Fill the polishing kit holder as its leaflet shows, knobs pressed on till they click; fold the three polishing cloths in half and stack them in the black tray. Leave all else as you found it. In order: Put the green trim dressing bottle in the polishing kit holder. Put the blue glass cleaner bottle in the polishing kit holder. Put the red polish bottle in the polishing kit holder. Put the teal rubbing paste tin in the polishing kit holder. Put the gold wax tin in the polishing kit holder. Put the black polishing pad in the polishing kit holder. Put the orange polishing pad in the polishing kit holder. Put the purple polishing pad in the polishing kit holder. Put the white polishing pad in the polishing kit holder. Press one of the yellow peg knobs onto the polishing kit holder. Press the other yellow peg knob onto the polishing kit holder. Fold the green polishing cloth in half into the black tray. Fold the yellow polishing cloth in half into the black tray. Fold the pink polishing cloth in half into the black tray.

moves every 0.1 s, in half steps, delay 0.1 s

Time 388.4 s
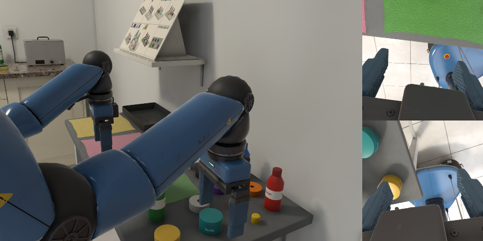C519 R521589367500600500542500409094e470544308 L447589444500600500542500409094e403556383

hold
B501502500
B502508501
B505516501
B507524501
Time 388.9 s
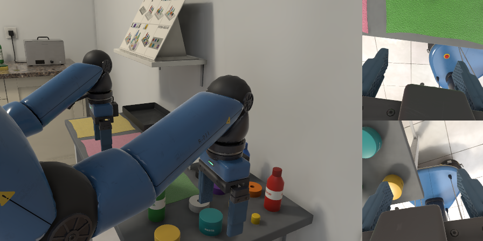C519 R521589369500600500542501409094e470544309 L447589446500600501542500409094e403556384

B509531502
B511539503
B514545503
B515550503
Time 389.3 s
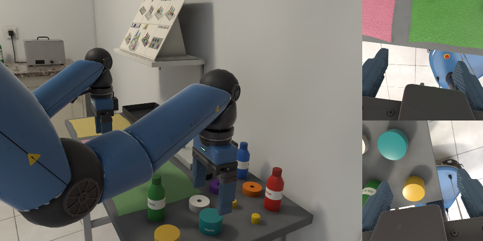C519 R518589386500600500542500409094e468544323 L444589462500600500543500410094e400556398

B516555504
B518560504
B519563504
B519565504
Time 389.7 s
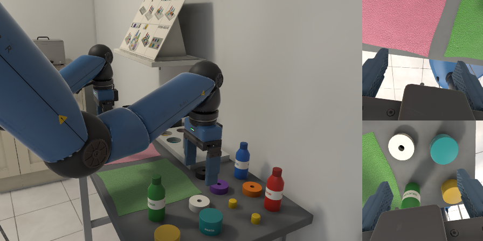C519 R514589413500600500543500410094e464544349 L438589488500600500544500410094e396556422

B519566504
B520567504
B520567504
B519565504
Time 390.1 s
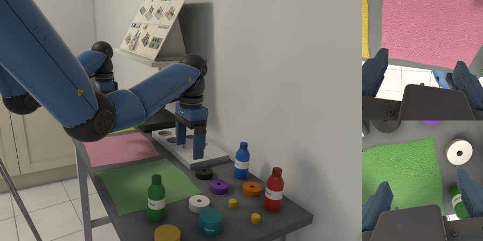C519 R508589445500600500545500410094e459544380 L431589519500600500545500411094e390556452

B518562504
B518559504
B517555504
L501498497 B515550504
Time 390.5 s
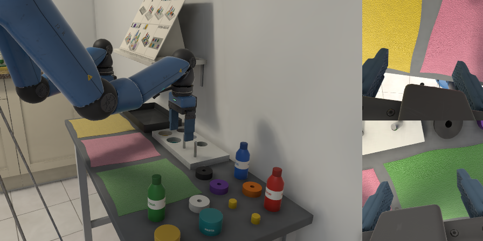C519 R502589475500600500546500411094e454544409 L425589548500600500546500411094e384556481

B513545503
B511538502
B509531502
B507524502
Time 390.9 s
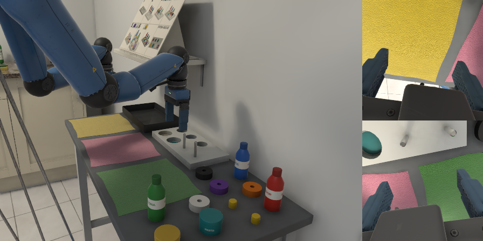C519 R498590495500600500546500411094e450544430 L420590568500600500547500412094e380556501

B505516501
B502508500
hold
hold
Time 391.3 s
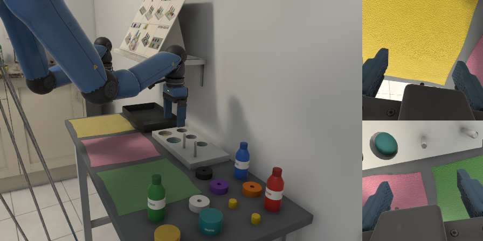C519 R497590501500600500547500412094e449544438 L418590574500600500547500412094e378556509

hold
hold
hold
hold
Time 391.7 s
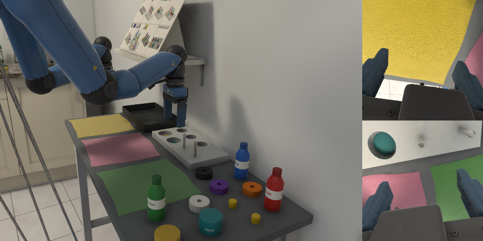C519 R497589500500600500547500412094e449544438 L418589573500600500547500412094e378556509

hold
hold
hold
L499502498
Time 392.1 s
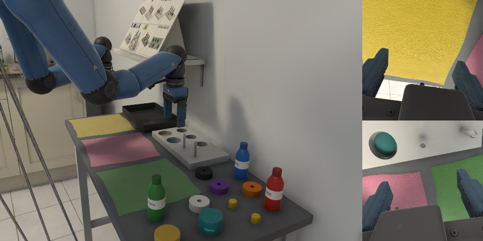C519 R497589501500600500547500412094e449544438 L418589573500600500547500412094e378556509

R500498500e501508502 L500510500e500510500
Re502518503 L500520500e501520502
Re503526505 L500526500e501530502
R500498500e504528507 L500530500e501532502
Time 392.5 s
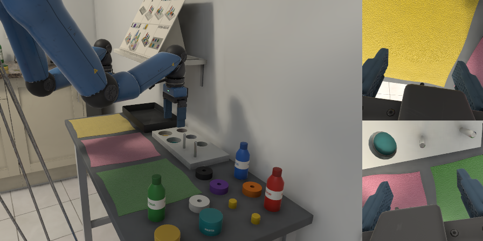C519 R497589501500600500547500412094e449546438 L418593573500600500547500412094e378558509

Re504530507 L500532500e501534502
Re504528507 L500530500e500532500
R500500500e504524507 L500526500e500528500
Re503518505 L500520500e500522500
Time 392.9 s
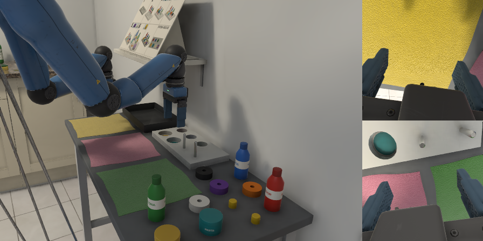C519 R497589501500600500547500412094e450552439 L418600573500600500547500412094e378566509

L500512500e500512500
hold
hold
hold
R498502482502502496500 L502502484501502497500
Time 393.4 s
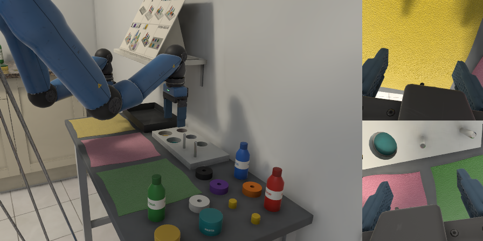C519 R497589501500600500547500412094e450554440 L419602573500600500547500412094e378569509

R499500465503506491500 L504502466503502493500
R499500443505510485500 L506500446505504490500
R500498426506514480500 L508500431506506487500
R499500413508516476500 L512502419506506484500
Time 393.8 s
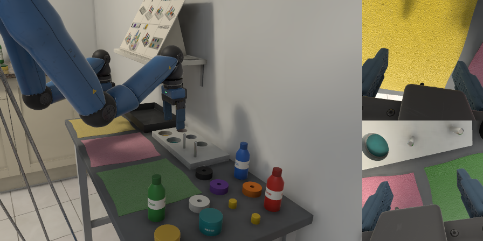C519 R497589494506600502543499410094e446559434 L420602567505600502545500411094e374570503

R497500407510516475500 L515502412506506484500
R498500404507518474500 L515502409505508482500
R499498406507518474500 L514504408507508481500
R499498406509518473500 L514504410507506481500
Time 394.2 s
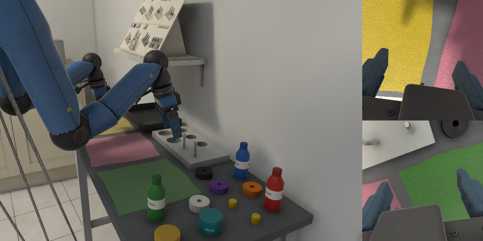C519 R496589474526596507531499405094e434567416 L423602548517598507541499409094e362570487

R498498404507518474500 L514502410505508482500
R494500402504518481500 L514502410505508482500
R492500403502520489500 L514502408507508481500
R490500404500522493500 L515502409507508481500
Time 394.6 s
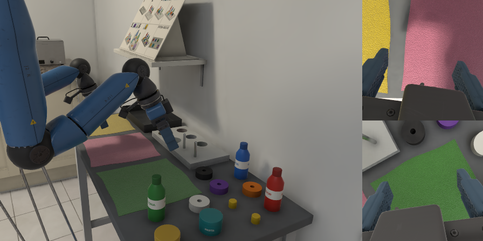C519 R496589452543590508517500402094e418570398 L426603528530595511536499407094e344565477

R488500403500524496500 L516502411505508482500
R485500403498524497500 L515504419505506482500
R485500403498524497500 L510502431505506485500
R488502403500524496500 L508502450502504489500
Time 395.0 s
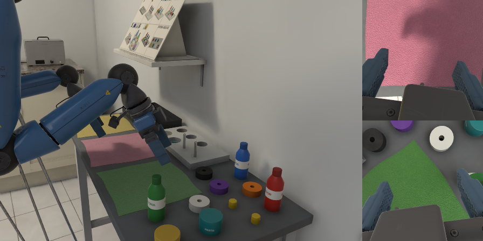C519 R493589431548588500500500400094e405568389 L429603509543589514531500405094e325559487

R488508408498522497500 L505500468500502493500
R488524427499518498500 L504500483501502497500
R489542450499512498500
R493554474
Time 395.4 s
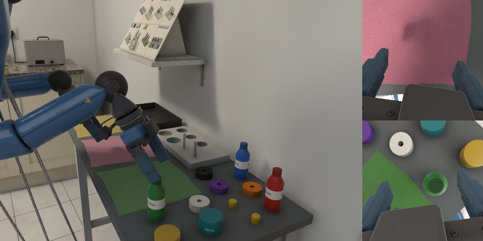C519 R490591412549587492484500401094e391565388 L430603501548587514529500404094e322557498

R495558492
R497550499
R497536499
R497518499
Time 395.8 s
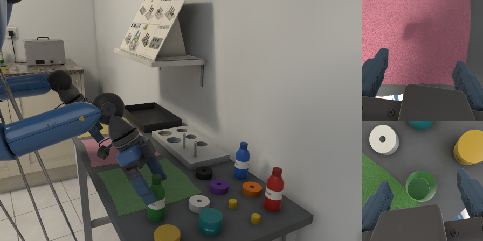C519 R489603408549587491482500402094e385563388 L430604501548587514528500404094e322557498

hold
hold
R507510500500500500485
R516520502500500500472
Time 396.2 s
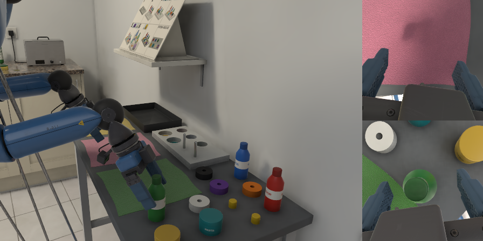C519 R489605408549587491482500402094e385563387 L430604501548587514528500404094e322557498

R517522501
R514518500
R510510501
L499500498
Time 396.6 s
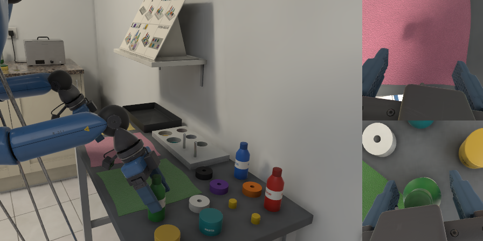C519 R492609408549587491482500402067e387564389 L430604501548587514528500404094e322557498

hold
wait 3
R500500500500500500460
R500500500500500500460
R500500500500500500460
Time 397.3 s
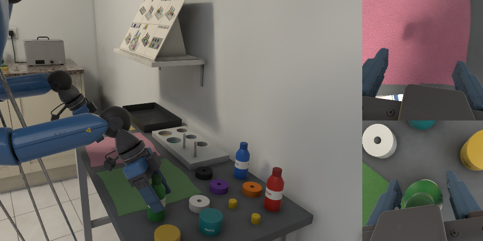C519 R492610409549587491482500402066e388564389 L430604501548587514528500404094e322557498

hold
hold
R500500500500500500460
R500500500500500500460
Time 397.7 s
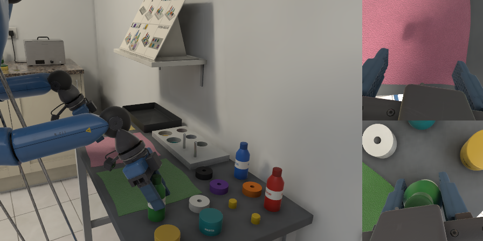C519 R492610409549587491482500402045e388564389 L430604501548587514528500404094e322557498

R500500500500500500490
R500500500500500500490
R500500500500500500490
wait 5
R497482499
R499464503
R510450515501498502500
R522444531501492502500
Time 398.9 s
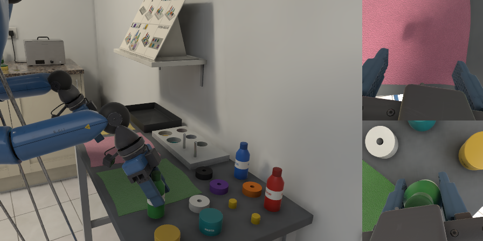C519 R492606409549587491482500402045e388564389 L430604501548587514528500404094e322557498

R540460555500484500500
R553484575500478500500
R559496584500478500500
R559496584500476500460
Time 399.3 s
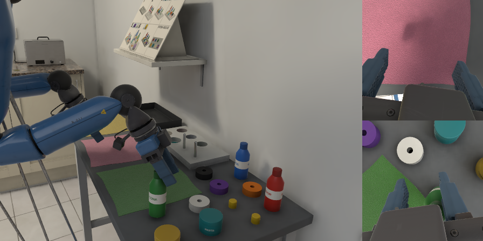C519 R500598420550587496493500400042e400568391 L430604501548587514528500404094e322557498

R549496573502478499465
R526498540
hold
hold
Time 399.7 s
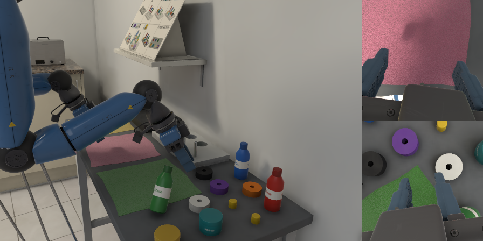C519 R510598434550587503507500400034e413570396 L430604501548587514528500404094e322557498

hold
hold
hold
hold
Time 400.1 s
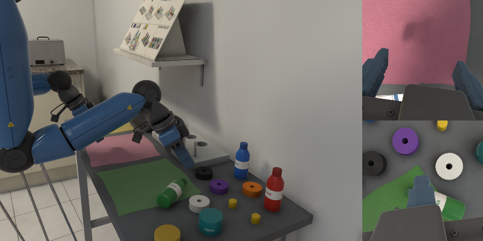C519 R510597434550586504507500400000e413570396 L430604501548587514528500404094e322557498

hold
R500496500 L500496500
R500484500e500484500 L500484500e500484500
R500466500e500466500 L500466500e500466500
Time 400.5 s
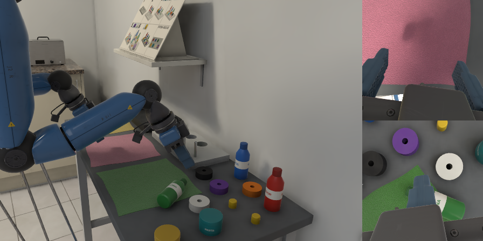C519 R510597434550587504506500400000e413569396 L430603501548587514528500404094e322556498

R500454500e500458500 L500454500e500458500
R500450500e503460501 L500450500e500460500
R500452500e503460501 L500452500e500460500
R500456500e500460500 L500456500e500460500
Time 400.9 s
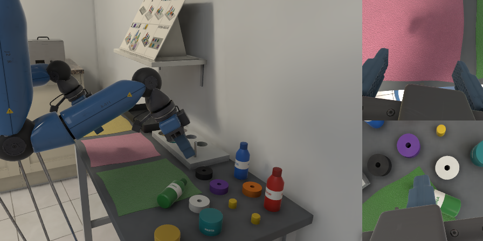C519 R510588434550587504506500400000e413562396 L430594501548587514528500404094e322549498

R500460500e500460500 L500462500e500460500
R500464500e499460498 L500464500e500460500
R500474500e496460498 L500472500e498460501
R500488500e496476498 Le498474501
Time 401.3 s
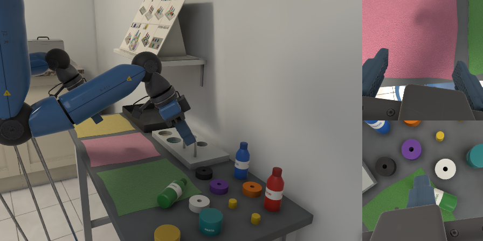C519 R510579434550587504506500400000e413553396 L430585501548587514528500404094e322540498

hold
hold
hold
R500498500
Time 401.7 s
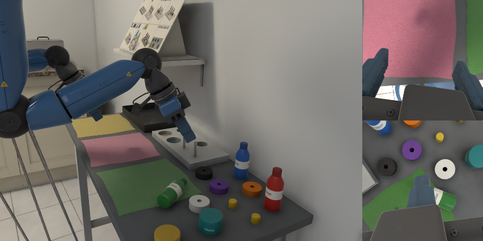C519 R510578434550586504506500400000e413550396 L430584501548587514528500404094e322537498

R500498500500500500510
R499504503498496504507
R499512506497490509512
R497520509494486513500
R496528512494482516512
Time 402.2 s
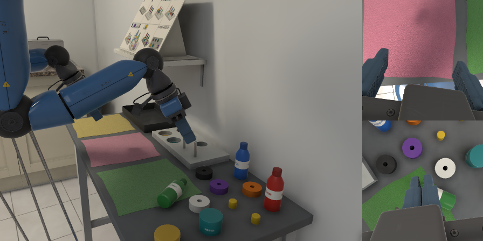C519 R510579435547588504510499401010e414550397 L430584501548587514528500404094e322537498

R496532512492478522500
R495532515491478523520
R495534515491476523500
R494534513491476523510
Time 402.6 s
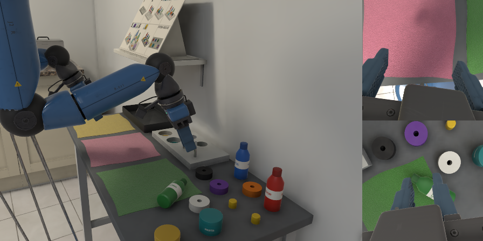C519 R509586438533594505525496403032e420550400 L430584501548587514528500404094e322537498

R494534513491478523500
R494534513491476523509
R494532513492476524500
R495532510491476523510
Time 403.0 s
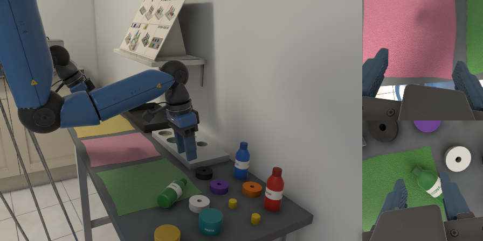C519 R508594441516599502543495410051e428550404 L430584501548587514528500404094e322537498

R493532507491476523500
R492528505491478523505
R493522500490480521500
R492520495488482518500
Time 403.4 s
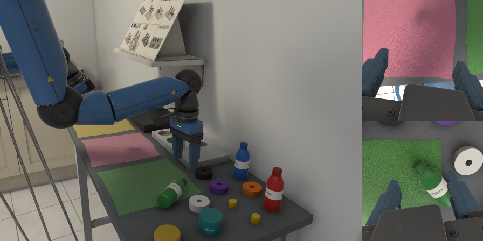C519 R506601443498600496559498420066e436548408 L430584501548587514528500404094e322537498

R491516494486484516500
R491512494485484514500
R492510491483486514500
R491510489483486514500
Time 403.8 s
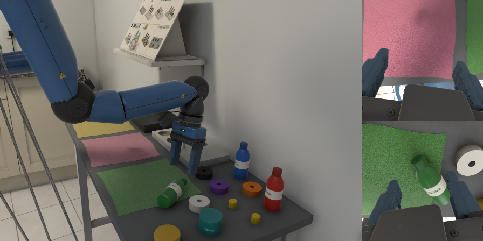C519 R504604441487598485570499428066e442546412 L430584501548587514528500404094e322537498

R491510487483486514500
R490510485483486514500
R491510487483486514500
R490508485483484514500
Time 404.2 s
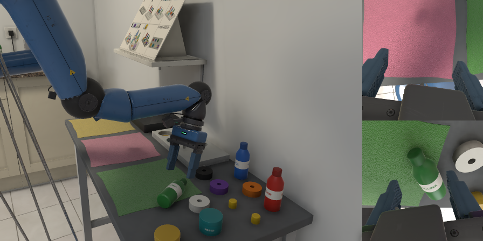C519 R502607439479593470577497436066e446545415 L430584501548587514528500404094e322537498

R490508485483484514500
R491508487483486514500
R491508487484486513500
R491506487486488511500
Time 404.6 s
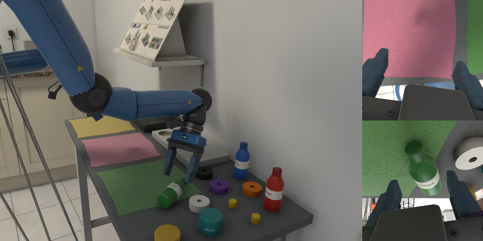C519 R500609435474586456584498446066e450542419 L430584501548587514528500404094e322537498

R493504490488490510500
R497502492493492507500
R500502496495496503500
hold
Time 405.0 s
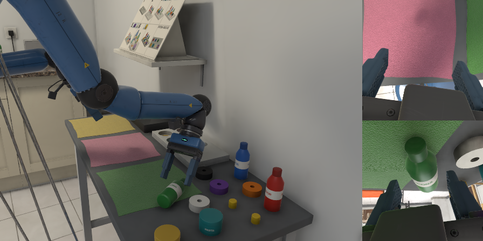C519 R499610433471579446588500453066e452541422 L430584501548587514528500404094e322537498

hold
hold
R498508497502500499497
R496518493502502499495
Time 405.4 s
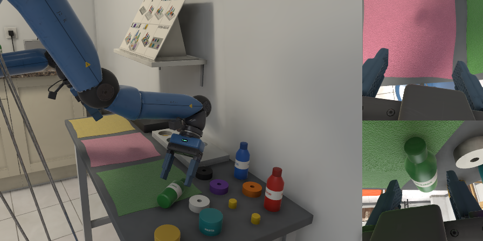C519 R499610433471579445589500454066e453541422 L430584501548587514528500404094e322537498

R495524489
R496524491
R497522492
R498518494
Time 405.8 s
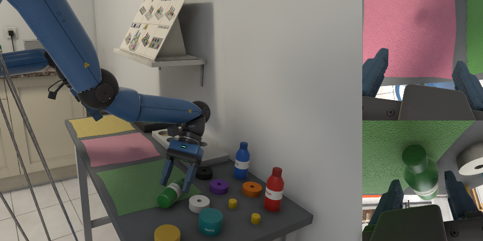C519 R498615431471579446588500453061e453541422 L430584501548587514528500404094e322537498

hold
hold
hold
R498500501500500500460
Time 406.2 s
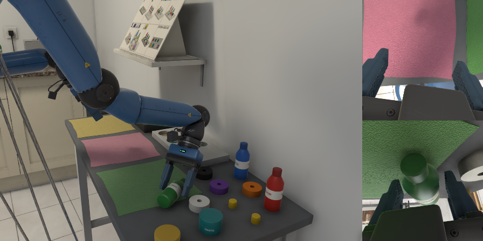C519 R498617430471579446588500453061e453541421 L430584501548587514528500404094e322537498

R500500500500500500460
R500500500500500500460
hold
R500500500500500500460
R499500498500500500460
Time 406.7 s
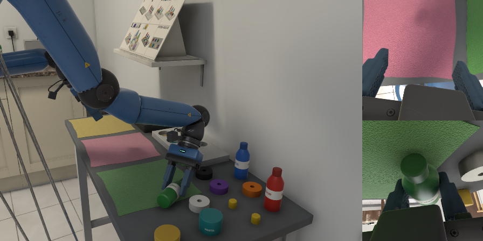C519 R498617430471579446588500453043e453541422 L430584501548587514528500404094e322537498

R500498500500500500490
R500498500500500500490
R500500500500500500490
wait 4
R500494500
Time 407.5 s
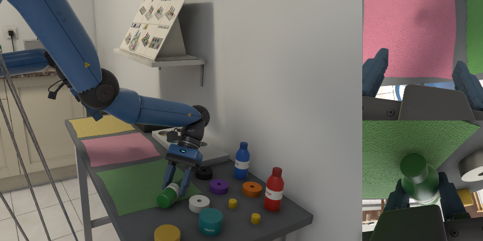C519 R498617430471579446588500453043e453541422 L430584501548587514528500404094e322537498

R500488500
R500484500
R499486498
R499490498
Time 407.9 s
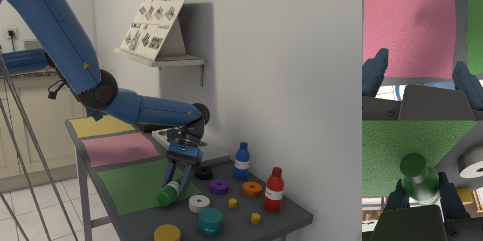C519 R498615430471579446588500453043e452541421 L430584501548587514528500404094e322537498

R500496500
hold
hold
R503496505505502497500
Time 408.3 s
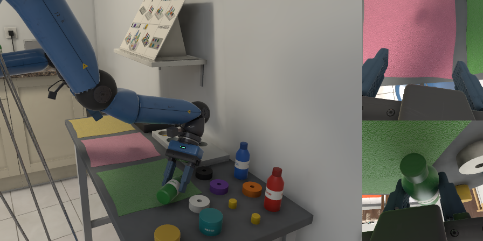C519 R498614430471579446588500453043e452541421 L430584501548587514528500404094e322537498

R504490509510502493500
R506486513515502490500
R508484516518504488500
R510484520520504487500
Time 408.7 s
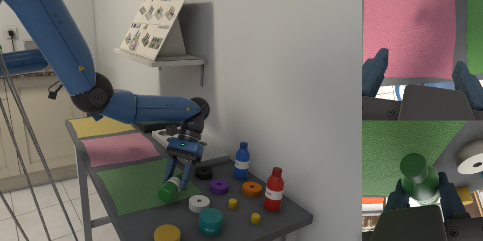C519 R499613432474584452587499452043e449543419 L430584501548587514528500404094e322537498

R512484518522504486500
R513482520522506486500
R510482520522506486500
R511480521522504486500
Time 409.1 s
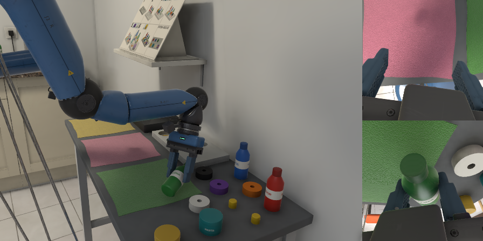C519 R501609436482593468585498448043e444545414 L430584501548587514528500404094e322537498

R510482520522504486500
R511482521522504486500
R511482521522504486500
R513482520522506486500
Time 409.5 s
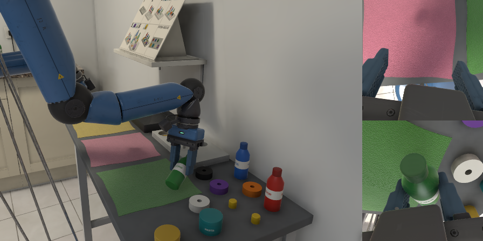C519 R504605441492598484584498445043e439547411 L430584501548587514528500404094e322537498

R514484522522506486500
R512484523522504486500
R512484523522504486500
R515484524522506486500
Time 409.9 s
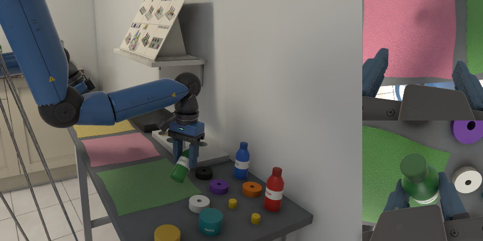C519 R507602446502600501581499442043e435548408 L430584501548587514528500404094e322537498

R516486525522506486500
R520484530518506484500
R523484535517510482500
R525484539517512482500
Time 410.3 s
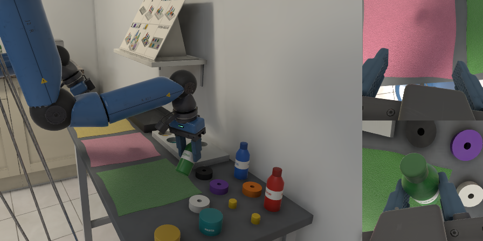C519 R511599452514598516578499438043e432549406 L430584501548587514528500404094e322537498

R526486540517510482500
R526488540517510482500
R526492540517510482500
R526492540517510482500
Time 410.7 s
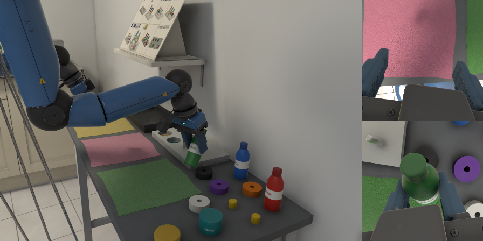C519 R516596460528592526573497431043e430549406 L430584501548587514528500404094e322537498

R526492540517510482500
R525492539517510482500
R528492539517510482500
R528490539517512482500
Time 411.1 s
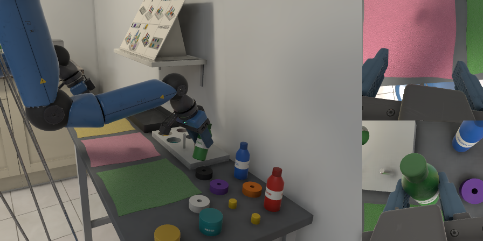C519 R522594469543584535566497425043e430549406 L430584501548587514528500404094e322537498

R524490541517512482500
R523490540516510480500
R520492539516510480500
R516494540517510482500
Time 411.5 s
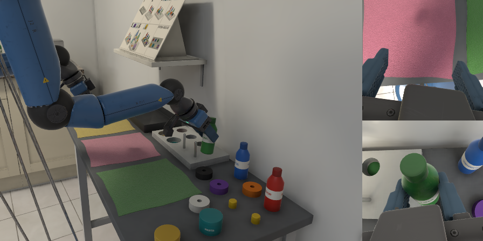C519 R528593478557572540560498420043e430549408 L430584501548587514528500404094e322537498

R509494544514510484500
R502498556508508490500
R496502567502506496500
R487506572502506499500
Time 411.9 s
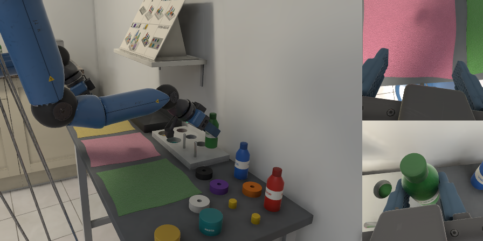C519 R530592489567561542553500415043e432549411 L430584501548587514528500404094e322537498

R480508572500506500500
R476510570500504500500
R477508567500504500500
R480510554500504500500
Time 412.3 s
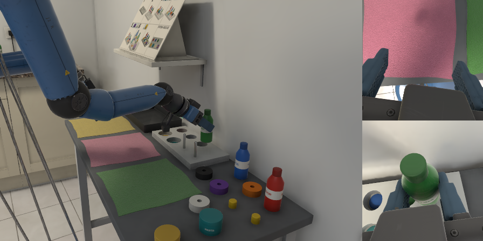C519 R527594505569561539550500413043e436546420 L430584501548587514528500404094e322537498

R486510540
R491514523501502502500
R496516512
R498518504
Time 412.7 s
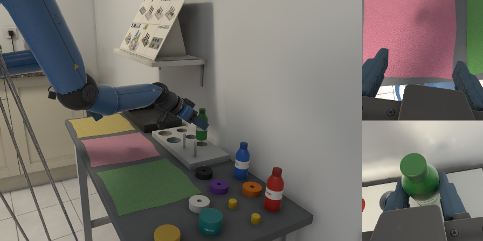C519 R524597514570561537547500412043e438544427 L430584501548587514528500404094e322537498

R500516500
R499510498
hold
hold
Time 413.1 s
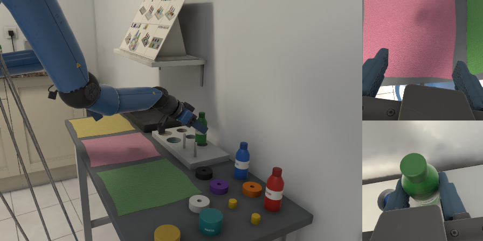C519 R524600514570561538547500412043e439543429 L430584501548587514528500404094e322537498

hold
R506502501
R511504502
R508502502
hold
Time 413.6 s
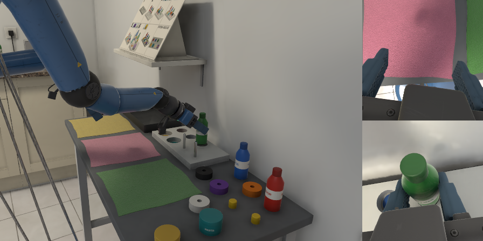C519 R525601515570561538547500412043e440542430 L430584501548587514528500404094e322537498

hold
hold
hold
R500504500
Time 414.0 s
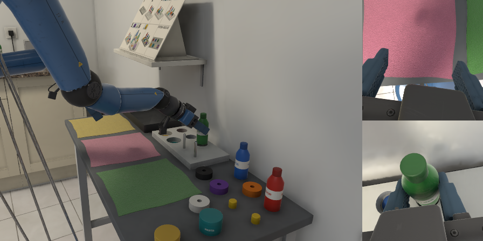C519 R525601515570561538547500412043e440542430 L430584501548587514528500404094e322537498

R500510500
R500510500
R500510500
R500508500
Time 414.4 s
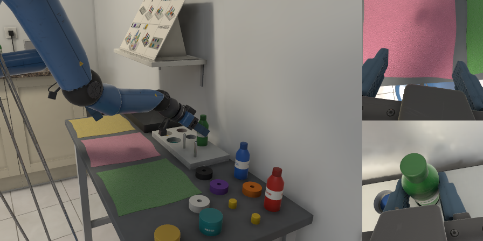C519 R525603515570561538547500412043e441542430 L430584501548587514528500404094e322537498

R500508500
R498510501
R500510500
R500510500
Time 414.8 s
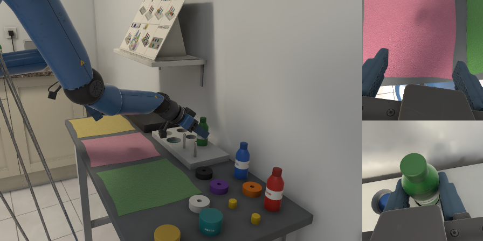C519 R525606515570561538547500412043e441541431 L430584501548587514528500404094e322537498

R500508500
R500504500
hold
L500500500
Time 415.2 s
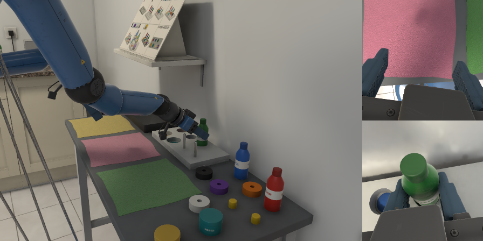C519 R525607515570561538547500412043e442541432 L430584501548587514528500404094e322537498

hold
R500504500500500500519
R500502500
hold
R500500500
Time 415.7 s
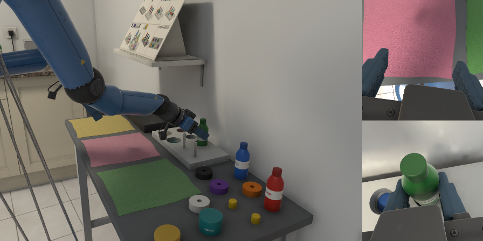C519 R525607515570561538547500412043e442541432 L430584501548587514528500404094e322537498

hold
hold
hold
hold
hold
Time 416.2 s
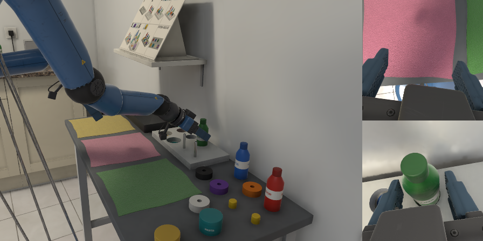C519 R525607515570561538547500412062e442541432 L430584501548587514528500404094e322537498

R496484498
R492466495
R485456488
R478448481
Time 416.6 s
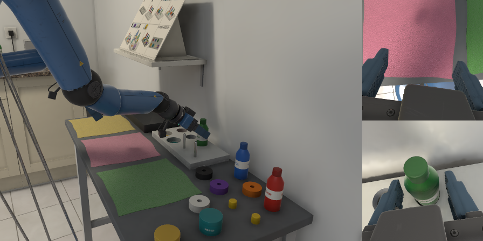C519 R524603514570561538547500412062e440542430 L430584501548587514528500404094e322537498

R467442464
R465442449497502499506
R486452430497504499500
R515466416500504500512
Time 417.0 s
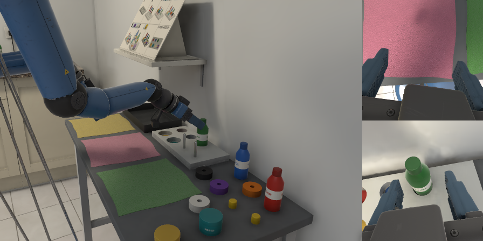C519 R518591507570561537547500412062e432547419 L430584501548587514528500404094e322537498

R537480410500504500500
R548488412500506500518
R553492413500506500500
R557492415500506500500
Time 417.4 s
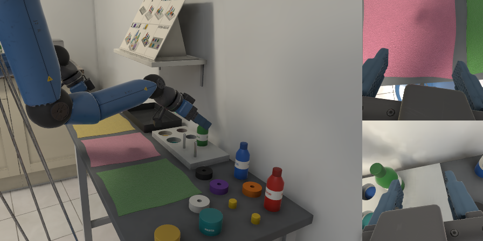C519 R524586488571562535544500410062e428549409 L430584501548587514528500404094e322537498

R559494419
R563494424
R562496434
R556498447
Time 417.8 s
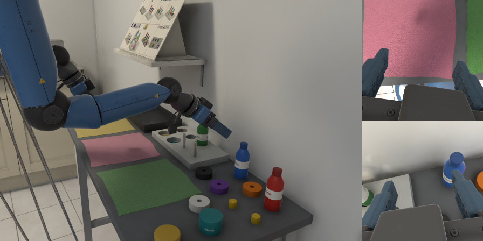C519 R537585471571562533542500409080e429549406 L430584501548587514528500404094e322537498

R543500460
R529500474
R513500487499500498500
hold
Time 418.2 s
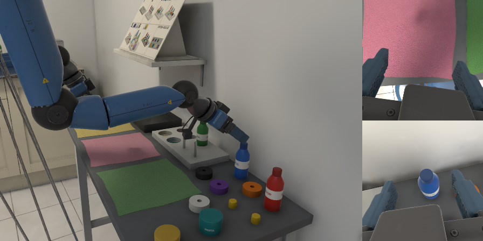C519 R547585461571562533542500409080e433549406 L430584501548587514528500404094e322537498

hold
hold
hold
R500508500e500510500 L500508500e500510500
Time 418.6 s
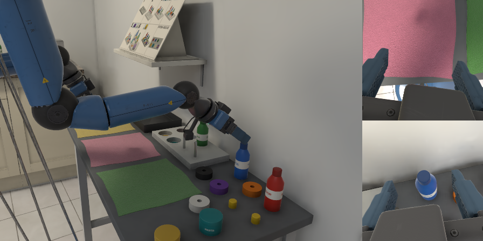C519 R547584461572561533542500409080e433549406 L430584501548587514528500404094e322537498

R500524500e500524500 L500524500e500524500
R500540500e500536500 L500540500e500536500
R500548500e500540500 L500548500e500540500
R500548500e500540500 L500548500e500540500
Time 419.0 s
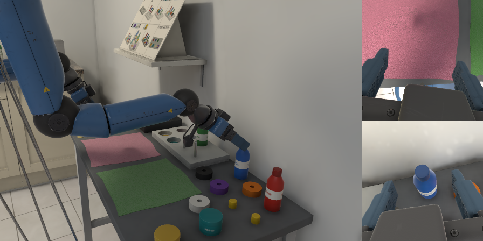C519 R547591461572561533542500409080e433553406 L430590501548587514528500404094e322542498

R500540500e500540500 L500540500e500540500
R500538500e500540500 L500538500e500540500
R500540500e500540500 L500540500e500540500
R500534500e500540500 L500534500e500540500
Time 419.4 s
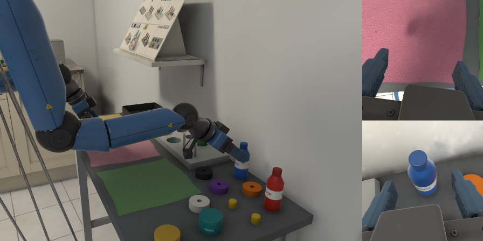C519 R547601461572561533542500409080e433562406 L430600501548587514528500404094e322551498

R500518500e500534500 L500520500e500534500
hold
hold
hold
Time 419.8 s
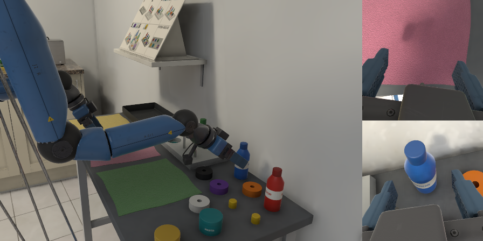C519 R547604461572561533542500409080e433569406 L430604501548587514528500404094e322557498

hold
hold
R510502505500500500494
R520504509500500500485
R526506511
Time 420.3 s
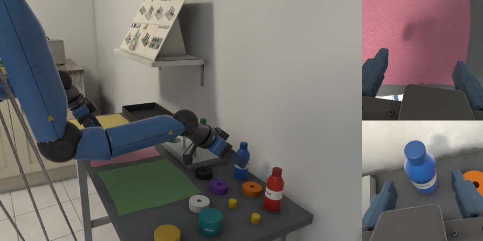C519 R548605461572561533542500409080e434569407 L430604501548587514528500404094e322557498

R526508511501500502480
R524504511
R517502508
R510500505
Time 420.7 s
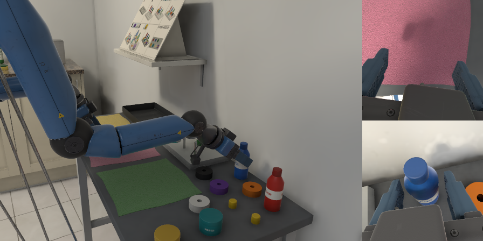C519 R554606464571562533542500409060e440567409 L430604501548587514528500404094e322557498

hold
hold
hold
R500500500500502500460
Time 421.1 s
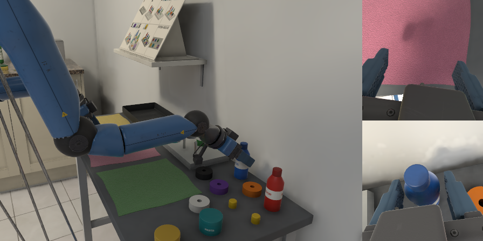C519 R555606464571562533542500409060e441567410 L430604501548587514528500404094e322557498

R500500500500502500460
R500500500500500500460
hold
hold
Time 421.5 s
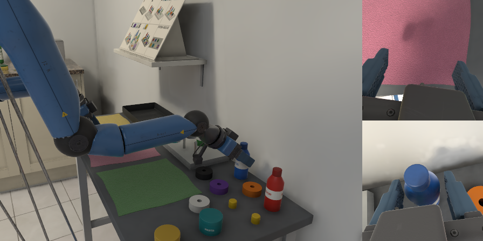C519 R555606464572562533541500409057e441567410 L430604501548587514528500404094e322557498

R500498500500500500460
R500498500500500500490
R500498500500500500490
R500498500500500500490
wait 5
R498492501
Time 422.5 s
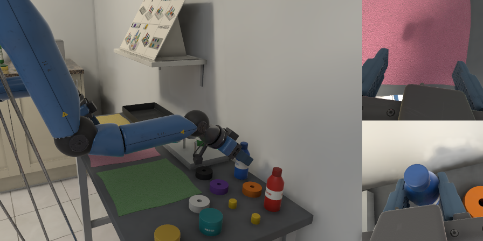C519 R555606464572562533541500409043e441567410 L430604501548587514528500404094e322557498

R497486499
R497482499
R496478498
R489466498
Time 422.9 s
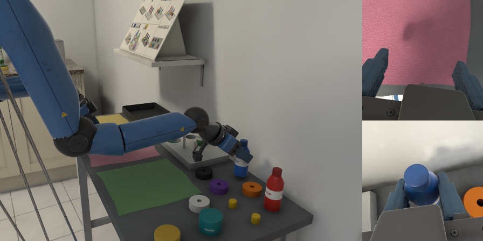C519 R555603464572562533541500409043e441567410 L430604501548587514528500404094e322557498

R476458496
R451466501500498500500
R429482508500496500500
R417492511499496498500
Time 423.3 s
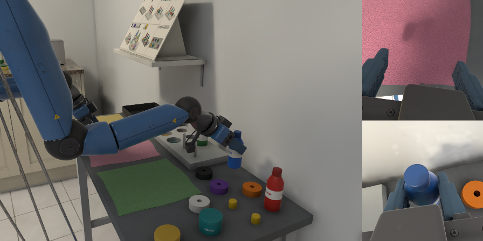C519 R547596464571562533542500409043e436568408 L430604501548587514528500404094e322557498

R415498512499496498500
R415500512502496499500
R414500515503496501500
R416500521500496500500
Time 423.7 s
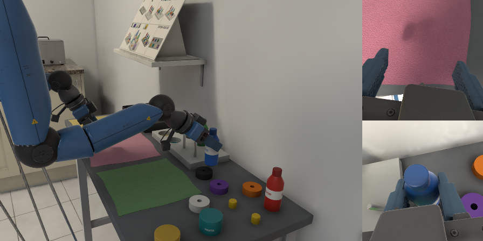C519 R528595467571561535545500411043e423570402 L430604501548587514528500404094e322557498

R420500530500496500500
R425500546500496500500
R435500558
R446500568
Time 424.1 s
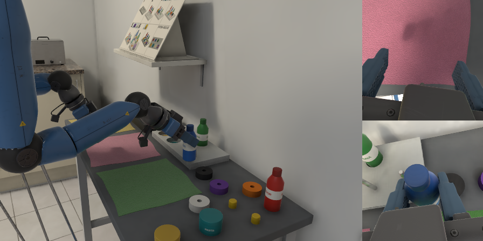C519 R511595475570561537547500412043e415570396 L430604501548587514528500404094e322557498

R458502575
R463502579
R464500580
R461498580
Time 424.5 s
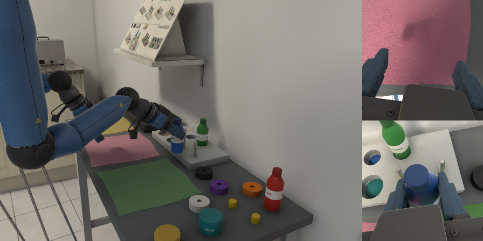C519 R501596491570561537547500412043e420570400 L430604501548587514528500404094e322557498

R464498580
R472500582
R482502583
R503500579
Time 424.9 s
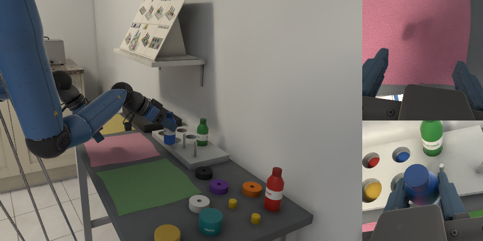C519 R494596512570561537547500412043e425568416 L430604501548587514528500404094e322557498

R525500572
R542500558
R556500547
R564500540 L499498498
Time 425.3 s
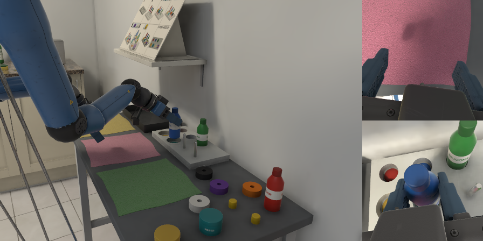C519 R501597524570561537547500412043e430565427 L430604501548587514528500404094e322557498

R565500534
R556500528
R545502521 L500500500
R529508512
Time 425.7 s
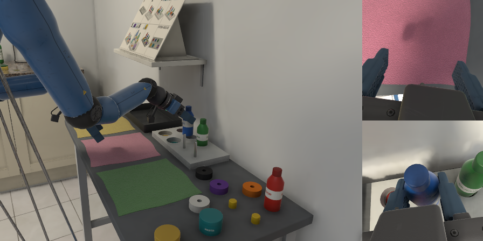C519 R514597532570562537547500412043e437560437 L430604501548587514528500404094e322557498

R512510504
R502508499
hold
hold
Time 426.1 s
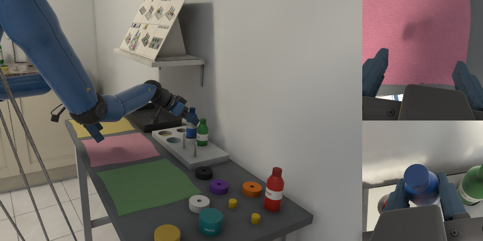C519 R516599533570562537547500412043e440558440 L430604501548587514528500404094e322557498

hold
R501500502
R499502503
R498506501
R498510501
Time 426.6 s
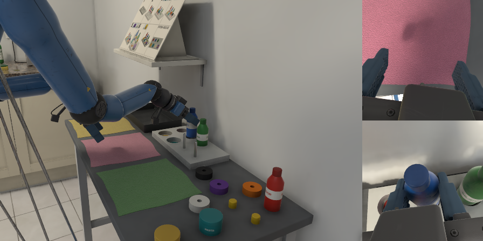C519 R517600533570562537547500412043e440558440 L430604501548587514528500404094e322557498

R500510500
R500510500
R500510500
R500510500
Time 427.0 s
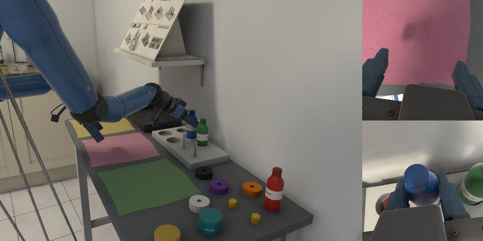C519 R517602533570562537547500412043e440558440 L430604501548587514528500404094e322557498

R499510498
R499510498
hold
hold
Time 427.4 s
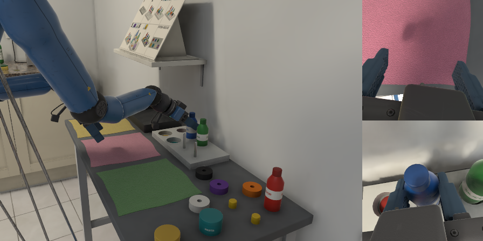C519 R517605533570562537547500412043e440558441 L430604501548587514528500404094e322557498

R500500500500500500515
hold
hold
hold
hold
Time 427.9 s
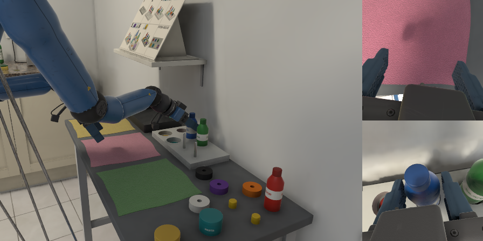C519 R517605533570561537547500412058e440557441 L430604501548587514528500404094e322557498

hold
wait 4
R486490493
R471478485
R460468478
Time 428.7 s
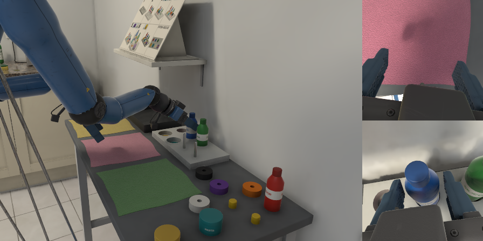C519 R515603532569562537547500412058e439558440 L430604501548587514528500404094e322557498

R457464473
R460466464
R472470454500500500504
R500478433500502500500
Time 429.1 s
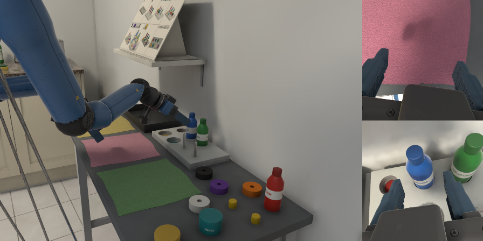C519 R506596525569562537548500412058e433563432 L430604501548587514528500404094e322557498

R525488417500504500507
R537492407500506500500
R541494405500506500511
R541494405500506500500
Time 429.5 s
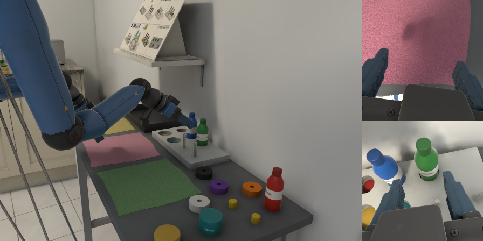C519 R511593507570562536545500411059e430567419 L430604501548587514528500404094e322557498

R541496405500506500505
R543500404500506500500
R544502405500506500500
R544506405499508498500
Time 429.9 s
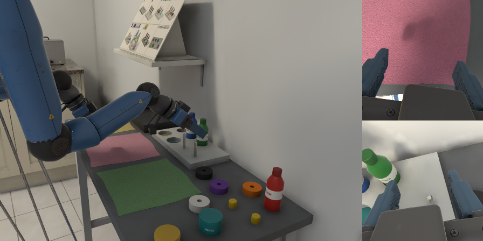C519 R520593486571562533541501409071e427569408 L430604501548587514528500404094e322557498

R542508406499510498503
R542510406500510500500
R542512406500510500500
R542510406499510498500
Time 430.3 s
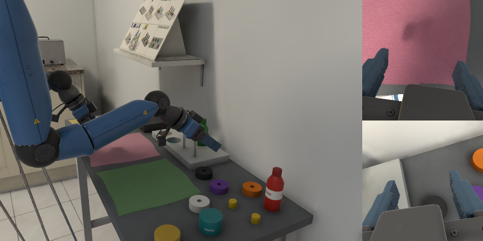C519 R529595465573562528535501407074e423570402 L430604501548587514528500404094e322557498

R544512405500510500503
R544512405500510500500
R542512406500510500500
R542512406499508498500
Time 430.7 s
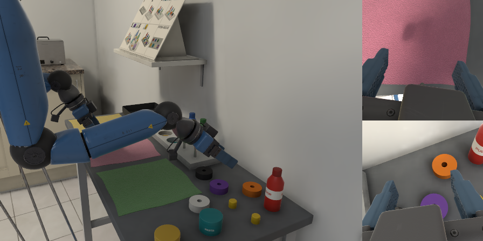C519 R539597444575562523529501404077e421570400 L430604501548587514528500404094e322557498

R544512410499508498503
R544512421500508500500
R546516439498508501500
R553520461
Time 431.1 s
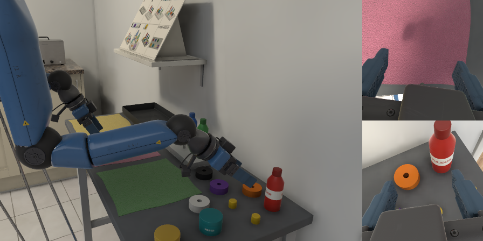C519 R549600426576562519524501403080e424570400 L430604501548587514528500404094e322557498

R555524479500502500500
R546520490
R533514496
R516506499
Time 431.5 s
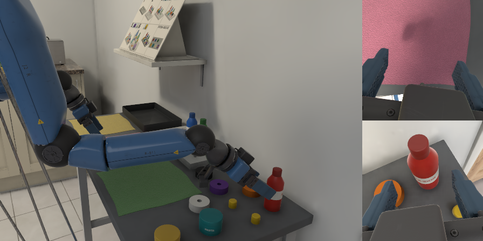C519 R559605422577562518522501403080e434569401 L430604501548587514528500404094e322557498

R504500500
hold
hold
R508500502500500500493
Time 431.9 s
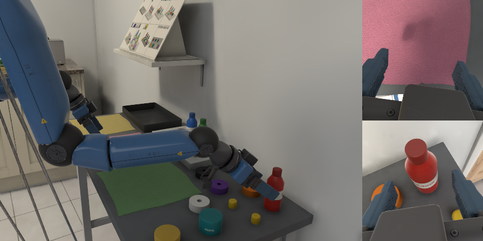C519 R561605422577562518522500402080e436568402 L430604501548587514528500404094e322557498

R519502504500500500485
R527502504
R528502503499502498480
R524500504
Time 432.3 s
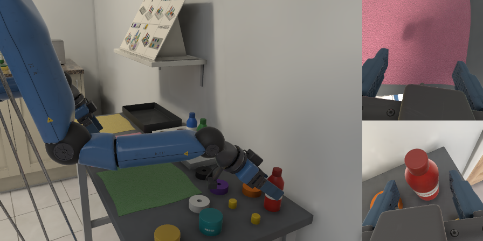C519 R565606422577561518522500402066e440568402 L430604501548587514528500404094e322557498

R519498504
hold
hold
R500500500
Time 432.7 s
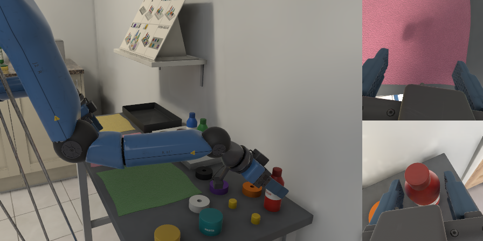C519 R568606423577561517521500402060e444567403 L430604501548587514528500404094e322557498

hold
R500500500498500501460
R500500500498500501460
R500498500500500500460
R500500500500500500460
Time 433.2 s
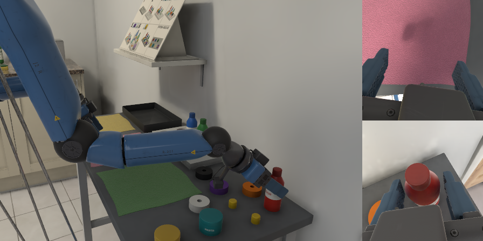C519 R569606423577562516521499402050e444567403 L430604501548587514528500404094e322557498

R499500498500500500460
R500500500500500500490
R500500500500500500490
R500500500500500500490
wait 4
R500494500
R498486501501498502500
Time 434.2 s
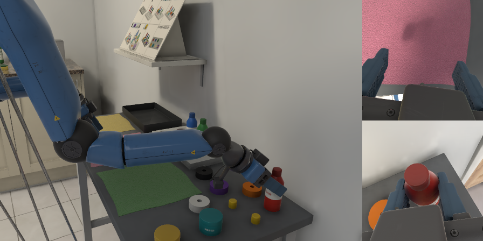C519 R569606423577561517521500402043e444567403 L430604501548587514528500404094e322557498

R498478501
R498474501
R489464505
R480454513
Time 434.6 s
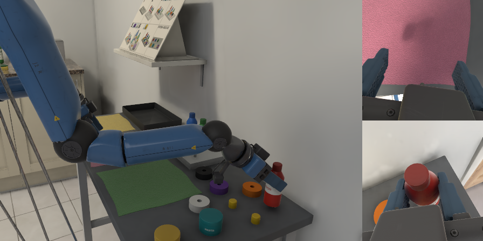C519 R568601423576562518522500402043e444567403 L430604501548587514528500404094e322557498

R460464530499496498500
R440482548500492500500
R431492556502490499500
R428498558502488499500
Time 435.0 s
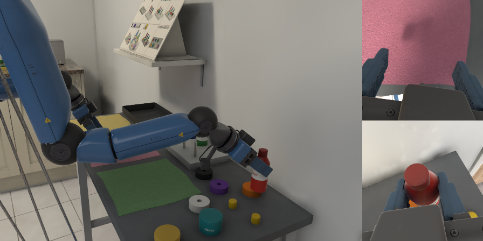C519 R558595431576562520526500403043e437568403 L430604501548587514528500404094e322557498

R428500561500488500500
R429500560500490500500
R428500561500490500500
R426500562500488500500
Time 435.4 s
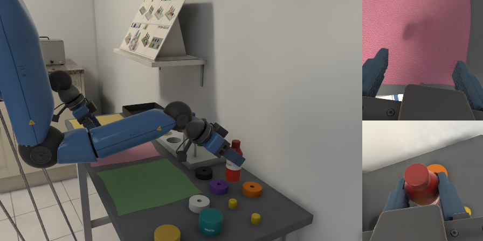C519 R542595444574562526533500406043e425570402 L430604501548587514528500404094e322557498

R426500562500488500500
R428500561500488500500
R429500563500488500500
R431500566503490501500
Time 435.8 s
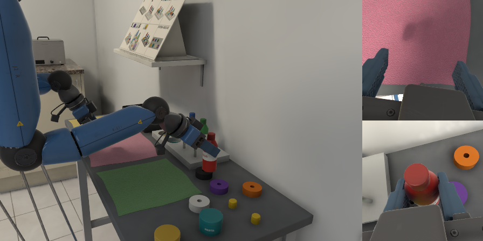C519 R526595458572562532541499409043e417570398 L430604501548587514528500404094e322557498

R435500568503490501500
R438500571500490500500
R444500576
R449500580
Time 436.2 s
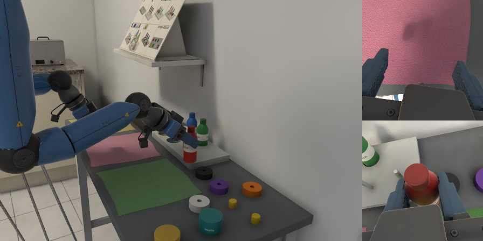C519 R511595473569562537547500412043e414570395 L430604501548587514528500404094e322557498

R455500581
R459500584
R460500585
R460500585
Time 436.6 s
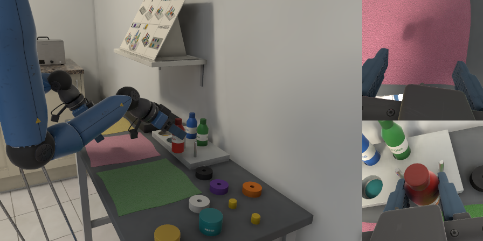C519 R502596491570562537547500412043e420570400 L430604501548587514528500404094e322557498

R462500584
R462500584
R460500585
R463498586
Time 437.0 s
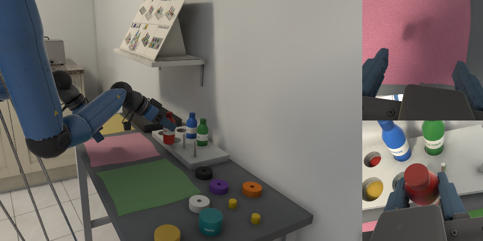C519 R493596510569562537547500412043e424569412 L430604501548587514528500404094e322557498

R468498587
R474500586
R488500584
R506500579
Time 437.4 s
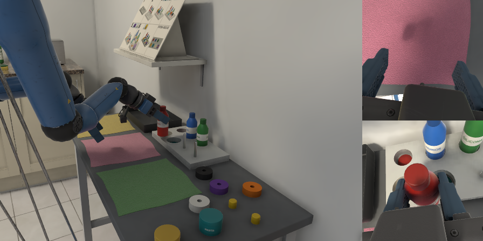C519 R487596529570562537547500412043e426565428 L430604501548587514528500404094e322557498

R528498570
R549500557
R561500546
R564500537
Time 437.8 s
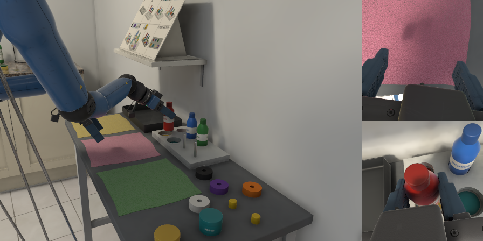C519 R494597544569562537547500412043e431558444 L430604501548587514528500404094e322557498

R557500530
R546500523
R529506512
R513512506
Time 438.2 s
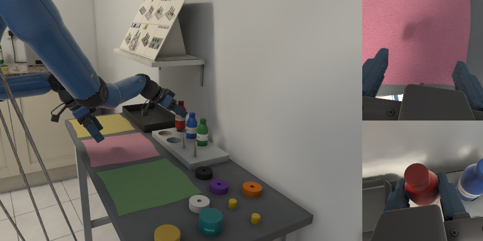C519 R506597550569562537547500412043e438550453 L430604501548587514528500404094e322557498

hold
hold
hold
hold
R502504499
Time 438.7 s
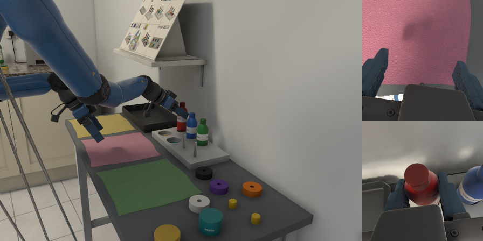C519 R507599550569562537547500412043e439549454 L430604501548587514528500404094e322557498

R502506499
R500508500
R500508500
R500510500
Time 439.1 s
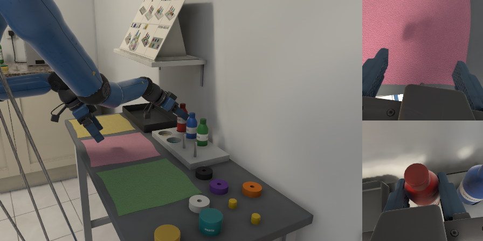C519 R507600550569562537547500412043e439548455 L430604501548587514528500404094e322557498

R500510500
R500510500
R500510500
R500510500
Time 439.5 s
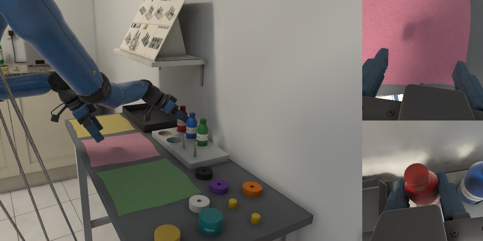C519 R507603551569562537547500412043e440548455 L430604501548587514528500404094e322557498

R499510498
hold
hold
hold
hold
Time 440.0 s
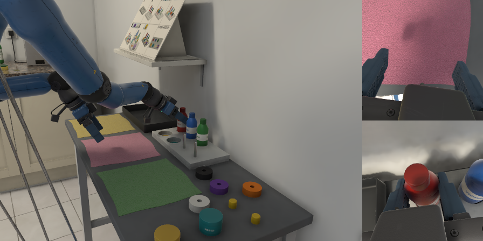C519 R507604550569562537548500412043e440547456 L430604501548587514528500404094e322557498

R500502500500500500515
hold
hold
R500500500
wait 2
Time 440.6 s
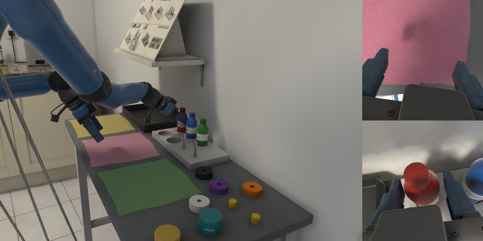C519 R507605550569562537548500412058e440547456 L430604501548587514528500404094e322557498

hold
hold
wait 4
R486490493
R471482485
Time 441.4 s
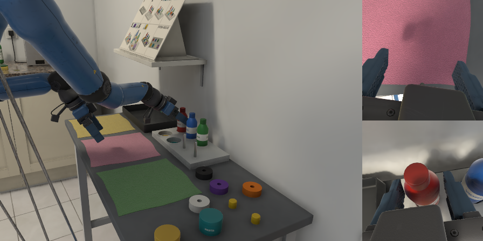C519 R507604550569562537547500412058e440547456 L430604501548587514528500404094e322557498

R460474478
R454468473
R453468468
R459472462500500500503
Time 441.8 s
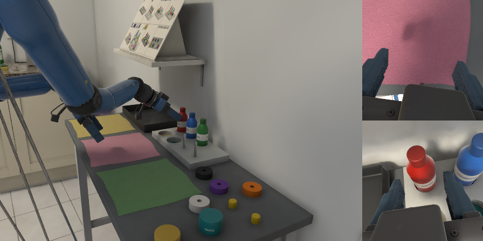C519 R497598545569562538548500412058e434555448 L430604501548587514528500404094e322557498

R479480442499504503500
R501488421498506504505
R517494408498506504500
R526498400498508504503
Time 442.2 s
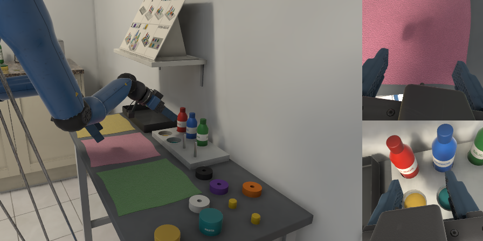C519 R494594531569563536546500411063e430562436 L430604501548587514528500404094e322557498

R528500399496508505500
R524500401496508505500
R524500401498508504500
R526500400499508506505
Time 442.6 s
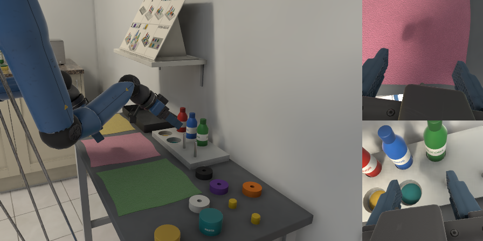C519 R500594506568567530540500408066e427568417 L430604501548587514528500404094e322557498

R526500400499508506500
R525498403498508504503
R524500401496508505500
R524500401496508505500
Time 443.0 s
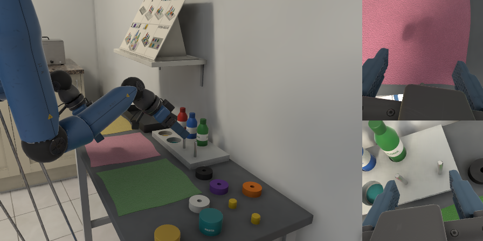C519 R505594487567570526536501407074e424570408 L430604501548587514528500404094e322557498

R521502400498508504500
R521504400498508504505
R520506402497510507500
R519506400497512507500
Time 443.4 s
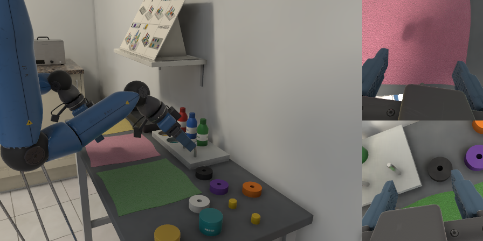C519 R510595465565573521531501405079e418570398 L430604501548587514528500404094e322557498

R519508400497512507500
R516508399499512506505
R516508399499512506500
R518510398497512507500
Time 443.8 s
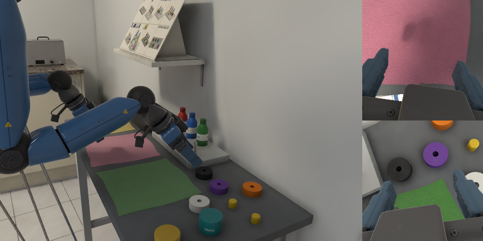C519 R513596443563576515522501403084e411570394 L430604501548587514528500404094e322557498

R516510399497512507500
R515508402497510507505
R515510402497510507500
R516512404497512507500
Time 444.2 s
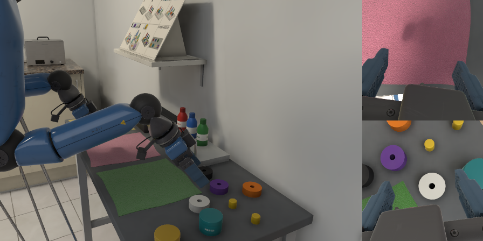C519 R517599421559580510515501401089e407569396 L430604501548587514528500404094e322557498

R513516418498510504500
R510522434498508504500
R506534451
R506540465
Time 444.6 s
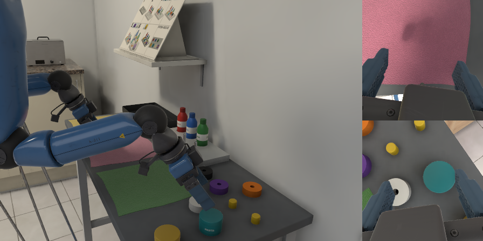C519 R519603405557582505508501400089e407569399 L430604501548587514528500404094e322557498

R504538476
R501530483
R499516491
R501504497
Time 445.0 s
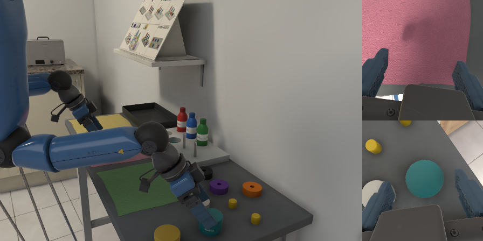C519 R520611400557582505508500400089e407569400 L430604501548587514528500404094e322557498

hold
hold
R507508500500500500492
R514516500500500500483
R514518500
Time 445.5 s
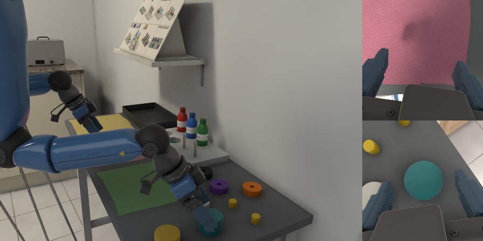C519 R521612400557582505508500400089e408569400 L430604501548587514528500404094e322557498

R512516500
R507510500
hold
R500498500
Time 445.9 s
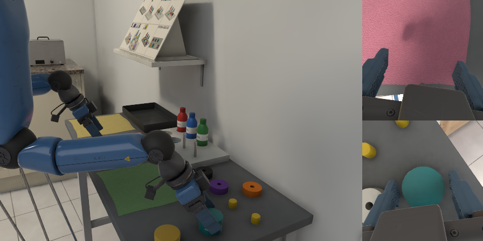C519 R523615400557582505508500400072e410570400 L430604501548587514528500404094e322557498

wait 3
R500500500500500500460
R500500500500500500460
R500500500500500500460
hold
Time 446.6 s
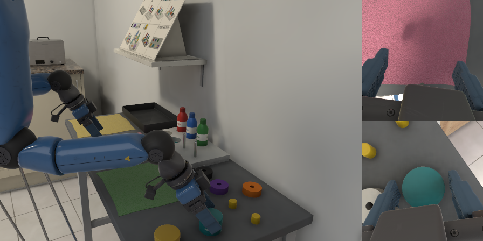C519 R523615400557582505508500400072e410570400 L430604501548587514528500404094e322557498

R500500500500500500460
R500500500500500500460
R500500500500500500490
R500500500500500500490
R500500500500500500490
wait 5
R500494500
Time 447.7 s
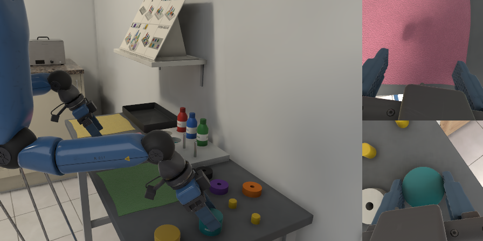C519 R523615400557582505508500400056e410570400 L430604501548587514528500404094e322557498

R500486500
R500480500
R498476501
R497464507
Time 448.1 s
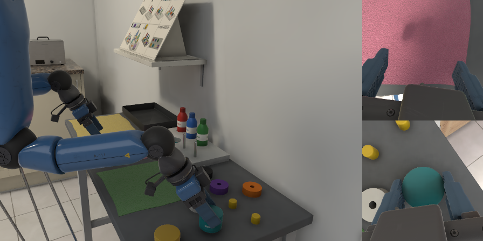C519 R523612400557582505508500400056e410570400 L430604501548587514528500404094e322557498

R495454515
R490462540499496498500
R483478566500492500500
R475490580500492500500
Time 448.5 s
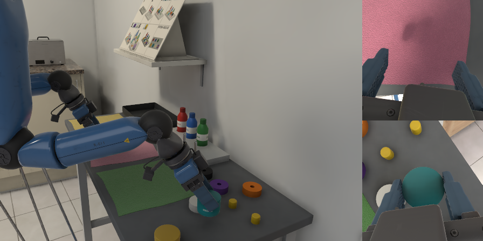C519 R522604406557582505510500400056e410570399 L430604501548587514528500404094e322557498

R474496586500490500500
R474500588500490500500
R475502590500490500500
R475500590500488500500
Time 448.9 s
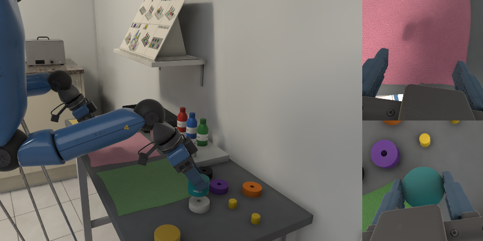C519 R516603425557582508516499401056e408569396 L430604501548587514528500404094e322557498

R475500590503488501500
R475500590503490501500
R473500591501490502500
R474500588500490500500
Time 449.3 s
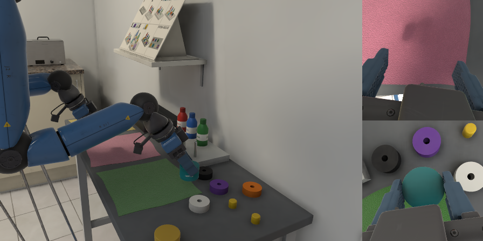C519 R510603445556582513524499403056e411570394 L430604501548587514528500404094e322557498

R474500588500490500500
R473500587501490502500
R472500589501488502500
R472498589502490499500
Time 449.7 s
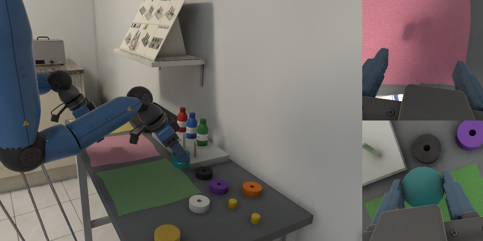C519 R504604464555582517531499405056e417570397 L430604501548587514528500404094e322557498

R471500588500492500500
R468500587501490502500
R468500587501490502500
R468500587500492500500
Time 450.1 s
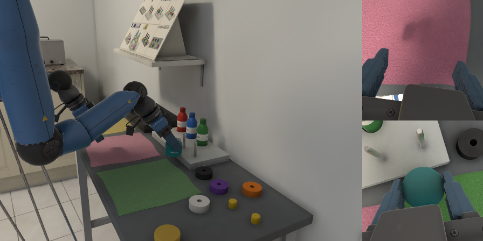C519 R498604484553582521538499407056e423570404 L430604501548587514528500404094e322557498

R470500586500492500500
R469500584501492502500
R470500586501490502500
R478502583502490499500
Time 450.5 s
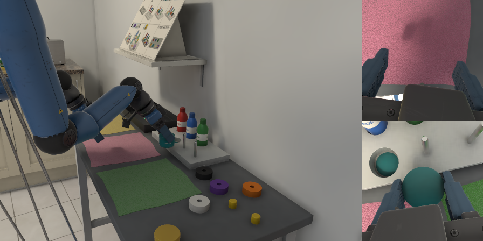C519 R491604503552582524543499410056e427568415 L430604501548587514528500404094e322557498

R490502578502492499500
R515504564
R534504549
R542506535
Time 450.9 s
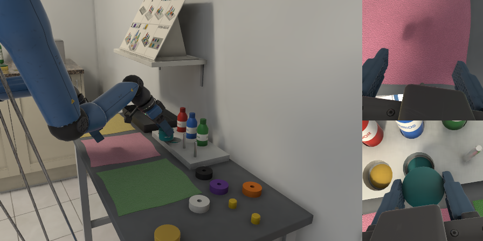C519 R491605518551582527547499412056e431565428 L430604501548587514528500404094e322557498

R540506524
R525508513
R510512505
R503508501
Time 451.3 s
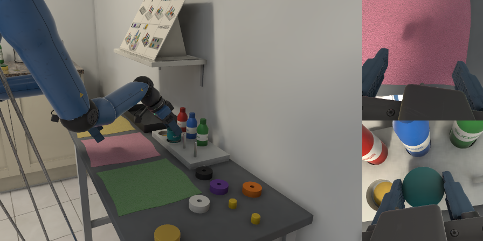C519 R498607523551582527547500412056e435561435 L430604501548587514528500404094e322557498

hold
hold
hold
R496500498
R494500499
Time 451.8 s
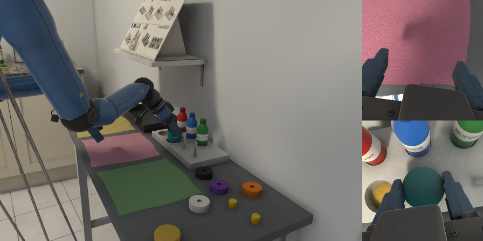C519 R499608523551582527547500412056e435561435 L430604501548587514528500404094e322557498

R494502499
R497506499
R499510498
R500510500
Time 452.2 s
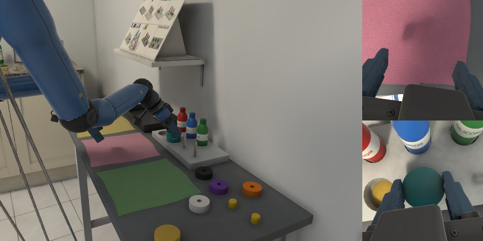C519 R498609523551582527547500412056e435562434 L430604501548587514528500404094e322557498

R500512500
R500512500
R499512498
R499510498
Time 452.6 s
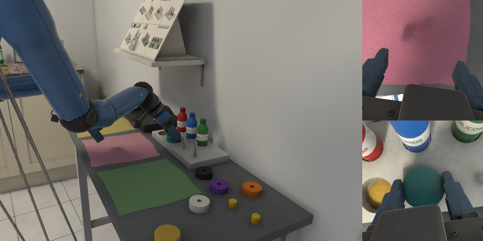C519 R498613523551582527547500412056e435562434 L430604501548587514528500404094e322557498

hold
hold
R500502500500500500510
hold
hold
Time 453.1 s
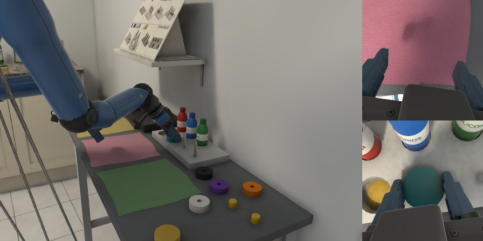C519 R498613523551582527547500412056e435562434 L430604501548587514528500404094e322557498

hold
hold
R500498500
hold
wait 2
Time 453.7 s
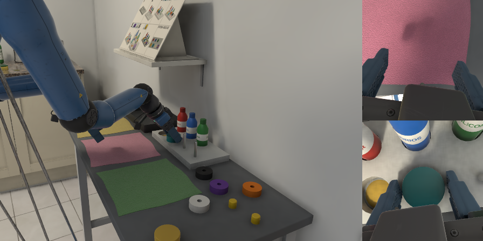C519 R498613523551582527547500412066e435562434 L430604501548587514528500404094e322557498

hold
R492484495
R485470491500500500503
R476462482
R471458469498504501509
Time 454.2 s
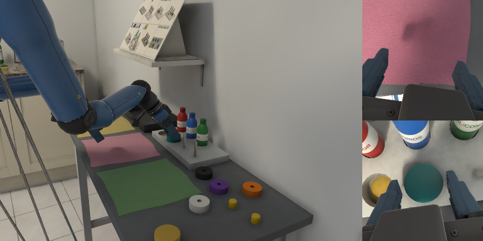C519 R495609522551582527547500412066e434562433 L430604501548587514528500404094e322557498

R467454452500508500500
R467456433500512500503
R479468416498520501500
R493482404499528503500
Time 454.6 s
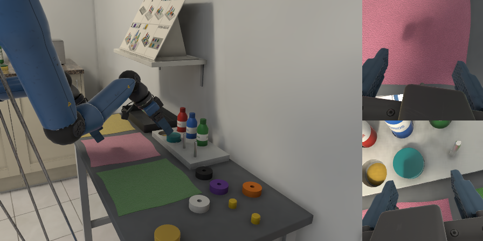C519 R488600510552582523541500409078e429566424 L430604501548587514528500404094e322557498

R505492397501532502500
R513496394500532500505
R514498393498532501500
R514500393498532501500
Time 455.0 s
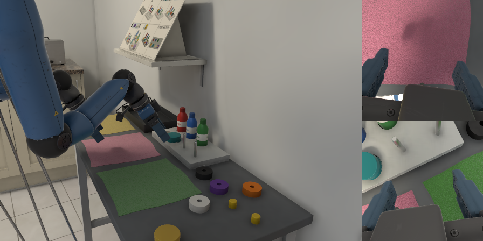C519 R489598487555583511519501402083e425569412 L430604501548587514528500404094e322557498

R513500394498532501500
R513498394498532501505
R514498396498532501500
R511500395499532503500
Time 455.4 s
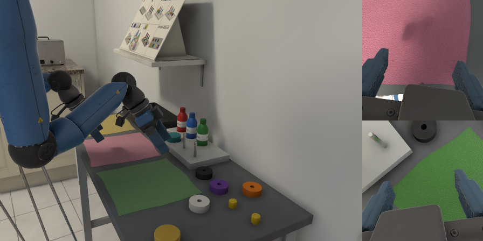C519 R492597464555583498496500400088e420570401 L430604501548587514528500404094e322557498

R508502395498532501500
R508502395498532501500
R508504397497532499500
R505504397499534498503
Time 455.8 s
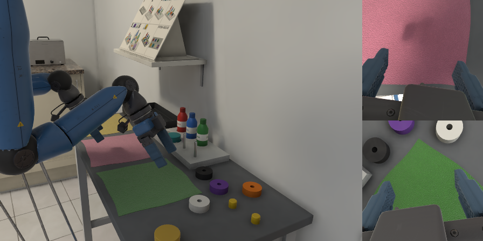C519 R494597442552584485473500404088e414570393 L430604501548587514528500404094e322557498

R505506397499536498500
R503508398498536497500
R502510396496536498500
R502510396497536499500
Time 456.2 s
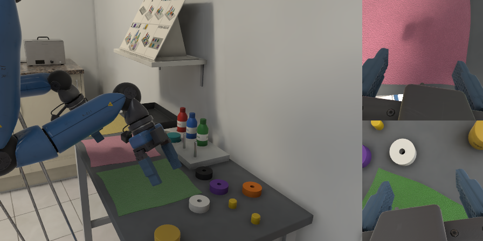C519 R495599419547583471448500414091e406569389 L430604501548587514528500404094e322557498

R500508397499534498500
R499508398498534497500
R500510407496534498500
R501514421497530499500
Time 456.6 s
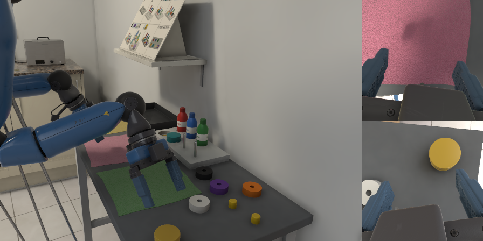C519 R495601397539583459428500431091e400568391 L430604501548587514528500404094e322557498

R504522440499520498500
R506530458499510498500
R507534474
R505530485
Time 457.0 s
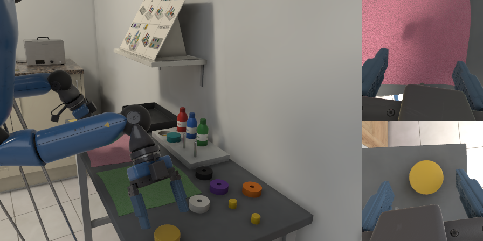C519 R496606385534582454420500440091e398568395 L430604501548587514528500404094e322557498

R503516493
hold
hold
R502510496500500500490
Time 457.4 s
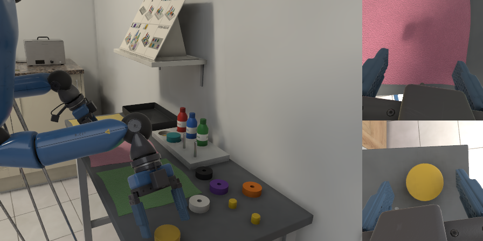C519 R496610384534582454420500440091e398568395 L430604501548587514528500404094e322557498

R505522492500500500481
R505524492
R505520492
R502512496
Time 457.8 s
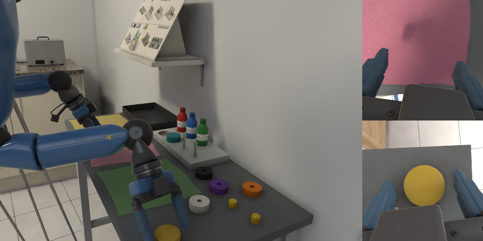C519 R497614382534582454420500440077e398568396 L430604501548587514528500404094e322557498

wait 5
R500500500500500500460
R500500500500500500460
R500500500500500500460
hold
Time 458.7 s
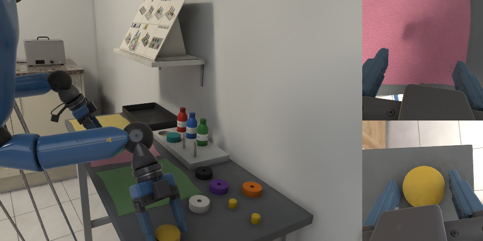C519 R497615382534582454420500440072e398568396 L430604501548587514528500404094e322557498

R500500500500500500460
R500500500500500500460
R500500500500500500490
R500500500500500500490
R500500500500500500490
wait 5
R500492500
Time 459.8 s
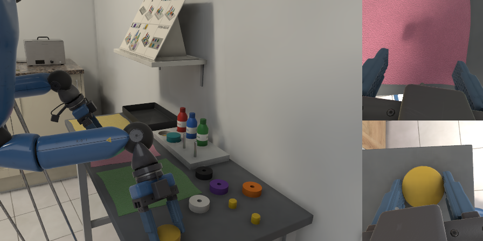C519 R497615382534582454420500440056e398568396 L430604501548587514528500404094e322557498

R500484500
R501480502
R501476502
R500462507
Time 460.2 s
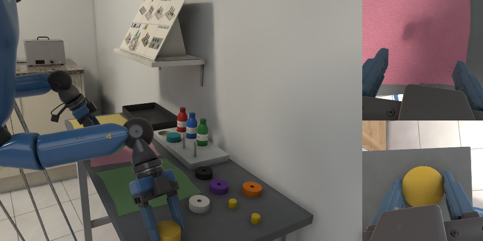C519 R497612382534582454420500440056e399568396 L430604501548587514528500404094e322557498

R499450517499498498500
R502458537499490498500
R504474554500480500500
R504486569500472500500
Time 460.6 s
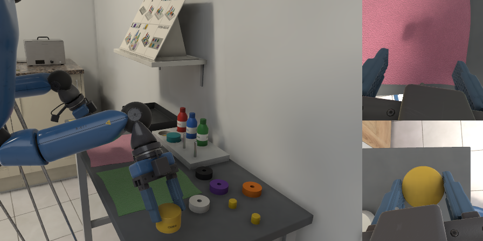C519 R498603388537581456423500436056e399568395 L430604501548587514528500404094e322557498

R502494580500468500500
R503498586500466500500
R503498586501466502500
R502498584501468502500
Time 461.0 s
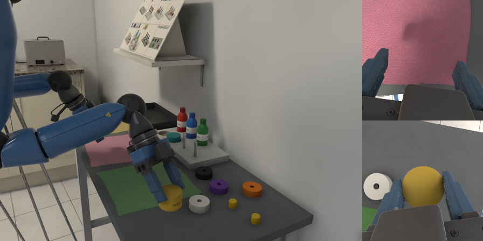C519 R498602406547581465441500420056e401568390 L430604501548587514528500404094e322557498

R502498584500468500500
R502500584500466500500
R503498586501466502500
R501498587503468501500
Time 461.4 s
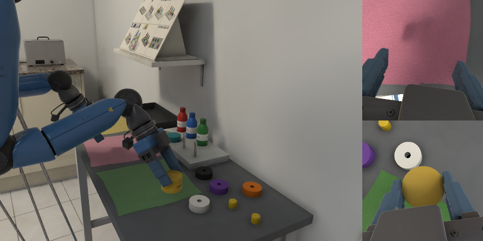C519 R498601424553581477462499407056e405568389 L430604501548587514528500404094e322557498

R501498587503468501500
R500498585500466500500
R498498585500466500500
R495498584500468500500
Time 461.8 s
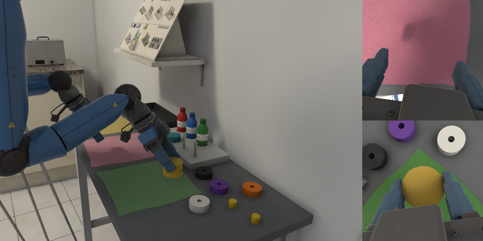C519 R499601443557582491486499401056e411569391 L430604501548587514528500404094e322557498

R493496585500468500500
R490496587501472502500
R485498591501476502500
R481498593500480500500
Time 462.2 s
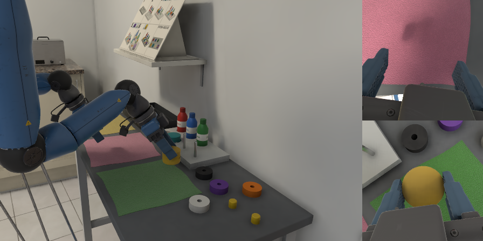C519 R497600462557582504508499400056e417570396 L430604501548587514528500404094e322557498

R479498592502484499500
R476498592503484501500
R473498591501484502500
R471498592500486500500
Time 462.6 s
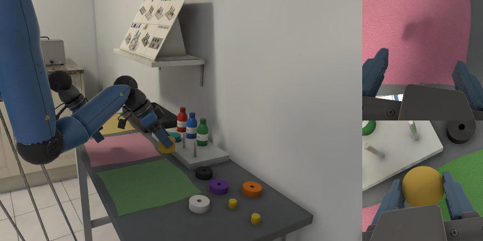C519 R492600483556582512521500402056e422570405 L430604501548587514528500404094e322557498

R471498592500486500500
R471498592501484502500
R471498592501484502500
R471498592500484500500
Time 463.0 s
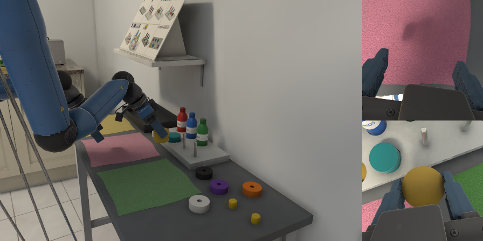C519 R486600503555582518532499405056e426568418 L430604501548587514528500404094e322557498

R471498592500484500500
R474498593501484502500
R480500591503484501500
R494504580502488499500
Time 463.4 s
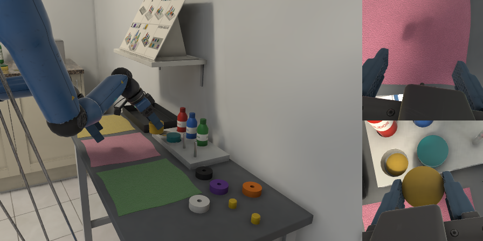C519 R480600524552582524543499410056e428564432 L430604501548587514528500404094e322557498

R512508566500492500500
R531512552
R543516537
R537518524
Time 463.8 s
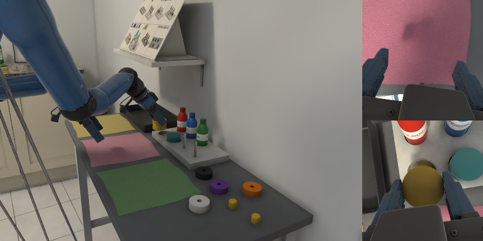C519 R484603538551582526547499412056e431557444 L430604501548587514528500404094e322557498

R525516513
R512518504
R503518501
hold
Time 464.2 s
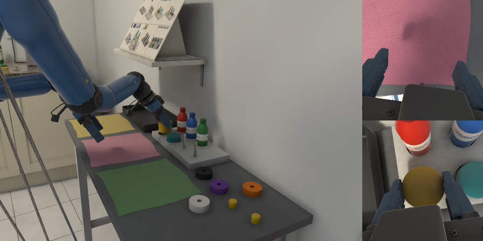C519 R488607541551582526547499412056e435554449 L430604501548587514528500404094e322557498

hold
hold
R502506499
R502512499
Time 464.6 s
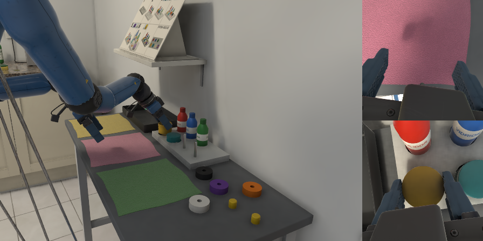C519 R488608541551582527547499412056e434554449 L430604501548587514528500404094e322557498

R500512500
R499510498
R499512498
R500512500
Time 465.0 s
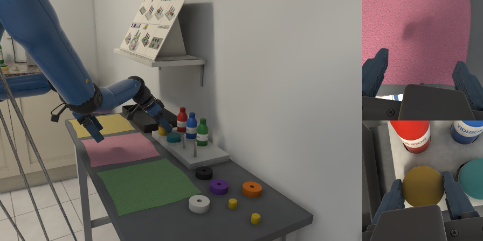C519 R488611540551582526547499412056e435554449 L430604501548587514528500404094e322557498

R500510500
R498510501
R498506501
hold
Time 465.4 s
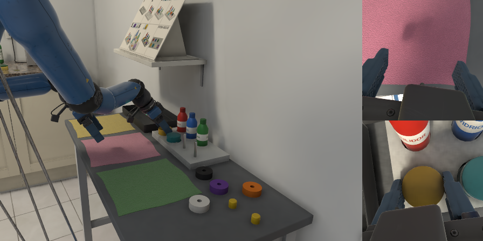C519 R488613541551582527547499412056e435554449 L430604501548587514528500404094e322557498

hold
R499500498500498500510
R500500500500498500509
R502500499500500500500
hold
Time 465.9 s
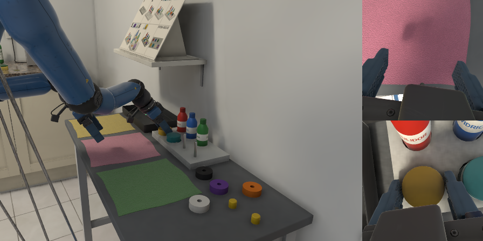C519 R488613541551582527548500412066e435554449 L430604501548587514528500404094e322557498

hold
hold
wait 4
R492486495
R486472490
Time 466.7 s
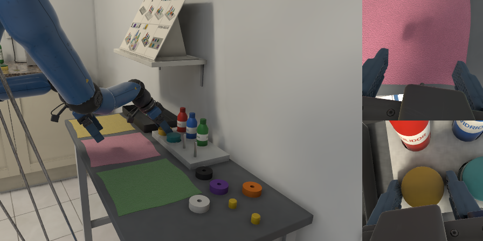C519 R488613540551582527547500412065e435554449 L430604501548587514528500404094e322557498

R487466480
R491466468500500500505
R500470445499500503500
R508472428499500503509
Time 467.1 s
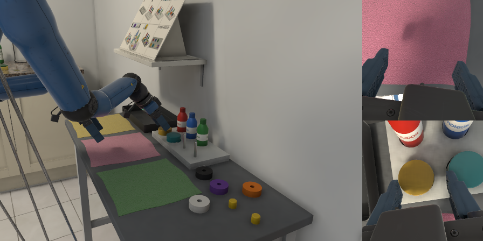C519 R485606535550582527548500412065e433557444 L430604501548587514528500404094e322557498

R515472416498500504500
R519474414498500504503
R522480424495500510500
R527486435490500518503
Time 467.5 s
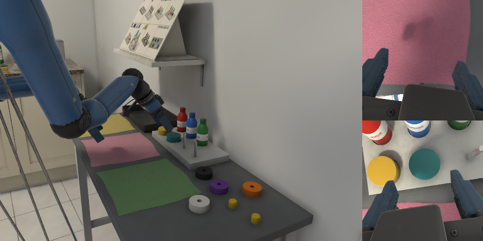C519 R488600517547584526548501412077e431564430 L430604501548587514528500404094e322557498

R532492446486502523500
R535498454484502527503
R536498460482500528500
R536496460484500527504
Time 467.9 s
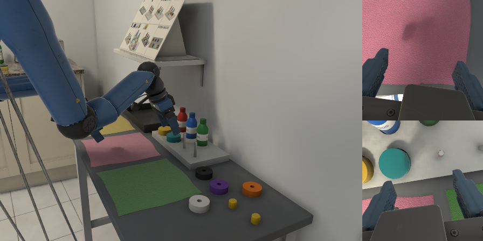C519 R495598505531593517548501412083e436564428 L430604501548587514528500404094e322557498

R538496459485500529500
R535496458485500529500
R531496463486500526500
R527496468487500520503
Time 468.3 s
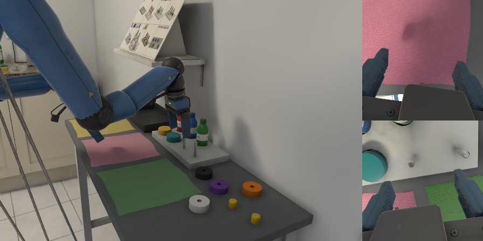C519 R503598497510599507548501412087e446559433 L430604501548587514528500404094e322557498

R521496477491500515500
R515498486495500510500
R506498494
hold
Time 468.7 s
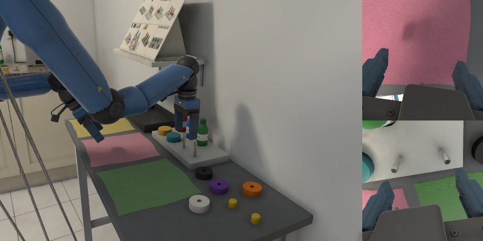C519 R507597492500600501548501412090e453555435 L430604501548587514528500404094e322557498

hold
hold
R509500485498502501497
R519502466498502501493
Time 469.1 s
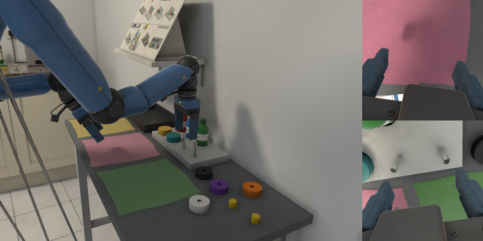C519 R508597491500600500548500412090e454555435 L430604501548587514528500404094e322557498

R527502447
R534502431499500498494
R538504423
R539514425
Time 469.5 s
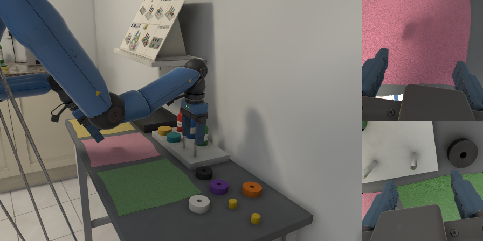C519 R514598479500600500547500412077e454557430 L430604501548587514528500404094e322557498

R532528439
R523544454
R516554466
R511556476
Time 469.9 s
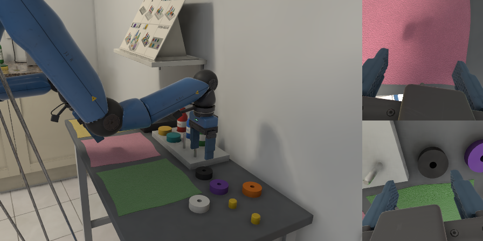C519 R520605467500600500547500412077e455559424 L430604501548587514528500404094e322557498

R508546483
R505532490
R503516493
hold
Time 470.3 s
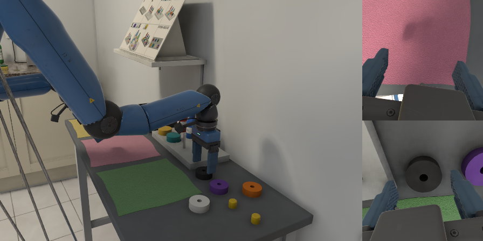C519 R522614464500600500547500412077e454560422 L430604501548587514528500404094e322557498

hold
R500500500
R500502500498500501496
R500508500
R500514500500500500493
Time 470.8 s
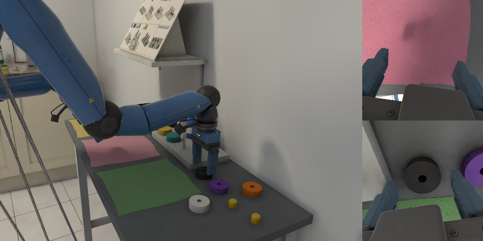C519 R522615463500600499547499412077e455560421 L430604501548587514528500404094e322557498

R500520500
R500522500
R501520502
R501516502
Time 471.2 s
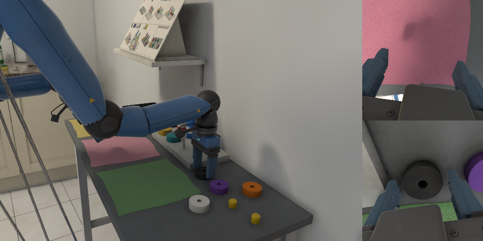C519 R522619463500600499547499412070e455560422 L430604501548587514528500404094e322557498

R500508500
hold
R500500500502500499497
R500500500500500500497
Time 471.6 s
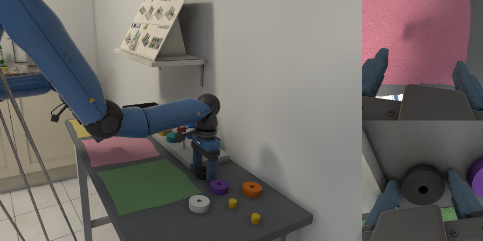C519 R522621464500600499547499412070e455560422 L430604501548587514528500404094e322557498

hold
hold
hold
hold
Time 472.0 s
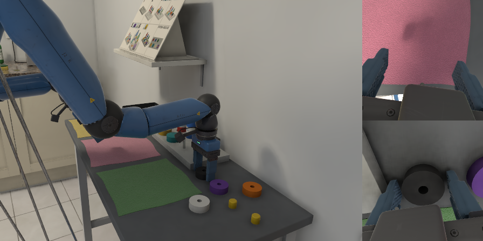C519 R522621464500600499547499412067e455560422 L430604501548587514528500404094e322557498

hold
R500498500500500500460
R500500500500500500460
R500500500502500499460
R500500500500500500490
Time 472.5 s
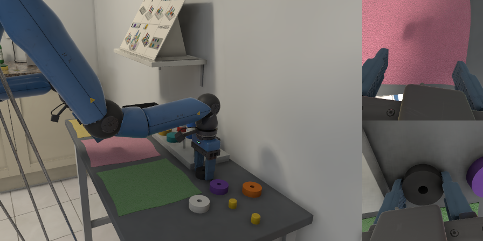C519 R522621464500600499547499412050e455560422 L430604501548587514528500404094e322557498

R499500498501500502490
R500500500500500500490
R500500500500500500490
R498498501500500500490
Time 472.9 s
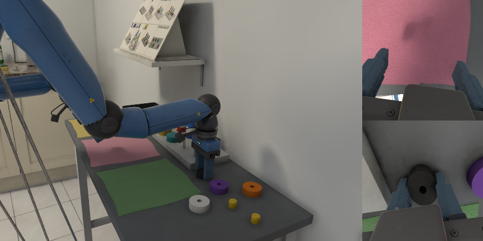C519 R522621463500600500547500412037e455560421 L430604501548587514528500404094e322557498

R500498500500500500490
R500500500500500500490
R500500500500500500490
R500500500500500500490
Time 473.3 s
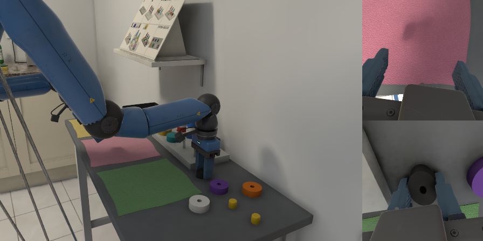C519 R522621464500600500547500412036e455560422 L430604501548587514528500404094e322557498

R500500500500500500490
hold
R500500500500500500516
hold
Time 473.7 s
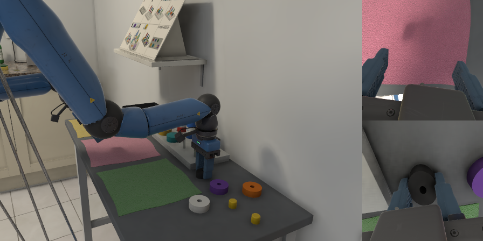C519 R522621464500600500547500412042e455560422 L430604501548587514528500404094e322557498

hold
hold
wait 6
R499492498
R499484498
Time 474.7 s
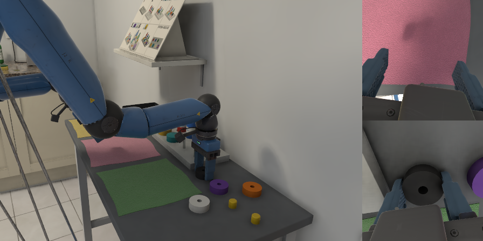C519 R522621463500600500547500412052e455560422 L430604501548587514528500404094e322557498

R500480500
R500474500
R500460500
R500446500
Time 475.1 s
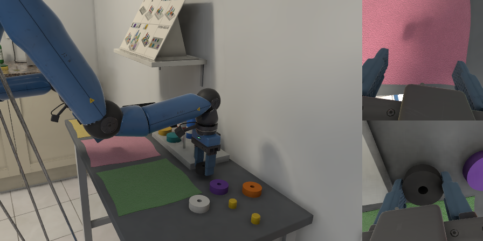C519 R522616463500600500547500412052e455560421 L430604501548587514528500404094e322557498

R499436503
R499434506
R494440520500500500500
R488450541
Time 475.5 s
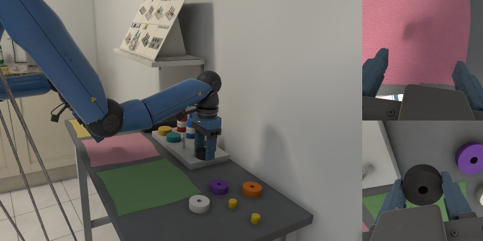C519 R522602464500600500547500412052e456559422 L430604501548587514528500404094e322557498

R482468561
R479486575
R480496572
R483500559
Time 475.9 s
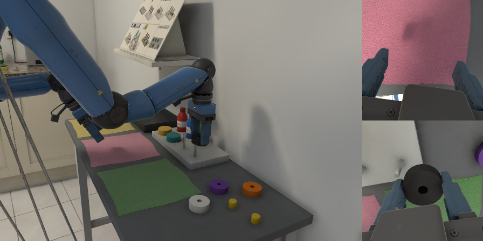C519 R518596478500600500547500412052e457556429 L430604501548587514528500404094e322557498

R487504539
R494508523
R498512508
R499514503
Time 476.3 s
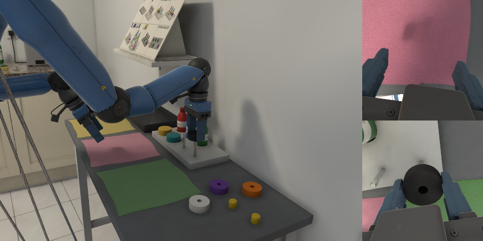C519 R516598486500600500547500412052e458554434 L430604501548587514528500404094e322557498

R499510498
hold
R500500500
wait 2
R501502502
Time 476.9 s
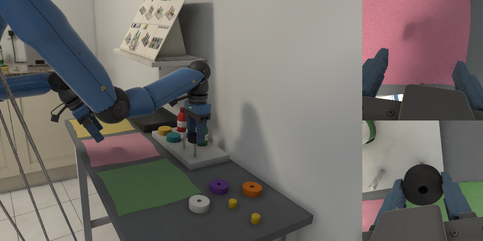C519 R516600486500600500547500412052e457554434 L430604501548587514528500404094e322557498

R501504502
R498508501
R498510501
R500512500
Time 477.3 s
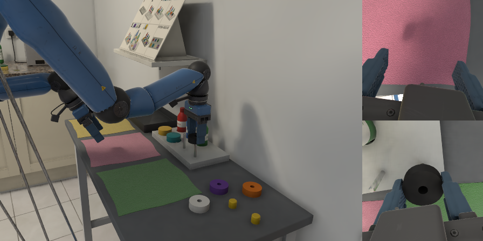C519 R516601486500600500547500412052e457554434 L430604501548587514528500404094e322557498

R500512500
R500514500
R500514500
R500512500
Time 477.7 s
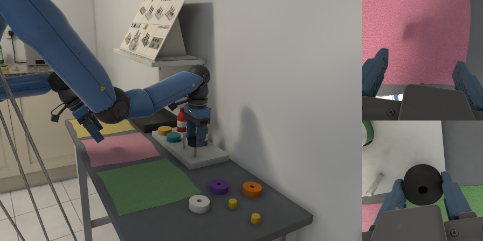C519 R516604486500600500547500412052e457554433 L430604501548587514528500404094e322557498

R500510500
R500506500
hold
hold
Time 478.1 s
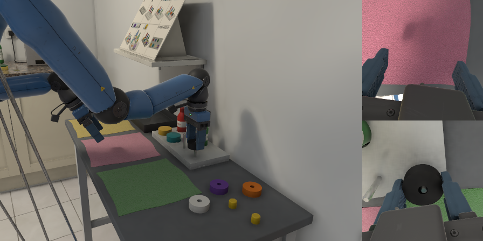C519 R516606486500600500547500412052e457555433 L430604501548587514528500404094e322557498

R499508498
R501516497
R501520497
R500522500
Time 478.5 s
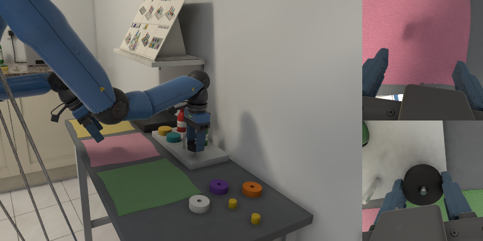C519 R516608486500600500547500412052e457555433 L430604501548587514528500404094e322557498

R500522500
R500522500
R500520500
R500518500
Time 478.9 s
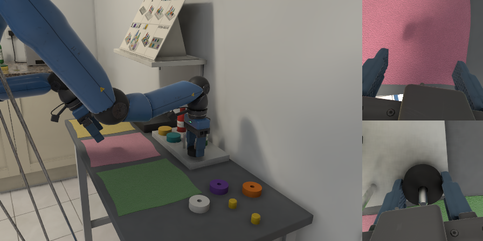C519 R516613486500600500547500412052e457555433 L430604501548587514528500404094e322557498

R500510500
hold
hold
R500500500500500500514
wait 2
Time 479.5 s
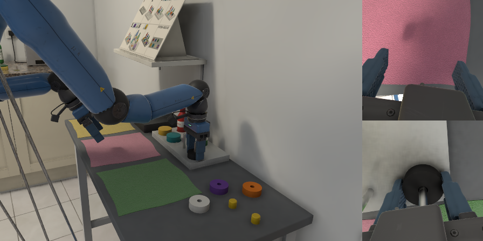C519 R516615486500600500547500412052e457555433 L430604501548587514528500404094e322557498

hold
hold
hold
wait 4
R500482500
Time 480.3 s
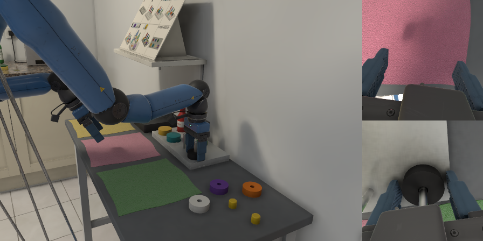C519 R516615486500600500547500412066e457555433 L430604501548587514528500404094e322557498

R500462500
R500442500
R501432497
R512438485
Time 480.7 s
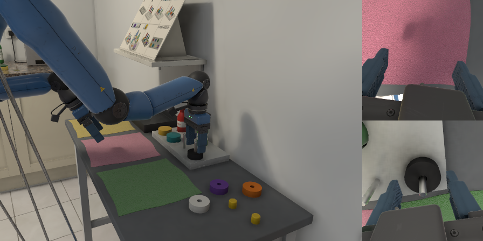C519 R516606486500600500547500412066e457555433 L430604501548587514528500404094e322557498

R527454471500500500503
R546480449
R559504433498500501505
R566516424
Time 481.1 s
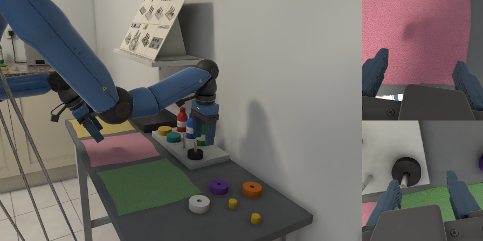C519 R524598478500600500547500412069e460554431 L430604501548587514528500404094e322557498

R567516426500500500500
R567514426
R567512426500500500503
R566514424
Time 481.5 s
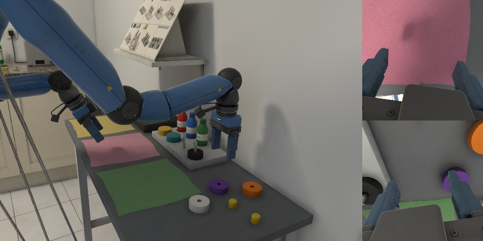C519 R538602461499600500547500412074e467552426 L430604501548587514528500404094e322557498

R565514427
R563516431
R555518438
R540528455
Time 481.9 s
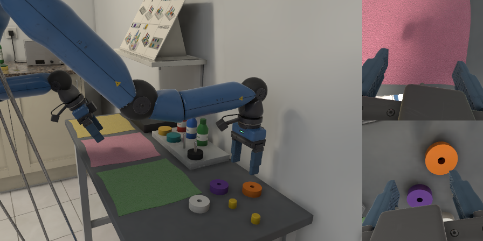C519 R552605446499600500547501412074e476547420 L430604501548587514528500404094e322557498

R521538474501500497503
R510538489
R502532499
R500518500
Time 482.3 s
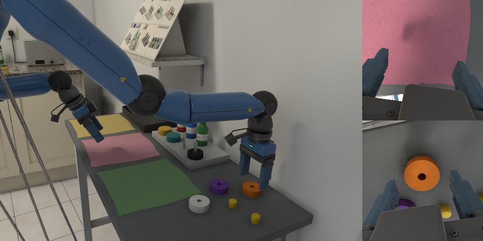C519 R557613441500600500547500412074e481543418 L430604501548587514528500404094e322557498

hold
hold
hold
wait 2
R498508501498500501497
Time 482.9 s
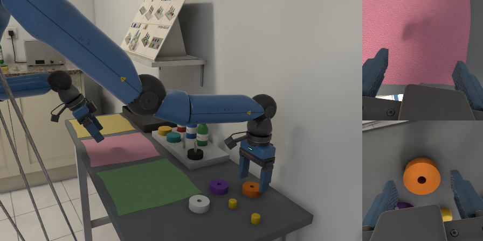C519 R557615441500600500547500412077e481543418 L430604501548587514528500404094e322557498

R498516501
R498518501
R498520501
R498518501500500500494
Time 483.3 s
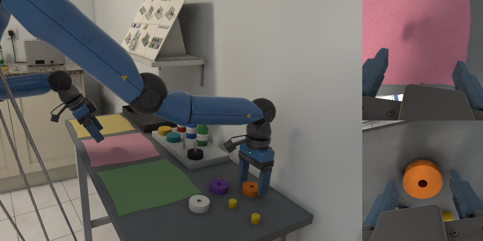C519 R556618441500600499547500412074e482542418 L430604501548587514528500404094e322557498

R498514501
R500508500
hold
R500500500
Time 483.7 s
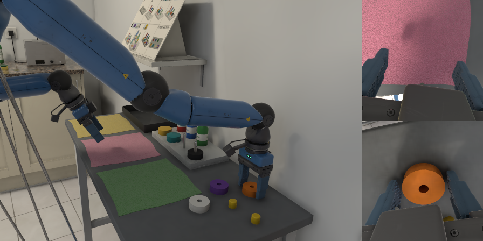C519 R556621441499600499547500412068e483541419 L430604501548587514528500404094e322557498

R500500500500500500483
hold
hold
hold
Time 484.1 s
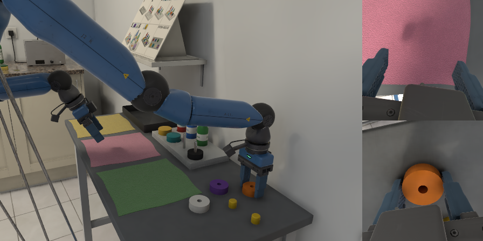C519 R556621441499600499547500412053e483541419 L430604501548587514528500404094e322557498

hold
hold
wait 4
R500492500
R500486500
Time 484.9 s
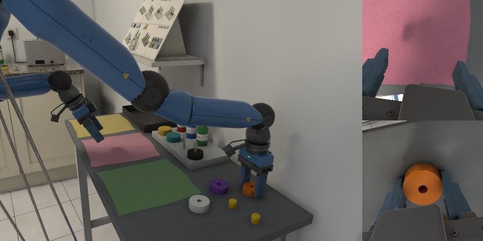C519 R556621441499600499547500412051e483541419 L430604501548587514528500404094e322557498

R498480501
R497474502
R493460504
R491448508
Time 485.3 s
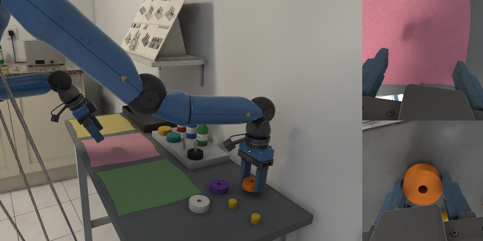C519 R556616441500600499547500412051e481543418 L430604501548587514528500404094e322557498

R482442516502500499500
R471444526
R457458540
R445470555
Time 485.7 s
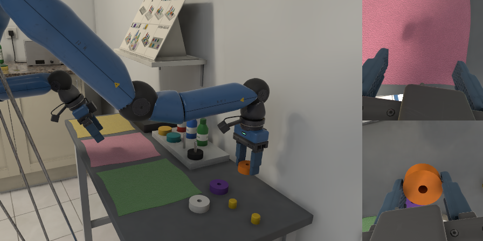C519 R551604446501600500547500412051e476547419 L430604501548587514528500404094e322557498

R439480561
R437484562
R436484563
R436484563
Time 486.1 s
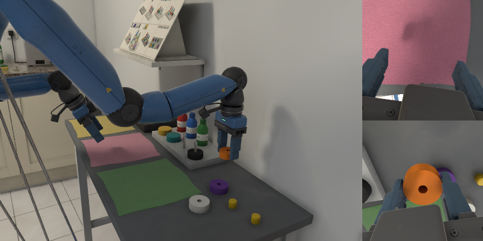C519 R538599459501600500547500412051e468552423 L430604501548587514528500404094e322557498

R439486563
R441488564
R446490568
R450494570
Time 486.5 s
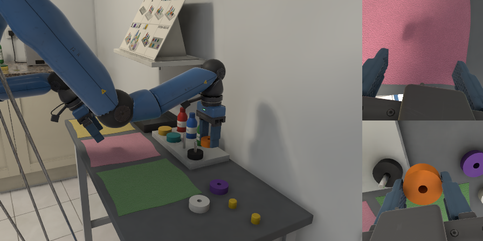C519 R524596473500600500547500412051e461555428 L430604501548587514528500404094e322557498

R454498573
R457500573
R457500573
R458500572
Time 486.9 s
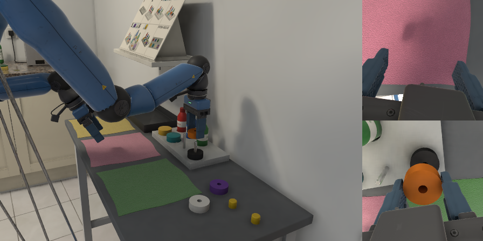C519 R514596489500600500547500412051e458554434 L430604501548587514528500404094e322557498

R465500563
R470502550
R481506534499500503500
R490510518
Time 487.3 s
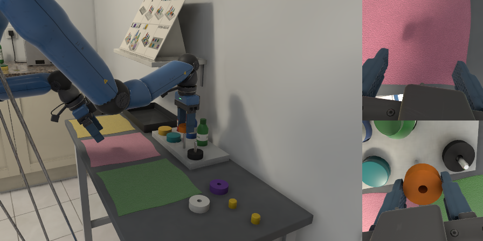C519 R507596502500600500547500412051e456551441 L430604501548587514528500404094e322557498

R495514508
R498514501
hold
R500502500
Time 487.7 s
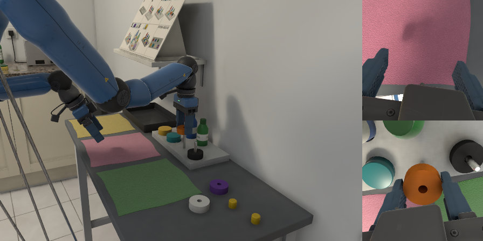C519 R506599503499600499547500412051e456550443 L430604501548587514528500404094e322557498

hold
hold
R502502499
R502504499
R502506499
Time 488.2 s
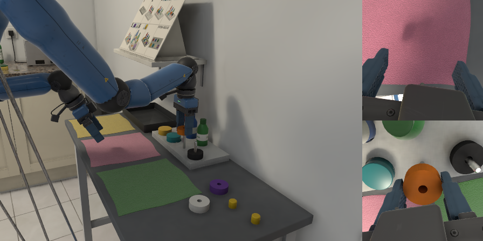C519 R506600503499600499547500412051e456550443 L430604501548587514528500404094e322557498

R500508500
R500510500
R500512500
R500516500
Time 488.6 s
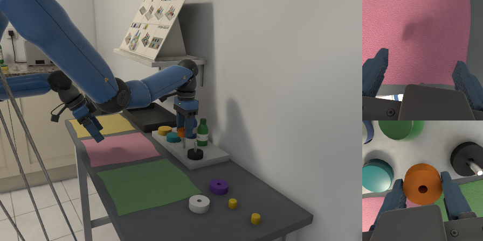C519 R506602503499600499547500412051e456550443 L430604501548587514528500404094e322557498

R500518500
R500520500
R500522500
R500524500
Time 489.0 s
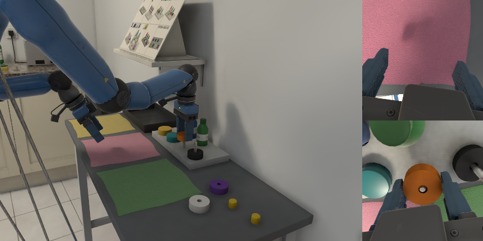C519 R506606503499600499547500412051e456550443 L430604501548587514528500404094e322557498

R500524500
R500522500
R500524500
R500522500
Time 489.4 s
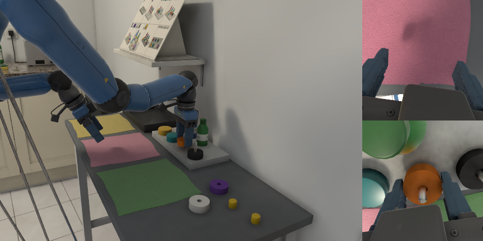C519 R506611503499600499547500412051e456550443 L430604501548587514528500404094e322557498

R500520500
hold
R500502500
hold
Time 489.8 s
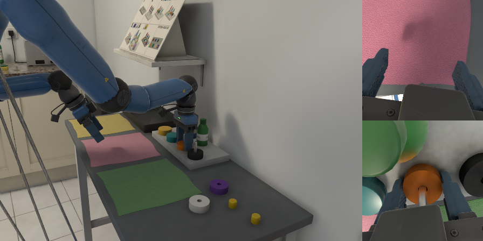C519 R507615504499600499547500412051e456550443 L430604501548587514528500404094e322557498

R499500498
R499500498500500500515
hold
hold
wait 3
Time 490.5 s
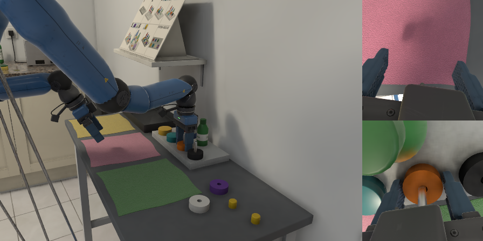C519 R506615503499600499547500412064e456550443 L430604501548587514528500404094e322557498

hold
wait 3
R500482500
R500464500
R500448500
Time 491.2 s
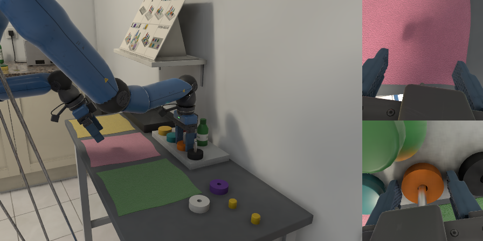C519 R506614503499600499547500412066e456550443 L430604501548587514528500404094e322557498

R499438498
R504434488
R511442474
R523468447499500498500
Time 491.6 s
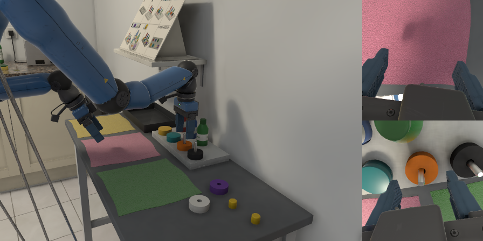C519 R507601502499600500547500412066e456551442 L430604501548587514528500404094e322557498

R534492423
R541502412500500500500
R540502410
R540502410
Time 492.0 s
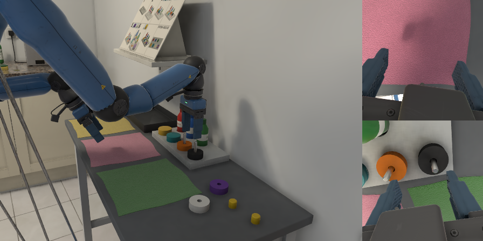C519 R514597488500600500547500412066e456554434 L430604501548587514528500404094e322557498

R538504411499500498503
R537510414
R537518414500500500506
R537524414
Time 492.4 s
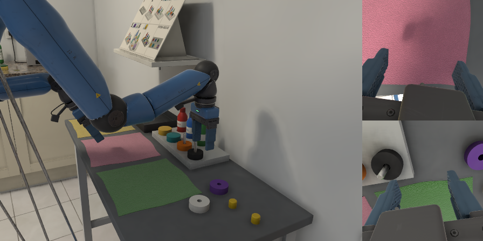C519 R522598468500600500548500412069e457558425 L430604501548587514528500404094e322557498

R536526415500500500503
R531528423
R529530434499500498500
R518536455
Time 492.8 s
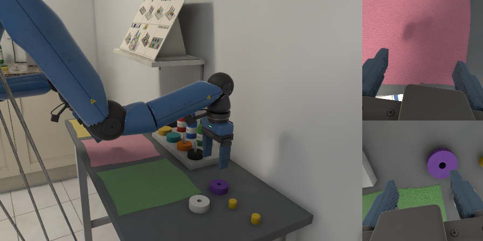C519 R530604450500600501548501412075e458559417 L430604501548587514528500404094e322557498

R510542475
R503540491
R502530499
R500516500
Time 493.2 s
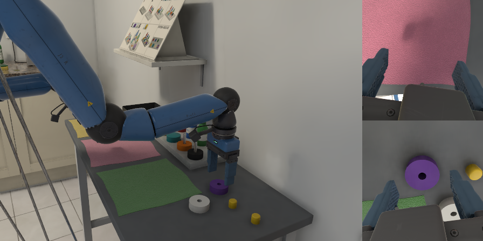C519 R533612443500600500548500412075e458560414 L430604501548587514528500404094e322557498

R500504500
hold
hold
R500508500500500500497
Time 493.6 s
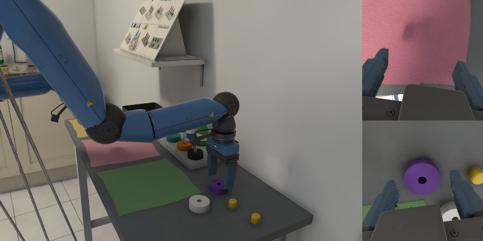C519 R533614443501600500548500412075e458560414 L430604501548587514528500404094e322557498

R498518501500500500495
R497522499
R497520499
R498518501
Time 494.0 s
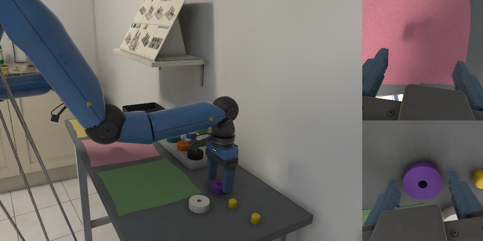C519 R532618443500600500548500412070e458560414 L430604501548587514528500404094e322557498

R498516501
hold
R500502500
R500500500501500502481
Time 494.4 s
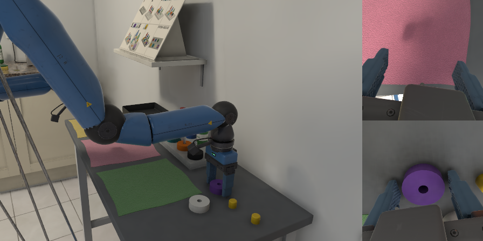C519 R532621443500600500548500412070e457560414 L430604501548587514528500404094e322557498

hold
hold
hold
hold
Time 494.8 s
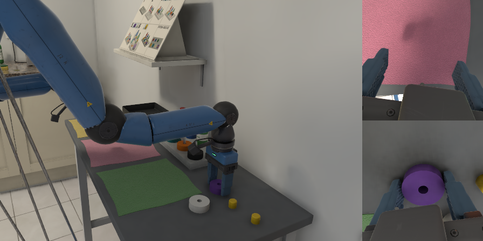C519 R532621443500600501548501412054e458560414 L430604501548587514528500404094e322557498

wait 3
R500500500500500500497
R500500500500500500496
R500500500500500500509
hold
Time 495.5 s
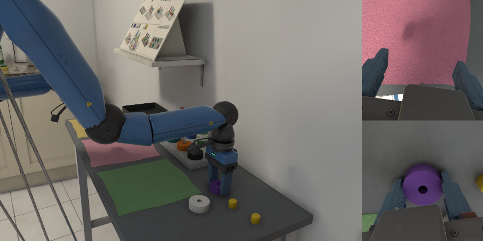C519 R532621443500600500548501412051e458560414 L430604501548587514528500404094e322557498

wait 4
R500500500500500500496
hold
hold
hold
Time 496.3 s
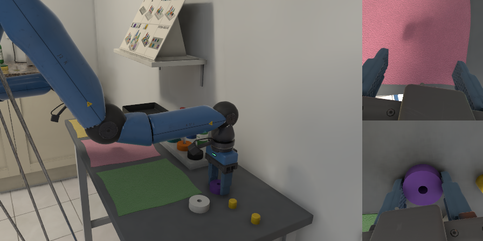C519 R532621443500600501548501412051e458560414 L430604501548587514528500404094e322557498

hold
hold
hold
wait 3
R500494500
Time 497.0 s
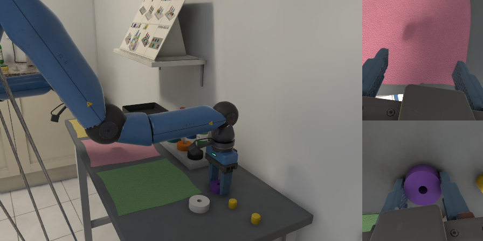C519 R532621443500600501548501412048e458560414 L430604501548587514528500404094e322557498

R500486500
R500482500
R498478501
R497466502
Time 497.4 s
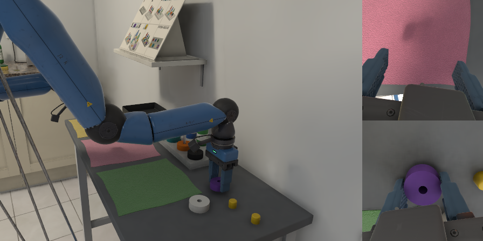C519 R532618443500600501548501412048e458560414 L430604501548587514528500404094e322557498

R497452507
R495444518
R489444531
R481450548
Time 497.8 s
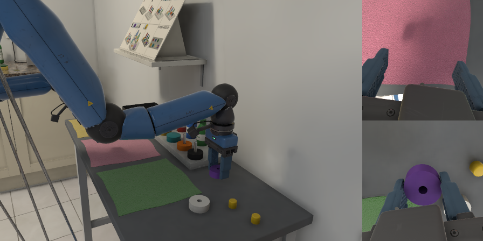C519 R531608446500600501548501412048e458560415 L430604501548587514528500404094e322557498

R476458563
R473464572
R472470575
R472478575
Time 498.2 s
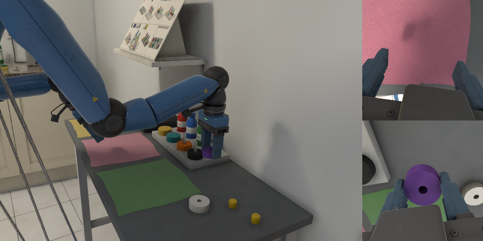C519 R526599460500600500548500412048e458559421 L430604501548587514528500404094e322557498

R472486575500500500500
R471492573
R472498571
R478500562
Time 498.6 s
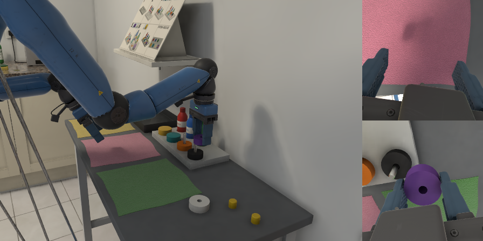C519 R519596476500600500548500412048e458556428 L430604501548587514528500404094e322557498

R483502547
R489506531
R494510516
R499514506
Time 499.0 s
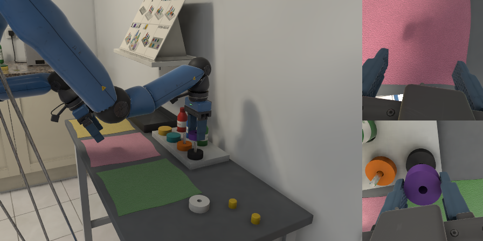C519 R516597486500600500548500412048e458554433 L430604501548587514528500404094e322557498

R498514501
hold
R500502500
hold
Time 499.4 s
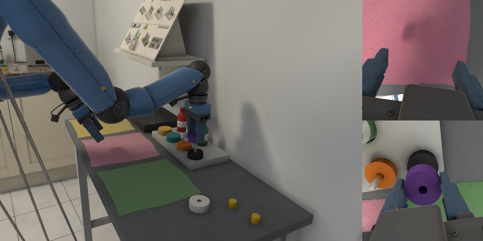C519 R516600486500600500548500412048e457554434 L430604501548587514528500404094e322557498

hold
R500502500
R500504500
R500508500
R500510500
R499512498
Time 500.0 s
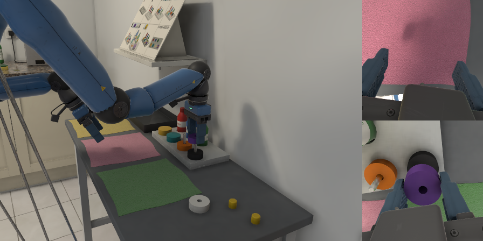C519 R516601486500600500548500412048e457554434 L430604501548587514528500404094e322557498

R499512498
R500514500
R500518500
R500522500
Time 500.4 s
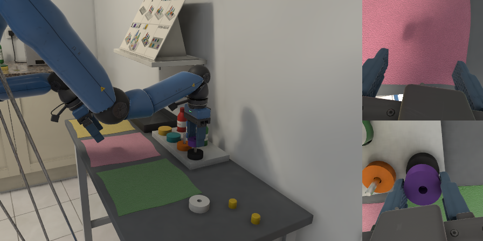C519 R516604486500600500548500412048e457555433 L430604501548587514528500404094e322557498

R500522500
R500522500
R500520500
R500512500
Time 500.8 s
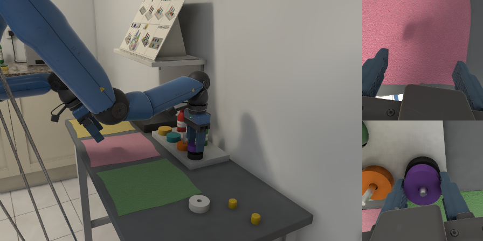C519 R516609486500600500548500412048e457555433 L430604501548587514528500404094e322557498

hold
hold
R500500500500500500518
hold
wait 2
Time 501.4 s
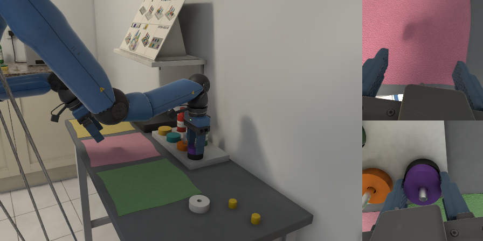C519 R516610486500600500548500412048e457555433 L430604501548587514528500404094e322557498

hold
hold
hold
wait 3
R500482500
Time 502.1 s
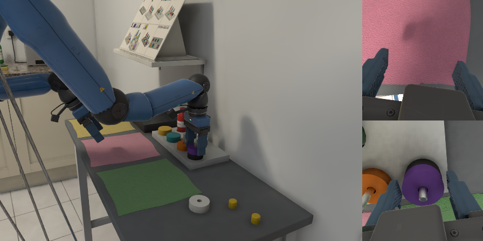C519 R516610486500600500548500412066e457555433 L430604501548587514528500404094e322557498

R499464498
R501446497
R500440488
R499458458
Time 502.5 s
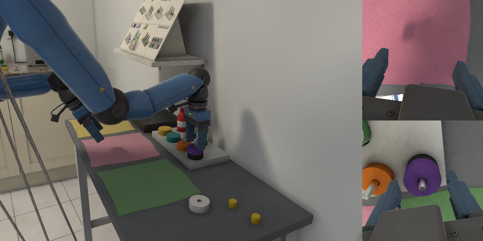C519 R516603486500600500548500412066e457555433 L430604501548587514528500404094e322557498

R499488425500500500503
R500508405
R501514402499500503505
R499514403
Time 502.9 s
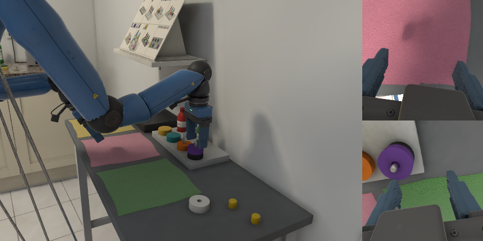C519 R516598472500600501548501412066e454559425 L430604501548587514528500404094e322557498

R499514403500500500505
R499514403499500498500
R499514403
R499514403
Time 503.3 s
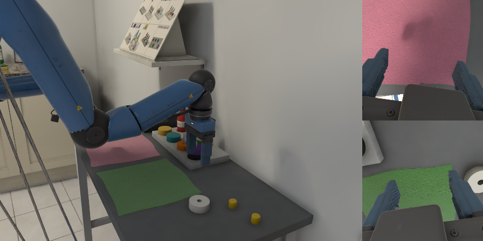C519 R516602450500600501548501412072e448564414 L430604501548587514528500404094e322557498

R500516405498500501504
R499516410
R500518422
R500528445
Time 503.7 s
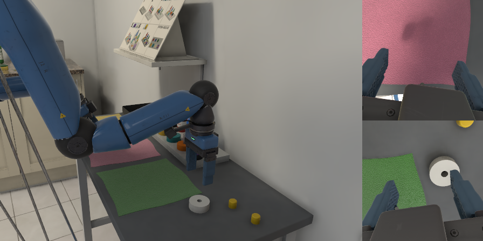C519 R516605430499600501548501412076e442567407 L430604501548587514528500404094e322557498

R499540469
R500540486
R501532497
R500516500
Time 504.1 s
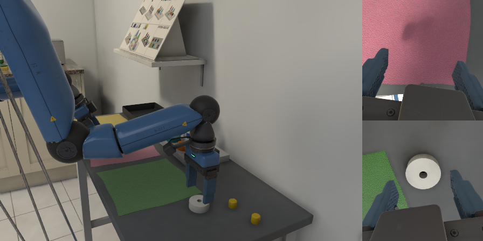C519 R516612421499600501548501412076e440568404 L430604501548587514528500404094e322557498

hold
R500500500
R498500501
hold
hold
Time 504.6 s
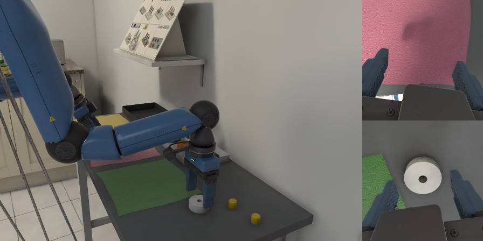C519 R516615421500600500548500412076e439568404 L430604501548587514528500404094e322557498

R500512500500502500496
R500526500499502498492
R500530500
R500524500
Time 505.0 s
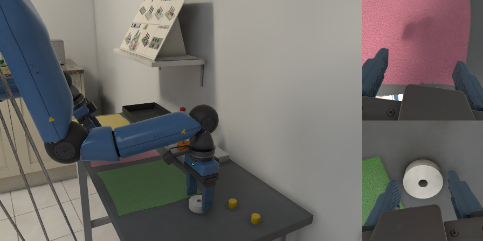C519 R516618421500600500547500412068e439568404 L430604501548587514528500404094e322557498

R500514500
hold
hold
R500498500500500500481
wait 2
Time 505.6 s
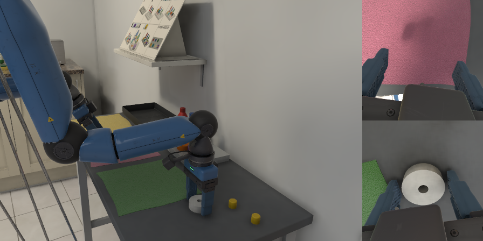C519 R516621421500600500547500412068e438568404 L430604501548587514528500404094e322557498

hold
hold
hold
hold
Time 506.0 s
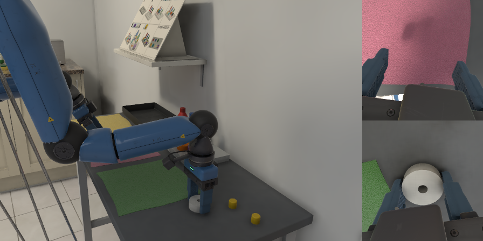C519 R516621421500600500547500412053e438568404 L430604501548587514528500404094e322557498

hold
hold
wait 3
R500492500
R501486502
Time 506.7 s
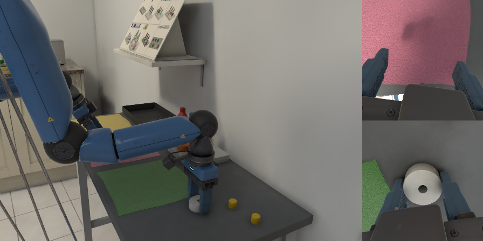C519 R516621421500600500547500412050e438568404 L430604501548587514528500404094e322557498

R501482502
R499476503
R500462507
R501450516
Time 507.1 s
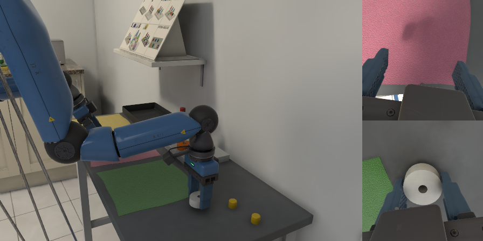C519 R516617422500600500547500412050e439568404 L430604501548587514528500404094e322557498

R499448536
R495454555
R494464573
R491474582
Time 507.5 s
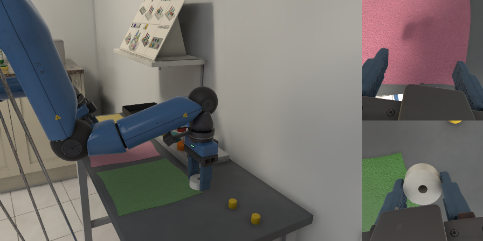C519 R516606429500600500547500412050e441567406 L430604501548587514528500404094e322557498

R490478585503498501500
R490478585
R490476585
R490478585
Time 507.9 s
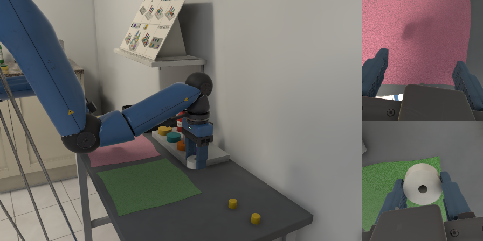C519 R514601448500600500548500412050e445565413 L430604501548587514528500404094e322557498

R491480586500500500500
R490484587
R489488586
R488492584
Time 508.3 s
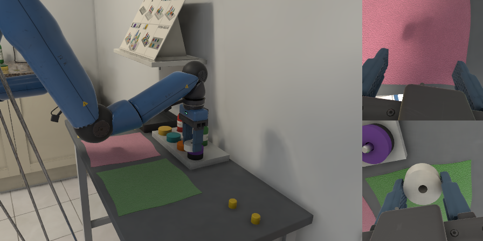C519 R512597467500600500548500412050e450562422 L430604501548587514528500404094e322557498

R489496583
R488498581
R488498581
R488498581
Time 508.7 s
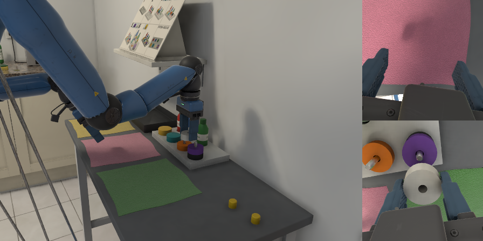C519 R509596485500600500548500412050e453557432 L430604501548587514528500404094e322557498

R489500571
R492500558
R496504538
R497508521
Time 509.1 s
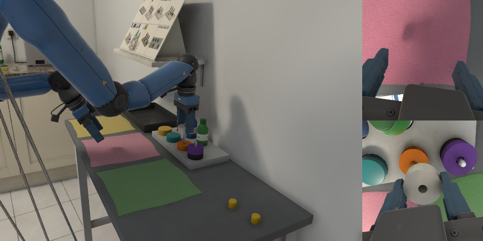C519 R507596501500600500548500412050e455551441 L430604501548587514528500404094e322557498

R498514508
R498514501
R500508500
hold
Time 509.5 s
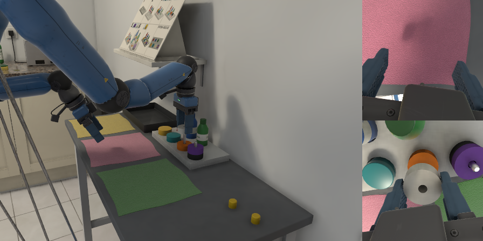C519 R506599504500600500548500412050e455550443 L430604501548587514528500404094e322557498

hold
R501500497
hold
hold
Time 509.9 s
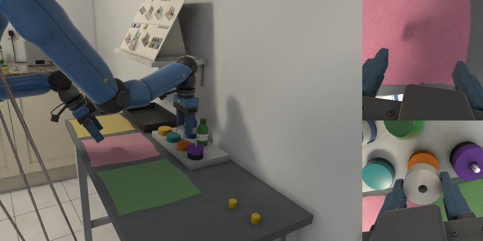C519 R506599503500600500548500412050e455550443 L430604501548587514528500404094e322557498

R498502501
R498506501
R500508500
R500510500
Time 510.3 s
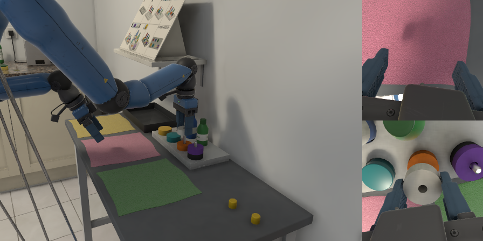C519 R506600504500600500548500412050e455551443 L430604501548587514528500404094e322557498

R500510500
R499512498
R499516498
R500520500
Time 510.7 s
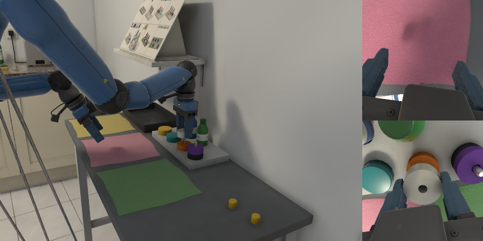C519 R506603503500600500548500412050e455551442 L430604501548587514528500404094e322557498

R500522500
R500522500
R500522500
R500520500
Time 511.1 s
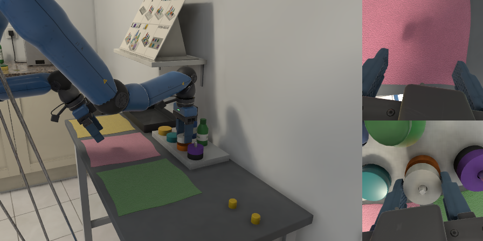C519 R506608503500600500548500412050e455551442 L430604501548587514528500404094e322557498

R500512500
hold
hold
R500500500500500500516
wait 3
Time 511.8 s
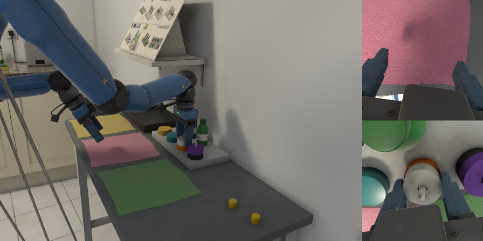C519 R506610503500600500548500412050e455551442 L430604501548587514528500404094e322557498

hold
hold
hold
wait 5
R500482500
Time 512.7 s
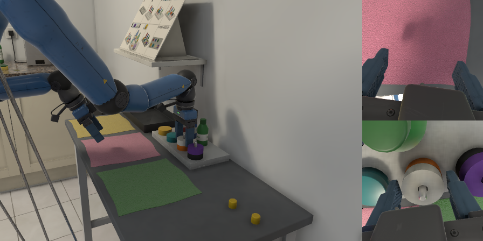C519 R506610503500600500548500412066e455551442 L430604501548587514528500404094e322557498

R500462500
R501444497
R504438488
R517456460
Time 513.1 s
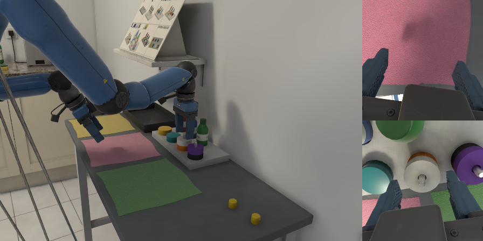C519 R506601503500600500548500412066e455551442 L430604501548587514528500404094e322557498

R529480431
R536494412
R539500408
R539502408
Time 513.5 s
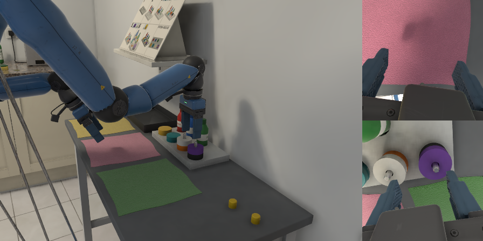C519 R513597488500600501548500412066e456554435 L430604501548587514528500404094e322557498

R537502410
R537504410497502499500
R537508410497502499494
R536512408
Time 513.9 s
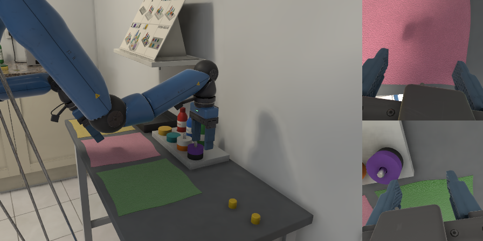C519 R521597468500600500547500412066e457558426 L430604501548587514528500404094e322557498

R536514408500500500489
R536516408
R536516408500500500493
R534518409
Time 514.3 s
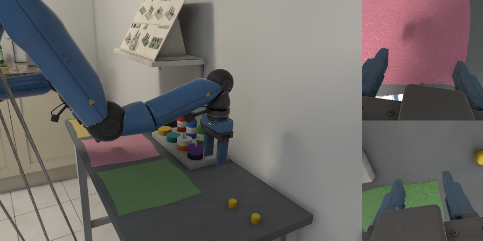C519 R529601447500600500547500412051e458560417 L430604501548587514528500404094e322557498

R534518412497500499496
R531518418
R528520425
R520530446
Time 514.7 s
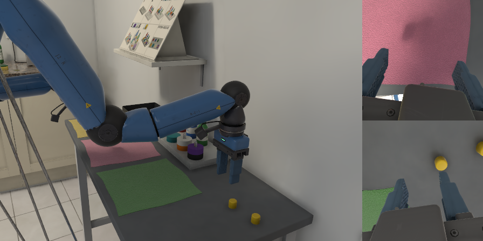C519 R536605429500600500547500412047e460560410 L430604501548587514528500404094e322557498

R512538471
R504538488
R501532497
R500518500
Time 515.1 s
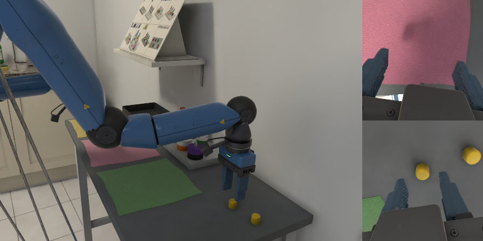C519 R539613423500600500547500412047e461560408 L430604501548587514528500404094e322557498

hold
hold
R500508500500500500496
R500518500500500500492
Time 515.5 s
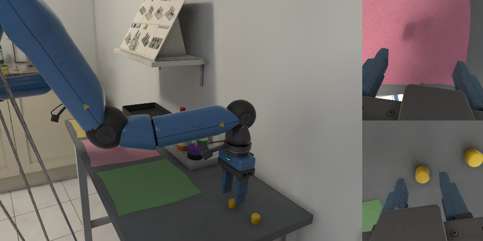C519 R539614423500600499547499412047e460560408 L430604501548587514528500404094e322557498

R501522502
R501522502503500501490
R501520502
R500516500
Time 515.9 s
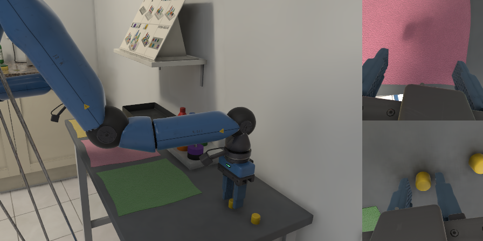C519 R539619423500600500547501412036e461560407 L430604501548587514528500404094e322557498

R500508500
R500502500
hold
hold
R500500500500500500464
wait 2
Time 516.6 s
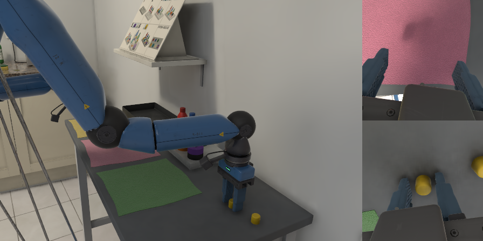C519 R539621423500600501547501412036e461560407 L430604501548587514528500404094e322557498

hold
hold
hold
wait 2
R500492500
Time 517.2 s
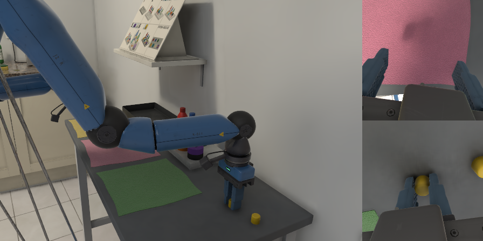C519 R539621423500600501547501412020e461560407 L430604501548587514528500404094e322557498

R500486500
R498482501
R498478504
R497464507
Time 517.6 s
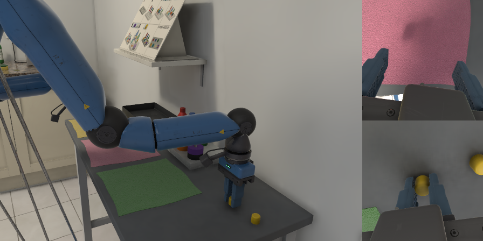C519 R539619423500600501547501412020e461560407 L430604501548587514528500404094e322557498

R494452513497498499500
R486450530
R479454549
R473464565
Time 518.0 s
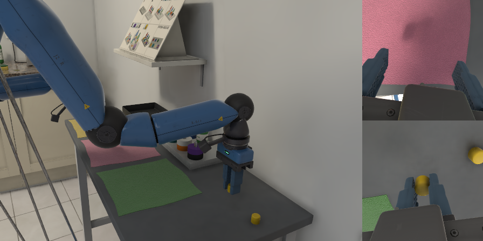C519 R537610427501600500548499412020e460560409 L430604501548587514528500404094e322557498

R471476576
R470482579
R471480576
R469480577
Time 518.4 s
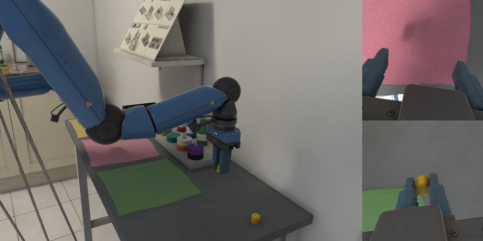C519 R531603442500600499548499412020e458560414 L430604501548587514528500404094e322557498

R468480580
R468482580
R470482579
R468486580
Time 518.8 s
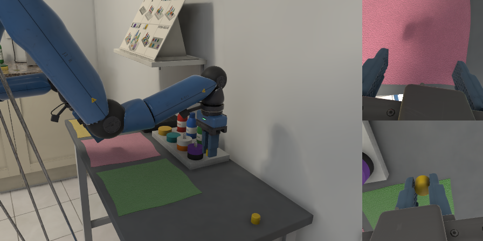C519 R524599460500600499548499412020e457559421 L430604501548587514528500404094e322557498

R467490578
R468494576
R468498576
R468500576
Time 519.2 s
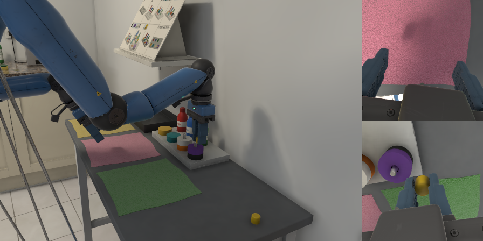C519 R517597477500600499548499412020e456557429 L430604501548587514528500404094e322557498

R469498577
R469500574
R471500569
R476500556
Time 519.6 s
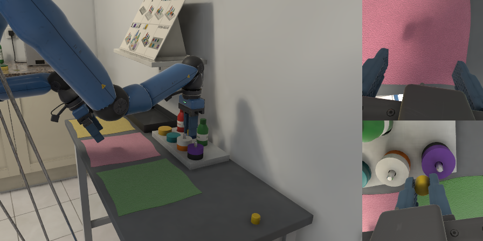C519 R510597494500600499548499412020e456553438 L430604501548587514528500404094e322557498

R481502541
R489506524
R495510510
R499512503
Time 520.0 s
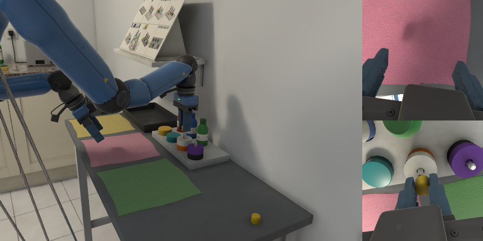C519 R506598503500600499548499412020e455550443 L430604501548587514528500404094e322557498

R501512502
R500508500
hold
hold
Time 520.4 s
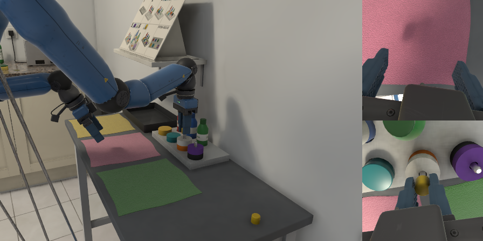C519 R506600504500600499548499412020e455550443 L430604501548587514528500404094e322557498

R500502500
hold
R502504499
R502504499
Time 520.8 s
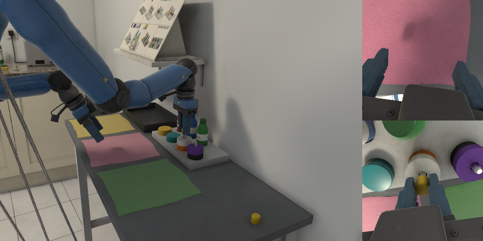C519 R506601504500600499548499412020e455550443 L430604501548587514528500404094e322557498

R500504500
R500504500
R500506500
hold
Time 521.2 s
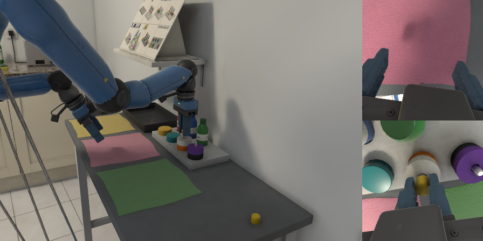C519 R506602504500600499548499412020e455550443 L430604501548587514528500404094e322557498

R500502500
hold
hold
hold
R500502500
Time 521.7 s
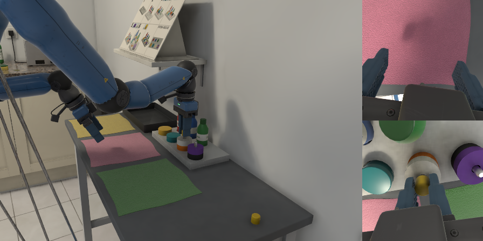C519 R506602504500600499548499412020e455550443 L430604501548587514528500404094e322557498

R500504500
R500504500
R500504500
R499506498
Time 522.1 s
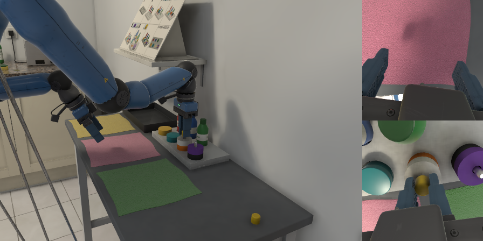C519 R506603504500600499548499412020e455550443 L430604501548587514528500404094e322557498

R499508498
R499510498
R500514500
R500516500
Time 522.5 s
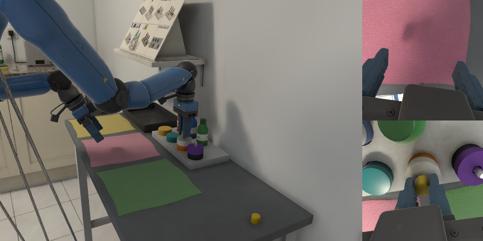C519 R506603504500600500548500412020e455550443 L430604501548587514528500404094e322557498

R499518498
hold
hold
R500518500
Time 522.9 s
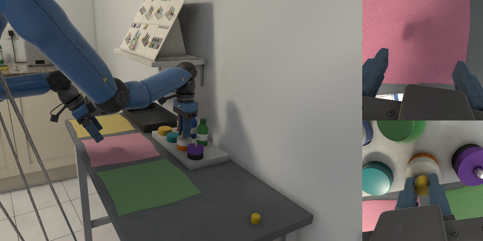C519 R506603504501600500548500412020e455550443 L429604501548587514528500404094e322557498

hold
R500520500
R500522500
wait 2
R500518500
R500512500
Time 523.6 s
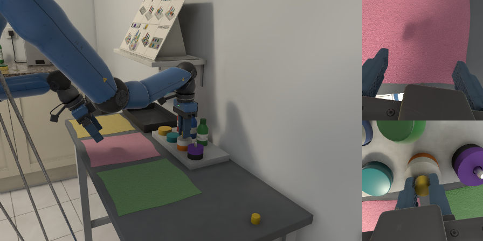C519 R506604504501600500548499412020e455550443 L429604500548586514528500404094e322557498

R500508500
R500502500
R500498500500500500500
R500494500
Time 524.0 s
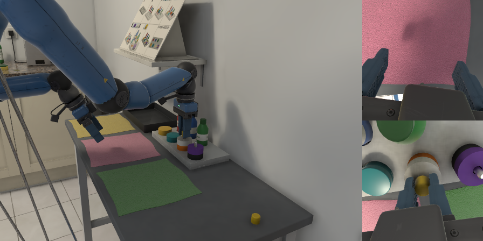C519 R506604504500600499548499412020e455551443 L430604501548587514528500404094e322557498

hold
hold
hold
R500496500500500500522
R500498500
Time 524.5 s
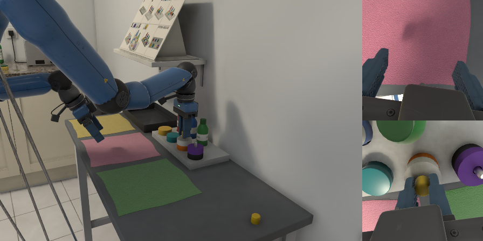C519 R506604504500600499548499412020e455551443 L430604501548587514528500404094e322557498

R500500500
hold
hold
hold
hold
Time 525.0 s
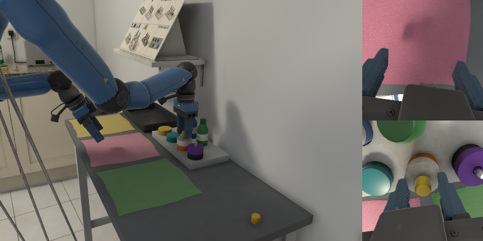C519 R507604504500600500548500412042e455550443 L430604501548587514528500404094e322557498

hold
R499482498
R501464497
R506458484
R513462465
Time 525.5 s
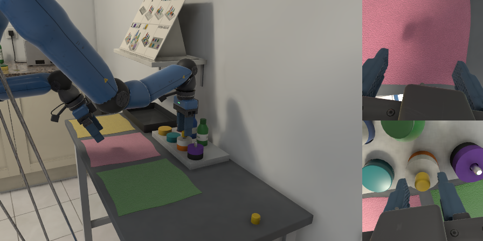C519 R507600503500600500548500412042e455550443 L430604501548587514528500404094e322557498

R526480440
R536498420
R540506407
R539506406
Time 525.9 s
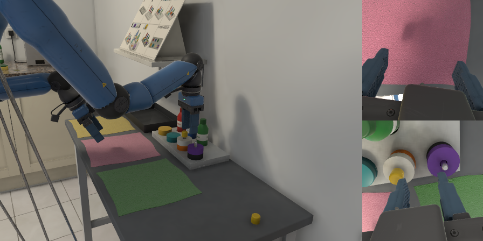C519 R512595491500600500548500412042e456553436 L430604501548587514528500404094e322557498

R539506406500502500500
R540508407
R542508406
R542510406
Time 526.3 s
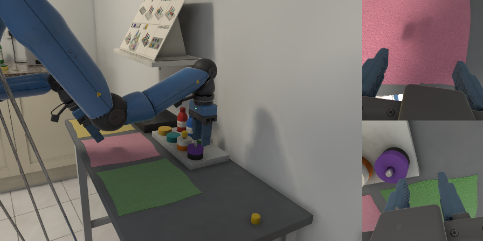C519 R522597468500600500547500412042e458558424 L430604501548587514528500404094e322557498

R543512408
R542514411
R542514411
R543514408500500500503
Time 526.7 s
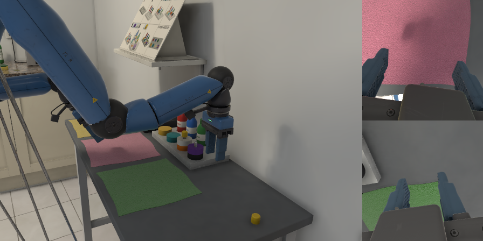C519 R530599450500600500547500412042e459559418 L430604501548587514528500404094e322557498

R543514408
R544514410
R544512410499500498500
R544512410
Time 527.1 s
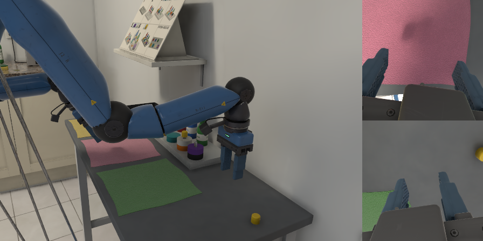C519 R540602430500600501547501412045e464558411 L430604501548587514528500404094e322557498

R540514415
R536518422
R526528445
R517538468
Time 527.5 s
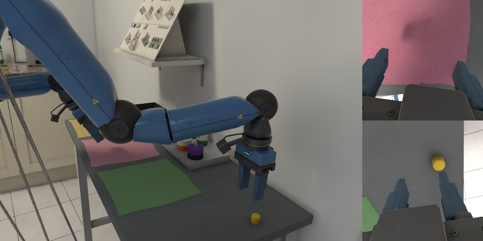C519 R549606411500600501547501412045e469555404 L430604501548587514528500404094e322557498

R507538486
R501532497
R498518501
hold
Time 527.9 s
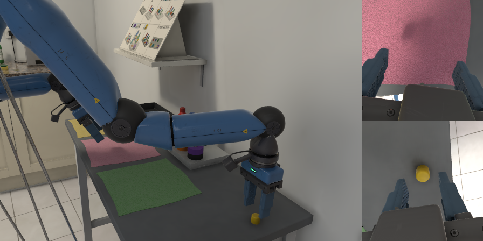C519 R551614407500600500547500412045e471554402 L430604501548587514528500404094e322557498

hold
hold
R500508500500500500497
R502516499500500500493
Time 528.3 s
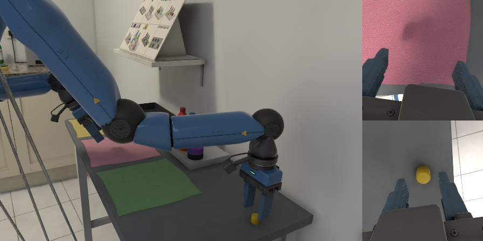C519 R551615407500600500547500412045e471554402 L430604501548587514528500404094e322557498

R502520499
R503520501500500500491
R501520502
R502516499
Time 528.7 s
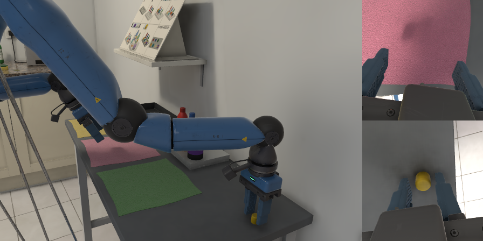C519 R551619407500600500547500412036e472553402 L430604501548587514528500404094e322557498

R502508499
hold
hold
hold
R498500501500500500464
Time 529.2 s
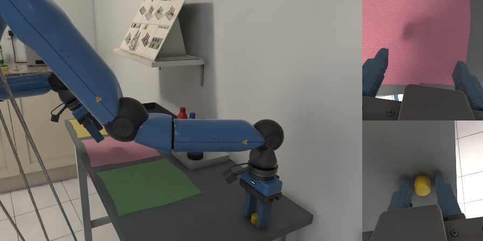C519 R551621407500600500547500412036e472553402 L430604501548587514528500404094e322557498

hold
hold
hold
hold
hold
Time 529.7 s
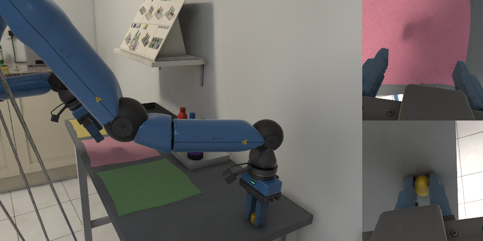C519 R551621407500600500547500412021e472553402 L430604501548587514528500404094e322557498

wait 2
R500492500
R500486500
R500482500
R498478501
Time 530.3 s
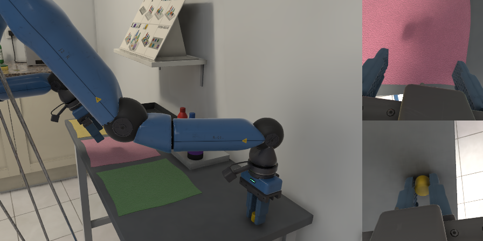C519 R551620407500600500547500412021e472553402 L430604501548587514528500404094e322557498

R497466507
R493454514498498501500
R486450530
R478456547
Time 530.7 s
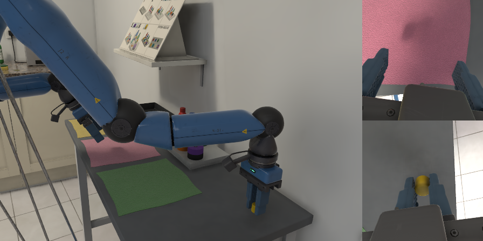C519 R551612409500600500548500412021e471554403 L430604501548587514528500404094e322557498

R471468562
R467478574
R464484578
R464486578
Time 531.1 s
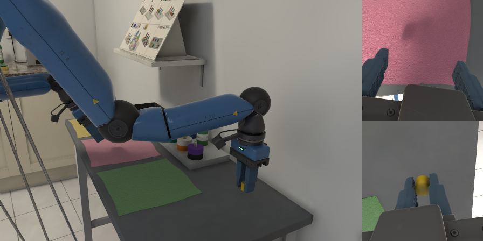C519 R544605424500600499548499412021e466557410 L430604501548587514528500404094e322557498

R466486577
R465486575
R466486577
R464486578
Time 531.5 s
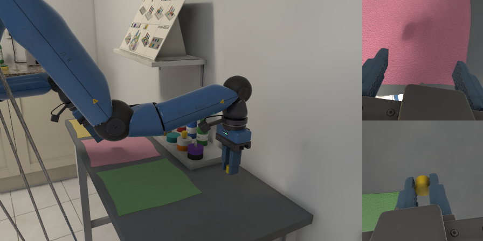C519 R537602439500600499548499412021e463558414 L430604501548587514528500404094e322557498

R464484578
R464486578
R466488577
R468490576
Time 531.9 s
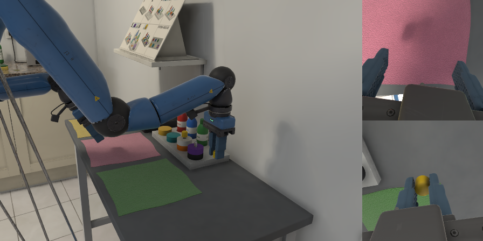C519 R529599456500600499548499412021e460558420 L430604501548587514528500404094e322557498

R468492576
R467494574
R467496571
R470498567
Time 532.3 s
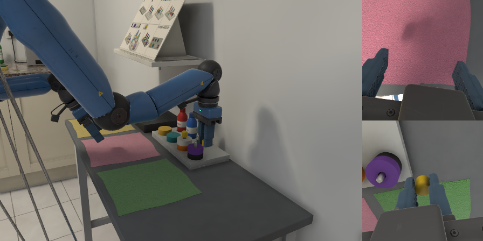C519 R522597472500600499548499412021e459556428 L430604501548587514528500404094e322557498

R474500555
R481502541
R489506524
R495510510
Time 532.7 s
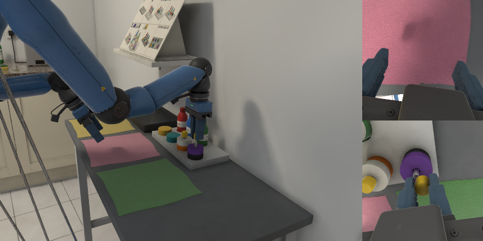C519 R516597485500600499548499412021e458554433 L430604501548587514528500404094e322557498

R499512503502500499500
R500512500
R500508500
hold
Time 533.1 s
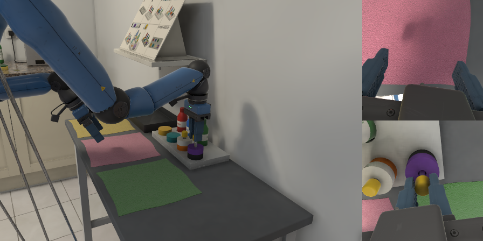C519 R516600486500600500548500412021e457554433 L430604501548587514528500404094e322557498

hold
hold
R500502500
hold
R500504500
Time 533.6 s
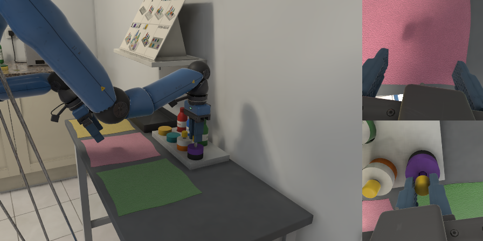C519 R516600486500600500548500412021e457554433 L430604501548587514528500404094e322557498

R500504500
R500506500
R500506500
R500504500
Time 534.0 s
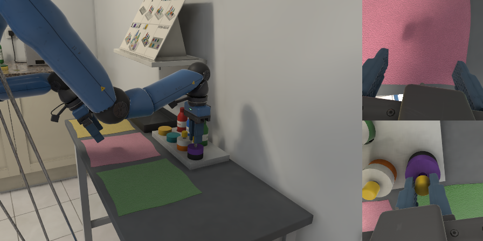C519 R516601486500600500548500412021e457555433 L430604501548587514528500404094e322557498

R500504500
hold
hold
hold
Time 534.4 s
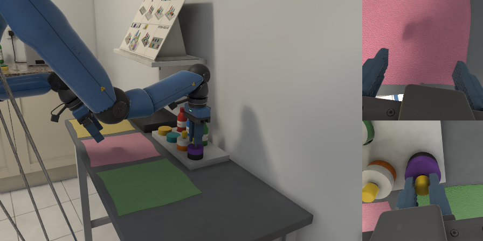C519 R516602486500600500548500412021e457555433 L430604501548587514528500404094e322557498

R500502500
R500504500
R500506500
R500506500
R500506500
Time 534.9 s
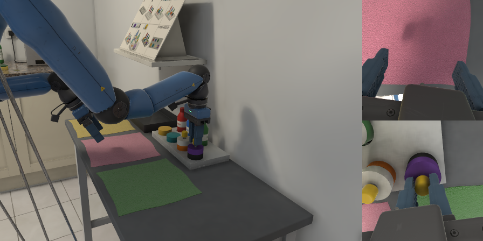C519 R516603486500600500548500412021e457555433 L430604501548587514528500404094e322557498

R500508500
R500510500
R500514500
R500516500
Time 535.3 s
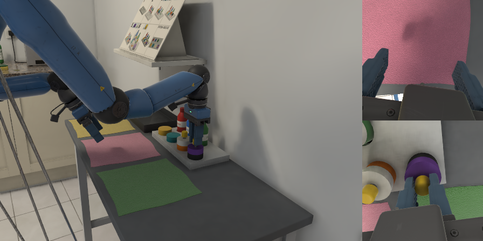C519 R516603486500600500548500412021e457554433 L430604501548587514528500404094e322557498

R500518500
R500520500
R500522500
hold
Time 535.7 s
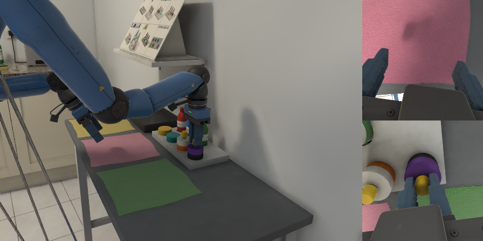C519 R516603486501600500548500412021e457554433 L429604501548586514528500404094e322557498

hold
hold
R500516500
R500510500
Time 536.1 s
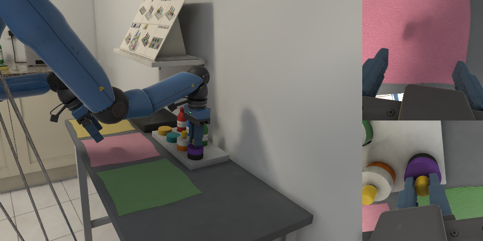C519 R516604486501600500548500412021e457555433 L429604501548586514528500404094e322557498

R500506500
R500502500
R500496500
R500492500
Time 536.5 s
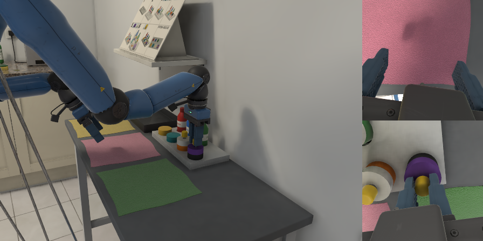C519 R516604486500600500548500412021e457555433 L430604501548587514528500404094e322557498

hold
hold
hold
R500496500500500500525
R500498500
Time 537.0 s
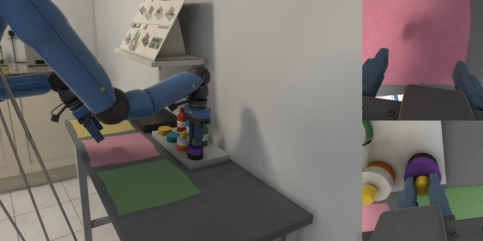C519 R516604486500600500548500412021e457555433 L430604501548587514528500404094e322557498

hold
hold
hold
hold
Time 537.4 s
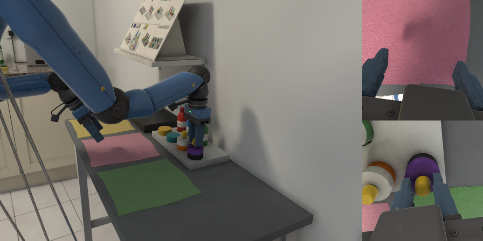C519 R516603486500600500548500412037e457555433 L430604501548587514528500404094e322557498

hold
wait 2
R498496501 L500496500
R500484500e500482500 L500482500e500482500
R500466500e500464500 L500466500e500464500
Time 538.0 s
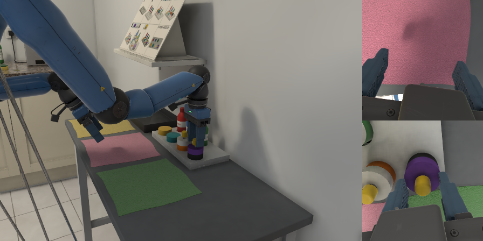C519 R516603486500600500548500412046e457555433 L430603501548587514528500404094e322557498

R500454500e500456500 L500454500e500456500
R499448498e501458502 L499448498e500458500
R500450500e501458502 L500450500e500460500
R500458500e500460500 L500456500e500460500
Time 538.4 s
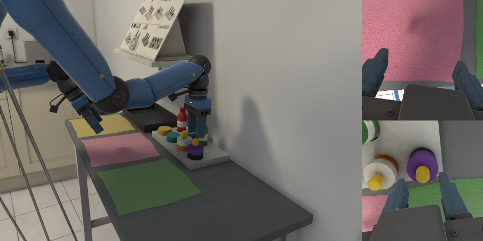C519 R516594486500600500548500412046e457546433 L430594501548587514528500404094e322549498

R500466500e500460500 L500466500e500460500
R500478500e499464498 L500478500e500462500
hold
hold
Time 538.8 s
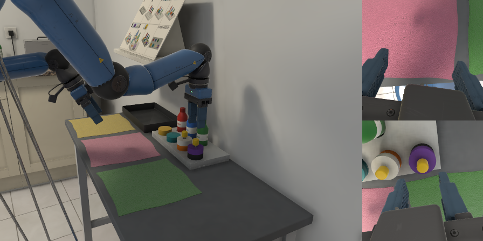C519 R516586486500600500548500412046e457537433 L430586501548587514528500404094e322540498

hold
hold
hold
R496502493500494500500 L504504495501506502500
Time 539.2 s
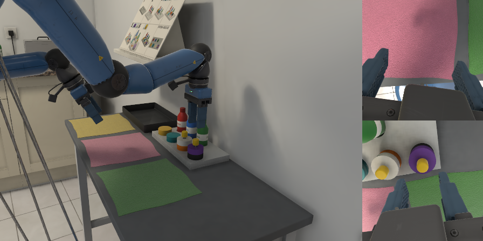C519 R516586486500600500548500412046e457537433 L430586501548587514528500404094e322540498

R491508482500488500500 L511508491502512503495
R489514472500482500500 L517512486503516508500
R486518466500476500500 L521516484504520509492
R485520462500472500500 L523520480504524509500
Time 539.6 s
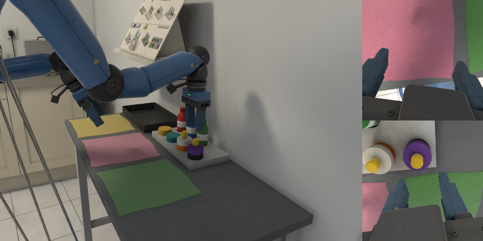C519 R514588482500600500557500418046e455539431 L433588499546588511519503402089e325541498

R484522460500470500500 L523522480504526509496
R481522460500468500500 L523522480504526509500
R481520460500470500500 L523520480504526509496
R483522459498470501500 L523520480505526511500
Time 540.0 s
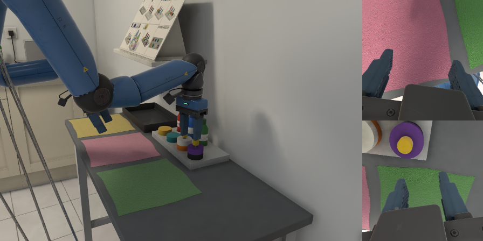C519 R510593473500600500575500433046e449544424 L438593494541591505499506400078e333545497

R484522460498470501500 L526520481505526511497
R483520463500470500500 L524520482504524509500
R482520461500470500500 L521520481504524509496
R482522461500470500500 L521522481504526509500
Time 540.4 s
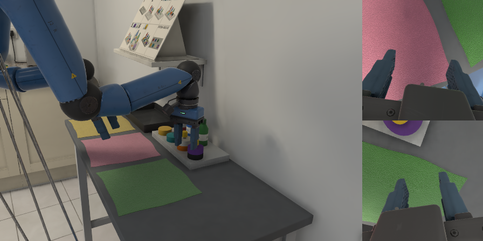C519 R507598465500600500588500452046e444547418 L443598490534594501479509403071e343549497

R482522461500470500500 L524520482504526509497
R483522459500470500500 L524520482504526509500
R483522459499470498500 L523520480504526509496
R483522459499470498500 L523520480505526511500
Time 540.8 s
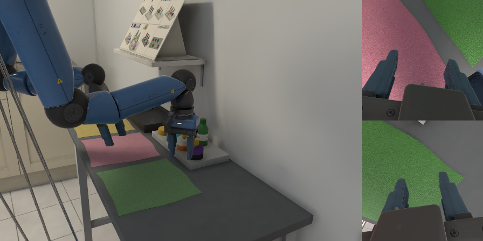C519 R503603456500600500596500474046e438550412 L448603486527596498460510409064e352551497

R482520461500470500500 L524520482505524511497
R482520461500470500500 L522520483504524509500
R485520462500472500500 L522520483504524509496
R482522461498472501500 L522520483504526509500
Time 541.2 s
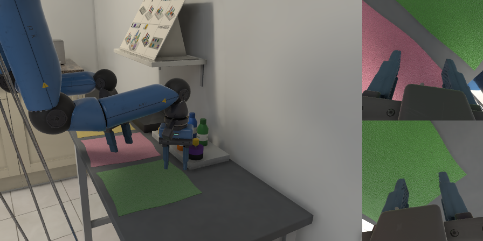C519 R499608446500600500600500499046e430552406 L454608482518598497441508420057e365552495

R481522460498470501500 L522520483504526509497
R483520459500470500500 L522520483504526509500
R484520460500470500500 L524520482505526511496
R482522461500470500500 L524520482505526511500
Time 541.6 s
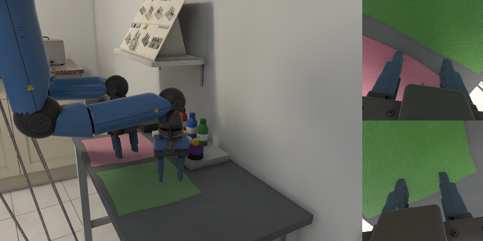C519 R495612438500600500598500519046e425552402 L458612479511599497427506432050e372552494

R481522460500470500500 L522520483504524509497
R483520463500472500500 L521518484503522508500
R487516468499476498500 L519516485503522508500
R489512476499482498500 L515512490502516506500
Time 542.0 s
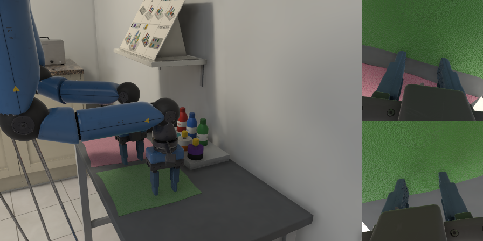C519 R492617430500600500592500540046e419553399 L463617475503600499415502447047e383551492

R492508484500488500500 L508508495502510503500
R496504493500494500500 L503502498
hold
L500500500500500500500
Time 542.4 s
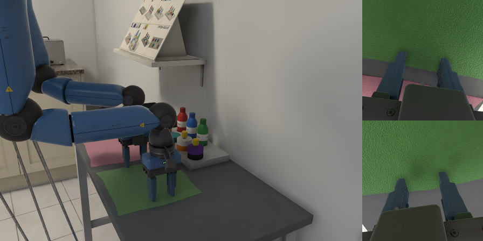C519 R490618427500600500588500547046e416552398 L465618474500600500412500453047e387551491

L500500500
R500500500
R501506497 L500504500
R501512497 L500512500
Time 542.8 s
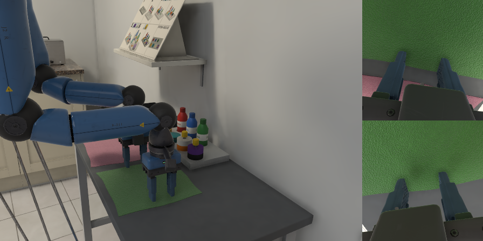C519 R490619427500600500588500547046e416552398 L465619474500600500412500453047e387550491

R502512499 L500514500
R500510500 L500510500
R500508500500498500500 L500506500
R500506500 L500504500
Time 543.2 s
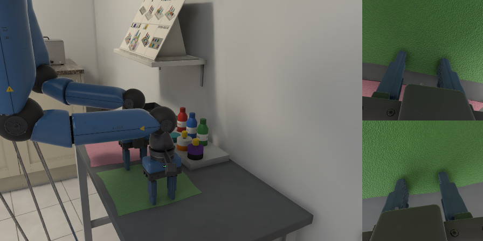C519 R491621427500600500588500547046e416552398 L465621474500600500412500453047e388550491

R500504500 L500504500
L500504500498500501497
R500504500 L500504500498500501509
hold
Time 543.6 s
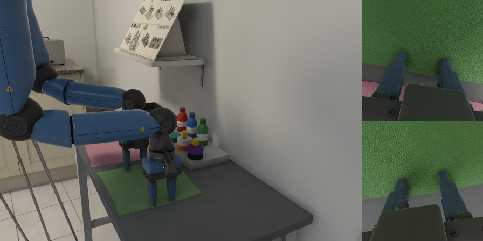C519 R491622427500600500588500548046e417552398 L465622474500600500412500452047e388550491

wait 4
R500504500500500500495 L500504500500500500495
hold
R500502500
hold
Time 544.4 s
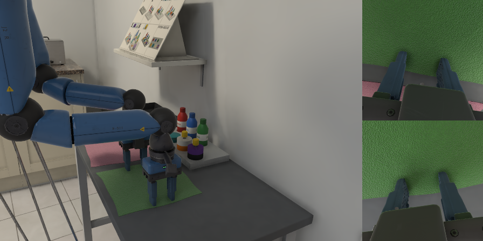C519 R491622427500600500588500548041e417552398 L465622474500600500412500453046e388550491

hold
hold
R500502500500500500495 L498504501500500500495
hold
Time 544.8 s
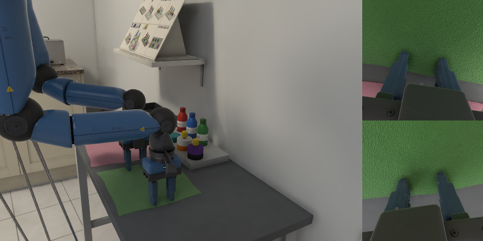C519 R491622427500600500588500548036e417552398 L465622474500600500412500452037e388550491

hold
hold
R500502500500500500495 L498504501501500502495
hold
hold
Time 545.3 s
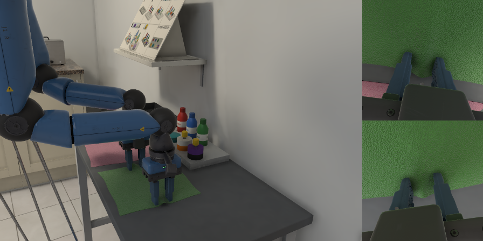C519 R491622427500600500588500548032e417552398 L465622474500600500412500452032e388550490

hold
R500502500500500500495 L500504500500500500495
hold
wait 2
R500502500501502502495 L498504501498500501495
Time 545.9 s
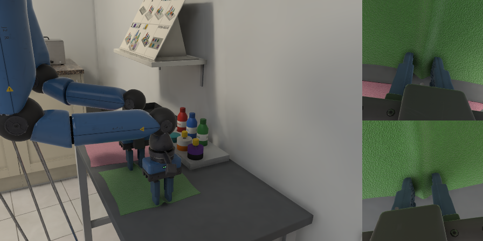C519 R491622427500600500588500548027e417552398 L465622474500600500412500452028e389550490

hold
R500502500500500500500 L498504501500500500500
hold
R500502500500500500495 L498504501500500500495
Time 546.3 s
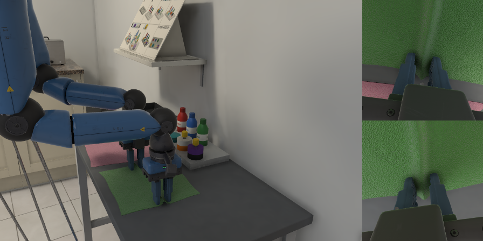C519 R491622427500600500588500547022e417552398 L466622474500600500412500452023e388550490

hold
hold
hold
R500502500500500500495 L497504499500500500495
hold
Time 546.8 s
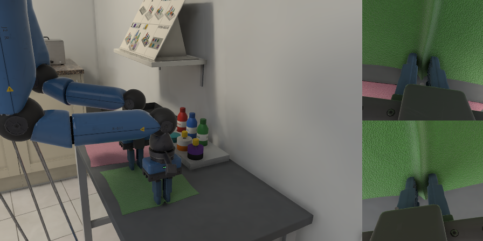C519 R491622427500600500588500548018e417552398 L466622474500600500412500452019e388550491

hold
L498504501
R500502500500500500496 L498504501501500502496
hold
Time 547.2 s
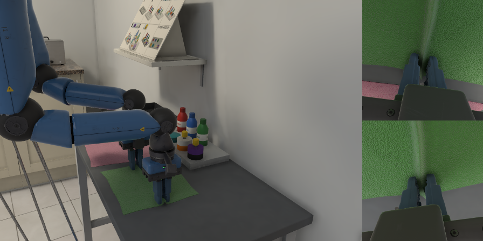C519 R491622427500600500588500548009e417552398 L465622474500600500412500452010e388550491

L498504501500500500497
hold
R499502498500500500497
hold
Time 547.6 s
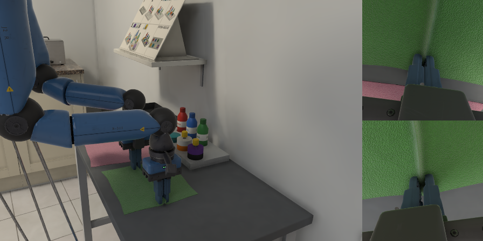C519 R491622427500600500588500548003e417552398 L465622474500600500412500452005e388550491

R500502500498500501504
hold
R500502500500500500495 L498504501498500501495
hold
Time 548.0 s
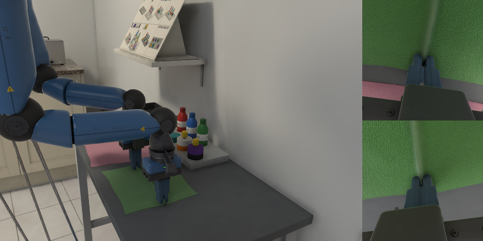C519 R491622427500600499588500548003e417552398 L465622474500600500412500452005e388550491

hold
hold
hold
hold
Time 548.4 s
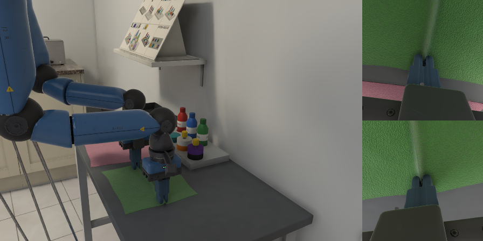C519 R490622427500600500588500548002e417552398 L465622474500600499412500452003e388550491

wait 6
R500496500 L498496501
R500488500 L498488501
R500482500 L500484500
R500478500 L500480500
R500474500502500499500 L500472500503500498500
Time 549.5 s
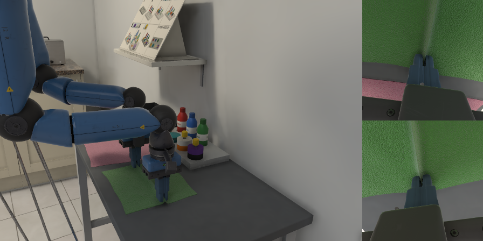C519 R491619427500600500588500548002e416553398 L465620474500600499412500452003e388550491

R500466500502500496500 L500466500504500495500
R499460498503500493500 L497460499504500495500
R499456498503500493500 L498458501504500495500
R500456500504500495500 L500456500503500493500
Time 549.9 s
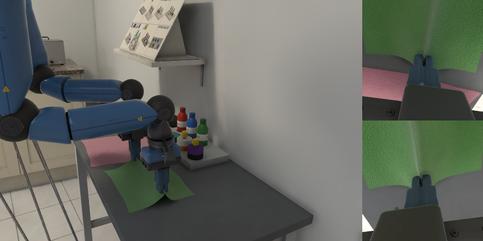C519 R491612427503600501588497548002e414552397 L465612474503600501412503452003e386551491

R501458502504500495500 L500458500503500493500
R500458500503500493500 L500458500504500495500
R500458500503500493500 L500458500504500495500
R503464501505500492500 L501462502506500491500
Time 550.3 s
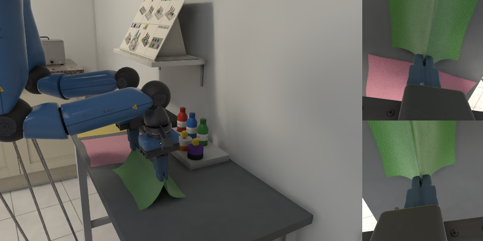C519 R490603427508600504588491547002e411552397 L465603474507600504412508453003e384551491

R503470501507500488500 L503470501507500488500
R503472501507500486500 L503472501507500486500
R504472502507500486500 L504472502507500486500
R504472502507500486500 L504472502507500486500
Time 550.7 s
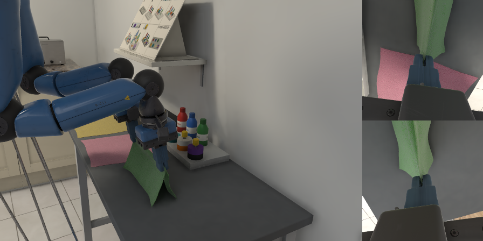C519 R491595427516598509587482547002e408552395 L466595474516598509413518453003e381552491

R504472502507500486500 L504474502507500486500
R503474501506500487500 L504472502507500486500
R506472501506500487500 L504472502507500488500
R503472501509500487500 L503472501507500488500
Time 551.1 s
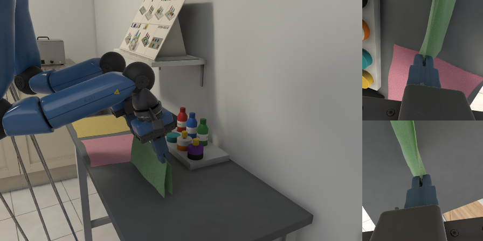C519 R492589428526596514584471546002e403551394 L467589475526596514416530454003e378552492

R503472501509500487500 L504474502507500486500
R503476501506500487500 L504476502509500487500
R504480502505500490500 L503480501506500491500
R501488502 L500488500
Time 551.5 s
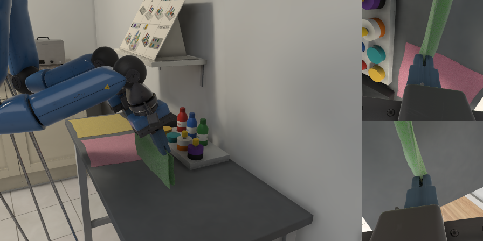C519 R493583428535592519581460544002e399550393 L467584475535592519419540456003e376552492

R500496500 L500496500501500497500
hold
hold
hold
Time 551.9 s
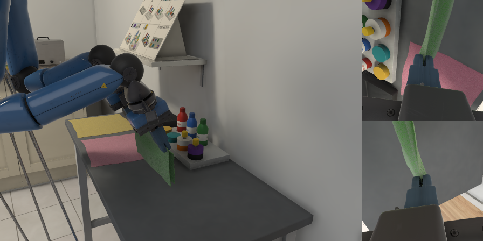C519 R493582428537591520580458543002e398550393 L468582475537591520420542457003e375552492

hold
hold
hold
hold
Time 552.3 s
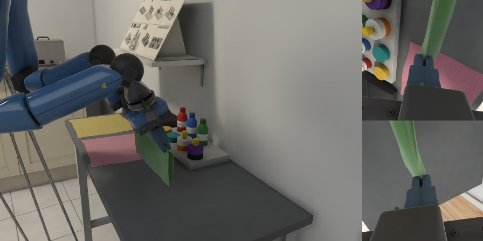C519 R493582428537591520580458543002e398550393 L468582475537591520420542457003e375552492

hold
hold
hold
hold
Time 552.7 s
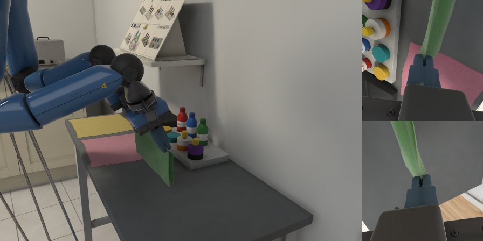C519 R493582428537591520580458543002e398550393 L468582475537591520420542457003e375552492

B500501500
B499506500
B498513500
L498500504 B497521500
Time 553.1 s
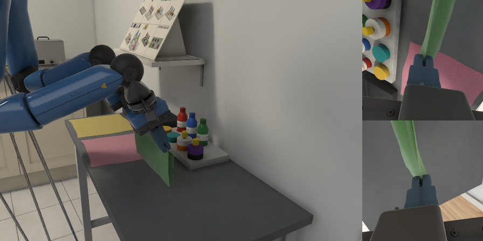C519 R493582428537591520580458543002e397550393 L467582475537591520420542457003e375552493

R496496505499500498500 B497528500
B496535500
B495541501
B494546501
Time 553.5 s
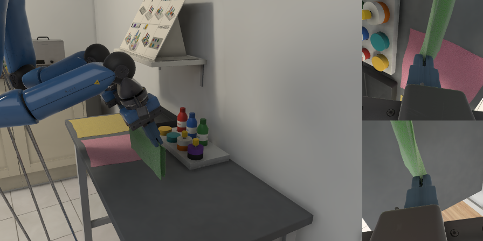C519 R486582438537591520580458543002e391550403 L460582485537591520420542457003e368552503

B493549500
B493552500
B493554500
B493555500
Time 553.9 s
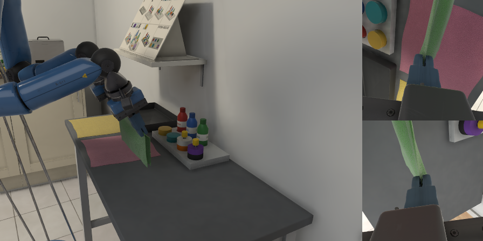C519 R473582456537591520580458543002e378550421 L448582503537591520420542457003e355552520

B493555501
B493553501
B493550500
B494547500
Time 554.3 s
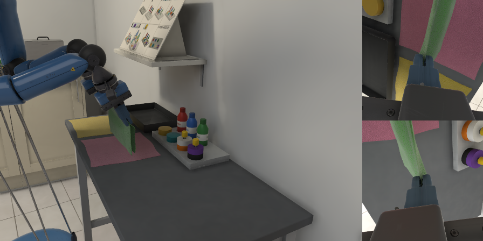C519 R459582476537591520580458544002e364550440 L434582523537591520420542456003e341552540

B495542500
B495536500
B496530501
B497524501
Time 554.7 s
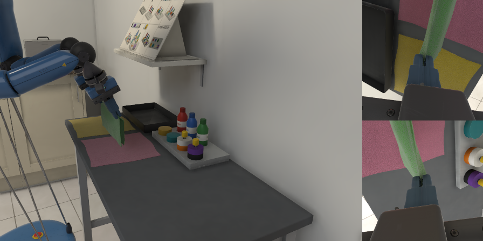C519 R448582492537591520580458544002e353550456 L422582539537591520420542456003e330552555

B498516500
B499508500
hold
hold
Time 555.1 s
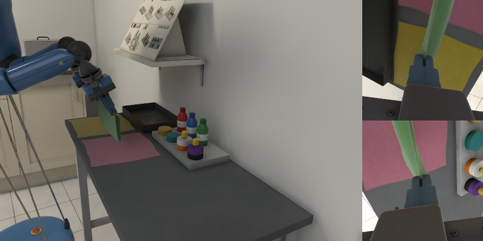C519 R443582498537591520580458544002e349550462 L418582545537591520421542456003e326552562

hold
hold
hold
hold
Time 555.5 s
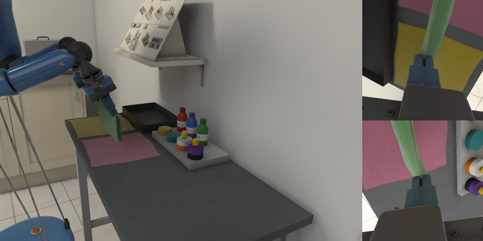C519 R444582498537591520580458544002e349550462 L419582544537591520420542456003e326552561

hold
hold
hold
hold
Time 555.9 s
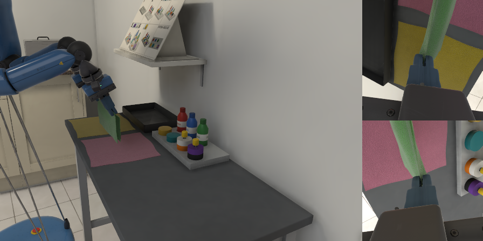C519 R444582498537591520580458544002e349550462 L418582545537591520420542456003e326552562

hold
hold
hold
hold
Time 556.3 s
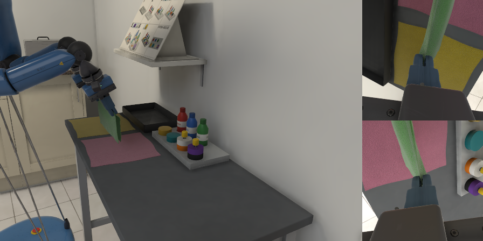C519 R444582498537591520580458544002e349550462 L418582545537591520420542456003e326552562

hold
hold
R500498519501500497500 L500498519502500496500
R502498539503500493500 L502498539503500493500
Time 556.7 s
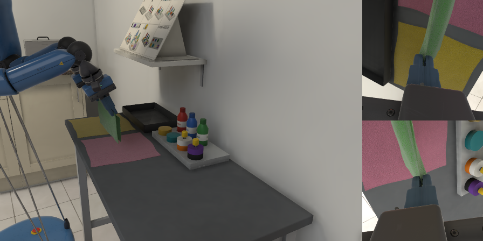C519 R444582498537591520580458544002e349550462 L418582545537591520421542457003e326552562

R501498561505500490500 L501498561505500492500
R502498577507500488500 L502498577507500488500
R502496584509500487500 L504496583507500486500
R503496586509500487500 L505496585507500486500
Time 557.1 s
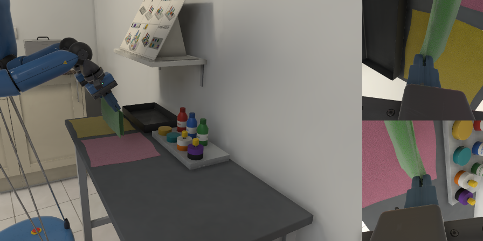C519 R444582513544587523576451542002e352550459 L419582559544587523424549458003e320553564

R505496585509500487500 L503496586510500486500
R503496586507500486500 L504496588510500486500
R503496589507500486500 L504496588509500487500
R503496589510500486500 L504496588507500486500
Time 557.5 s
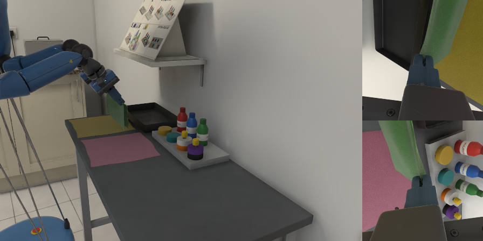C519 R445581531552581527571441539002e360551459 L420581578552581528429559462003e312552565

R506498587510500486500 L504496588509500485500
R509498584507500486500 L508496586509500485500
R519498578509500485500 L519498578509500485500
R531498570511498484500 L531500570511500484500
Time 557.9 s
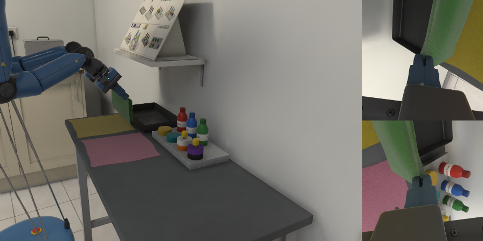C519 R447580550561573532564431534002e367552465 L421580597560573532436568466003e309552562

R544502557510498482500 L546502556511500481500
R553502545511500481500 L555502545510500479500
R559504536511500481500 L560504538510500479500
R560506530509500480500 L561506532511500481500
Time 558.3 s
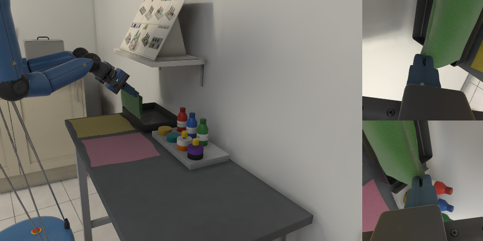C519 R457581563570561538554421529002e372552473 L432581609570561537446579471003e314552562

R558510527507500486500 L557510530507500486500
R554514525506500491500 L552512526503500491500
R550516522503500493500 L551516524503500493500
R547518522 L548518523
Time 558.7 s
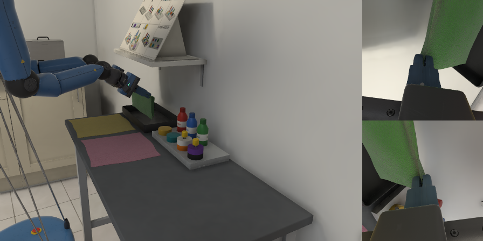C519 R469584569575552540546415525002e378552479 L444584616575552540454585475003e323552565

R547520522501500497500 L546518523501500497500
R547520522 L546518523501500497500
R542516521502500499500 L542516521
R535510518502500499500 L535512518502500499500
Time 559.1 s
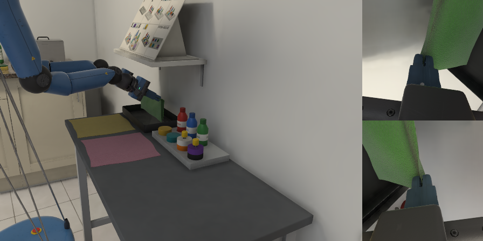C519 R480589575576551541545414524002e386549489 L455588622576551540455586476003e336551570

R530508517 L530508517
R529506515 L529506515
R529506515 L529506515
R529506515 L529506515
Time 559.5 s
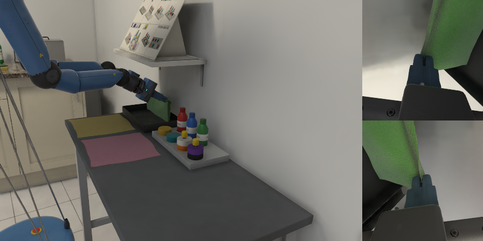C519 R486590578576550541544414524002e390547493 L461590625576550541456587477003e341549572

R526506514 L526504514
R522504512 L522504512
R513500506 L513502506
hold
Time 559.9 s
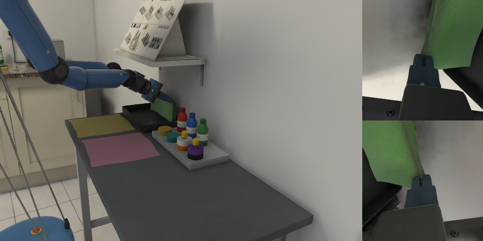C519 R492592581576550541544414524002e395544498 L467591628576550541456587477003e348547575

hold
L497498499
hold
hold
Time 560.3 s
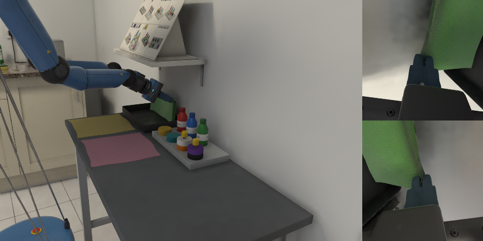C519 R492591581576550541544414524002e396544498 L467591628576550541456587477003e349547575

hold
hold
hold
hold
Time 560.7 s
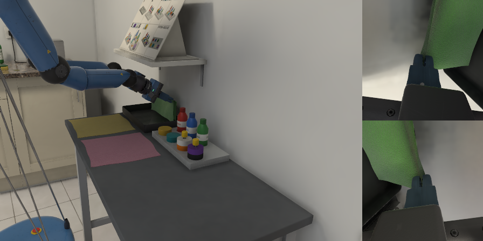C519 R492591581576550541544414524002e396544498 L467591628576550541456587477003e349547575

hold
hold
R504506502 L504506502
R505512504 L507512503
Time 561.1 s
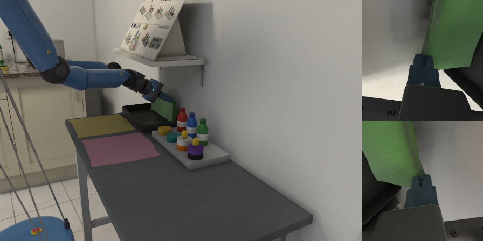C519 R492591581576550541544414524002e396544498 L467591628576550541456587477003e349547575

R503514501 L503514501498500501500
R495512496499500503500 L493512497498500504500
R485508491496500505500 L483508492497500507500
R475506487495500508500 L477506486497500507500
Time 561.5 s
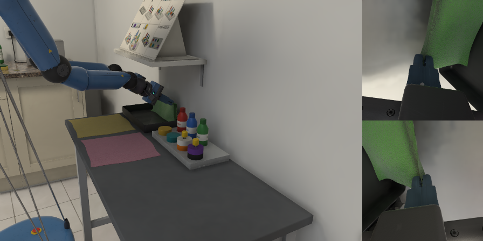C519 R492595581575552541546414524002e397543499 L466595628575552540454585476003e350547576

R472508487495502508500 L474508486495500508500
R475510487495500508500 L475508487495500508500
R481512489495500508500 L479510490495500508500
R485512491495500510500 L485514491497500509500
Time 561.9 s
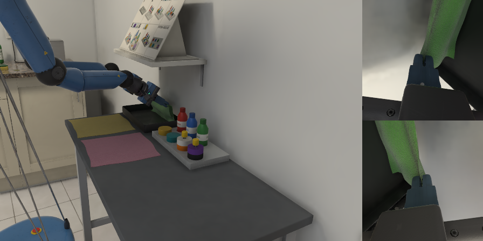C519 R486597578572558539551418527002e394545496 L461596625572558538449582473003e346548574

R487512494495500510500 L488512493495500510500
R487514494495500510500 L488514493494500509500
R487514494495500508500 L487514494494500509500
R488512493495500508500 L487514494495500510500
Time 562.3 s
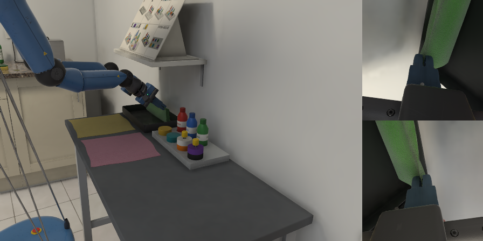C519 R483600577567564536557423530002e393546496 L458600623568564536443577470003e345548574

R488512493495500510500 L487512494497500509500
R488514493495500510500 L488512493495500510500
R488514493495500510500 L488514493495500510500
R488514493495500510500 L488514493495500510500
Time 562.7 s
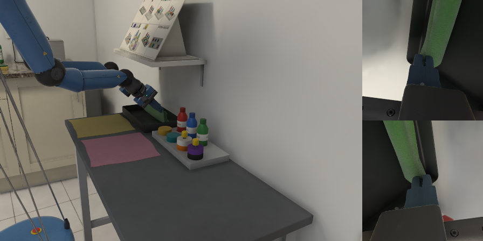C519 R481603575563570534562429533002e393546496 L456602622563570533438571467003e345548574

R488514493495500510500 L488516493495500510500
R488516493495500510500 L488516493495500510500
R487516494495500510500 L488516493495500510500
R488514493493500512500 L488514493495500510500
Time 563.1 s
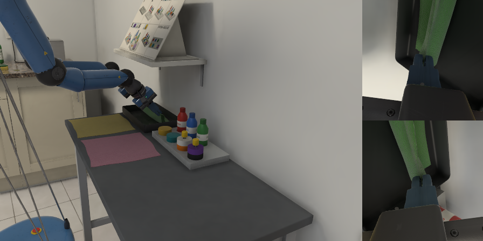C519 R478606574557576531567435536002e393545496 L453606621557576531433565465003e346548574

R488516493493500512500 L488514496495500510500
R490516495494500509500 L488516496495500510500
R490514495494500509500 L490516495493498512500
R490514495495500510500 L490514495494498509500
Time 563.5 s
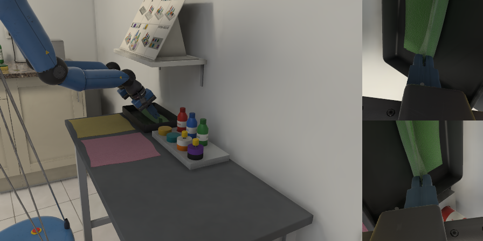C519 R476610573551581527572442539002e394545497 L450610619551582528428558462003e347548575

R490514495495500510500 L491512494494500509500
R490512495495500510500 L490512495495500510500
R491512494495500510500 L490512495495500510500
R491514494495500510500 L490514495495500510500
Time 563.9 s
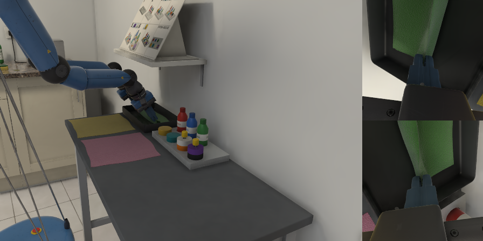C519 R473613571545586524576449541002e396544499 L448612618545586524424551459003e349547576

R490514495495500510500 L492512495495500510500
R491512494495500510500 L491512494495500510500
R492510495495500510500 L491510494495500510500
R492508495495500508500 L491510497494500509500
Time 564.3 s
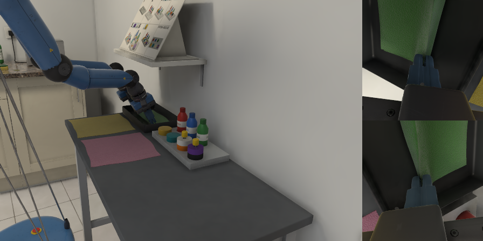C519 R471616570538590521580457542002e398543500 L446615617538590521420543457003e351546576

R492508495495500508500 L491510497495500508500
R492508495495500508500 L492508495495500508500
R492508495495500508500 L495506496495500508500
R493508497495500508500 L493506497497500507500
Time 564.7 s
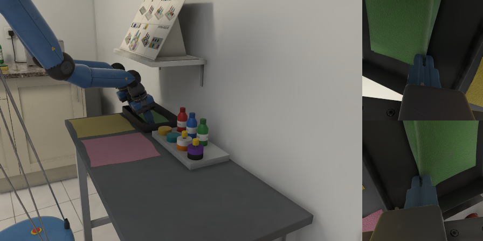C519 R470618569533593518582463544002e399541502 L445617616533593517418537456003e353545577

R496504498 L494506499499500506500
hold
hold
L499498498
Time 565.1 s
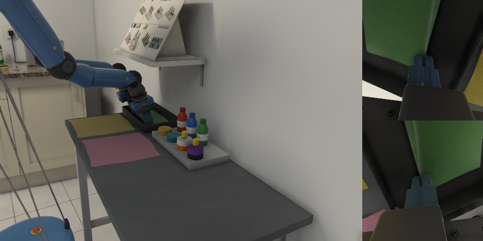C519 R469618569530594516583466544002e400541502 L444618616530594516417534456003e354544578

R500498500500500500516 L499498498500500500516
hold
hold
hold
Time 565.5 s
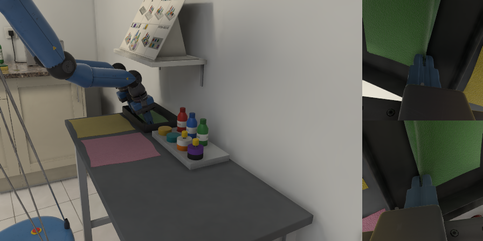C519 R469618569530594516583466544008e400541502 L444618616530594516417534456010e354544578

hold
hold
hold
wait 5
R497490499502500496500 L497490499502500496500
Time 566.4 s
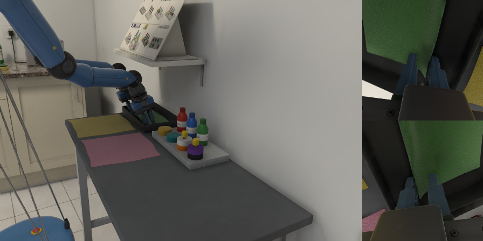C519 R469618569530594516583466544018e400541502 L444618616530594516417534456019e354544578

R493480497503500493500 L496480498505500492500
R492476495505500492500 L492476495505500492500
R492476495505500492500 L492476495503500491500
R492478495505500490500 L492478495505500490500
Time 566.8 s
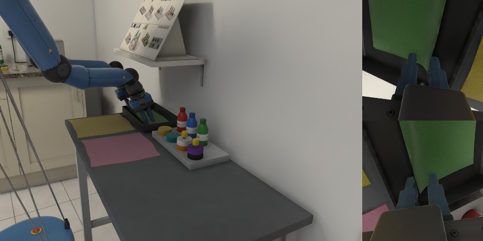C519 R468614568534592519581461544018e397543499 L443614615534592519419539457019e350546576

R492480495507500486500 L492478495507500488500
R492478495509500485500 L492478495507500486500
R490476495509500485503 L490476495508500483503
R490476495508500483500 L487476494510500482500
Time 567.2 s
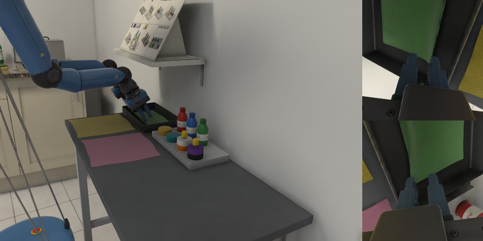C519 R466609567543587524577451541018e391547494 L441609614543587523423549459019e343549573

R486478493508500483507 L486478493509500485507
R479478490 L479480490505500490500
R470482483501500497510 L470482483502500496510
R452488474497500507500 L453488475497500507500
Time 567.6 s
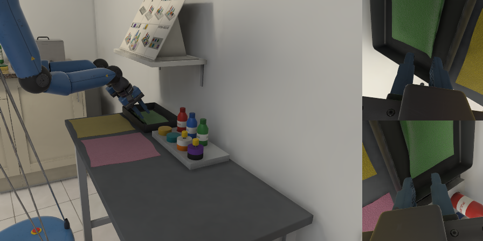C519 R462604565551581527572442539032e384550487 L437605612551581528428558462033e333551569

R435494466492500517510 L438494466492500517510
R430500465488500522500 L428500463488500522500
R429506467486500523500 L428504466486500523500
R438514474487500525500 L438514474486502523500
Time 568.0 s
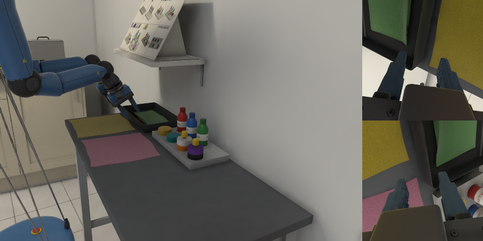C519 R449604558541588522578453542045e379551481 L423604605541588522422547458046e325552566

R446520483487500525500 L449522483487502525500
R453528490487502525500 L456528488487500525500
R457532492487502525500 L459532491487500525500
R456534490487500525500 L457534492487500525500
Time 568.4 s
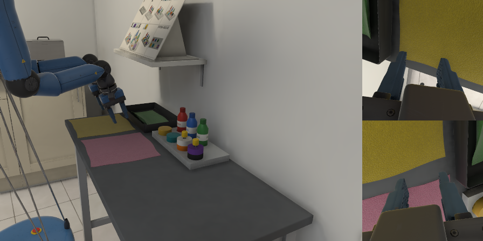C519 R437609555524596513585472545045e378552480 L412608601525596513415528455046e323552565

R454534492487500525500 L454534492487500525500
R454532492486500523500 L456530490486500523500
R460528493487500520500 L461528492488502522500
R470520493492500517500 L471522495492502517500
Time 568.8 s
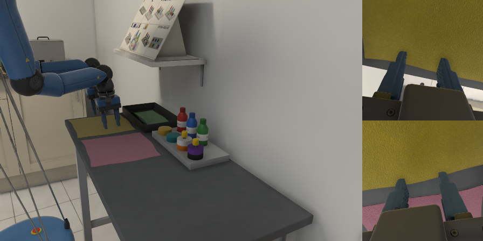C519 R427616553507600504588492546045e379551483 L403616599507600504412508454046e325552566

R478514495496502512500 L481514496495500510500
L489506498497500507500
R497502499498500501500
hold
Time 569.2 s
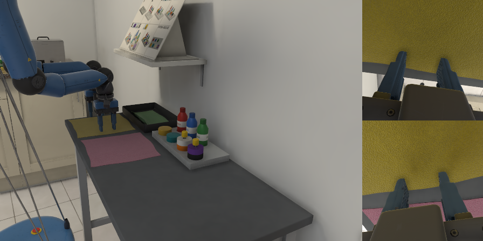C519 R423618552500600500589500546045e380551485 L399618599500600500411500454046e326552567

hold
R500504500 L500506500
R500510500 L499512503
R500512500 L499512503
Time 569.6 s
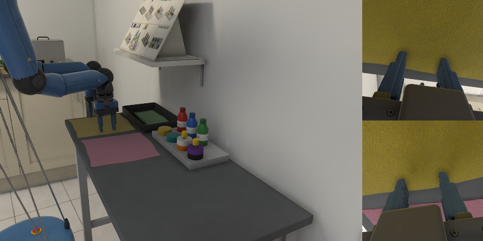C519 R423619552500600500589500546045e380550485 L399619599500600500411500454046e326552567

R500510500 L498510501
R500508500 L500508500
R500504500 L500504500
R500504500 L500502500
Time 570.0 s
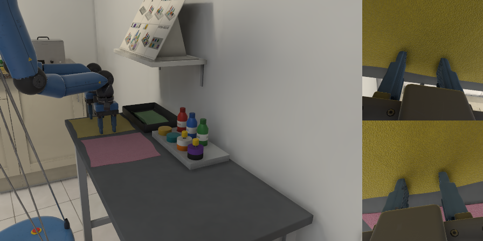C519 R423622552500600500589500546045e381550486 L399622599500600500411500454046e326552567

R500504500 L500504500
hold
R500504500
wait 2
R500504500500500500495 L500504500500500500495
hold
L500502500
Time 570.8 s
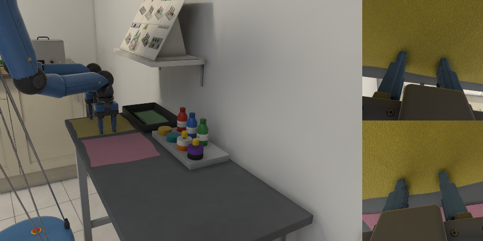C519 R423622552500600500589500546045e381550486 L399622599500600501411500454046e326552567

hold
R500502500
hold
R500504500501500502495 L500502500500500500495
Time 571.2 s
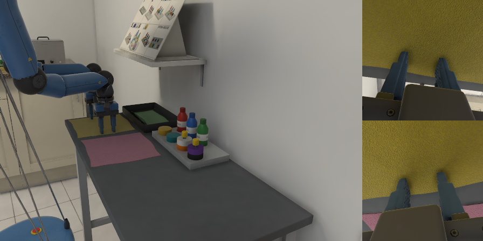C519 R423622552500600500589500546041e381550486 L399622599500600500411500454041e326552567

hold
R499502498500500500500
hold
R500504500500500500495 L500502500500500500495
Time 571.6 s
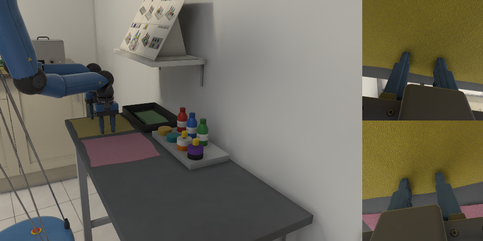C519 R423622552500600500589500546036e381550486 L399622599500600501411500454037e326552567

hold
hold
hold
R500502500500500500495 L500502500498500501496
hold
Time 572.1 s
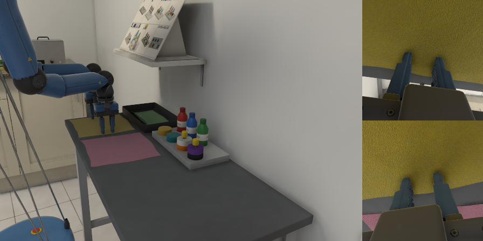C519 R423622552500600500589500546032e381550486 L399622599500600501411500454032e326552567

hold
hold
R499504498500500500495 L500502500500500500495
hold
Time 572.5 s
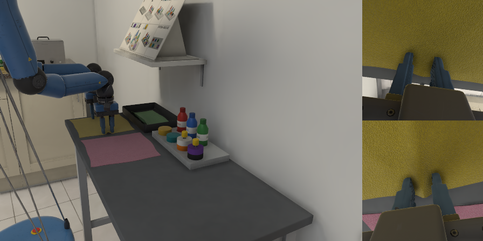C519 R423622552500600500589500546022e381550486 L399622599500600500411500454023e327552567

hold
hold
R500502500500500500495 L500502500500500500495
hold
hold
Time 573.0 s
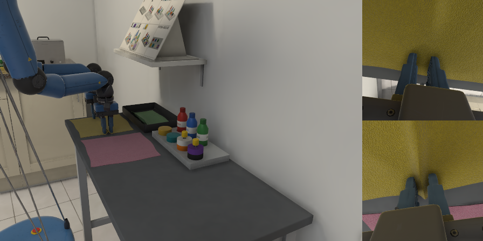C519 R423622552500600500589500546018e381550485 L399622599500600500411500454019e327552567

hold
R500504500500500500495 L500502500500500500495
hold
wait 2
R500502500500500500496 L500502500500500500496
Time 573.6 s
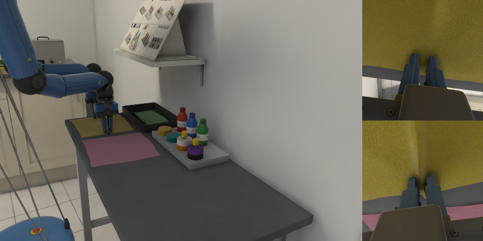C519 R423622552500600500589500546013e381550485 L399622599500600501411500454014e326552567

hold
hold
hold
R502502499500500500497 L500502500498500501497
hold
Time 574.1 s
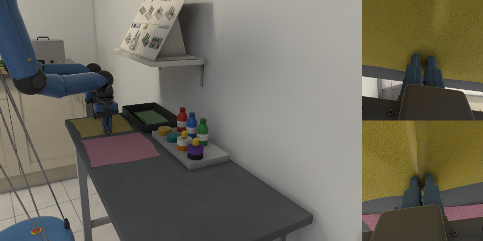C519 R423622552500600500589500546004e381550485 L399622599500600501411500454004e327552567

R500504500498500501504 L500502500500500500504
hold
R502502499500500500495 L500502500500500500495
hold
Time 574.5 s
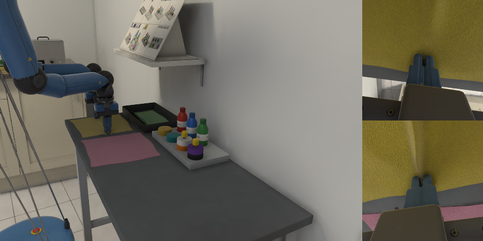C519 R423622552500600500589500546003e381550486 L399622599500600500411500454004e327552567

hold
hold
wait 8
L500498500
L500494500500500500525
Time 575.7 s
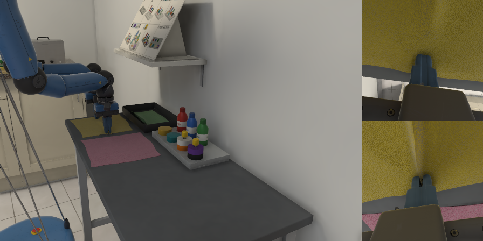C519 R423622552500600500589500546002e381550486 L399622599500600500411500454000e327552567

L500490500
L500490500500500500540
L500494500500500500540
L500496500500500500540
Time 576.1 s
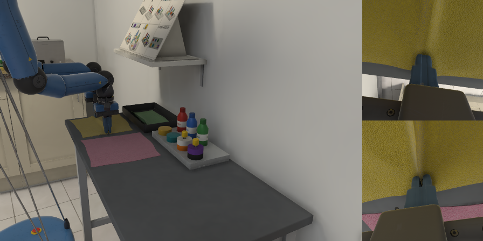C519 R423622552500600500589500546002e381550486 L399620599500600500411500454002e326552567

L500498500500500500534
hold
hold
hold
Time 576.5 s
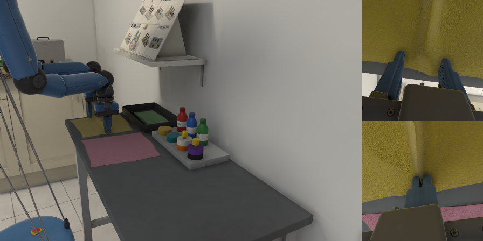C519 R423622552500600500589500546002e381550486 L399619599500600500411500454050e326552567

L500506500
L499510498
L500510500
L500508500
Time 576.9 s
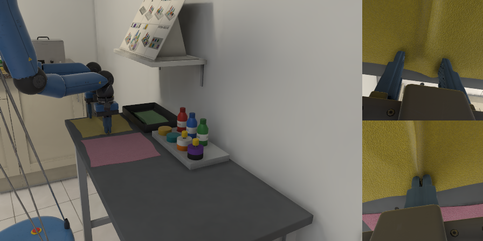C519 R423622552500600500589500546002e381550486 L399621599500600500411500454050e326552567

L500504500
L500504500
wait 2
L500504500500500500495
hold
L500502500
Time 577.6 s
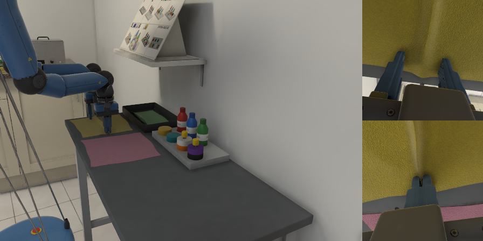C519 R423622552500600500589500546002e381550486 L399622599500600500411500454050e326552567

hold
hold
hold
L500502500500500500496
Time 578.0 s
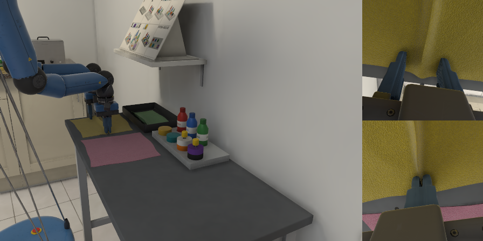C519 R423622552500600500589500546002e381550486 L398622599500600500411500454046e326552567

hold
hold
hold
L500502500500500500496
hold
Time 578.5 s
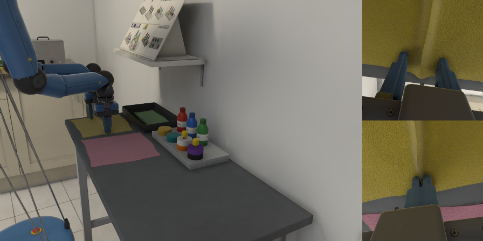C519 R423622552500600500589500546002e381550486 L398622599500600500411500454039e326552567

hold
hold
L500502500500500500496
hold
hold
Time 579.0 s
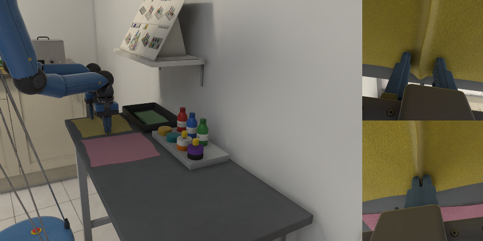C519 R423622552500600500589500546002e381550486 L398622599500600501411500454035e326552567

hold
L500502500498500501495
hold
L500502500500500500500
hold
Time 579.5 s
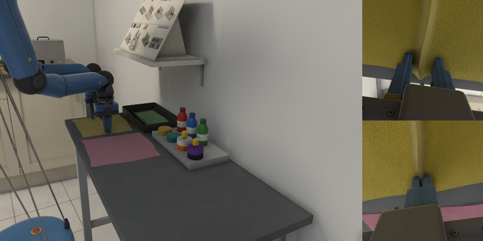C519 R423622552500600500589500546002e381550486 L398622599500600500411500454030e326552567

L500502500500500500496
hold
hold
hold
L500502500500500500496
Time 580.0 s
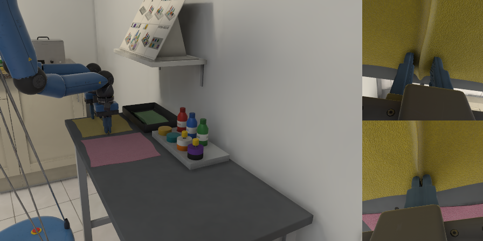C519 R423622552500600500589500546002e381550486 L398622599500600500411500454027e326552567

hold
hold
hold
L500502500500500500496
hold
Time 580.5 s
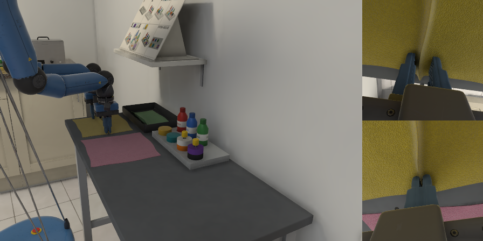C519 R423622552500600500589500546002e381550486 L398622599500600500411500454019e326552567

hold
hold
L500502500500500500496
hold
hold
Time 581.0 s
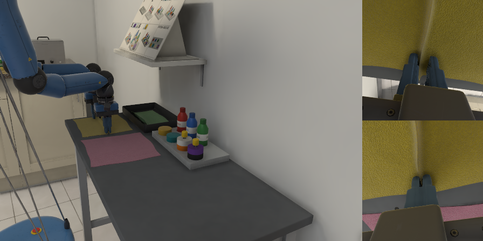C519 R423622552500600500589500546002e381550486 L398622599500600500411500454016e326552567

hold
L500502500500500500495
hold
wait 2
L500502500500500500497
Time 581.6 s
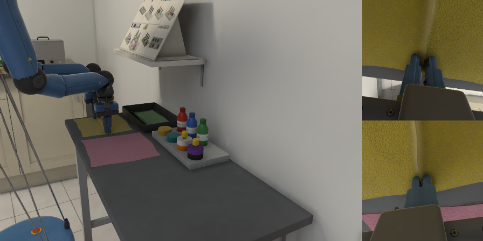C519 R423622552500600500589500546002e381550486 L398622599500600500411500454011e326552567

hold
hold
hold
L500502500498500501497
hold
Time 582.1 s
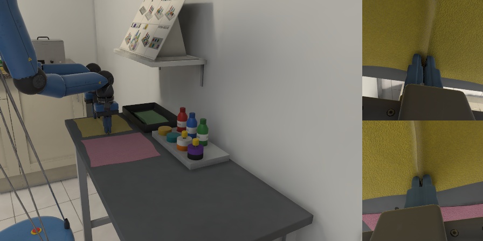C519 R423622552500600500589500546002e381550486 L398622599500600500411500454003e326552567

L500502500500500500504
hold
L500502500500500500495
hold
hold
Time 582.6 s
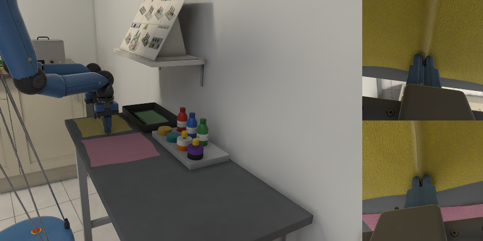C519 R423622552500600500589500546002e381550486 L398622599500600500411500454004e326552567

hold
hold
hold
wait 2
R499496498 L500496500
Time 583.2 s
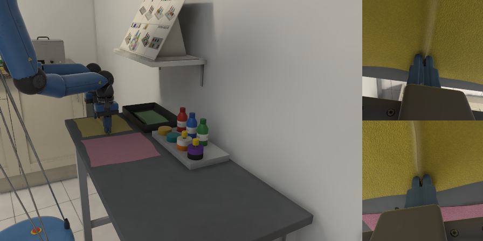C519 R423622552500600500589500546002e381550486 L398622599500600500411500454003e326552567

R499488498 L500488500
R500482500 L503482501
R500480500 L502480499
R500472500502500499500 L500472500501500497500
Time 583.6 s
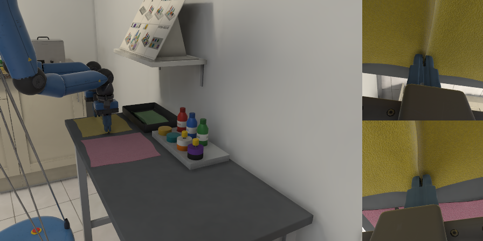C519 R423619552500600500589500546002e380551485 L399619599500600500411500454003e326552567

R500466500502500496500 L500464500502500496500
R500460500503500493500 L500460500504500495500
R500458500503500493500 L500458500503500493500
R499456498503500493500 L500456500503500493500
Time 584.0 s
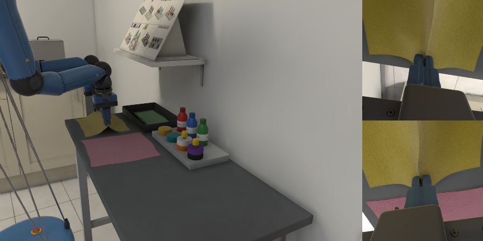C519 R423611552504600502589496546002e379551483 L399611599503600502411504454003e324552566

R500456500503500493500 L500456500503500493500
R500456500503500493500 L500458500503500493500
R500458500503500493500 L500458500503500493500
R501464502503500491500 L501464502506500491500
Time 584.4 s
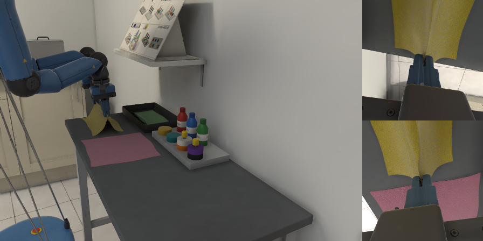C519 R423601552509600505588490546002e378551481 L399601599509600504412509454003e321552565

R504470502507500488500 L503470501507500488500
R504474502509500487500 L503472501507500486500
R503474501507500486500 L504472502507500486500
R503472501506500487500 L504472502507500486500
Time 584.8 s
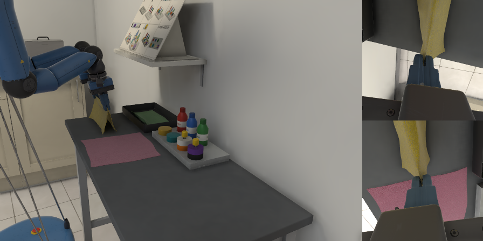C519 R424595552517598509587480545002e376552479 L399594600518598509413520455003e318553563

R504470502506500487500 L504472502507500486500
R504472502507500486500 L506474501507500486500
R503474501507500486500 L503474501506500487500
R503472501507500486500 L503472501506500487500
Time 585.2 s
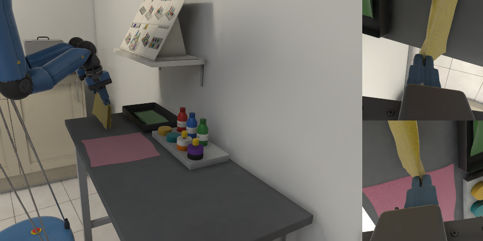C519 R425589553527595514585469544002e374552476 L400589600528595514416531456003e313552562

R504472502507500486500 L503472501509500487500
R504476502507500488500 L504474502507500488500
R503480501503500491500 L503480501505500490500
R503488501501500494500 L501488502
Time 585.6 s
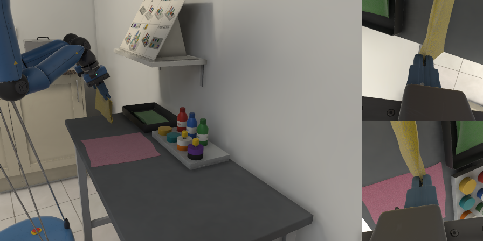C519 R425583553536591519581459542002e372552473 L401583600536591519419541458003e309552560

hold
R500500500
hold
hold
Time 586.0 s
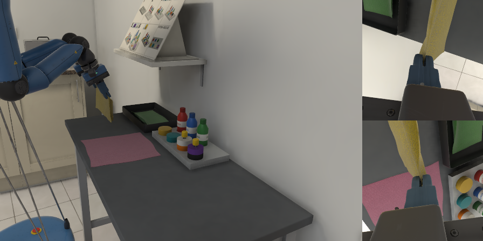C519 R426582553537591519581458542002e372552473 L401582600537591519419542458003e308552560

hold
hold
hold
hold
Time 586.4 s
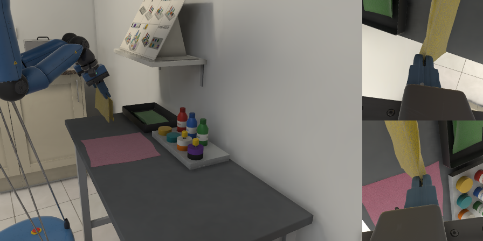C519 R426582553537591519581458542002e372552472 L401582600537591519419542458003e308552560

hold
hold
hold
hold
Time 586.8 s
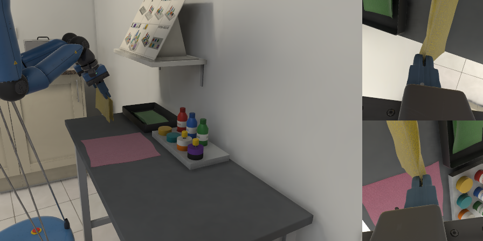C519 R426582553537591519581458542002e372552472 L401582600537591519419542458003e308552560

hold
hold
hold
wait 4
R511498502504500495500 L510500501503500493500
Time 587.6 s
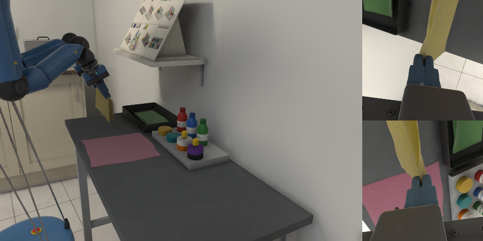C519 R426582553537591519581458542002e372552472 L401582600537591519419542458003e308552560

R524498504507500488500 L524498504505500490500
R537496505508500483500 L537496505509500485500
R548494507510498479500 L547494506512498478500
R554494510514498477500 L550496508513498475500
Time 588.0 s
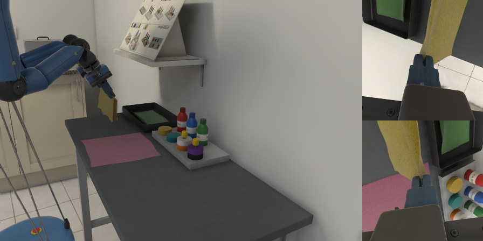C519 R432581554546586524576449540002e371552471 L407581601545586524424551460003e308552560

R554496510514498474500 L553494511513500475500
R554496513513500475500 L554494513513500475500
R553496516513500475500 L553496516513500475500
R556498521512500478500 L555498519512500478500
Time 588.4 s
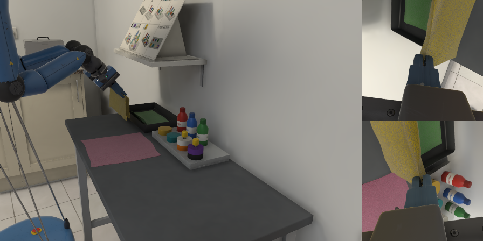C519 R444581557559574532565433534002e370553470 L419580604560574532435568466003e309552561

R558502524510500479500 L558500524510500479500
R561502528510500479500 L561502528510500479500
R560504530511500481500 L559504529510500482500
R557506530511500484500 L557506530508500483500
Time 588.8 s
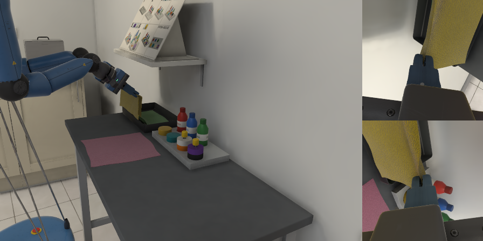C519 R457581562570561537554421529002e372552473 L432581609570561537446579471003e314552562

R554506529509500485500 L553508530509500485500
R549510528505500490500 L549510528505500490500
R545514526501500494500 L545512526504500495500
R544514524501500497500 L544516524
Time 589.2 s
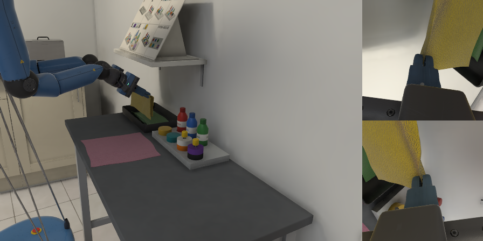C519 R468583568575552540546415525002e377552479 L443583615575552540454585475003e322552565

R544514524503500498500 L543516522501500497500
R543514522 L543516522
R542514521501500497500 L540514522501500497500
R536512519 L535512520
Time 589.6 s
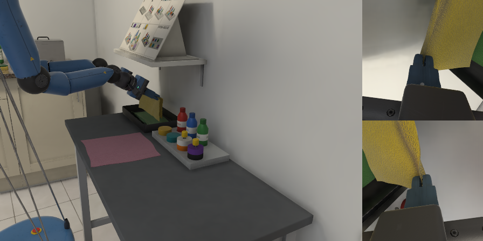C519 R478587574576551541545414523002e383550486 L453587621576551540455586476003e332551569

R530510517 L530510517
R527506516 L529506515
R526504514 L526504514
R528506513 L526504514
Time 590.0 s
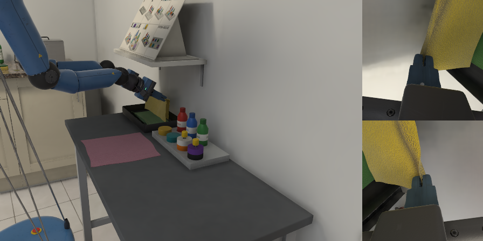C519 R485589578576550541544414523002e389547492 L460589624576550540455586476003e340550572

R528506513 L526506514502500499500
R525504513 L525504513
R519504511 L521504510
R512500507 L512502507
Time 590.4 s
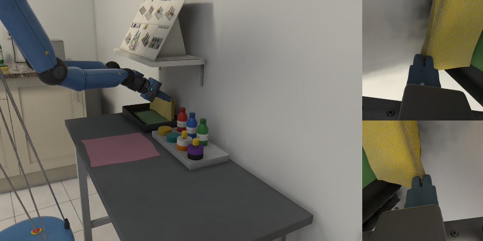C519 R491590580576550540544414524002e394545497 L466590627577550541456587477003e346548575

hold
hold
hold
hold
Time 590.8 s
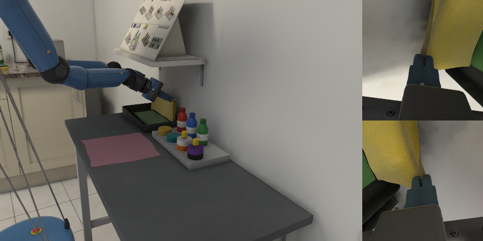C519 R492590581576550540544414524002e396544498 L467590628577550541456587477003e348547575

hold
hold
hold
hold
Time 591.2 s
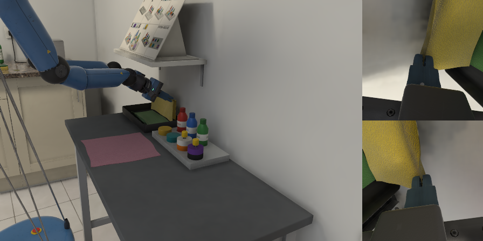C519 R492590581576550540545414524002e396544498 L467590628577550541456587477003e348547575

hold
hold
hold
hold
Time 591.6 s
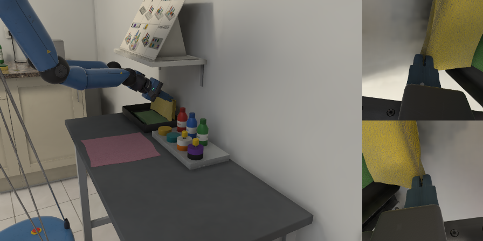C519 R492590581576550540544414524002e396544498 L467590628577550541456587477003e348547575

hold
hold
hold
hold
hold
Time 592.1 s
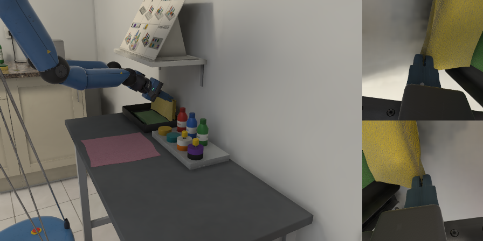C519 R492590581576550540544414524002e396544498 L467590628577550541456587477003e348547575

hold
hold
hold
R503506501 L503504501
R505512504 L507512503
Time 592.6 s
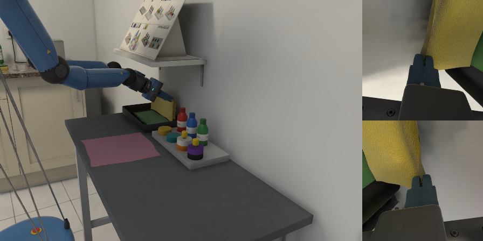C519 R492590581576550540544414524002e396544498 L467590628577550541456587477003e348547575

R504514502 L504514502498500501500
R497514499499500503500 L496514498498500504500
R486510493496500505500 L486510493497500507500
R477508486495498508500 L477508486497500507500
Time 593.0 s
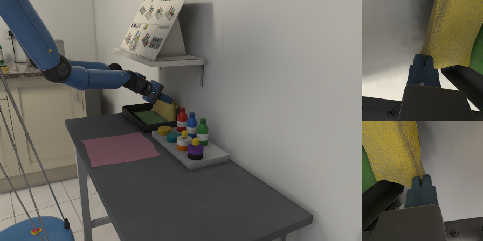C519 R492594581576552540546414524002e397543499 L467594628576552540454586476003e350547576

R473508484495498508500 L473508484495500508500
R474508486495500508500 L474510486495500508500
R479510490497500509500 L479510490495500508500
R483512492497500509500 L483512492497500509500
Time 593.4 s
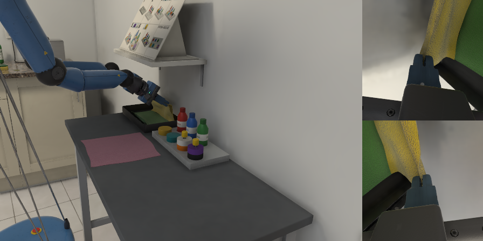C519 R486596578572558539551418527002e394545496 L461596625572557538449582473003e346548574

R487512494495500508500 L487512494495500510500
R487514494494500509500 L488514493495500510500
R488514493495500510500 L488512493494500509500
R488512493495500510500 L487512494494500509500
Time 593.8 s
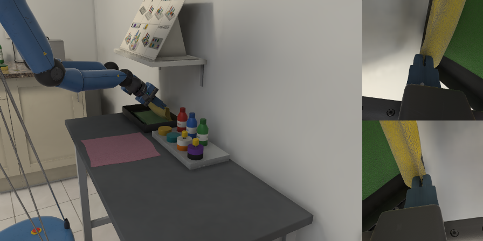C519 R483599577568564536556423530002e393546495 L458599623568564536443577470003e345548574

R488512493495500510500 L487514494495500510500
R487514494495500510500 L488514493497500509500
R488516493495500510500 L488514493495500510500
R488516493494500509500 L487514494495500510500
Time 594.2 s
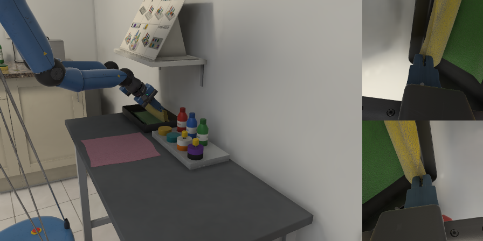C519 R481602575563570534562429533002e393546496 L456602622563570534438572467003e345548574

R488514493494500509500 L488514493495500510500
R487514494495500510500 L488516493495500510500
R488514493495500510500 L488514493495500510500
R488514493495500510500 L487516494495500510500
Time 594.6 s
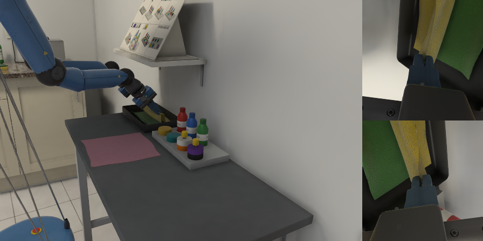C519 R478605574557576531567435536002e393545496 L453605621557576531433565465003e346548574

R488516493495500510500 L487516494493500512500
R488516493493500512500 L490516495493500512500
R490516495493500512500 L490514495495500510500
R490514495495500510500 L490514495495500510500
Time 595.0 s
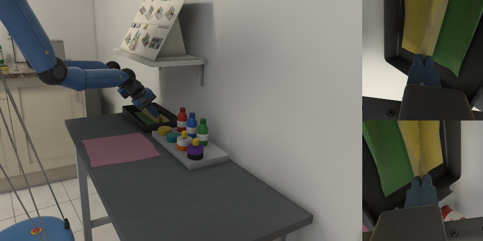C519 R476609573551582527572442539002e394545497 L451609619551582527428558462003e347548575

R490512495495500510500 L491514494495500510500
R490514495495500510500 L491512494495498510500
R491514494495500510500 L490512495495500510500
R491514494495500510500 L490514495495500510500
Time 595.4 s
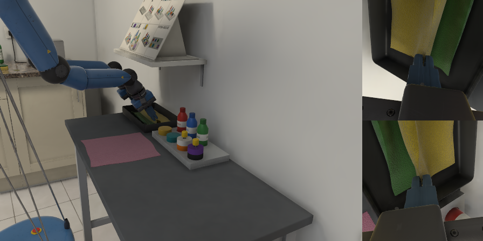C519 R473612571544586524576449541002e396544498 L449612618544586524424551459003e349547575

R491512494495500510500 L490514495494500509500
R490510495494500509500 L491510494494500509500
R491510497494500509500 L491510497495500510500
R492510495494500509500 L492510495497500509500
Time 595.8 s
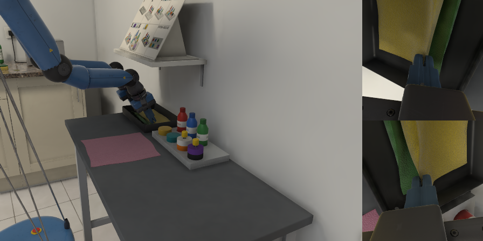C519 R471615570538590521579457543002e397543500 L446614617538590520420543458003e351546576

R492508495495500508500 L492508495495500508500
R492506495497500509500 L492506495495500508500
R492506495497500509500 L492506495495500508500
R493506497497500507500 L493506497495500508500
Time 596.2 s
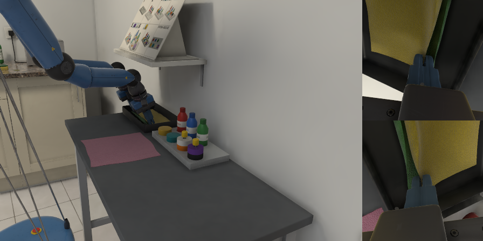C519 R470616569532593518582463544002e399542501 L445616616532593517418537456003e353545577

R496504498498500504500
hold
hold
L499500498
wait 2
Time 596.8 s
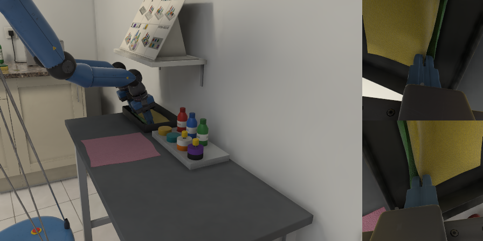C519 R469617569530594516583466545002e400541502 L444617616530594516417534456003e354545578

hold
R499500498500500500516 L500500500500500500516
hold
hold
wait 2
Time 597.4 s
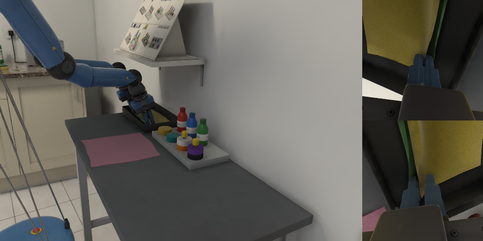C519 R469617569530594516583466545018e400541502 L444617616530594516417534456006e354545578

hold
hold
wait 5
R497490499502500496500 L497490499502500496500
R494482499503500493500 L493482497503500493500
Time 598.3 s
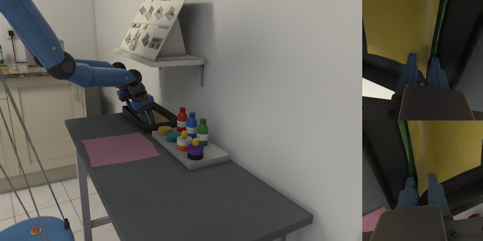C519 R469617569530594517583466544018e399542501 L444617616530594516417535456019e353545577

R492480495505500492500 L492480495505500492500
R492478495505500492500 L492478495505500492500
R492480495505500490500 L492480495505500490500
R493482497506502487500 L492480495507500488500
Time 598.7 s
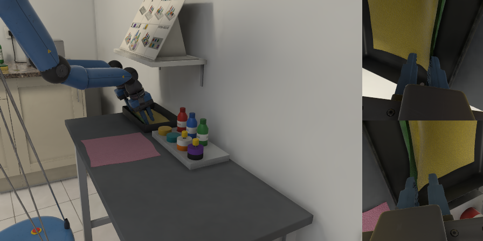C519 R468613568535592519581460543018e396544498 L443613615535592519419540457019e349547576

R492480495507502486500 L492480495507500486500
R490476495509500485503 L492478495508500483503
R488478493508500483500 L488478493508500483500
R488480493508500483507 L486478493509500485507
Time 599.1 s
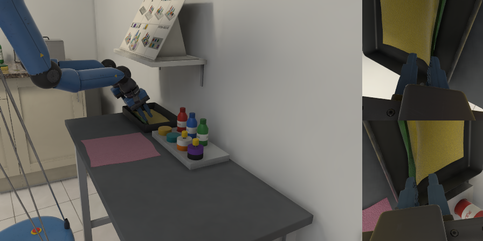C519 R466609567544586524576450540018e389547492 L441609614545586524424550459019e340550572

R482480490507500488500 L482480490507500488500
R472482487504500495511 L475482487503500493517
R456488476496500505500 L457488478499500506500
R441494467491500515512 L438494466492500517512
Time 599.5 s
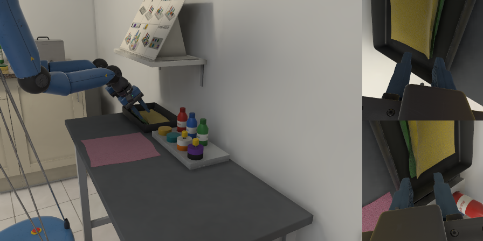C519 R462604565552581528572441538036e383550486 L437604612552581528429559462037e332552569

R435496461490500521500 L433496460488500522500
R439498454488500522500 L441498452488500522500
R460504442490500521500 L460504442489500519500
R482512431490500518500 L483512433490502518500
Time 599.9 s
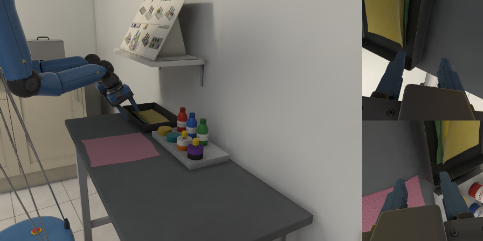C519 R449603557540589521579454542048e378552480 L424603604540589522421545458049e324552566

R498518427491502515500 L502516430494502516500
R510518427494502513500 L513518428494502513500
R512518426494502513500 L516518428493502512500
R512518426493502512500 L516518428491502513500
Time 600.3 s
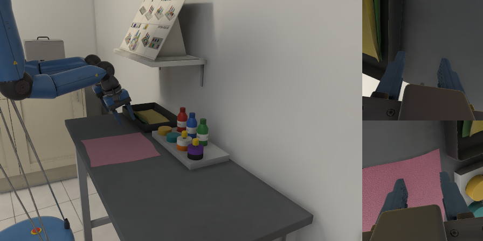C519 R447606541530594516584466543048e375552474 L423606588530594516416534457049e326552565

R510518427493502512500 L516516428491502513500
R511516429493502512500 L513516428493502512500
R513516428491502513500 L513516428494502513500
R512518426493502514500 L516516428494502513500
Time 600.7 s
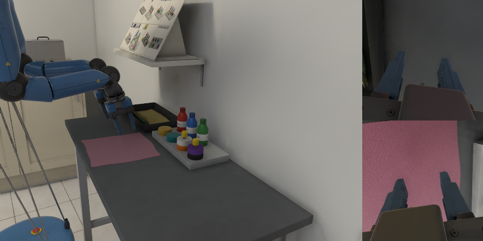C519 R450610525521597511587476543048e373552471 L426610572521597511413524457049e334551564

R513518425494502513500 L516518428491502513500
R513518425493502512500 L514518426491502513500
R512516426493502512500 L514516426493502512500
R510516427493502512500 L514516429493502512500
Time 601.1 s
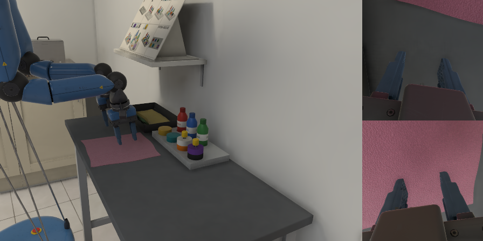C519 R453614509511599507589487543048e374552471 L429614557511599506411513457049e343549561

R511516429493502512500 L512516430493502512500
R511514436492502510500 L513514435493502512500
R508510450494500509500 L511510450495500508500
R504506466496500505500 L507504470496500505500
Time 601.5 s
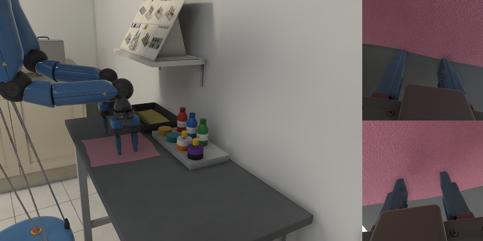C519 R455618493502600502591497542048e377552471 L432618541502600502409503458049e354545557

R502502484 L502502484
hold
hold
R500500500
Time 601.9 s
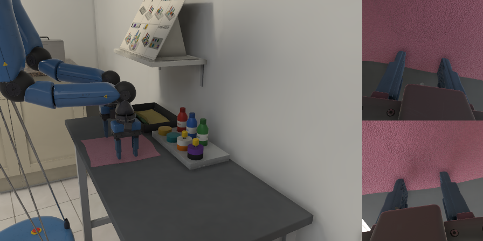C519 R456619489500600500591500542048e378552471 L433619537500600500409500458049e357544555

hold
R500506500 L500506500
R500510500 L500512500
R498512501 L501512502
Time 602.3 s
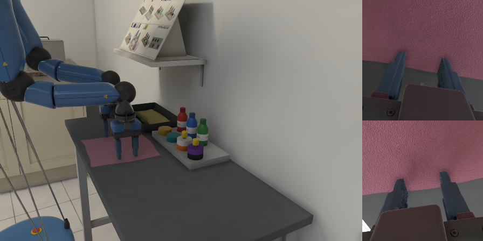C519 R456619489500600500591500542048e378552471 L433619537500600500409500458049e357544555

R499510503 L499508503
R501506502 L498506501
R500504500 L500506500
R499504498 L500504500
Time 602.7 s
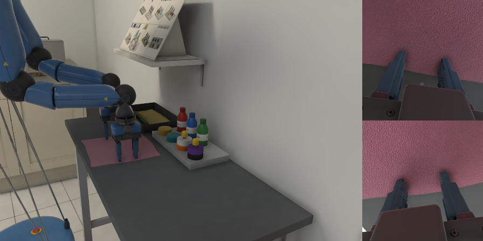C519 R456621489500600500591500542048e378552471 L433621537500600500409500458049e357544555

R499504498 L500504500
hold
hold
R500504500498500501496 L500504500500500500496
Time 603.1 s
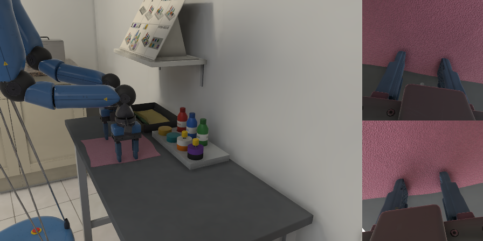C519 R456622489500600500591499542048e378552471 L433622537500600500409500458049e358544555

hold
hold
hold
hold
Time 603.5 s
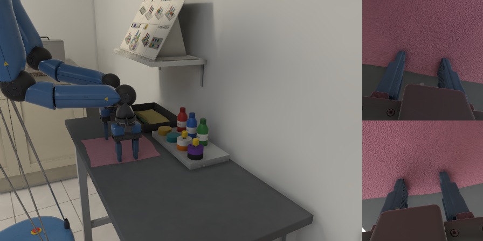C519 R456622489500600500591500542045e379552471 L433622537500600500409500458045e358544555

hold
R497504499501500502496 L500504500500500500496
hold
hold
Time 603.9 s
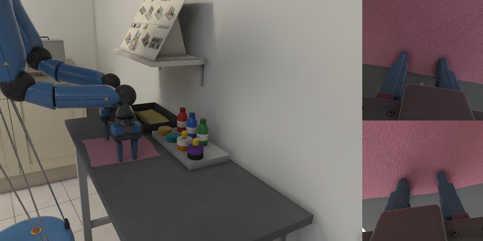C519 R456622489500600500591500542041e379552471 L433622537500600500409500458042e358544555

R499504498500500500496 L500504500500500500496
hold
hold
R500504500500500500496 L500504500500500500495
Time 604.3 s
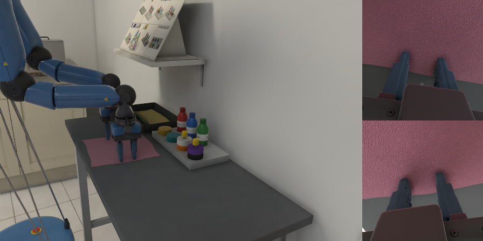C519 R456622489500600500591500542038e379552471 L433622537500600500409500458038e358543555

hold
R500504500500500500495 L500504500500500500496
hold
R500504500500500500496 L500504500500500500496
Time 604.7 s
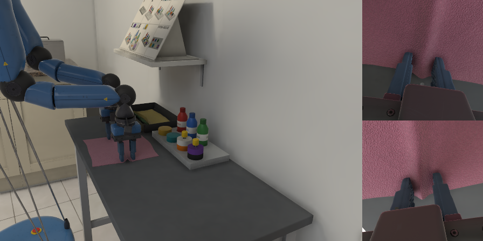C519 R456622489500600500591500542030e379552471 L433622537500600500409500458031e358543555

hold
R500504500500500500496 L500504500500500500495
hold
R500504500501500502495 L500504500500500500496
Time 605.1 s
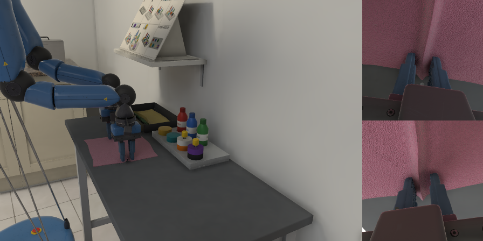C519 R456622489500600500591500542023e378552471 L433622537500600500409500458023e358543555

hold
hold
R500504500500500500496 L498504501500500500496
hold
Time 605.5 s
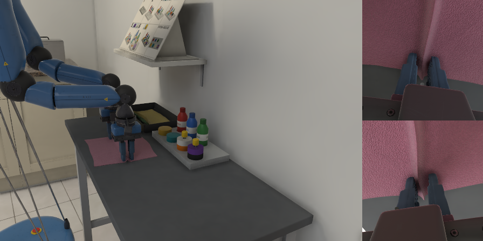C519 R456622489500600500591500542015e379552471 L433622537500600500409500458016e358543555

hold
R500504500500500500496 L500504500500500500495
hold
R500504500500500500497 L500504500500500500497
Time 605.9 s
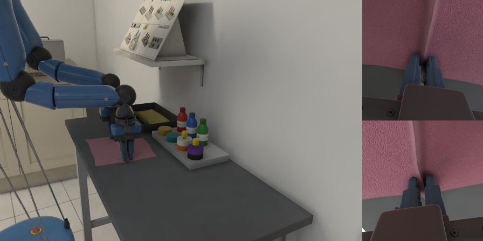C519 R456622489500600500591500542011e379552471 L433622537500600500409500458011e358544555

hold
R500504500500500500497 L498504501500500500497
hold
R500504500500500500504 L498504501499500503504
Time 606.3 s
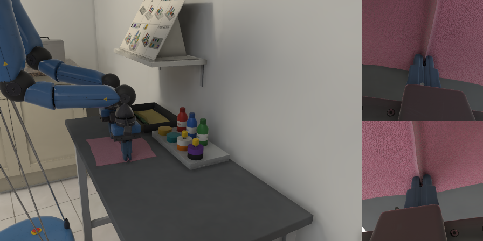C519 R455622489500600500591500542003e378552471 L433622537501600500409501458003e358544555

R500504500500500500495 L500504500499500503495
hold
hold
hold
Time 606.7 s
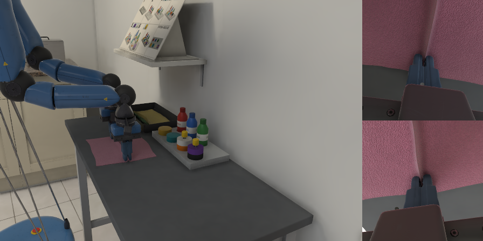C519 R455622489500600500591500542003e378552471 L433622537500600500409500457004e358543555

hold
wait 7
R501496502 L498496501
R501488502 L498488501
R500482500 L500484500
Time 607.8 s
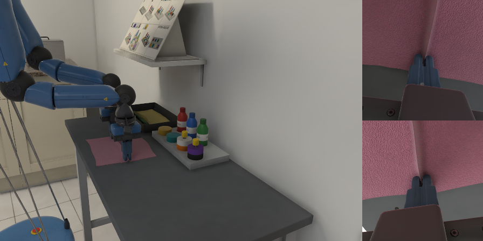C519 R455621489500600500591500542002e378552471 L433621537500600500409500458003e358544555

R500480500 L500480500502500499500
R500474500501500497500 L500472500502500496500
R500464500502500496500 L500464500501500494500
R499460498504500495500 L500460500501500494500
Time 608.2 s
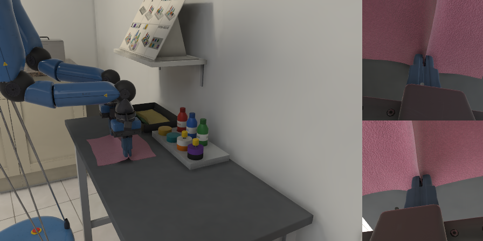C519 R456617489501600500591499542002e377552471 L433617537501600501409501458003e356544555

R499458498503500493500 L498458501504500495500
R500456500503500493500 L500456500504500495500
R500456500501500494500 L500456500503500493500
R500458500501500494500 L500458500503500493500
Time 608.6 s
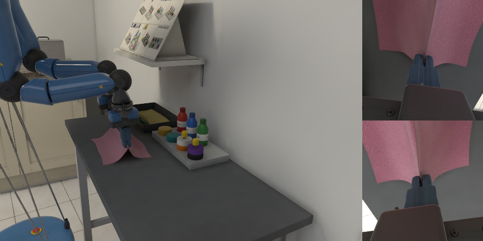C519 R456607489506600503590494542002e374552470 L433607537505600502410506458003e353546556

R500458500503500493500 L500458500505500492500
R502464499505500490500 L502464499505500490500
R503470501507500488500 L503470501507500488500
R504472502506500487500 L502474503507500488500
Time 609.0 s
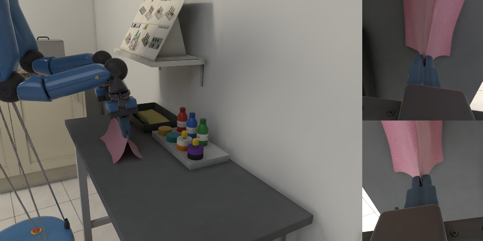C519 R456599489512599505590487542002e372553469 L433598537512599505410513458003e350547556

R504472502507500486500 L504474502506500487500
R504474502507500486500 L503472501507500486500
R504474502506500487500 L504472502507500486500
R503472501506500487500 L504472502507500486500
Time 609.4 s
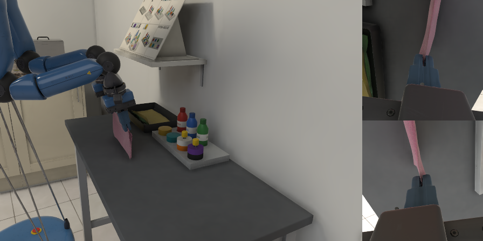C519 R457592489521597510588476541002e367552468 L434592538521597510412524459003e346548555

R503470501507500486500 L503472501506500487500
R504472502507500486500 L503472501506500487500
R504472502506500487500 L504472502507500486500
R503476501506500487500 L504476502506500487500
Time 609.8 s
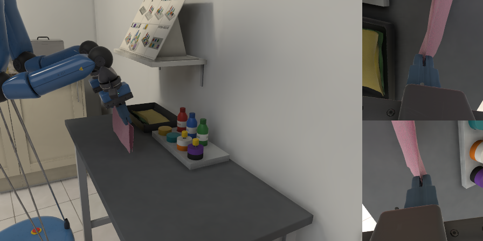C519 R457586490531594515585465540002e363552468 L435586538531594515415534460003e343549556

R501480502505500490500 L503480501505500490500
R501488502 L501488502
hold
hold
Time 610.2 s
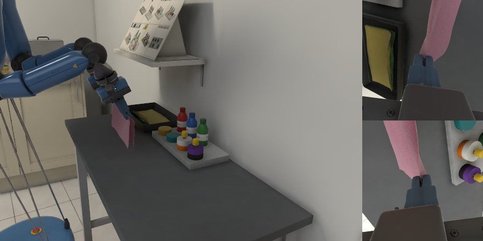C519 R458582490538591518582458538002e360552467 L435582538538591518418542462003e341549556

hold
hold
hold
hold
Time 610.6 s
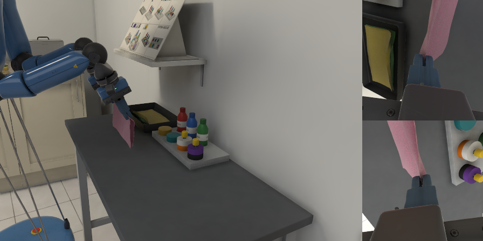C519 R458582490538591518582458538002e360552467 L435582538538591518418542462003e341549556

hold
hold
hold
hold
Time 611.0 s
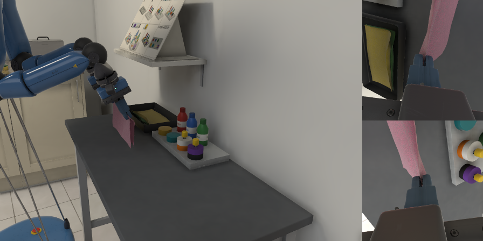C519 R458582490538591518582458538002e360552467 L435582538538591518418542462003e341549556

hold
hold
hold
hold
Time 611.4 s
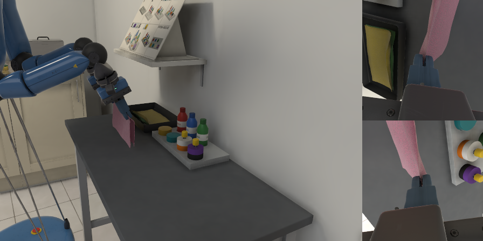C519 R458582490538591518582458538002e360552467 L435582538538591518418542462003e341549556

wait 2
R496500517502500496500 L496500517501500497500
R493498538503500493500 L491498537503500493500
R489496560503498491500 L486498559503498491500
R486496574505498490500 L483498573505498490500
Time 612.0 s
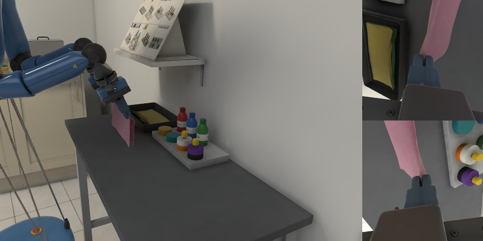C519 R457582494540590519581456538002e359552467 L435582542540590519419544462003e339550557

R485496581507498488500 L483496580507498488500
R485498584507498488500 L481496581507498488500
R483498585507498488500 L482498583507498488500
R483498585507496488500 L482498583507498488500
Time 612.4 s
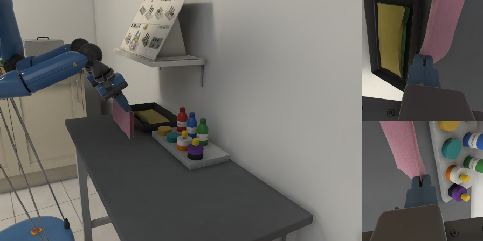C519 R454582511547585522577448537002e358551463 L431581559547586522423552463003e328552562

R485498584507496488500 L482496583507498488500
R486496585507498488500 L481496581507496488500
R484496586507498488500 L479496582507496488500
R484496586507498488500 L480498584509498487500
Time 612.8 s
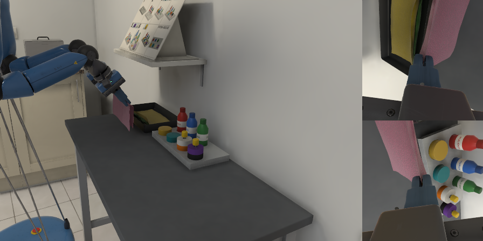C519 R451581530554580527571440536002e362552461 L427581577553580527428560464003e318553564

R488498584507498488500 L485498584507498486500
R492496584507496488500 L488498581506498487500
R505498578507496486500 L501498575507498486500
R518500569508498483500 L517500567509498485500
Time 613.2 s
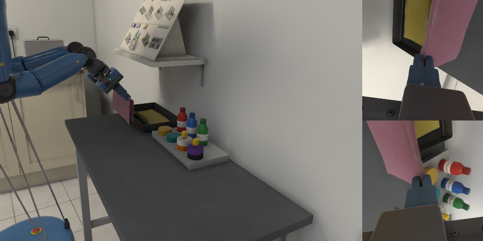C519 R448580548560574532565432534002e368552466 L423580595560574531435568466003e311552563

R537500557510500482500 L537500557510498482500
R551500546511500481500 L551500546511498481500
R557504537511500481500 L557502537513500480500
R560506530511500481500 L561504532511500481500
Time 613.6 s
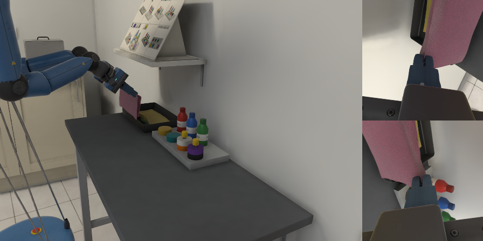C519 R455581562569563537555422529002e373552473 L430581608569563537445578470003e314552563

R558506527507500486500 L556506528507500486500
R554508525503500491500 L552510526503500491500
R551510524503500493500 L550512525503500493500
R548514523 L550512525
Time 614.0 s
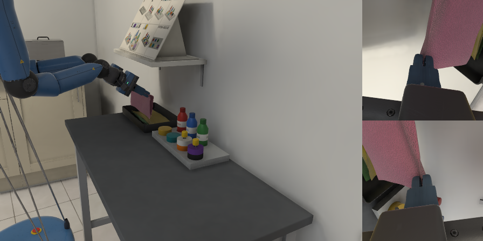C519 R468582568575553540547415525002e378552480 L443582615575553540453585475003e323552565

R547514525502500499500 L548514523501500497500
R546514523501500497500 L546514523501500497500
R540512522501500497500 L539512520
R535510518 L534508519502500499500
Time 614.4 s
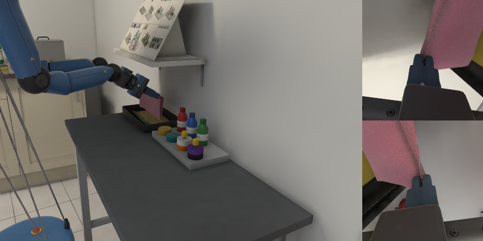C519 R478586574576551540545414524002e384549487 L453586621576551541455586476003e334551569

R530506517 L530508517
R528506513 L529508515
R528508513 L528508513
R529508515 L528506513
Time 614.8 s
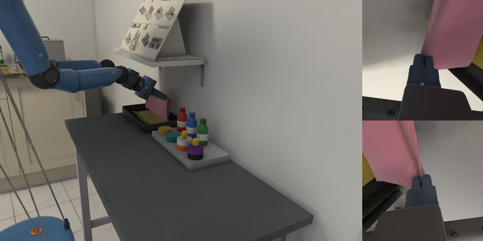C519 R485588578576550540544414524002e390547493 L460588625576550541456587477003e341549572

R526508514 L526506514
R521506510 L520506513
R512502507 L512502507
hold
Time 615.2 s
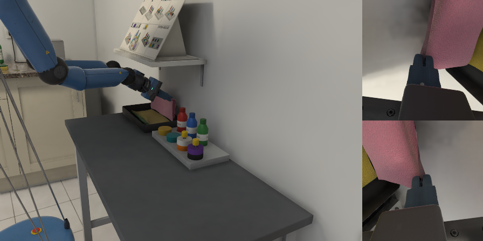C519 R491590581576550540544414524002e395544498 L466589628576550541456587477003e348547575

L499498498
hold
hold
hold
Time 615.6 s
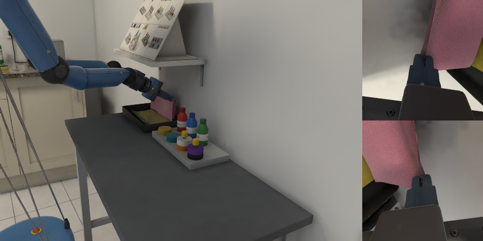C519 R492590581576550541544414524002e395544498 L467589628576550541456587477003e348547575

hold
hold
hold
hold
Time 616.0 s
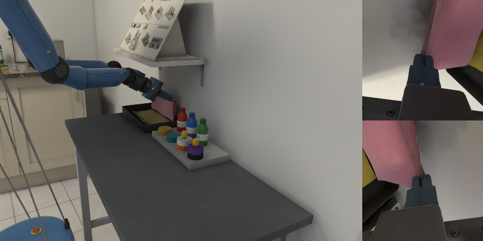C519 R492590581576550540544414524002e395544498 L467590628576550541456587477003e348547575

hold
hold
hold
hold
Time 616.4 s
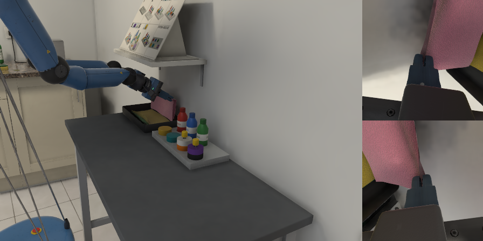C519 R492590581576550540544414524002e395544498 L467589628576550541456587477003e348547575

hold
R503506501 L504506502
R507512503 L507512503
R504514502 L503514501498500501500
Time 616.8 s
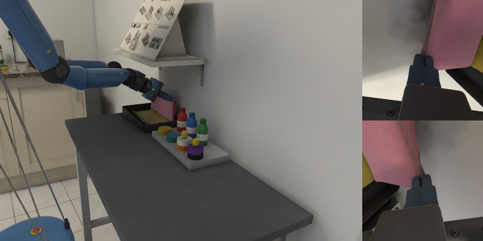C519 R492591581576550540544414524002e396544498 L467590628576550541456587477003e349547575

R496512498499500503500 L496514498498500504500
R486510493497500507500 L486510493498500504500
R477508486495500508500 L475508487497500507500
R471508485495500508500 L471506485495500508500
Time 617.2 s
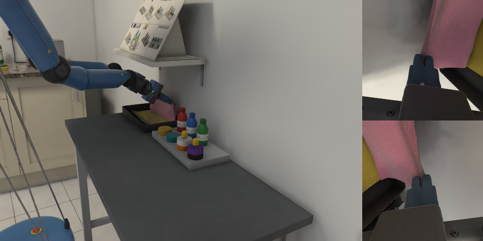C519 R491593581575553540547415525002e396544499 L466593627575553540453585475003e349547576

R472508487495500508500 L474508486495500508500
R479510490495500508500 L479512490497500509500
R485514491497500509500 L485514491495500510500
R486516493495500510500 L486514493494500509500
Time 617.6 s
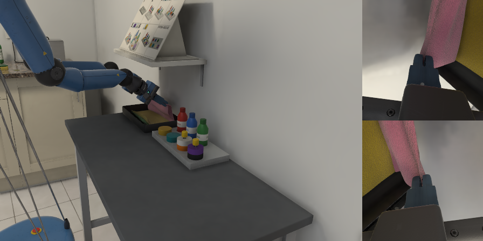C519 R485596578571559538552419528002e393545496 L460596625571559538448581473003e345548574

R486516493495500510500 L486514493494500509500
R486514493495500510500 L486516493495500510500
R485514491494500509500 L486516493495500510500
R485518491494500509500 L486518493495500510500
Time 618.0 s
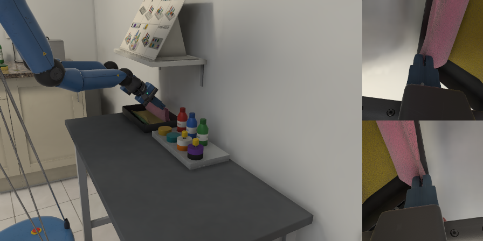C519 R482599576566566535558425531002e392546495 L457599623566566536442575469003e344549574

R485520491495500510500 L485520491495500510500
R486522493495500510500 L485520491495500510500
R486524493495500510500 L483522492495500510500
R486522493495500510500 L484524494495500510500
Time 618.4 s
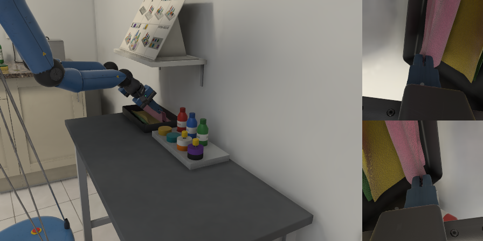C519 R479604574561572532563430534002e392546495 L454603621561572533436570466003e344549574

R485522491495500510500 L486524493495500510500
R486522493495500510500 L488520493494500509500
R488522493495500510500 L488520493495500510500
R490520495495500510500 L490520495495500510500
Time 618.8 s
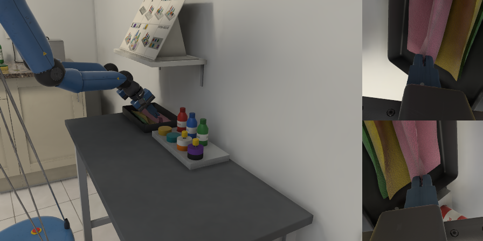C519 R476609573556578530569437536002e393546496 L451609619556578530432563464003e345548574

R490518495495500510500 L490520495495500510500
R490518495494500509500 L488520496495500510500
R488518493494500509500 L488518493494500509500
R490514495495500508500 L488512493495500508500
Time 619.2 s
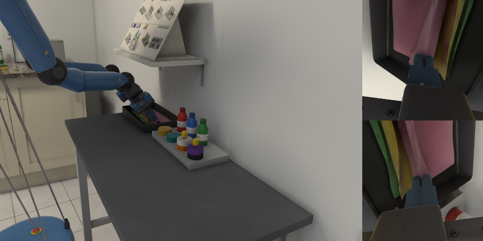C519 R474613571550583526573444539002e394545497 L449613618550583527427556461003e346548574

R490510495497500507500 L490508495497500507500
R490506495497500507500 L490506495497500507500
R490504495497500507500 L490504495497500507500
R491502494497500507500 L490504495496500505500
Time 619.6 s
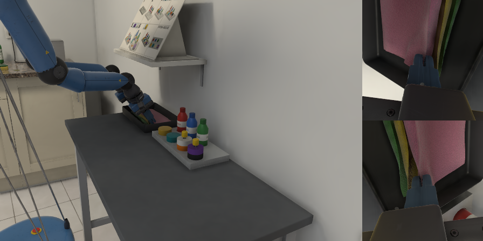C519 R471615570546586524576448540002e394545497 L446615617545586524424552460003e347548575

R491502494496500505500 L491504494496500505500
R490504495496500505500 L490504495497500507500
R490504495499500506500 L490502495
R492502495499500503500 L493500497499500503500
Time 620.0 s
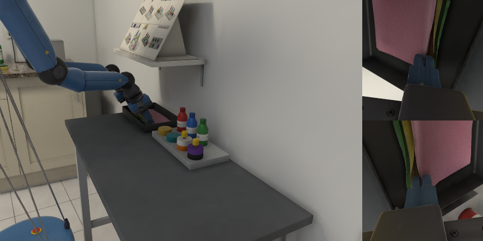C519 R469616569542588522578452541002e394545497 L444616616542588522422548459003e347548575

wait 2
L500500500
R500498500500500500514 L500500500500500500514
hold
R500500500
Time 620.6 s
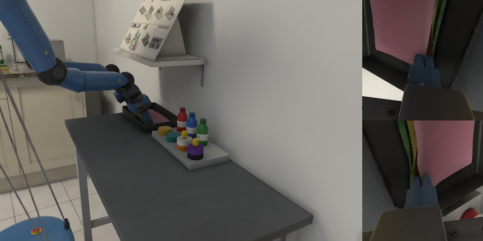C519 R469616569542588522578453541002e394545497 L444616616541588522422547459003e346548574

hold
hold
hold
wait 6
R499494498501500497500 L499494498501500497500
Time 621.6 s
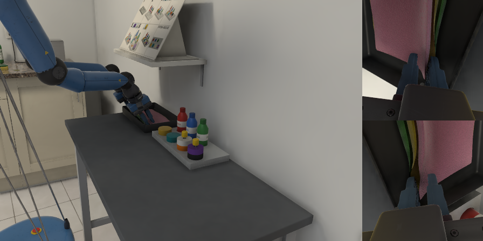C519 R469616569542588522578453541016e394545497 L444616616541588522422547459017e346548574

R499488498504500495500 L497488499503500493500
R496486498505500492500 L496486498505500492500
R496484498505500492500 L496484498505500492500
R493482497505500492500 L493482497505500492500
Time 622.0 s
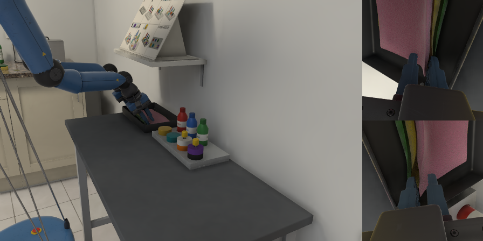C519 R468614568545586524576449540016e392546495 L443614615545586524424551460017e344549573

R492476495503500491500 L492478495503500491500
R486470493507500488500 L487470491507500488500
R482466490507500486500 L482464490507500486500
R482468490506500487500 L482468490506500487500
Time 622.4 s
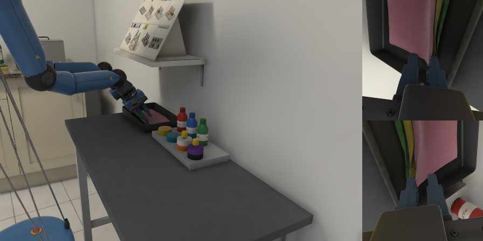C519 R466608567551581528572442538016e387548490 L441608614552581528428558462017e337550571

R486472493505500490500 L486474493505500490500
R492486495 L492486495504500495500
R499496498502500499500
L503500501
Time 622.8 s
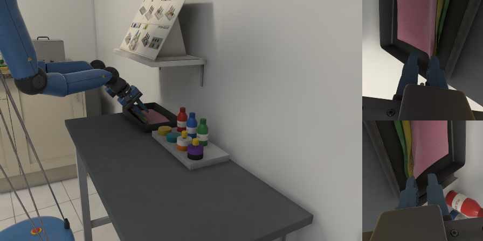C519 R463603566556577530568436536016e382550485 L438603613556577530432564464017e330552568

hold
R499500503 L497498499500500500505
R496498517501500497500 L485490495
R495496532502500496500 L472482490498500504514
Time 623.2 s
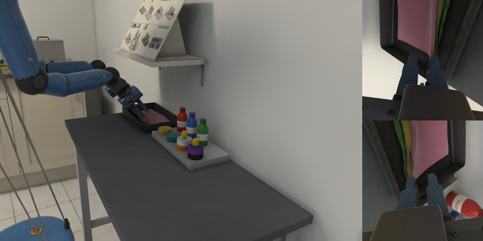C519 R464604566556577530568436536016e382550485 L438603613556577530432564464017e330552568

R493496545504500495500 L456474483496500505500
R495496551503500493500 L444466479495500508512
R496498553503500493500 L434460476495500510500
R498498552 L431458473495500510512
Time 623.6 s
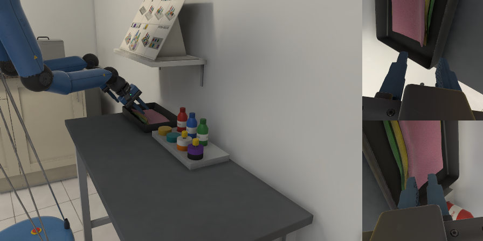C519 R462603576560574532565432535016e384549490 L428597609553580528429560462043e323552565

R500502545 L429460475493500512500
R503506538 L429462475493500514512
R507510536 L428462473493500514500
R510510534499500503500 L426460474493500514513
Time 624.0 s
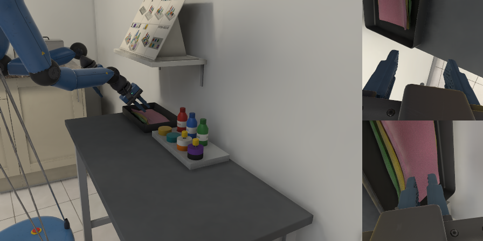C519 R463604586561573532564431534016e387546498 L412588603545586524424551460067e313552562

R507512526498500504500 L427460476493500514500
R504512521498500504500 L427462476493500514510
R500512512497498507500 L432466475493500514500
R499510503497498507500 L438468478494500513504
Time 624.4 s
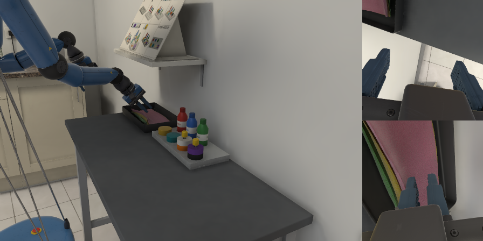C519 R464607592559575531566434535016e391542506 L396579597536591519419541457090e305551558

R499510498497500507500 L453476483495500510500
R496512498497500507500 L469484489495498508500
R496514498496500505500 L485492495
R497512499496500505500
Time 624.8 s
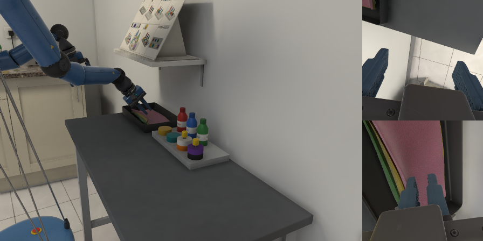C519 R464610591555578530569438537016e393541508 L387574594530594516417534456094e301550557

R497510499497500507500
R495510496499500506500
R495510496498500504500
R495512496496500505500
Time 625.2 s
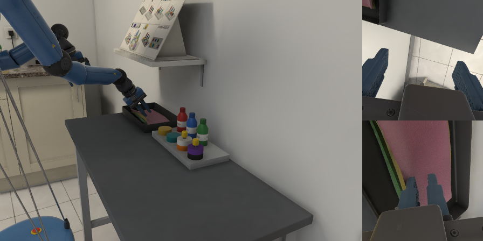C519 R463612591552581528571441538016e394540509 L387574594530594516417534455094e301550557

R496510498496500505500
R496510498498500504500
R496510498498500504500
R496510498498500504500
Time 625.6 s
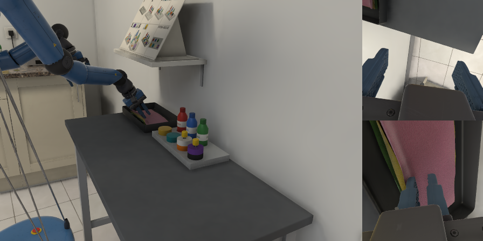C519 R462614591549583526573444539016e395539510 L387574594530594516417534455094e301550557

R496510498498500504500
R498512497
R500506500499500503500
hold
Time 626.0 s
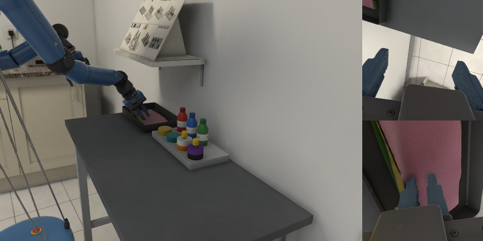C519 R462616590547585525574447540016e396538512 L387574594530594516417534455094e301550557

hold
hold
R499494498502500499500
R498486497502500496500
R498480497502500496500
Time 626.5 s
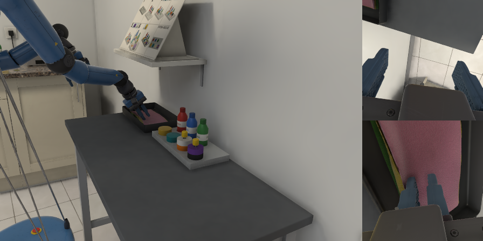C519 R461616590547585525575447540016e395538511 L387574594530594516417534455094e301550557

R497478499502500496500
R497478499501500494500
R496478498501500494500
R493476493502500496500
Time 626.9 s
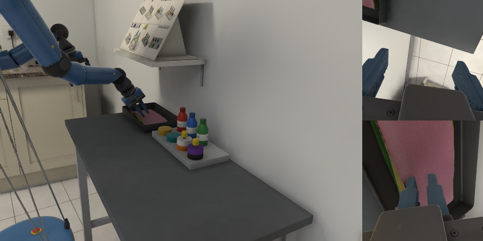C519 R461612590549583526573444539016e393540508 L387574594530594516417534455094e301550557

R486474485502500496500
R481468481504500495500
R480466480504500495500
R483470480502500496500
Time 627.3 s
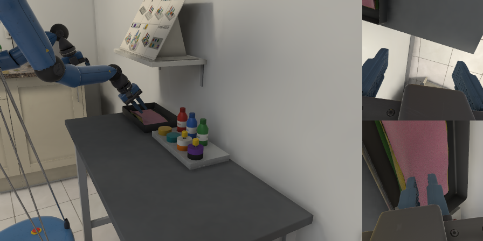C519 R458606587552581528571441538016e389544502 L387574594530594516417534455094e301550557

R487478487501500497500
R493490493
R499496498
hold
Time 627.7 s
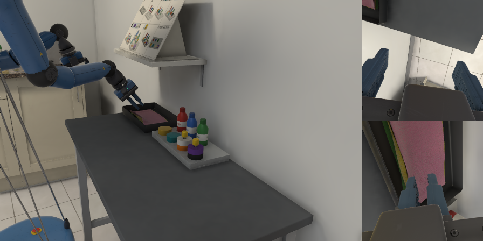C519 R455601584554579529570439537016e385547497 L387574594530594516417534455094e301550557

hold
R491494487500500500505
R480486473498500501515
R468476454498500504500
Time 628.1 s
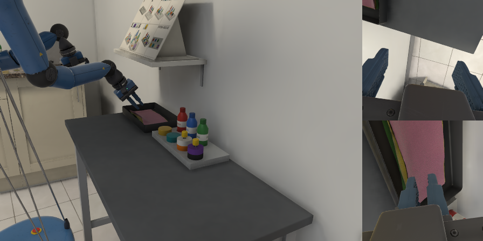C519 R454600583554579529570439537016e385547496 L387574594530594516417534455094e301550557

R460470442497500507525
R455468434495500508500
R454466429495500508510
R458468427495502510500
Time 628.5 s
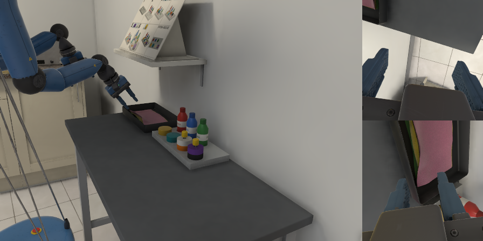C519 R446594571550582527572443539042e379551485 L387574594530594516417534455094e301550557

R460470423495502510510
R463470421495500510500
R467470419493500512510
R467470419493500512500
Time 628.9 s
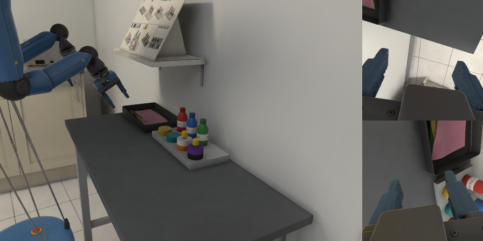C519 R437587554544586524576450540062e372552472 L387574594530594516417534455094e301550557

R467472419493500512510
R467472419492500510500
R467472419494500509508
R470472424495500510500
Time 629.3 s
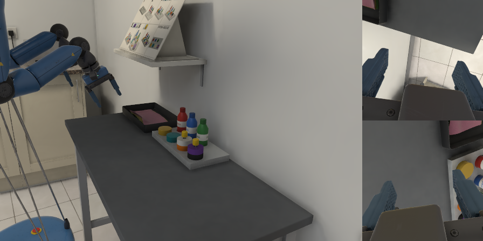C519 R429580534536591520580459543089e363552459 L387574594530594516417534455094e301550557

R473476432495500510503
R480482446495502508500
R487488465496502505500
R495494484
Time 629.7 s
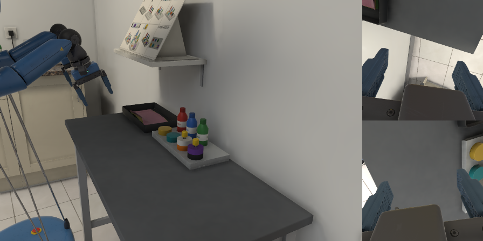C519 R424575522531594517583465544094e359551455 L387574594530594516417534455094e301550557

hold
hold
hold
hold
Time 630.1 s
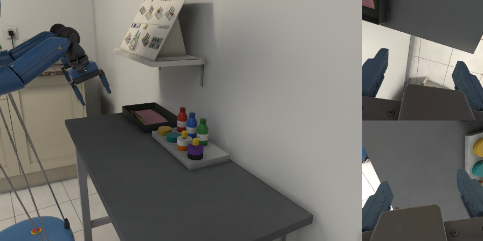C519 R423575520530594516583466544094e358551455 L387574594530594516417534455094e301550557

hold
hold
hold
hold
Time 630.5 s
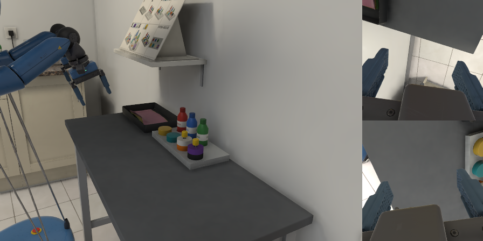C519 R423575520530594516583466544094e358551455 L387574594530594516417534455094e301550557

hold
hold
hold
hold
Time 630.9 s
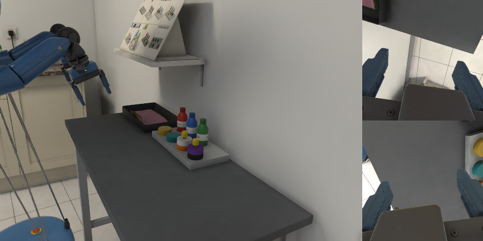C519 R423575520530594516583466544094e358551455 L387574594530594516417534455094e301550557

done
